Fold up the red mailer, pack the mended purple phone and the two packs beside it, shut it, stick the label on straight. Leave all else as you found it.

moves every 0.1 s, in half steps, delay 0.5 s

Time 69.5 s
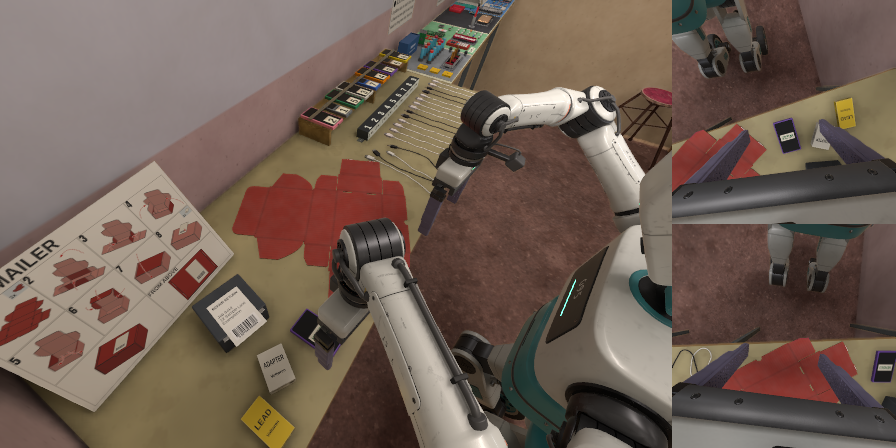C551 R570637373500600500434500425128e638582402 L515638302500600500434500425128e540571231

hold
R500496500 L500496500
R500488500e500488500 L500488500e500488500
R500476500e500474500 L500476500e500474500
R500466500e500464500 L500466500e500464500
R500456500e500460500 L500456500e500460500
R500448500e499456498 L500448500e503456501
R500452500e499456498 L500452500e503456501
R500456500e499458498 L500456500e501458502
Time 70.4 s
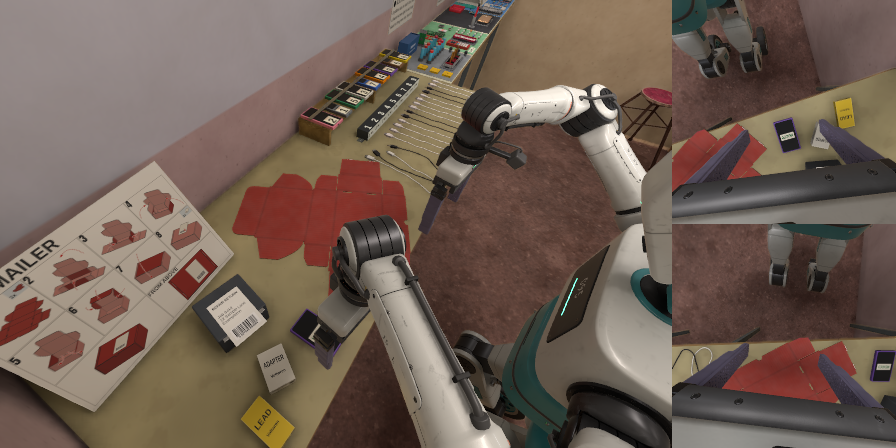C551 R570635373500600500434500425128e638581401 L515636302500600500434500425128e540570231

R500462500e500460500 L500462500e500460500
R500462500e500460500 L500462500e500462500
R500464500e501462502 L500464500e500462500
R500462500e501462502 L500462500e500462500
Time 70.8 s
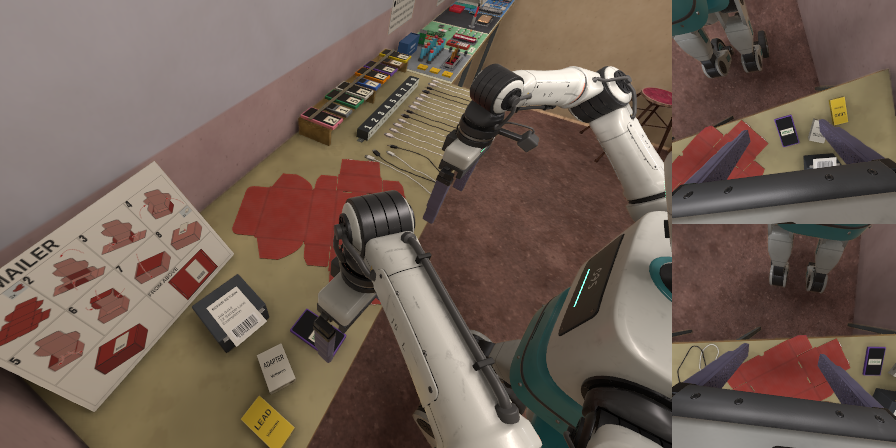C551 R570624373500600500434500425128e638573401 L515625302500600500434500425128e540562231

R500460500e500462500 L500460500e500462500
R500462500e500462500 L500462500e500462500
R500464500e500462500 L500464500e500462500
R500464500e500462500 L500464500e500462500
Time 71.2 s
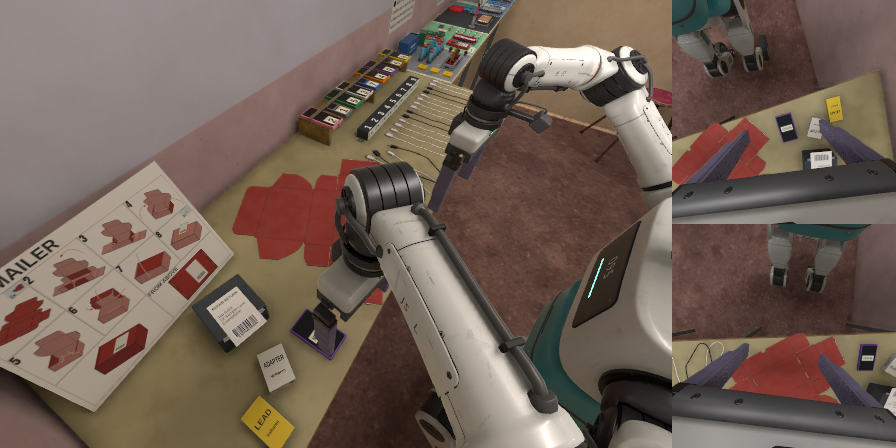C551 R570615373500600500434500425128e638563401 L515616302500600500434500425128e540552231

R500462500e500462500 L500462500e500462500
R500462500e500462500 L500462500e500462500
R500462500e500462500 L500462500e500462500
R500464500e500462500 L500462500e500462500
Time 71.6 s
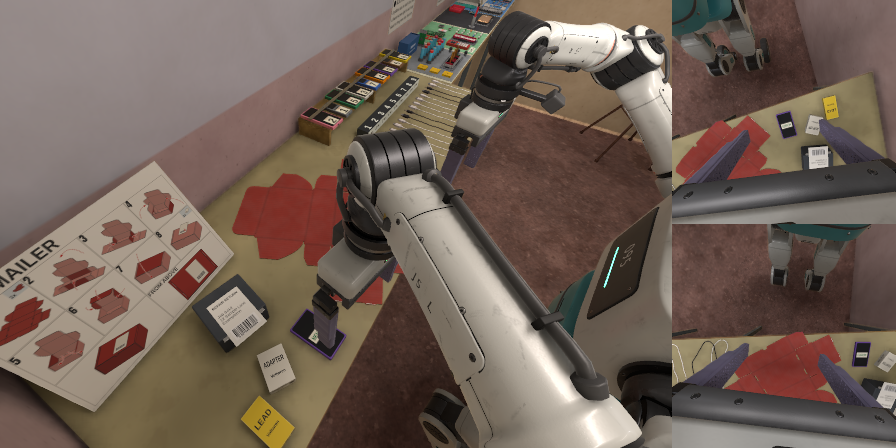C551 R570607373500600500434500425128e638555401 L515608302500600500434500425128e540544231

R500468500e501464502 L500468500e497464499
R500478500e500470504 L500478500e497468497
R500490500e500484504 L500490500
Re500496500
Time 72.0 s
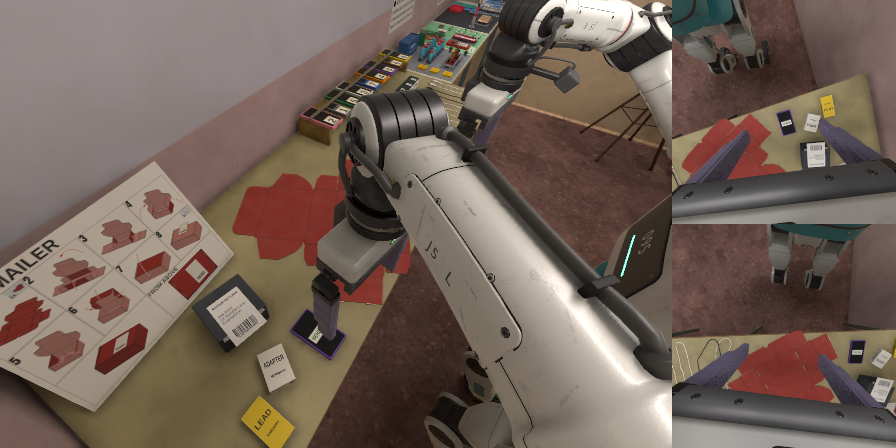C551 R570598373500600500434500425128e638546401 L515600302500600500434500425128e540535231

hold
hold
hold
hold
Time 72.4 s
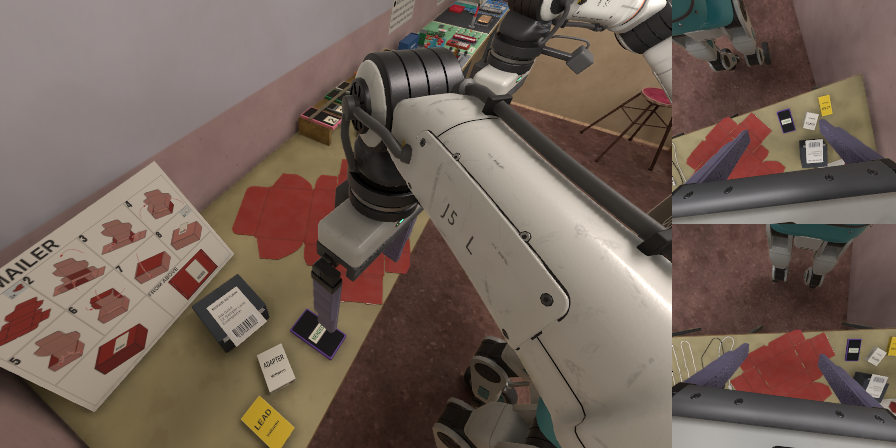C551 R570592373500600500434500425128e638539401 L515593302500600500434500425128e540528231

B500500496
B500500487
B500500475
R502500504 L501500502 B500500464
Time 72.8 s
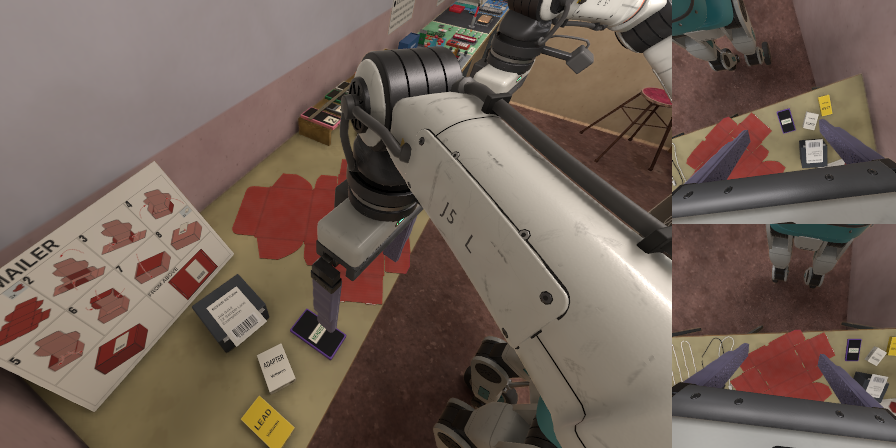C551 R570593373500600500434500425128e638538402 L515593302500600500434500425128e540527231

B500500455
L501500502 B500500447
B500500439
L501500502 B500500432
R503500501 B500500428
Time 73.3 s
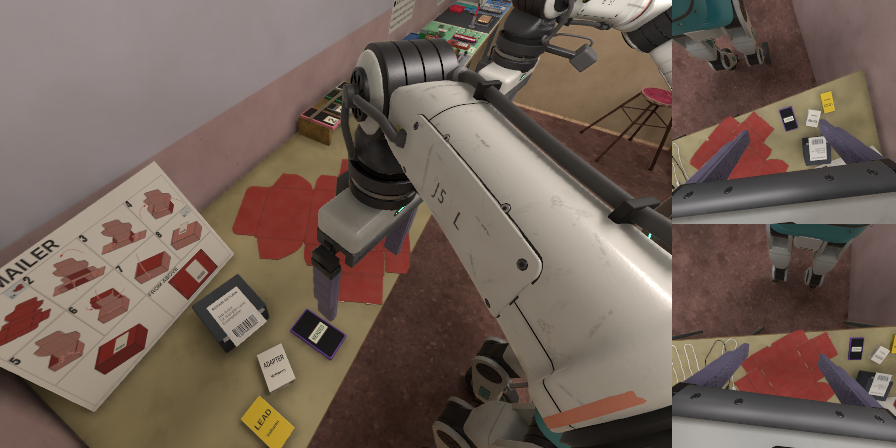C551 R573592376500600500431500428128e642538402 L516593307500600500431500428128e537527235

L501498502 B500500425
B500500423
B500500423
B500500425
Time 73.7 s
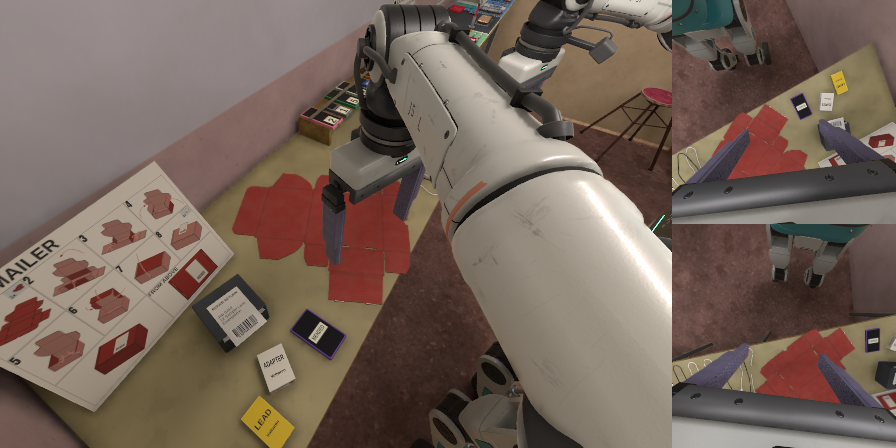C551 R587593386500600500420500440128e660538401 L520594327500600500420500440128e530527253

B500500428
B500500433
B500500439
B500500447
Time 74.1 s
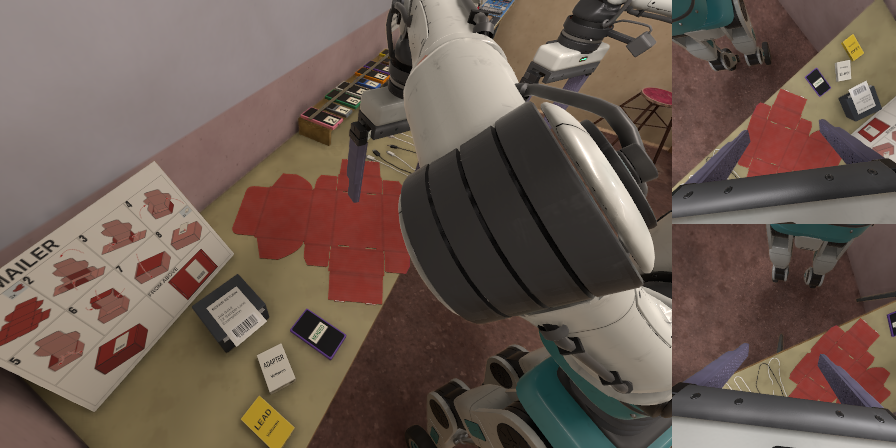C551 R611593396500600500409500459128e685538394 L531593355500600500408500460128e524527280

L499500498 B500500456
R497498499 B500500465
L497500499 B500500476
B500500487
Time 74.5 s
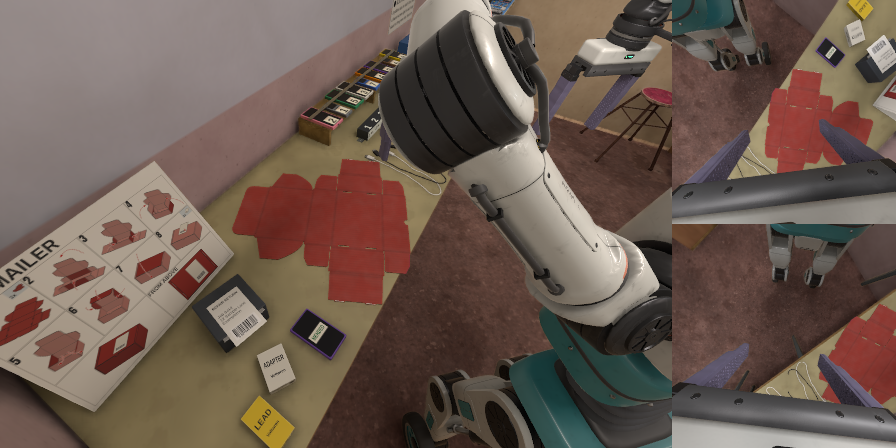C551 R635593401500600500402500481128e707538382 L548593378500600500402500481128e525527307

R498500501 L497500499 B502500496
B510500500
B521500501
B533500500
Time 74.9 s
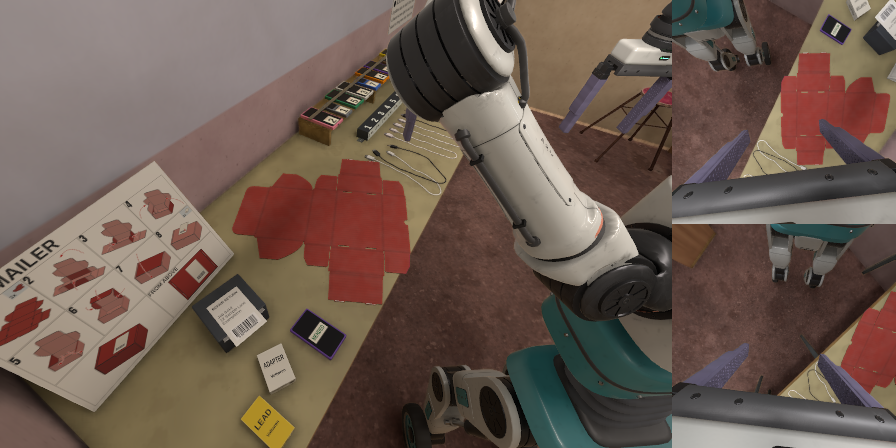C551 R651592401500600500400500495128e719538372 L562593390500600500400500495128e528527323

B544500499
B552500499
B558500500
B562500500
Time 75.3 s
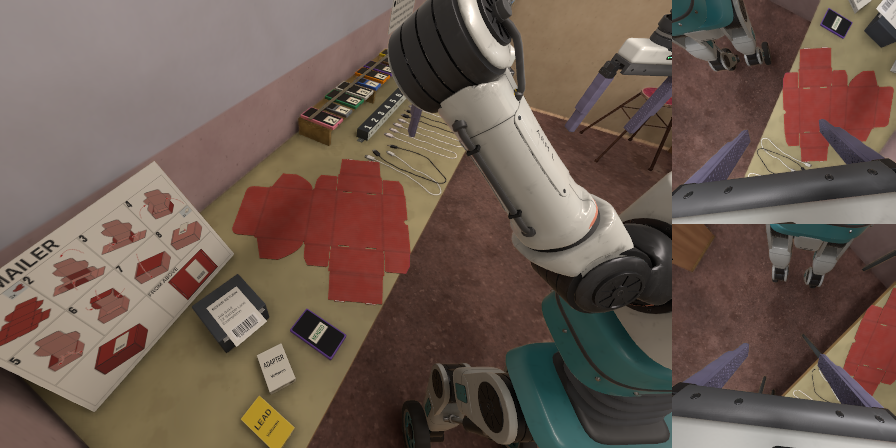C551 R653592402500600500400500497128e720538372 L563593393500600500400500497128e528527327

B564500500
B564500500
B561500499
B556500499
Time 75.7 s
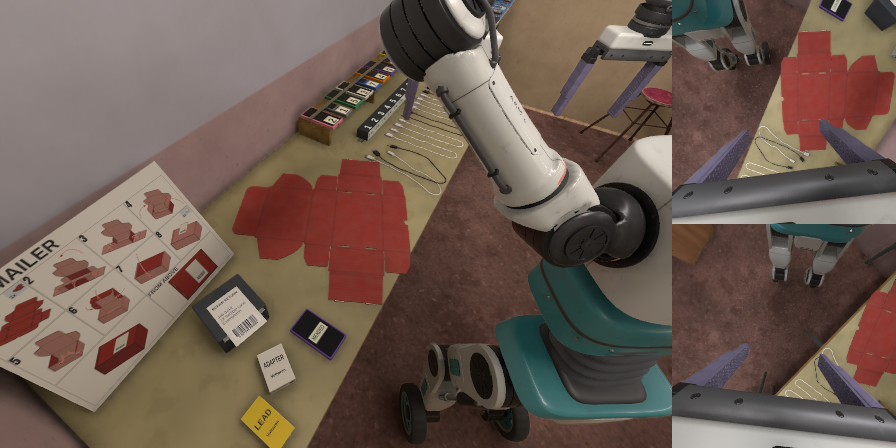C551 R652592420500600500400500497128e720538390 L563593412500600500400500497128e528527345

B549500500
B540500500
B530500500
B518500500
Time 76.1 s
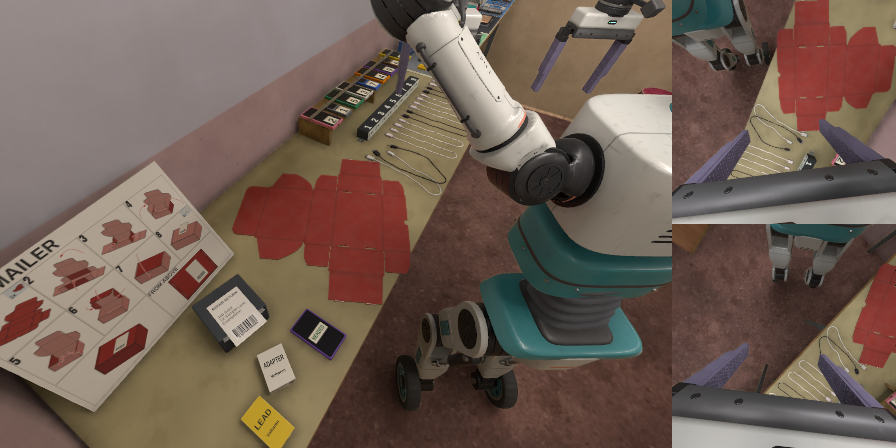C551 R652592449500600500400500497128e719538418 L562593440500600500400500497128e527527374

B507500500
B500500504
B499500511
B500500518
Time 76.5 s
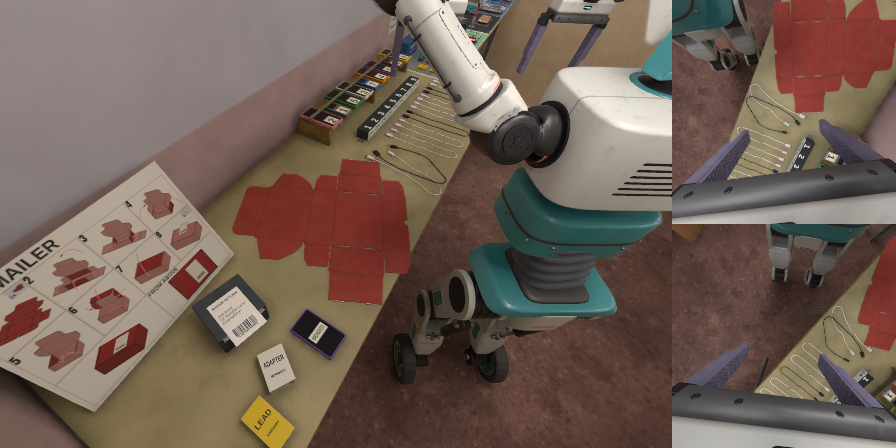C551 R651593471500600500400500497128e719538440 L562594463500600500400500498128e527527396

B501500526
R498500501 B501500533
R497500499 L498500496 B500500540
B500500546
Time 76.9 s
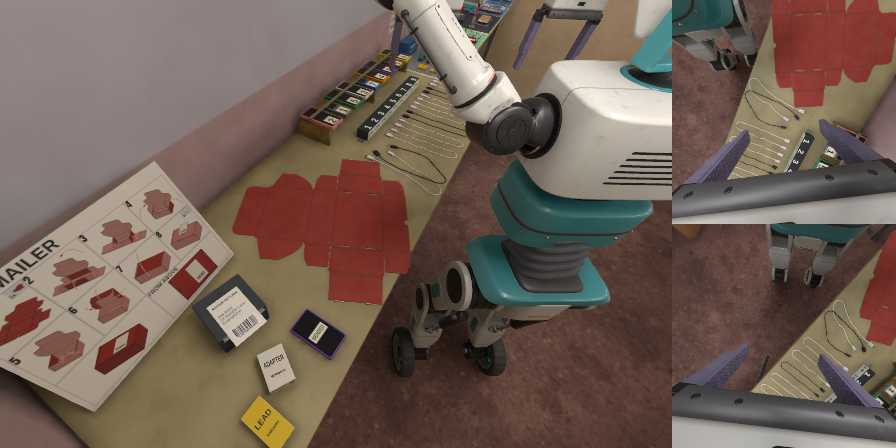C551 R651592476500600500400500497128e718538446 L561593467500600500400500497128e526527400

B500500553
L498500501 B500500558
B500500563
B500500568
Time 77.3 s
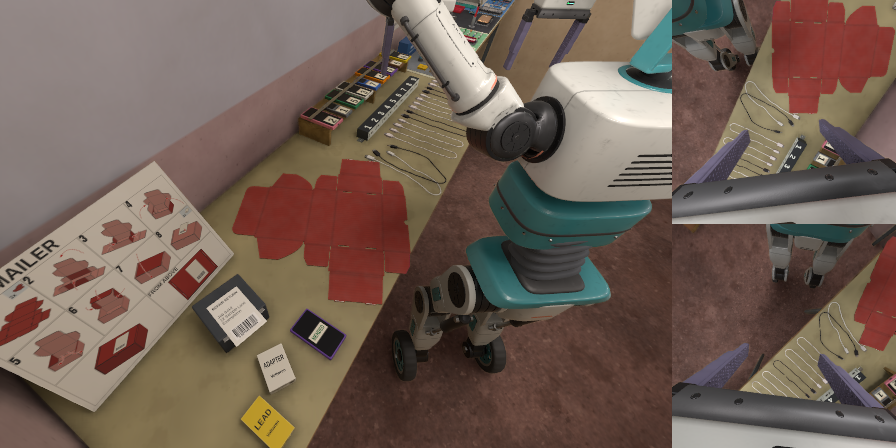C551 R642592476500600500401500489128e712538451 L554593460500600500401500490128e524527392

R499500498 B500500572
B500500575
B500500578
B500500580
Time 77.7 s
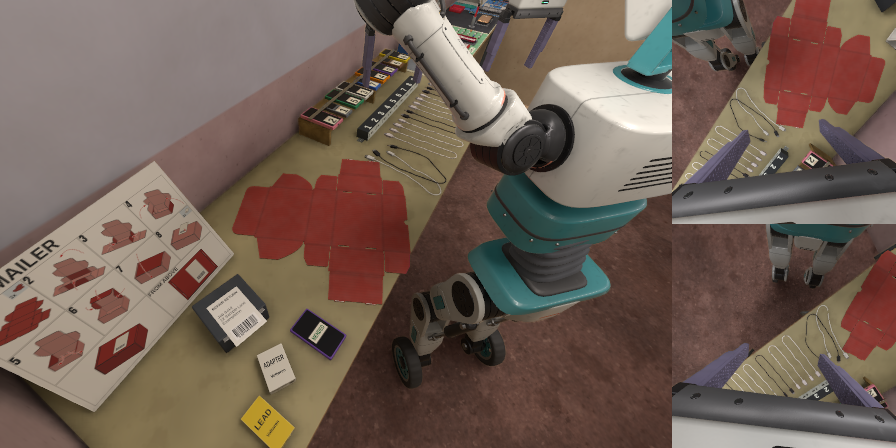C551 R625593475500600500404500474128e697538461 L540593445500600500403500474128e521527372

B500500581
B500500582
B500500582
B500500581
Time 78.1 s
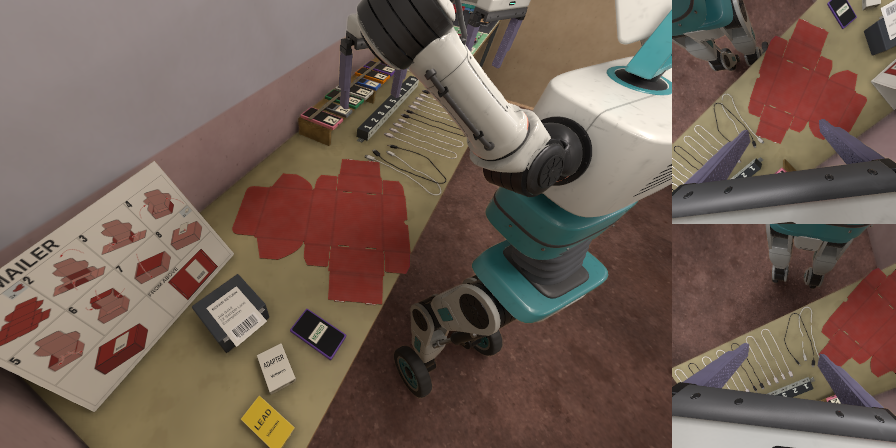C551 R601593468500600500412500453128e675538471 L525593421500600500411500454128e523527346

B500500579
B500500577
B500500574
B500500570
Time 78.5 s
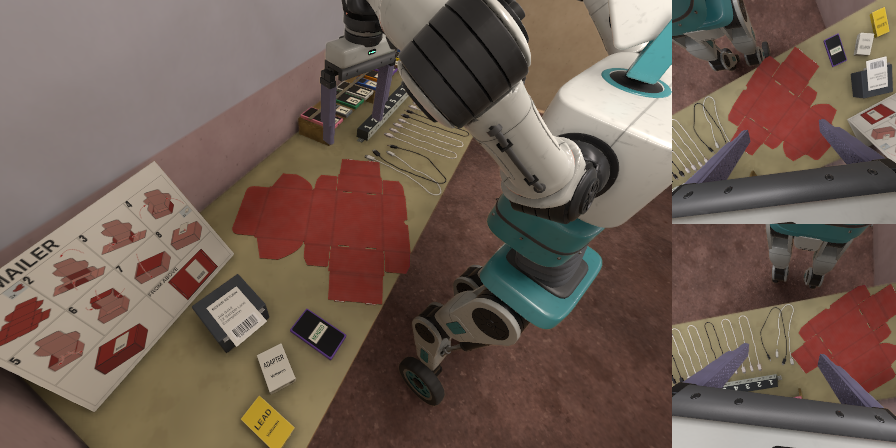C551 R577593455500600500426500433128e648538476 L515593390500600500426500433128e532527317

B500500566
B500500562
B500500556
B500500550
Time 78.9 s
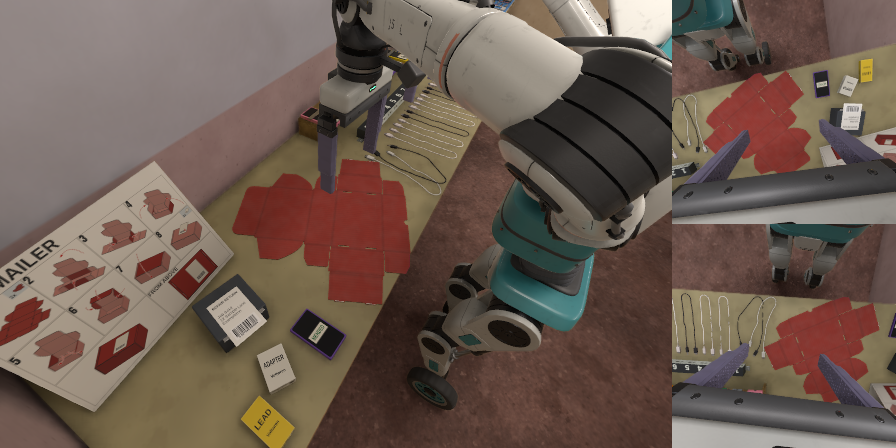C551 R557593437500600500445500417128e621538474 L513593359500600500444500417128e547527292

B500500544
B500500538
B500500531
R499500503 L501500502 B500500523
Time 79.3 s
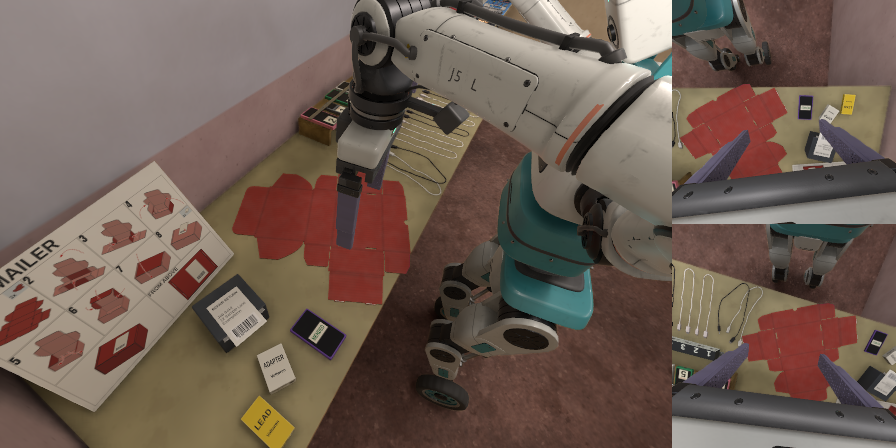C551 R544593418500600500463500407128e599538468 L517593332500600500463500407128e564527274

B500500515
L499500503 B500500508
R501500502
hold
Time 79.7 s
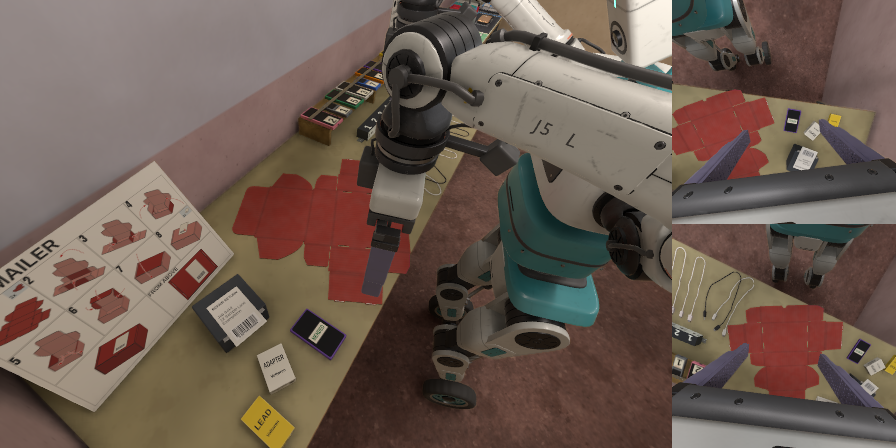C551 R538593404500600500476500403128e585538461 L523593315500600500476500403128e578527264

hold
hold
L500500500
hold
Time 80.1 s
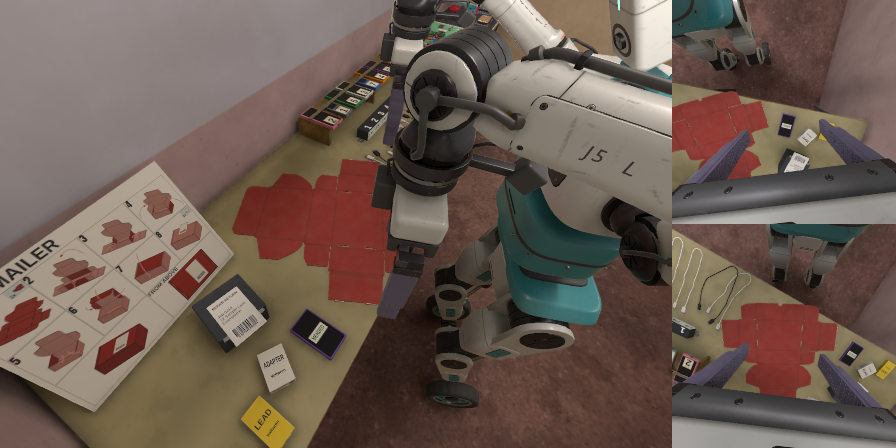C551 R536592399500600500481500402128e580538458 L526593309500600500481500402128e583527261

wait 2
R501502493497502499500
R505506481490504498500
R508510468482508495500
R511510456476512491500
R515508443470516487500e496518511
R519506433464522483500e495522513
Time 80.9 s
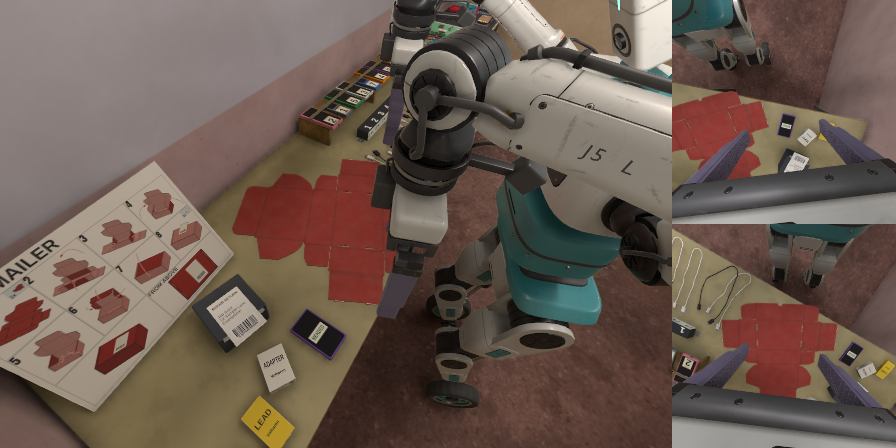C551 R536592399500600500481500402128e580538458 L526593310500600500481500402128e583527261

R521498423458526479500e493530518
R520488415453532473500e491536519
R517474410450538465500e494540520
R513458409447542458500e494544522
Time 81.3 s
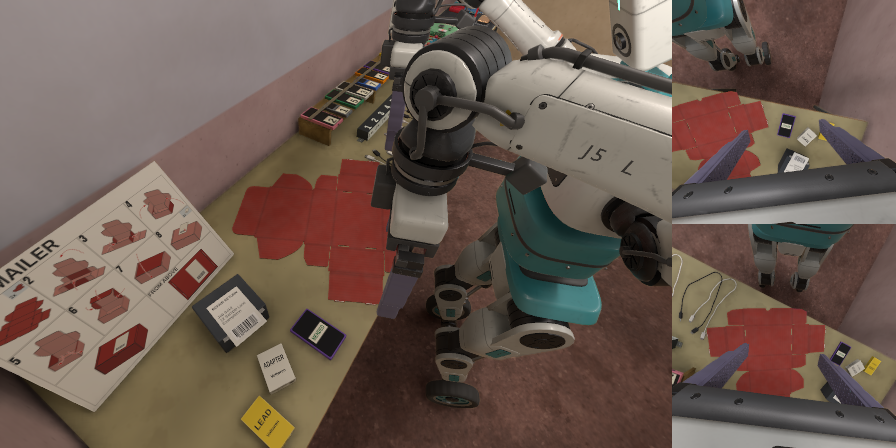C551 R538594392504599488475489404128e579541460 L526593310500600500481500402128e583527261

R505440413443546449500e496550526
R494424422441550441500e496554526
R478412435441552430500e497556523
R459404452441552419500e502558525
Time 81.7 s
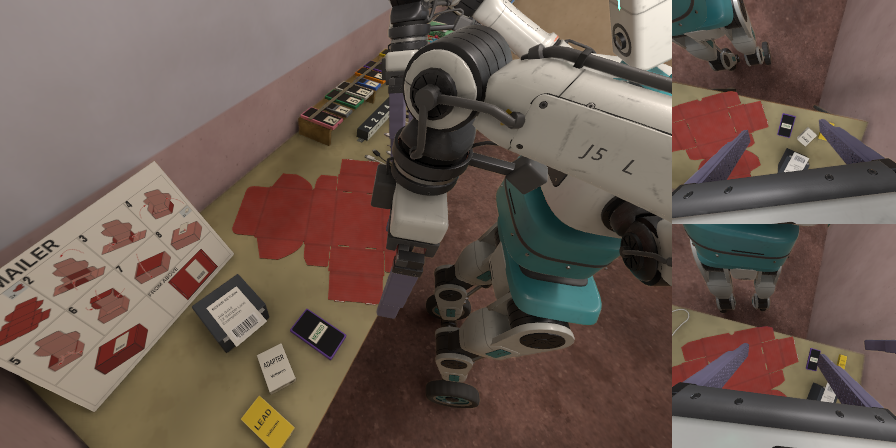C551 R542594375514589457453468418128e578547463 L526593310500600500481500402128e583527261

R441406471442552408500e503560523
R420414491443552396500e504560520
R404432509443548385500e505560517
R390460524444544378500e509556516
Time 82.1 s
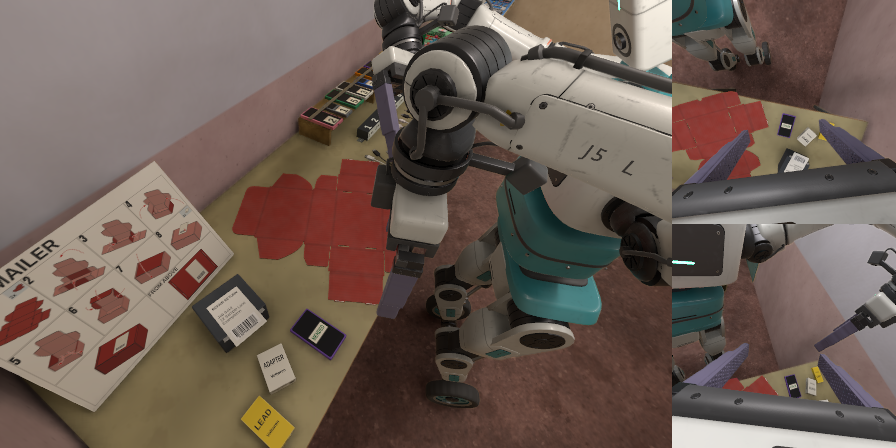C551 R544581356520556420417467456128e577557468 L526593310500600500481500402128e583527261

R384494535446540373500e507550512
R384530544447538368500e510542513
R392564554449536369500
R406596561453536372500
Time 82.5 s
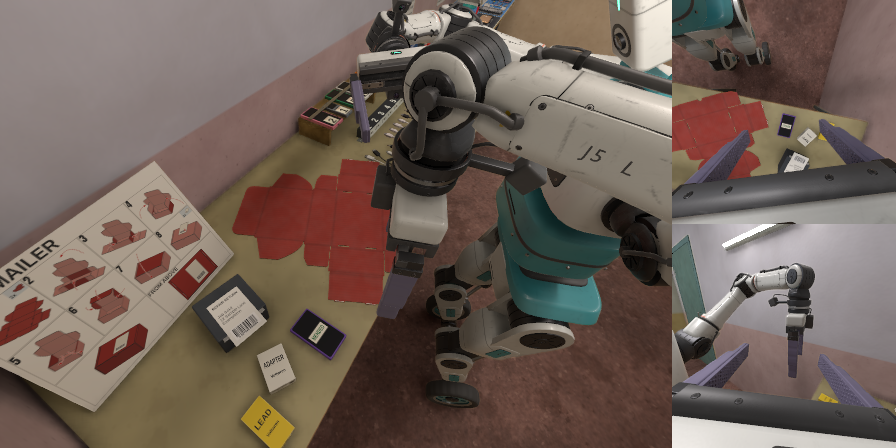C551 R531561349504507400403525498128e577569472 L526594310500600500481500402128e583527261

R422618571456540380500
R443634584464544387500
R466640596469548395500e524510524
R489640610475550404500e527502527
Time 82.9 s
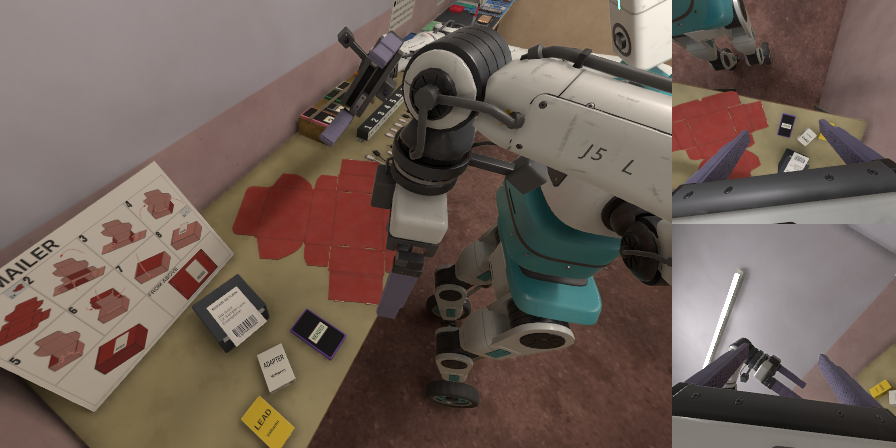C551 R506559356464482408467594495128e579579475 L526593310500600500481500402128e583527261

R510634622482552414500e534500533
R532626628489552420500e536502532
R554616627493550424500e539496533
R572604624496548432500e540494533
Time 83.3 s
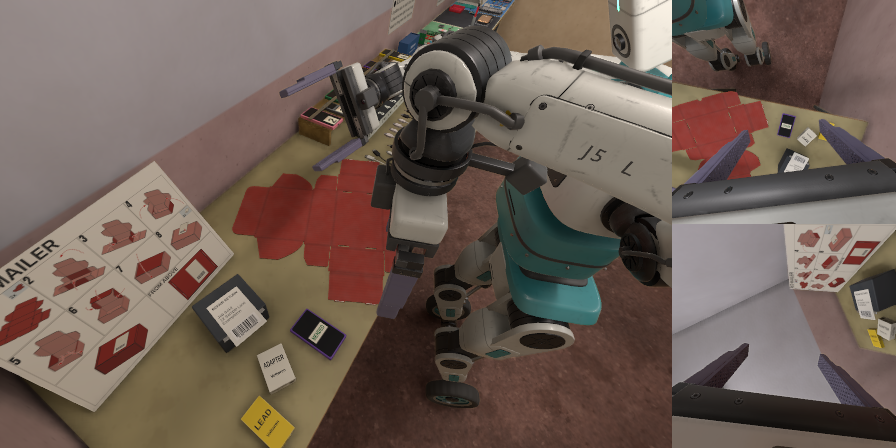C551 R489584372431506428548579461128e583586479 L526593310500600500481500402128e583527261

R584588618499546437500e542492532
R596576609500544441500e537492525
R604562598504542444500e536494523
R608550588505538447500e532494519
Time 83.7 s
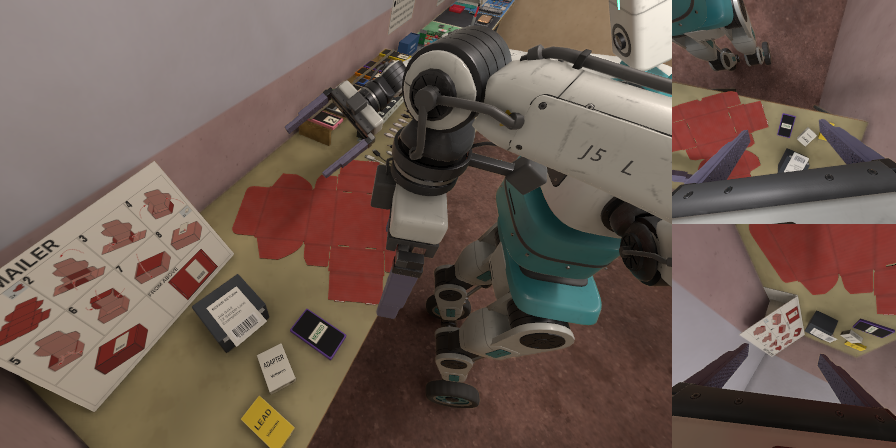C551 R491613398425547453563529428128e590587486 L526593310500600500481500402128e583527261

R606538578506534454500e531492517
R601528567506530458500e531496515
R597520556507526462500
R587514549507522466500
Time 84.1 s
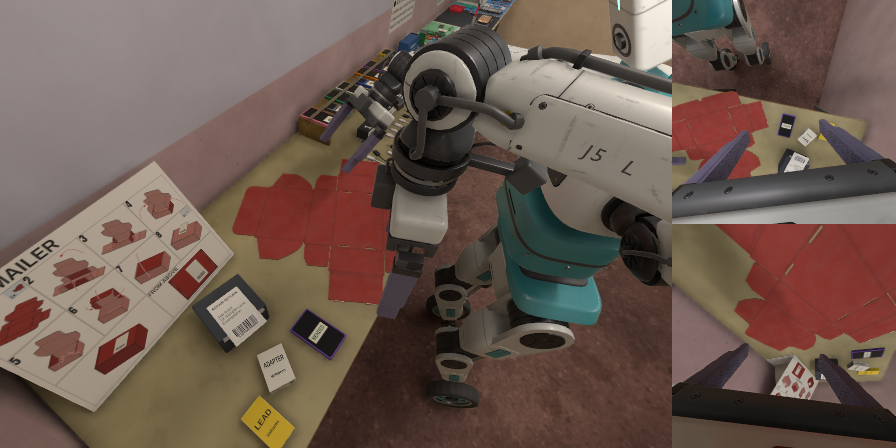C551 R509634424444579475541500409128e600586493 L526593310500600500481500402128e583527261

R575506541507518471500
R565500533507514475500
R552500525505512481500
R538500518504510485500
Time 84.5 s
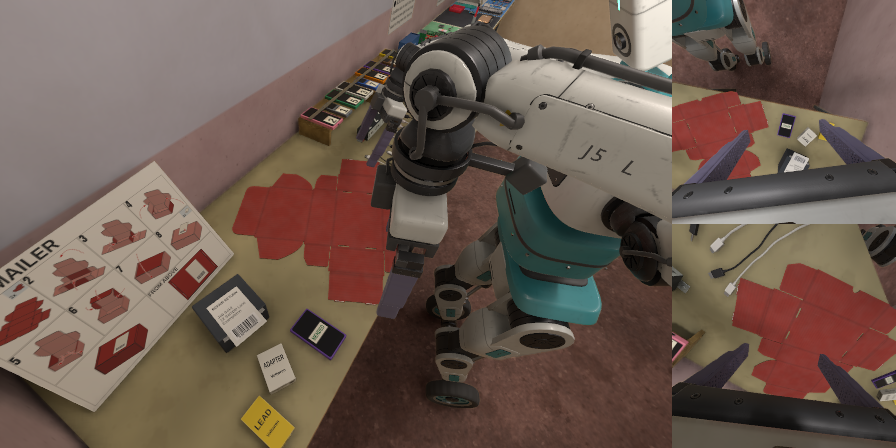C551 R533643441471595490514494401128e608585498 L526593310500600500481500402128e583527261

R525500513504506489500
R513500505
hold
hold
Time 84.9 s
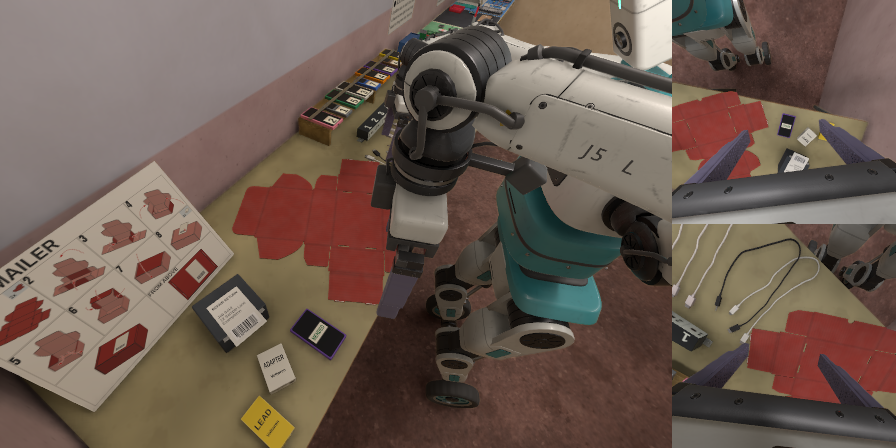C551 R550645451492600498498497400128e613584500 L526593310500600500481500402128e583527261

hold
hold
L499498498
L500496496503496501500
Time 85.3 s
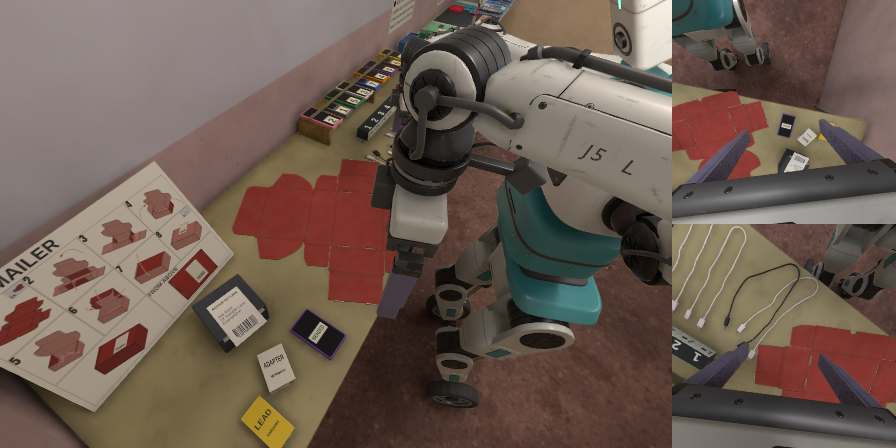C551 R556645453500600500493500400128e615583501 L526593310500600500481500402128e583527261

L499494494505492502500
L500492491508490503500
L501490488511488504500
L501488487511486506500
L503486486514484507500
L503486486518482507500
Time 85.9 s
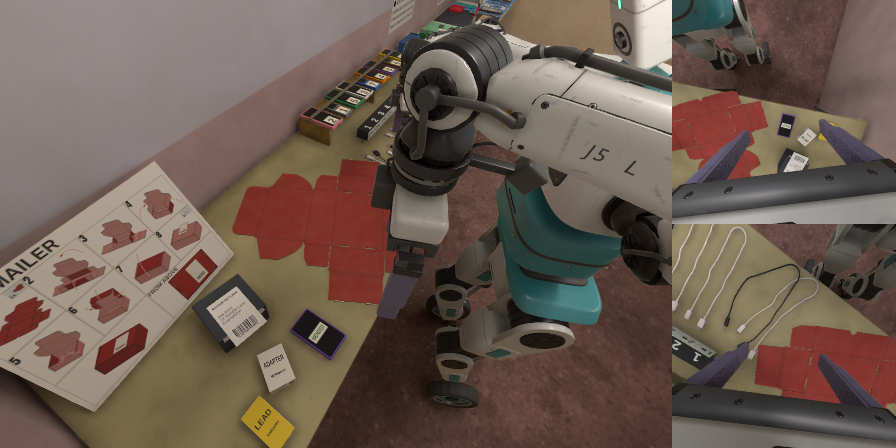C551 R556645454500600500493500400128e614583501 L526593309500600500482500402128e584527260

L503486486520480506500
L503484488522480506500
L503482492527480506500
L505482496528480505500e531552462
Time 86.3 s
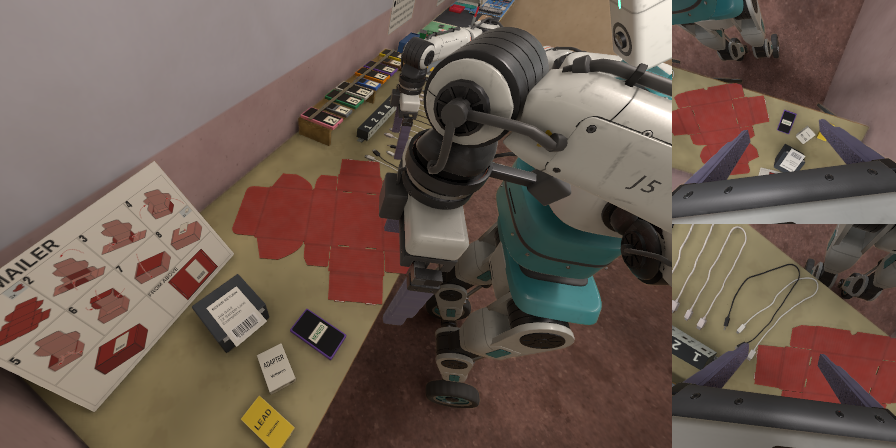C551 R556645453500600500493500400128e614583501 L526591307496600508491507401128e588530255

L504484500530480504500e530556465
L504482509535480504500e524568465
L505480515538482503500e517576469
L505482522539484500500e508582474
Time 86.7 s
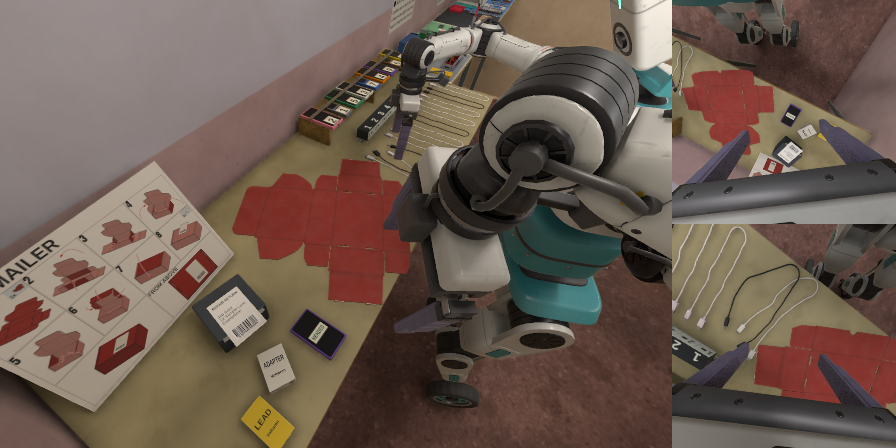C551 R556645453500600500493500400128e614583501 L527587304488597522505523403128e594538246

L505482531539488498500e498588481
L504484540540492498500e484592488
L502490549539496494500
L502502558534500492500e463580510
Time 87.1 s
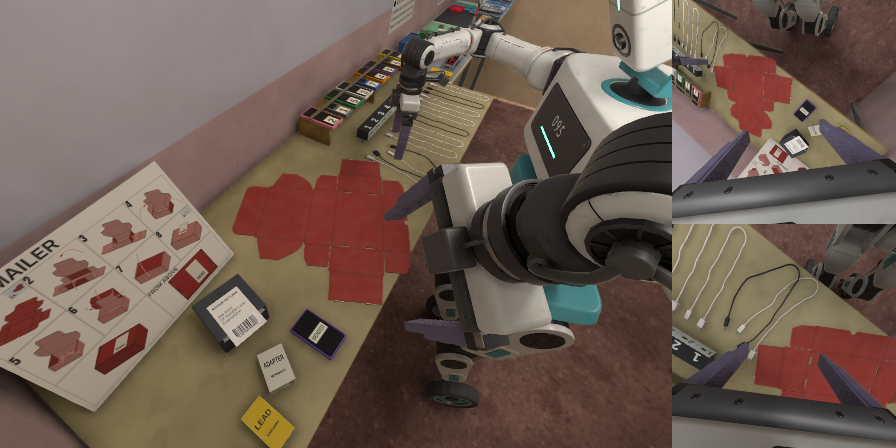C551 R556645453500600500493500400128e614583501 L528583304479588542518546413128e601552238

L499516564525504487500e456576515
L500528570518508486500e451562522
L501536572511512486500
L504542575507514486500e447536530
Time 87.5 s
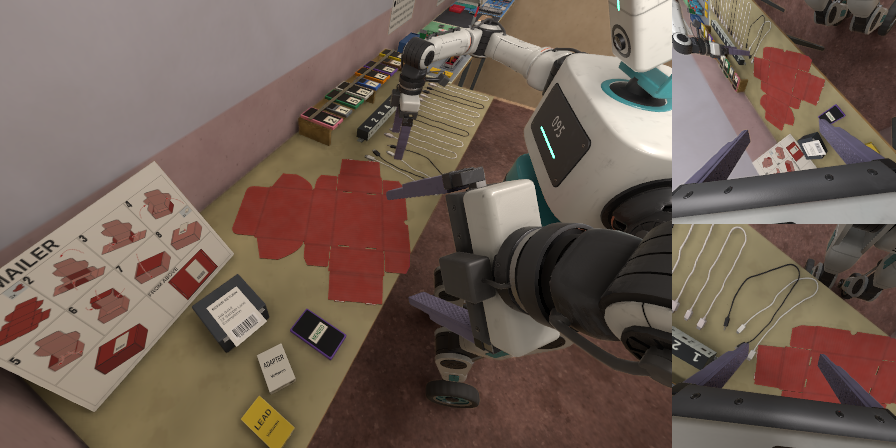C551 R556645453500600500493500400128e614583501 L529580311474572565526570433128e600571234

L510546577501514487500e448526531
L516546580497514488500e447518534
L524544584495516489500e446510537
L527544582492518492500e443500540
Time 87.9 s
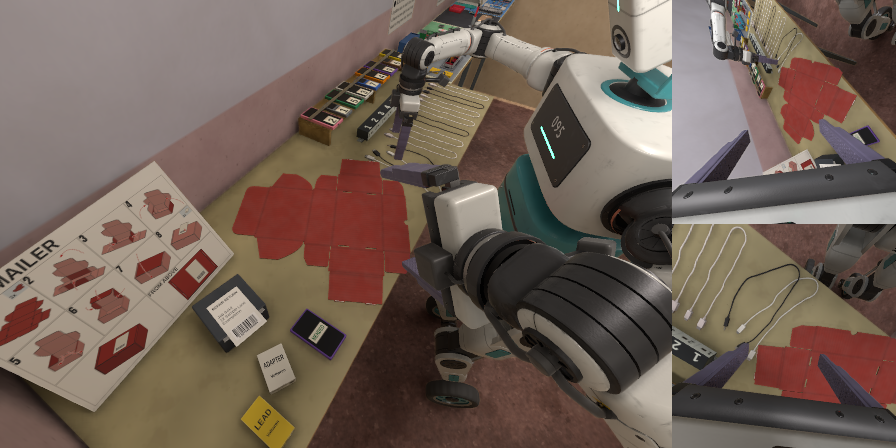C551 R556645453500600500493500400128e614584501 L529583325482559579531579448128e591587237

L533544580489520494500e444496542
L537546575485520496500e445488544
L542546571484520498500e448480545
L543548562483518501500e452474545
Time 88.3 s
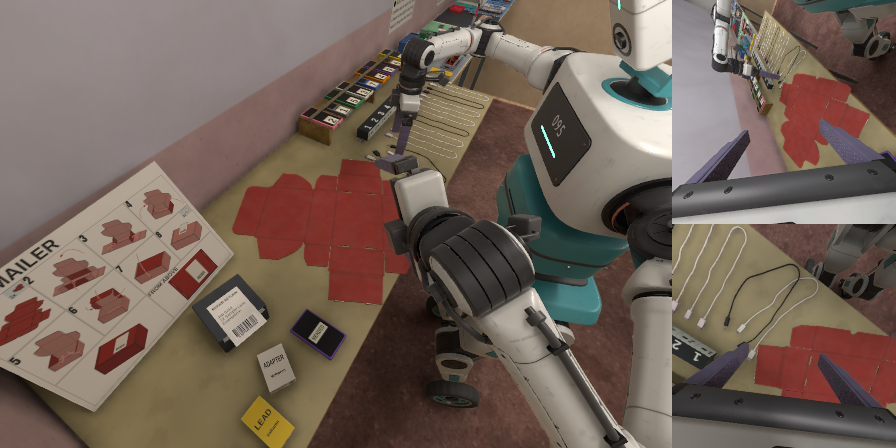C551 R556644453500600500493500400128e614583501 L530592342496559581534577446128e579594244

L543550553479518503500e456470543
L541552543477516503500e457462547
L539554533476516506500e464460542
L534554522475514509500e468458542
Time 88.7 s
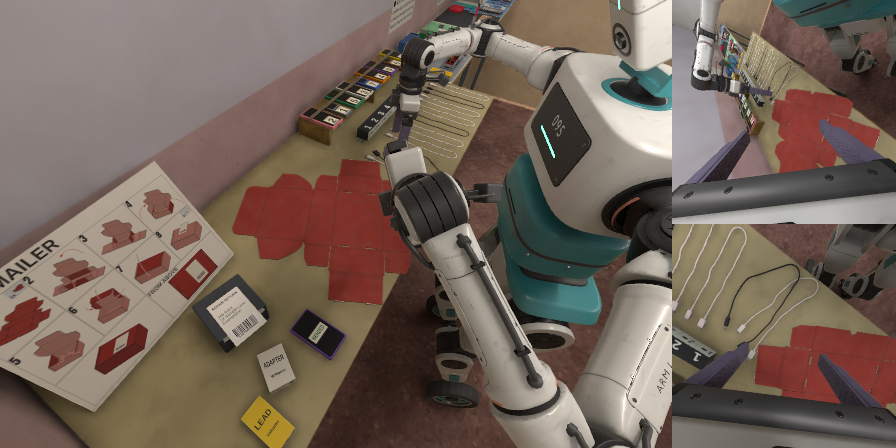C551 R556644453500600500493500400128e614583501 L537602360512565575529570434128e566593254

L528552514474514509500e470456546
Re500494500 L521552504474512509500e475454544
L515552495474510511500e481452541
L510548487474508511500e486452537
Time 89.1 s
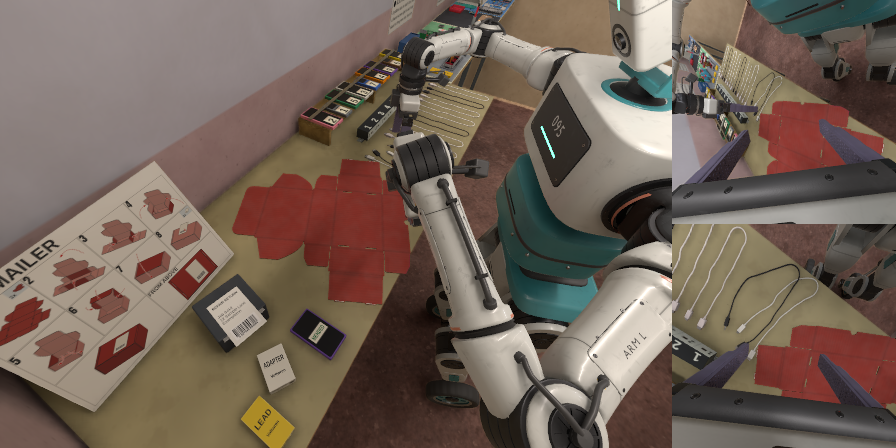C551 R556645453500600500493500400128e614584501 L547613372520576561518559421128e556586264

L503544481475506513500e489456531
L497540477477506512500e493456529
L494536476479504511500e495458528
L491532474480504513500e498458529
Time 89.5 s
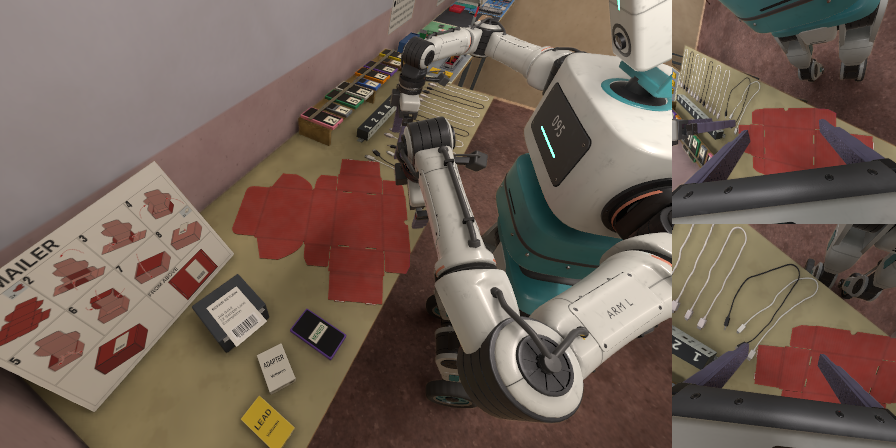C551 R556644453500600500493500400128e614583501 L553625376521588542505542410128e549577273

L490526472481504512500e500464524
L488520473482502510500e500470520
L487518475486500508500e502472519
L486514478488500507500e502476514
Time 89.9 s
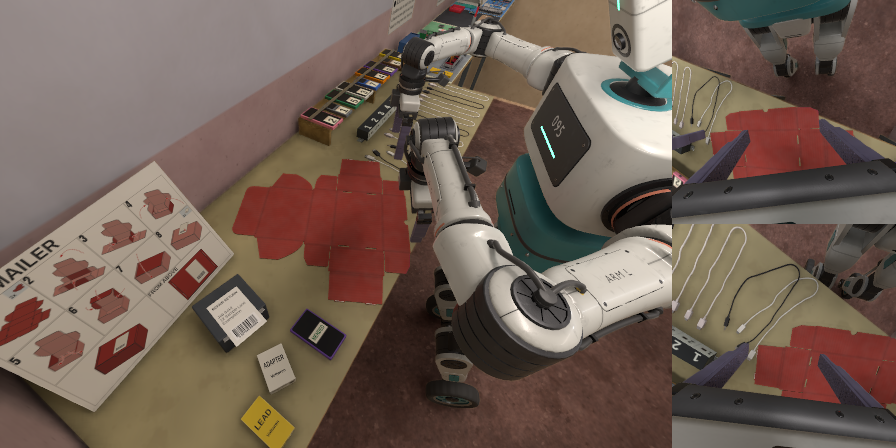C551 R556645453500600500493500400128e614583501 L554635372514596524497524403128e546567281

L489510481490502507500e503480512
L491508484492500506500e502484510
L493506490495500504500e501490508
L497502493496500502500
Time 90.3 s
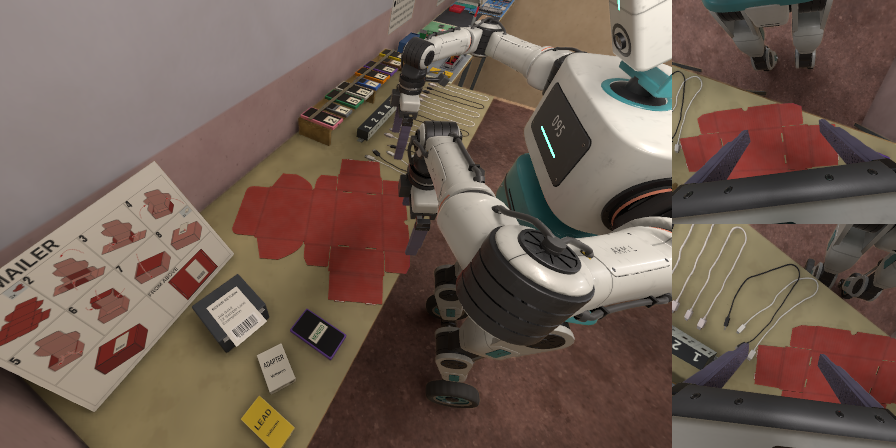C551 R556645453500600500493500400128e614583501 L552642366506599509493510401128e546559286

L498500496498500501500
hold
hold
R500522500500500500460 L501532502500500500460
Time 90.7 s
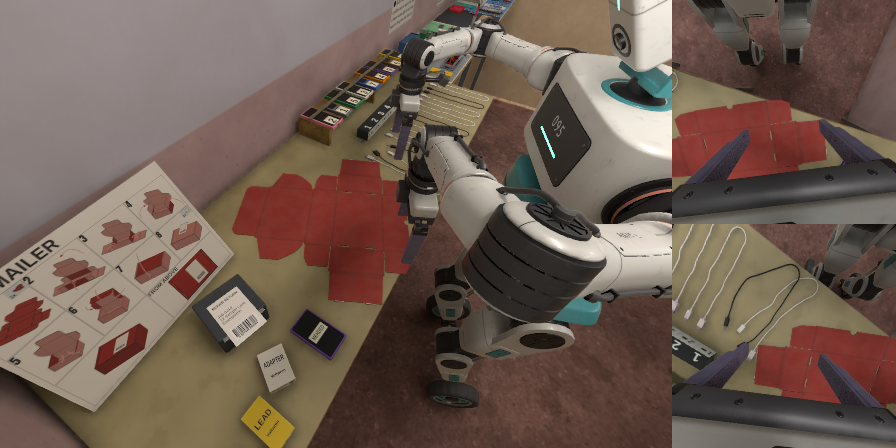C551 R556645453500600500493500400128e614583501 L549644362501600501493502400128e546554289

R500548500500500500460 L501564502500500500460
R498570501500500500460 L500588500500500500460
R498580501 L500596500502500499460e485548522
R500578500498500501460 L502588499502502499460
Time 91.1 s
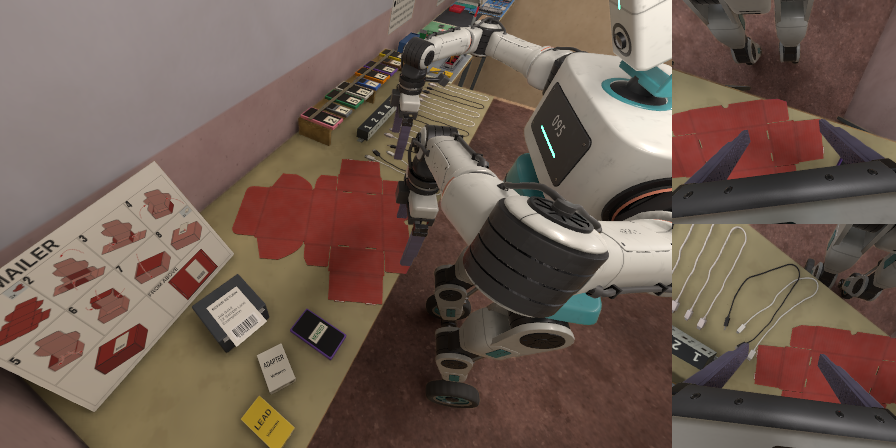C551 R556645453500600500493500400128e614583501 L549644361500600500493500400128e547553290

R500570500498500501460 L501570502501502502460
R499556498500500500460 L501558502501500502460
R499544498500500500460 L500552500500498500460
R499524498501500502460 L500546500500500500471
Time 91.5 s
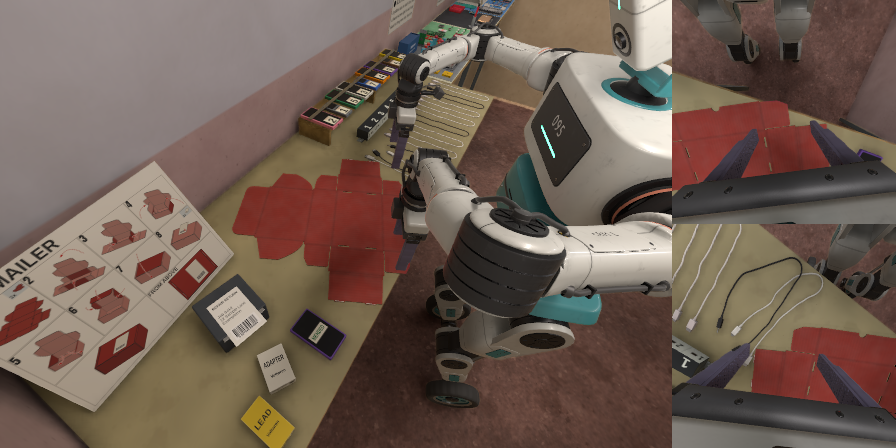C551 R556656454500600500493500400113e615586500 L549659361500600500493500400088e544560292

R502508499500500500477 L502536499
R500500500 L500524500
R498500501500500500500
hold
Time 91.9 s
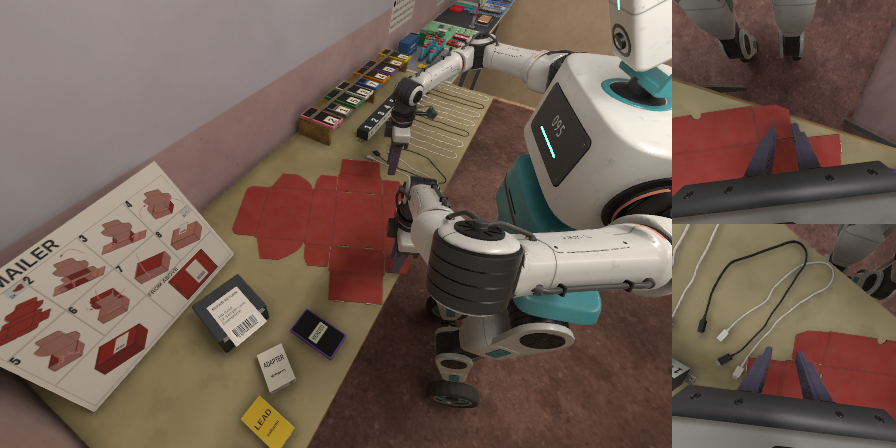C551 R556671453501600500493500400033e614592500 L549675361500600500493500400018e542569296

hold
hold
R496500502
R495500502
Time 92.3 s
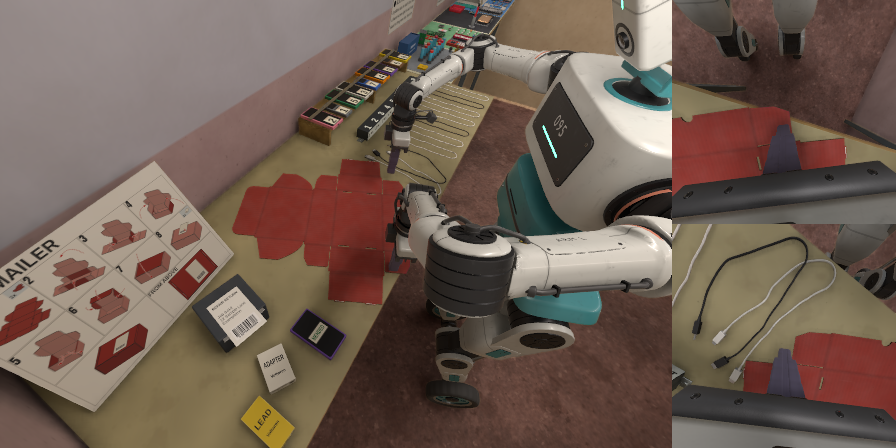C551 R557672453500600500493500400000e614593499 L549678361500600500493500400000e541573297

hold
hold
hold
R497514499 L500522500
R497528499 L499520503
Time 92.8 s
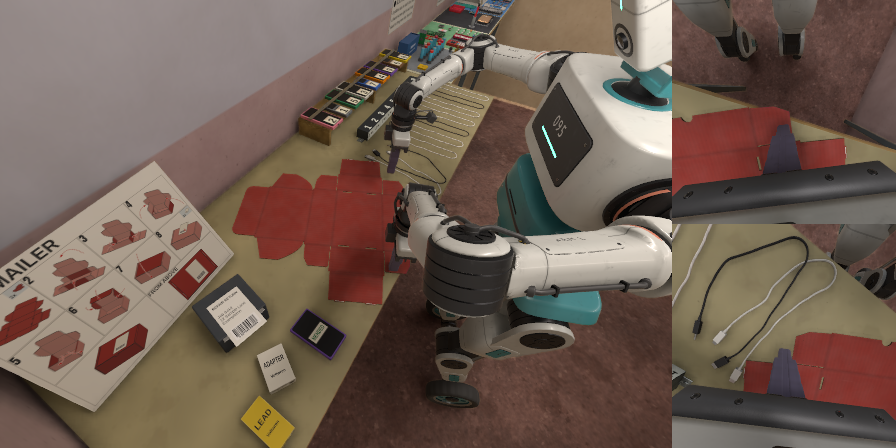C551 R556672453500600500493500400000e614593499 L549678361500600500492500400000e541573297

R497532499
R499528498
R500518489
R497504479
R496486482
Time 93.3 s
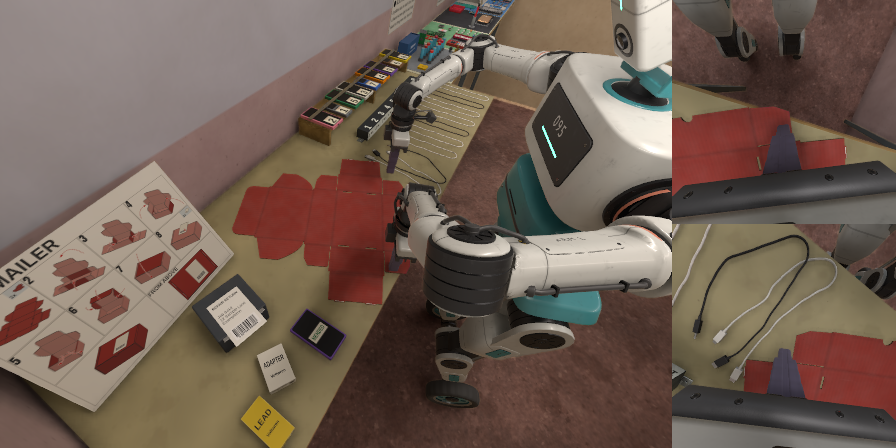C551 R556673453500600500493500400000e614593499 L549678361500600500492500400000e541573297

R495468489
R494454476
R493448464
R493452449494500501500
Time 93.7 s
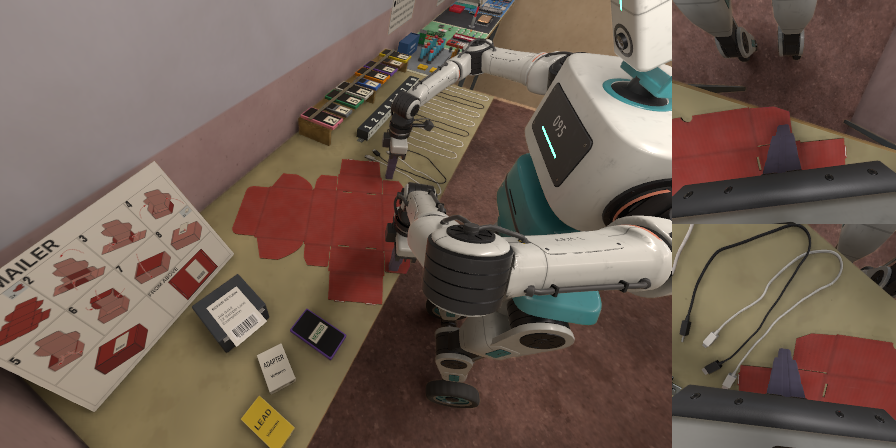C551 R556679452500600500493500400000e613595498 L549678361500600499492499400000e541573297

R492464436489500500500
R491486425483498501500
R491510419477498502500
R491532421473500503500e494520492
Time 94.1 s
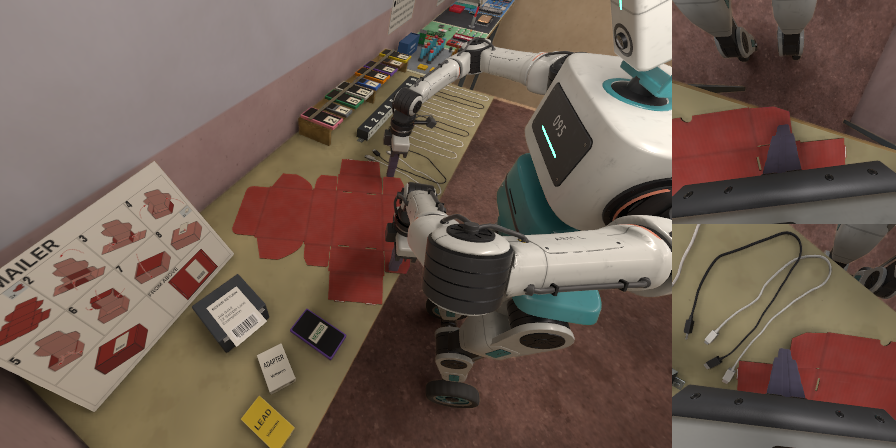C551 R556673450500600501492501400000e611594498 L549678361500600499493499400000e541573297

R492540427471500504500 L499516503
R495550448479500503500 L499504503
R494552467489500500500 L499492498
R497540484496500500500 L498490475e506484473
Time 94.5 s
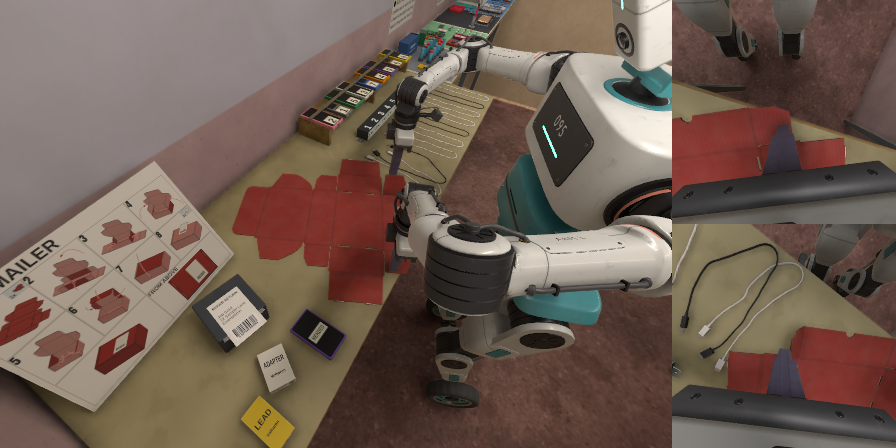C551 R555663438500600496493496400000e606593496 L549678361500600499493499400000e541573298

R499524494 L496494451
R501512497 L497506462
L498516486
L500512509
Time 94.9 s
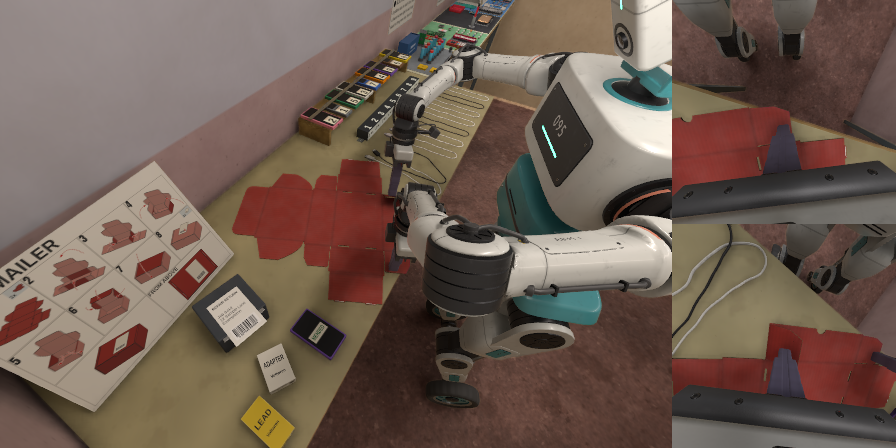C551 R554672423498598478493478403000e605599493 L549678361500600499493499400000e541573297

L502502523
L502484523
L500466524
L499452533
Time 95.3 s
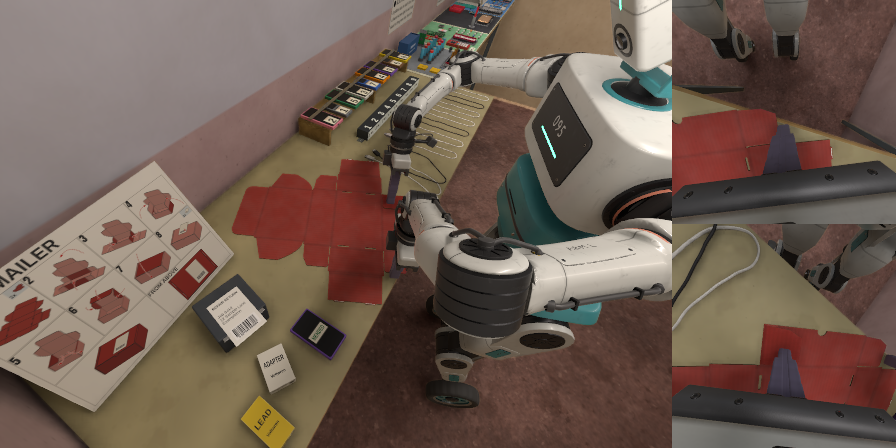C551 R553677421498597476493476403000e605602492 L548677354500600500492500400000e543571291

L502446545
L504450559509500500500e499476522
L505464570513500499500e498480525
L506486578519502498500
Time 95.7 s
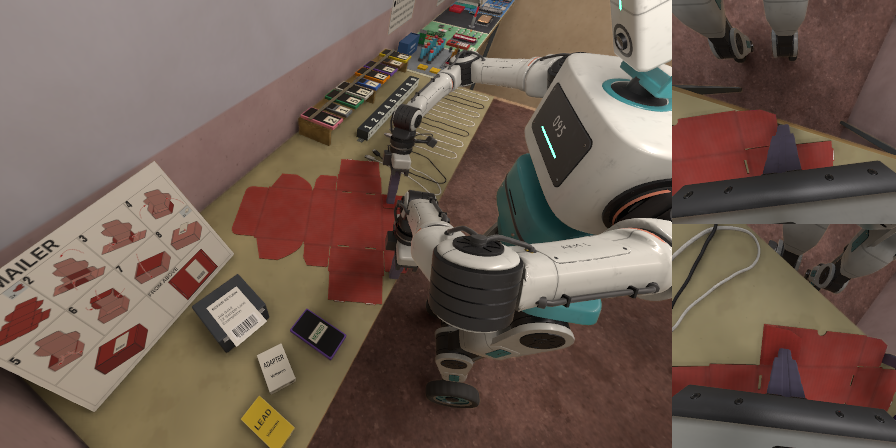C551 R553677421498597477493477403000e604602492 L549678355500600498493498400000e542571293

R501508497 L505506576523502498500
R502484505500500500500 L505522576528500499500
R504456518504500500500 L505538572527500497500
R502430539513500499500 L504548555519500498500
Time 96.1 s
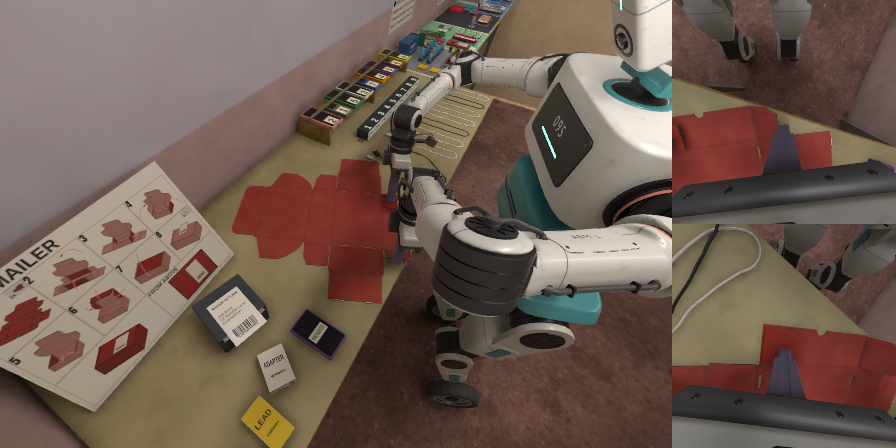C551 R553677422498597477493477403000e604601492 L549666361500600498493498400000e542565296

R504424553521500497500 L502550534511500500500e497536514
R496438550519500498500 L500540515506500499500e498522510
R484462542513500499500 L500520504
R459482540508500499500 L500484491498500501500
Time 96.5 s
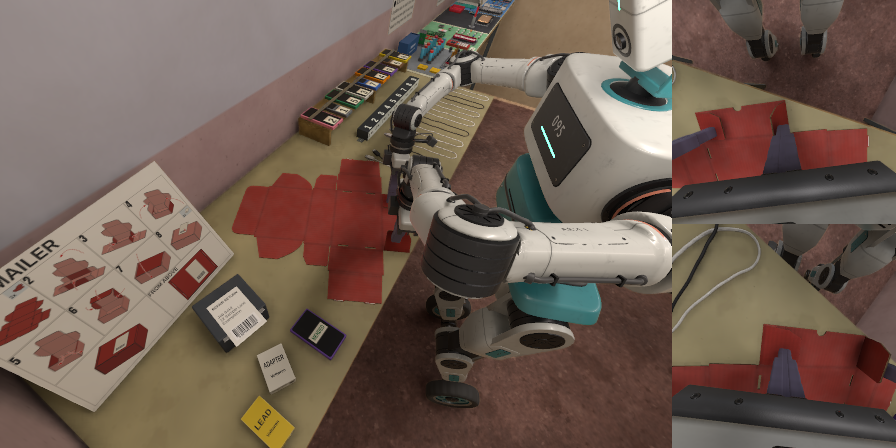C551 R554675421498597477493477403000e605601493 L550667378501599514492514401000e541569301

R431498541507500497500 L499452478494500501500
R414504544508500499500e454490474 L495428459486500502500
R408506545509500500500 L493424444479500503500
R406510544509500500500 L485442450481500502500
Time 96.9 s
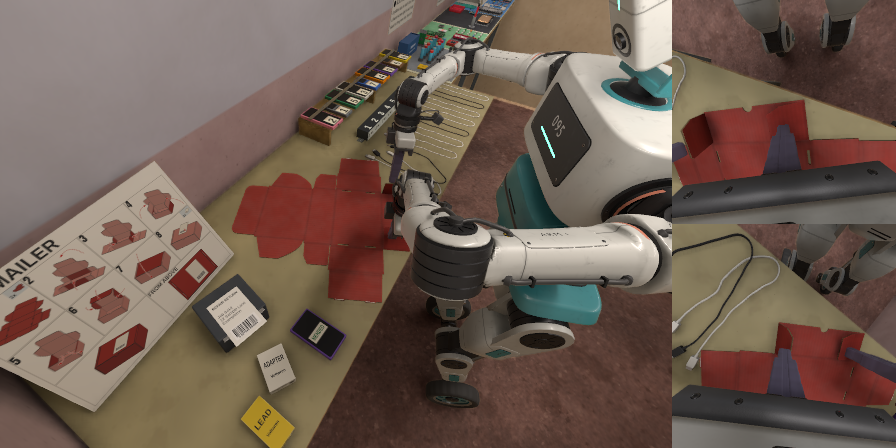C551 R554661431499599488493488401000e605594495 L550676387502597524492524403000e540577304

R404518540509500500500 L472464460485500500500
R406532530 L444484468489500500500
R410546520 L416498469491500500500e501500488
R418554512 L402506466491500500500e500504491
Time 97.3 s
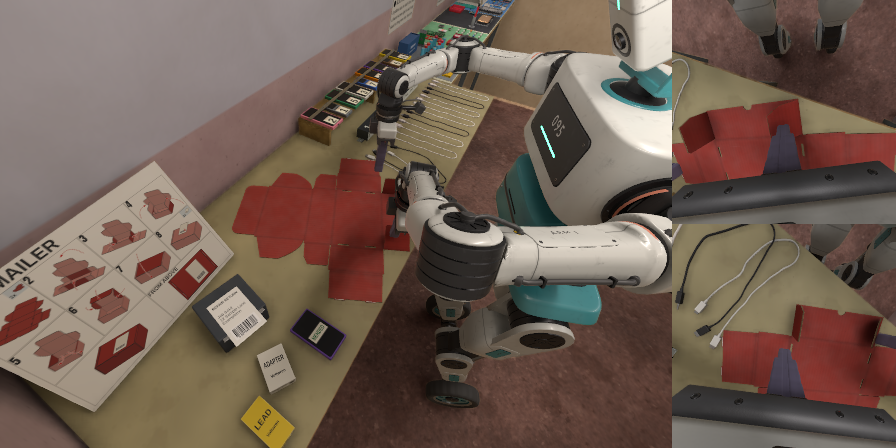C551 R540659440500600494493494400000e598591491 L550667382501598519492519402000e541570301

R429554507 L398508466492500501500e498510501
R455552502 L398514466492500501500e496518506
R478548501 L400522467494500501500e495522513
R492542501 L404536470496500502500e494532516
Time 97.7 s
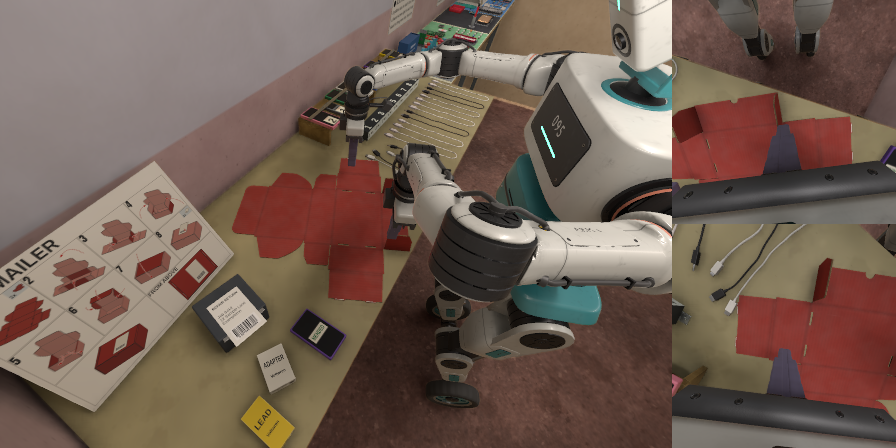C551 R520663448501600499492499400000e586592482 L543658372500600508492508401000e542564297

R496534502 L409546472
R497520499 L424544476
L441538484
L464524494
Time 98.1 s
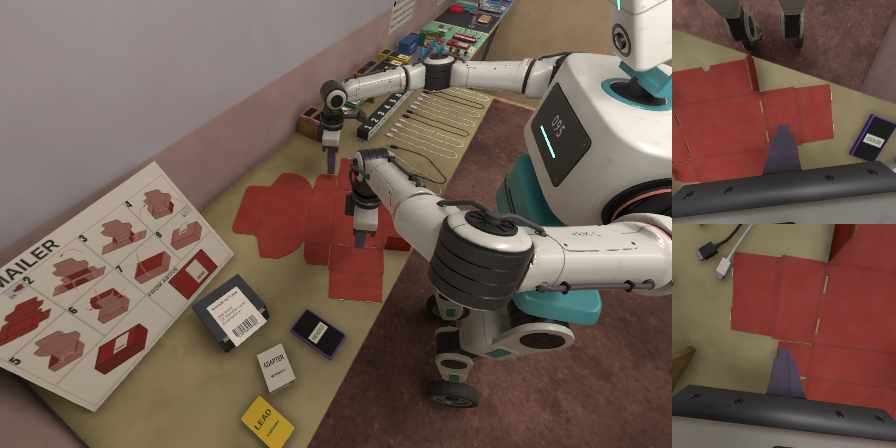C551 R505674450501600499492499400000e577596468 L521660365501600502492502400000e542566297

hold
L495502502
hold
hold
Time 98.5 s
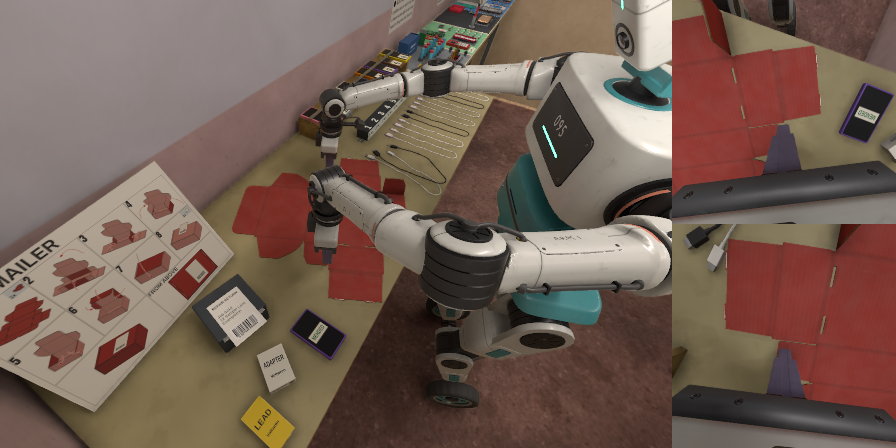C551 R504678450500600500492500400000e576598466 L502668358501600500492500400000e541575300

L498502501
hold
L496502502
hold
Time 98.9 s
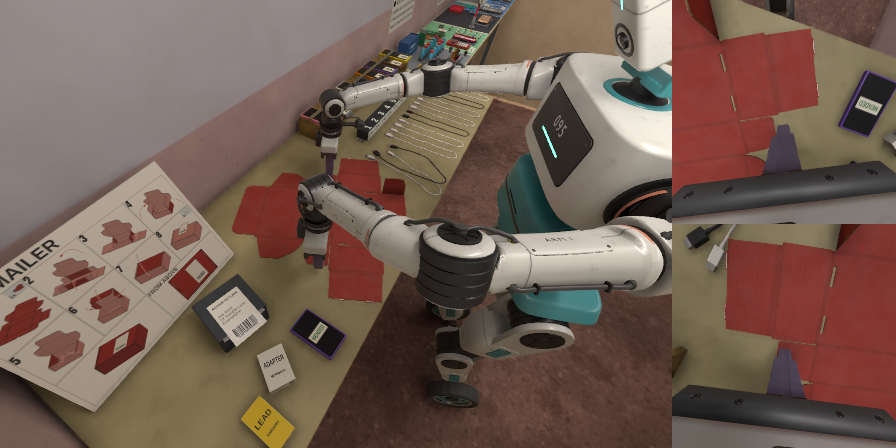C551 R504678450500600500492500400000e576598466 L498671357500600500492500400000e540577302

L496504502
hold
hold
hold
R496520502500498500500 L498516505
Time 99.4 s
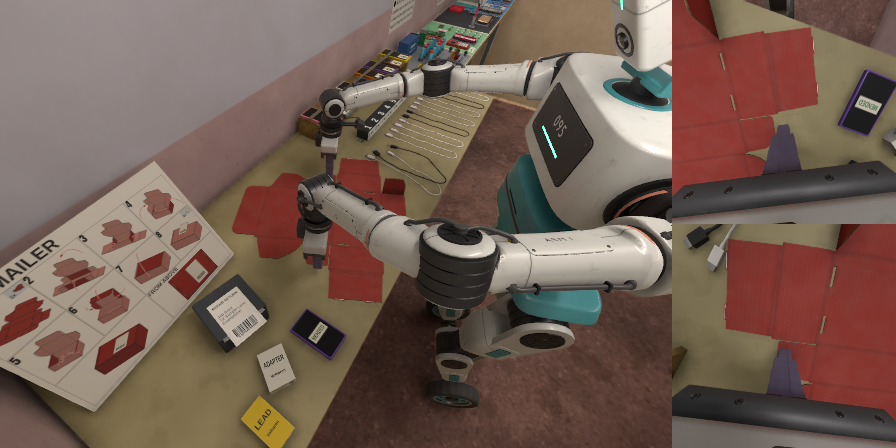C551 R504678450500600500492500400000e576598466 L498671357500600500492500400000e540577302

R493520505 L499532507
L499538507500498500500
L498534510
L499522518
L499506522
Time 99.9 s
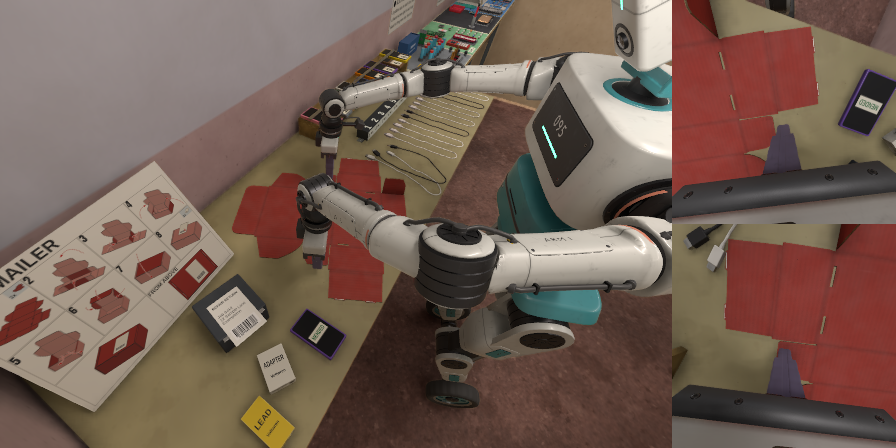C551 R504678450500600500492500400000e576598466 L498671357500600500492500400000e540578302

L498486521500500500500
L500468520e498474510
L502452530e497468512
L502448540
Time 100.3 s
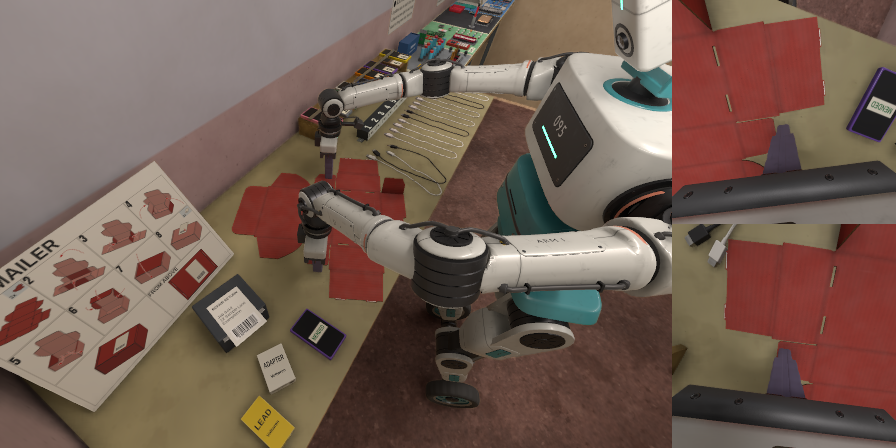C551 R504678450501600500493500400000e575598465 L498678359500600501493501400000e540582304

L504454555506502499500
L506464569510502498500
L509486579516500497500
L505508576521500497500
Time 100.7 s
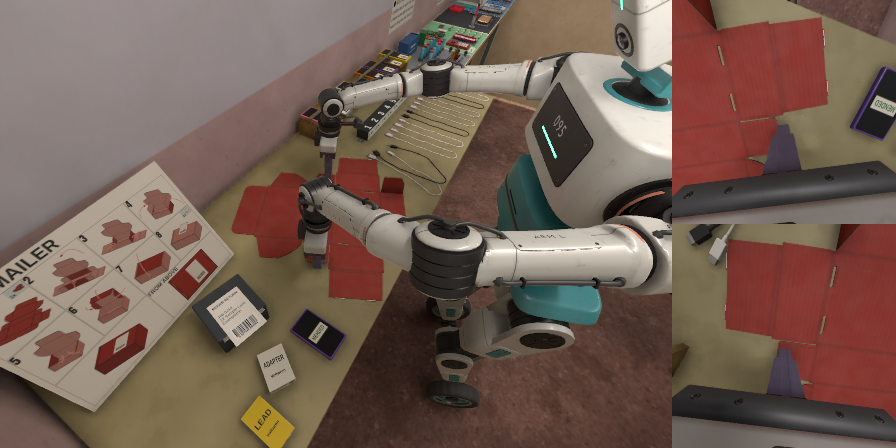C551 R503678451500600500493500400000e575598465 L498676361500600499494499400000e540580307

L504524575525500498500
R503518497 L503540573528500499500e501538513
R503504497 L503552556520500500500e504540514
R503492501 L500552535511500500500e505538517
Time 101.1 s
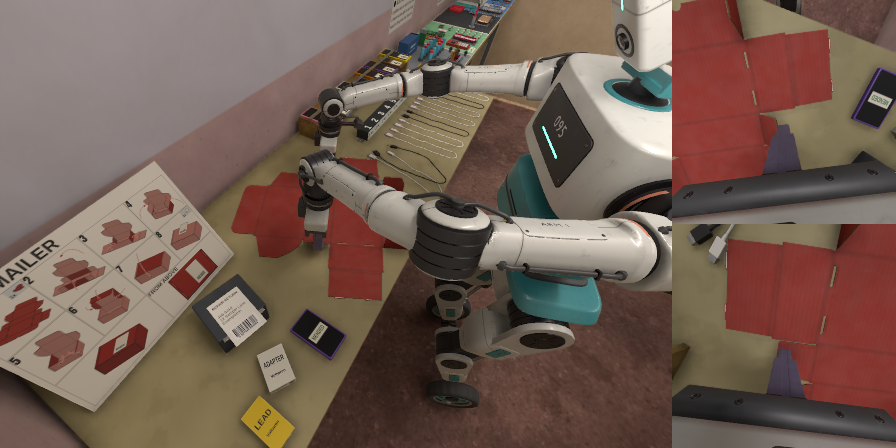C551 R503678451500600501493501400000e575598465 L498665370500600502493502400000e540576311

R503490527 L501540517e505528515
R504494549 L501524506e504516509
R503508538 L501514502e503504503
R500518515
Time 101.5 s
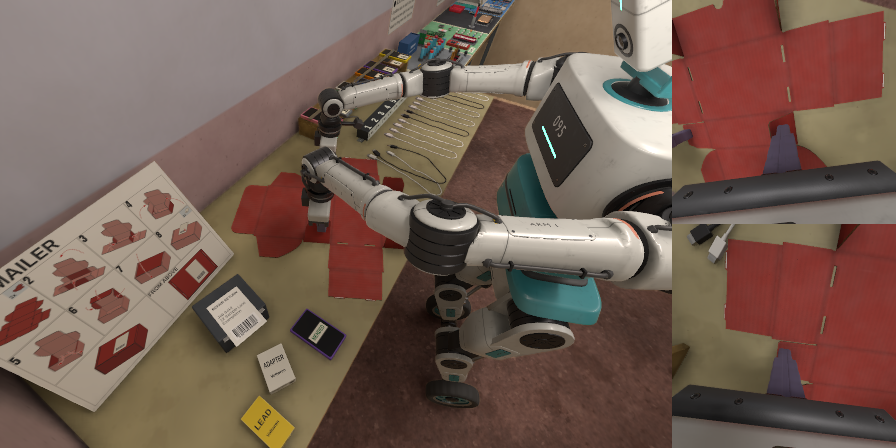C551 R503678451500600500493500400000e575598465 L500669387502598519494519402000e541582315

R498514490
R497502477
R497486479
R496468476
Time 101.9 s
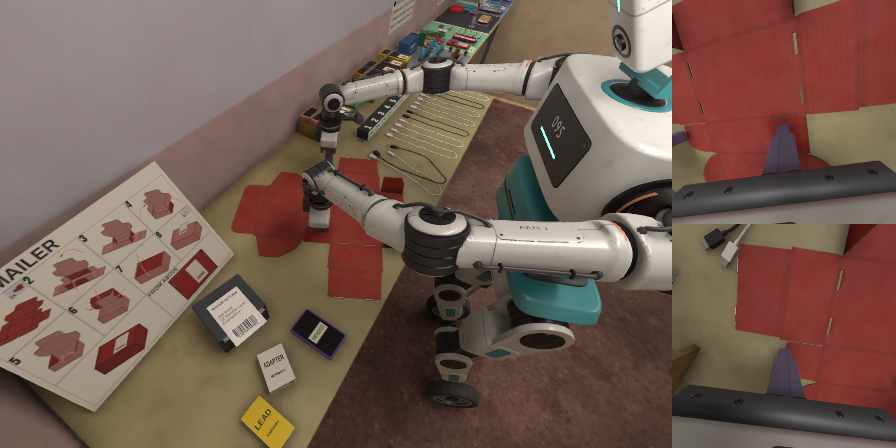C551 R504677456500600500493500400000e577597468 L500677391501597524494524403000e541588318

R494454466
R493448455
R493454440492498501500
R493466429489498500500e492484492
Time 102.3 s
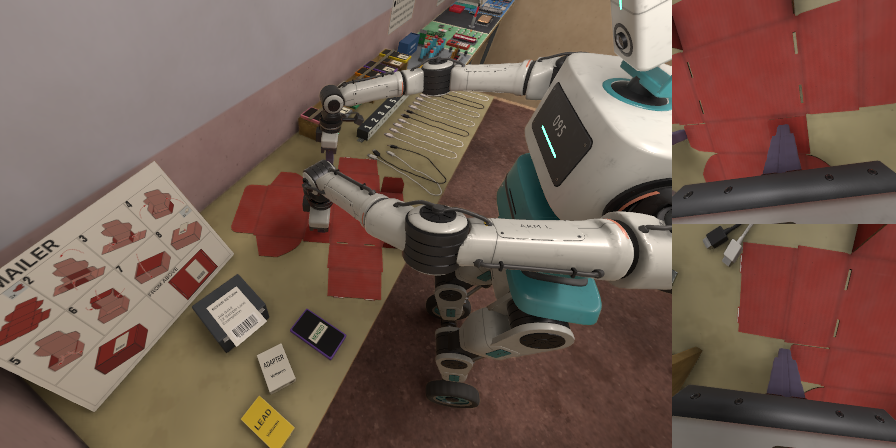C551 R504679457500600501493501400000e577598467 L500677391501597524494524403000e541587319

R493488418483498501500
R492514416477498502500 L503508503
R491536421472498501500 L502486495499502498500
R494540426472500501500 L501456482496502500500
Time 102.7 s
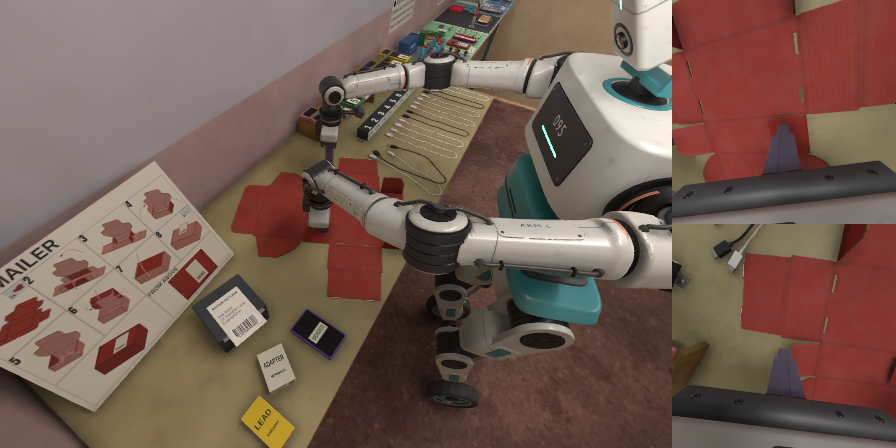C551 R504669454500600502492502400000e576594468 L499677391501597523494523403000e541587319

R497548444479500503500 L498428460487500501500
R497550464488500503500 L497424444479500503500e494438481
R499540483 L501440454481504502500e500444489
R500520496 L509462470487510501500e501464488
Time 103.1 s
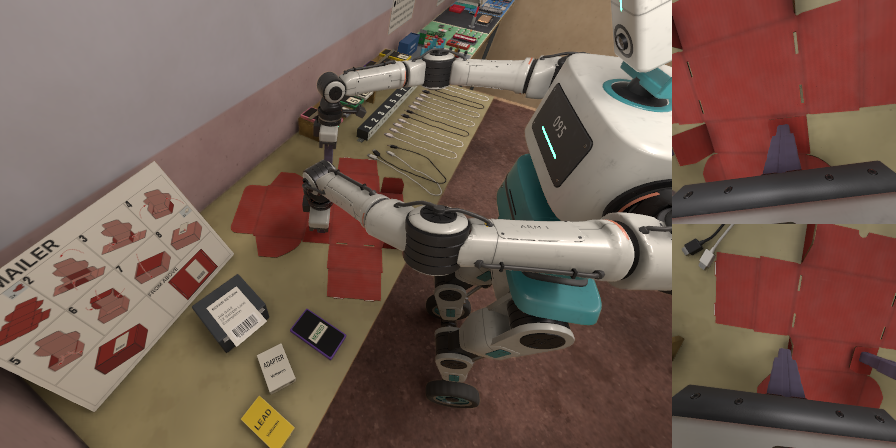C551 R503665438500600491494491401000e574593466 L499677391501597524494524403000e541587318

R501484508502500499500 L523480483494522501500
R502452523505500498500 L532490493497532499540
R501426543514500498500 L536496497498536501540
R504422555522500499500e500448524 L539498500498536501540
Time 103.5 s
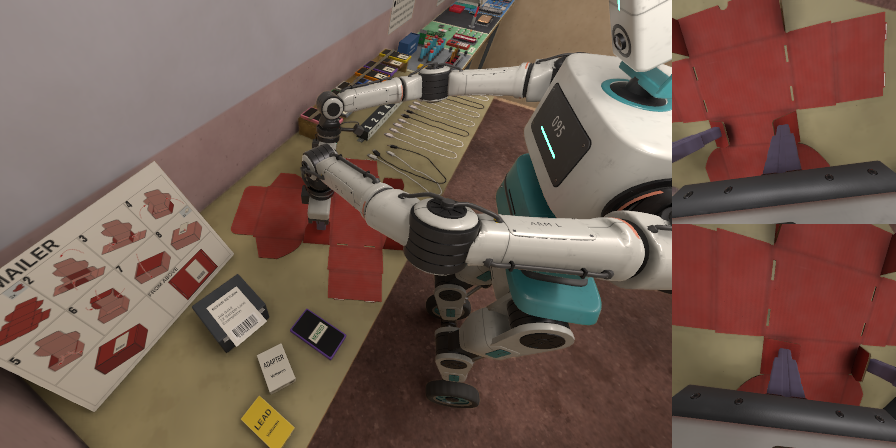C551 R502675426499597476494476403000e575600462 L499664383500599515493515401000e540578314

R511444541520500500500 L539498498498536501540
R521468513513500501500 L539498498499536503540
R539492481510500502500 L539498498499536503540
R557508455510500502540 L539498498498536501540e501486497
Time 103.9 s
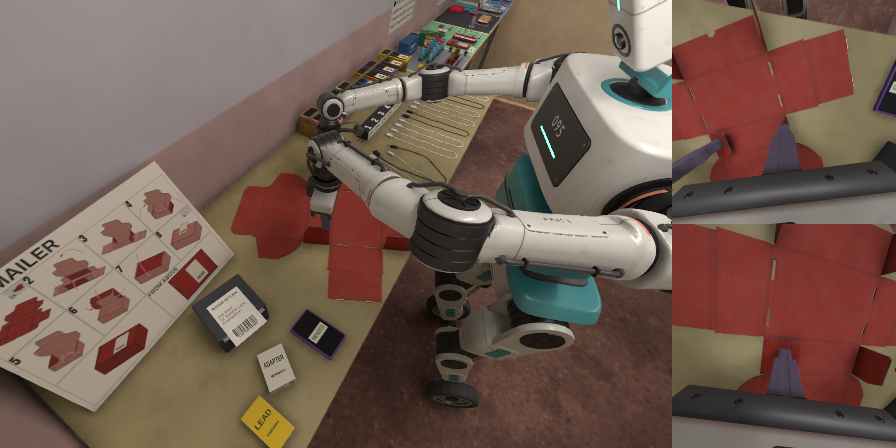C551 R502672427499597477494477403000e575599463 L504658379501600509478509403000e540572311

R572518440511500504540 L539500498496536502540e501488502
R577520436511500504540 L539500500496536502530
R568524440509500505540 L540500498498536501500
R551532447508500503540 L538500497498536501500
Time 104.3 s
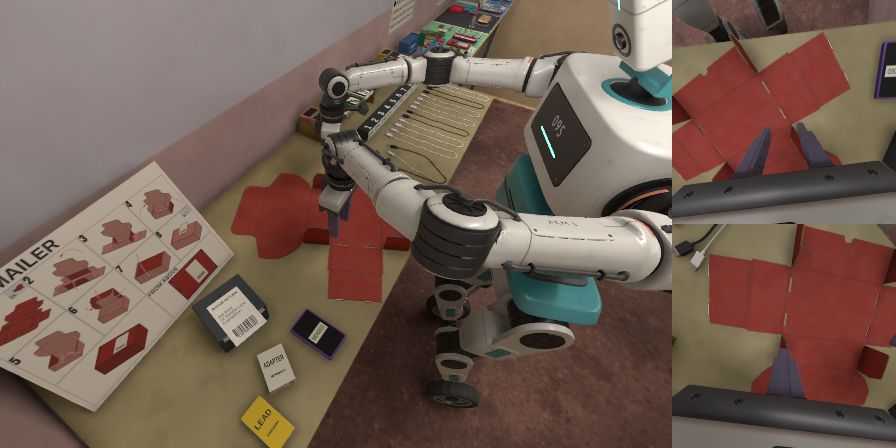C551 R504659435499600491494491401000e576591468 L512657379502600507452507413057e540571308

R528544459504500500540e492518482 L538502497498536501500
R509550470499500498540e491518480 L539502498498536501500
R500534485499500498540 L539502498498536501500
R500512496500500500526 L539504498498536501500
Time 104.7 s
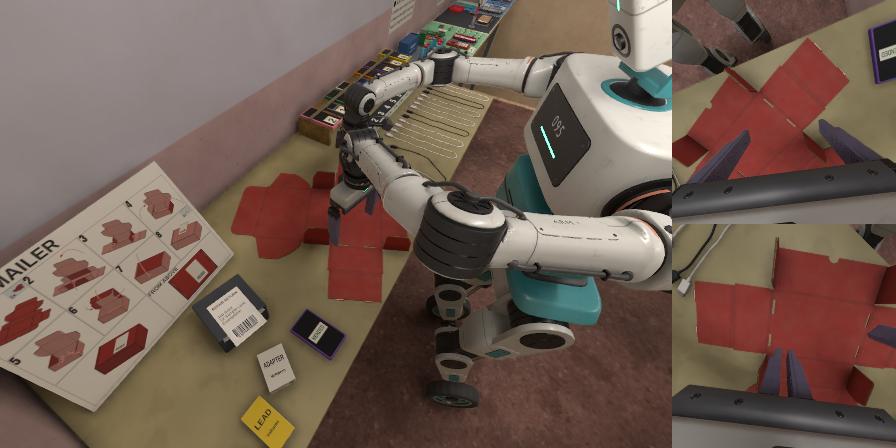C551 R519662424495600499494499400021e580594473 L521657379502600505429505430127e541569307

L540504496499536503500
L540504496498536501500e501492502
L538504497498534501500
L539504498498534501500
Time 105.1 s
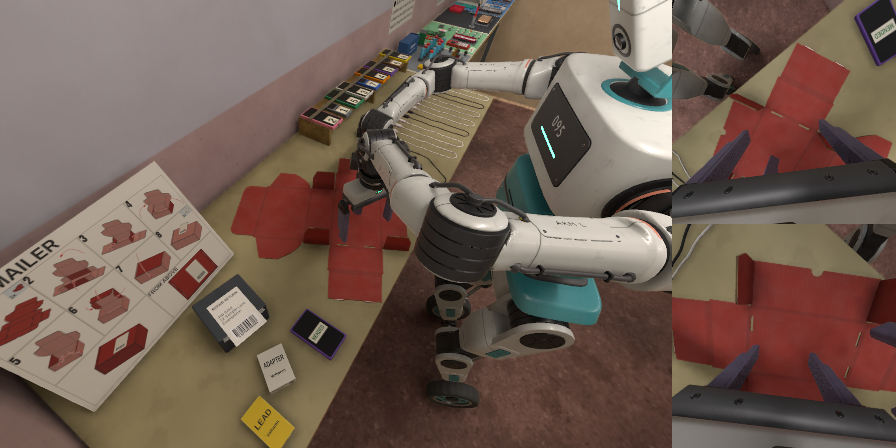C551 R526671415493600503493502400101e579598470 L529657378502600503412503452127e541568306

L539504498498536501500
L534504498498532501500
L521502497500518500500
L508500499500506500500
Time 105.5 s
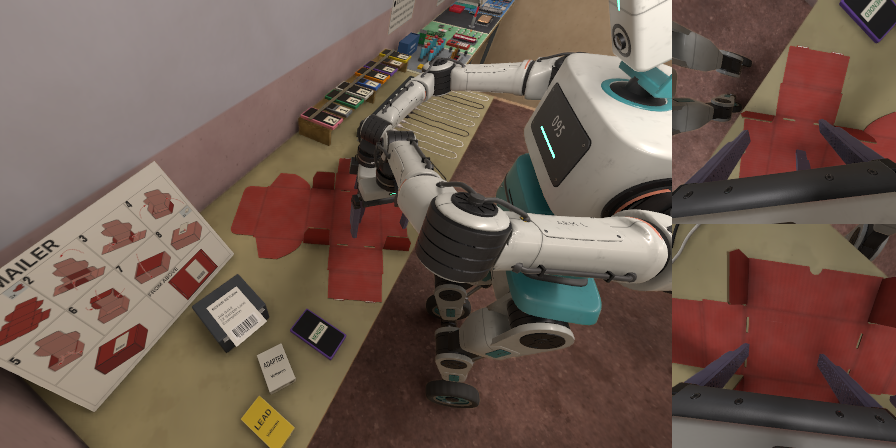C551 R526673414493600503493503400127e579599470 L538658378501600501402501478127e541568306

L500500500
hold
hold
hold
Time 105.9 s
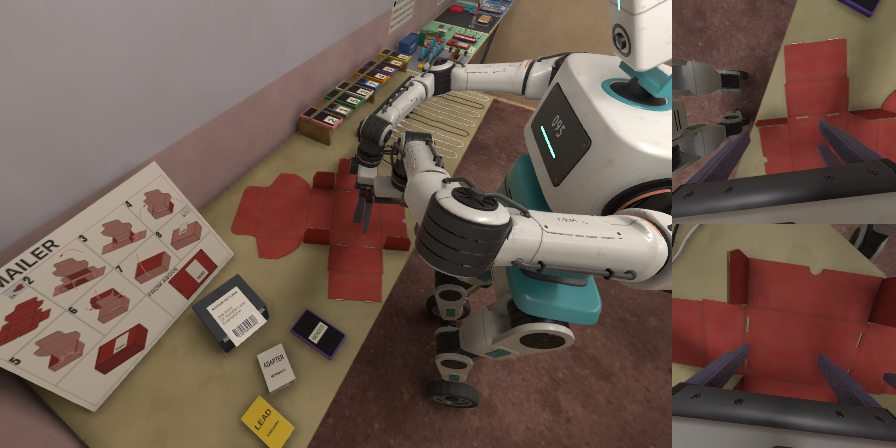C551 R526673414493600503493502400127e579599470 L546659377500600500400500504127e541567307

R502500499 L502500499
hold
L502500499
hold
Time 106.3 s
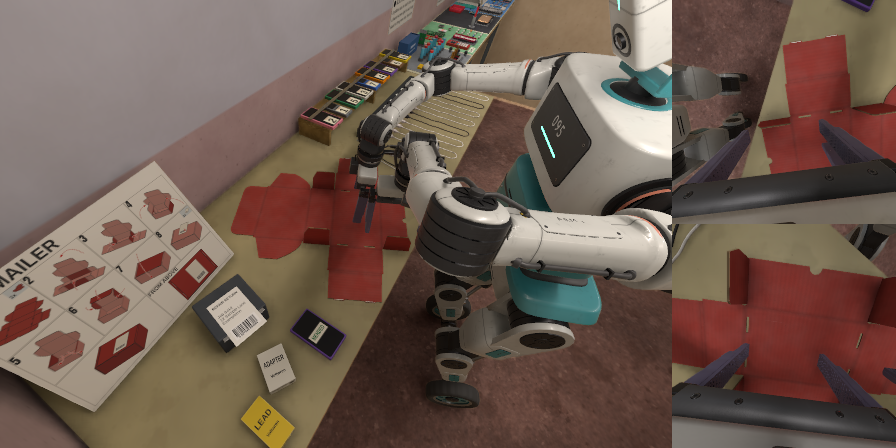C551 R526673414493600503493502400127e579599470 L547659377500600500400500507127e541567307

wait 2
R497516488 L499522498
R493530479500498500500 L499544498
R495534483 L499552498500498500500e498520510
R497532493 L500546496e499516507
R499532498 L499526498e499514503
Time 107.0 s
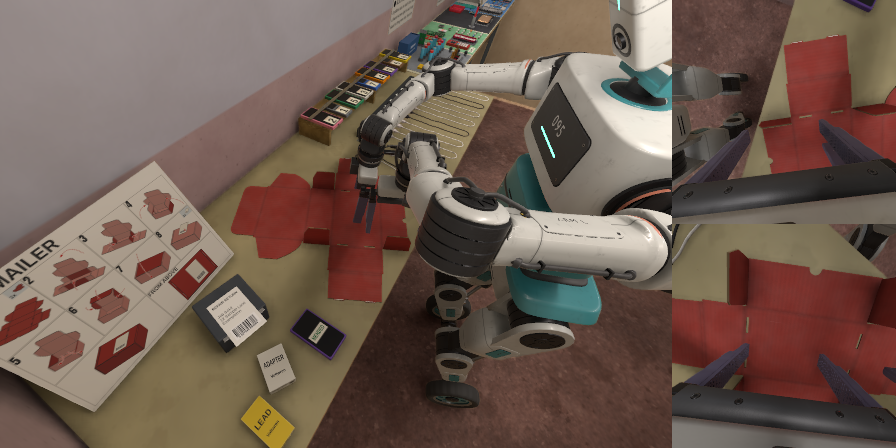C551 R526673414493600503493502400127e579599470 L547659377500600500400500507127e541567306

R501544502 L496510500
R503544501 L483502501
L470500502
L459486505
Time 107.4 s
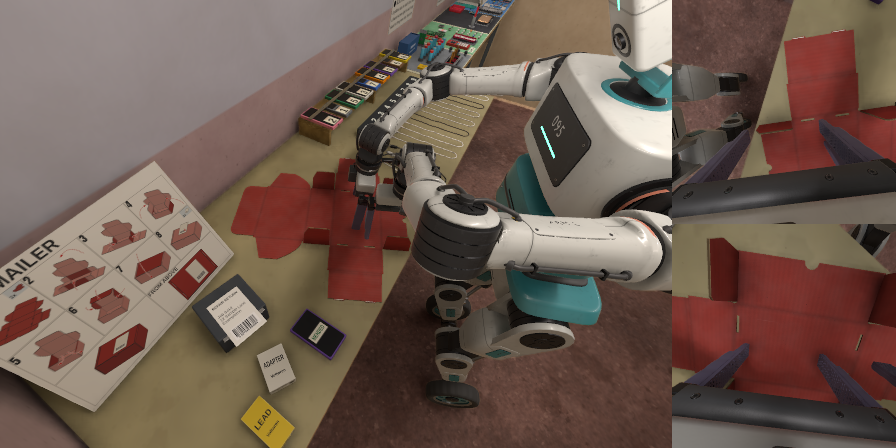C551 R526678411493600503494503400126e577601467 L547667376500600499400500506127e540571308

L454470505
L443462505
L435462507
R496504502500500500500 L500508500499500498500
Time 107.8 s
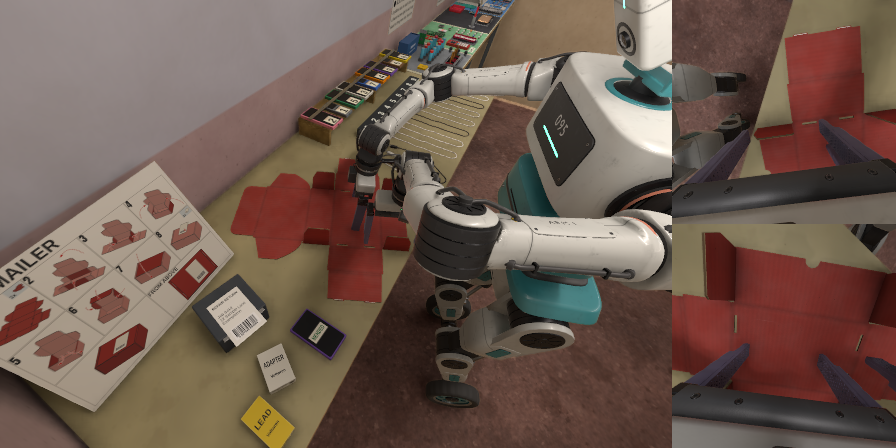C551 R525678411493600500495500400126e578602467 L547670376499600500400499506127e540573308

R496504502500500500500
hold
L500494500501500502500
L500500500
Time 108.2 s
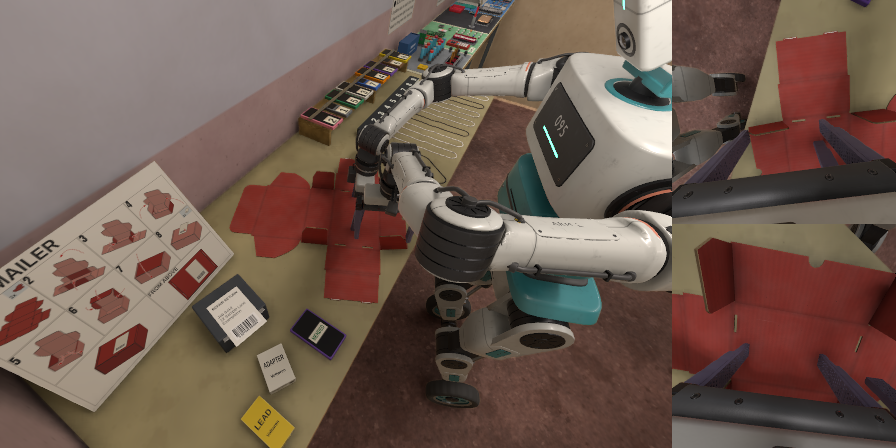C551 R525678410492600500494500400127e578602467 L539664377501600500400501506127e540571307

hold
R498508501502504499500 L511504495
R499514503504510500500 L524508490
R499528503504510500500 L521520489501506502500
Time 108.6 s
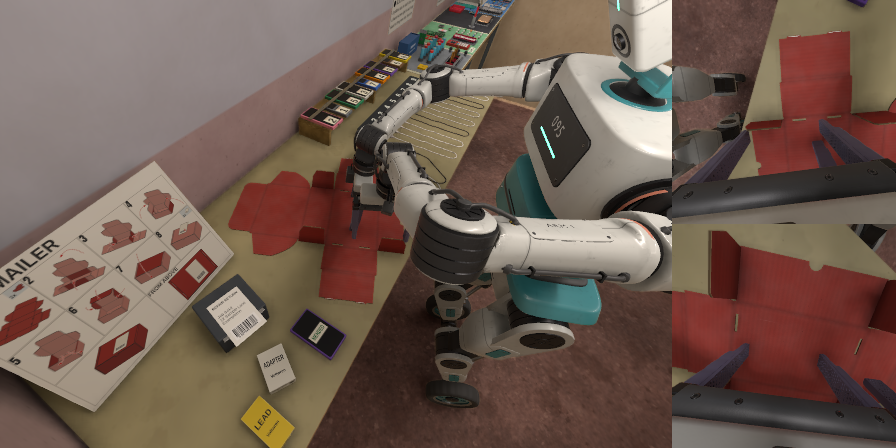C551 R524678410493600500494500400127e577602466 L539665377502600499400502506127e540572307

R497542503 L511530491502510504500e500504500
R498546505 L502526495501508502500e500502500
L497512499e500502500
Le500502500
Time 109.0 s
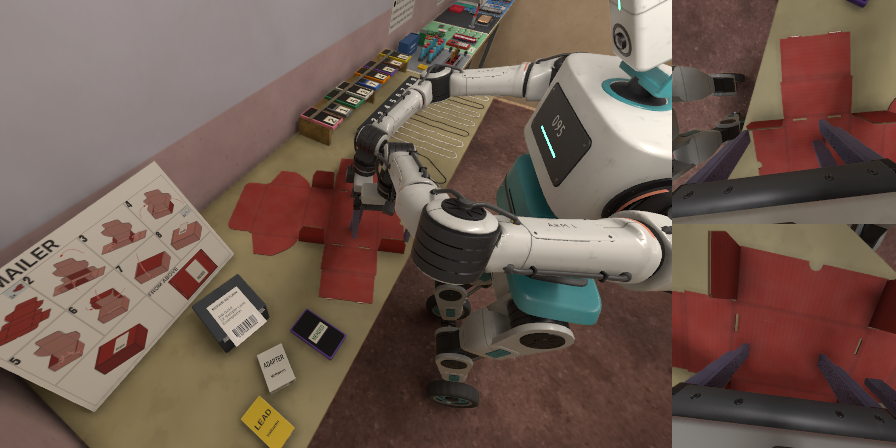C551 R524678410493600501493500400127e577602466 L540665377501600500400502506127e540572307

hold
hold
hold
L494502501
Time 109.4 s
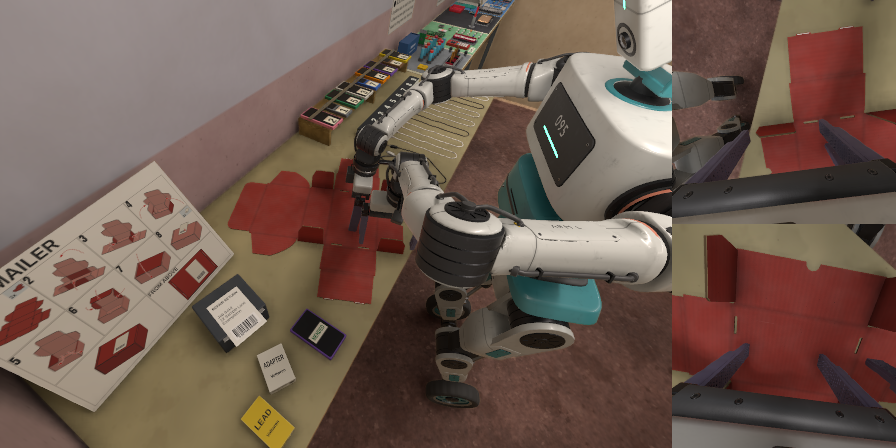C551 R524678410493600501490500400126e577602465 L544670375499600500401499511127e540573306

L490504502
L490504502
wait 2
L481504502
L467500504
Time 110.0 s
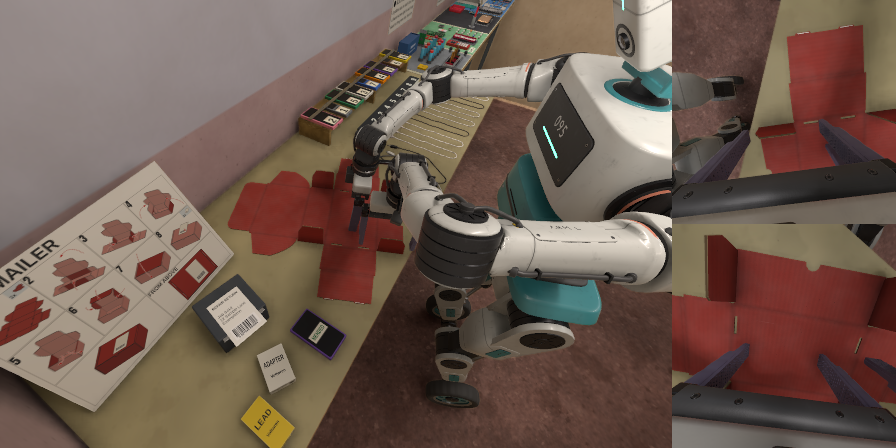C551 R524678410494600501490500400126e577602465 L544670375499600500401499511127e540573306

L459486505
L453472507
L442464508
R504546505 L435464511
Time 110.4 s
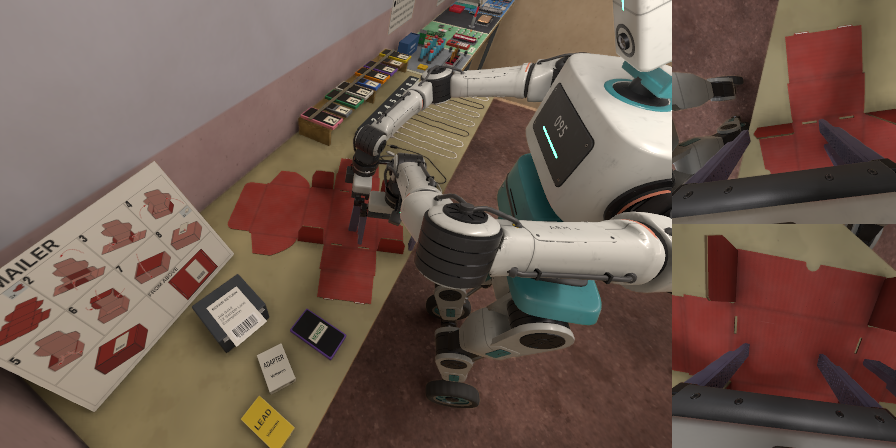C551 R524678410494600501490500400126e577602465 L543670375499600500401499511127e540573306

L430474511
R496504502500500500500 L504510498500500500500
hold
L518508496500500500500
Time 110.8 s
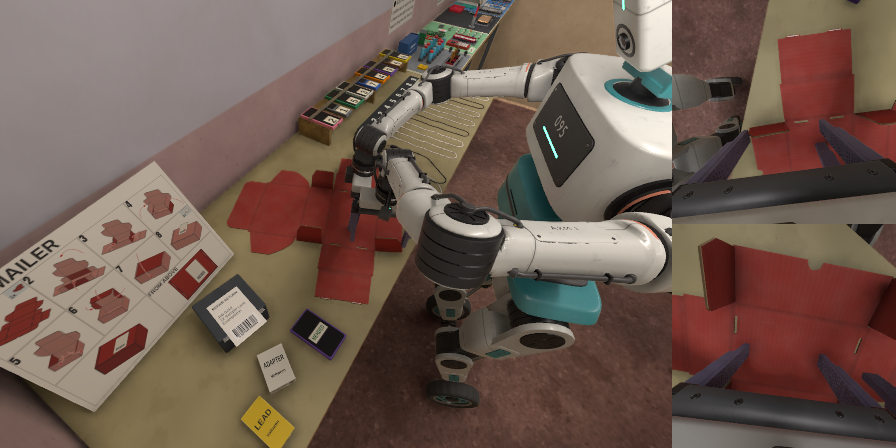C551 R523678410493600501489500401126e577602465 L537667376501600500401501511128e540573306

R500504500
hold
R500506500 L502504499
R500510500502504499500 L520508491
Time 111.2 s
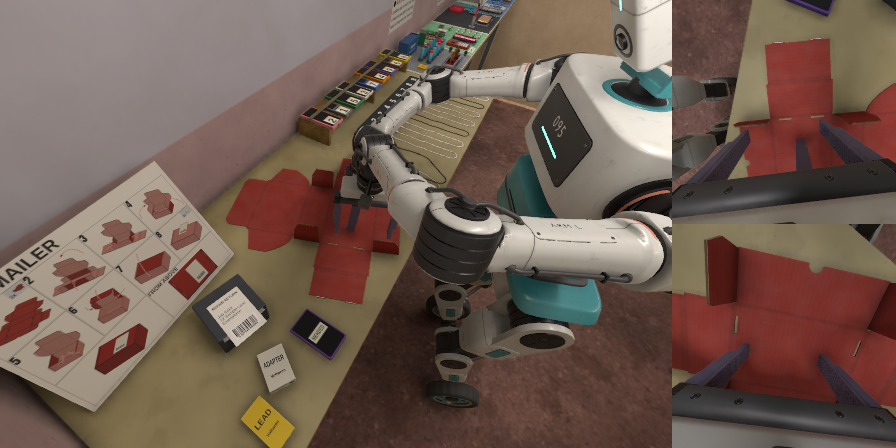C551 R523678410493600501488500401127e577602465 L530662377502600500401502511127e540572306

R501516502505510498500 L534514483503502501500e501498478
R501526502 L530530483511506500500e503506462
R503538501504504498500 L516540491519510498500
R503540503 L494530496514508498500
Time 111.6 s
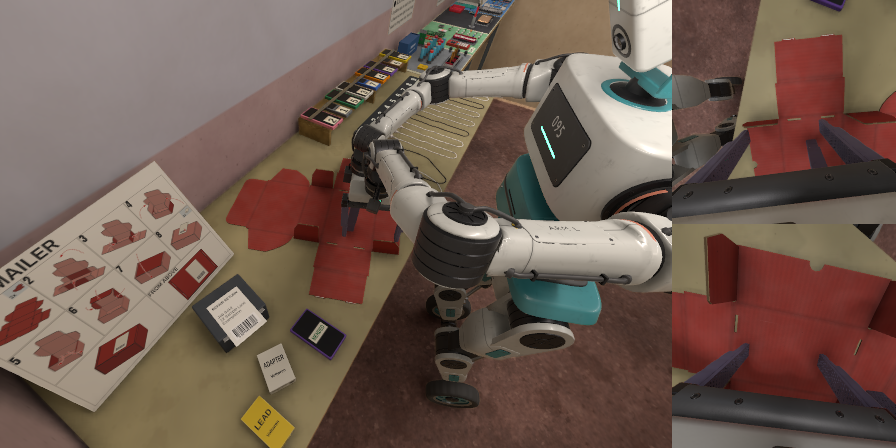C551 R522678410492600501488500401127e577602465 L532663376502600500401502511127e540572306

R507540501 L471508504
R510540502 L463490510
R512540501 L461476511
L450470511
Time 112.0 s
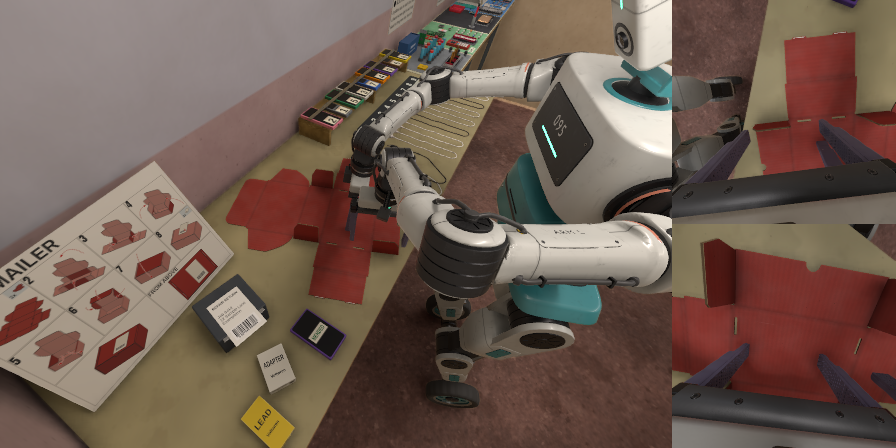C551 R522678410493600501485500401126e577603464 L538666374501600504401501514127e541573301

L445470513
L440476513
L438482514
L438492512e498492521
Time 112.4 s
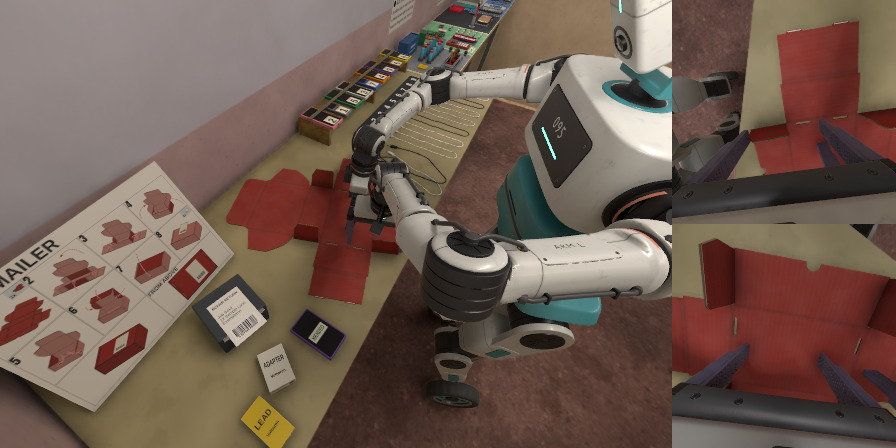C551 R522678410493600501485500401126e577603465 L536669374503599510402501518128e541576297

L438500512
L438508512
L438514512
R509540500 L431512513
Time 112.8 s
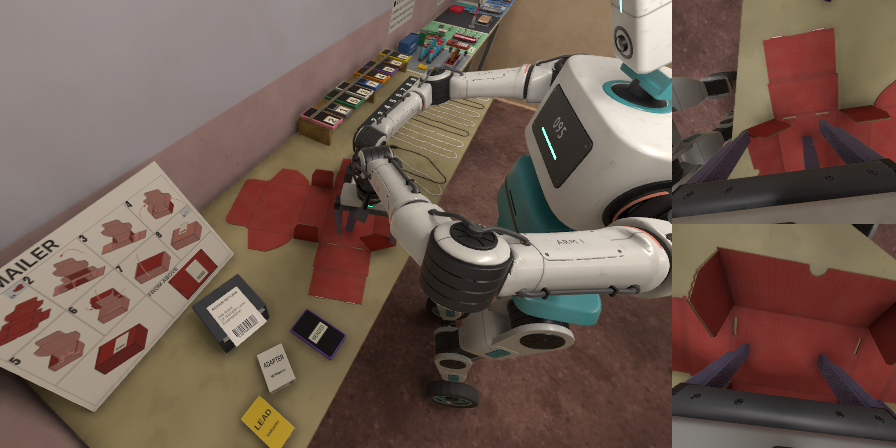C551 R522678410492600501485500401126e577603465 L528661376505599510402503518128e541574300

R505540502 L422504512
R503540503 L421498515
R499540503 L426500515
R497540503 L449516509e503510542
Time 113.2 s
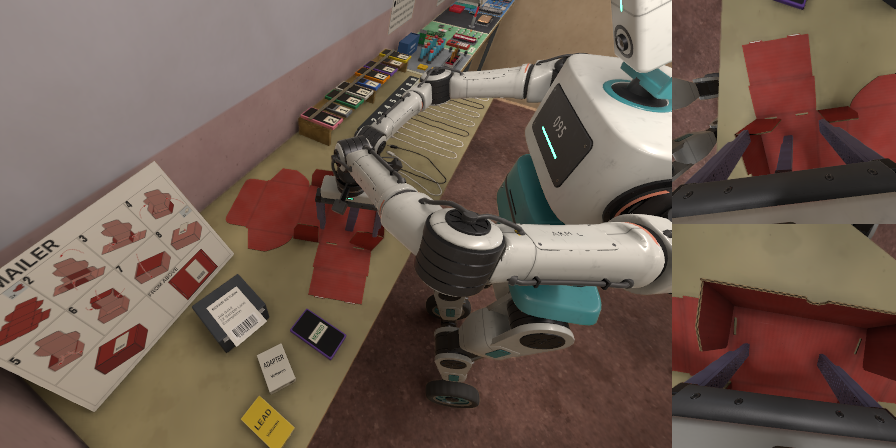C551 R522678410492600501485500401126e577603465 L516659378504599510402503517127e540574305

R495540504 L474534505
L486550502
L492556501
L506540499
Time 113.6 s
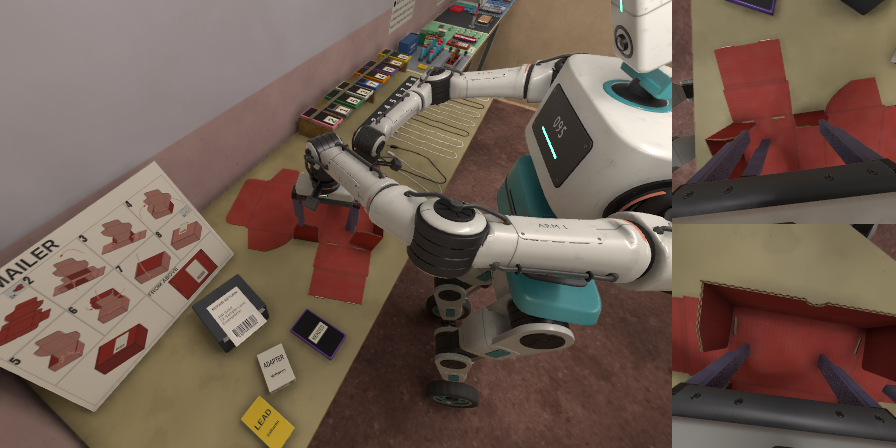C551 R522678410493600501485500401126e577603464 L501659381503599510402502517127e540578314

L521516497
L528490494498500496500
L537474495498500490500
L545468493497500484500
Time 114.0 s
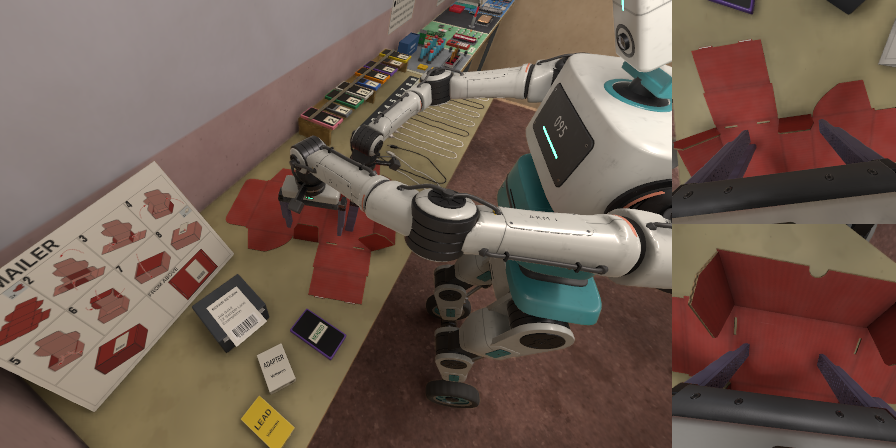C551 R522678410495600501485500401126e576603464 L495665382503599510401501517127e541582321

L551468493496502480500
L557474490496502480500e498480486
L562482488496500480500e500482480
L564494487e500490474
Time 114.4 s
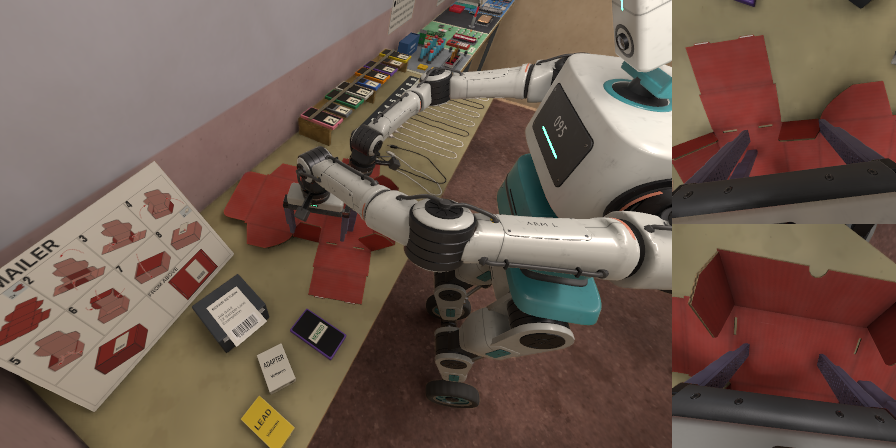C551 R522678410495600501485500401126e576603464 L497668381501599510401499517128e541583317

L562506486497500488500e500492474
L558514488e500496476
L550520489e500504480
L529518492
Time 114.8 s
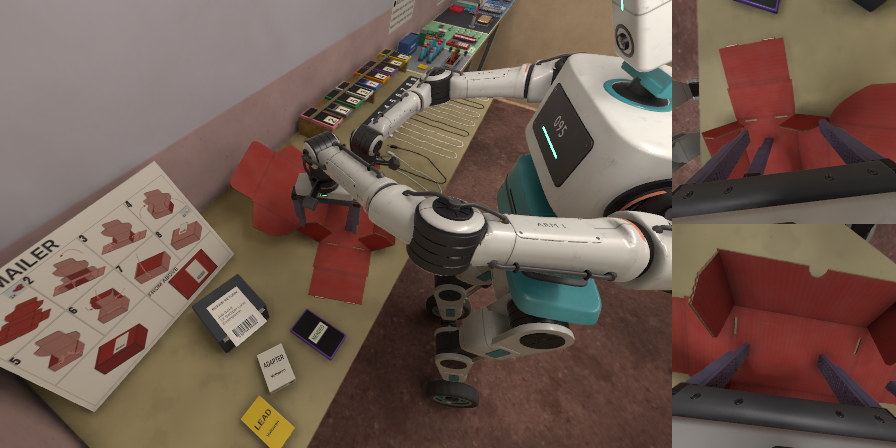C551 R522678410495600501485500401126e576603464 L506659380508599509402506517128e540577313

hold
hold
hold
R493514503505504502460 L502512499
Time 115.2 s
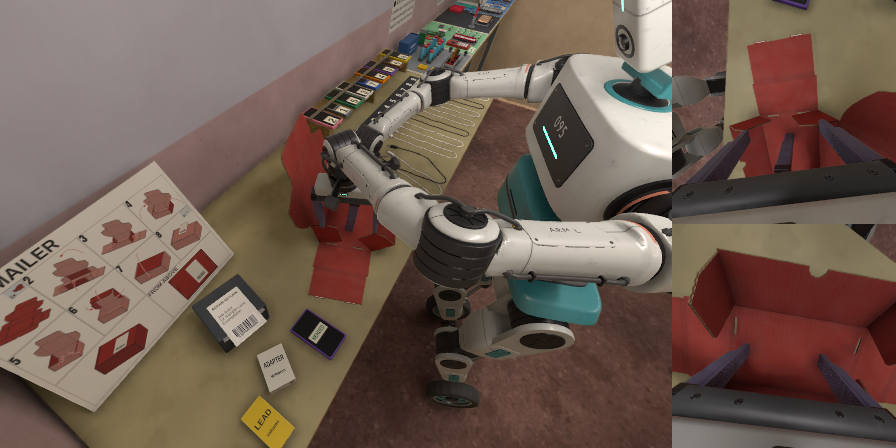C551 R522678410495600501485500401126e576603464 L519657378512599509402510517127e540574306

R493484503505504502460 L502514499
R493444503505504502460
R496414502503502503500e491456508
R499420512501500502460e496456517
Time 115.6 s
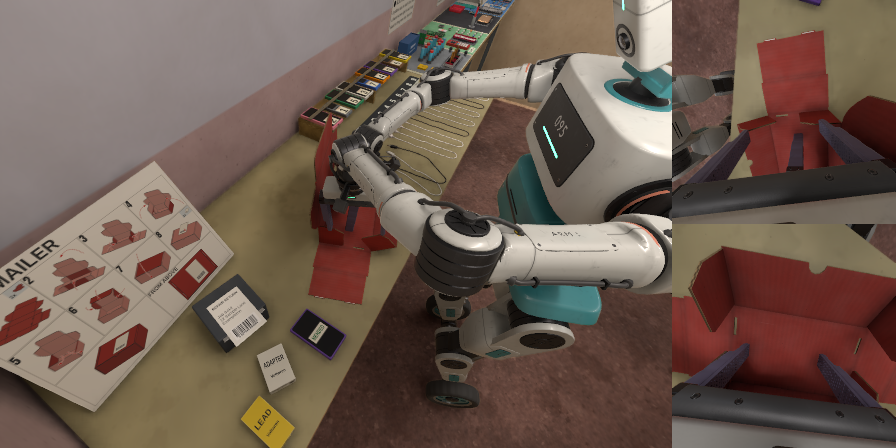C551 R522678410495600501485500401126e576603464 L522658377514599508402512517127e540574304

R497442528501500502460
R495466554500500504460
R496482576500500509460
R495492583499500512480 L504514498
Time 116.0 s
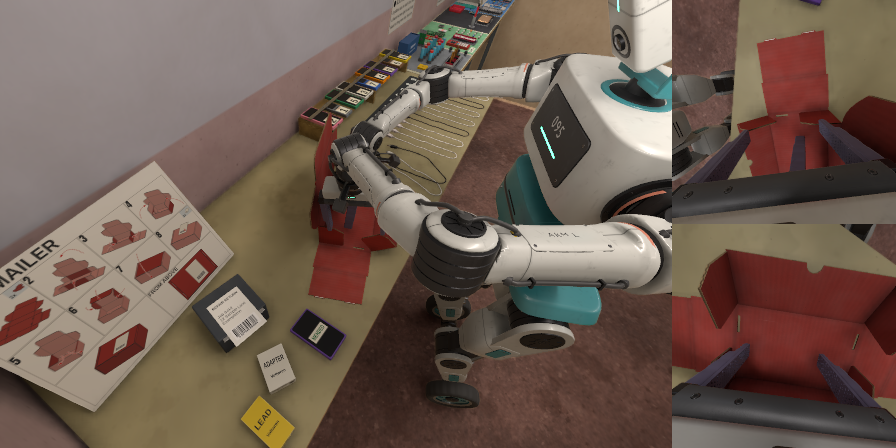C551 R522673410494600503483502401114e575601464 L522658377514599508402513516127e540574304

R494502577500498511500
R495522554501498506500
R498544531
R497568514e510522502
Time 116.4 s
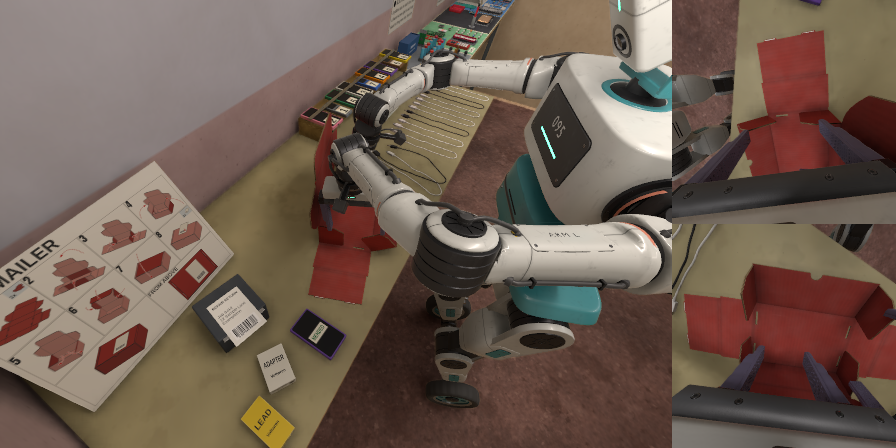C551 R521659417491600503483502401060e577593470 L522658377514599508402513516127e540574304

R498582505e507530495
R500572500e503528492
R500552500e501520493
R497526499
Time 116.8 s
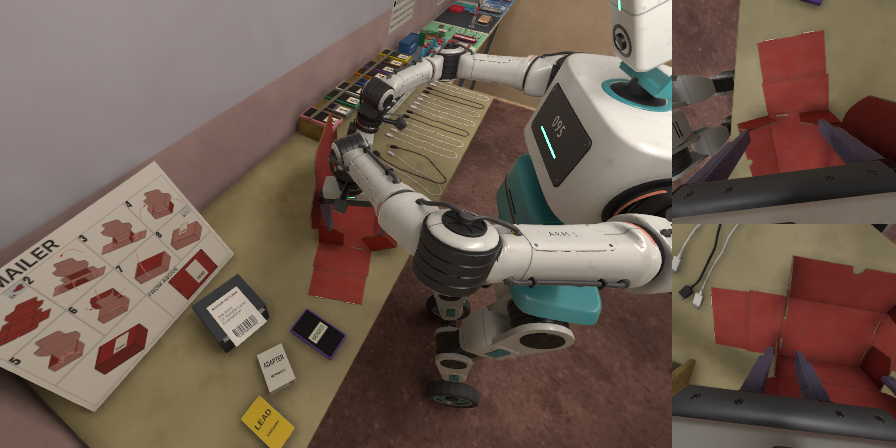C551 R520659432484599503484500401040e586594481 L523658377514599508402513516127e540574304

R497508499
hold
R500502500500500500460
hold
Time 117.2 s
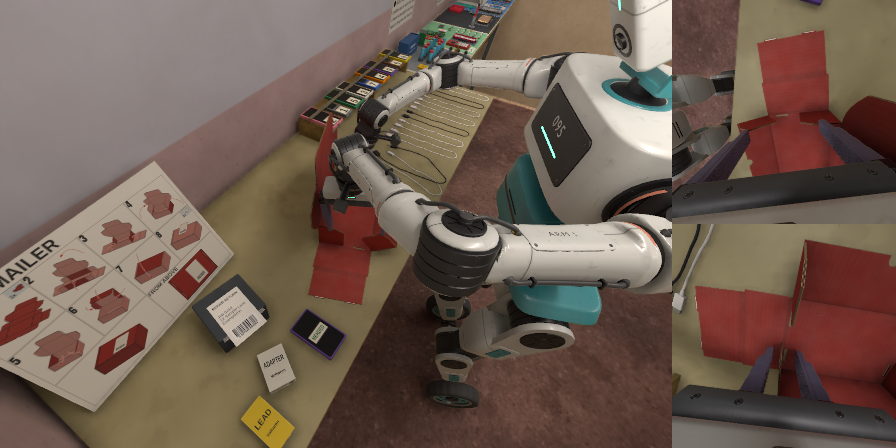C551 R520675434484599503484500401040e588599481 L523658377514599508402513516127e540574304

hold
hold
hold
hold
R500504500 L501510497499502498460
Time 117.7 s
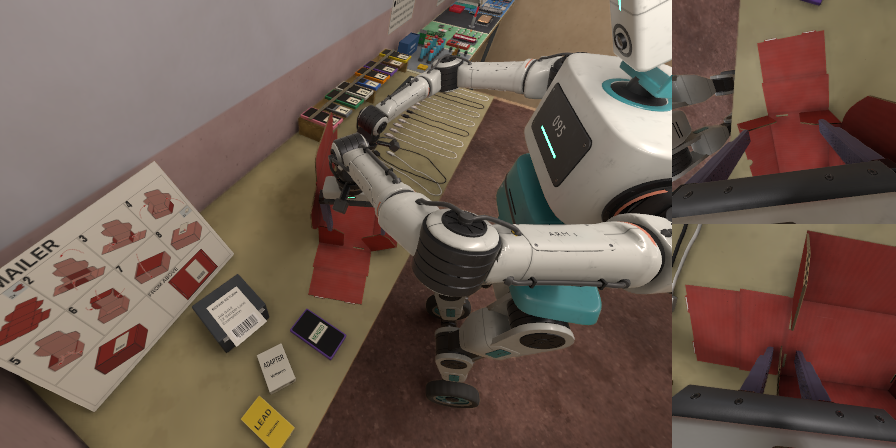C551 R520678434483599503484500401040e588601480 L523658377514599508402513516127e540574304

R499514498500500500500 L504492498499502498460
R499526498 L510474498497500499460
R500528500 L532474493495500509500
L551488486493500518472
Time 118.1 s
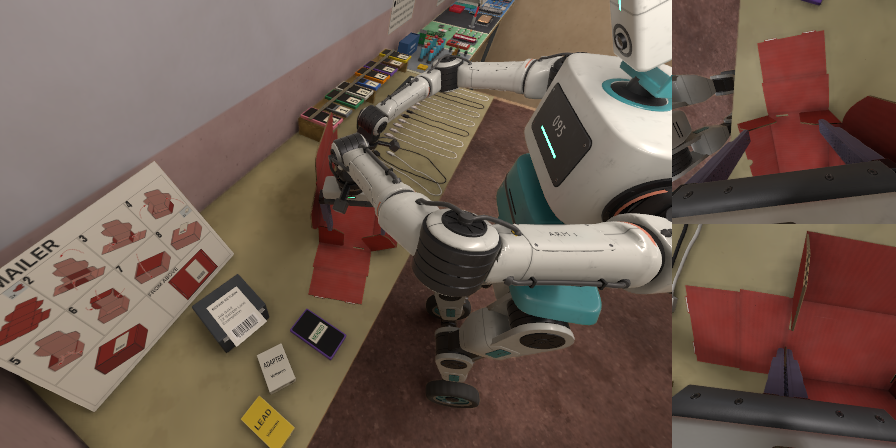C551 R520678434484599503484500401002e588601480 L523658377514599508402513516127e540574304

L560498482491500524500
L558502483492502521500e505462498
L535502489494502511500
L509502496
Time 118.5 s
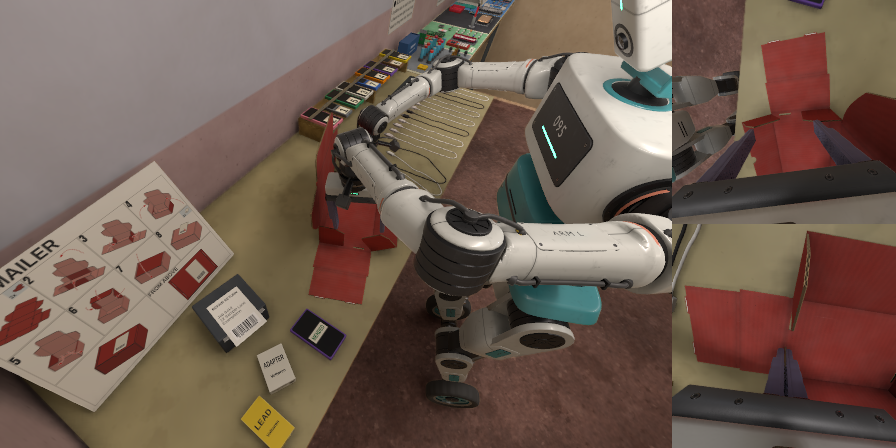C551 R520678434483599503483500401002e588601480 L525654377513599507402512517097e540573304

L498502501499500498500
hold
hold
hold
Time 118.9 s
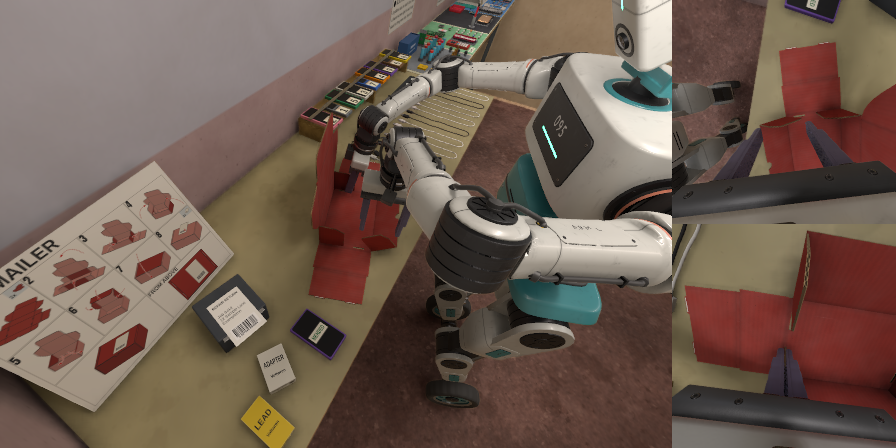C551 R520678434483599503483500401002e588601480 L538653373496600501402496517080e542565301

hold
hold
L499502503
hold
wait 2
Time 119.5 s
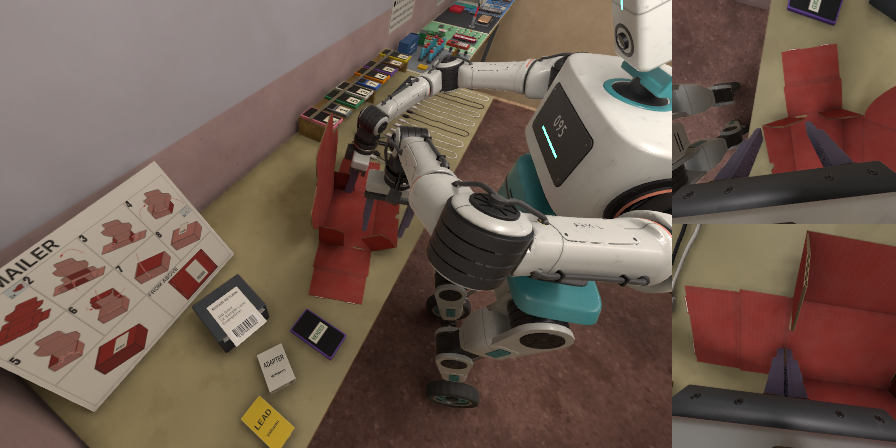C551 R520678434483599503483500401002e588601480 L538653373496600501402496517080e542564301

L496520502500500504500
L496538502501500506500
L496542502501500508500
L492536501501500508500
L476518504
L458498510
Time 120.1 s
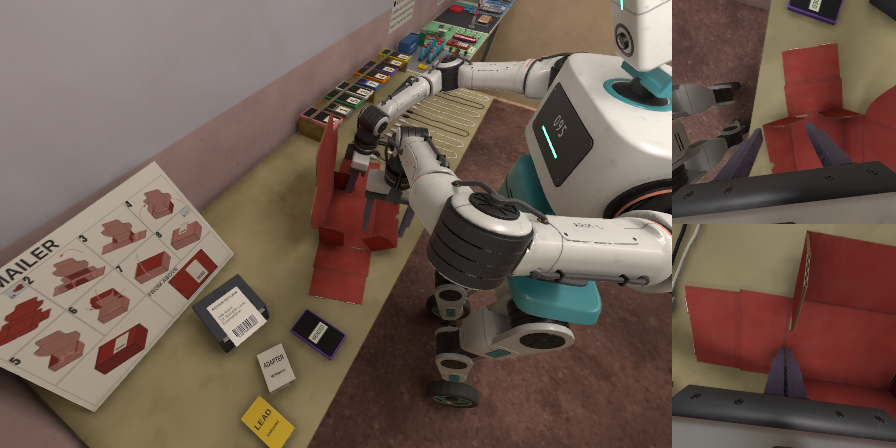C551 R520678434483599503483500401002e588601480 L539653373496600501402496517080e542564301

L449488514
L445492513
L443500514
L445508513e499504513
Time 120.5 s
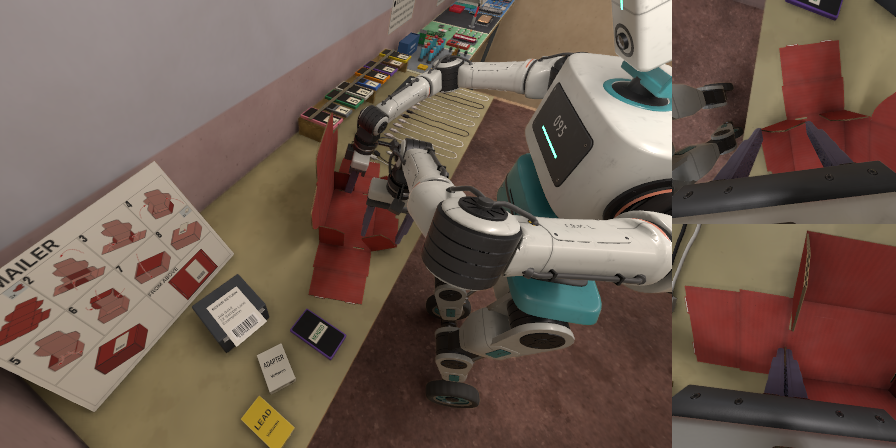C551 R520678434483599503483500401002e588601480 L538661373490600501402490517080e541567303

L452516510501498497500e498510516
L462522508499498494500
L475526507498500490500
L485530505497500488500
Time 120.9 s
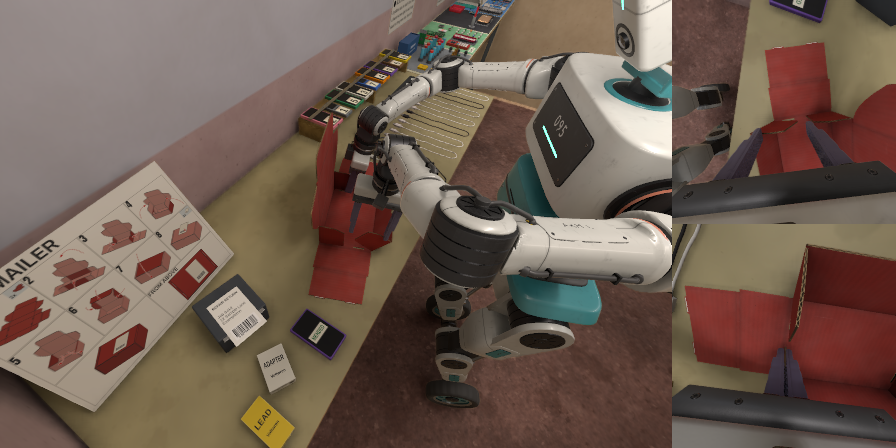C551 R520678434483599503483500401002e588601480 L529658375491600501402491517080e541568304

L491526504499500494500
L496522502
hold
hold
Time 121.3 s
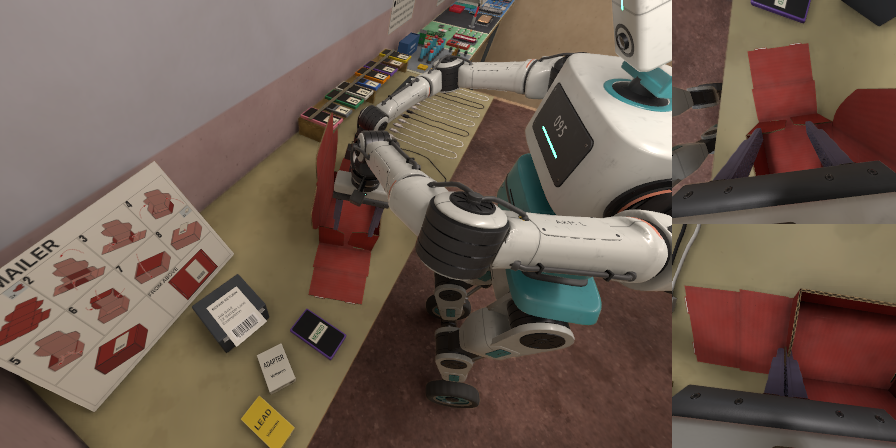C551 R520678434483599503483500401002e588601480 L520659377495600501402494517080e541570307

R500518500
R500508500500500500536
R499506498
hold
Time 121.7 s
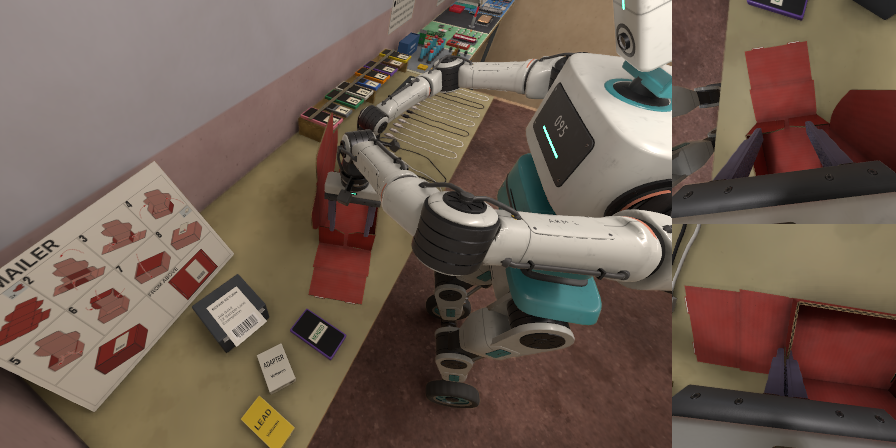C551 R520678434483599503483500401002e588601480 L518660378500600500402500517079e540572310

hold
hold
R499506507
R501506506501500497500
R509504505500500491500
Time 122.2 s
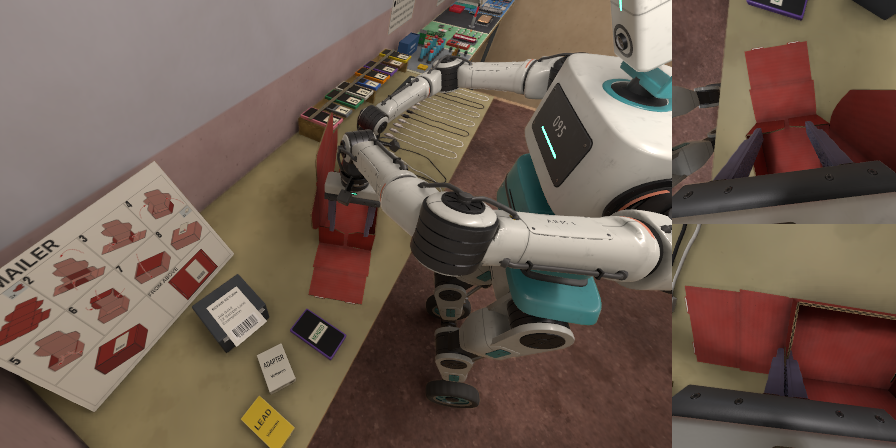C551 R520678434483599503483500401008e588601480 L518660378500600500402500517079e540572310

R519500503498502486500
R525502498496500482500
R522508495496500482500
R512508497
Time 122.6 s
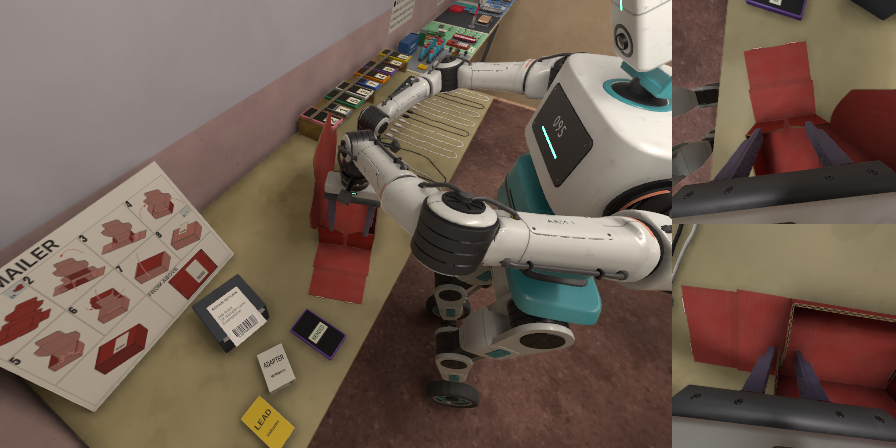C551 R520678433483598502484499401038e588601480 L517660378499600500402499517079e540572310

hold
hold
R501504502499500498462
hold
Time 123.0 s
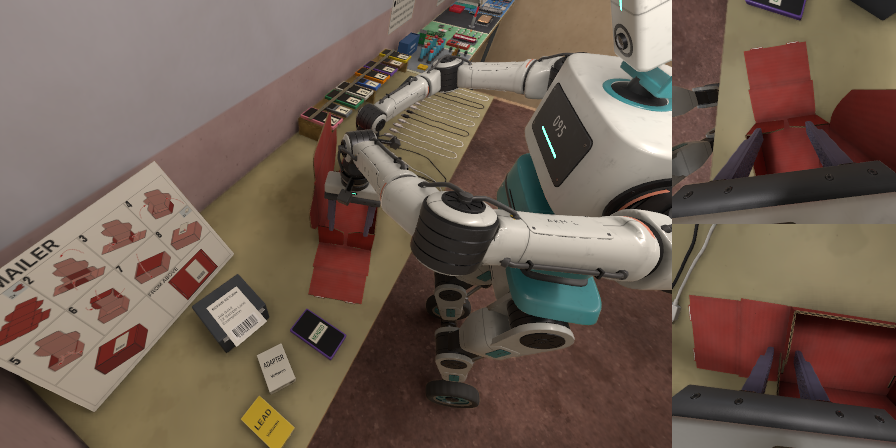C551 R524678434492600501483500401038e587601479 L517660378499600500402499517079e540572310

hold
R497504499
hold
hold
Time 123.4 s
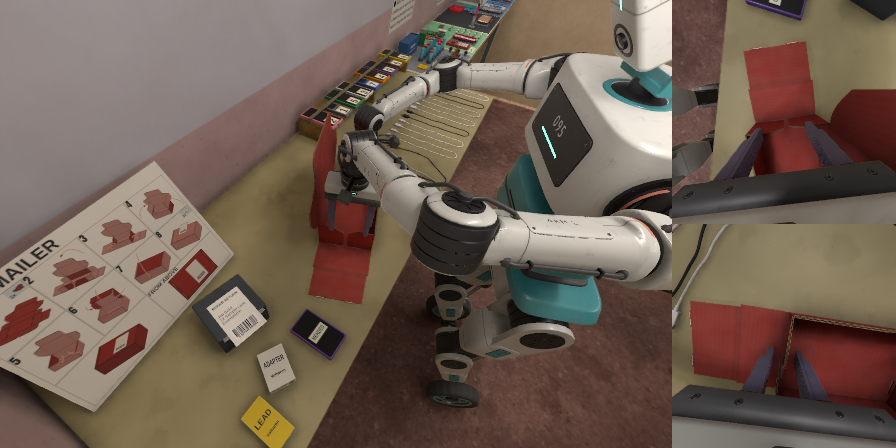C551 R526678433496600501483500401038e587601479 L517660378499600500402499517079e540572310

R497506499 L502520499
R497514499 L501502497
R497522499 L501482493499496498460
L499476483499486498460
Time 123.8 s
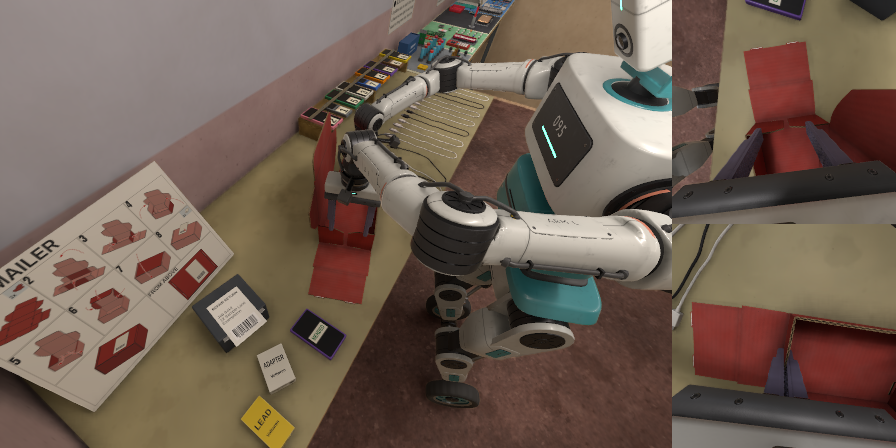C551 R526678433497600500483500401003e587601479 L517660378499600500402499517079e540572310

L499484472500474500460
L497496464500466500500e504484463
L498500460499462498500e504484465
L499502459501462497500
L499502459499462498500
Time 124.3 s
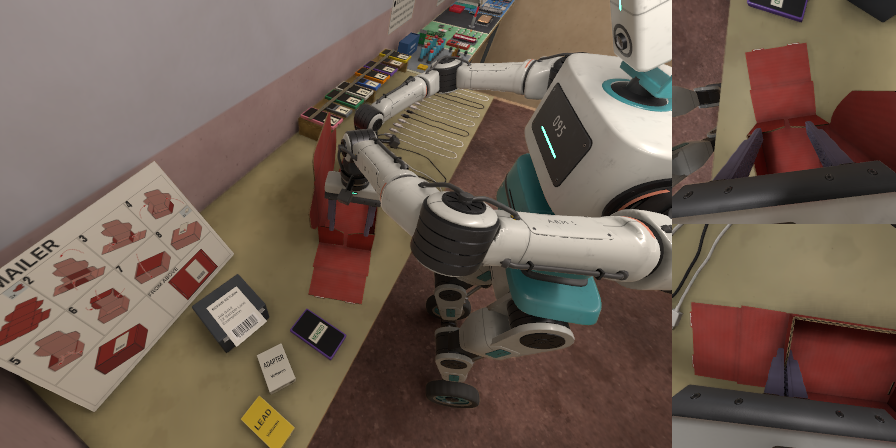C551 R526678433497600500483500401002e587601479 L518658377500600500401500516080e540571309

L498504460499462498460
L494508461499464498460
L494510461500464500500
L492512462500462500500
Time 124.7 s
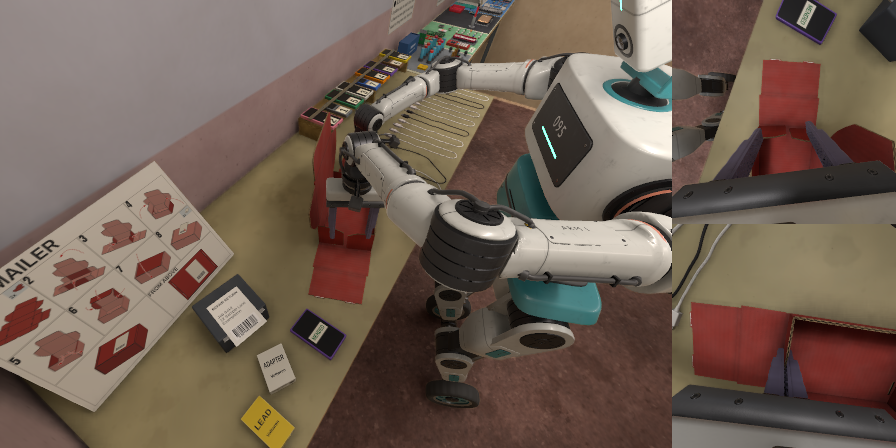C551 R526678433497600500483500401002e587601479 L518656370500600500400499492080e541568302

L490514463499462498500
L491518465499462498500e507502475
L489520465500464500500e506498480
L487522466500464500500
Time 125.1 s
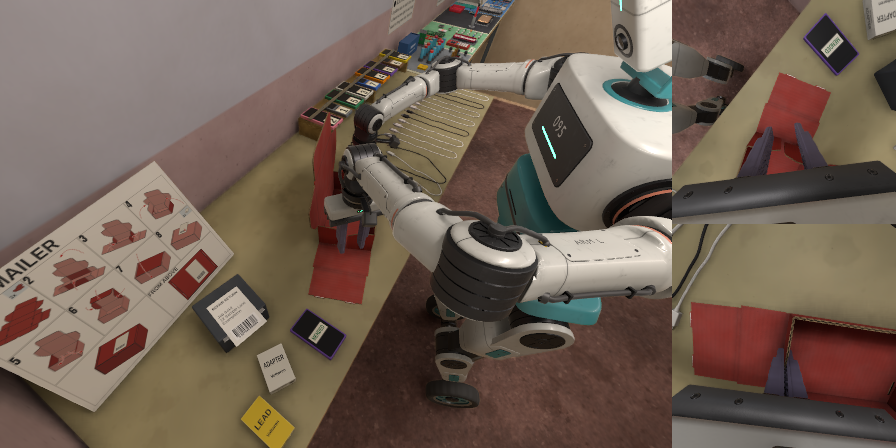C551 R526678433497600500483500401002e587601479 L518656361500600500407500464040e542567293

L487524466499462498500
L487526466499462498500
L486524467500464500500
L486524467500464500500
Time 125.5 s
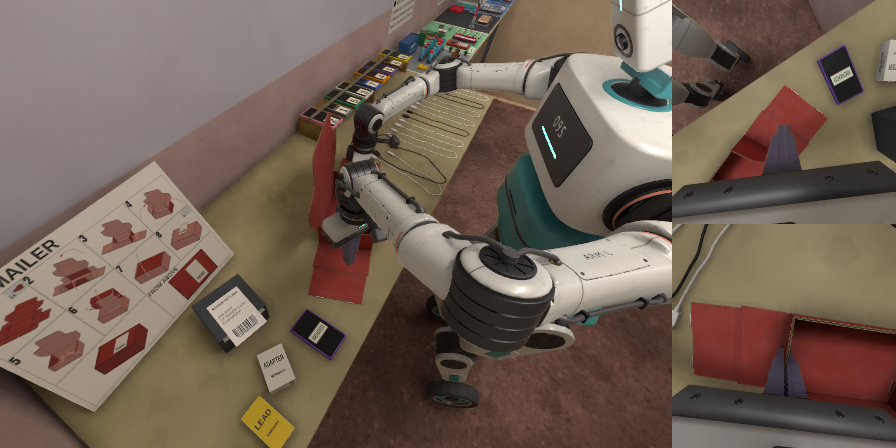C551 R526678433497600500483500401002e587601479 L517659352500600500421500438000e544568287

L486524467500462500500
L486526467500462500500
L486524467500464500500
L487522471500468500500e504504489
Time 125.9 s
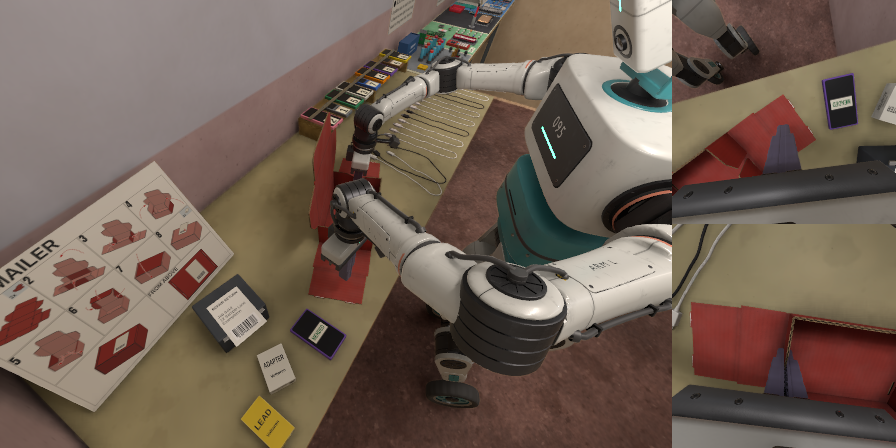C551 R526678433497600500483500401002e587601479 L514664344501600500442500418000e546570282

L492514482497480499500
hold
L498502501500500500500
hold
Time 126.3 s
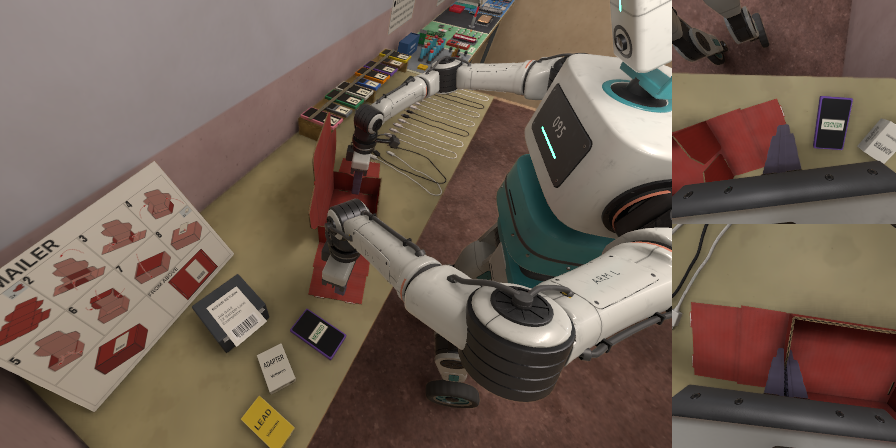C551 R526678433497600500483500401002e587601479 L512669337500600501468501405000e547572277

hold
L498516505
L498532505
L500538504
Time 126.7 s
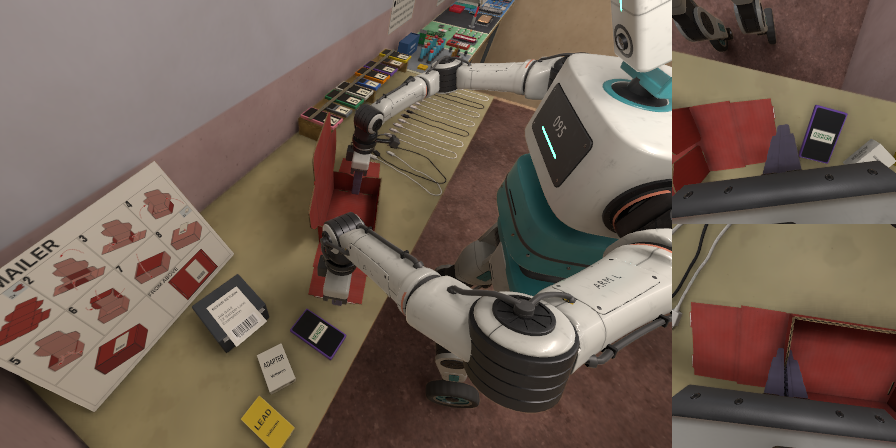C551 R526678433497600500483500401002e587601479 L511671333500600500483500401000e548573276

L500534504
L502522514
L502506523
L501488522
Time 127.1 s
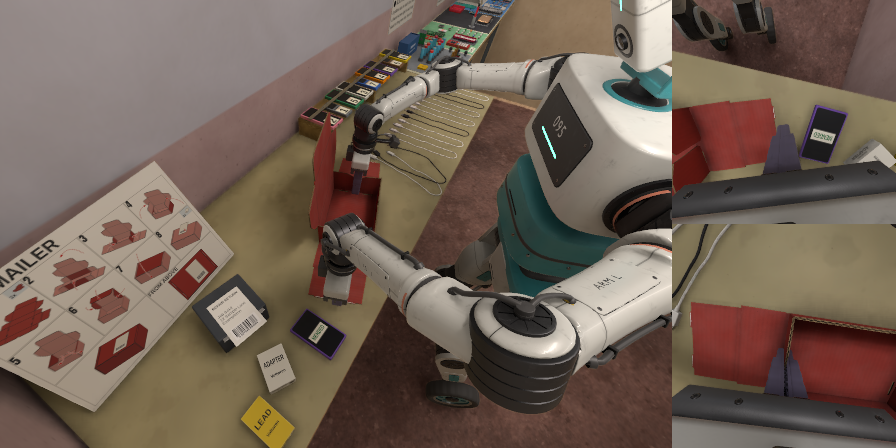C551 R526678433497600500483500401002e587601479 L511672333500600500483500401000e548573276

L501472522
L502454530e501474502
Re498502496 L504448540e500470511
L507450551
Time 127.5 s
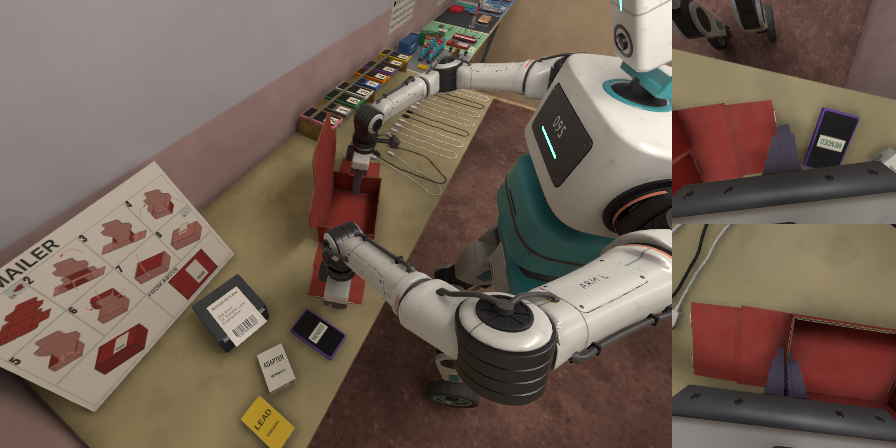C551 R526678433497600500483500401002e587601479 L511679334500600500483500401000e547577278

L509458561
L513472571
L513488575
L512504567
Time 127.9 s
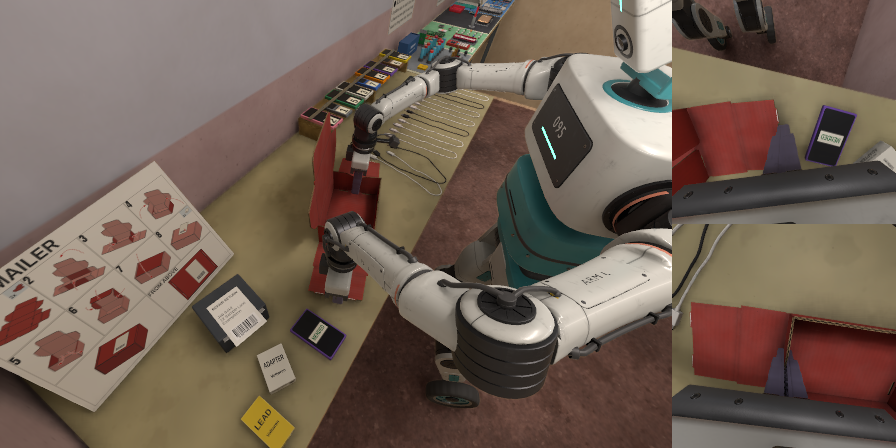C551 R526678433497600501483500401002e587601479 L511673336500600498483498401000e546574279

L510510563e488506547
L509518555e490506546
L507522541
L499526503
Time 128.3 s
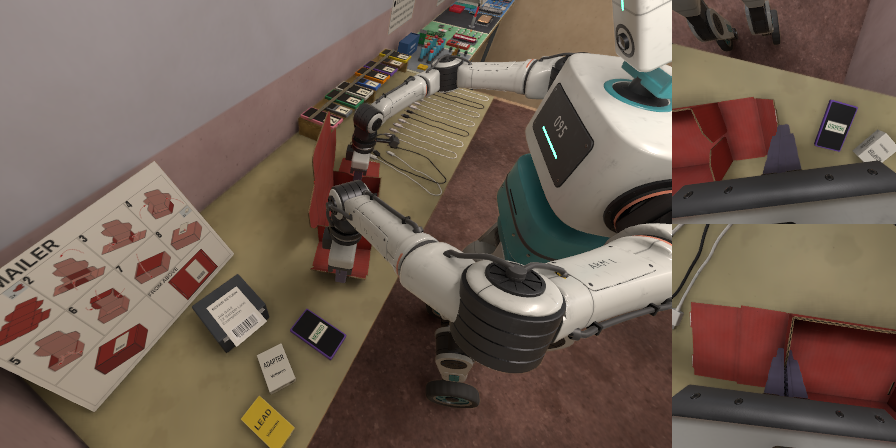C551 R526678434497600501483500401002e587600479 L513663346500600499483499402000e545569285

L490532467
L490542458
L493550468
R504524498500500500500 L495546483
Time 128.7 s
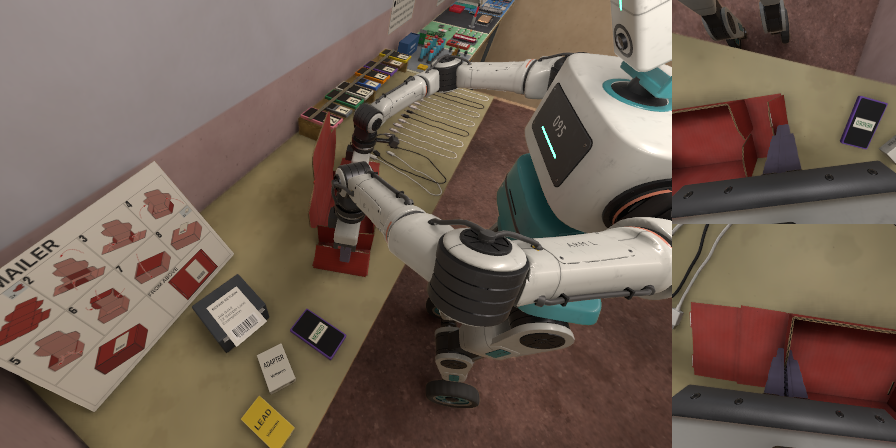C551 R526678434496600501483500401002e587600479 L515664359500600500483500401000e542570295

L497540493
L500526504
L500508511
R502524499e501508497 L499486513e499486507
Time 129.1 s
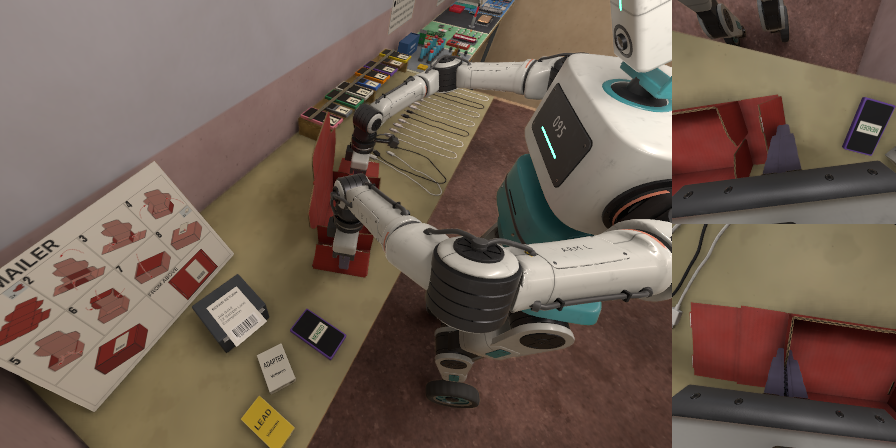C551 R525678433497600500483500401002e586600479 L515671356500600500483500401000e542574293

L500468515e500474504
L501452522502500505500
L505446531504500509500
L506444543506500515500
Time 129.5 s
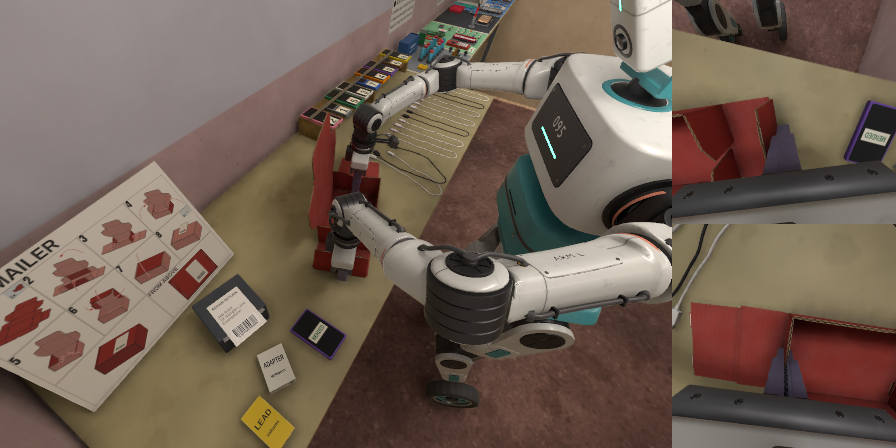C551 R526678433497600500483500401002e586600479 L514679353500600500483500401000e542578292

L507450551508500518500
L510460557508502518500
L510474557507502516540
L506486539505500511500
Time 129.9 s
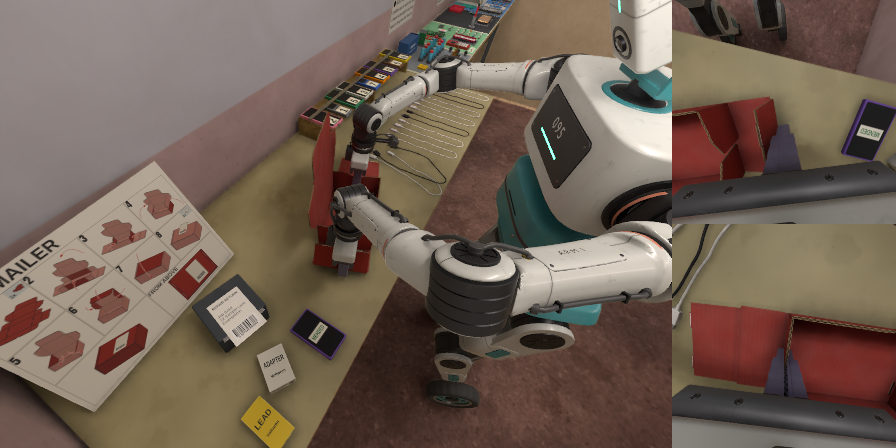C551 R525678434497600500483500401002e586601479 L514673354498600499483499401000e542574293

L501492517502500505500
L497494503
L497498499
L497496497
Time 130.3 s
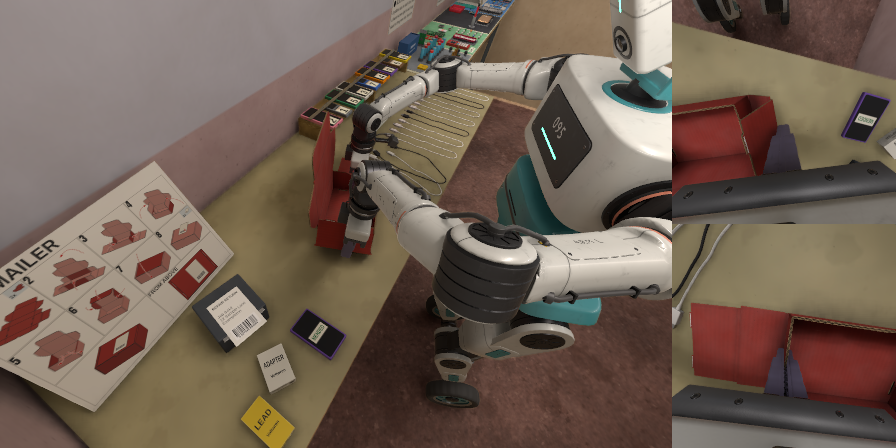C551 R525678434497600501483500401002e586601479 L516662363485599502483499401000e542567294

L497492499
L500482511
L502474523
L505480537e498482531
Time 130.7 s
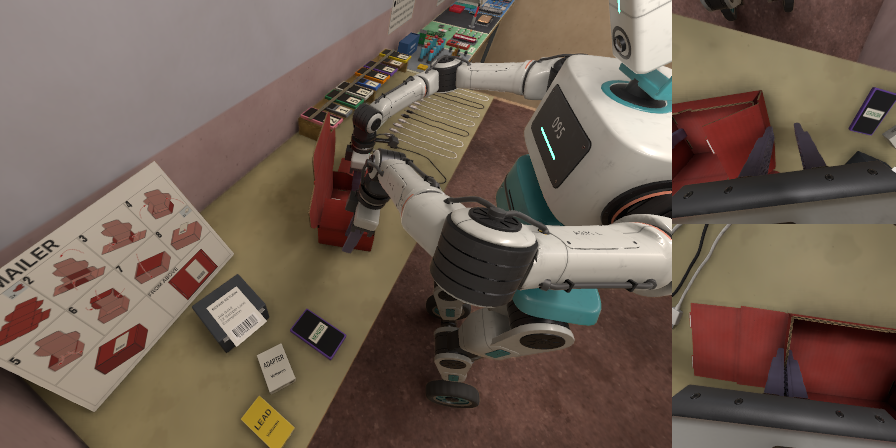C551 R525678433497600500483500401002e586601479 L517659367479598504483500401040e542565297

L506496543e496492541
L505514541
L504530535
L503542523
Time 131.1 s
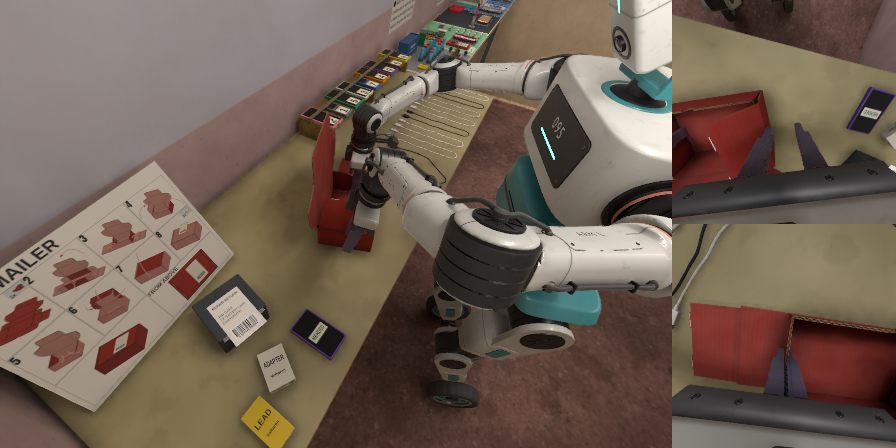C551 R525678433497600500483500401002e586601479 L517657367480598504483500401040e543564296

L501550513
L500556504
L497558497
L497554493
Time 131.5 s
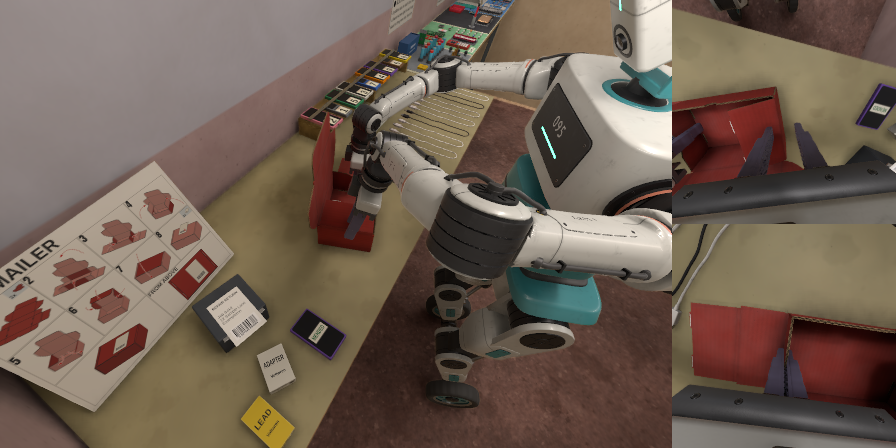C551 R525678433497600500483500401002e586600478 L518655376480598504483500401040e542563304

L499548492e499518507
L497532493e499512503
L498516495e500504504
Le500500500
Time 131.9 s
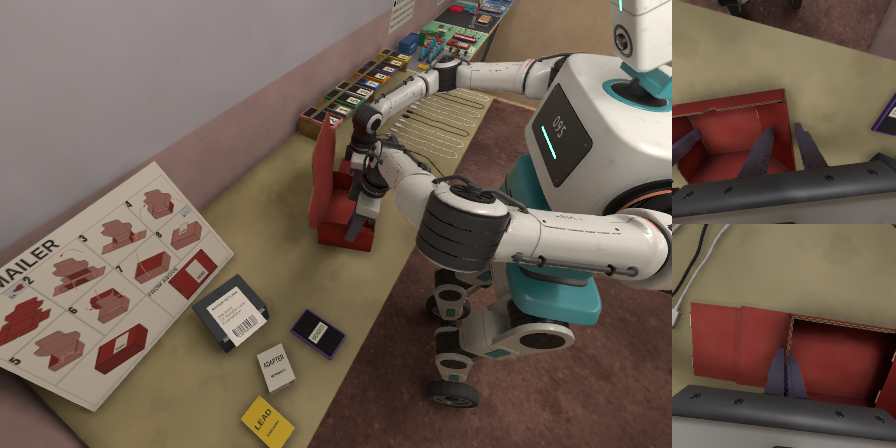C551 R525678433497600500483500401002e586600478 L519665379479598504483500401040e541569309

L498506496497500499469
hold
hold
hold
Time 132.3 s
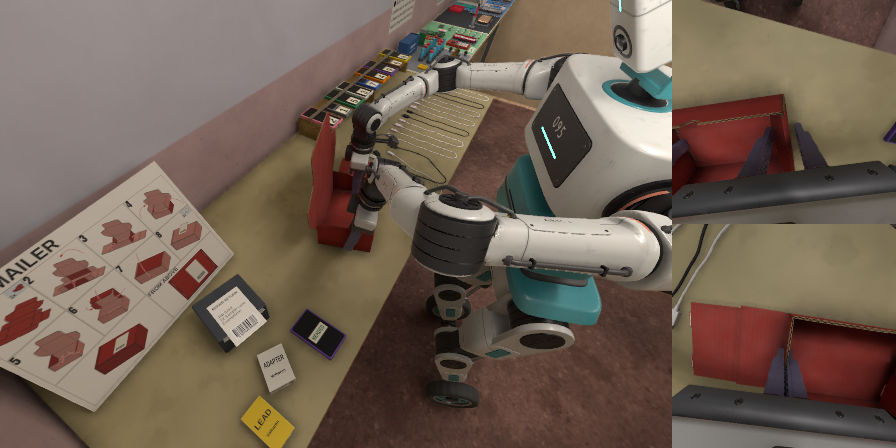C551 R525678433498600500483500401002e586600478 L519673379479598505483501402040e540573309

hold
hold
hold
hold
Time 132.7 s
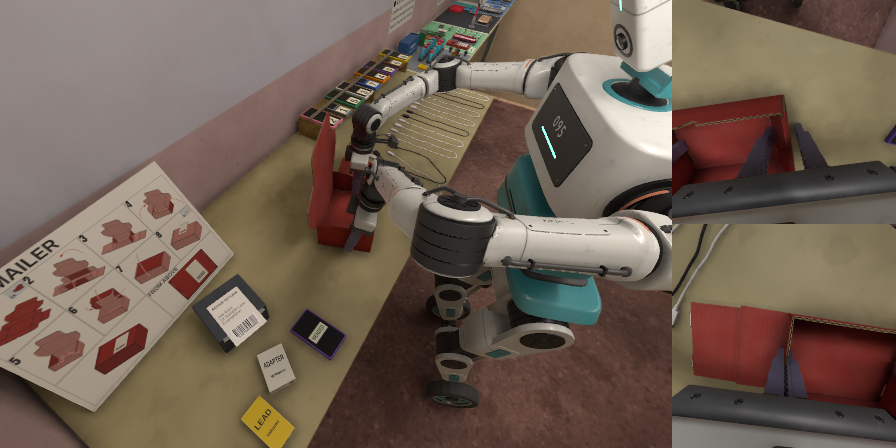C551 R525678433497600500483500401002e586600478 L519674378480598504483501402040e540573309

hold
hold
hold
hold
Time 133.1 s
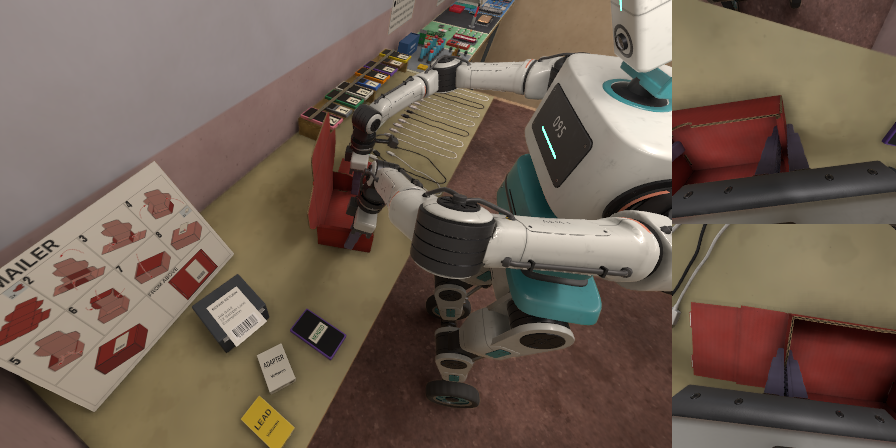C551 R525678433498600500483500401002e586600478 L519674377480598503483500401011e540573309

hold
R502520504501500502522
R502518504
R502514504
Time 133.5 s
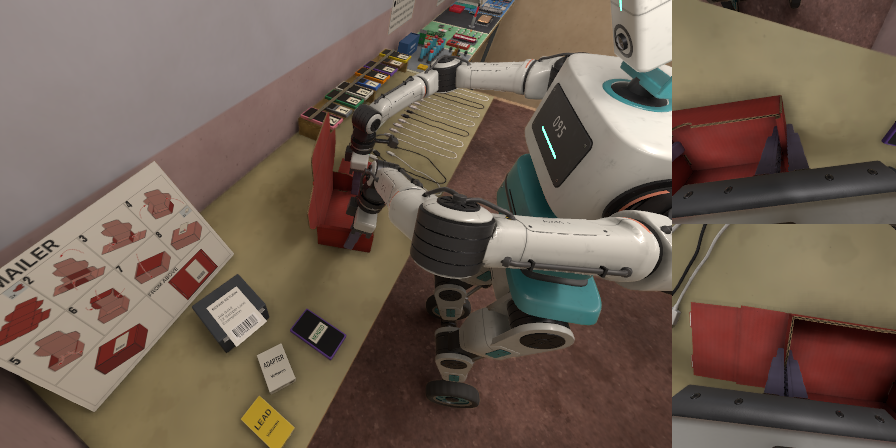C551 R525678433498600500483500401002e586600478 L519674377480598503483500401010e540573309

R503512507
R503510512
R502502510
R503478507
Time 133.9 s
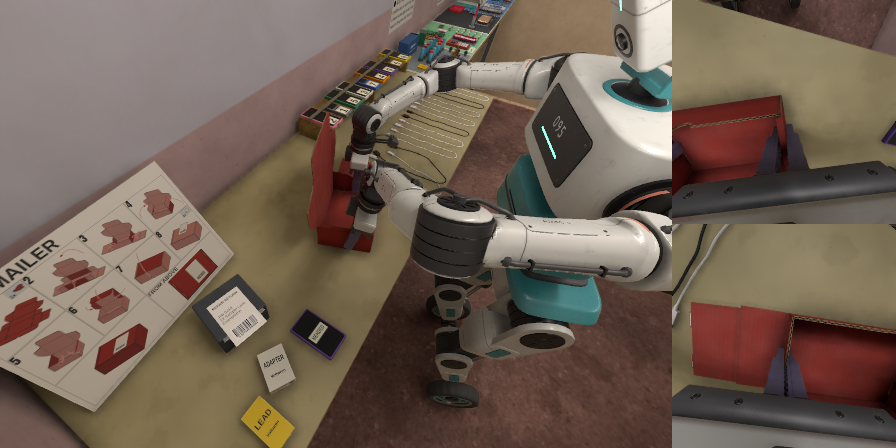C551 R525678433498600500483500401002e586600478 L518674377480598503483500401010e540573309

R502448504
R500418500
R504410498500500500476
R499428492498500501500
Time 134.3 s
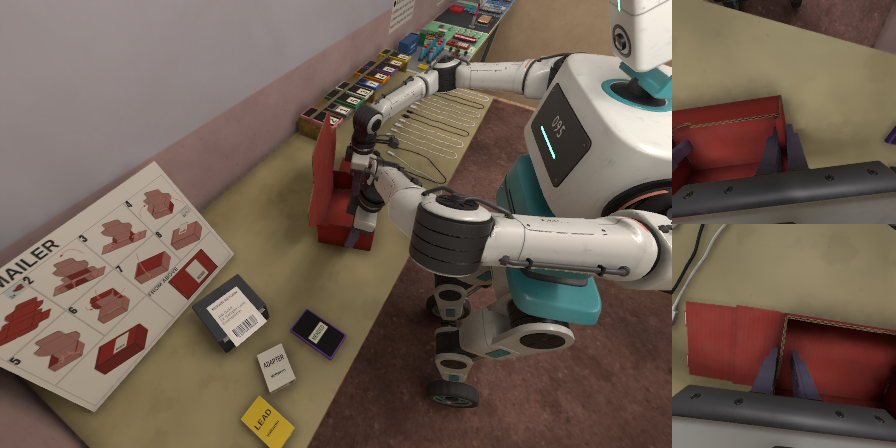C551 R526678432497600500483499401024e586600478 L519674378480598504483500402009e540573310

R495454483496500502500
R482474458491500504500
R470486432484498507500e480500478
R461490412478498510500e477506473
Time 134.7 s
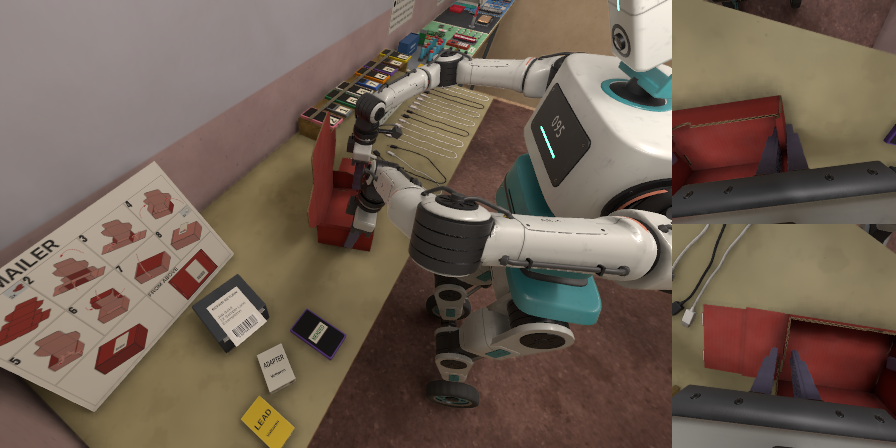C551 R526668433497600501483500401024e586596480 L518674378480598503483500402009e540573310

R459488402477498512500e475510467
R460490398478498510500
R461494397479500507500
R464498398484500503500
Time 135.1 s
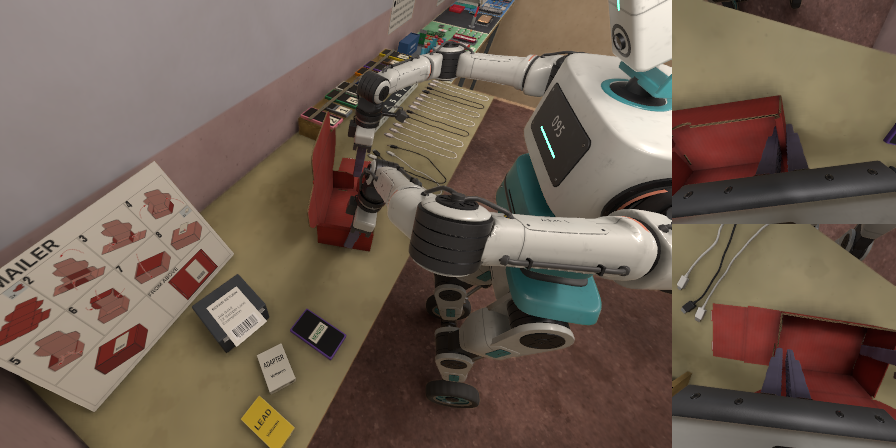C551 R525656428495600497483496401000e585592480 L518674378480598503483500402009e540573310

R467500401487498501500
R471502410489498500500
R476506425491500500500
R484518453494500501500
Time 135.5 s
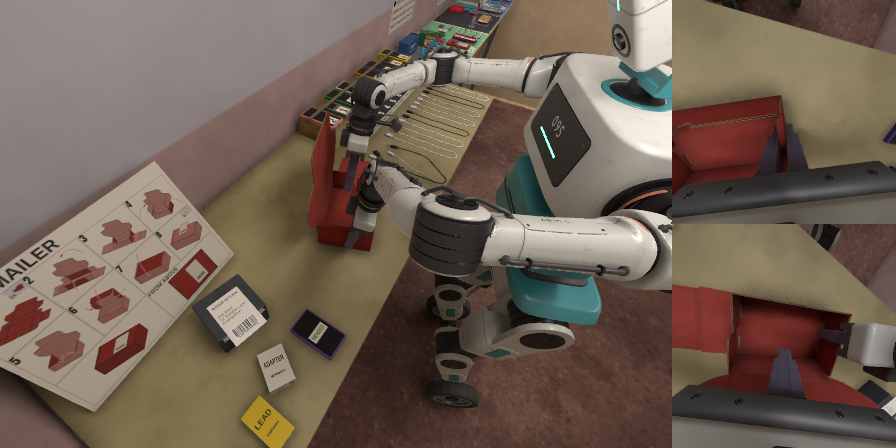C551 R516653408488597481486479403000e579594472 L518674378480598503483500402009e540573310

R493530479496500502500e499510487
R500536496
R502534505
R504542509
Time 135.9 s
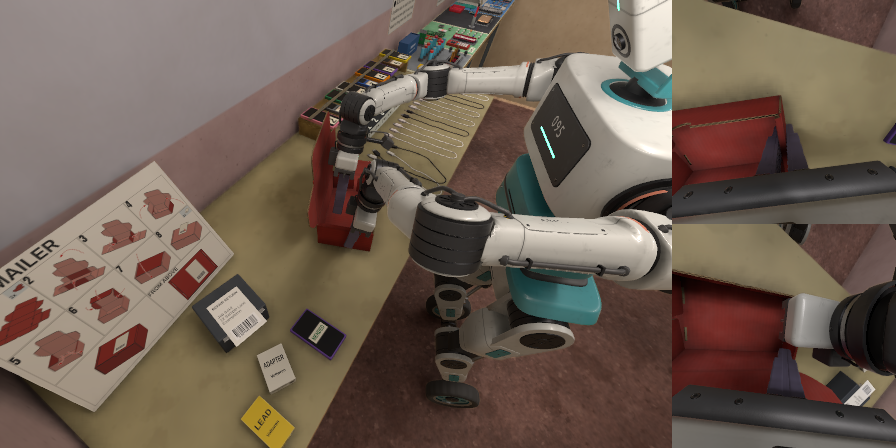C551 R509653386488595470487469406000e571597458 L518674378480598503483500402009e540573310

R507552512
R507554512
hold
hold
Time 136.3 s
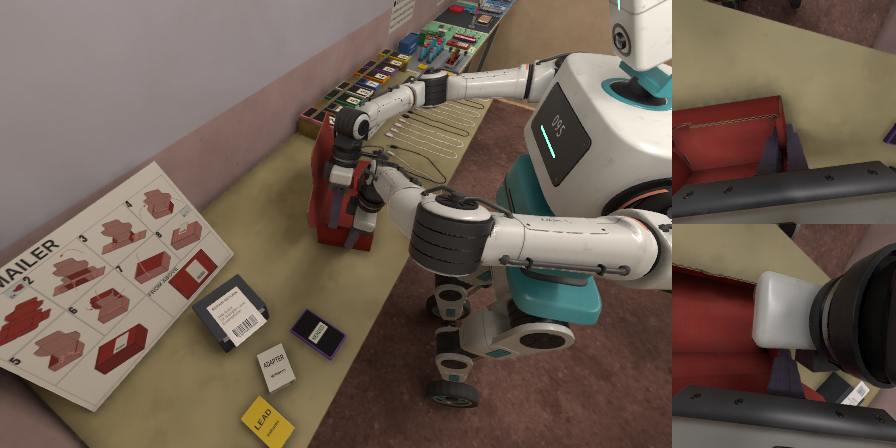C551 R507657379488594467487466407000e570599453 L518674378480598503483500402009e540573310

R508554514
hold
hold
R496504502500500500500 L496502502
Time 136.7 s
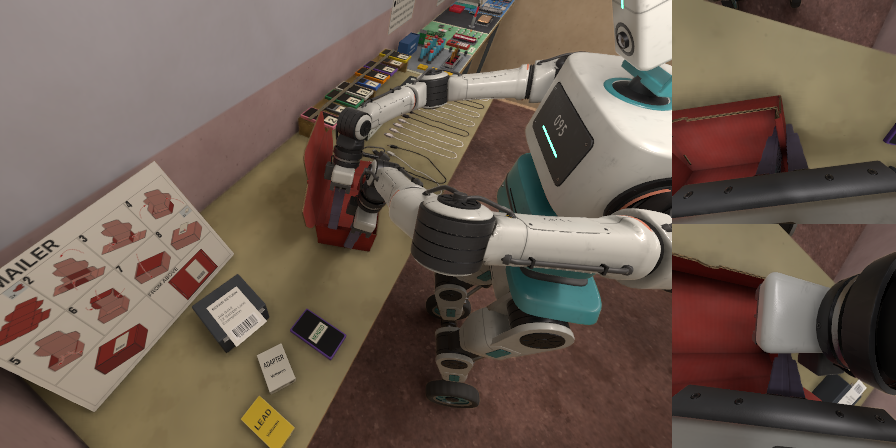C551 R507658379486592465487463408000e571600454 L518674378480598503483500401009e540573310

hold
R497506499
L500502500
hold
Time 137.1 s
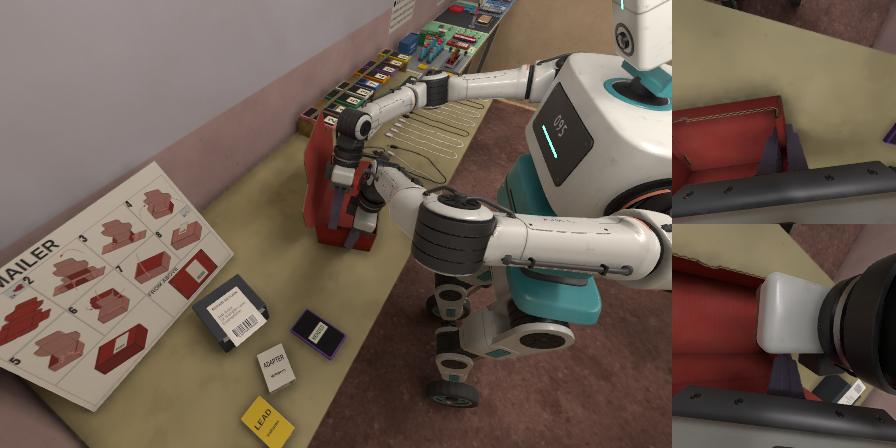C551 R507658379486592464487462408000e571600454 L518674378480598503483500402009e540573310

R500510500
R504530505504500498500
R508554509509500496500 L503500501
R510560513 L503500501500500500500
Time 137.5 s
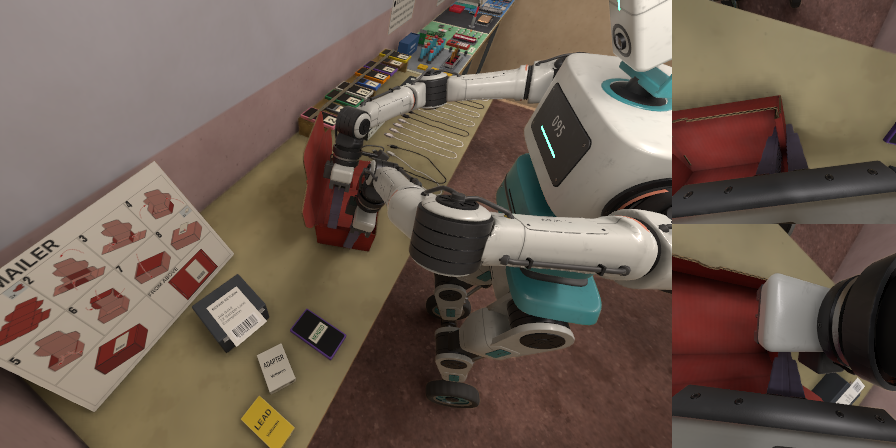C551 R507657379486592463487462409000e571600454 L518674378480598503483500401009e540573310

R510558513508500494500
R510558513
hold
R510558513
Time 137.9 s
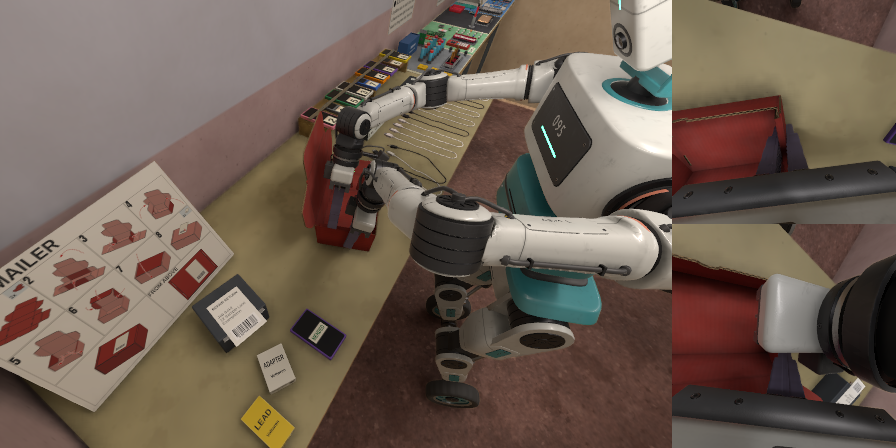C551 R507658379486592464487462408000e571600454 L518674378480598504483500401009e540573310

R510560513
hold
hold
hold
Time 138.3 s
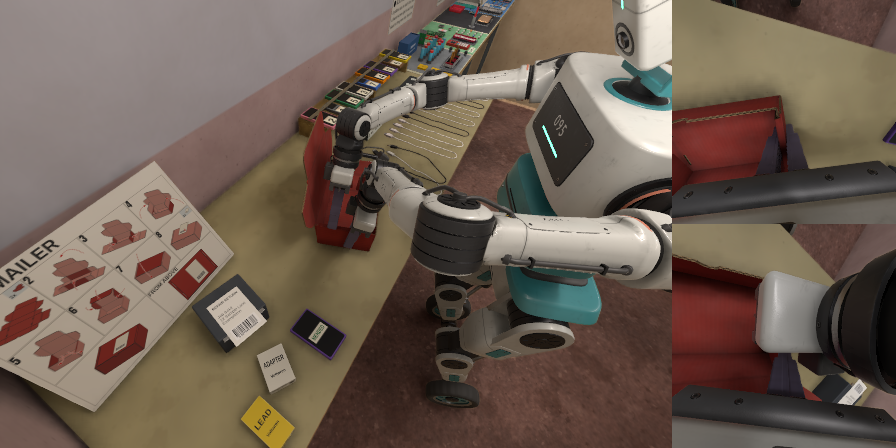C551 R507658379486593465487463408000e571600453 L518674378479598503483500401009e540573310

hold
hold
hold
hold
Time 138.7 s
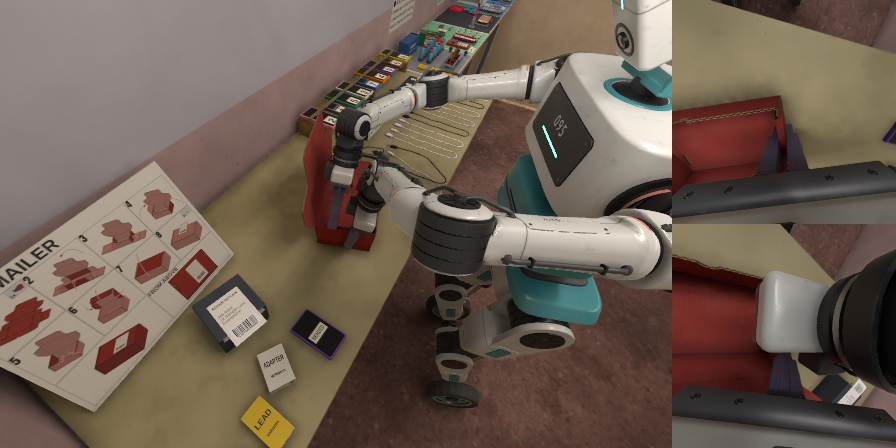C551 R507658379486592465487463408000e571601454 L518674378479598503483500401009e540573310

hold
R510562513
hold
hold
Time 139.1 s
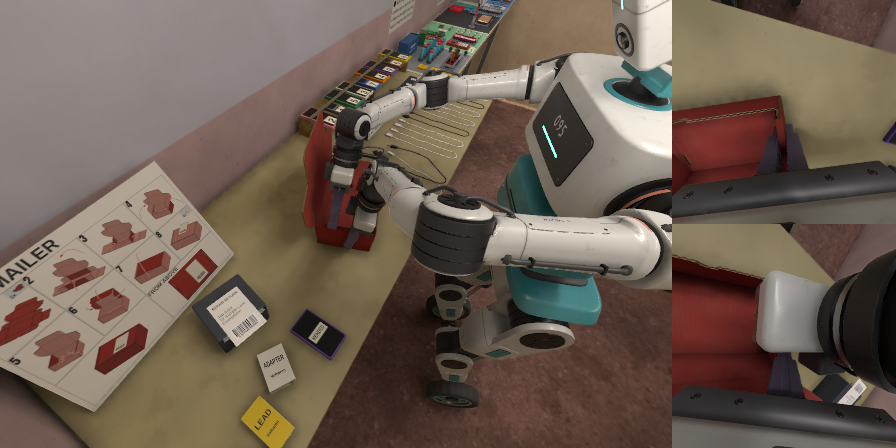C551 R507658379486592464487463408000e571601454 L518674378479598503483500401009e540573310

hold
hold
hold
R507564512
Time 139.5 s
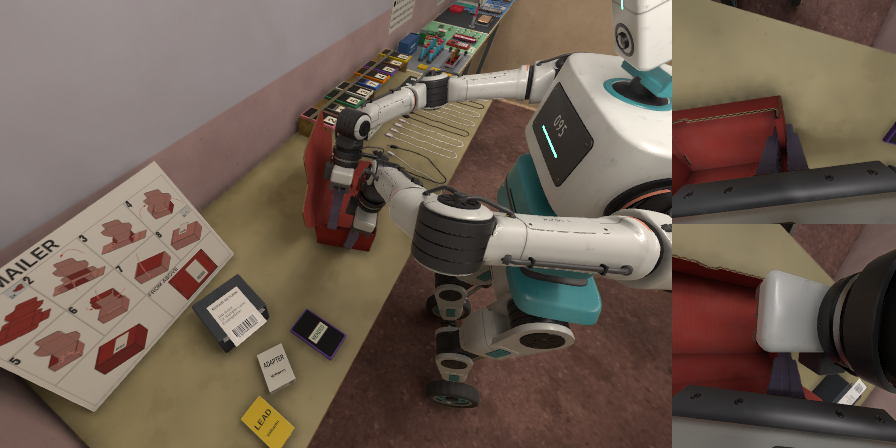C551 R507658379486592464487463408000e571601454 L518674378479598503483500401009e540573310

R504566509
hold
R502566510
hold
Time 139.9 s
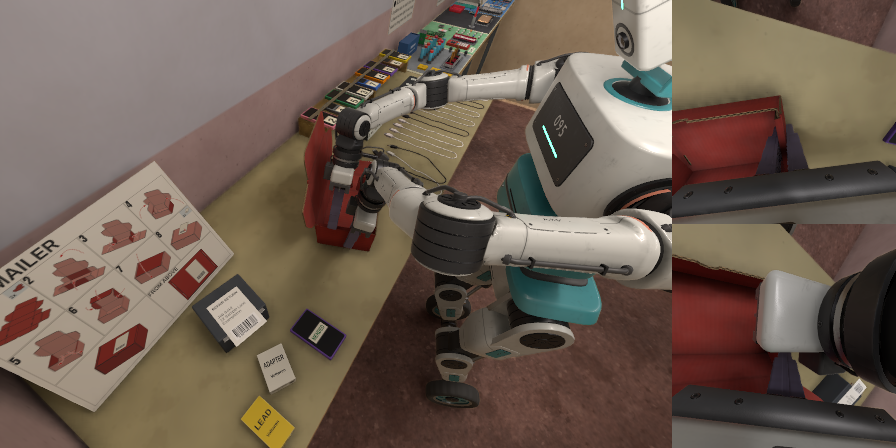C551 R507658379486592464487463408000e571601454 L518674378479598503483500401009e540573310

hold
hold
hold
hold
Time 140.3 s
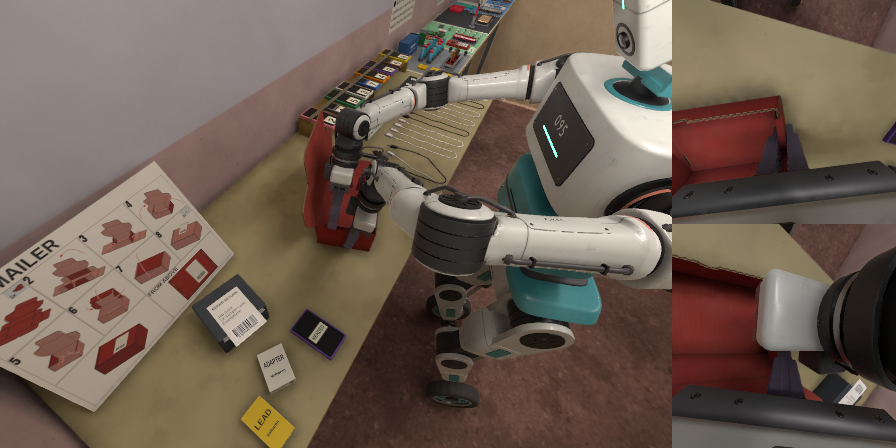C551 R507658379487593464487463408000e571601453 L518674378479598503483500401009e540574310

hold
hold
hold
hold
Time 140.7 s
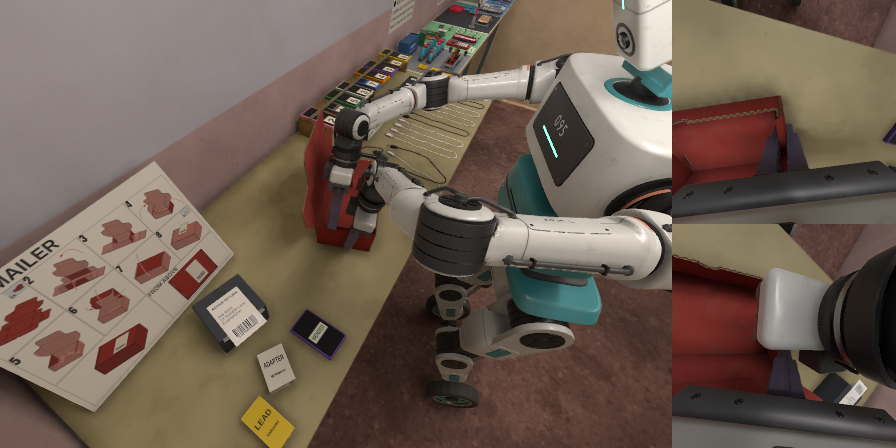C551 R507658379487593465487463408000e570601453 L518674378479598504483500401009e540574310

hold
hold
hold
R500564511
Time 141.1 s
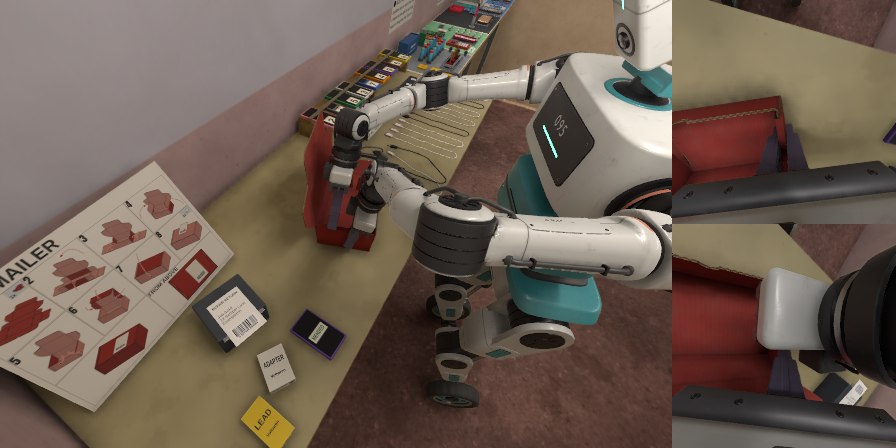C551 R507658379487593465487463408000e570601452 L518674378479598504483500401009e540574310

hold
hold
hold
hold
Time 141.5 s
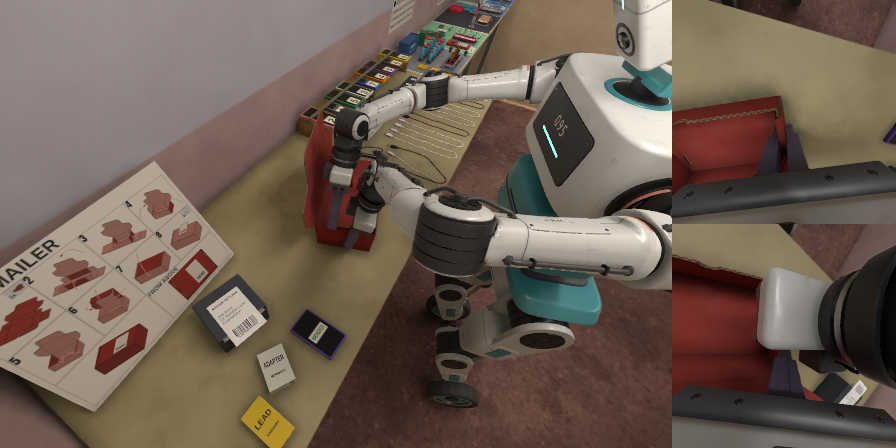C551 R507658379487593465487463408000e570601452 L518674378479598504483500401009e540574310

hold
hold
hold
hold
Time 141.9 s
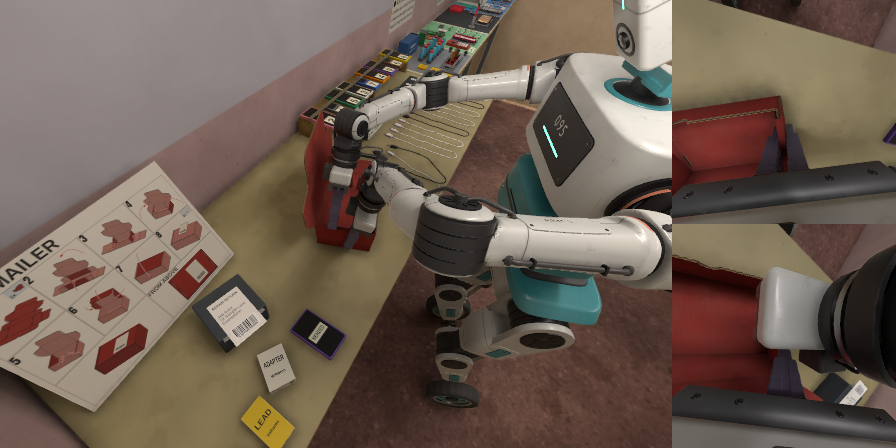C551 R507658379488593465487463408000e570600452 L518674378479598504483500401009e540574309

hold
hold
hold
hold
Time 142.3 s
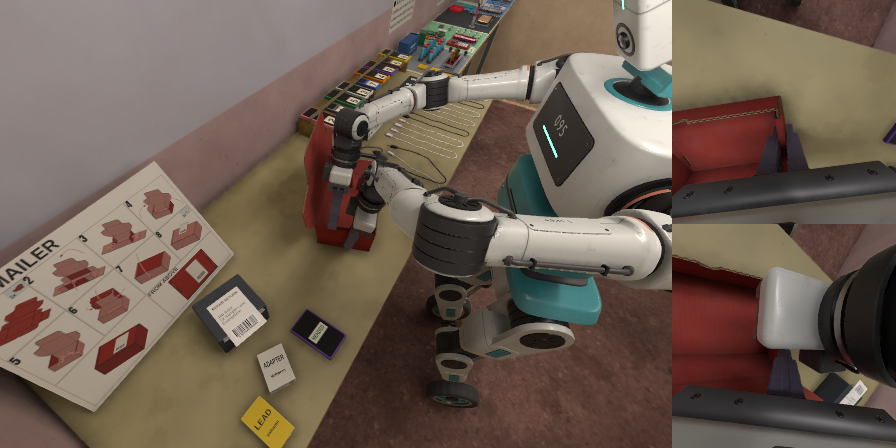C551 R507658379488593465487463408000e570600452 L518674378479598504483500401009e540574309

hold
hold
hold
R500558511 L501500502500500500513
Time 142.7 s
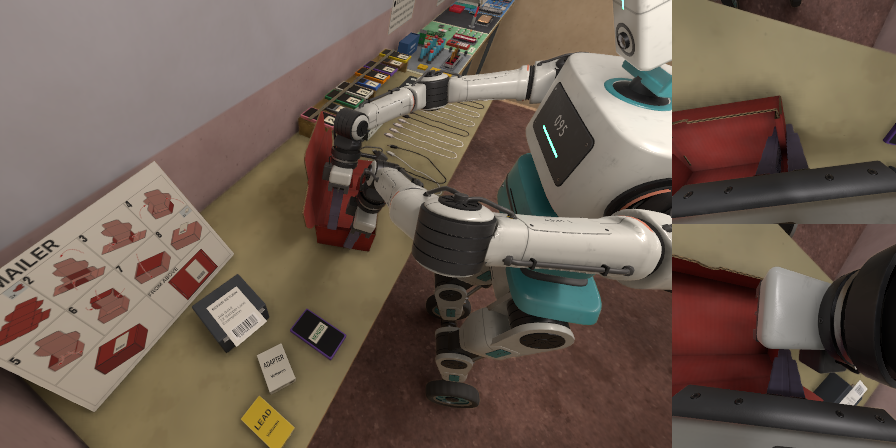C551 R507658379488593465487463408000e570600452 L518674378479598504483500401009e540574309

R502554510 L503496501501500502500
R501548508 L514482498501500513500
R501544508 L526462495503500527500
R501542508 L526444495506500534500
L523444497506500533500
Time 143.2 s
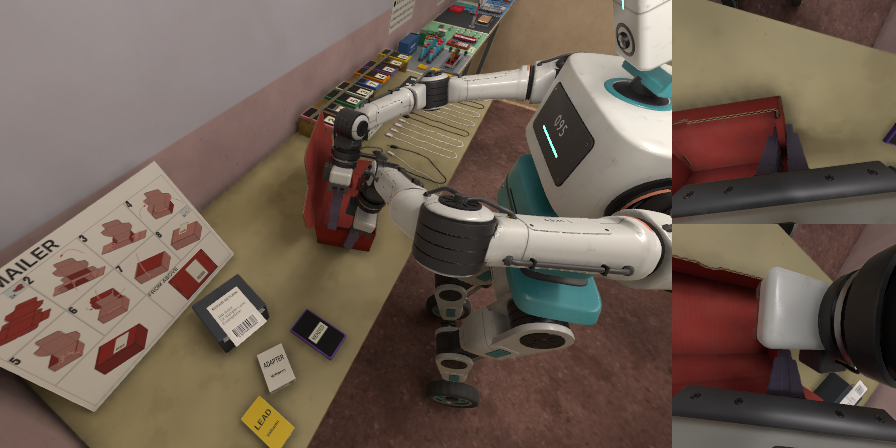C551 R507658379488593465487463408000e570600452 L518674378479598504483500401009e540574309

L518442496505500531500e507462510
L514446498505500526500e507462510
L508468499504500514500
L500492500
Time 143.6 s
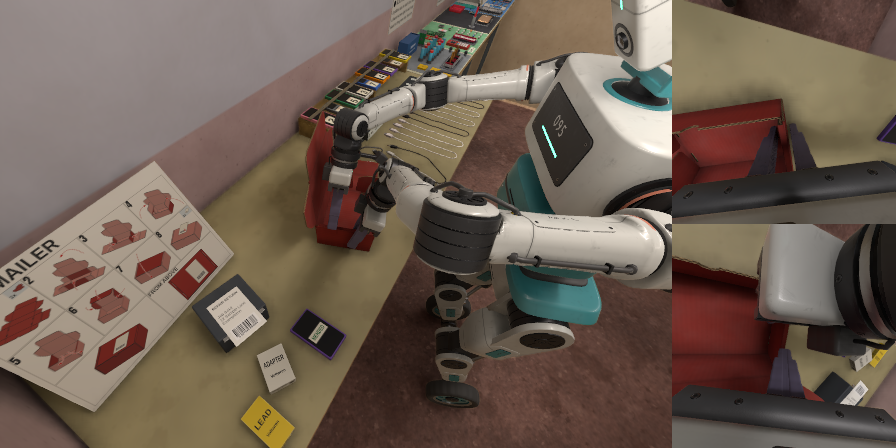C551 R507658379488593465487464408000e570600452 L522670377469595505483500401022e541569308

hold
L496504500499498498478
L496504500
L496504500500500500500
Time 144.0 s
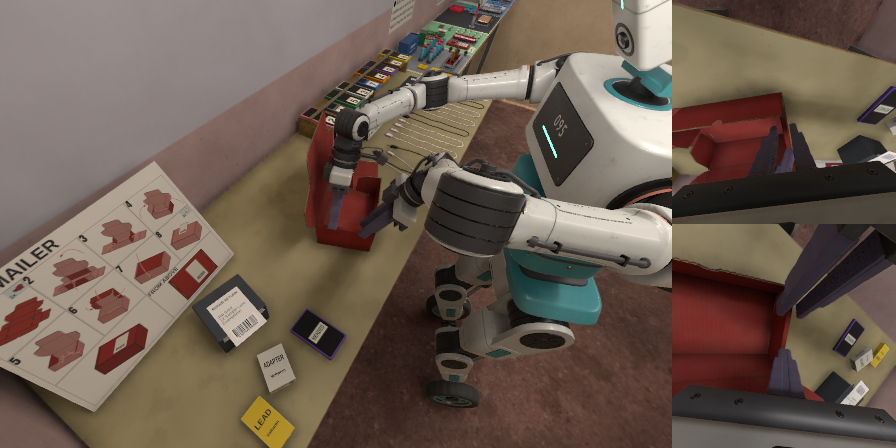C551 R507658379487593466487464408000e570600452 L527656377448585510482500402022e542561309

hold
hold
hold
L496506502
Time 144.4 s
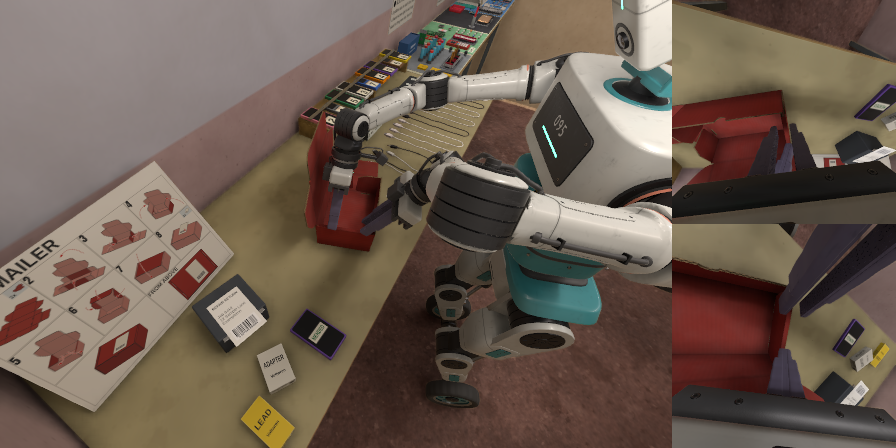C551 R507658379487593466487464407000e570600452 L527655377446584510483500401022e542560309

R501546508 L498516501
R501552508 L498526501
R500556511 L498530501
R501558513 L500530500499500498500
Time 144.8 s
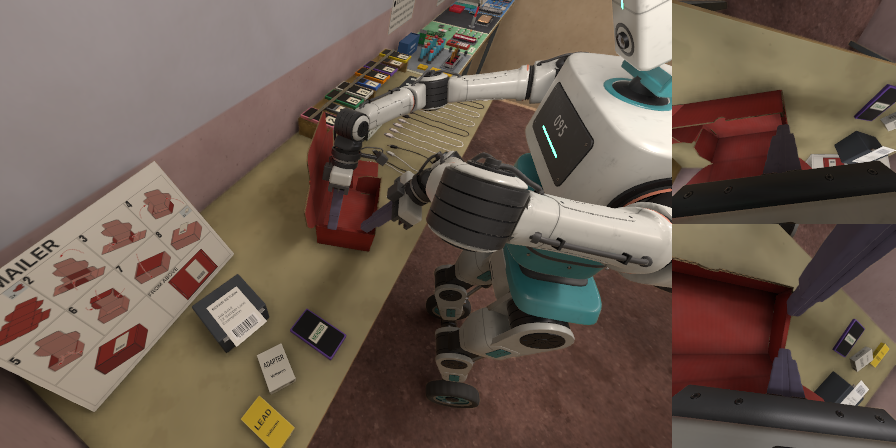C551 R507658379487593466487464407000e570600452 L527655377446584510483500401000e542560309

R500560511 L499534498
hold
L499534498
R500562511
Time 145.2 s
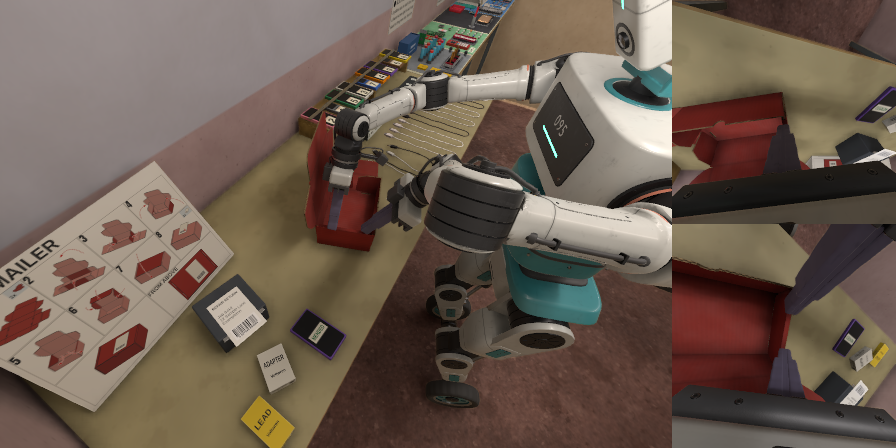C551 R507658379487593466487464408000e570600452 L527657377446583510483500401000e542562310

hold
hold
hold
R500536511 L497510499499500492524
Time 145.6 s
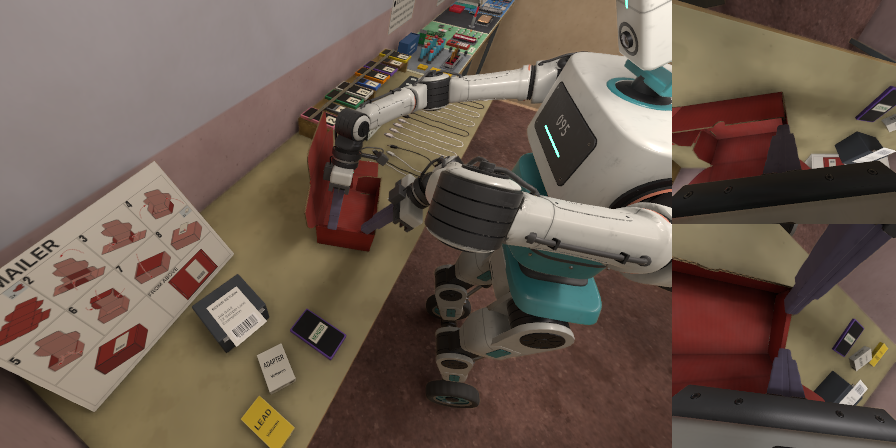C551 R507658379487593465487463408000e570601452 L528657377444582510483500401000e541563311

R500512509e496490502 L493490499e502480490
R501490513 L493486499
R503474521506500499500 L496496500500500496500
R511474539508500499500 L490526502499500487500
R518488562512500497500 L480554504497500477500
R524500584515500495500 L473566503493500470500
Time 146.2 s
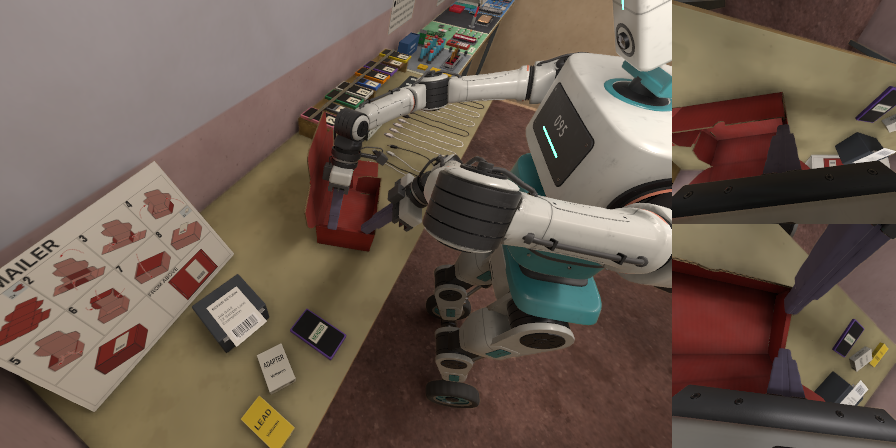C551 R507658379488593466487464408000e570601452 L527657377446584509483500401000e542562311

R527502595516500493500 L471564504494502467500
R530502598516500493500 L469554505494500467500e496534511
R530500598516500493500e524480549 L470542507496500471476e498530516
R531500600518500492500 L483524505497502484500
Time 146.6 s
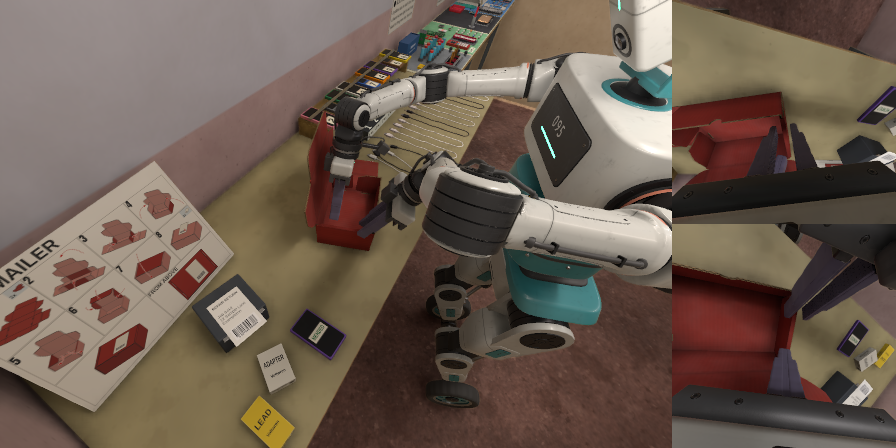C551 R508654386489595471486470406000e570597455 L525659377452587508483500401024e542561309

R531502600518500492500
R530506598518500492500 L500502500500500500500
R527510597516502493500
R527520595513502494500
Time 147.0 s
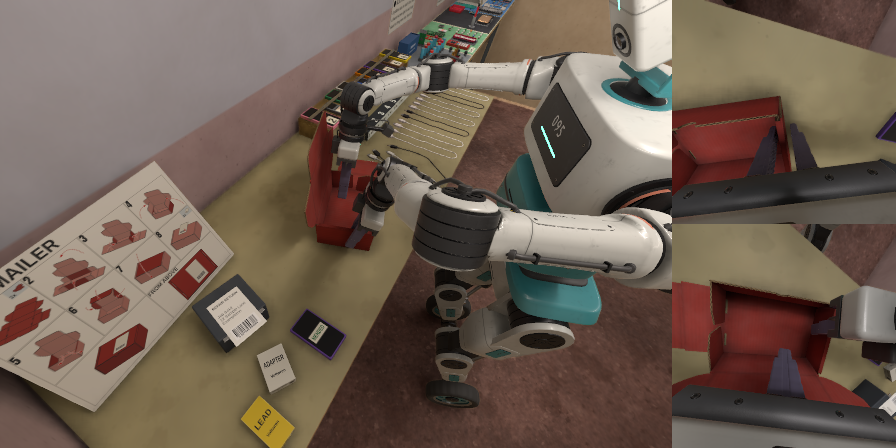C551 R514654406493598483485482403000e575595465 L518672378475597504484500401024e541569309

R525530592 L498502495
R522540586e544504542 L491502475
R519546583 L484502454
R520550581 L480502445
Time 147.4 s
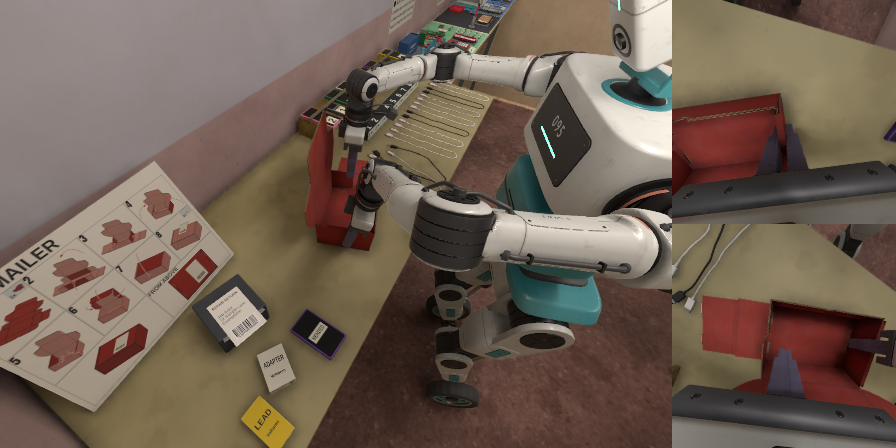C551 R520654428498600496484496401000e581591475 L517674378480598504483500401009e540572311

R519548579 L482502449
R517540569502500499500 L489506470
R513530553 L498510490
R506518528 L499512498
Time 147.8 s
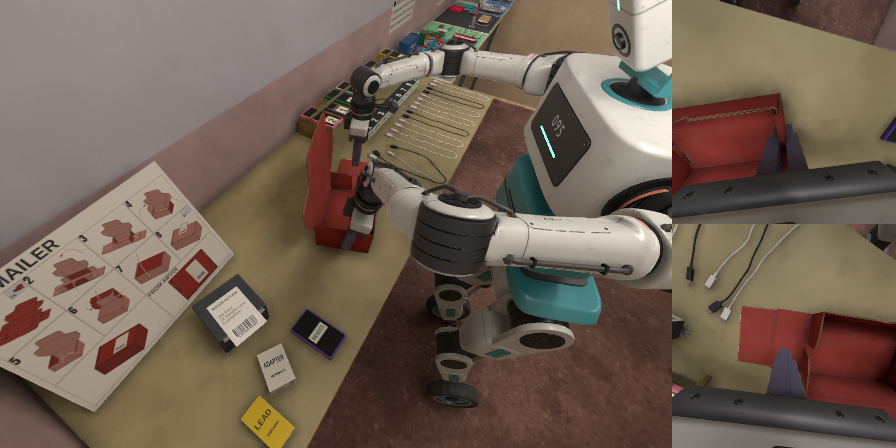C551 R525661449500600500483500401000e590592485 L516674375480598504483500401008e540572309

hold
hold
hold
hold
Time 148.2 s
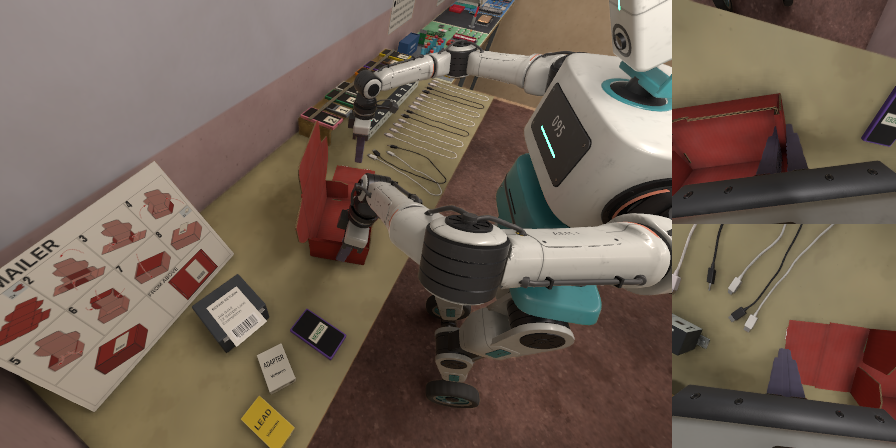C551 R529671464501600500483500401000e598595491 L513674367480598504483500401008e541571300

hold
hold
R497502499
hold
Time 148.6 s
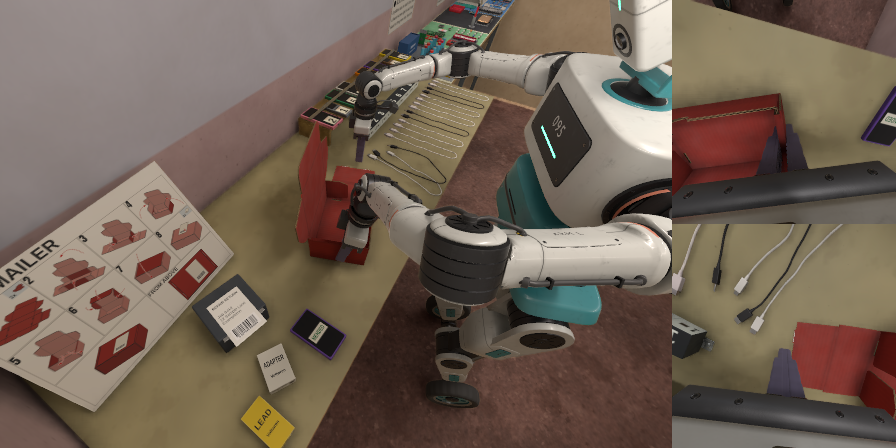C551 R530672467500600500483501401000e600595491 L513674366479598504483500401008e541572300

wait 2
R500514500
R500528500
R497532499
R497528497
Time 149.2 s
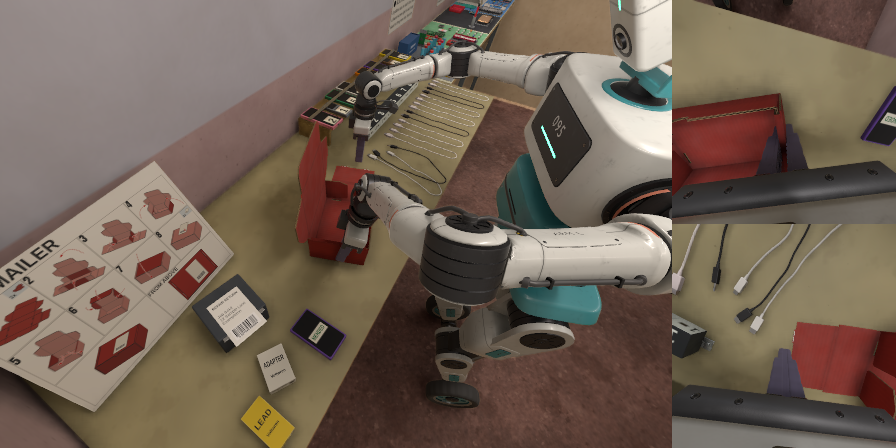C551 R530672467500600501483501401000e599595491 L513674366479598504483500401008e541572300

R497518488498500501500
R496504480
R496488480
R495470485500500500500
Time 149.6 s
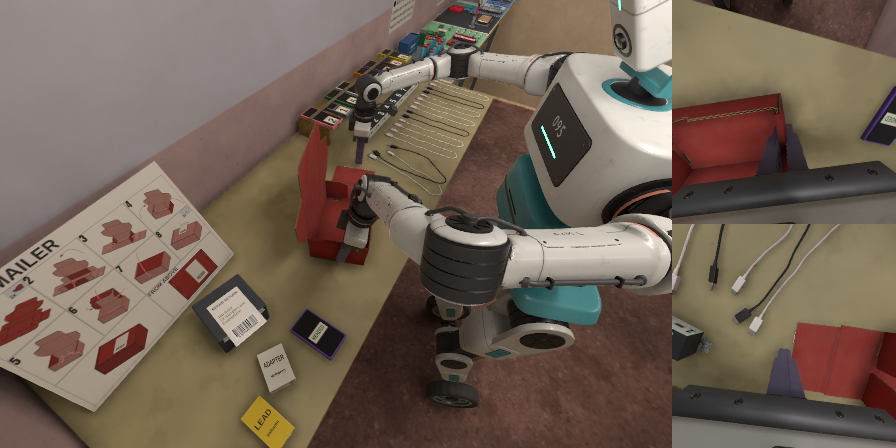C551 R530675466501600500483501401000e599596491 L513674366479598504483500401008e541572300

R494456476e495478502
R494450467
R491450454
R489458444
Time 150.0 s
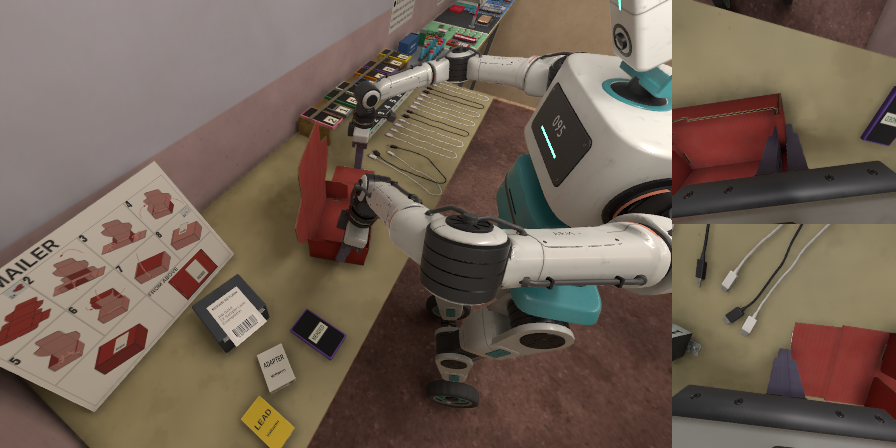C551 R529679465500600500483500401000e599598490 L513674366479598503483500401008e541572300

R486470434
R486484428
R487504429
R488512438
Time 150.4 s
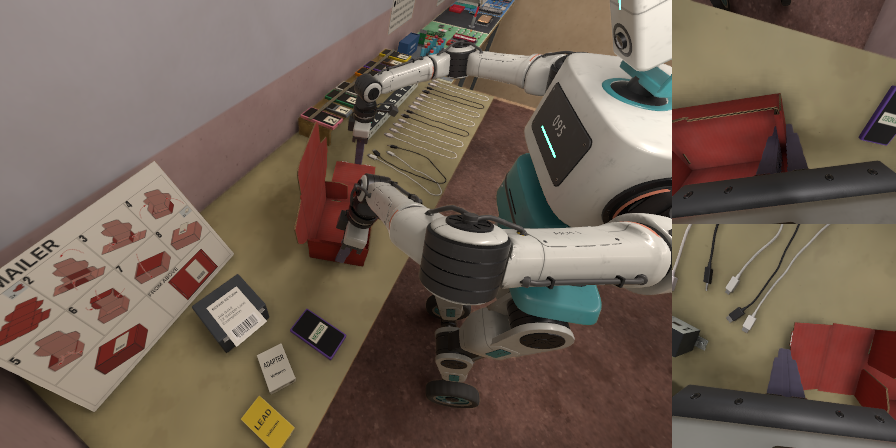C551 R529670462500600502482502402000e597595490 L512674365479598503483499401008e541571300

R491518445
R493522459
R499526498
R504532535e518502516
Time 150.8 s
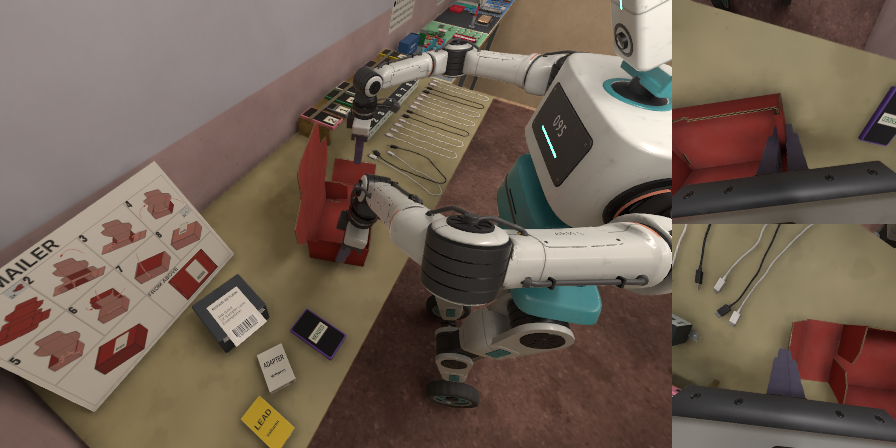C551 R527663450500600501483501401000e592593486 L512674365479598503483499401008e541571300

R506540543
R504546533
R504546518
R501540508
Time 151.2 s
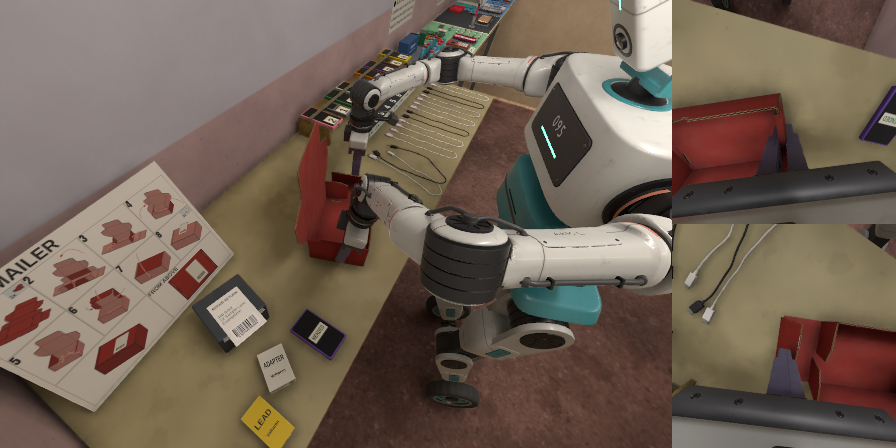C551 R525666438500600500483500401000e586596481 L513674366479598503483499401008e541571300

R497524499
R497504493
R497486488
R496468491501500502500
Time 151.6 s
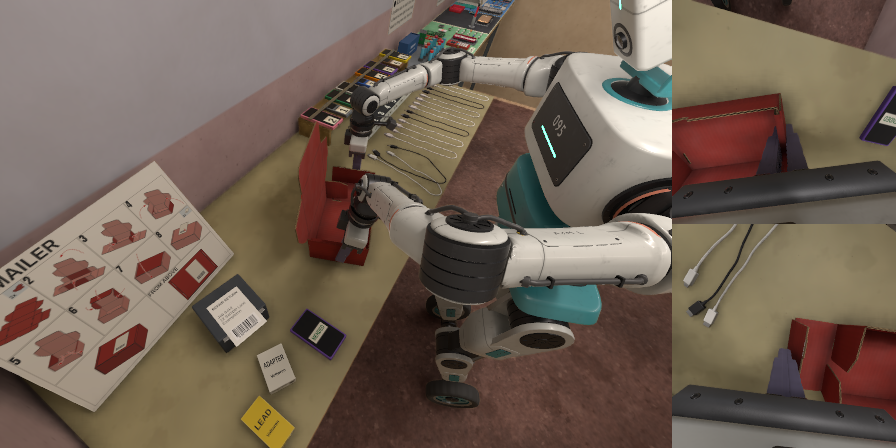C551 R526674446500600500483500401000e590597483 L513674366479598503483500401008e541571300

R495452483501500506500
R493444475500500511500
R492446462500500515500
R491452454502500519500
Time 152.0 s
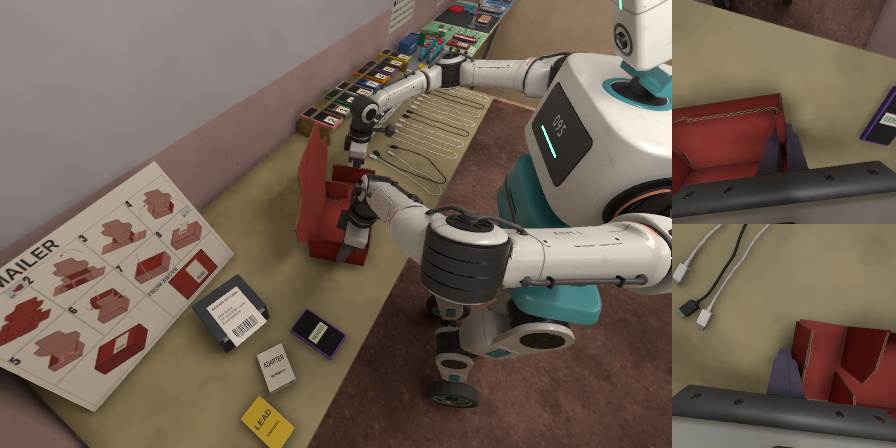C551 R526679446500600500483500401000e590600483 L513674366479598503483500401008e541571300

R488460448502500519500
R490472448499498518540
R492484462499498513500e495492498
R496494482
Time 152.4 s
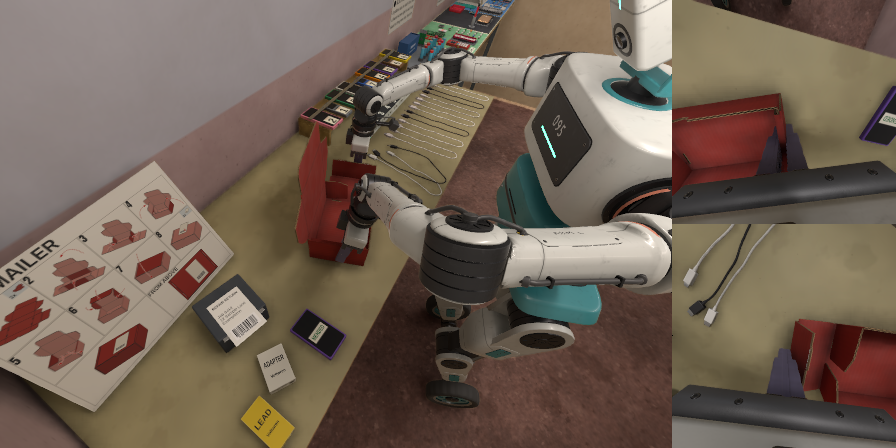C551 R526670444496600502483501402000e591597484 L512674366479598503483499401008e541571300

R497496497
R499498503
R500498504
R498494501
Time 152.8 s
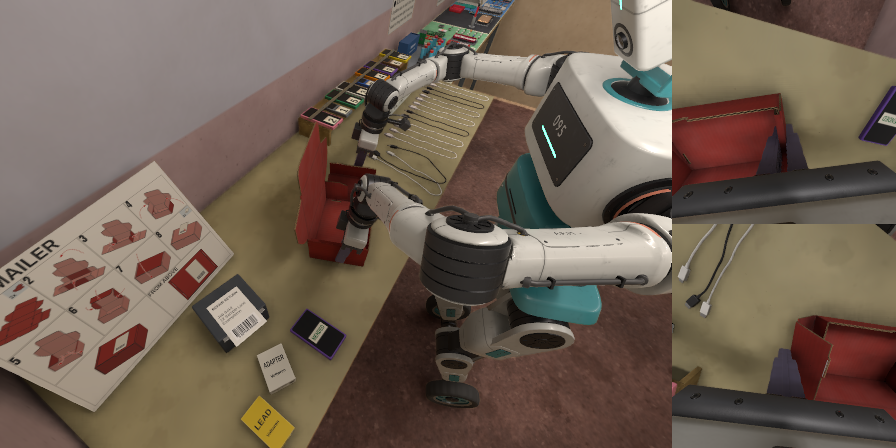C551 R524660434482598504483501401000e590595484 L512674365479598503483499401008e541571300

R496480491
R495472478
R494478466
R492494458
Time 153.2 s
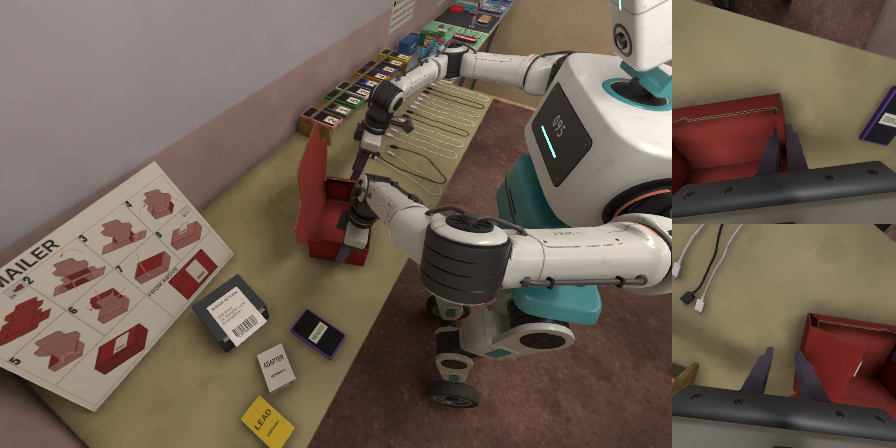C551 R524659433480598504483500401040e589593484 L512674366479598503483499401008e541571300

R490514458
R491530465
R495542478
R498550490
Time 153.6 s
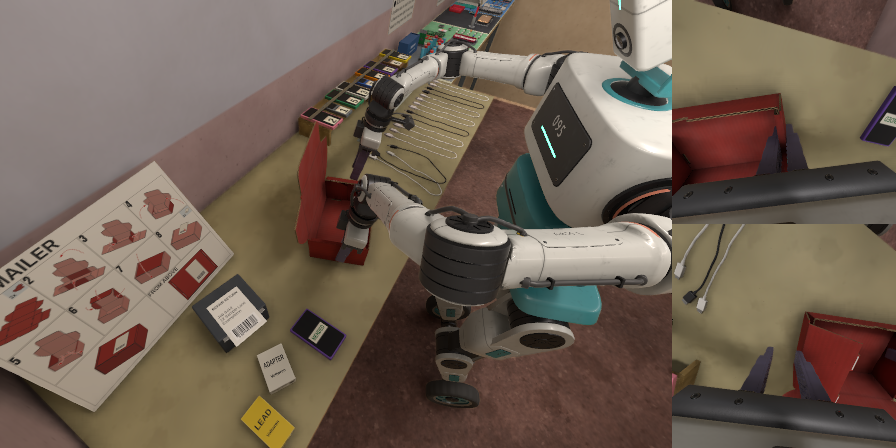C551 R523656431480598504483501401040e588592483 L513674366479598504483500401008e541572300

R499556498
R502556504
R501554508
R502550510e507514501
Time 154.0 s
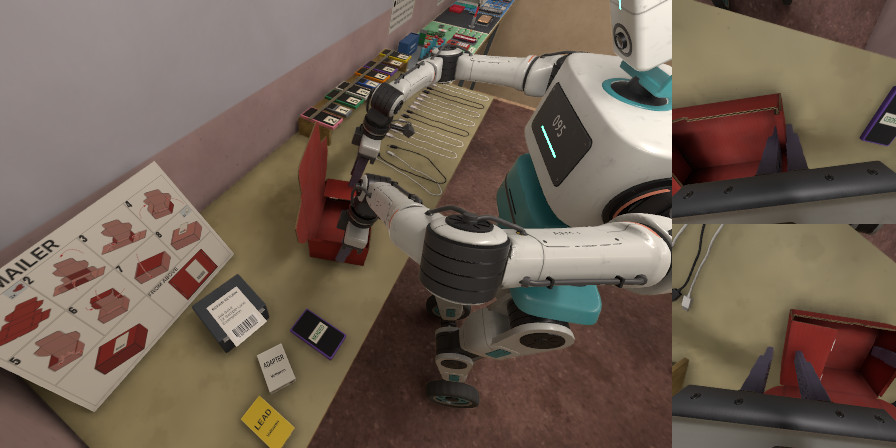C551 R522657422480598504483501401040e583594478 L513674366479598503483500401008e541571300

R502534510
hold
hold
R501506506502500499469
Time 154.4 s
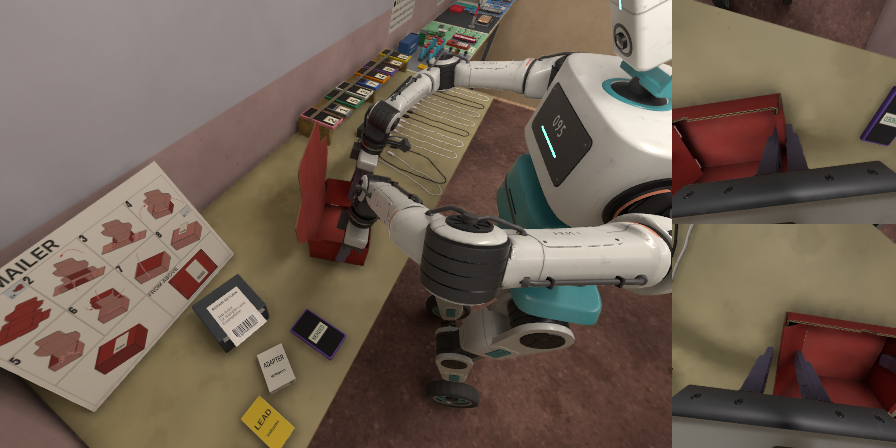C551 R522667421480598503483500401040e583599476 L513674366479598503483500401008e541571300

hold
hold
hold
hold
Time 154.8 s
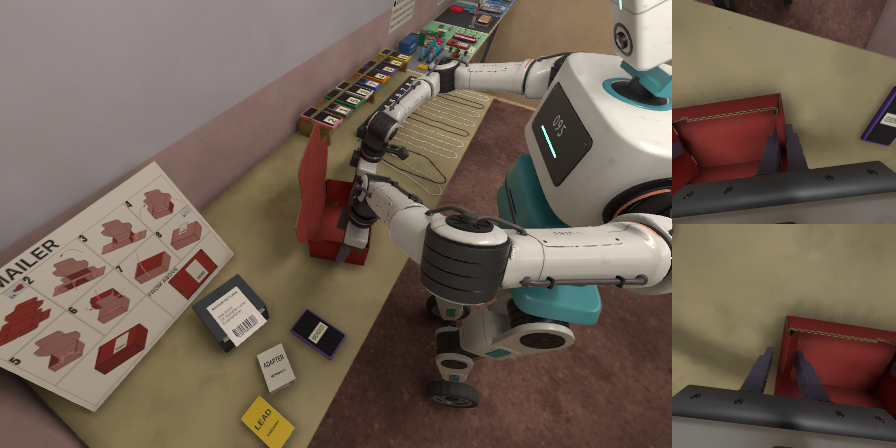C551 R522673421479598503483499401040e584601476 L513674366479598503483500401008e541571300

hold
hold
hold
R498500501500500500500
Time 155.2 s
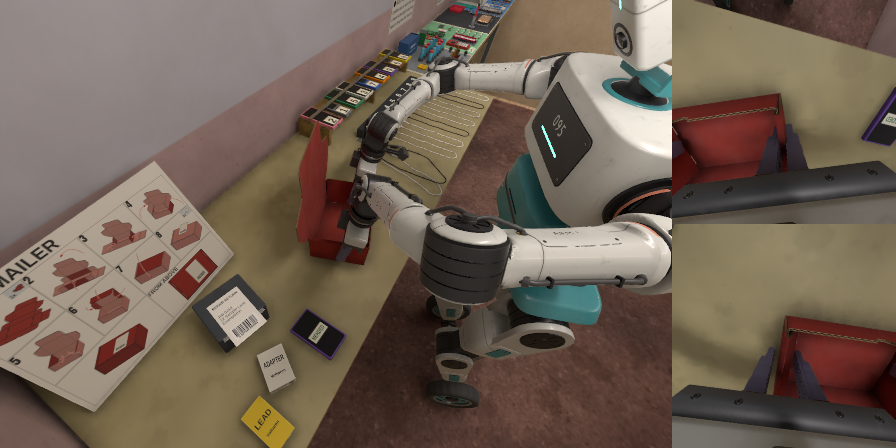C551 R522674421479598502484499401024e584601476 L513674367479598504483500401008e541571300

hold
hold
hold
hold
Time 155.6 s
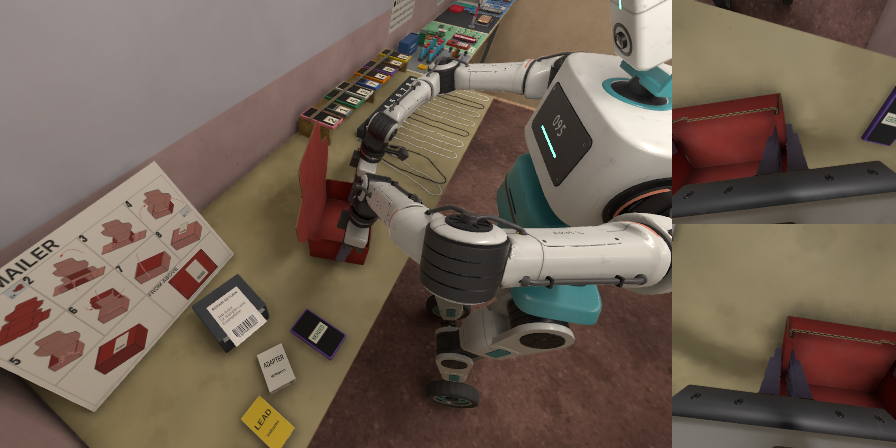C551 R522674422480598504483500401010e585601476 L513674367479598504483500401008e541571300

hold
hold
L501510497499500498515
L502508499
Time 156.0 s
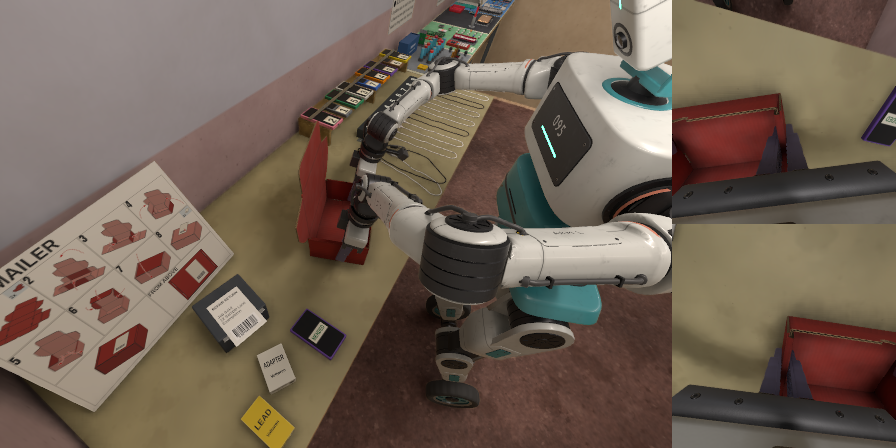C551 R522674422480598504483500401010e585601476 L513674367479598504483500401008e541572300

hold
L502506499
L500498500
L503492501
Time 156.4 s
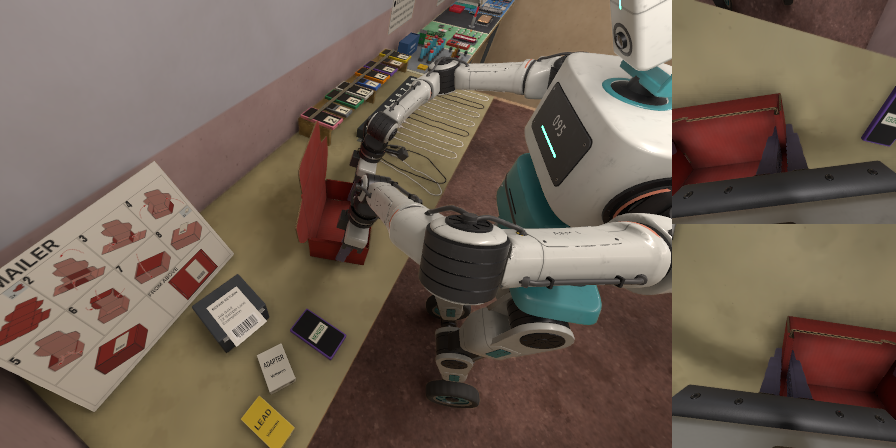C551 R522674422480598503483500401010e585601476 L513674366479598504483500401008e541571300

L506470499
L510446498e505462491
L514428498
L517426499500500500476
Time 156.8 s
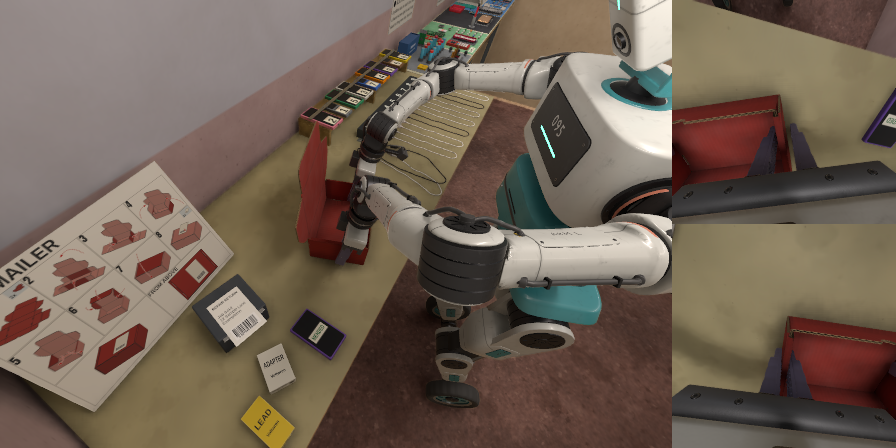C551 R522674422480598503483500401009e585601476 L513675366480598503483500401023e541572300

L509446511502500499500
L499468529505502496500
L490482557511502491500
L483490582517504488500e492520536
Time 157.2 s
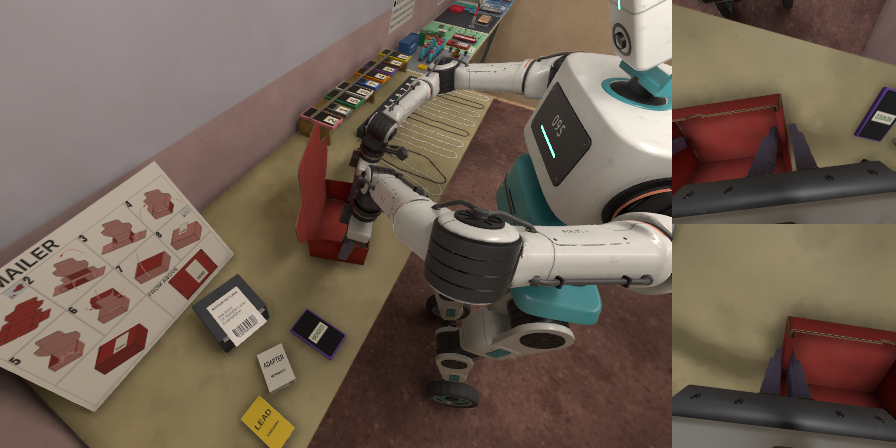C551 R522674422480598504483500401009e585601476 L514666366480598504483500401023e541568298

L479492597520504487500e491526545
L478488604522504486500e493532549
L485490605521504489500e494536557
L492496606518502490500e499534568
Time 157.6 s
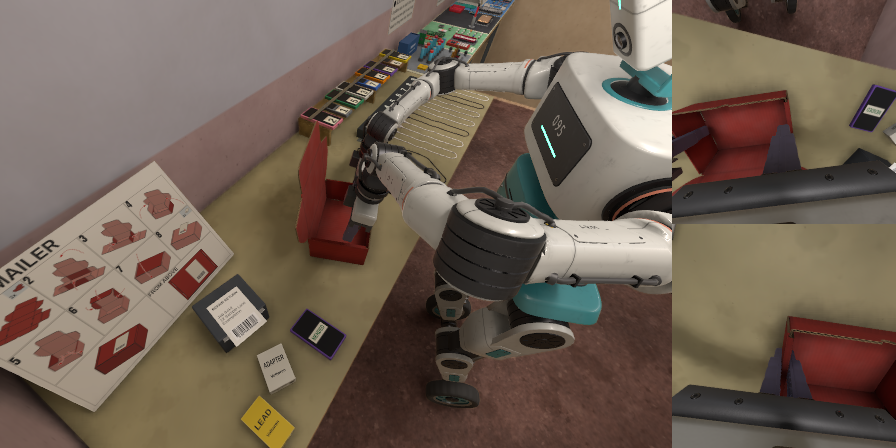C551 R522674422480598504483500401009e585601476 L516656370482598507482503402000e543562297

L498498606515502494500e504528575
L504500603511502495500e511526576
L505502592509500496500e515524570
L505506576510500498500
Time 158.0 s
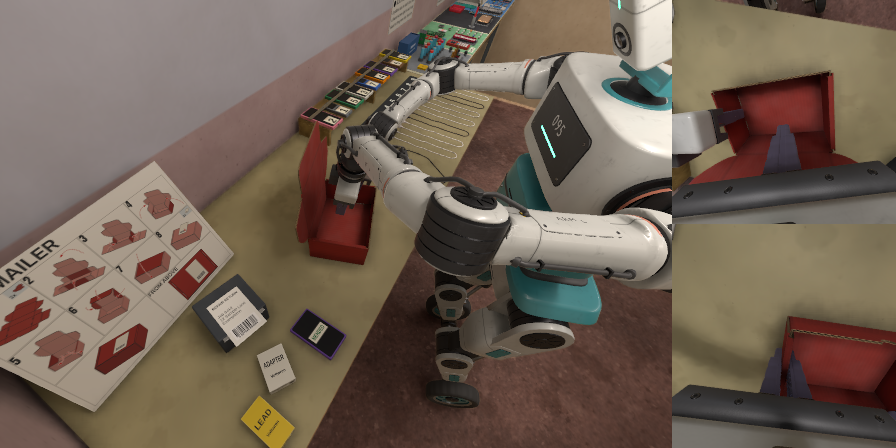C551 R522674422480598504483500401009e585601476 L511653392493597522481520404000e541567307

L501518548506500499500
L501530522
L500536504
L498534496
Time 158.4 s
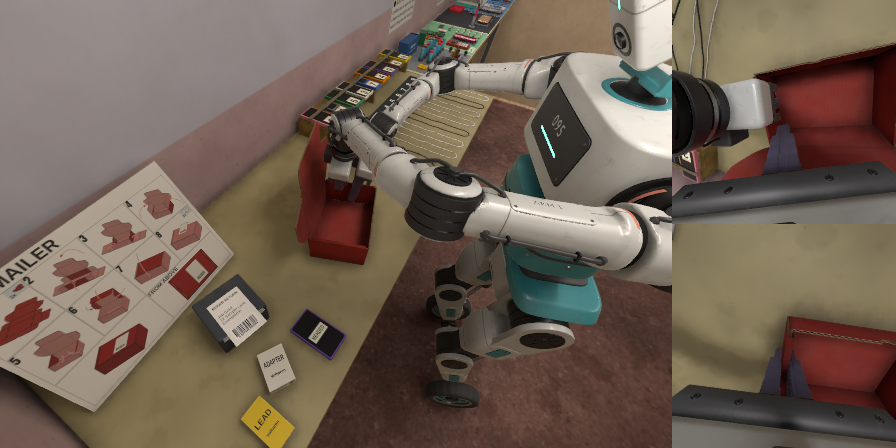C551 R522674422480598504483500401009e585601476 L511653415499595531481531407000e542574324

L499538492
L500550489
L500552489
L500552489
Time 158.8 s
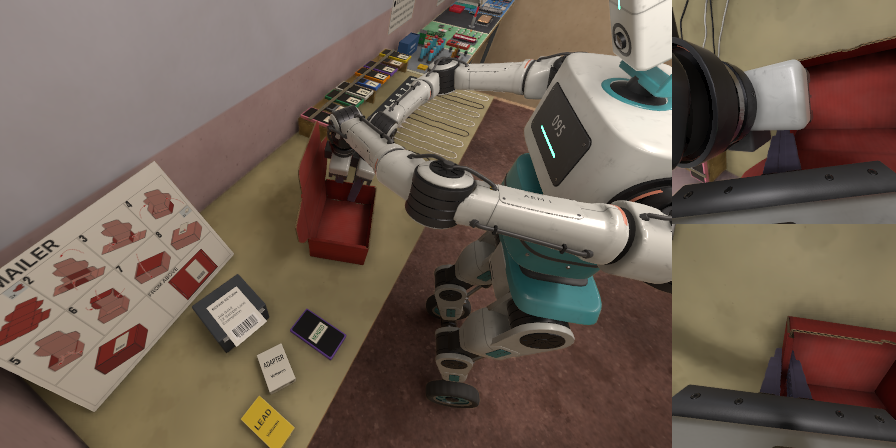C551 R522674422480598504483500401009e585601476 L512658424500594535481534408000e544580334

hold
hold
hold
R499500498500500500536 L499524494
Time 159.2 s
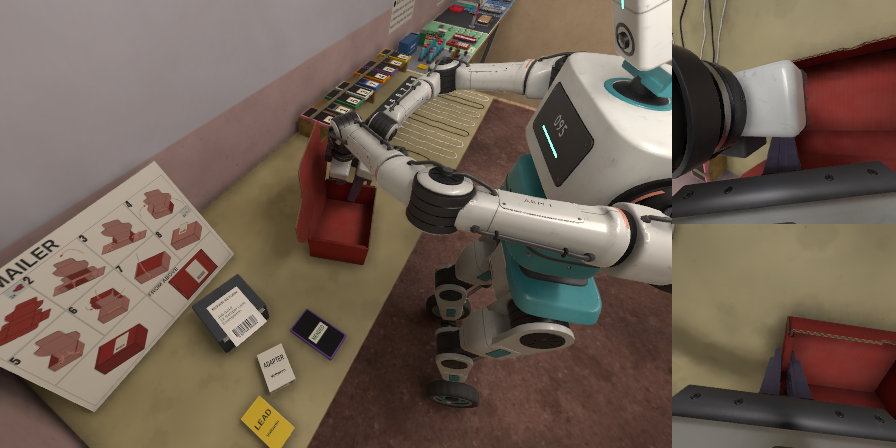C551 R522674422479598504483500401010e585601476 L512659423500593537481537409000e544582333

L498500496492500501540e503484507
L498480495495498502540
R500498500 L498466486495498502540
L500470456491500504540
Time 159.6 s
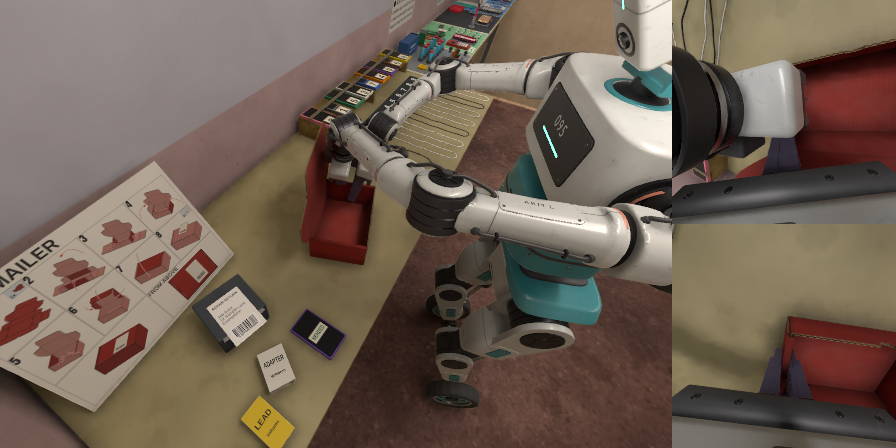C551 R522674422479598504483500401010e585601476 L512659423500593538481537409000e544582332

R500494500 L503486427488500503523
R506472499 L502492405486498504500e486464432
R512444497 L504494395484498503500e490462432
R516426497 L505494393484500503500e495468428
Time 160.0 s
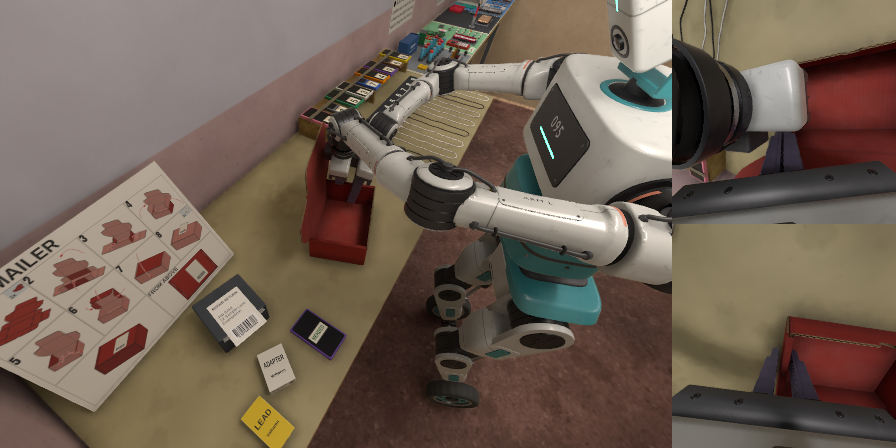C551 R522674422479598503483500401031e585601476 L512656422500594535482534408012e544580333

R516426502499498498489 L503498392484500503540e499472428
R514444516501488497500 L495500393486504504540e502480429
R510464533503478497500 L490506397489510505521e505488428
R507474545504470494500 L486512399491514504500e508494429
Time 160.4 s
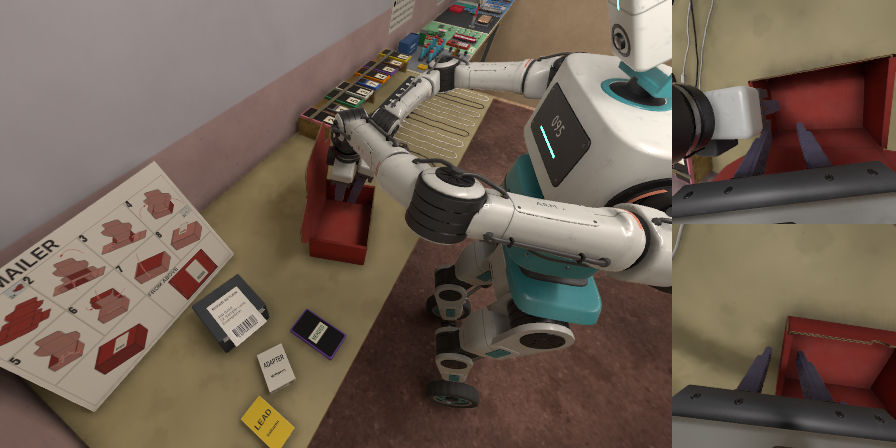C551 R523669422479598504483500401046e585600477 L512652406496596526482525405046e541573322

R507476551506466493500 L480516400493516503500e512500427
R507476556506464493500 L478518400495516502500e514506428
R509478555506464493500 L478520400495516502500e518506431
R509478555504464494500 L481524401495516504500
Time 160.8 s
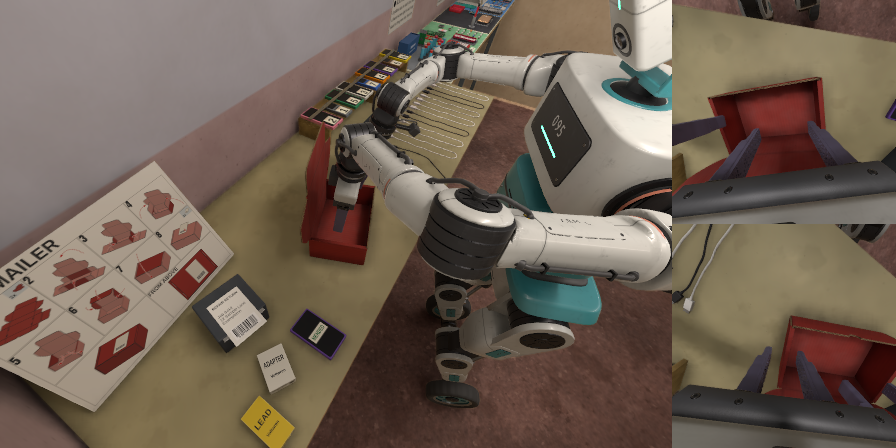C551 R526655424480598503489501401036e586593481 L512652382494598516479515403086e541566305

R509478555504464494500 L479526402495516504500
R509478555506464493500 L479526402493516505500
R507478556506464493500 L479528402493516505500
R506478554504466494500 L480530404495516504500e528510449
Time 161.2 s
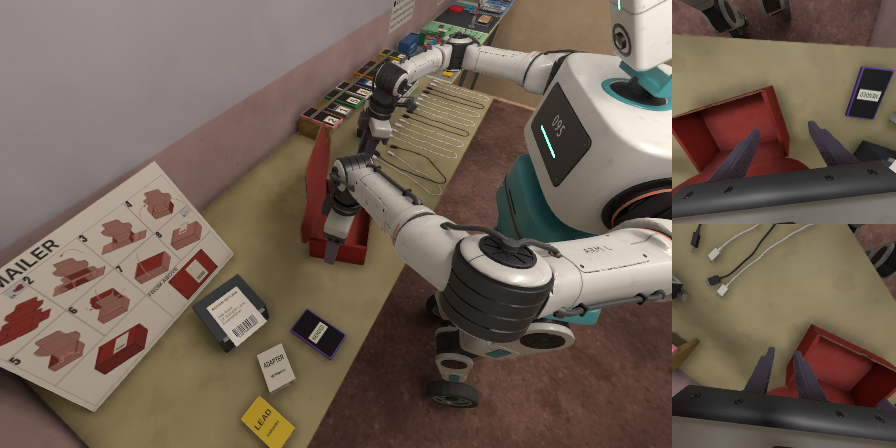C551 R528650436484599501516504401035e591589487 L508655360492599513468510406089e544566289

R507482547504470494500 L479530407495514502500e525506458
R506490528503482497500 L483524420495512504500
L486520438497510503500
R500500500502500499500 L492510466496506502500
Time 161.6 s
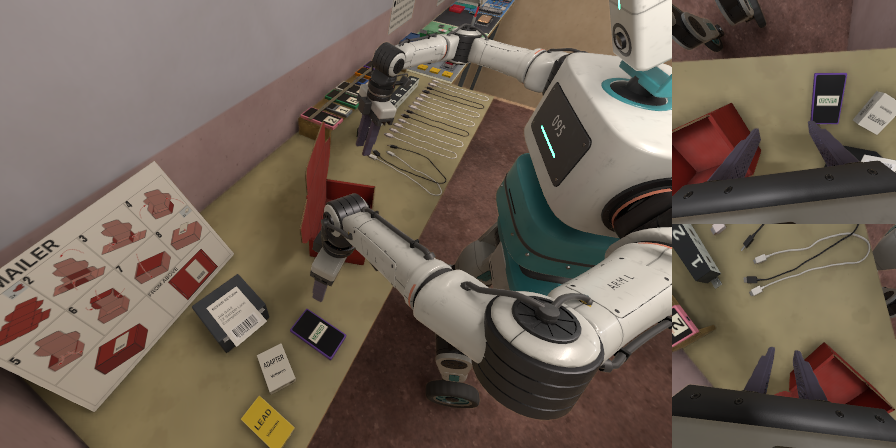C551 R529645448488599501542506410035e597585492 L504661338490599510456505411089e549569274

R500500500 L498502490
L500500500
hold
hold
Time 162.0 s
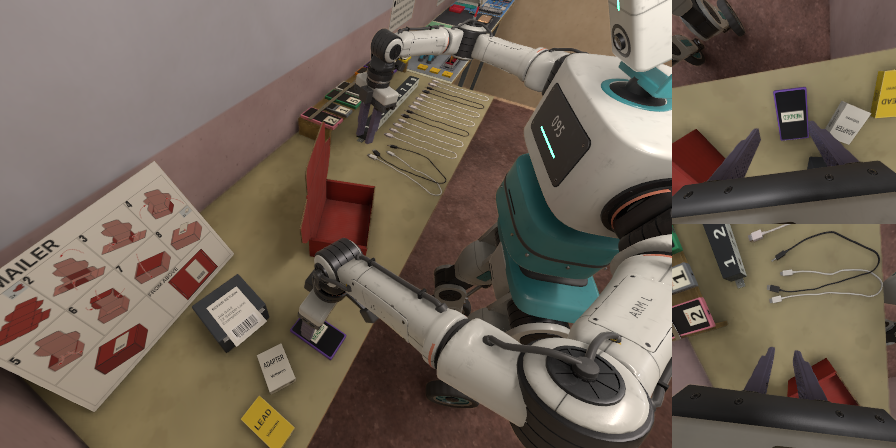C551 R530642456491600501558506419035e600583494 L500667319489599508446501416089e555572264

hold
hold
L503498501
hold
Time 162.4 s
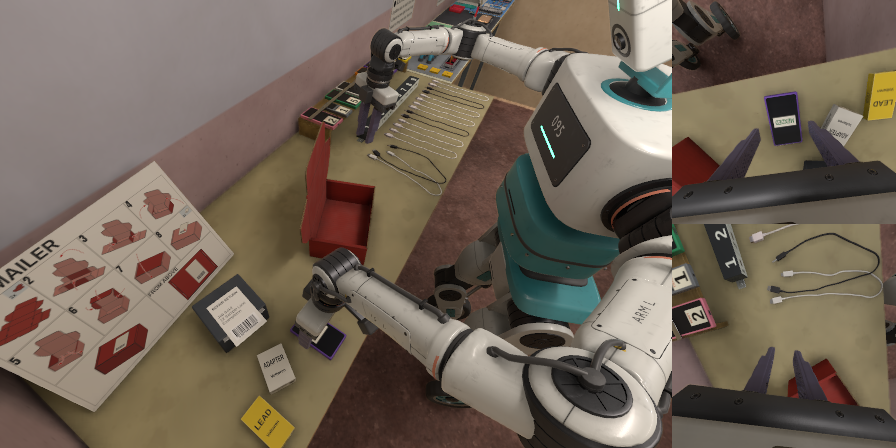C551 R531642456492600501558506419035e600583494 L500668316488599507445500417089e556572262

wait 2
L500518500502502499500
L500536500502504499482
L501542502500504500500
L500538500
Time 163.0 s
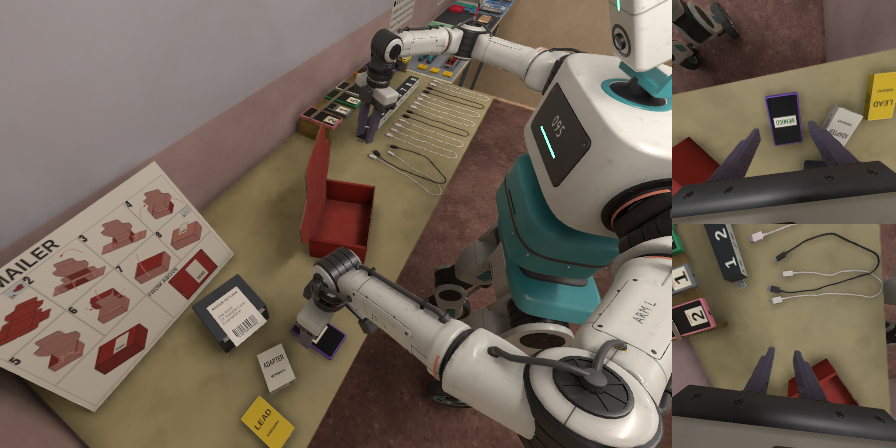C551 R531642456492600501558506419035e600583494 L500668316488599507445500417089e556572262

L500528500
L500518500
R497502499
hold
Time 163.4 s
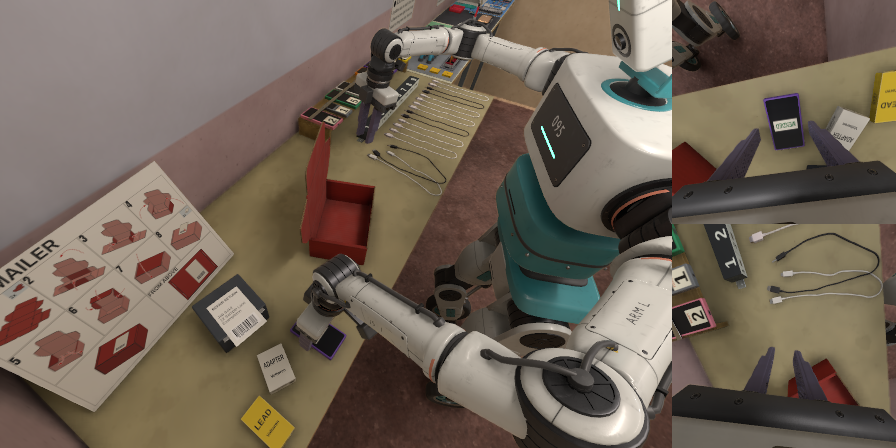C551 R531642456492600501558506419035e600583494 L500673316489599508443501418089e556574263

hold
hold
L500518500504502498497
hold
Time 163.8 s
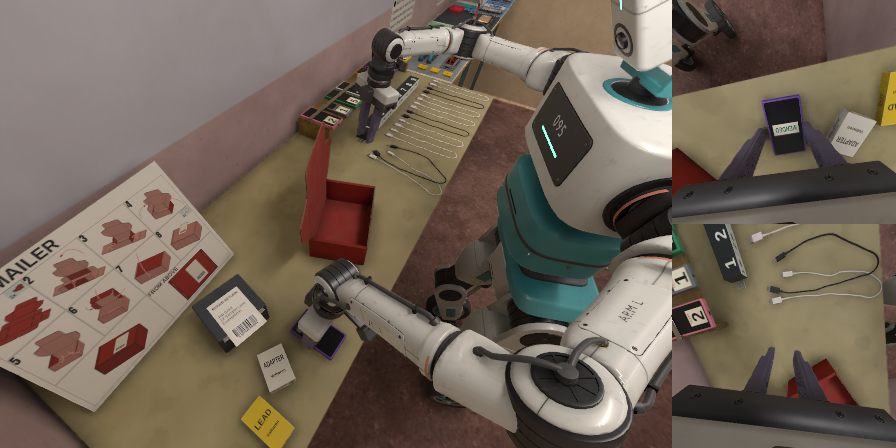C551 R531641456491600501558506419035e600583494 L500676317488599507443499418070e555576264

hold
L503518501504500498497
hold
L505516502505502496497
hold
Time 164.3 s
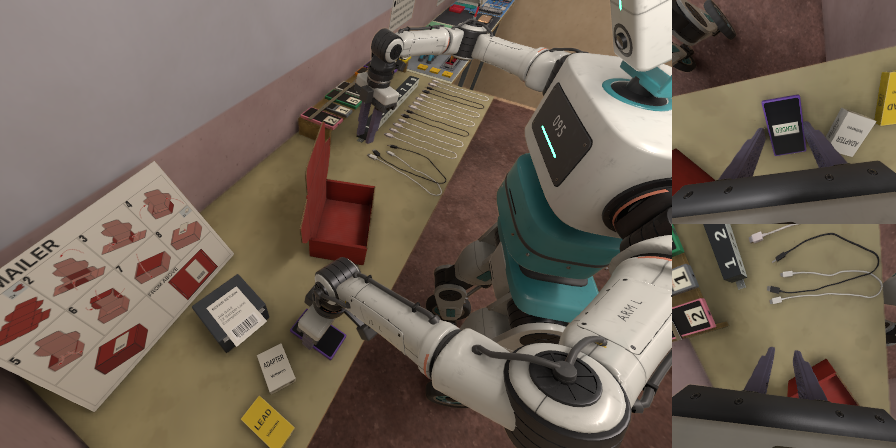C551 R531642456491600501558506419035e600583494 L500676317488599506443498418070e555576264

hold
hold
hold
hold
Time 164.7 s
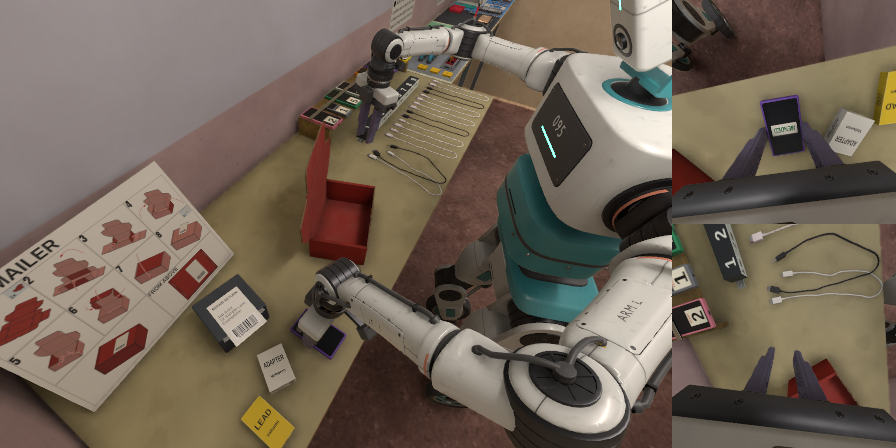C551 R531642456491600501558506419035e600583494 L499676316487599506444497417064e555576264

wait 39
L505504502
L505480502e506486493
L510460513504506498497
L519448533502514499500
L531452552502524499500
L538454566502532499500
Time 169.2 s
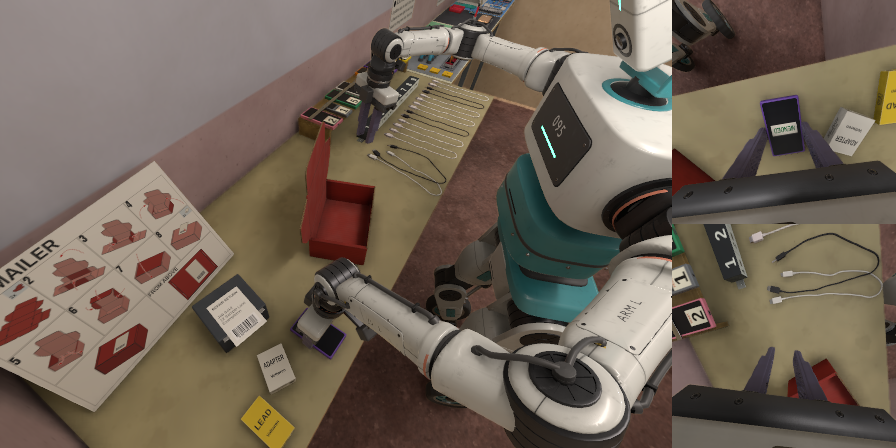C551 R531641456491600501558506419035e600583494 L499676316487599506443498418064e555576264

L541456574500534500500
L542460580500534500497e480476535
L539468583499536498500e475480544
L534474583499536498497e473488549
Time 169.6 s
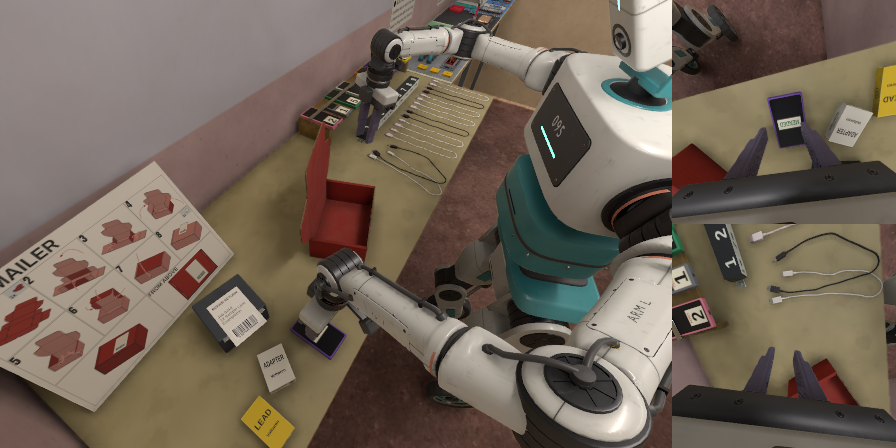C551 R531641456492600502558506419035e600583494 L502669320489599508439500421061e556573263

L531480587502534499500e475486552
L530486589502534499497
L527490591500534500500
L526492594500534500497
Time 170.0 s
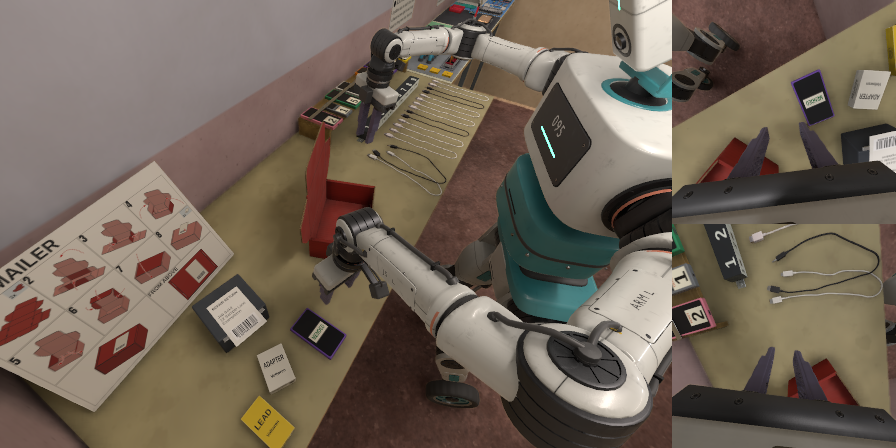C551 R530642456492600502558506419035e600583494 L510659336491599511421500439056e553568267

L524492594502536499500
L522494591502536499497e484500577
L512496587501534502500
L499500583501534502497
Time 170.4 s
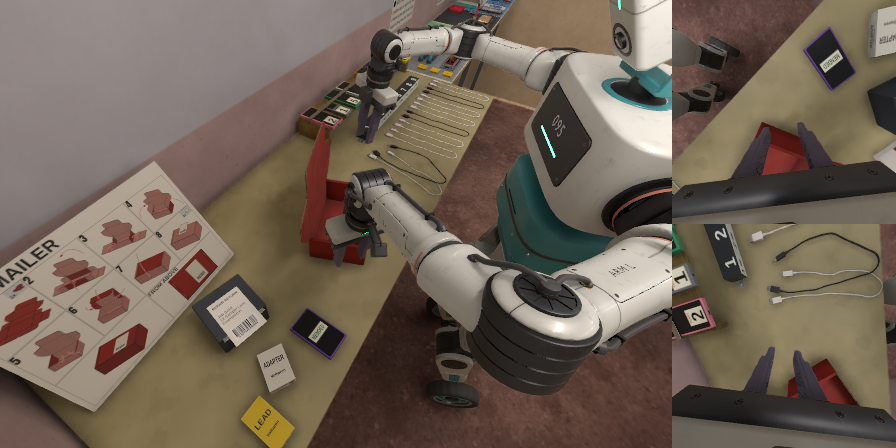C551 R530642456492600502558506419035e600583494 L517654355495599513407500462050e547565280

L491504574500532500500
L486504563500528500497
L487502545503520501500
L493502518503508501497
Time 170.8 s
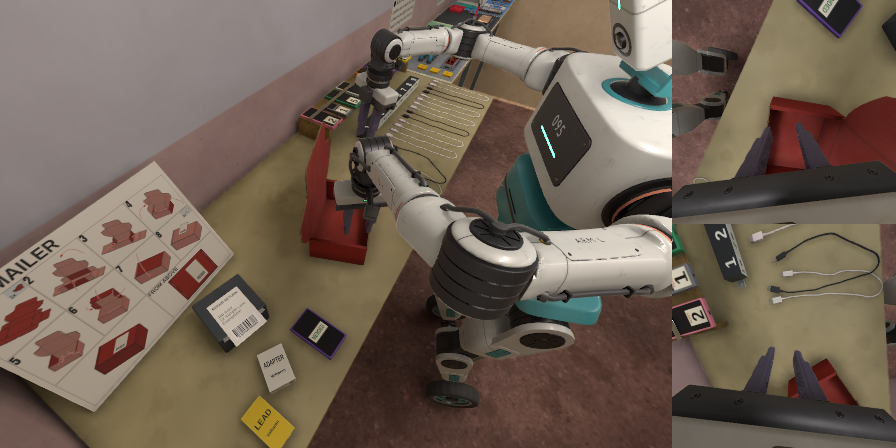C551 R530642456492600502558506419035e600583494 L523653376499599514401501488044e542566296

hold
L500500500500500500497
L500500500
L500500500500500500497
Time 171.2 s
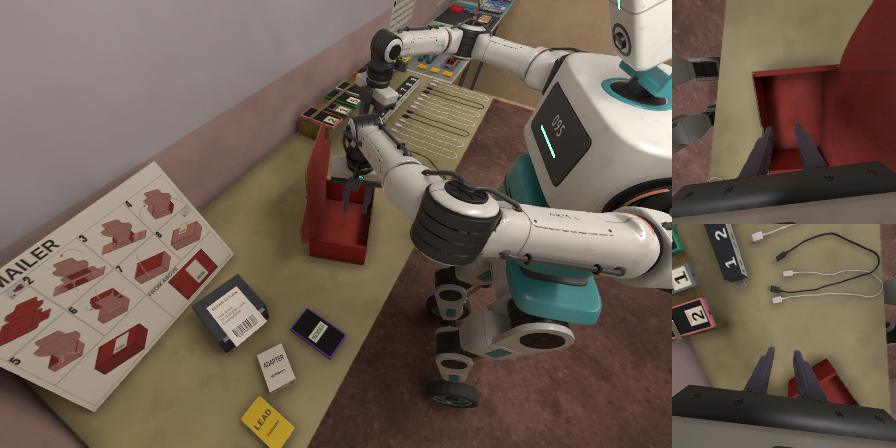C551 R530642456492600502558506419035e600583494 L521653392502599513401501513038e541570313

hold
L500500500500500500497
hold
L500500500500500500497
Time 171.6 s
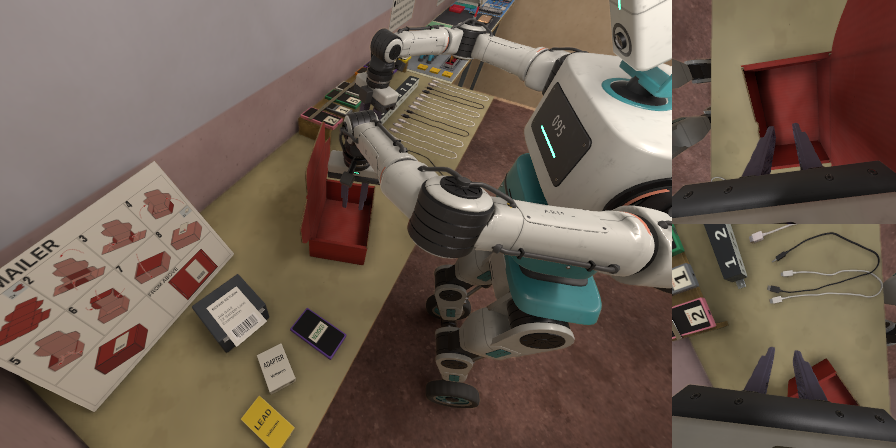C551 R530642456492600502558506419035e600583494 L520653394503599514401501517032e541571315

hold
L500500500500500500497
hold
L500500500500500500497
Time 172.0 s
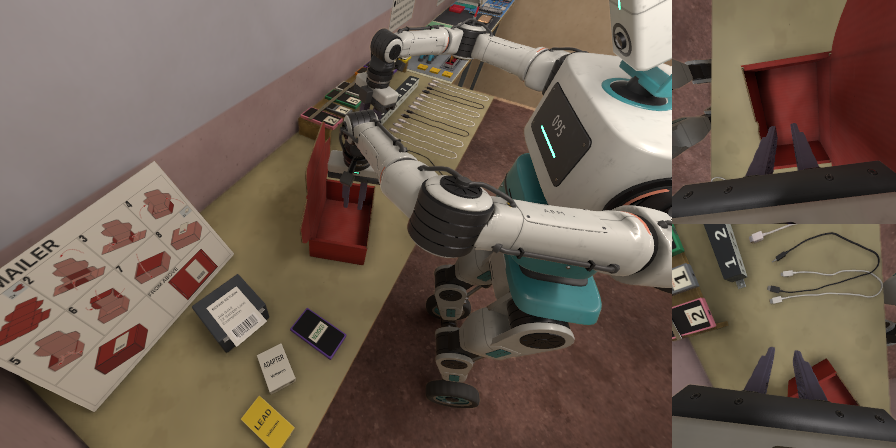C551 R530642456492600501558506419035e600583494 L520653394503599514401501517026e541571315

hold
L500500500500500500497
hold
L500500500500500500497
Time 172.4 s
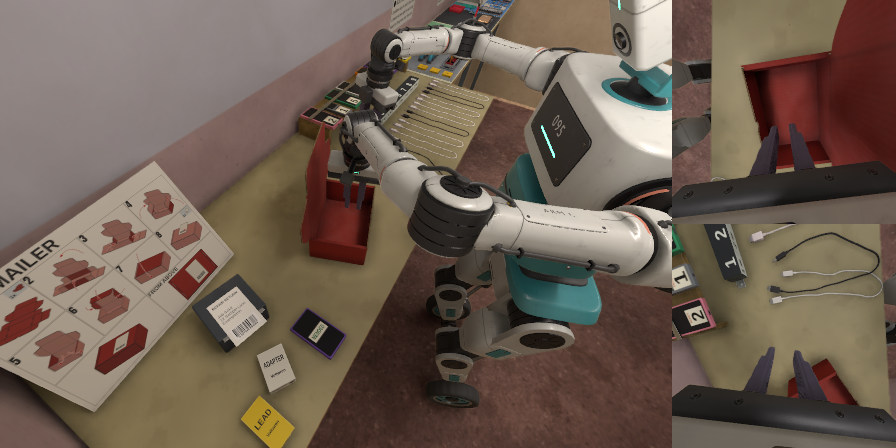C551 R530642456492600501558506419035e600583494 L520653395503599513401501517020e541571315

hold
L500500500500500500497
hold
L502500490500496500540
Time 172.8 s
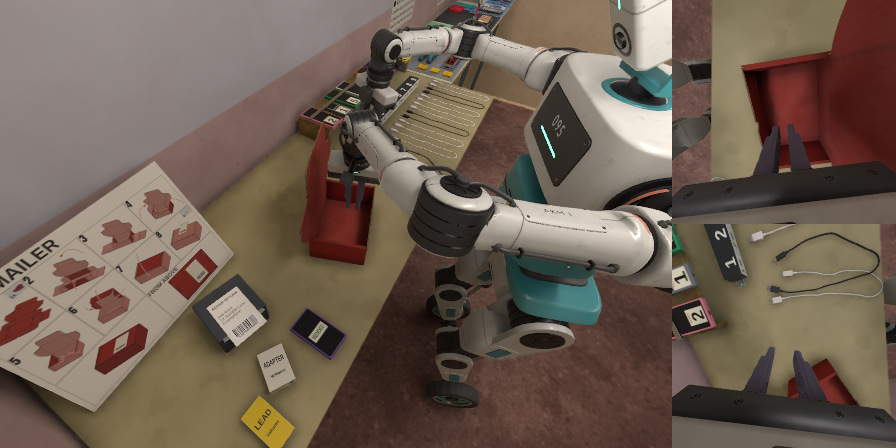C551 R530642456492600501558506419035e600583494 L520653395503599513401501517014e541571315

L510500467500484500540
L515500443500474500540e500480441
L513502431500470500540e504480429
L506504423500466500540e508484422
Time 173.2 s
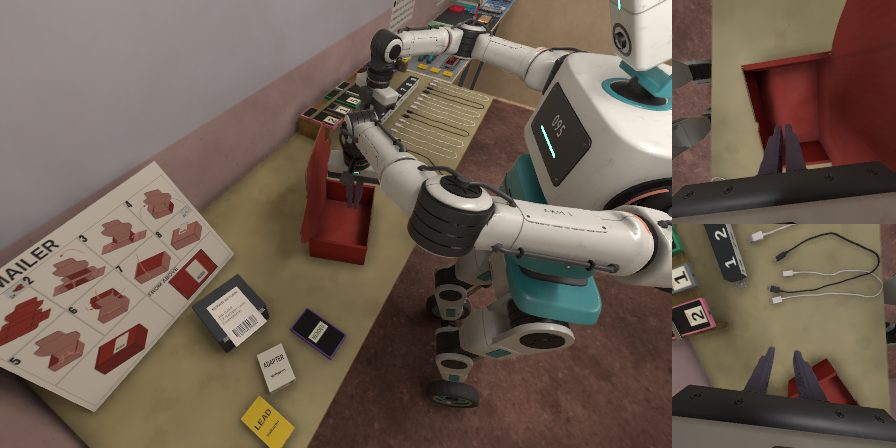C551 R530642456492600501558506419035e600583494 L520653395503599513401501517006e541571315

L494508415500466500533e511490421
L483510411499466498500e515494424
L476512410499466498500e517498429
L474512411500466500500
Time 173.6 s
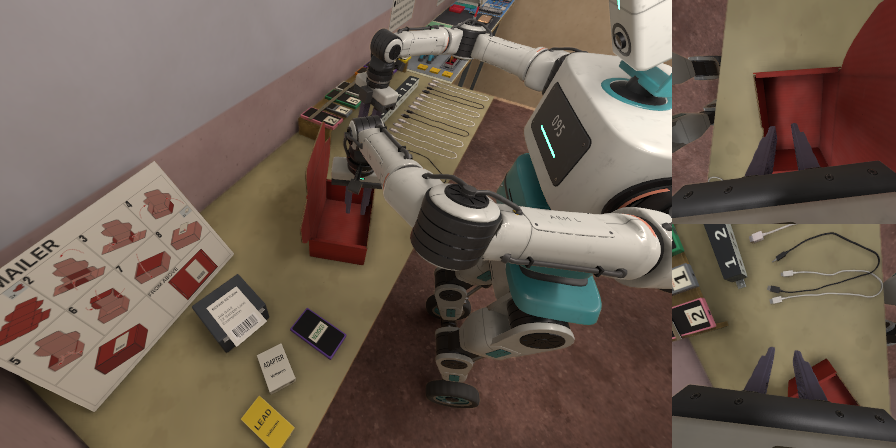C551 R530642456492600501558506419035e600583494 L522653388501599514400500506038e541569308

L473514409498464501500
L474514411497464499500
L470516413499466498500e526502445
L467520414500466500500
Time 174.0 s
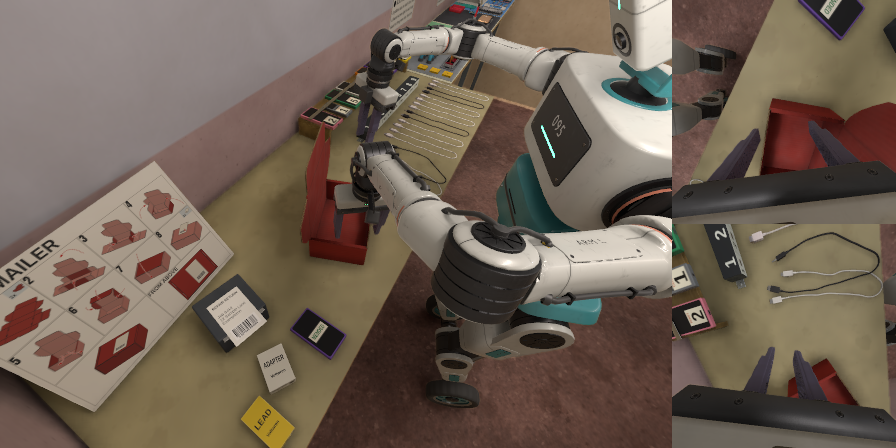C551 R530642456492600501558506419035e600583494 L521655370497599514402500480089e543566291

L463522416500466500500
L460524419500466500500
L457528421498466501500
L459528426498466501500
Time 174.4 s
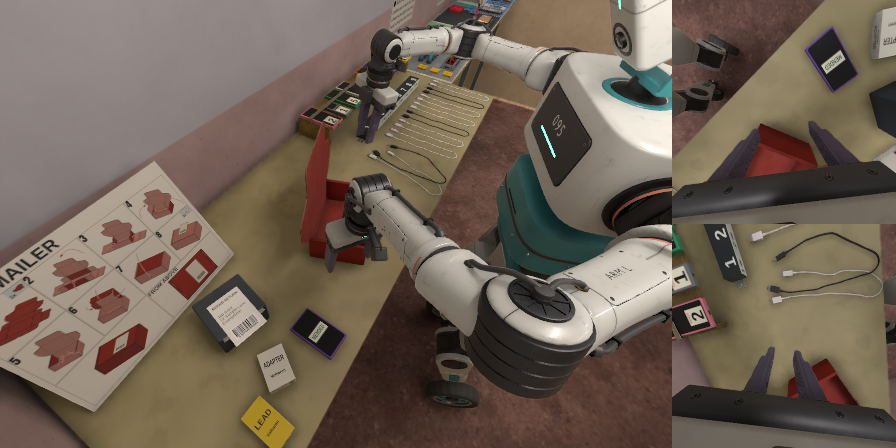C551 R530642456492600501558506419035e600583494 L516657350494599513411500454089e548567276

L464524437500472500500e508508488
L473516453500480500500
L486506478498490501500
hold
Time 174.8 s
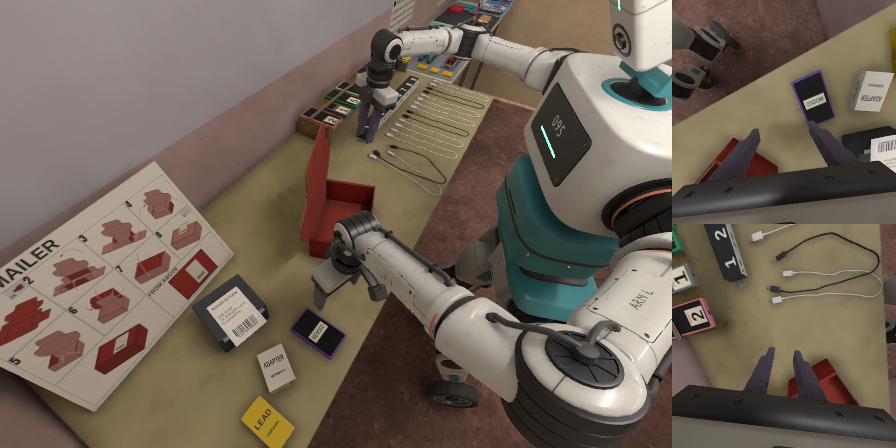C551 R530642456492600501558506419035e600583494 L508662331491599511426501433089e554570265

hold
L497518499500500500500
L497536497500498500489
L497542499
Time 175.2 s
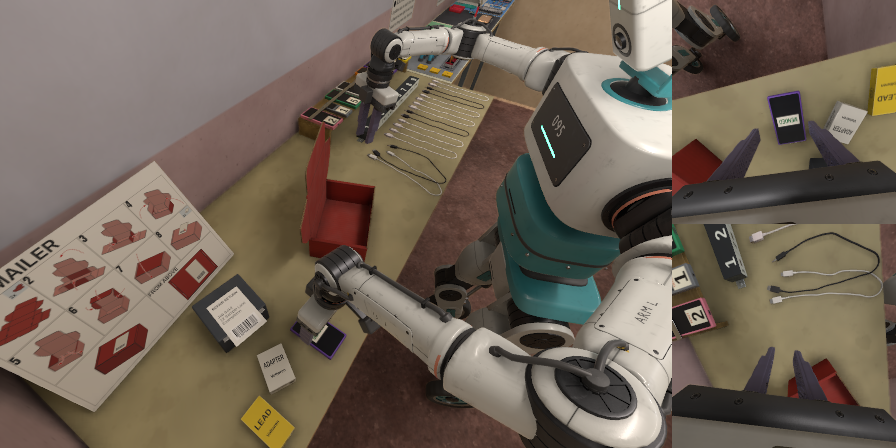C551 R530642456492600501558506419035e600583494 L500667317489599509442501419089e557572262

L498538501
L500528500
L499516498
L500508500
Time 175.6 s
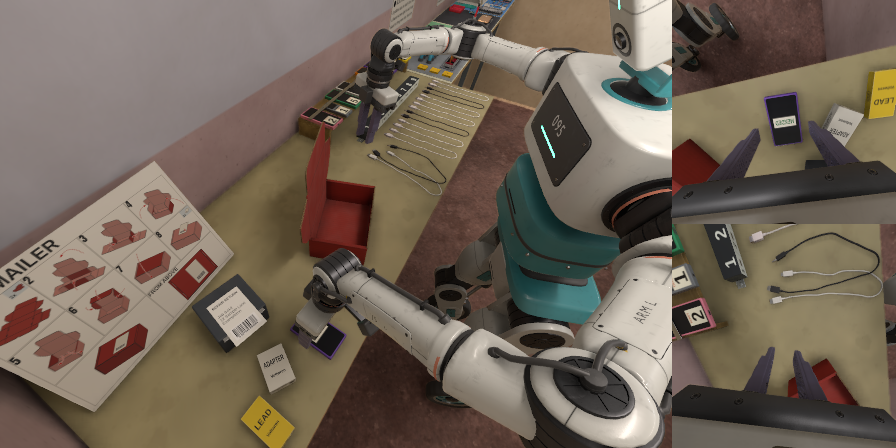C551 R530642456492600501558506419035e600583494 L500669316489599508443500418089e556573262

hold
hold
hold
hold
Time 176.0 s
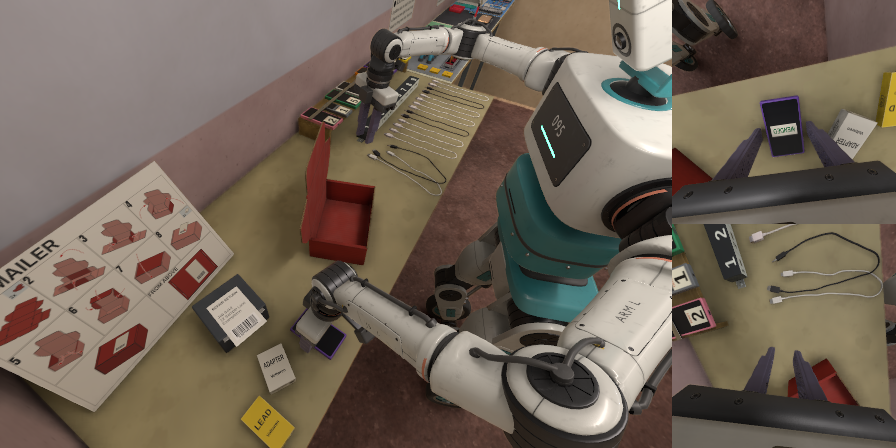C551 R530642456492600501558506419035e600583494 L499677316489599508444500417078e555577264

hold
L500500500500500500497
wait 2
L500500500500500500497
hold
L500500500500500500497
hold
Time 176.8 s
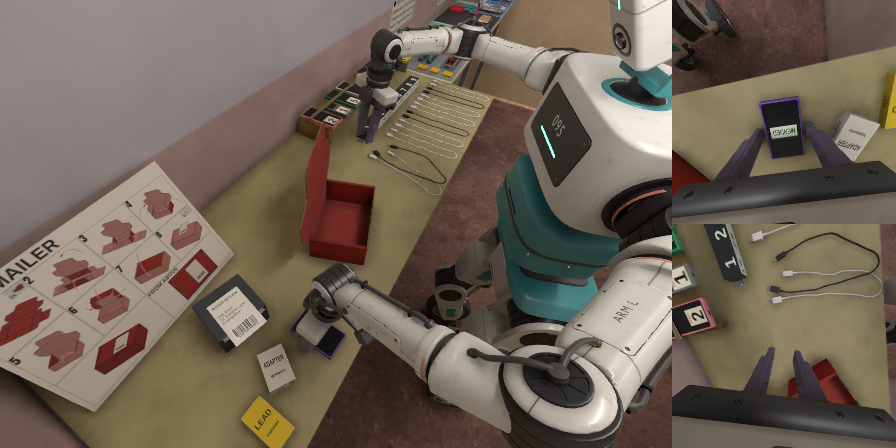C551 R530642456492600501558506419035e600583494 L499678316489599508444500417078e555577264

L500500500500500500497
hold
L500500500500500500497
hold
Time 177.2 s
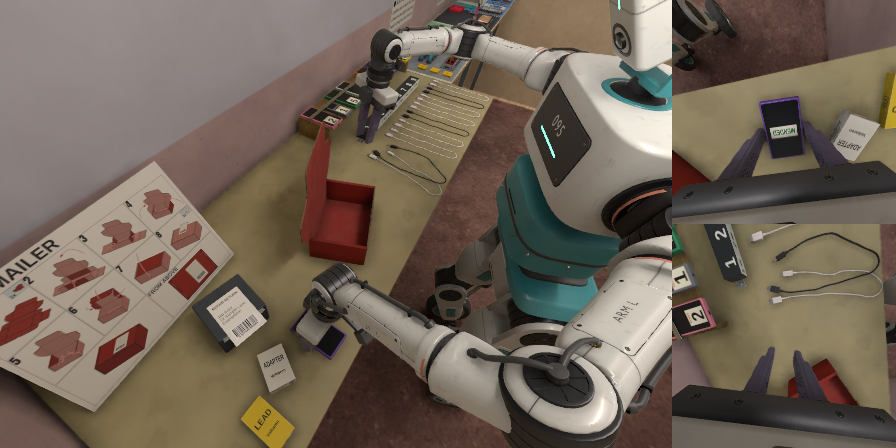C551 R530642456492600501558506419035e600583494 L499678316489599508444500417073e555577264

hold
L500486500
L501462502
L506448515500504500500e508470492
L519450533500514500500
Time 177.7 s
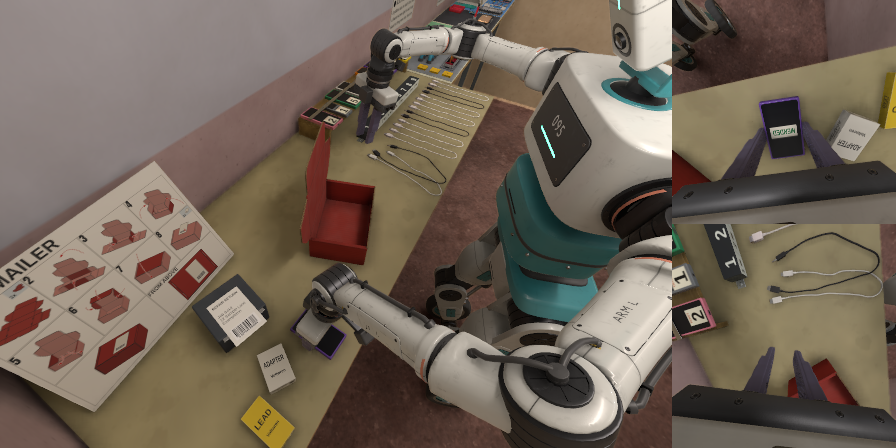C551 R530642456492600501558506419035e600583494 L499678316489599508444500417066e555577264

L528456553500524500500
L538458571500530500500
L544458581500534500500
L545458583500536500500e480476535
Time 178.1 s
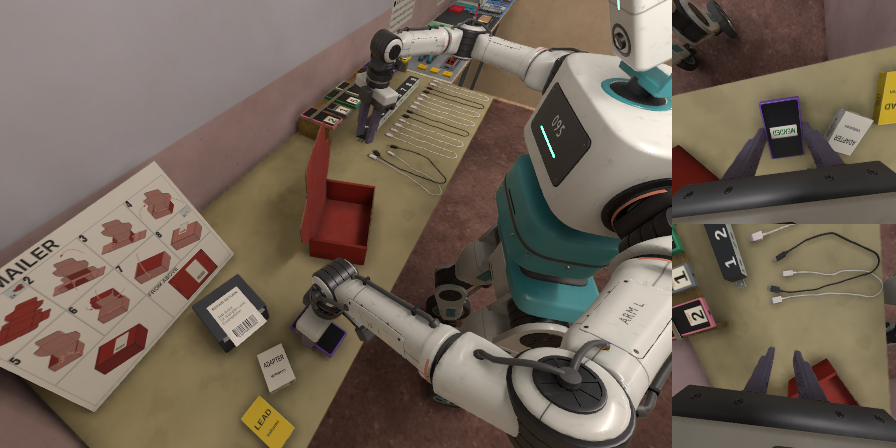C551 R530642456492600501558506419035e600583494 L499673317489599508443500418066e555576263

L541462584502536499500e478478540
L540470585502536499500e477482547
L536476587500536500500
L530480589500534500500
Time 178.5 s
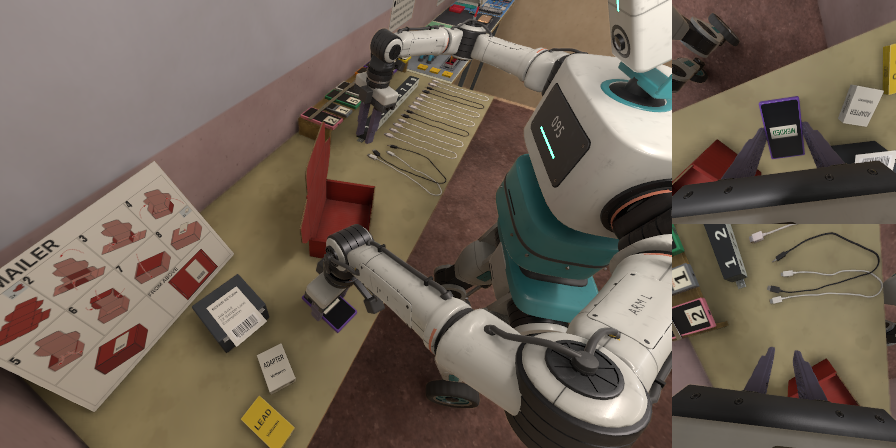C551 R530642456492600501558506419035e600583494 L506663329490599510429500430066e554571265

L527486591500534500500
L525490592502536499500
L521492593502536499500e479500577
L520494591500534500500e482500584
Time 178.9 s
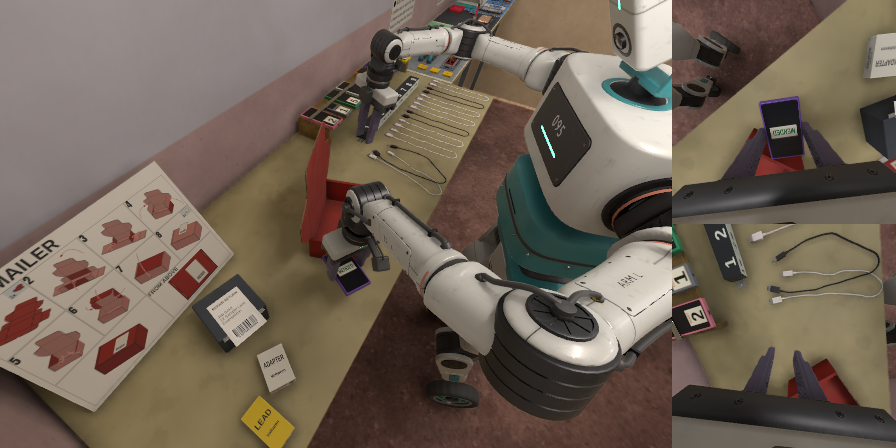C551 R530642456492600502558506419035e600583494 L515656348493599512412500452066e550566273

L512494587500534500500e488506577
L500498579502534499500e492514571
L489500570503532501500
L485504561501530502500
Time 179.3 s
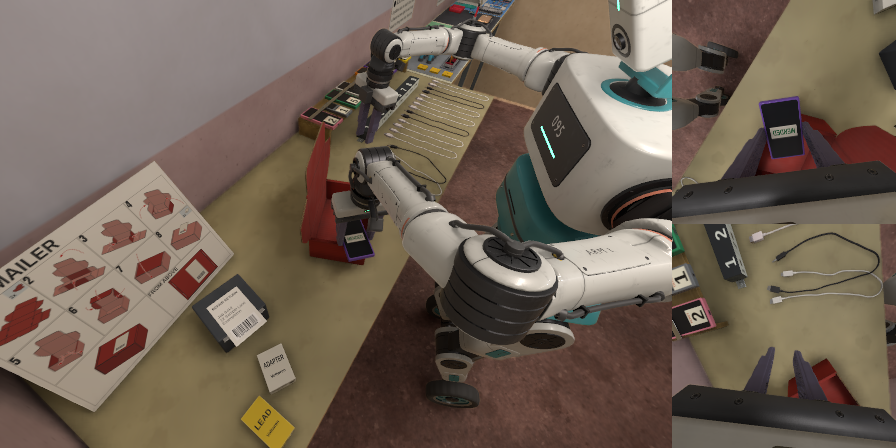C551 R530642456492600502558506419035e600583494 L521653369497599514403500478066e544566288

L486502543501522502500
L493500518
hold
hold
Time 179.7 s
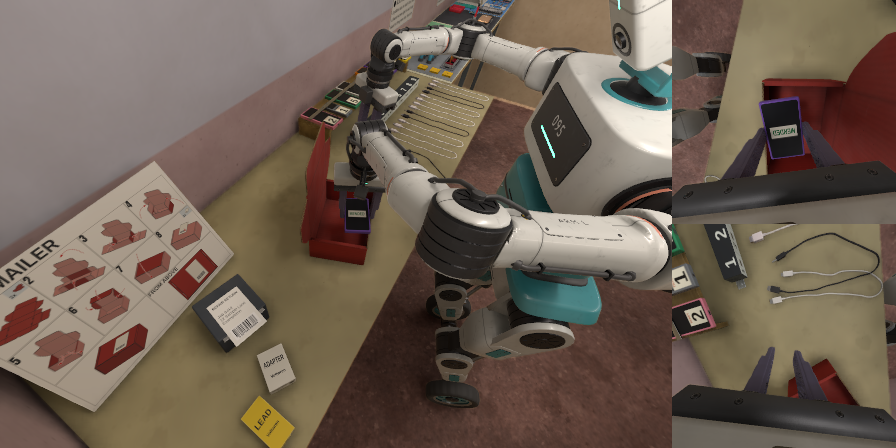C551 R530642456492600502558506419035e600583494 L522652387502599514400501504066e541567306

hold
L496520500
L490546498
L489564496
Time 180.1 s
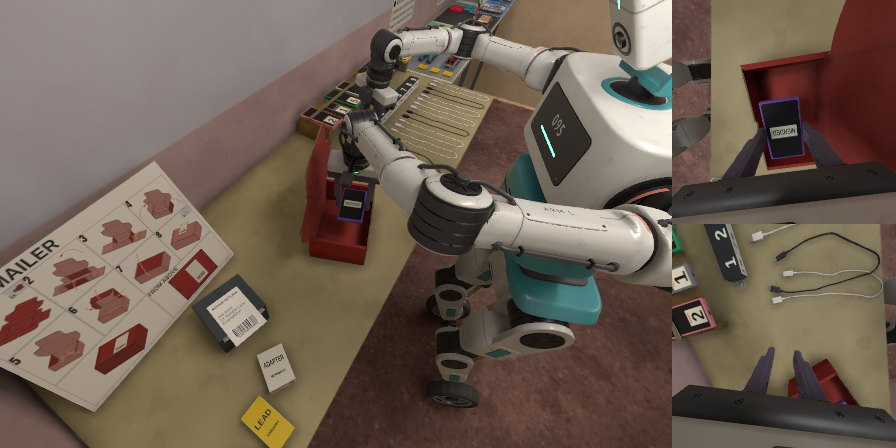C551 R530642456492600502558506419035e600583494 L520653395503599513401500517066e541570316

L492570497e499536513
L496568500e502532510
L498556501e502528510
L500542500
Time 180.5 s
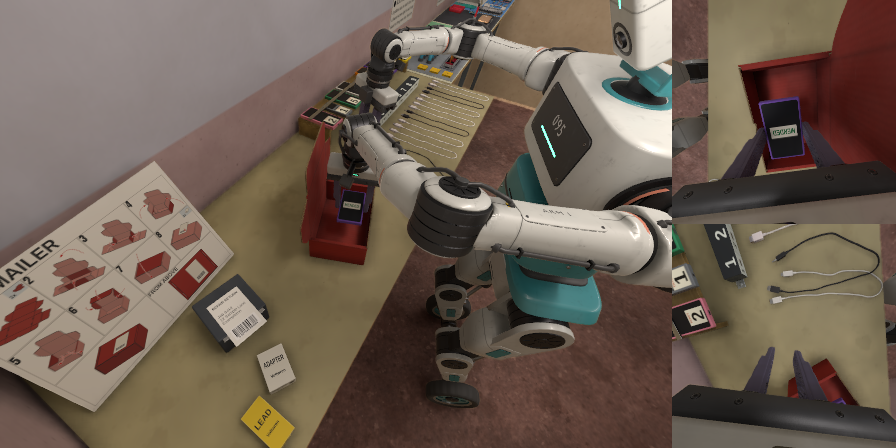C551 R530642456492600501558506419035e600583494 L520656395502599514401500516066e541571316

L500530500
L500518500
L500508500500500500509
L500502500
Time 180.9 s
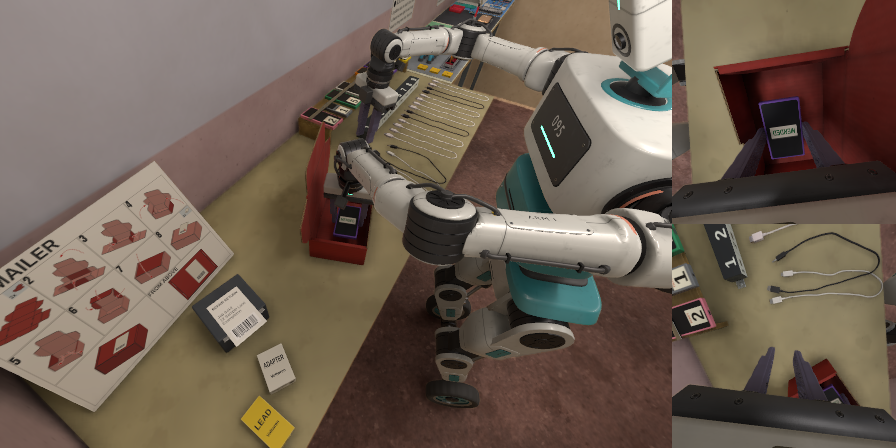C551 R530642456492600502558506419035e600583494 L518671394503599514401500516066e541580318

hold
hold
hold
hold
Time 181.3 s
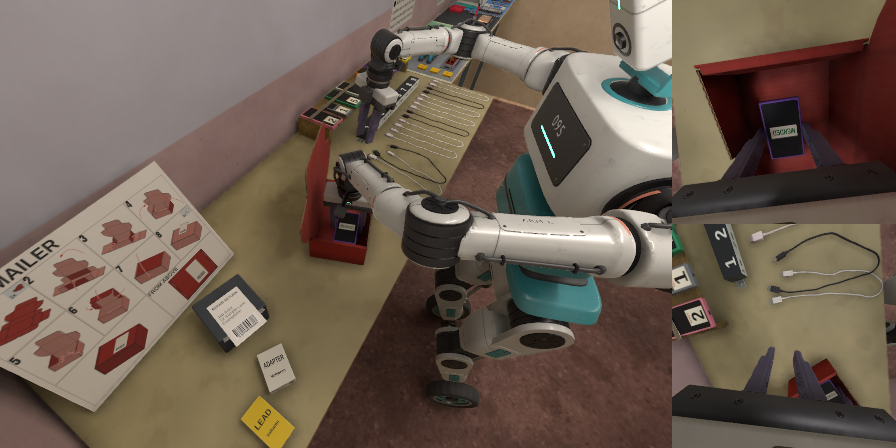C551 R530642456492600501558506419035e600583494 L518677394502599514401500516066e541584319

L500474500
L500448500
L504428498
Re500498500 L507420497e498450486
L509420496
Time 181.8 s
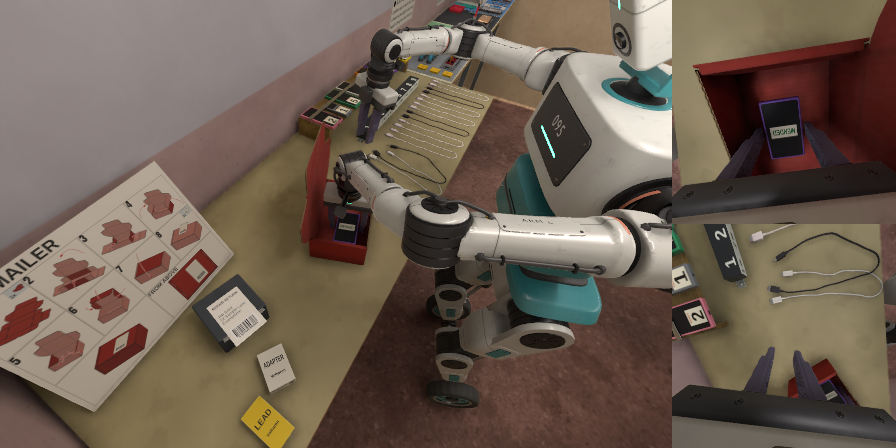C551 R530642456492600501558506419035e600583494 L518677394502599514401500516075e541584319

L511428491499498498500
L511454471499490498500
L510480448500482500500
L501498423500476500500e504484424
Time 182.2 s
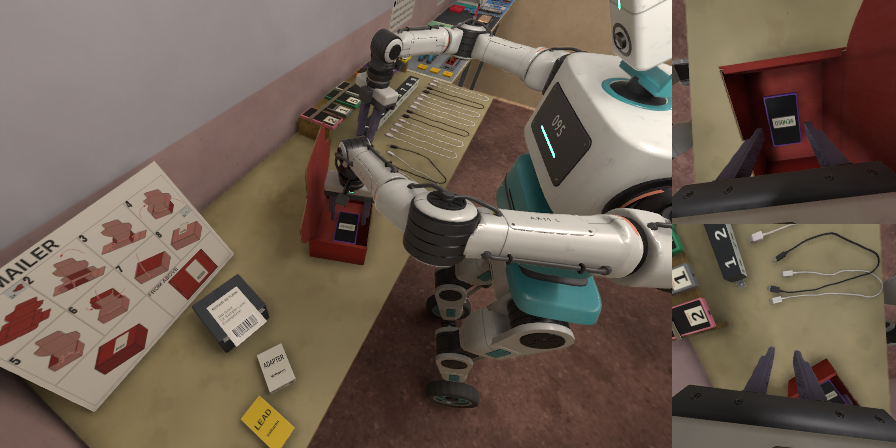C551 R530642456492600501558506419035e600583494 L518665394502599514401500516075e541579317

L490506406500474500500e509486415
L476510401499474498500e513492416
L466512402499474498500
L462514403499474498500
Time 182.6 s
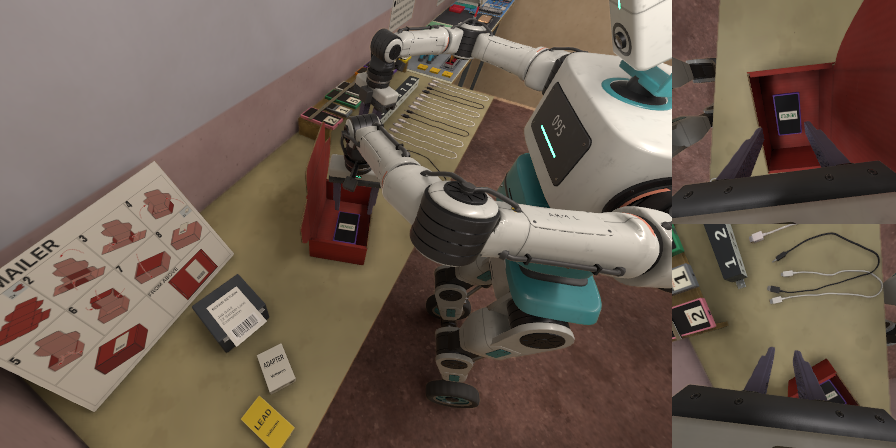C551 R530642456492600501558506419035e600582494 L521653389502599514401500511075e541570311

L464514402499474498500
L463512401498476501500e524504435
L461514401498476501500e526502440
L462514403500476500500e528504444
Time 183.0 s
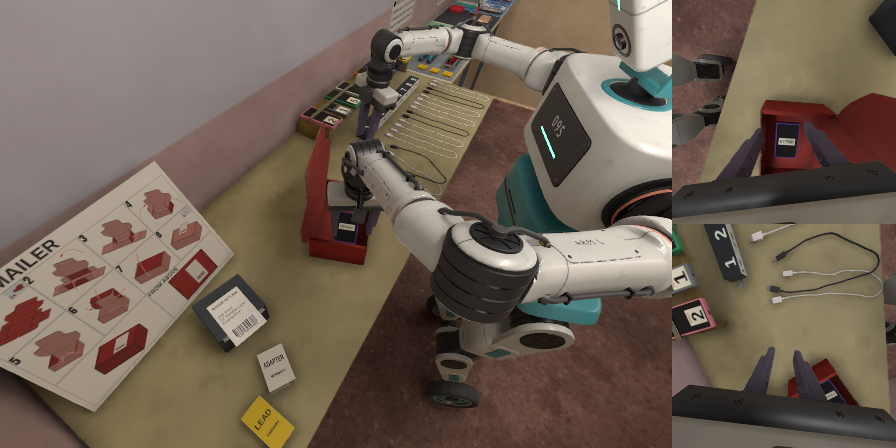C551 R530642456492600501558506419035e600583494 L518654369499599514400500491075e542567294

L462512403500474500500e528508449
L461510401498474501500e526506456
L461514401498476501500e526508460
L460514404500476500500
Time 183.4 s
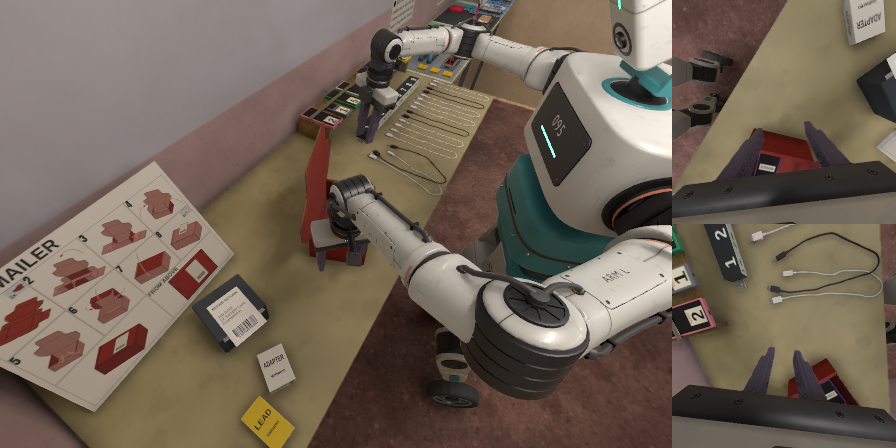C551 R530641456492600501558506419035e600582494 L509656347496599514404500472075e547569277

L458514405500476500500
L456514404498476501500
L456512406498474501500
L456514406500474500500e504506494
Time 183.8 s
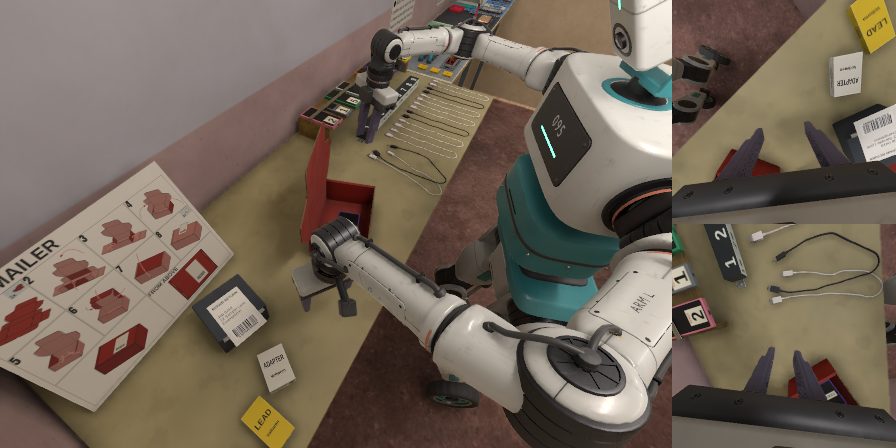C551 R530642456492600501558506419035e600583494 L501659325494599513411500454075e554570266

L454514405500476500500
L452512405498476501500
L455512408498476501500
L462512423498480501500
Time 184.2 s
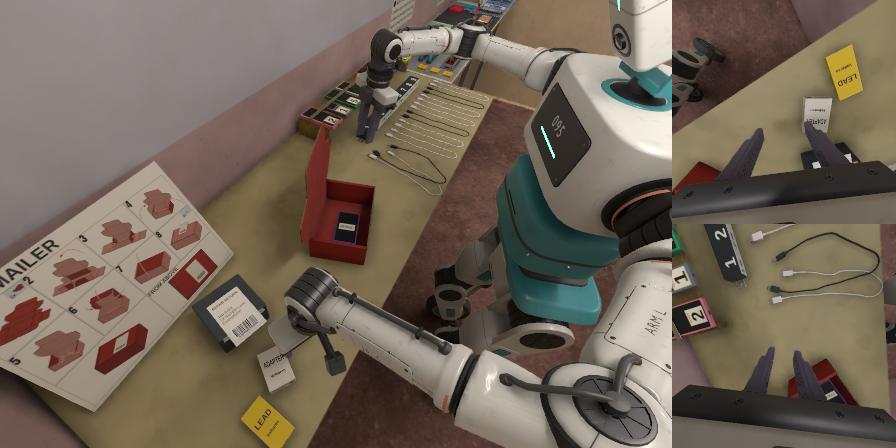C551 R530642456492600501558506419035e600583494 L492662304492599511421500438075e559573259

L470510441498484501500
L483506466
L495500489
hold
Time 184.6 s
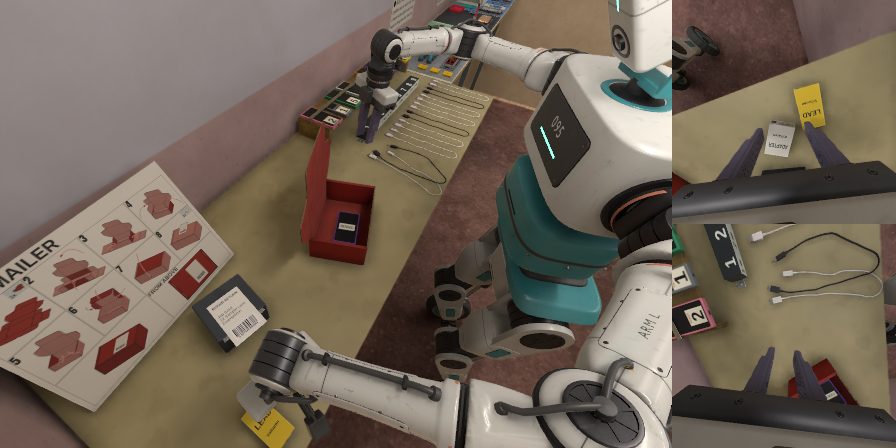C551 R530642456492600501558506419035e600583494 L482665283490599510434501424075e559576259

hold
L497520499
L496538495501498502489
L497542497e491518510
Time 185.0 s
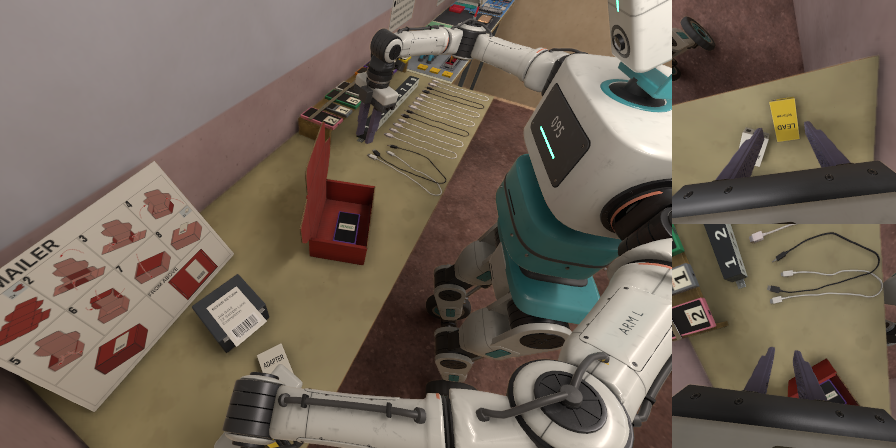C551 R530642456492600502558506419035e600583494 L477667272489599509442501419075e557580261

L497536499e492512512
L501528502
L500518500
hold
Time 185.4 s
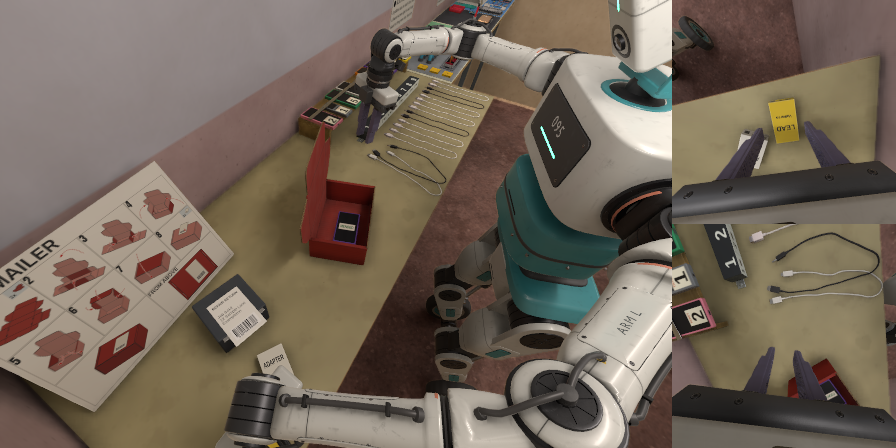C551 R530642456492600501558506419035e600583494 L477670272489599508442500419075e556580262

L500502500
hold
hold
L500500500500500500497
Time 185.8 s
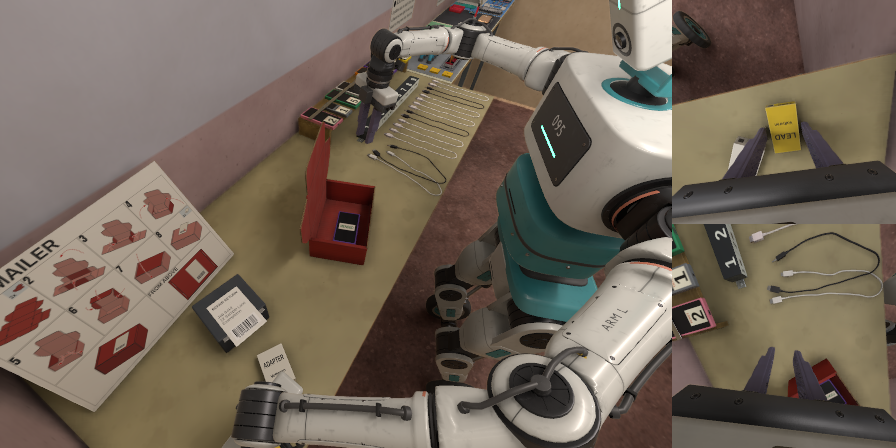C551 R530642456492600501558506419035e600583494 L477677272488599508442500418064e555584264

L500500500500500500496
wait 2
L500500500500500500497
hold
L500500500500500500497
hold
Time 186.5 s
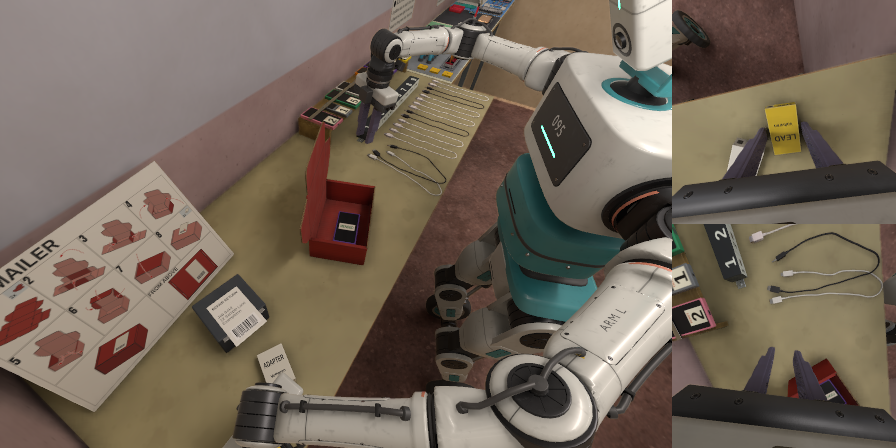C551 R530642456492600501558506419035e600583494 L477678272488599508442500418064e555584264

L500500500500500500497
hold
L500500500500500500497
hold
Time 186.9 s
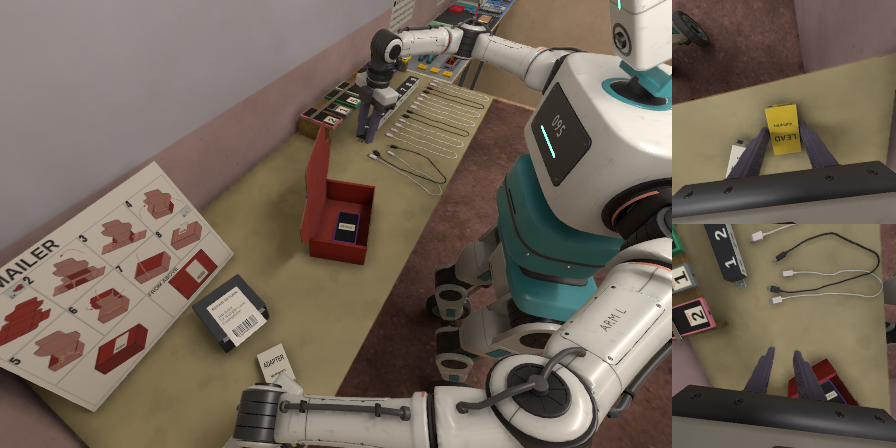C551 R530642456492600501558506419035e600583494 L477678272488599508442500418057e555584264

L500496500
L501476502
L502456505
L509456525500498500500
L517466545499496498500
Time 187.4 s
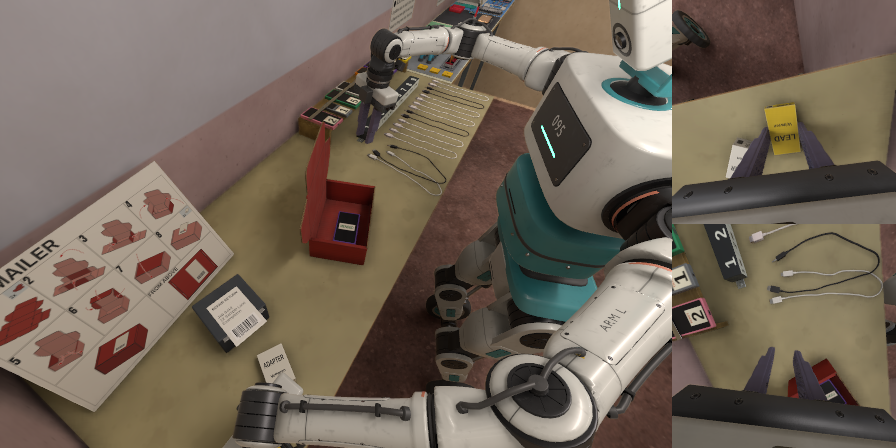C551 R530642456492600501558506419035e600583494 L477678272488599508442500418050e555584264

L526476569499492498500
L534480588500490500500e508472492
L536480593500490500500e502470499
L537480595502492499500e496476506
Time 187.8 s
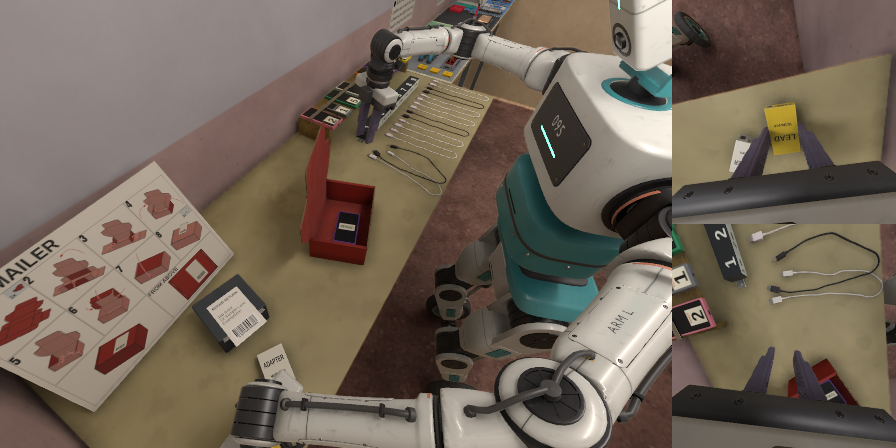C551 R530642456492600501558506419035e600583494 L477673272488599508442500418049e556582262

L538482597502492499500e490482513
L537482595502490499500e486482519
L537480595501490497500
L537482595499490498500
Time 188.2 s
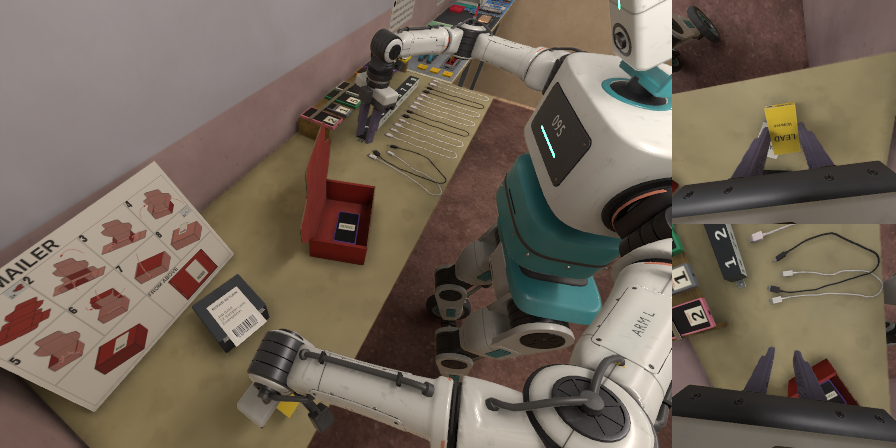C551 R530642456492600501558506419035e600582494 L482667286488599507447499415049e558576260

L536484598500490500500
L536484598502490499500e475482544
L535484596502490499500e474480551
L534484597502490499500e474486555
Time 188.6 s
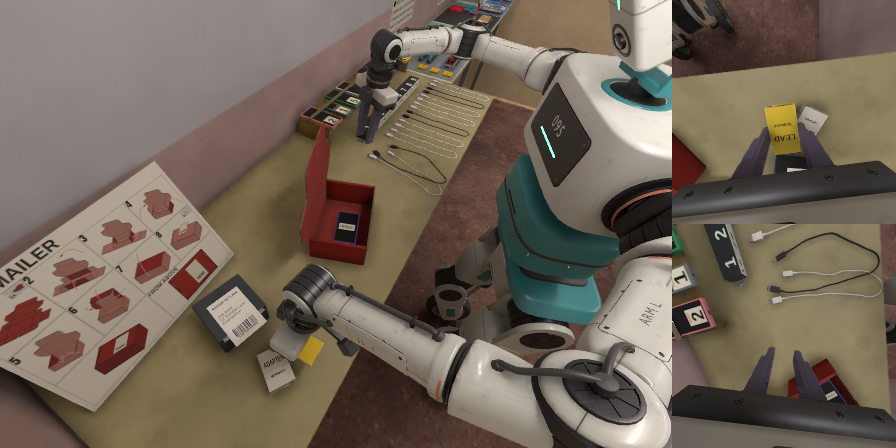C551 R530642456492600502558506419035e600583494 L490662308487599506453499412049e557571262

L534486597502490499500e474488561
L534486597500490500500e475490568
L532488597500490500500e477490573
L531490600502492499500e480492579
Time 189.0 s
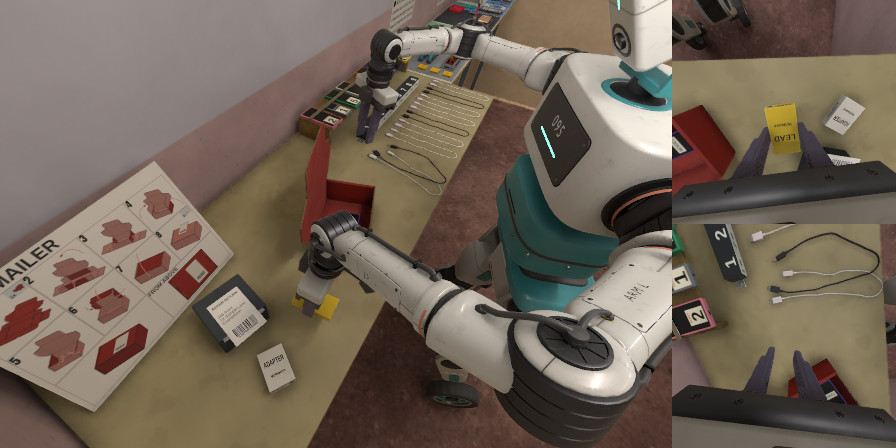C551 R530642456492600502558506419035e600583494 L498658329487599505460499408049e551567270

L528492599502492499500e484494583
L526494600502490499500
L524496601500490500500
L524496601500490500500
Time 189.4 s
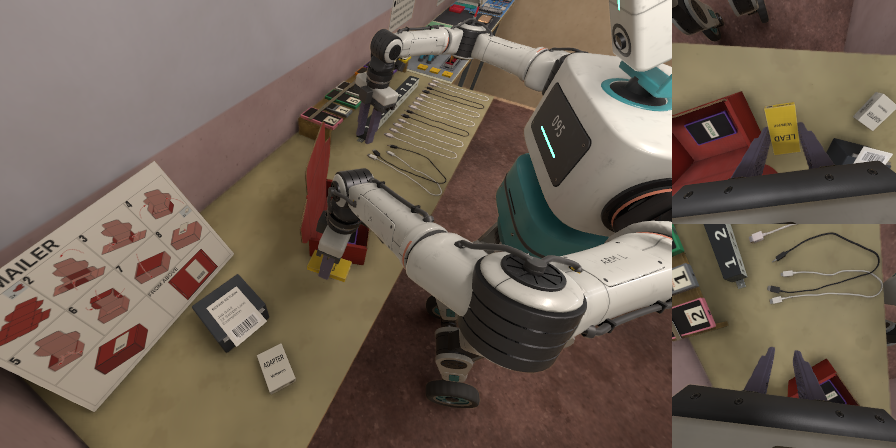C551 R530642456492600502558506419035e600583494 L505655350486599504467499406049e546564284

L523498601502490499500
L521498598503492501500e510506594
L519498583501494502500
L514496566501494502500
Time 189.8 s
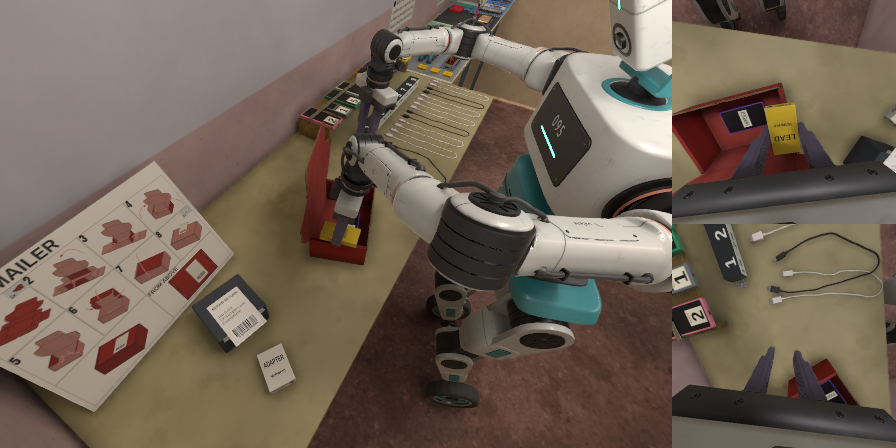C551 R530642456492600502558506419035e600583494 L511653373486599503474500403049e542563302

L507498536
hold
hold
hold
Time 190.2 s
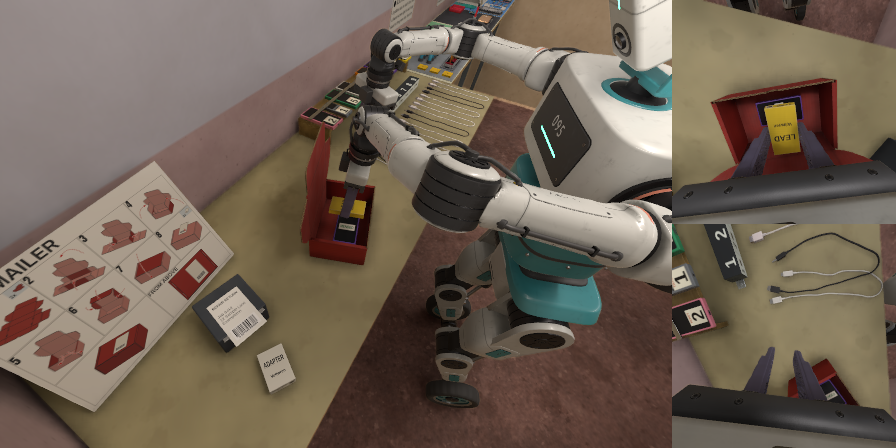C551 R530642456492600502558506419035e600583494 L516653395487599502481500402049e542565323

L492530501
L484562503500502500500
L486578504
L493578503e504542514
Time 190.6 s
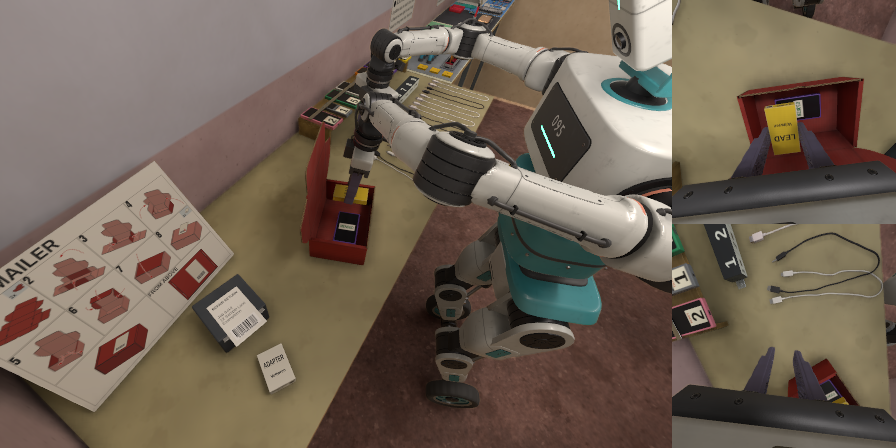C551 R530642456492600502558506419035e600583494 L518652404486599502484499401049e544566332

L498564501
L500542500
L499524498
L500512500500500500509
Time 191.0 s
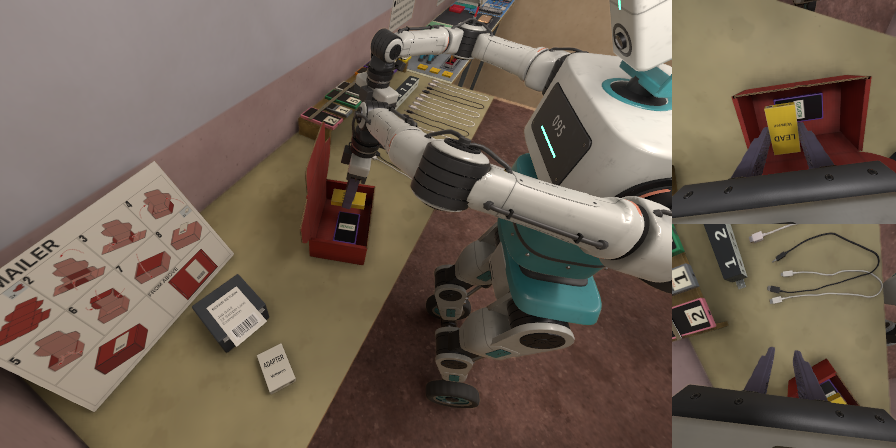C551 R530642456492600501558506419035e600583494 L517659404486599502484500401049e544571333

L500502500
hold
hold
hold
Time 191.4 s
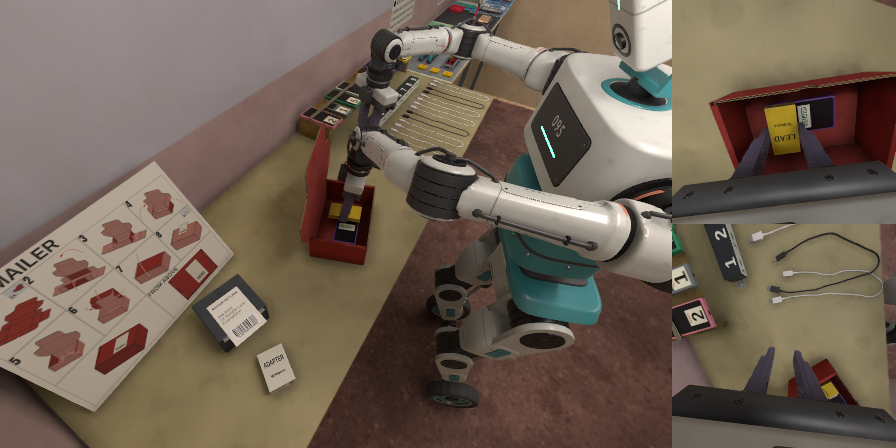C551 R530642456492600501558506419035e600583494 L516673404486599502483500401049e545579336

hold
hold
hold
L500474500
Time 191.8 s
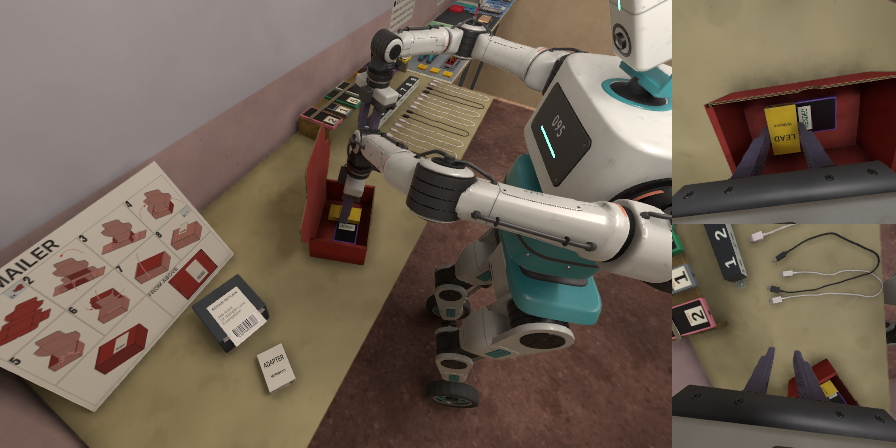C551 R530642456492600501558506419035e600583494 L516674404486599502483500401050e545580336

L500446500
L504424498e496452486
L510416498500500500523e498444486
L508426492e498454481
L501448482500504500500e497466473
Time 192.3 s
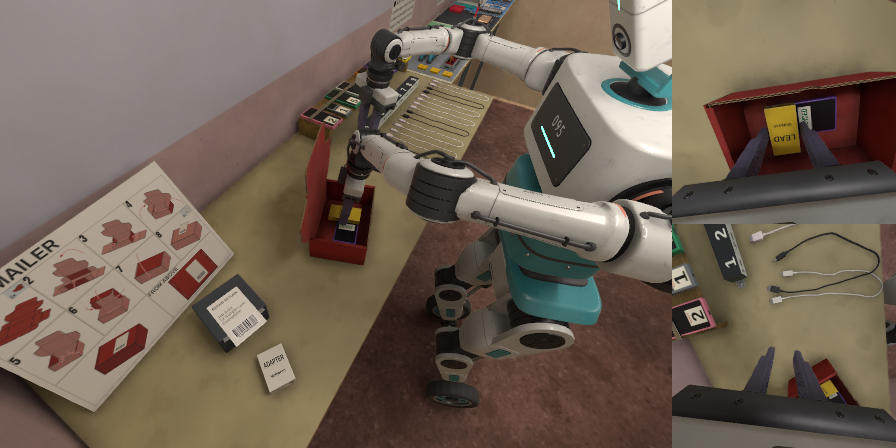C551 R530642456492600501558506419035e600583494 L516674404486599502483499401058e545580336

L489474455499510498500e490480452
L478492429499516498500e486488428
L470502411500522500500e486494412
L466506402500524500500e491496404
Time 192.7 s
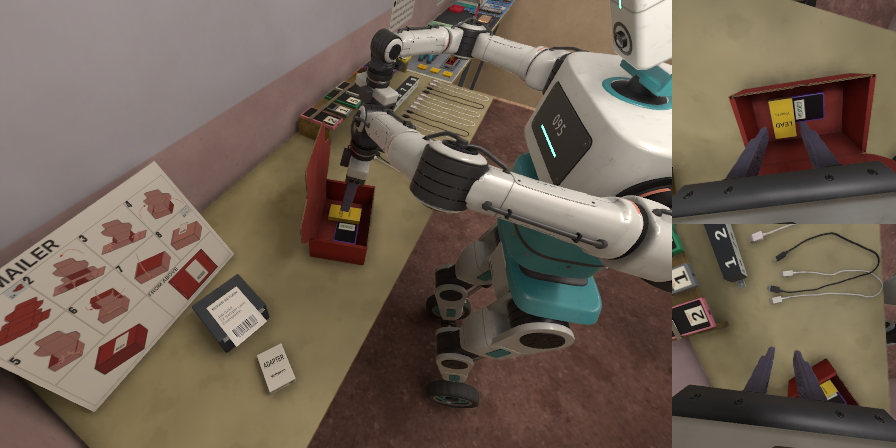C551 R530642456492600501558506419035e600582494 L517657404486599502483500401058e544570333

L464508398500524500500e497500403
L464510398499524498500e503504407
L464512398499526498500e508506414
L464512398498524501500
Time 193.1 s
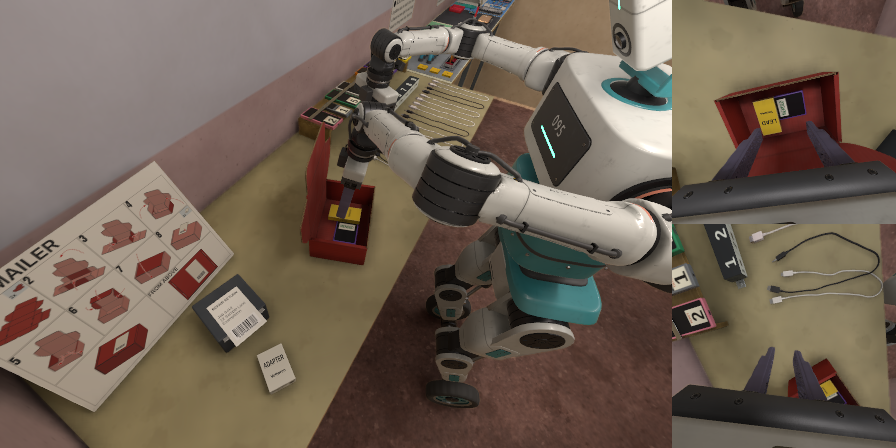C551 R530642456492600501558506419035e600583494 L514652392486599504474500403081e542565323

L466514397498524501500
L464516398500524500500
L462516399500524500500
L461516401498524501500e522510445
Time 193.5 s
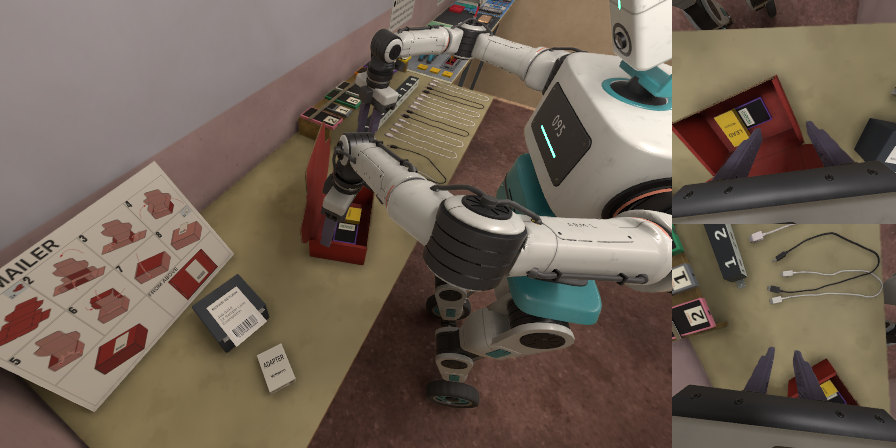C551 R530642456492600501558506419035e600583494 L506654369487599507456500410081e542565301

L461518401498524501500
L458518400498526501500
L457522401498526501500
L457522403498524501500
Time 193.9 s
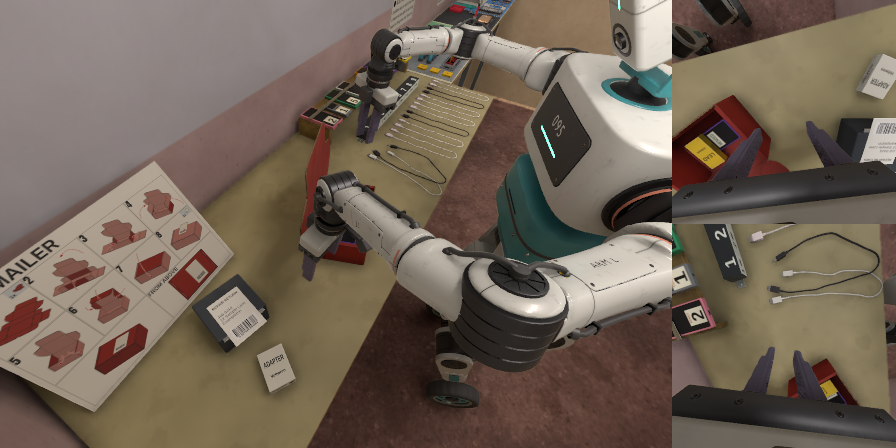C551 R530642456492600501558506419035e600583494 L498657347488599509440500420081e545568283

L457520403500524500500e507518486
L458520405500526500500
L462518418498522501500
L472514436498516501500
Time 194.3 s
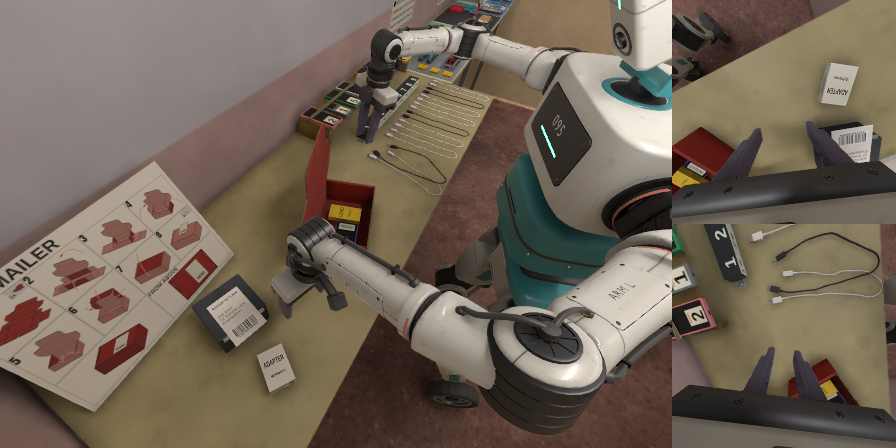C551 R530642456491600501558506419035e600582494 L490661325490599511426500433081e550572271

L483508466499510503500
hold
hold
hold
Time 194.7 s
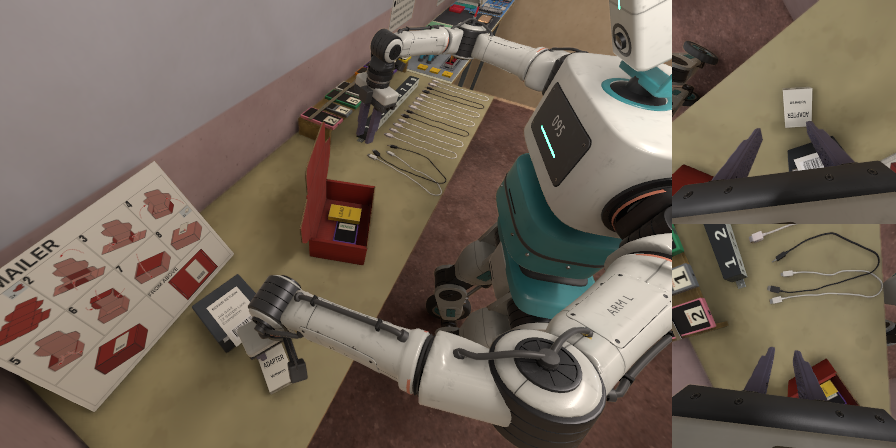C551 R530642456492600501558506419035e600583494 L481666303493599513415501448081e552577268

L500518500
L500536500499500498489
L501542502
L499536503
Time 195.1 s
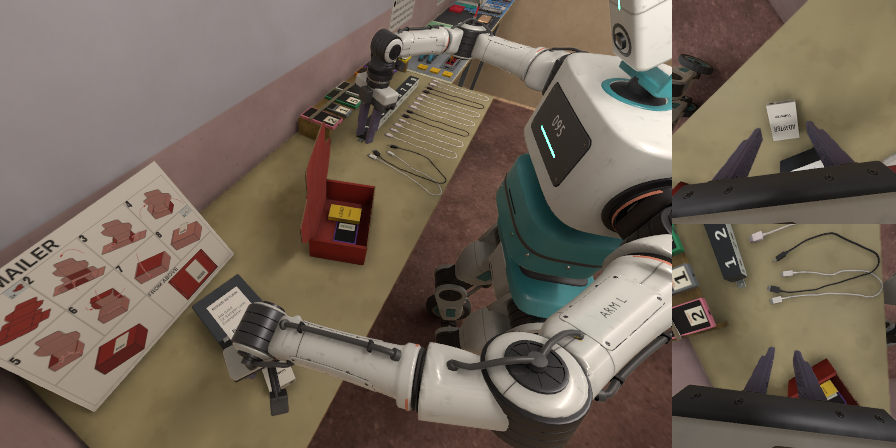C551 R530642456492600501558506419035e600583494 L478667297493599513412500453081e552580268

L500528500
L500518500
hold
hold
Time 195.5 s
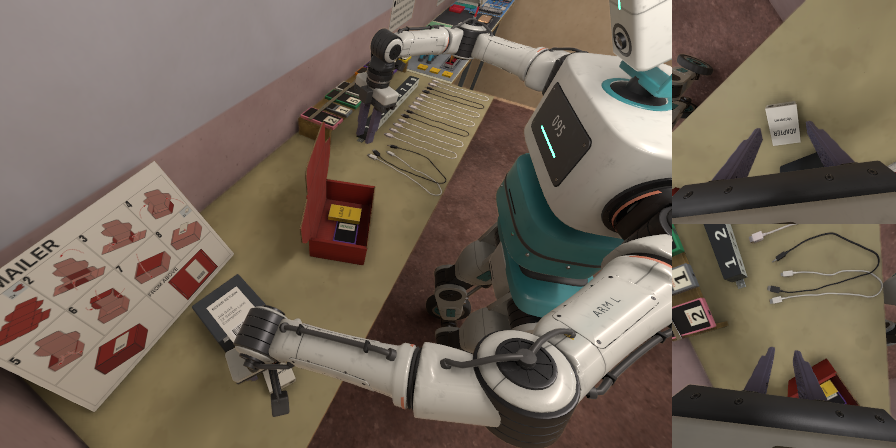C551 R530642456492600502558506419035e600583494 L478672297494599512412500453080e551582269

hold
L500500500500500500497
L500500500500500500496
hold
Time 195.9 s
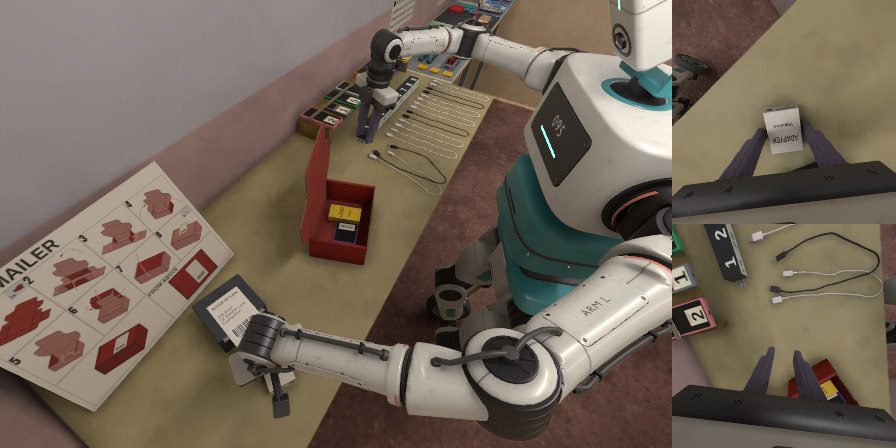C551 R530642456492600501558506419035e600583494 L478677297494599512412500453070e551585271

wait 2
L500500500500500500497
hold
L500500500500500500497
hold
L500500500500500500497
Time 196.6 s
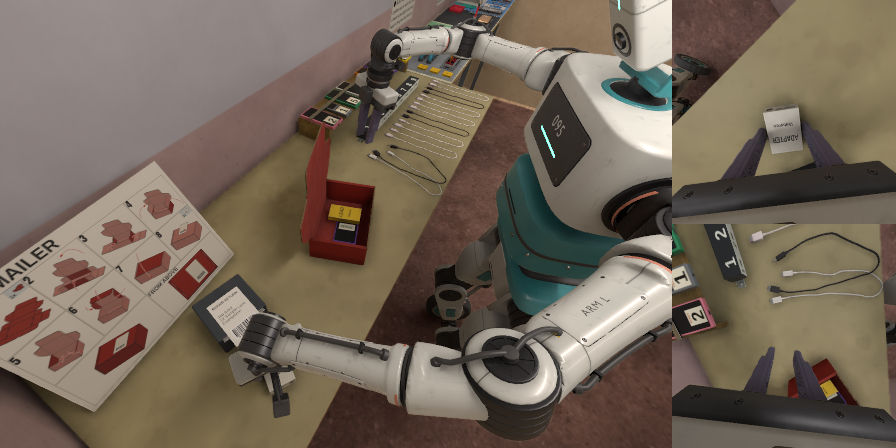C551 R530642456492600501558506419035e600583494 L478677297494599512412500453066e551585271

hold
L500500500500500500497
hold
L500500500500500500497
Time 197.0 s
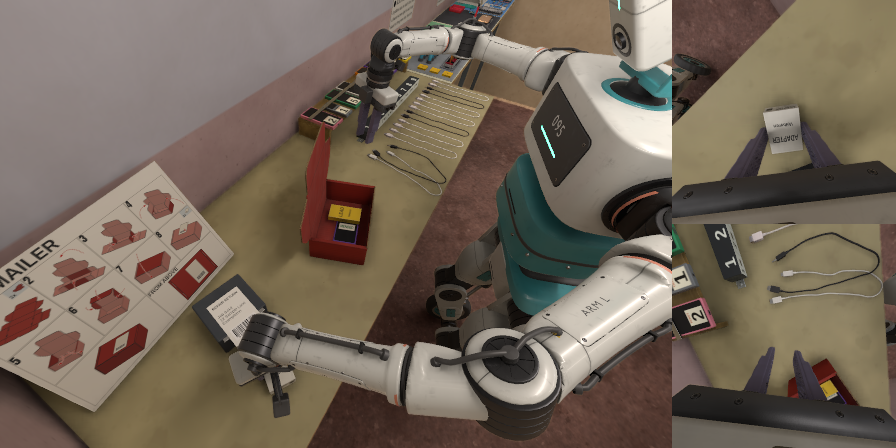C551 R530642456492600501558506419035e600583494 L478677297494599512412500453060e551585271

L503488501
L503464501e504474489
L510450513500496500500e506464484
L525458533500488500500e514464477
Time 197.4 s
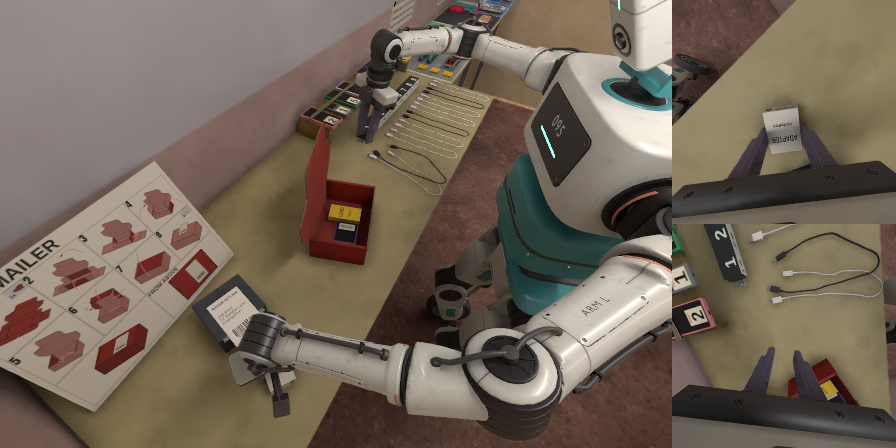C551 R530642456492600501558506419035e600583494 L478677297494599512412500453055e551585271

L540470552500480500500
L554472568500474500500
L559474581500472500500
L557474586502470499500
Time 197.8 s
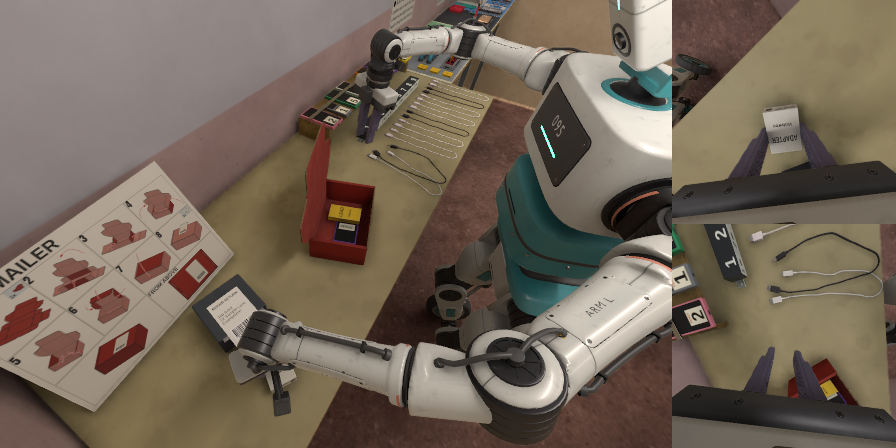C551 R530642456492600501558506419035e600583494 L478674298494599512412500453055e551583270

L553476590501470497500e489472520
L548476595501470497500
L541476598502470499500
L536476598500472500500
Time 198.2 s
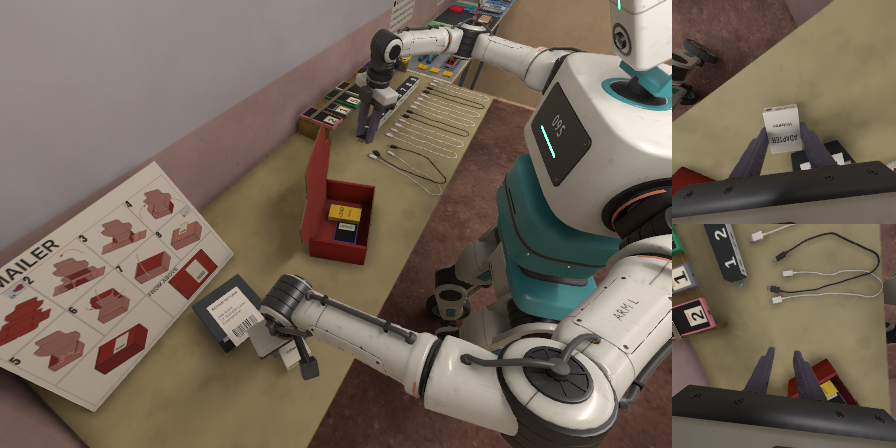C551 R530642456492600501558506419035e600583494 L486666308491599511419499441055e554576265

L534478598499472498500e472478565
L533478599501472497500e472480571
L531482600502472499500e475486577
L529486601502472499500e478488584
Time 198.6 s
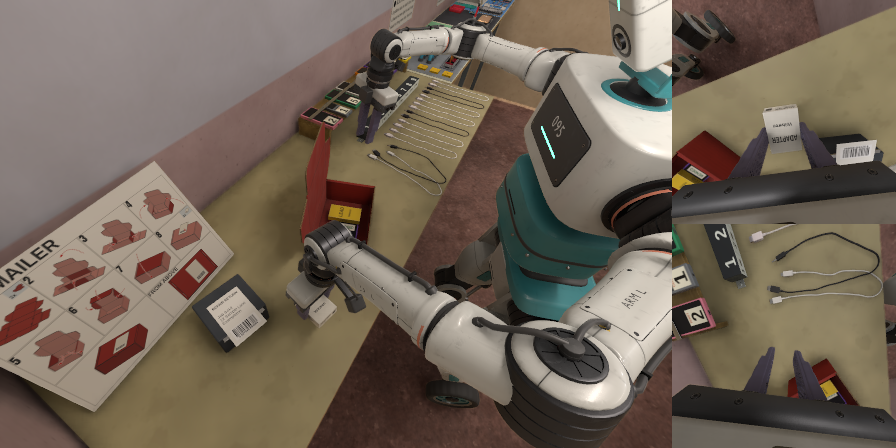C551 R530642456492600502558506419035e600583494 L498661328489599509434499425055e552570269

L530490603502472499500
L528492604502472499500
L526494594502474499500
L521496578500478500500
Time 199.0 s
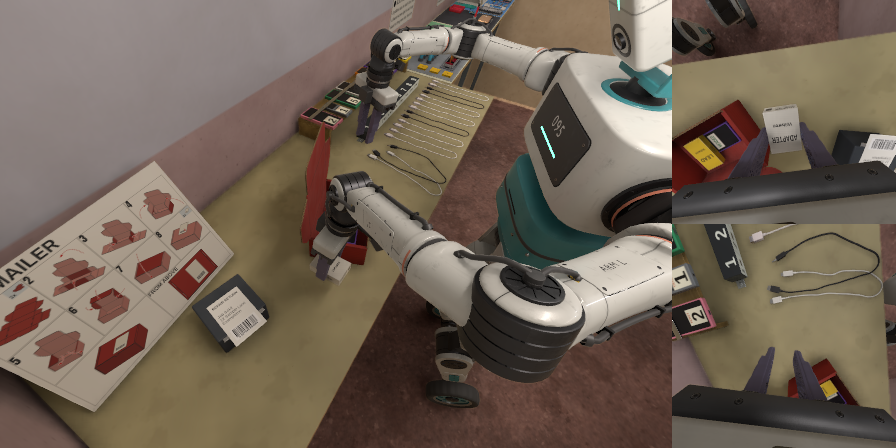C551 R530642456492600502558506419035e600582494 L505655350488599506452499412055e546566282

L514498551500486500500e502494554
L506498524e502494523
L500498504
hold
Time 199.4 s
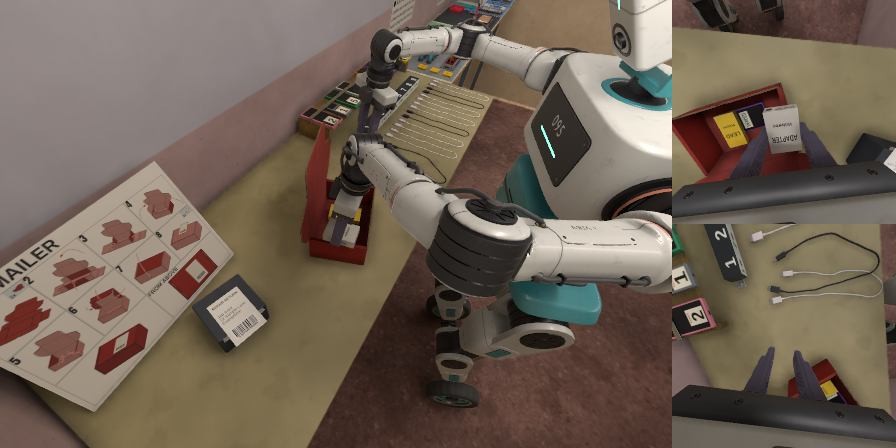C551 R530642456492600502558506419035e600583494 L511653373487599504472500404055e542564302

hold
L494530501
L487560501
L490576502
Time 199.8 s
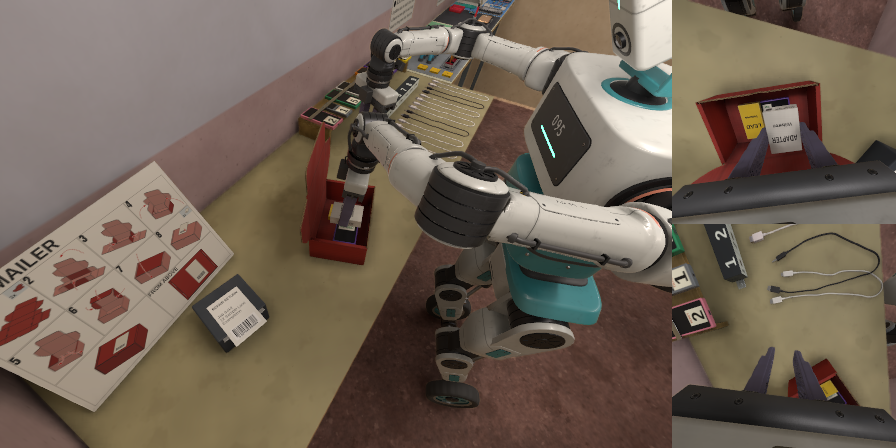C551 R530642456492600501558506419035e600582494 L515652385487599502483499401055e541564314

L495576502
L498562501501500502500e499530513
L500542500
L500522500
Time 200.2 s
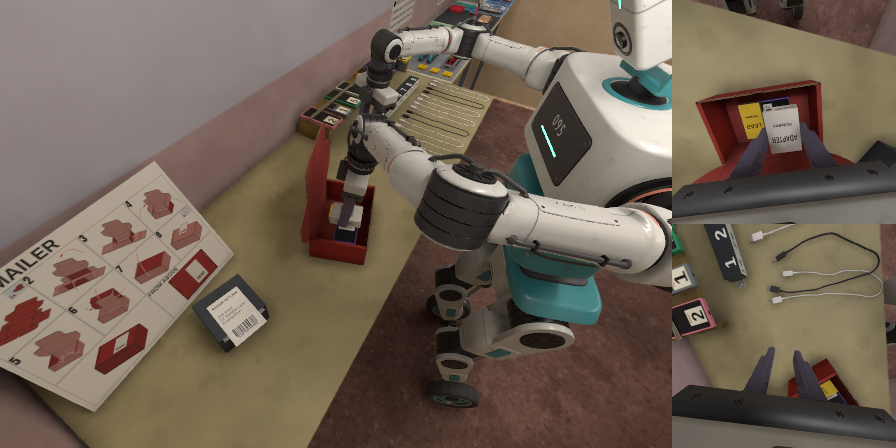C551 R531642456491600501558506419035e600582494 L514655385487599502483500402055e541566314

L500510500500498500509
hold
hold
hold
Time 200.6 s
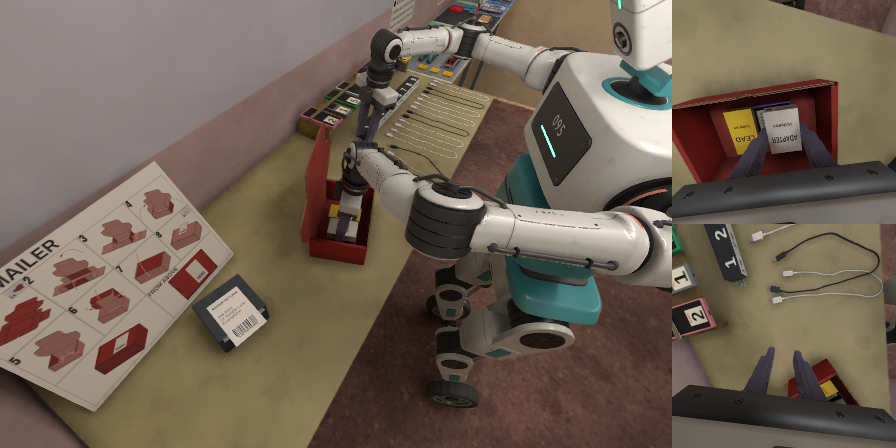C551 R530642456492600501558506419035e600582494 L513671385487599502483500402055e541575317

hold
hold
hold
hold
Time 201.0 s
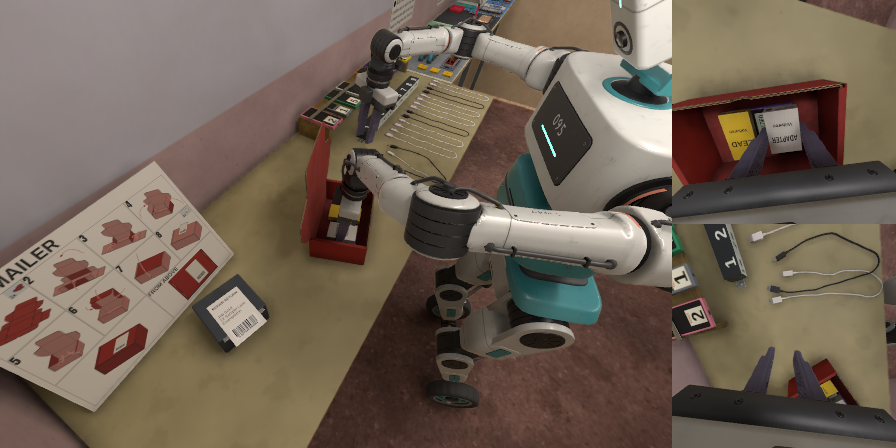C551 R530642456492600501558506419035e600582494 L512674385486599502484500401055e541577318

R496496495500496500500 L499474498
R491490489499490498500 L502446499
R488486481501488497500 L505426498
R487484480501486497500 L508418499500502500470e504450483
R485484480499484498500 L507426495500504500500e504454485
R485484480499484498500 L502440490499510498500e504468483
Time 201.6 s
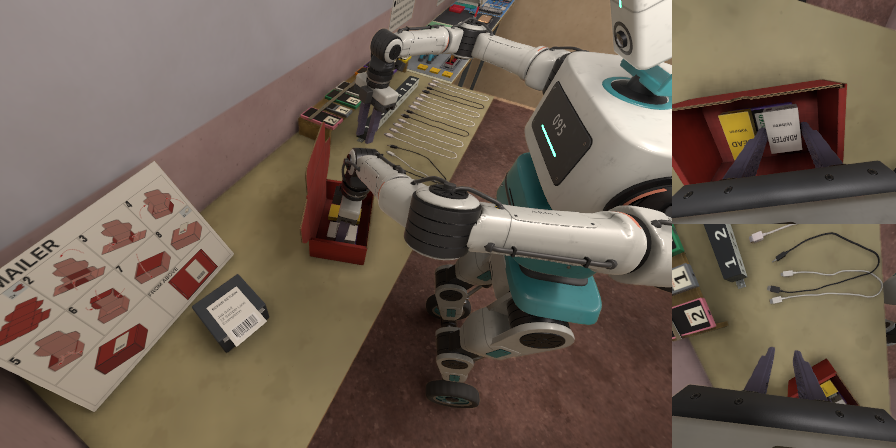C551 R530642456492600501558506419035e600582494 L512674385486599502483500401064e541577318

R484484479501484497500 L497456484497522497500
R484484479501486497500 L490468478497532497500
R484484479501486497500 L488474477497536497500
R485484480499484498500 L487476475497536497500
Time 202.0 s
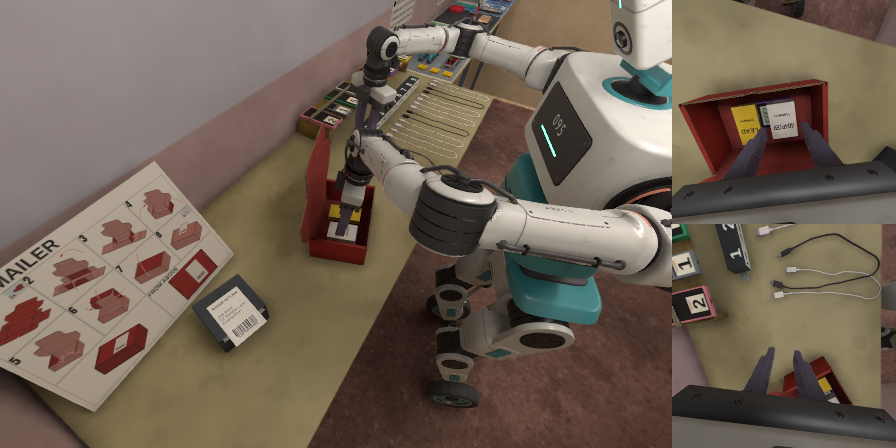C551 R528639452493600501565505424035e596581491 L513659385486599503483500401064e541568314

R485484480498484496500 L488474477498536496500
R485484480500486496500 L487474475496538495500
R484484479501486497500 L485476476497538497500
R485486480499484498500 L487476475497536497500e504490483
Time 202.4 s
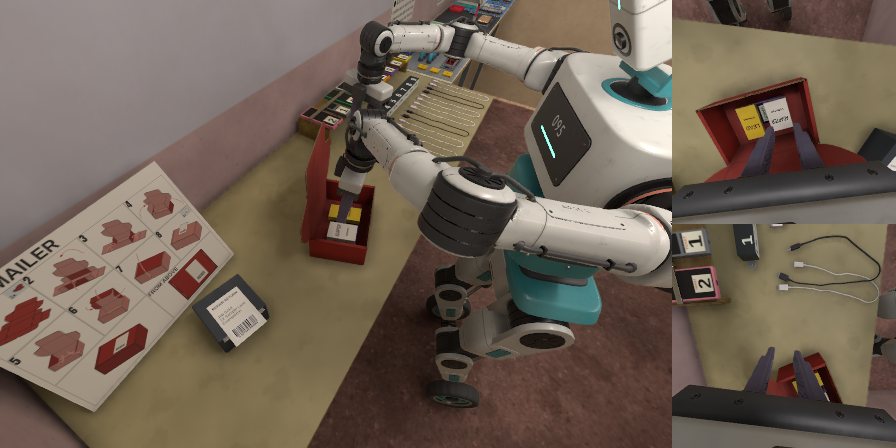C551 R525635448495600500574504432035e591580487 L513648382488599503468499405034e541563310

R487486480499484498500 L486474473497536497500e504486485
R487484480501484497500 L486474473497538497500
R484484479501486497500 L487474475497538497500
R484484479501486497500 L489474474497538497500
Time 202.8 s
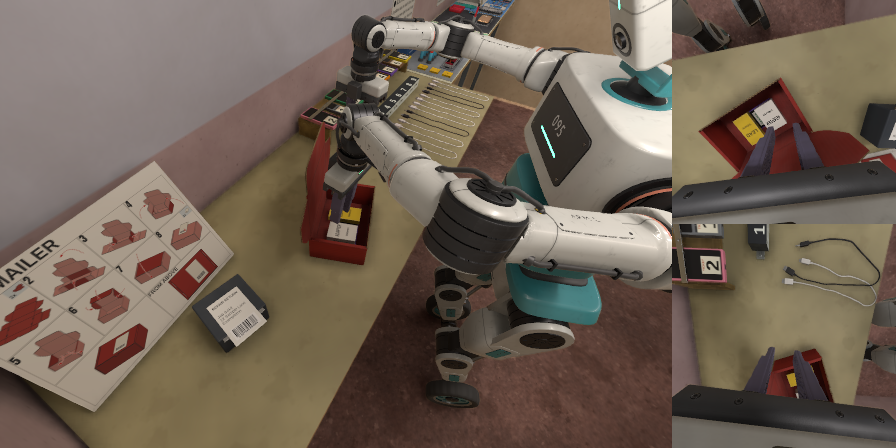C551 R521632443498600499581501441035e585578483 L510642376492600504442498418034e542562304

R484486483499484498500 L487474475497536497500
R481488486499484498500 L487476475497536497500
R479492492499486498500 L487476475497538497500
R477496497500486500500 L486476473497538497500
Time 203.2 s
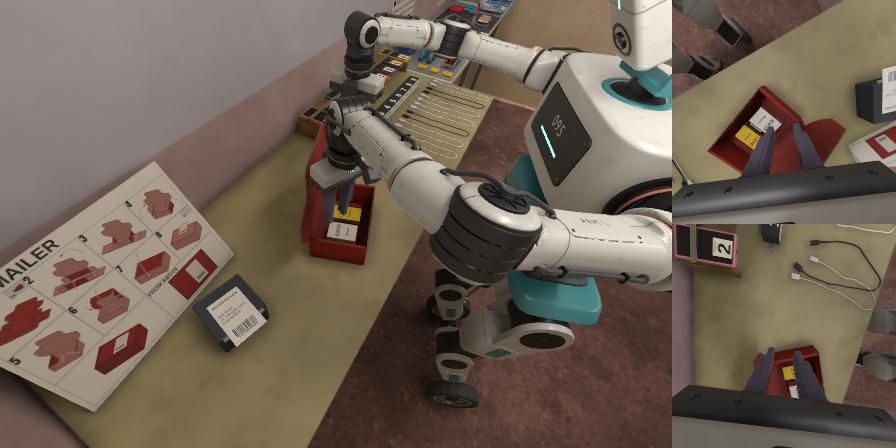C551 R518628439500600499588500452035e581576478 L507637370495600504422498438034e542560300

R473498503500484500500 L485476476497536497500
R470498507500484500500 L482476479497536497500
R468500507501486502500 L470484487497536497500e501492517
R470502507501486502500 L458490494499534498500
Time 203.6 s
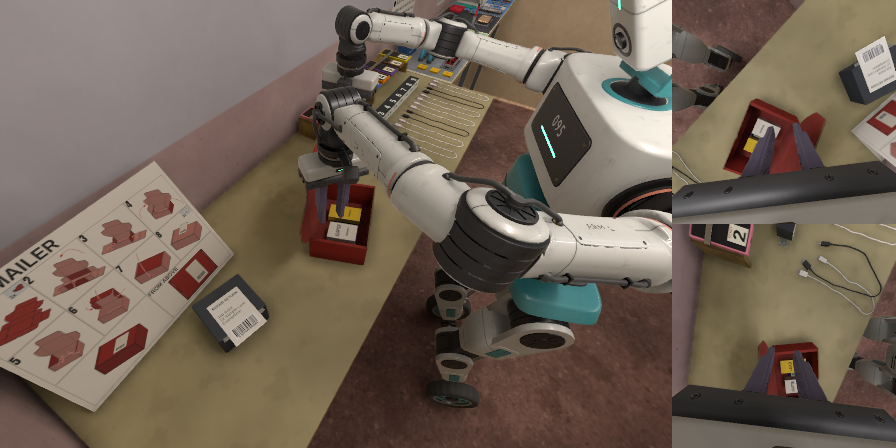C551 R514625435502600499593498462035e577574472 L504631365498600503407499462034e543560298

R475500507500488500500 L447496504500532500500
R480500504500490500500 L447500508500528500500
R489500500 L466502506500518500500
hold
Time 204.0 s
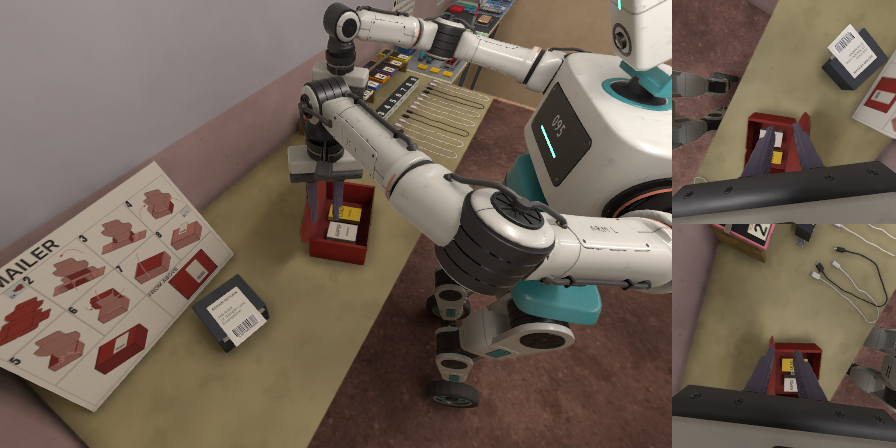C551 R509624435503600499596497473035e573573467 L501626359501600500400501490034e543559298

R500498500501500502500
hold
R500504500 L498502501
R501522502 L500520500499498503500
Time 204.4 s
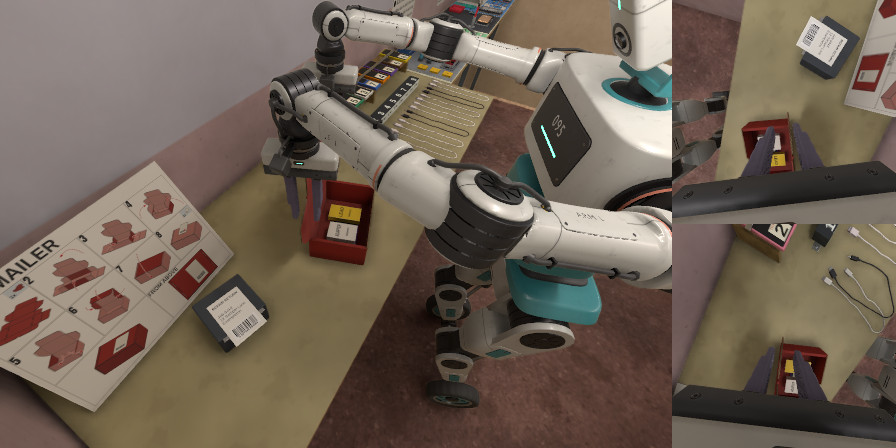C551 R503625436503600499598497483035e570572461 L491624359503600500401503514034e542561307

R499540503 L503540501
R499546503 L503548501
R501542502e506514508 L500544500
R502526499 L500526500
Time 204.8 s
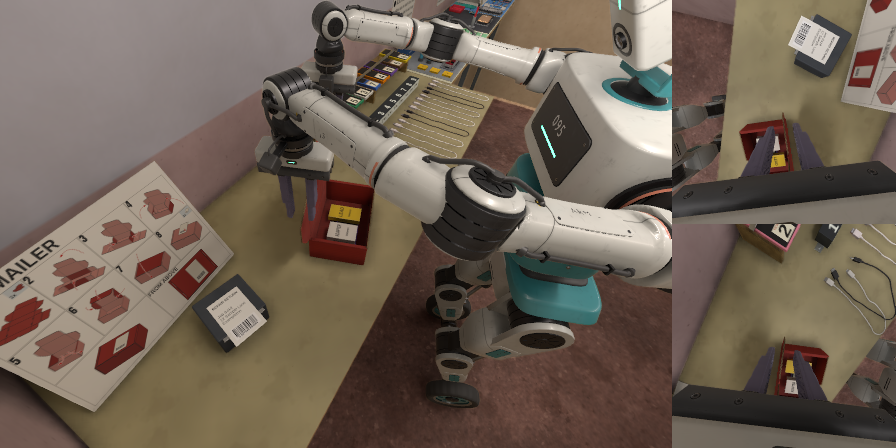C551 R503624436502600500599498483035e570572461 L489624360503600500402503517034e542561308

hold
hold
R500500500500500500466 L500500500500500500466
hold
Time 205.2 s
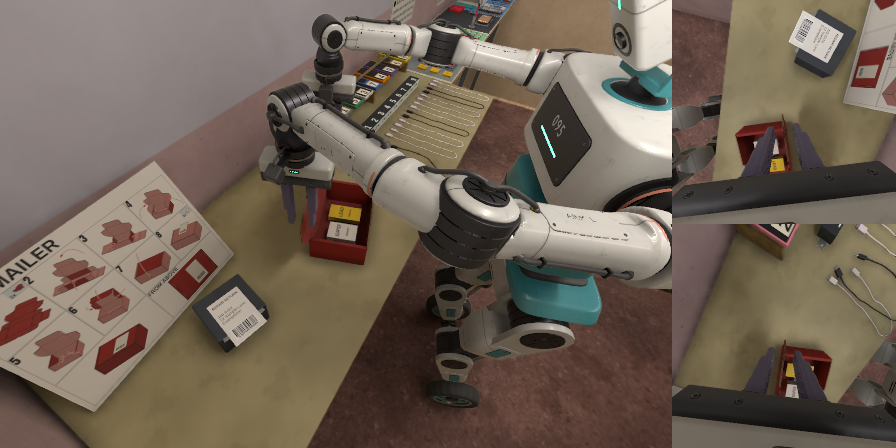C551 R503632437502600500599498483035e571576462 L489631360502600499401502516034e541564307

hold
hold
hold
hold
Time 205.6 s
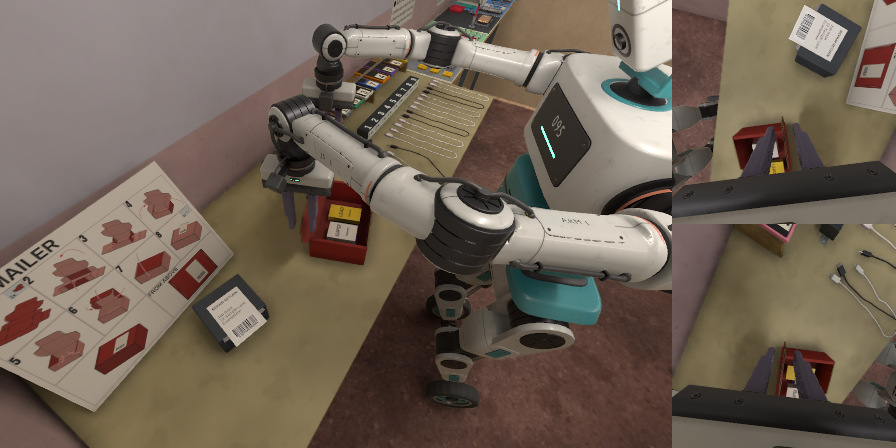C551 R503635437502600500599498483035e571576463 L489635360501600499401502516034e541566307

R502500499500502500500 L500500500500498500500
R508500499500514500500 L506500499501484502500
R514500496501528502500 L514500498501470502500e501490482
R515500495501536502500 L517500499501464502500e503486481
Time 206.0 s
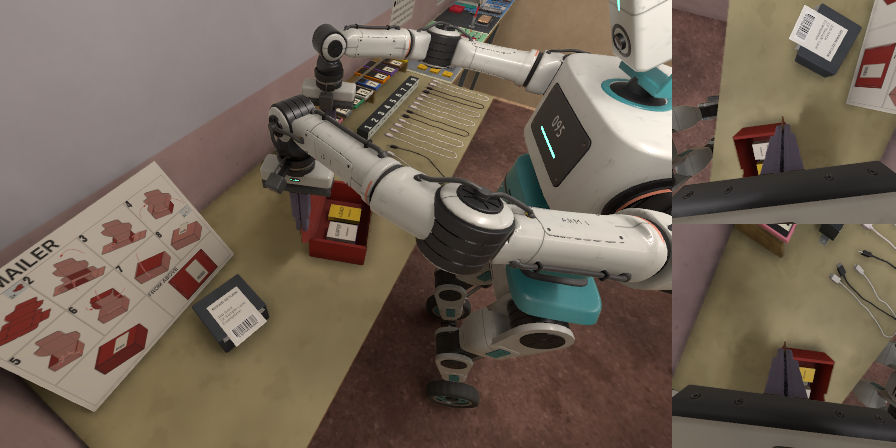C551 R503635437502600500599498483002e571576463 L490635360502600499401502516001e541566307

R515500494501538502500 L518500501501464502500
R516500493500538500500 L517500504501464502500
R516500491500538500500 L517500504500462500500
R516500491500538500500 L518500505500462500500
R515500489500538500500 L518500505501462502500
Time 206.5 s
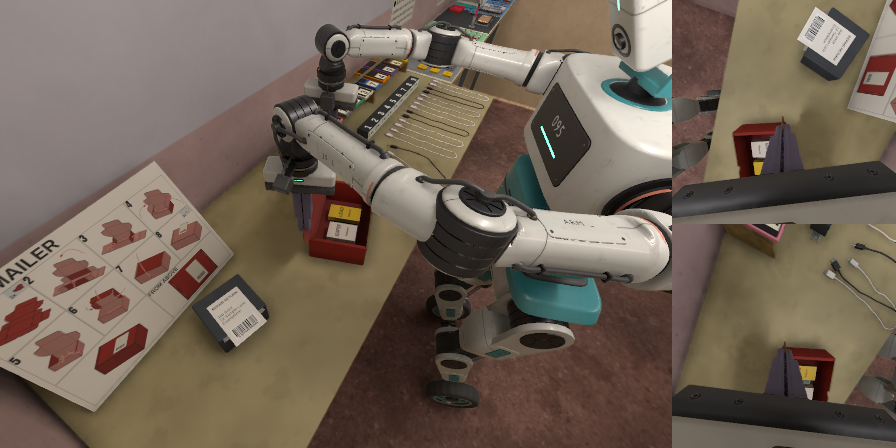C551 R504635436501600500596499473002e572577465 L491635360501600499400501505001e541565305

R514500487501538502500 L518500505501462502500
R514500487500536500500 L517500508501464502500e503488497
R511500486498536501500 L515500509500464500500
R511500486500538500500 L516500511500462500500
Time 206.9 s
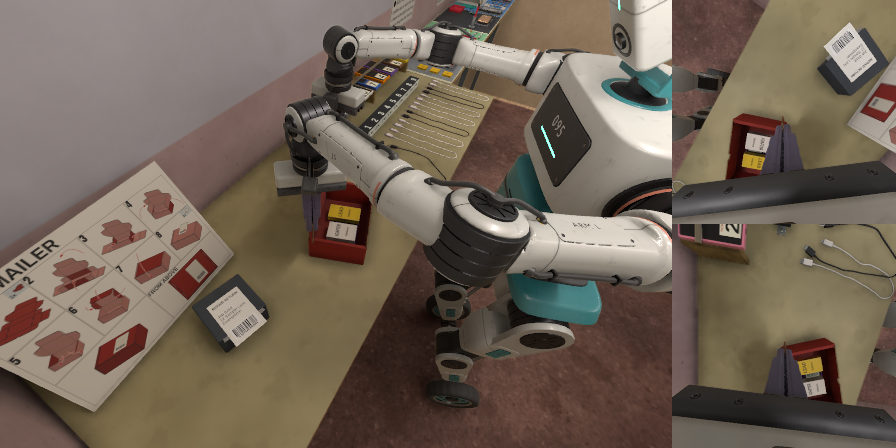C551 R508635435500600500584500446002e574578468 L495635360500600500403500477001e542563302

R509500485500538500500 L516500511500462500500
R509500485499536503500e502494504 L516500511501464502500
R508500483499536503500 L514500511501464502500
R508500483499538503500 L512500512501464502500
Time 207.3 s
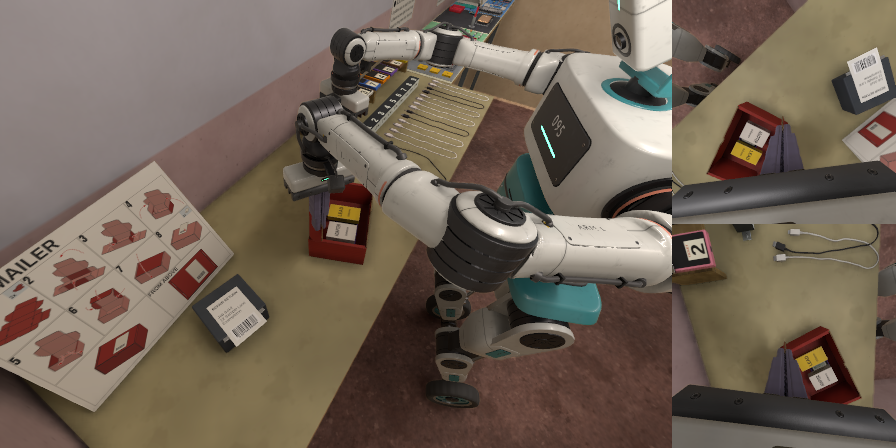C551 R511635432498600500566501425002e575579470 L499635361498600500413498451001e542562300

R505502482498538501500 L510502513500462500500
R504502483498536501500 L510502513500462500500e500492511
R504500483498536501500 L510500513502464499500e500488511
R504500483499536503500 L509500516501464502500
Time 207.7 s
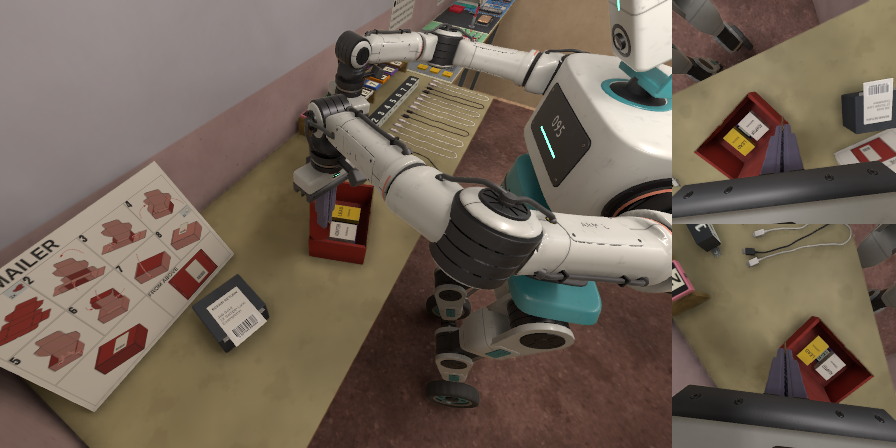C551 R513635429497600501542502409002e576579471 L502635363497600500431498428001e543561300

R502500484499538503500 L507500516501462502500
R499502483499536503500 L507500516503464501500
R502504484499534507500 L510504513502466505500
R506506484499530513500 L512506512505470511500
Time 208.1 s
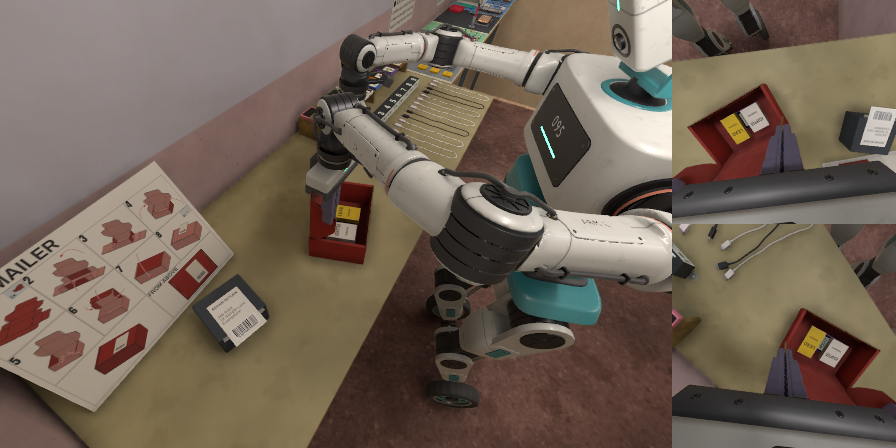C551 R514635426496600501515501401002e576579471 L504635366496600500454498411001e543560301

R514512487503522521500 L517512508506478519500
R520516491504514529500 L521516502506486528500e510476478
R524520494506506533500 L525522498506494533500
R524524496508500534500 L526524495506500533500
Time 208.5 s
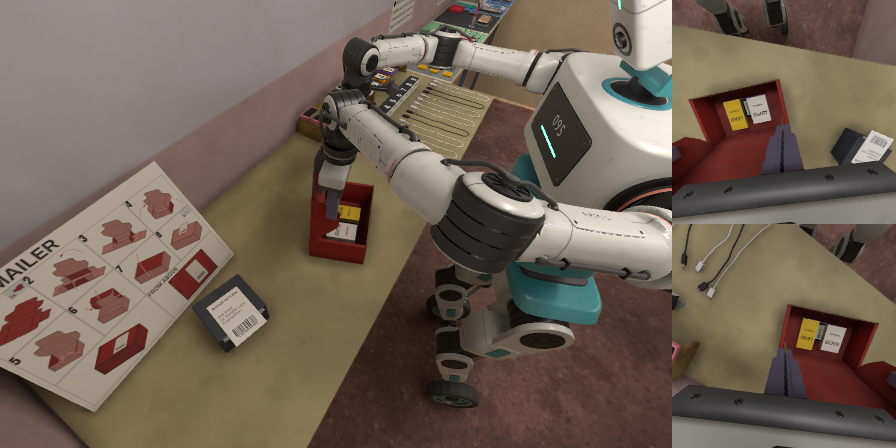C551 R515636422495600501487500401002e575580469 L506635370495600500481500402001e543558303

R523526498508496534500 L525528493504504533500
R522526499510494533500 L523528492502506534500
R521526502512492532500e520514515 L520528491501508532500
R518524501512492527500e516516512 L516526491499508529500
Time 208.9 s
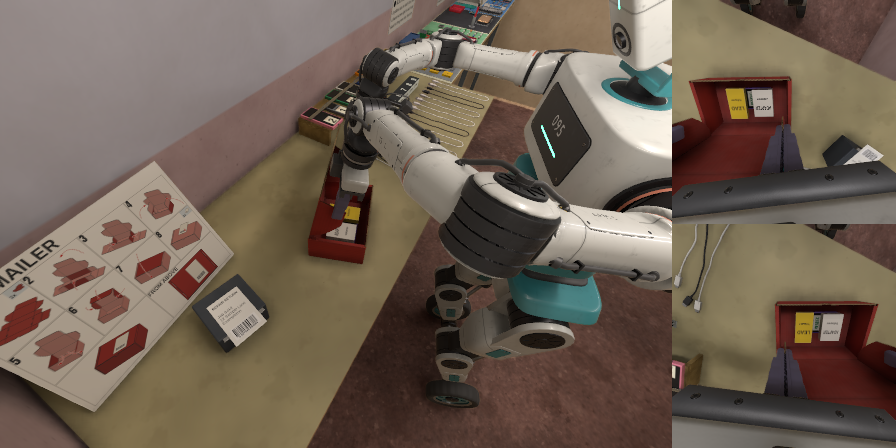C551 R518638419479598503469497405002e579583475 L509638371479598503498503400001e544555299

R509514500507494516500 L509516496501504517500
hold
hold
hold
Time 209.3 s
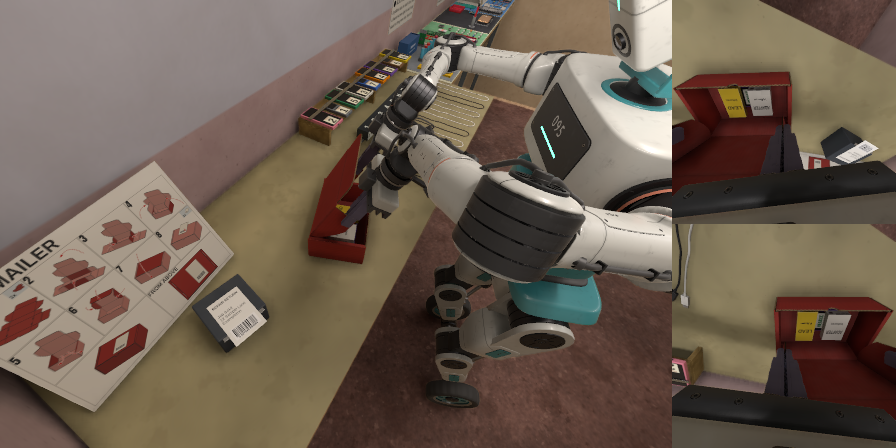C551 R523644419454588508473494404002e586588482 L514643370454588507494505400001e545553297

L500502500500502500500
hold
R500498500
hold
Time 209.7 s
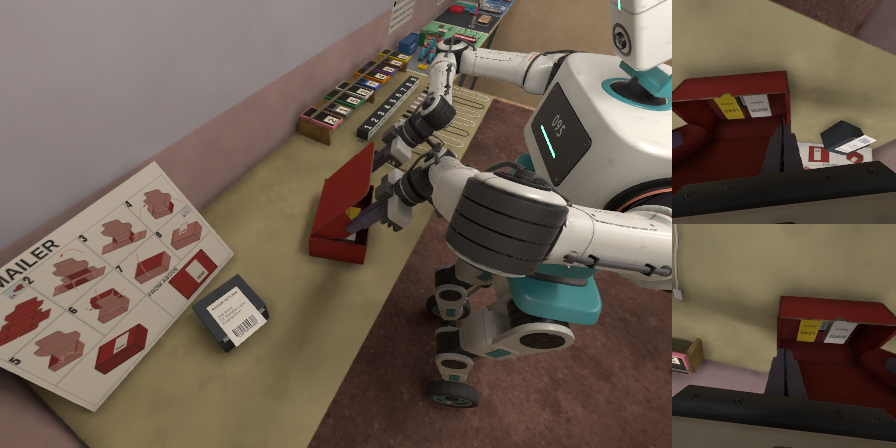C551 R525647419442581509478496403002e588590484 L517647369442581509490504401001e544554299

hold
L501502502500500500518
hold
hold
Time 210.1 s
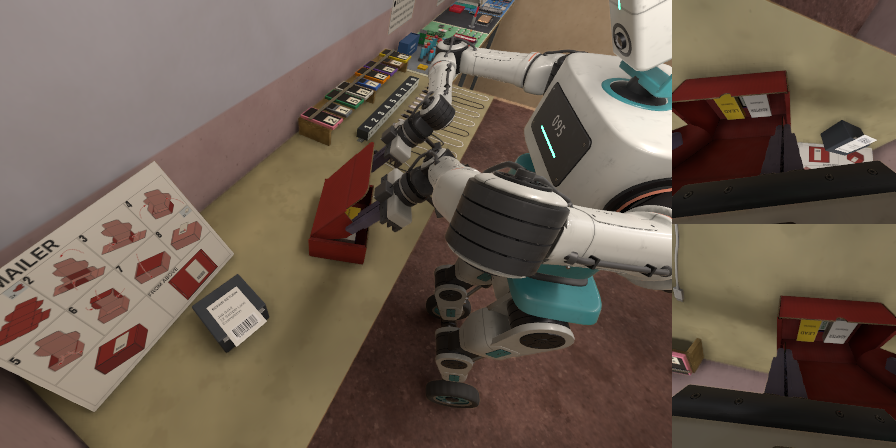C551 R525647419442581509478496403002e588590484 L517647369442581509489504401001e544554299

hold
hold
R500498500
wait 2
L506488499
L521466497500498500500e509470496
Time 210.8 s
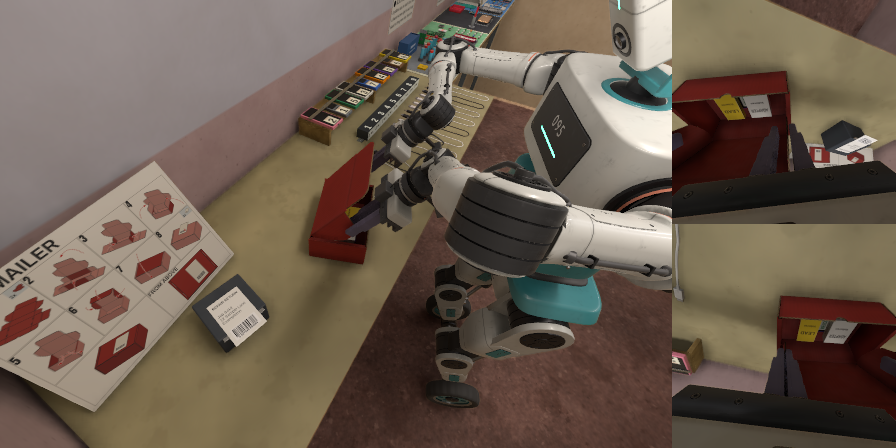C551 R525647419443581509478496403002e588590484 L517647369442581509489504401019e544554299

L525456487499498498500
L517462475498500495500
L503468457496502491540
L492464442494504485540
L489460446491512484540
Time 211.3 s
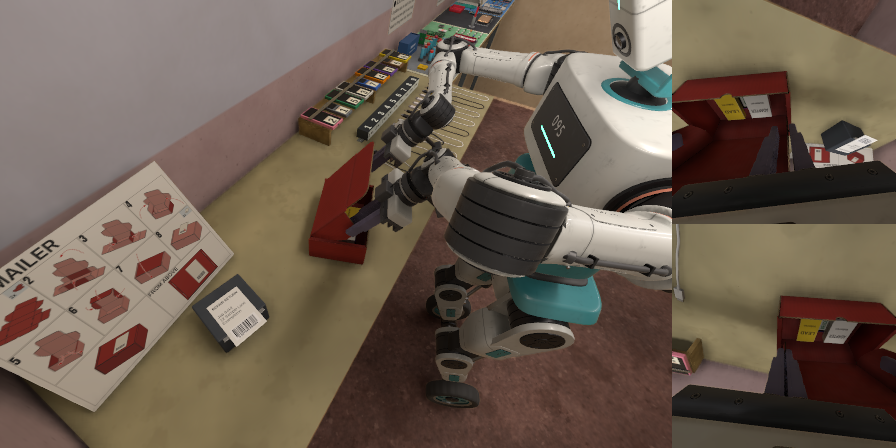C551 R525647419443581509478496402002e588590484 L517646369442581509489504401019e544554299

L486454467489524490540
L485450485486530493540
L482446495486532493540e522476481
L481444495486534493500
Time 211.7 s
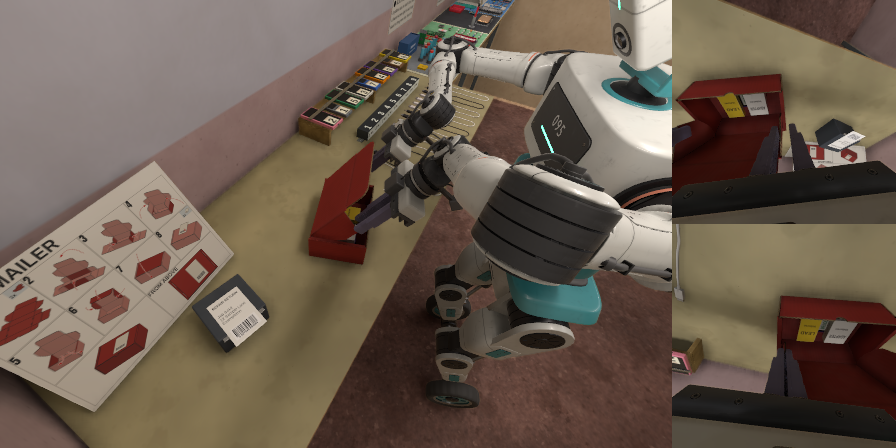C551 R525647419443581509478496402002e588590484 L521637364445583508489503401019e548547292

L481444495484534494500
R499500498501500502500 L481444497484532494500
L482444499486532493500
L484454507486534493500
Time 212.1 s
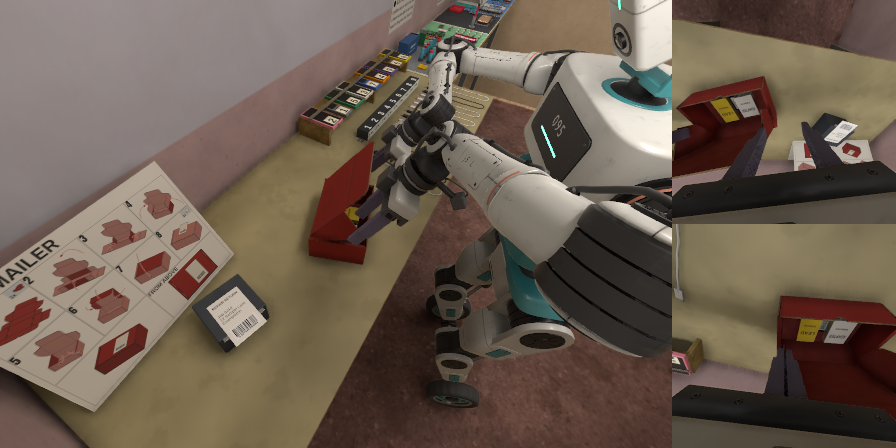C551 R525647419443581509478496403002e588590484 L518627355454588509474496403072e555543279

L486468523486532493500
L492482547486532493500e483488556
L496494565487534495500e479490571
L496500571485534496500
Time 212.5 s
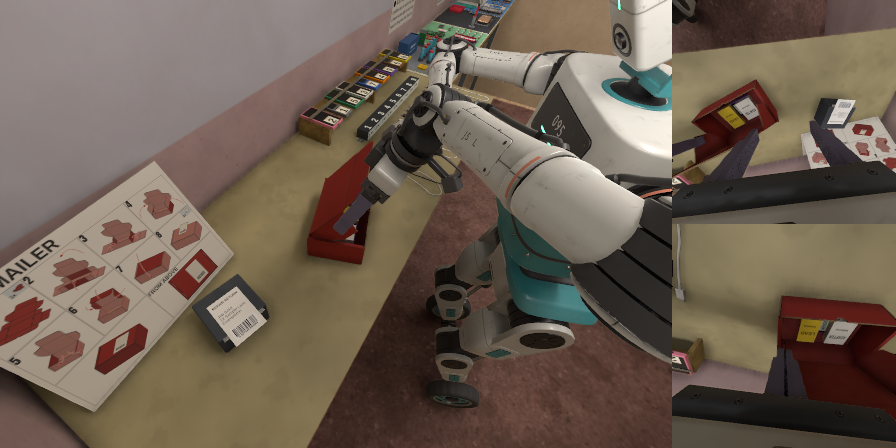C551 R525647419443581510478496403002e588590483 L514615355462592510450488414094e558540277

L495500574485532496500
L497500573486532493500
L498502571488532492500
L503510562491524495500
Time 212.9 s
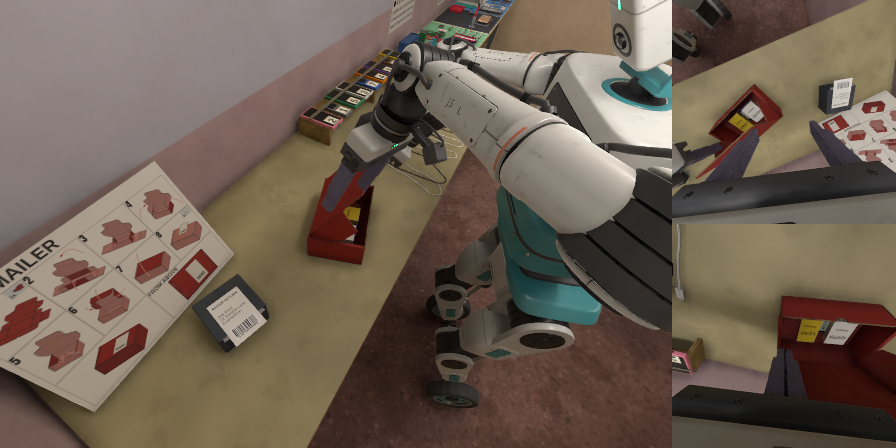C551 R525647419443581510478497403002e588590483 L511607360470595509430484431094e556538283

L511520550496512500500e498504551
R500500500499500503518 L518524536
L524524520502500504500
L529524507503500507500
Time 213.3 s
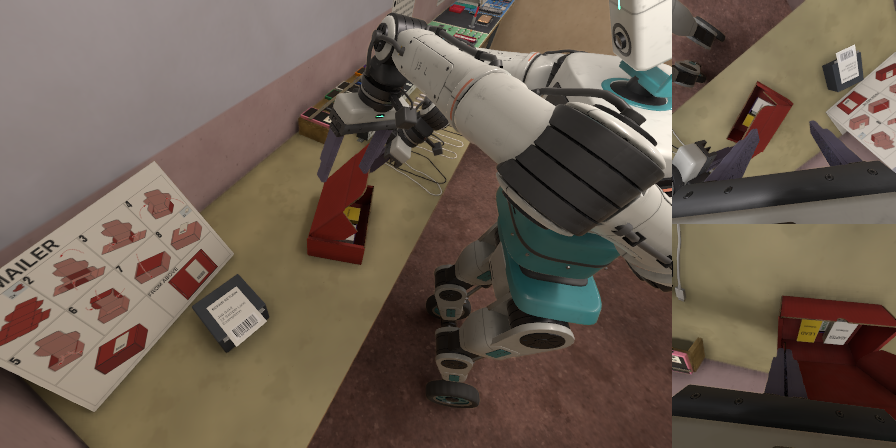C551 R525647419443581510478497403002e588590483 L510607376477597504414481453094e551539302

R498498501 L529522501503500512500
R506486499 L523516498502500510500
R520466500500498500500 L509508500
R526458508501498497500
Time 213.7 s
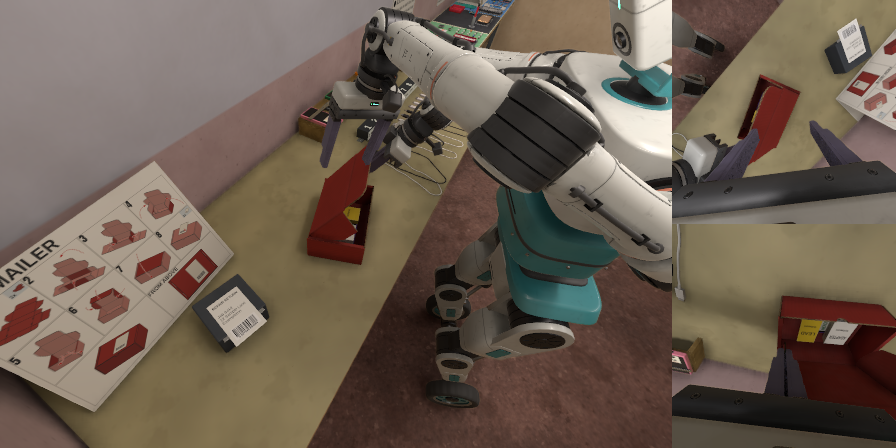C551 R525647419442581510478497403002e588590483 L513611387479598502409482464094e549541315

R522462525501498493500 L500502500
R515472544500496489500
R508478558500496485500
R496488552501488487480
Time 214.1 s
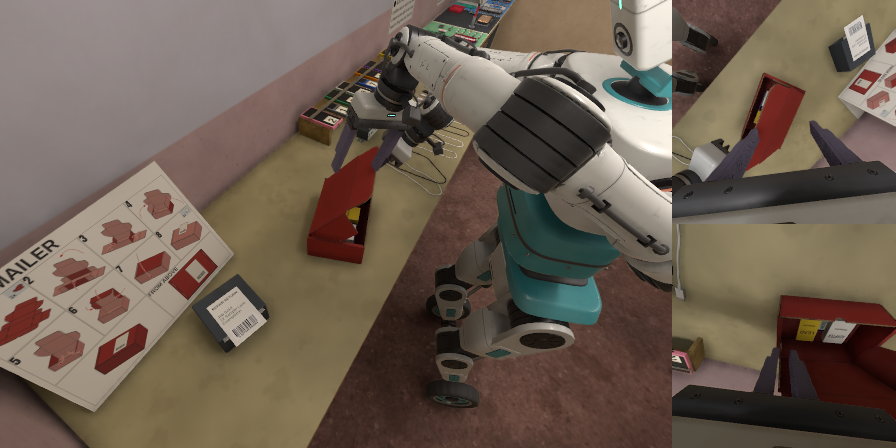C551 R526646419442581510478496403020e588590484 L518615388472596504410476464094e550539313

R482498534499476494500
R474506520500468500500
R465510515499464503500
R460512513499464503500
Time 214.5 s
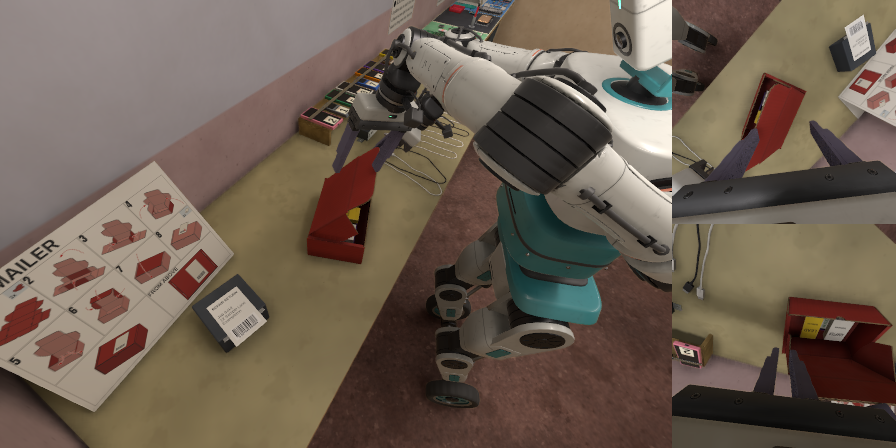C551 R530637424445583509480497402020e593585489 L519615388473596504410476464094e550539312

R459514511499464503500e517496510
R461514511499462503500
R461514511499462503500
R464514512499464503500
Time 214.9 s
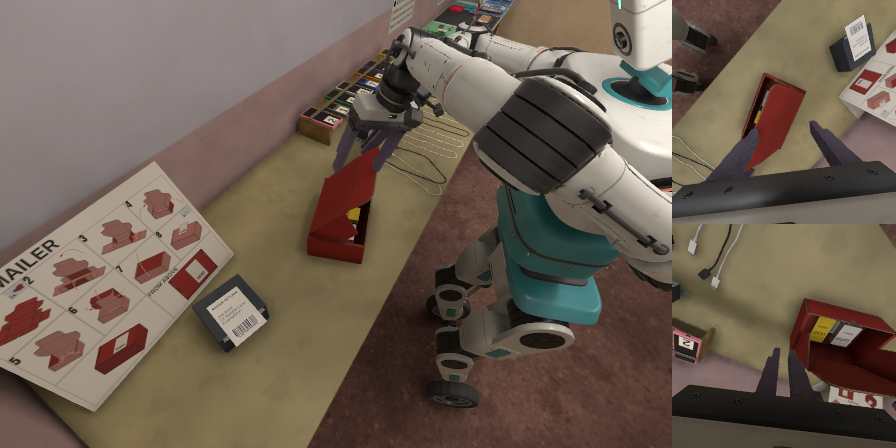C551 R527636432450586500496498400005e602583495 L519615388473596504410476464094e550539312

R463514510500464504500
R463514505500464504500
R467514499501462502500
R468516492501462502500
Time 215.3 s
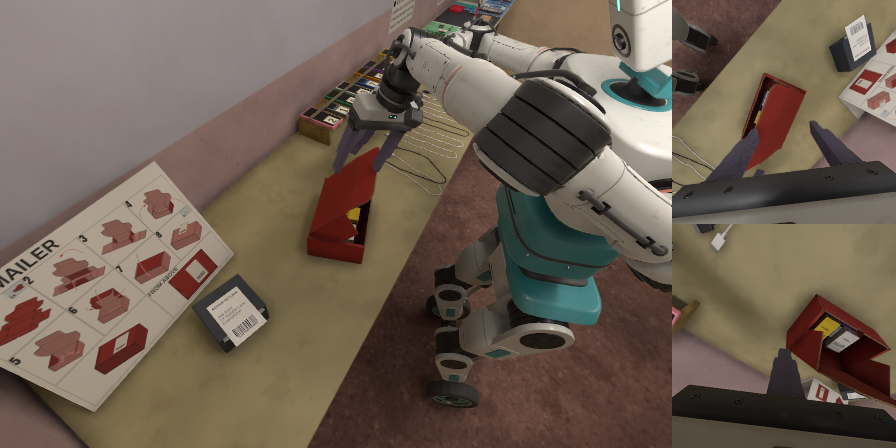C551 R519639435450585485524497403000e606583497 L519615388473596504410476464094e550540312

R468518486499464503500
R467520475499466503500
R466520462502464504500
R468522453502464504500
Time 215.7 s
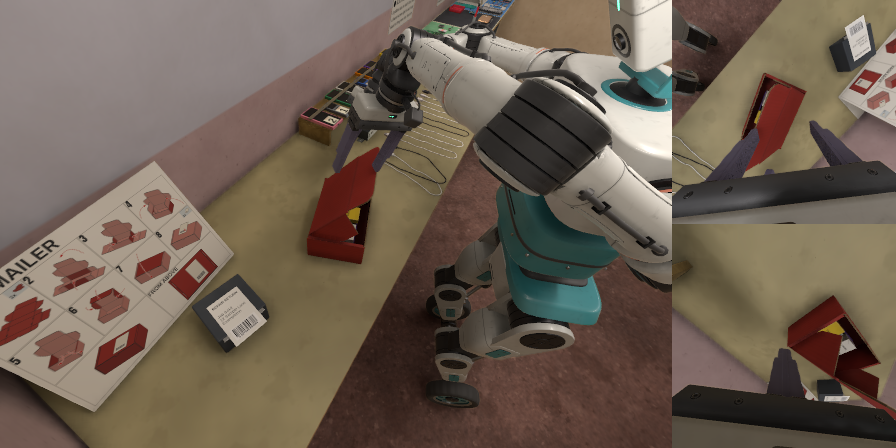C551 R510642437455584471550497413000e605585496 L519615388473596504410476464094e550540312

R470520447499464503500
R470520447499464503500
R471522449500464504500
R471524449500464504500
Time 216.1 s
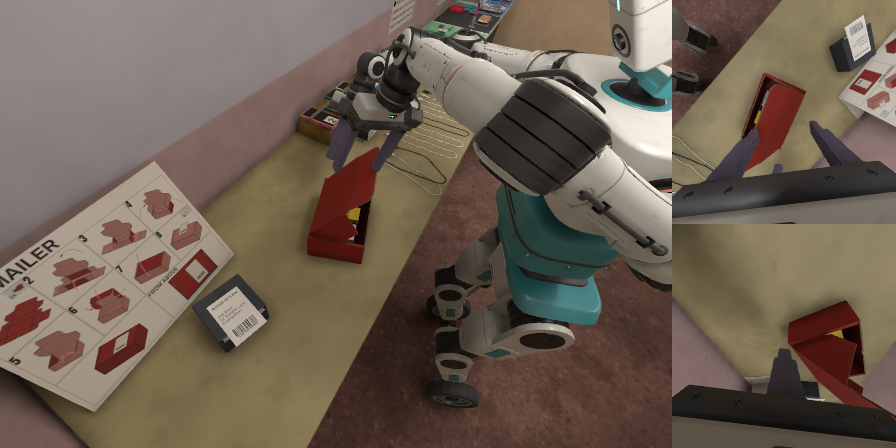C551 R503646434463583459572497430000e597589491 L519615388473596504410476464094e550540312

R471524449501464502500
R477524447501468502500
R483530442501478502500
R492536442501488502500e477506442
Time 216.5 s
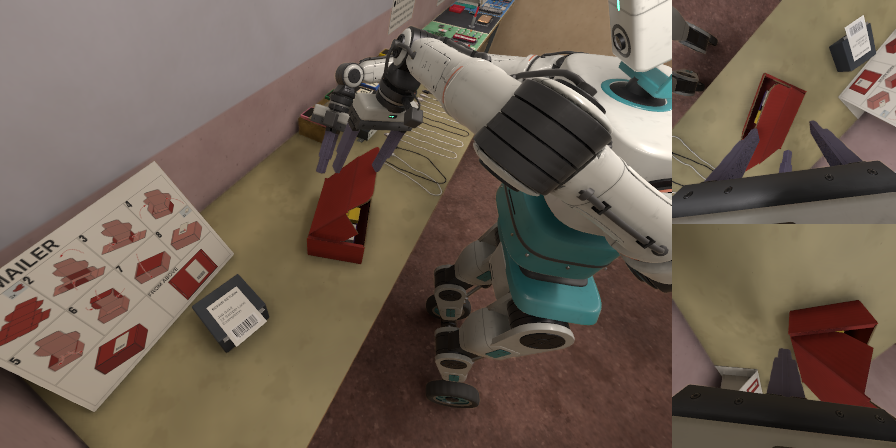C551 R496651422475583449588498453000e585593480 L519615388473596504410476464094e550540312

R498538442
R507530456501500502500
R517516475
R516506493
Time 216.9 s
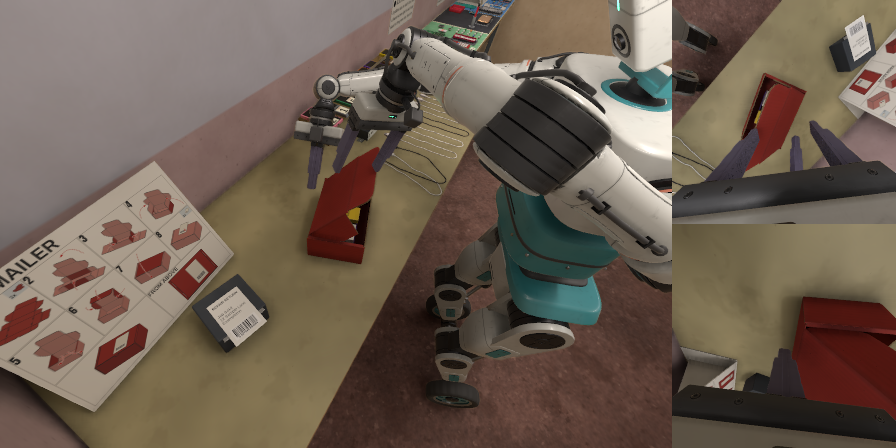C551 R491656410488582444598499479000e572595461 L519615388473596504410476464094e550540312

hold
R502500499
hold
hold
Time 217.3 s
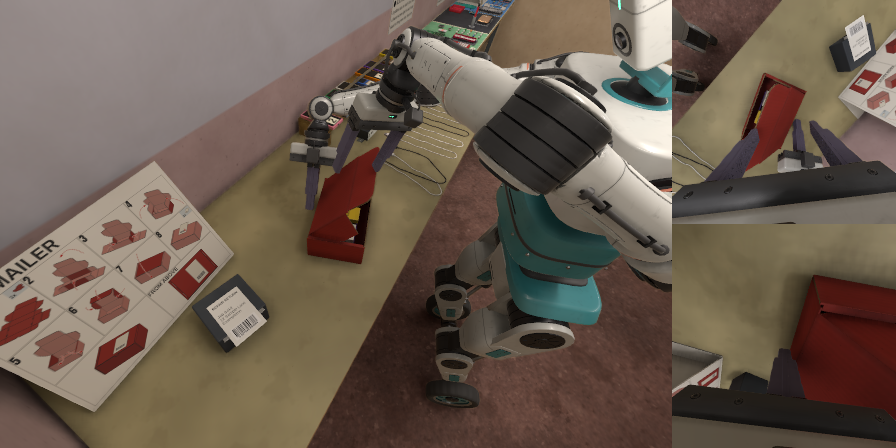C551 R491663398491582443599500485000e569598452 L519615388473596504410476464094e550539312

L506510499503500516500
L516518497505502531500e516470493
L517526495505502537500
L511532495506500534500
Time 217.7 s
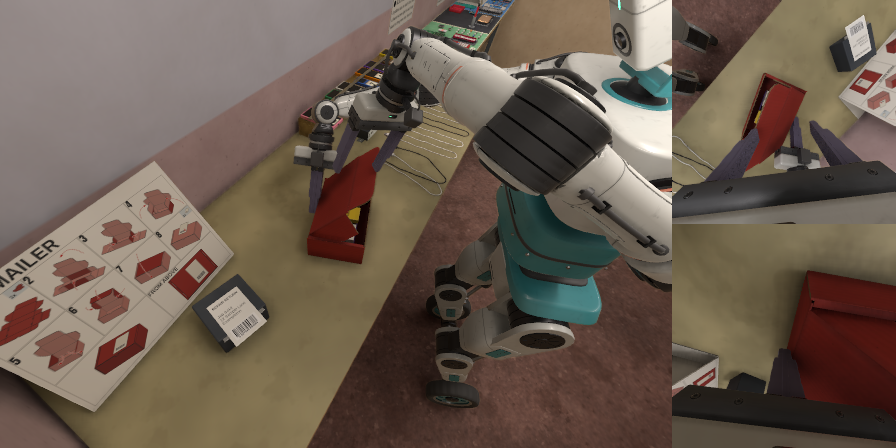C551 R493664397490582443599501484000e571599455 L519615388473596504410476464094e550539312

L501540497504500524500
L493546499
L488550499497498499500
L487548499495498489500
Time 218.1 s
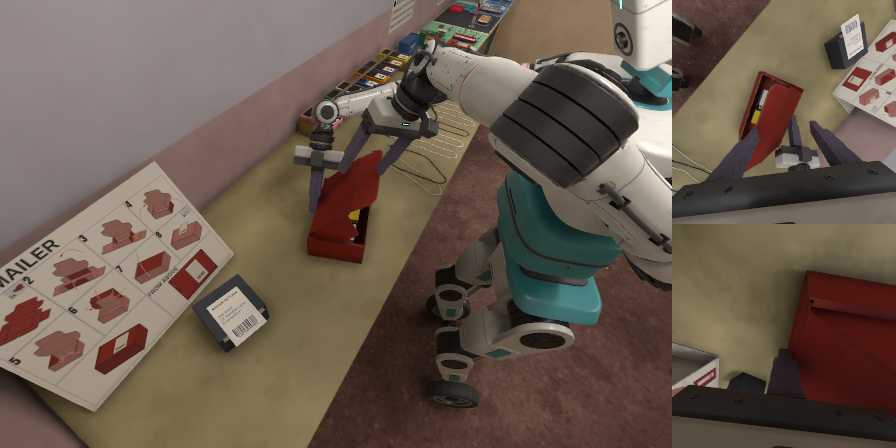C551 R493664397490582444599501484000e571599455 L522617388460591507414465464094e552536311

L483546501494500476500e481534506
L481544502493500470500
L481544502494500472500
L483544501495500474500
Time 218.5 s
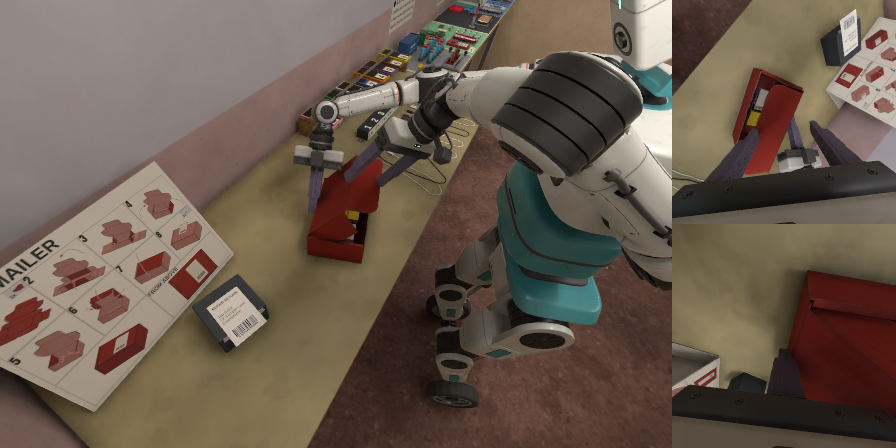C551 R492664397490582444599501484000e571599455 L524625388449586509418456463094e553535313

L485546500496500480500
L487546499497500488500
L491546500498500501500
L493544499501498513500e499506513
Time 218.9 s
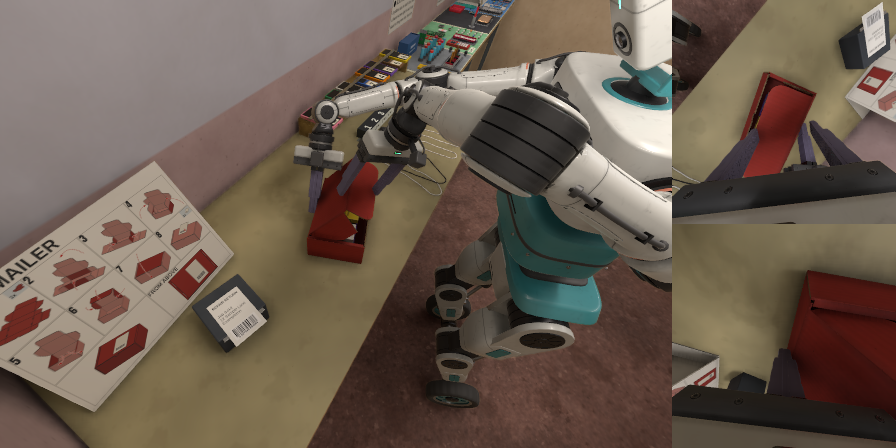C551 R493664397490582444599501484000e571599455 L521635388467594506411471464094e548542314

L499542498502498525500
L505536498504500529500
L510528498501500513500
L512522497497500488516
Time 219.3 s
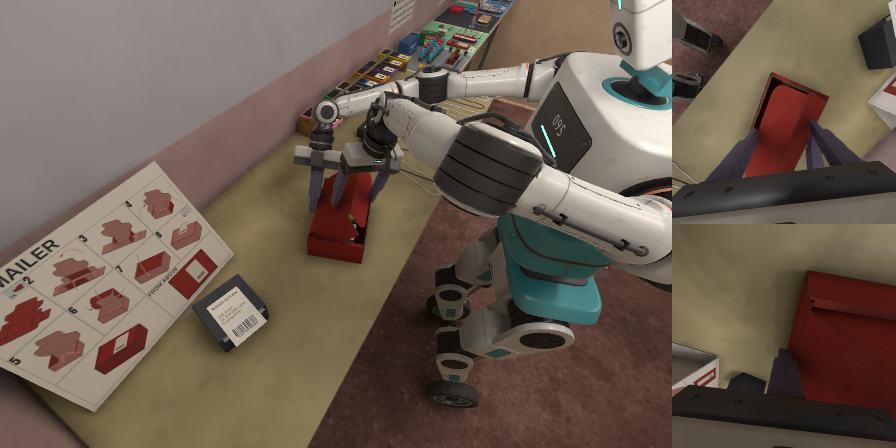C551 R493664397490582444599501484000e571599455 L519644389480598504408483465094e544552316

L514522496496500471500
L512522497495498463500
L507524497494498461500
L508524499495500463500
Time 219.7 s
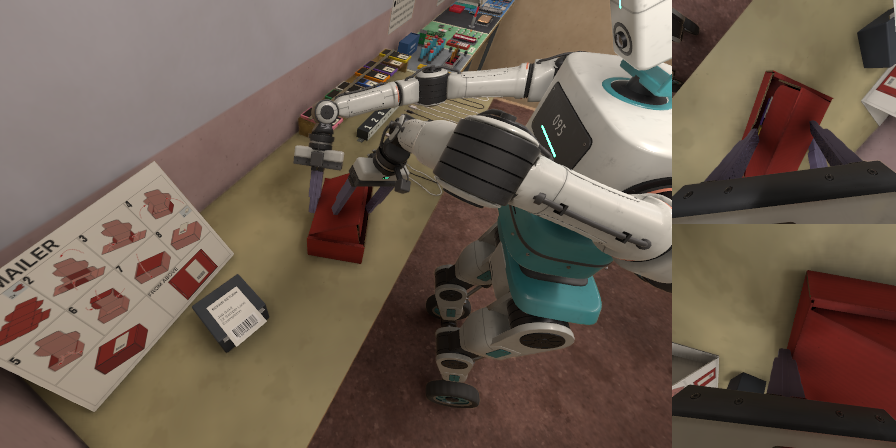C551 R493664397490582444599501484000e571599455 L519652388465593506412469465094e545552319

L507526497495500463500e494546516
L507524497496500465500
L506516499499500478500
R500500500
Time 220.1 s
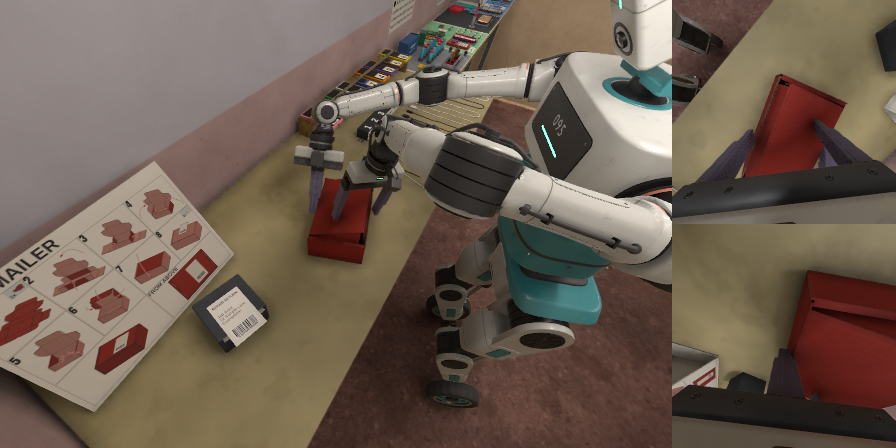C551 R493664397490582443599501484000e571599455 L522655388483599501408485465110e543557319

hold
hold
R492488521 L505492498
R486474543 L504470494500502491460
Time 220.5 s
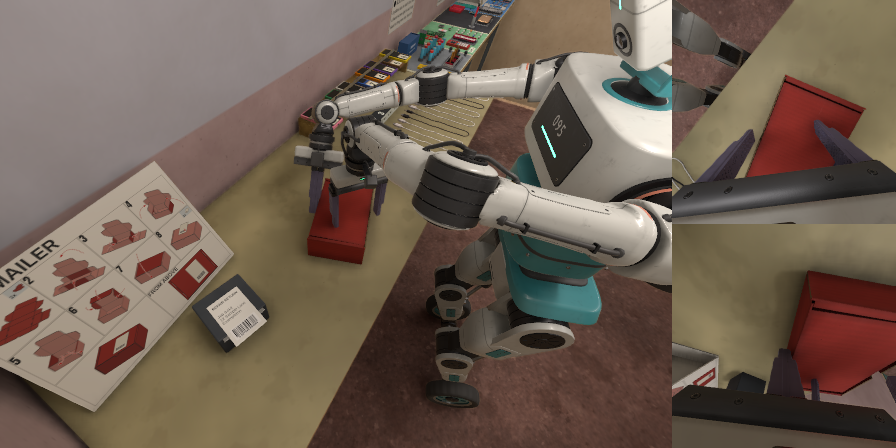C551 R493664397490582443599501484000e571599455 L523658387506600498407505465110e542566322

R496458561 L492464482503508497460
R512450567 L478472464503514507460
R522456565e523476558 L463488440505520515460e499476437
R525466552499502498500 L451498423506526519460e501478419
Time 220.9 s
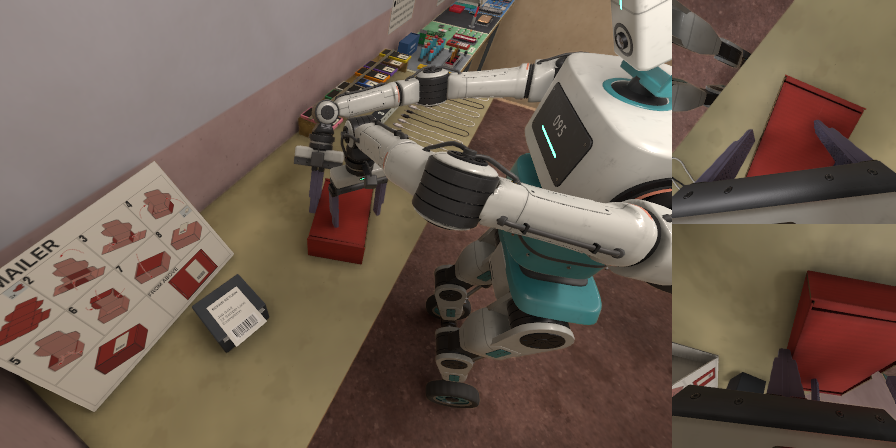C551 R493664397491582443599501484000e571599455 L523658387506600498407504465110e542566322

R522480534500512491500 L446502417507528521466e506486408
R515490520501522487500 L446502417508528523500e511490406
R515498513501528482500 L448502416506528524500e516494408
R516500512500532480500 L447500418506528524500e522500410
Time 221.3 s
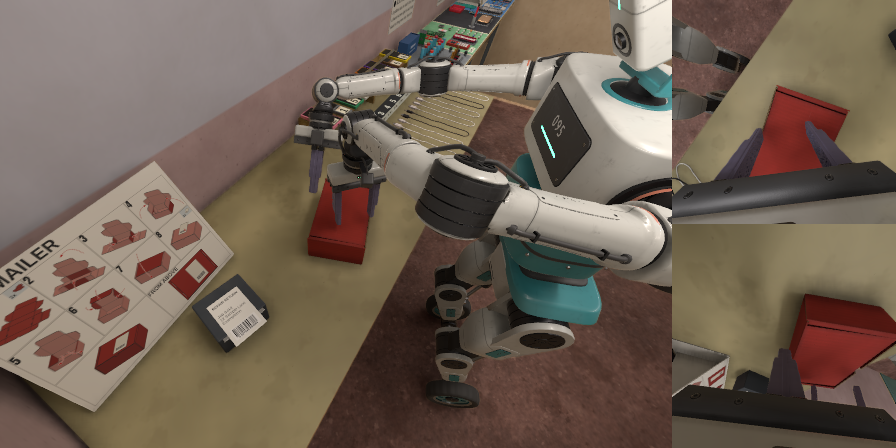C551 R493654411490582443599501484000e573595461 L520652381503600499404503472070e542563316

R518498512501532482500 L447500418506528524500e528504409
R522500510501530482500 L449500418506528524500e534508409
R521500508500530480500 L449500418506528524500e538514413
R521500508502532479500 L447500418506528524500e544518415
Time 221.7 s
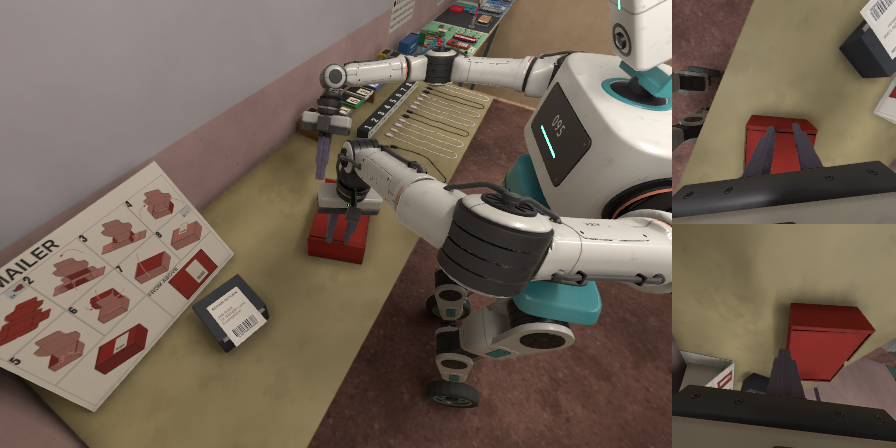C551 R497651418490583445596494473000e577592471 L508653363486599505401487493032e543560297

R522500510503532481500 L447500418508528523500e546528421
R522502510501532482500 L449500418506528524500e550542424
R523502507500532480500 L449498418506528524500e551544432
R524500509500530480500 L449498418506528524500e547532447
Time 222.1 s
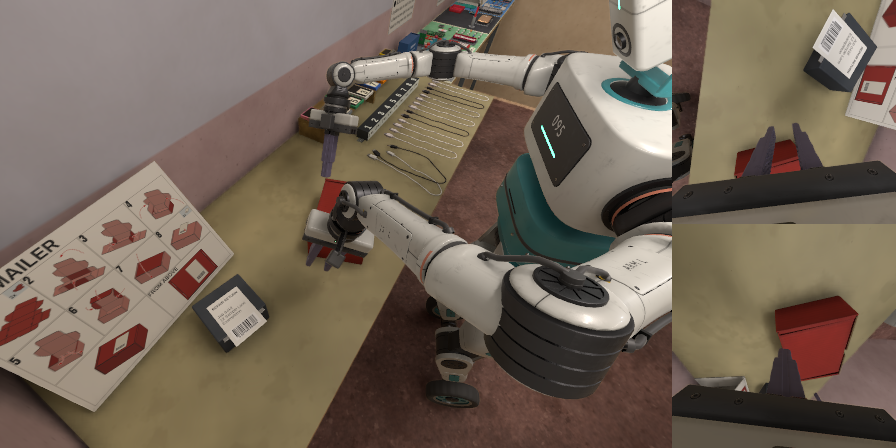C551 R502651420489585448585481451000e581591476 L497653345471594515406469513032e550560276

R524502509501530482500 L450498421506528524500
R522502510501532482500 L452500425506528524500
R521500508501532482500 L457504438505526522500
R522500510502530479500 L463512455504522520500
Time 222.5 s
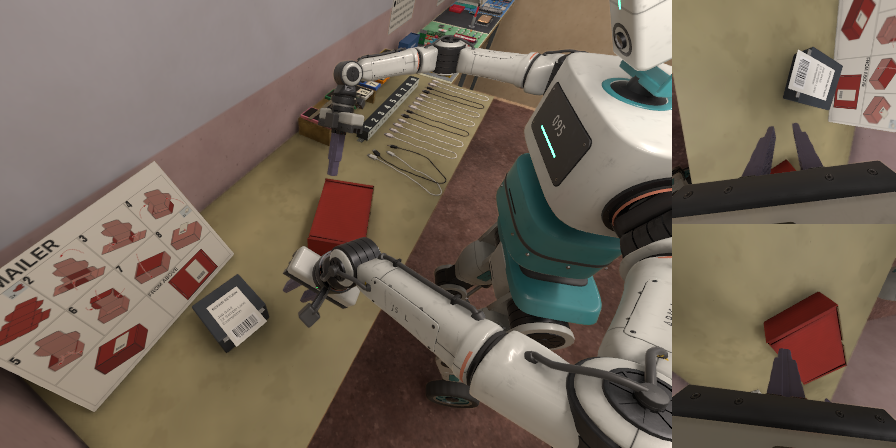C551 R507651422489587452566471431000e584589480 L486653326459587527418452530032e560567259

R524500509500530480500 L469526485504520518500
R521502508501528482500 L475536509503516516500
R513502505500516491500 L486526513502510510500
hold
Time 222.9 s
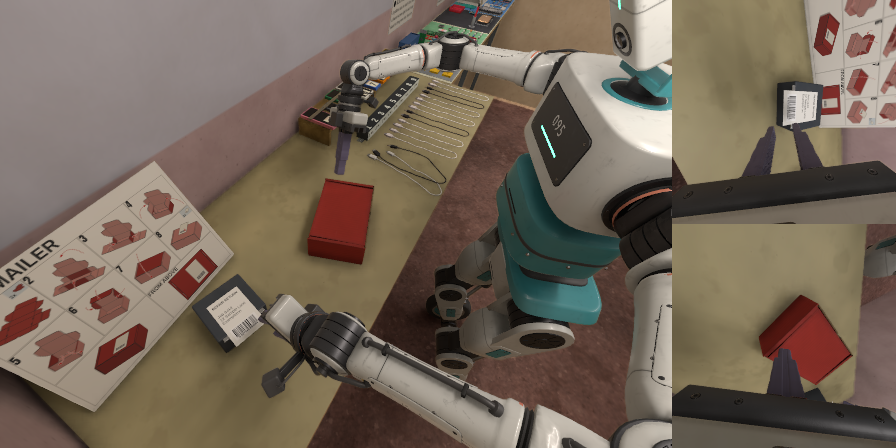C551 R512651424490589456543464417000e587587484 L475652309452578541435438543032e569574249

R500500500500500500500
hold
L498502501
L491508508
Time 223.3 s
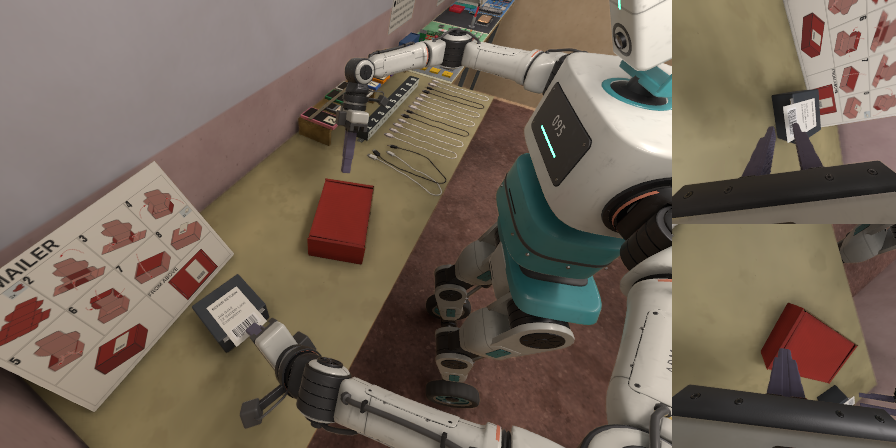C551 R516651426492591459520461410000e589586486 L469658307449571550449429549032e569582249

L480514515499500498500
L477512517
L479504518
L481500517
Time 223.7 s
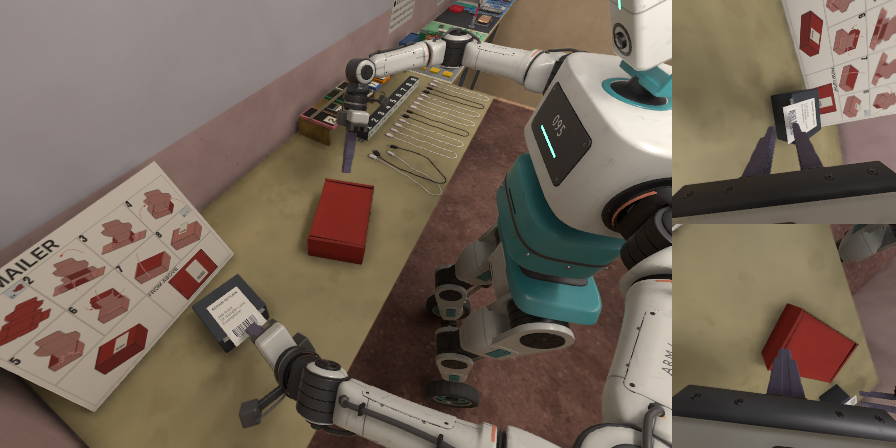C551 R516651426492591459519461410000e590586486 L469659307449570550450429549032e569584249

L485498515498500501496
L491492510493500494500e481480517
L495484504489500490494e477466521
L497482503485500485500
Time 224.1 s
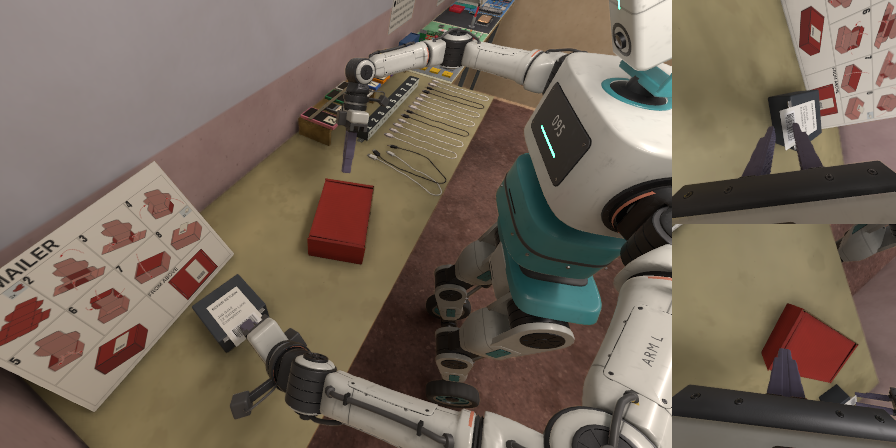C551 R516651426492591459519461410000e590586486 L465661310450571550449429549032e565585253

L493482505482500484495
R500502500 L493488505482500484500
L492488506485500485500
L495494504492500491500
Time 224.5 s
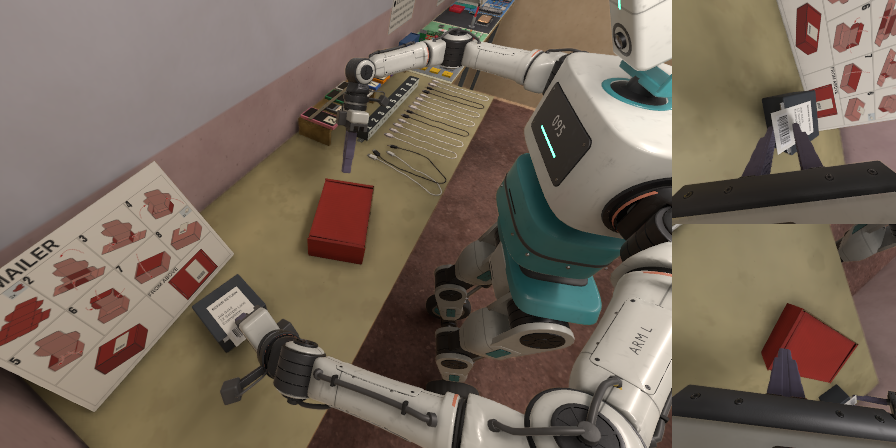C551 R516651426492591459519461410000e590586486 L462660313452574547447433552032e561584257

L498498501497500497500
hold
L500500500500500500476
hold
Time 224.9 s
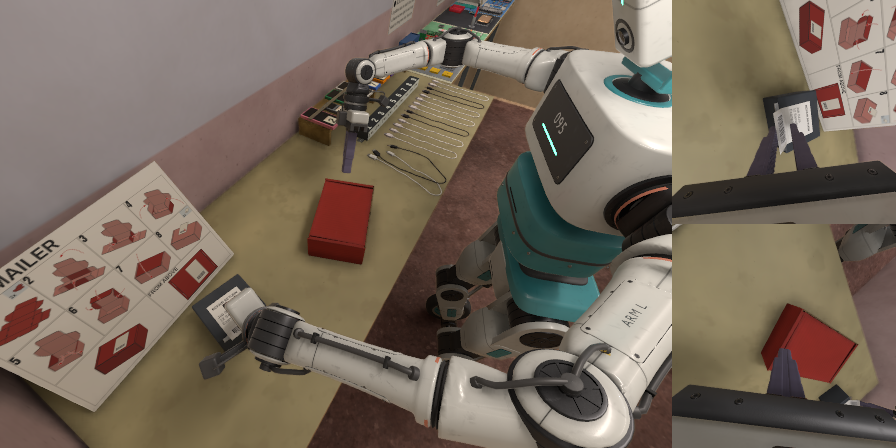C551 R516651426492591459519461410000e590585486 L461656313462585537440447560024e555577263

hold
hold
hold
hold
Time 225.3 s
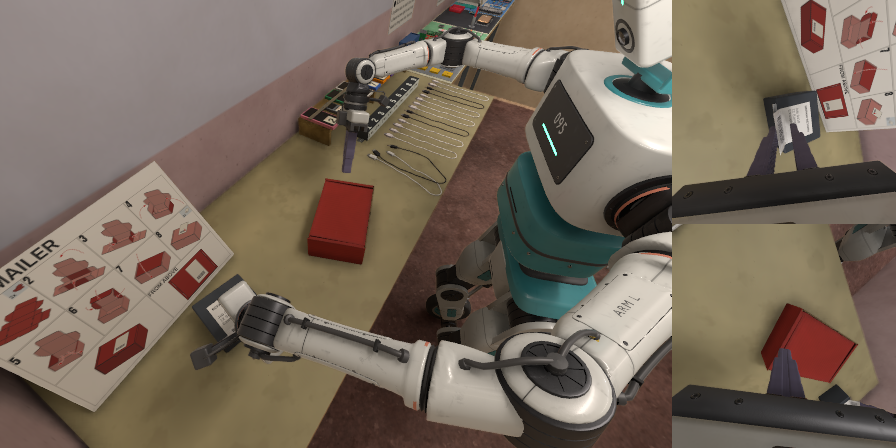C551 R516651426492591459519461410000e590585486 L461655314464587535438450561024e553576267

hold
hold
L496484506
L493468510
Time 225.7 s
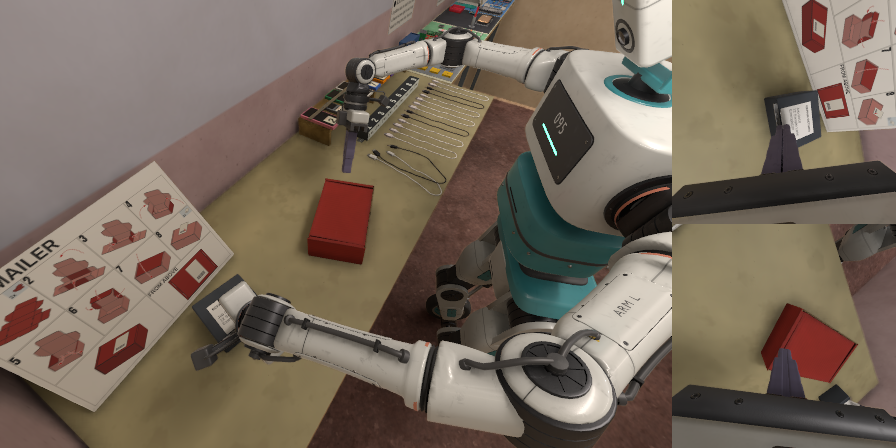C551 R516651426492591459519461410000e590585486 L461655313465587535438450561000e553576267

L487460515
L485464515
L487466515
L486466513
L484466514
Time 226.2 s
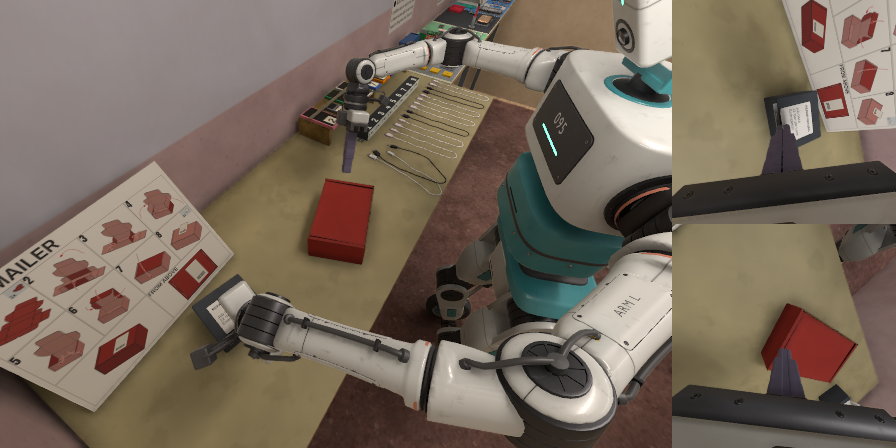C551 R516651426492591459519461410000e590585486 L461654313465587535438451561000e553575267

L485466515
L488460512
L494456511e500476509
L505460515500498500500e503474501
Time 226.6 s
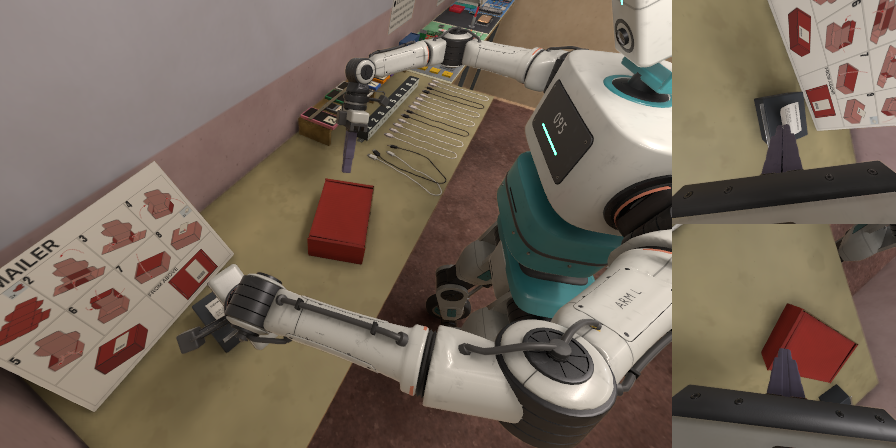C551 R516651426492591459519461410000e590585486 L458646317465587535438450561000e551573269

L518472525500494500500e506474493
L533486546500490500500e512470488
L549494566500486500500
L558498577500484500500
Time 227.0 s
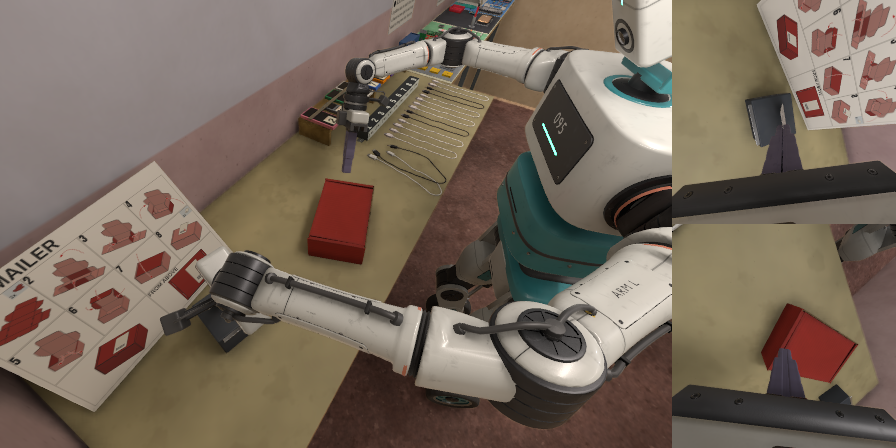C551 R516651426492591459519461410000e590585486 L455638320465587535438450561000e550570272

L562500582500482500500
L563500584502482499500e498456525
L560500583501482497500
L560500583501482497500
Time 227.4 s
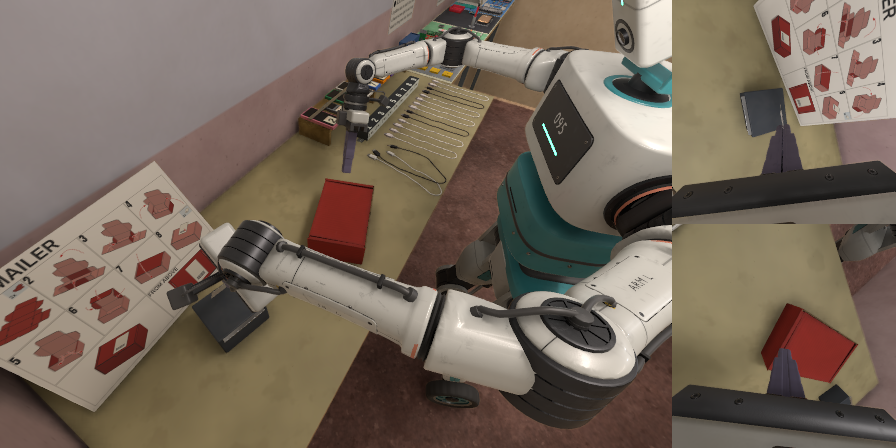C551 R516651426492591459519461410000e590585486 L459632326463587534436450558000e551564272

L562502582500482500500
L562500582500480500500
L561500580501480497500e489468570
L562500582501482497500e492470578
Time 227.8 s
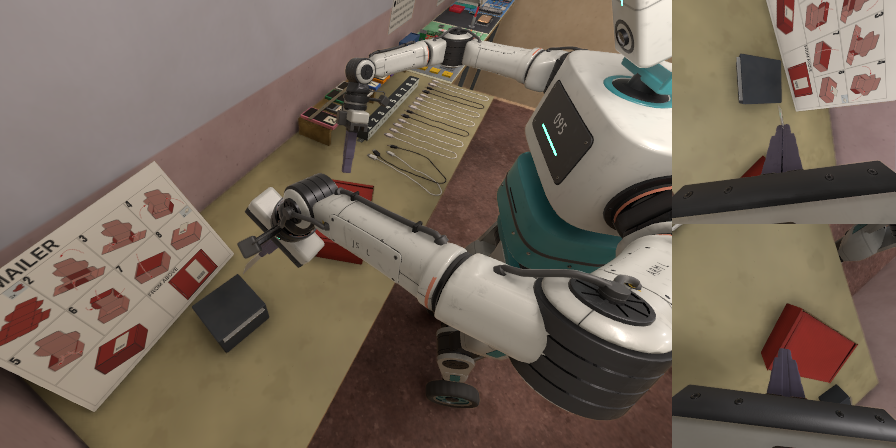C551 R516651426492591459519461410000e590585486 L472631344458586528429449549000e552556274

L562500582500482500500e494476581
R500500500 L562500582500482500500e496482585
L562498582501482497500e500486590
L560498583502482499500e505490592
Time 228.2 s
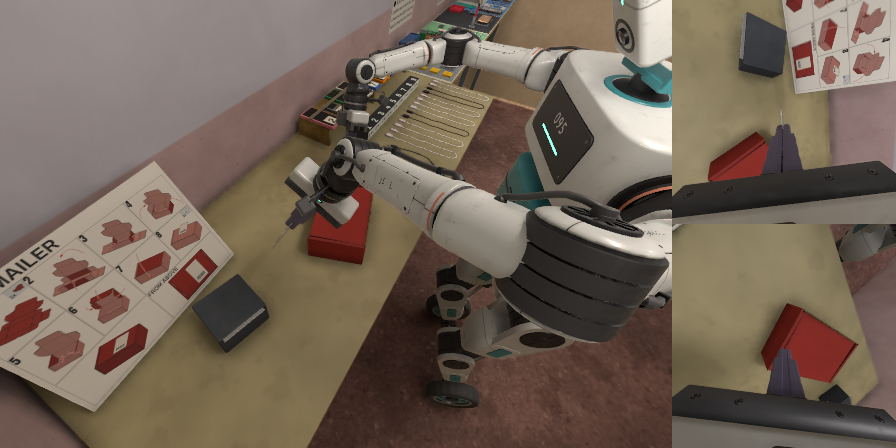C551 R516651426492591459519461410000e590585486 L485631362455586522423450539000e549548285

L559500579500482500500e510496592
L551500567500486500500e513500579
L540500552502490499500e513500560
L522500530502494499500
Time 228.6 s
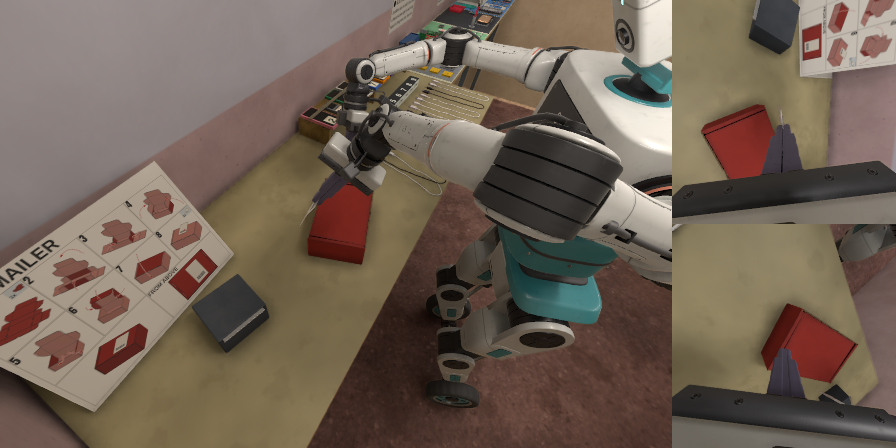C551 R516651426492591459519461410000e590585486 L498631380452586516418450528000e548542303

L506500508
hold
hold
L499514498
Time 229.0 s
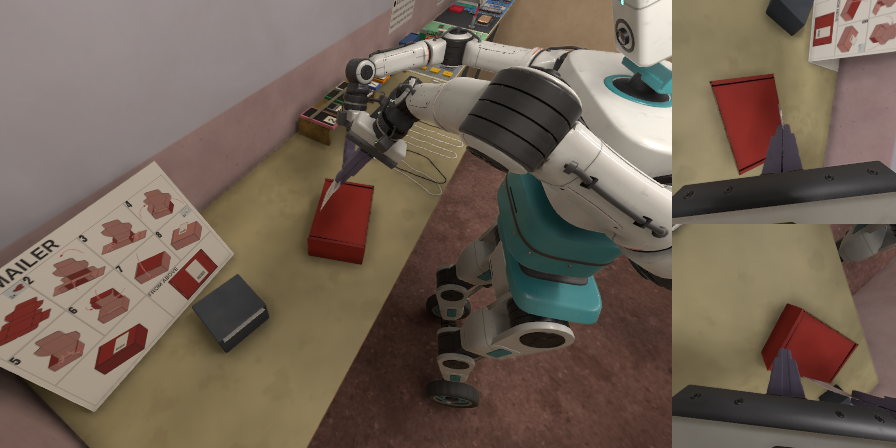C551 R516651426492591459519461410000e590585486 L511631397451587509415450517000e550541323

L498528496
L501532497
L506532499
L511530500
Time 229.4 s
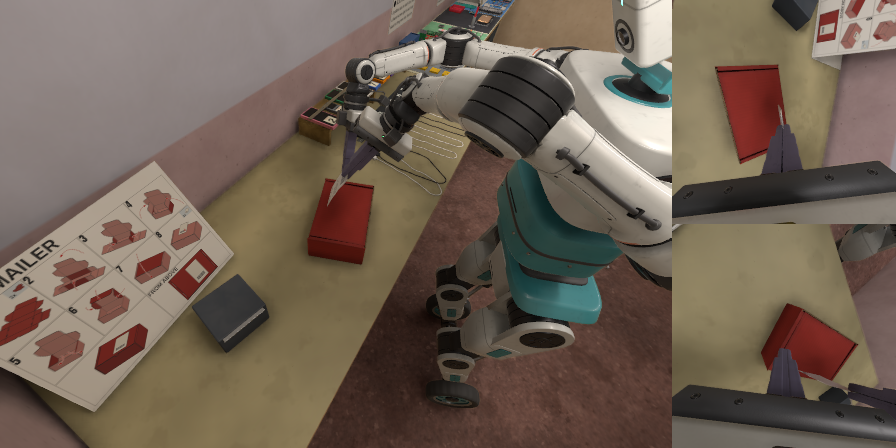C551 R516651426492591459519461410000e590585486 L514631401451587509415450515000e551541327

L514528496
L515528495
L518528496
L517526499
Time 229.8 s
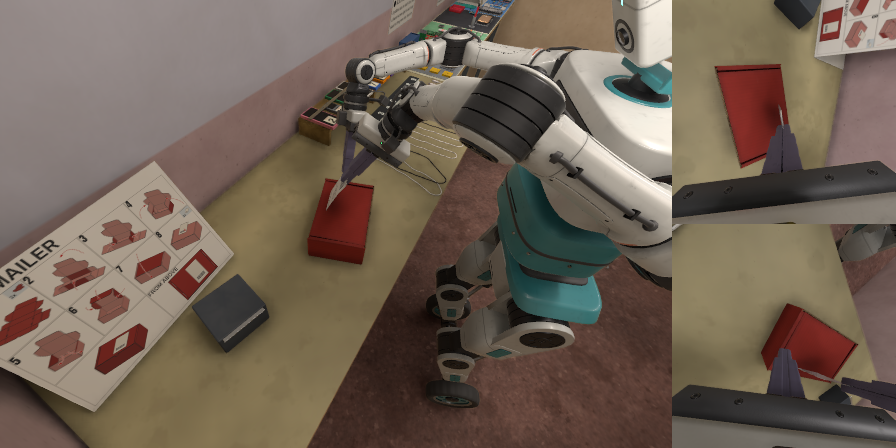C551 R516651426492591459519461410000e590585486 L514636400451587509415450515000e550544328

R500500496 L516528497e501506513
R495504474 L516530497
R490508448 L516528497
R485510426499500498500 L512528497
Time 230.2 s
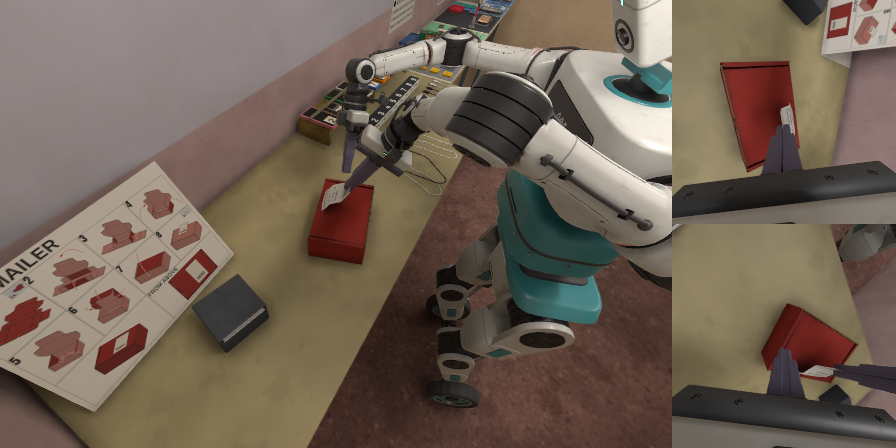C551 R516651426492591459519461410000e590585486 L516642400451587509415450515000e549546329

R482510414 L509528496
R485512421 L505518498
R490512437e472498466
R492516462e481500476
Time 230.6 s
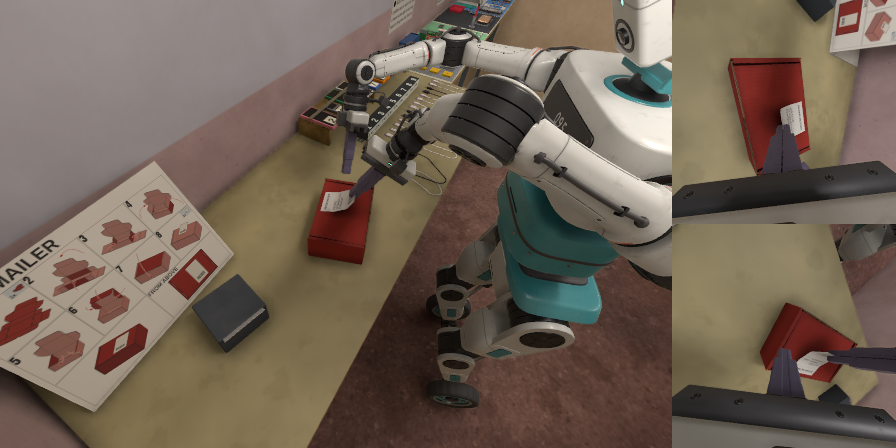C551 R516651424492591458519460410000e589585485 L520649399451587509415450515000e549548332

R495518483
R499524492
R500522496
R501516497
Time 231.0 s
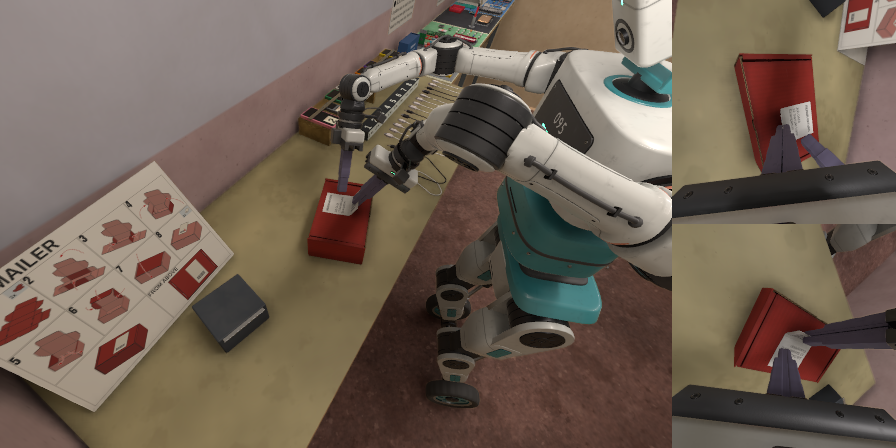C551 R513654407493591458519460410000e580588476 L522654399451587509415450515000e548551333

hold
hold
L500500500500500500514
hold
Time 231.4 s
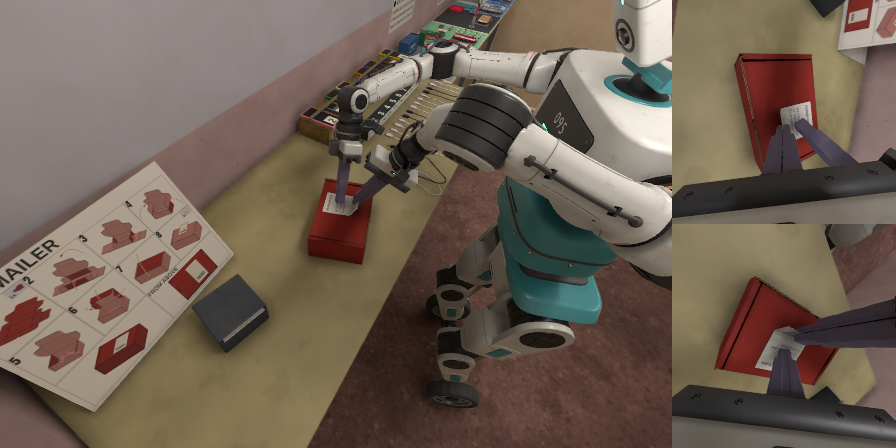C551 R512657401493591458519460410000e578588472 L522654399451587509415450515000e548551333

hold
hold
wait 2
L506496499
L516490497
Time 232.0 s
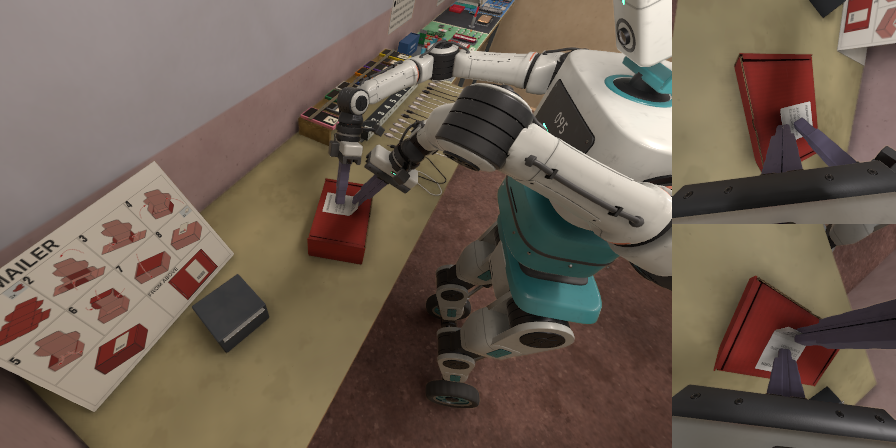C551 R512658401493591458519460410000e578589472 L522654399450586509415450515000e548551333

L524486494
L528484494
L528484483499500498540
L523482468499500498540
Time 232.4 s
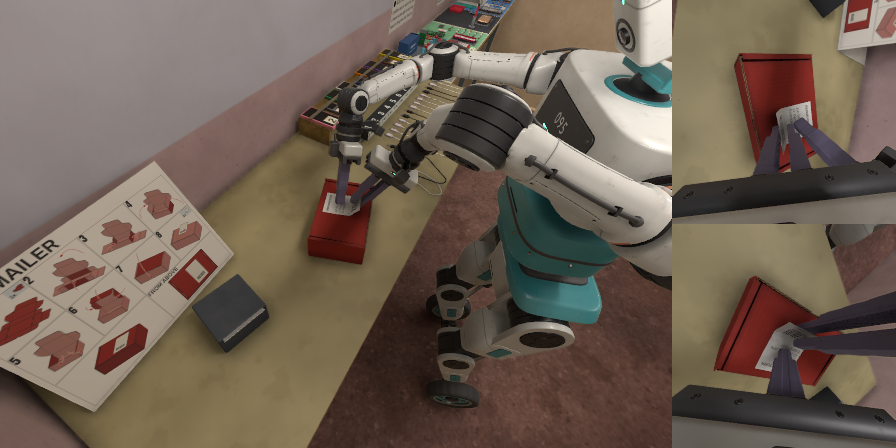C551 R512658401493591458519460410000e578589472 L522654399450586509415450515014e548551333

R497506499 L518480446498500496540e503466457
R494492501 L516476421498500495540e502462434
R483486501 L517472405499500494528e504460413
R469492505 L519470398499500494500
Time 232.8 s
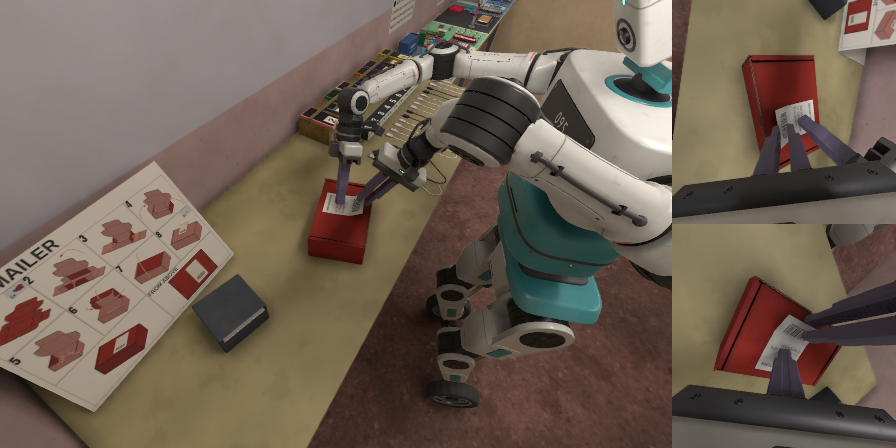C551 R512658401493591458519460410000e578589472 L528651398450586509415450515014e549548333

R472506506 L520472397498500495500
R484522503 L519472398497498493500
R496512500 L516474408
R501488502 L515478424498500495500e530482419
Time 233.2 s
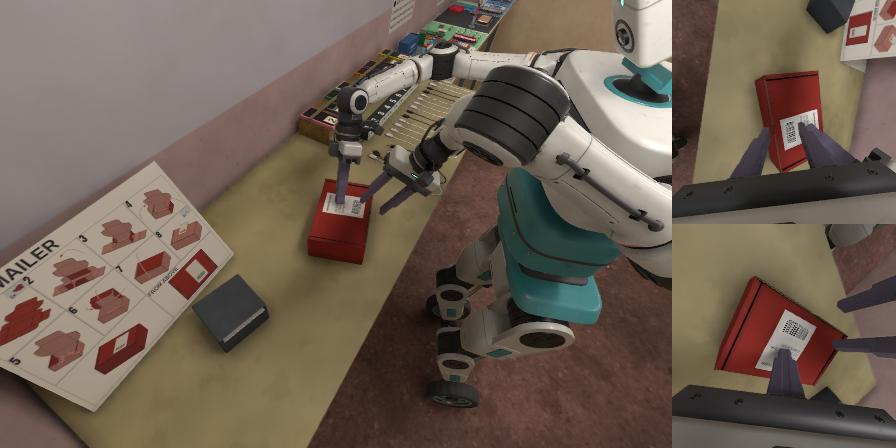C551 R511657401493591458519460410000e577589472 L532646387452588508414452515060e550542323

R509478500 L508488448e525486448
R523480497 L504494479e511494480
R539490494 Le502500499
R552498490
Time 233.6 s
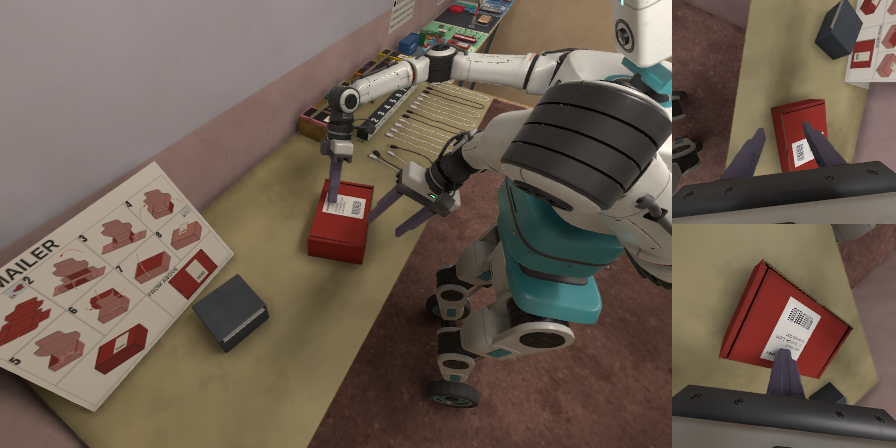C551 R506658402493590458519460410000e575589468 L537640364456590508412456515070e553535300

R551506491
R532516493
R512524497
R504530500
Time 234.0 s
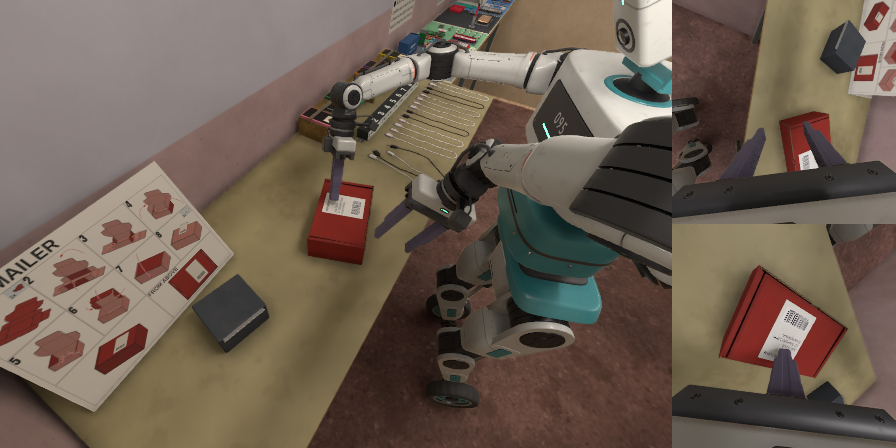C551 R508654401493591458519460410000e576587470 L539636353458591508411458516070e558532287

R503516501
R503492501
R513484499
R525484493e508484514
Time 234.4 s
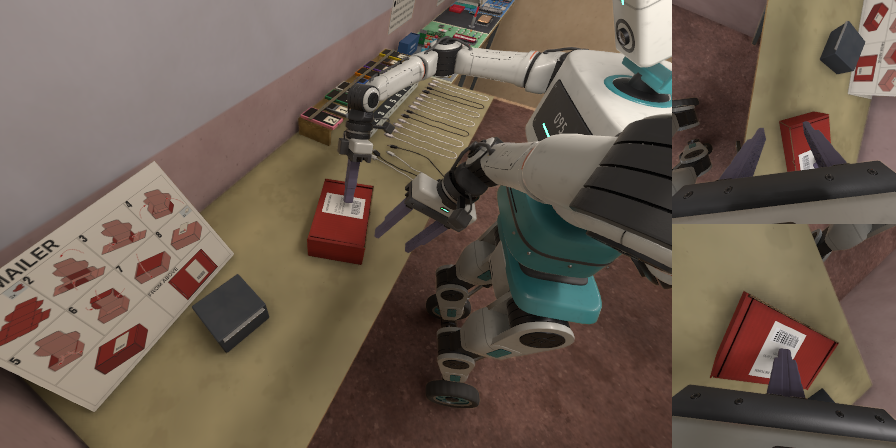C551 R518656400492591458519460410000e580588476 L539636353458591507411458516070e558532287

R534496494
R530508493
R518518496
R508526499
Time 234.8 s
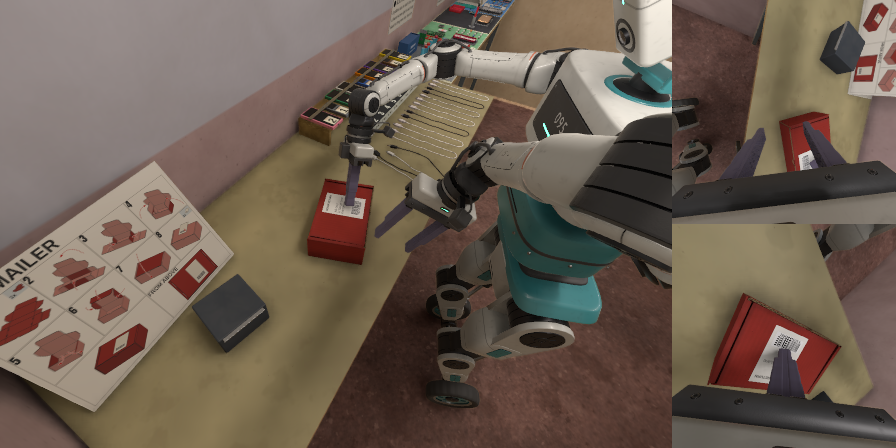C551 R519658400493591458519460410000e581589476 L539636353458591507411458516070e558532287

R503522501
R502518499
hold
hold
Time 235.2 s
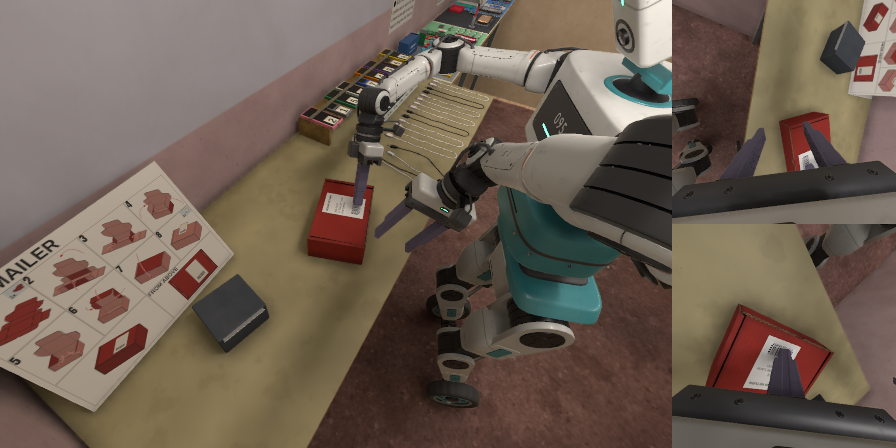C551 R525656398492591458519460410000e583588479 L539636353458591507411458516070e558532287

hold
hold
hold
L496500500
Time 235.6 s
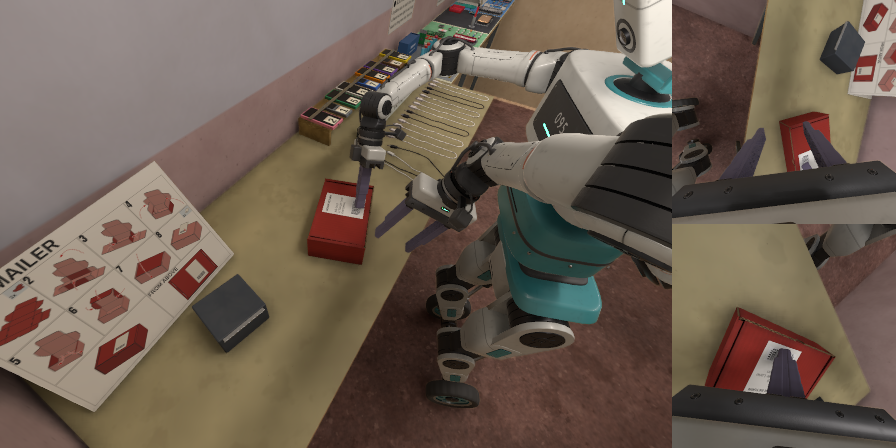C551 R526659398492590458519460410000e584589479 L539636353458591507411458516070e558532287

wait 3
R503492503
R506470508502500499540
R510456528500500500540
R521458552500500500540 L502500499
R528460573500500500540
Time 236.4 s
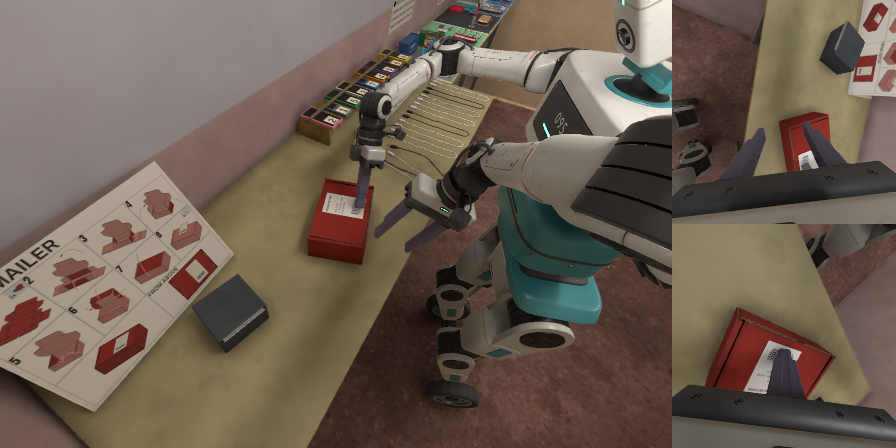C551 R526659398492590458519460410000e584589479 L539636353458591507411458516070e558532287

R533462586499500498538e563474553
R536460591
R535460590 L500500500
R530468574
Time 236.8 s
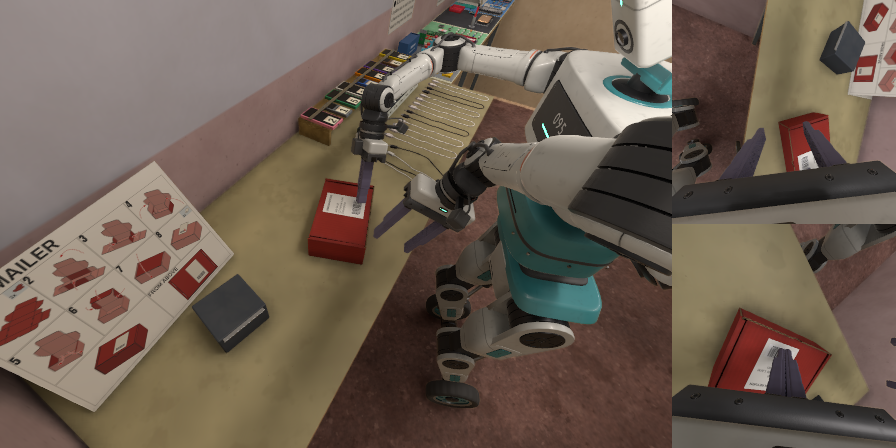C551 R527653401493591459519460410011e585586482 L539636353459591507411458516070e558532287

R523476558
R512486532
hold
hold
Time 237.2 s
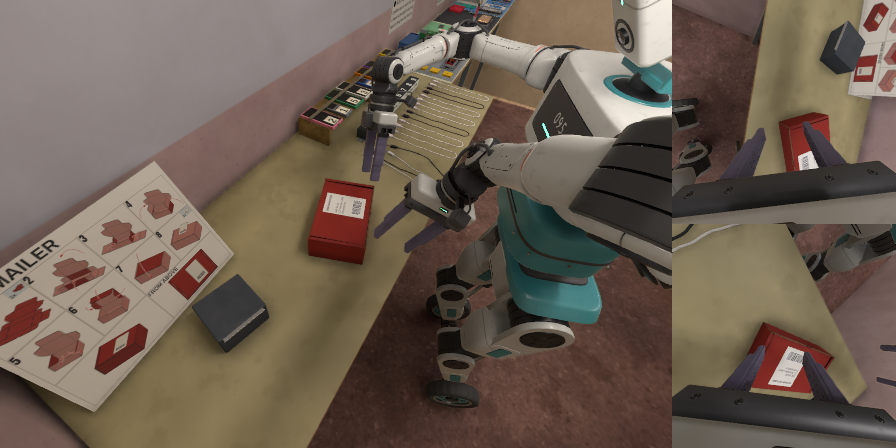C551 R534644419493591458518460410070e599582493 L539636353459591507411458516070e558532287

hold
hold
hold
R500502500
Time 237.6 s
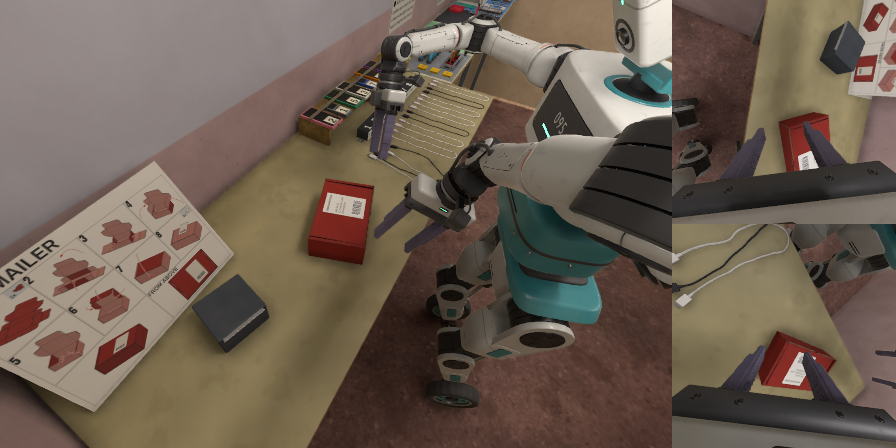C551 R539639432493590458519460410070e608580498 L539636353458591507411458516070e558532287

hold
hold
hold
hold
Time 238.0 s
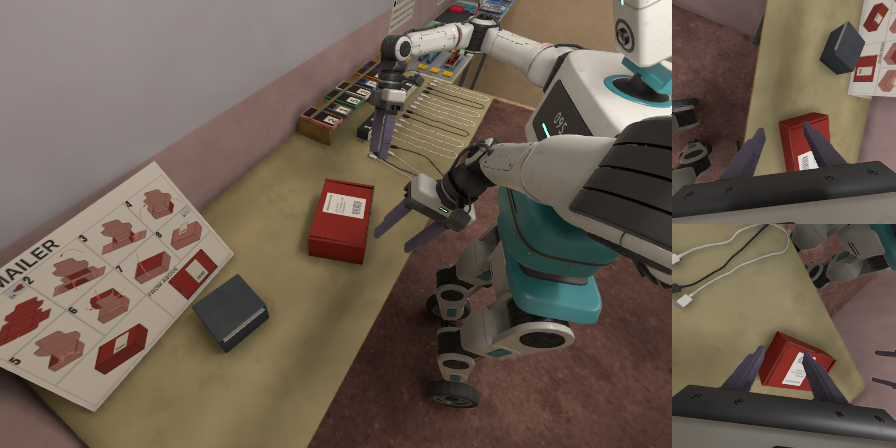C551 R539639432493591458519460410070e608580498 L539636353458591507411458516070e558532287

hold
hold
hold
hold
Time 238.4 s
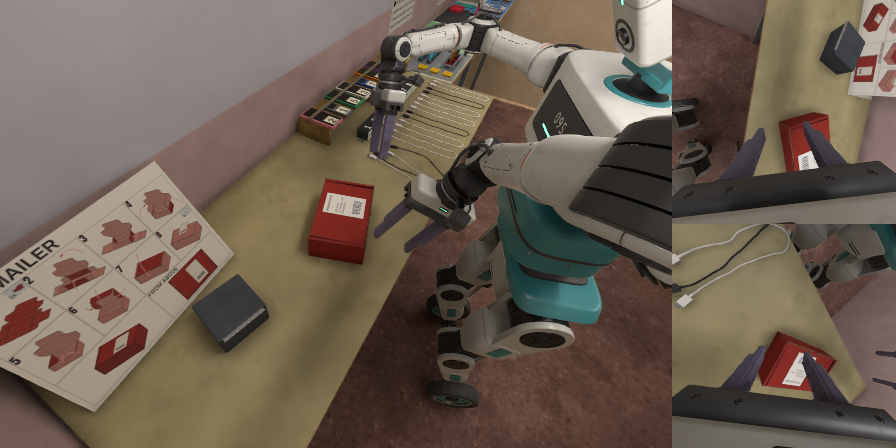C551 R539639432493591458519460410070e608580498 L539636353458591507411458516070e558532287

hold
hold
hold
hold
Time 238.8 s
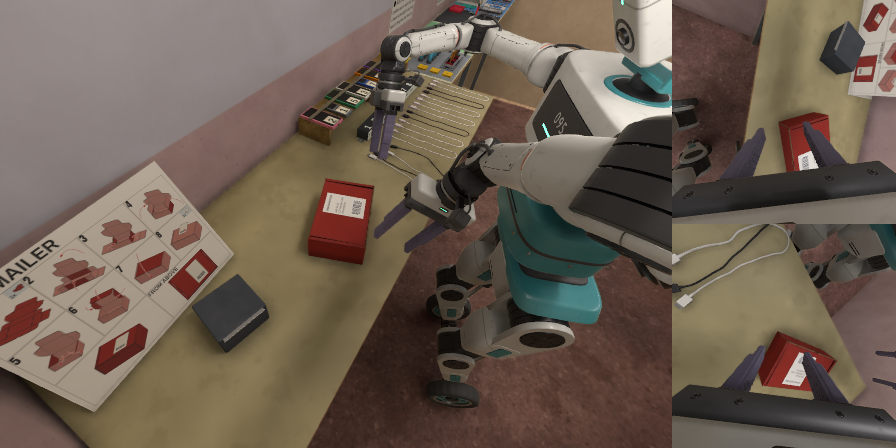C551 R539639432493591458519460410070e608580498 L539636353458591507411458516070e558532287

done
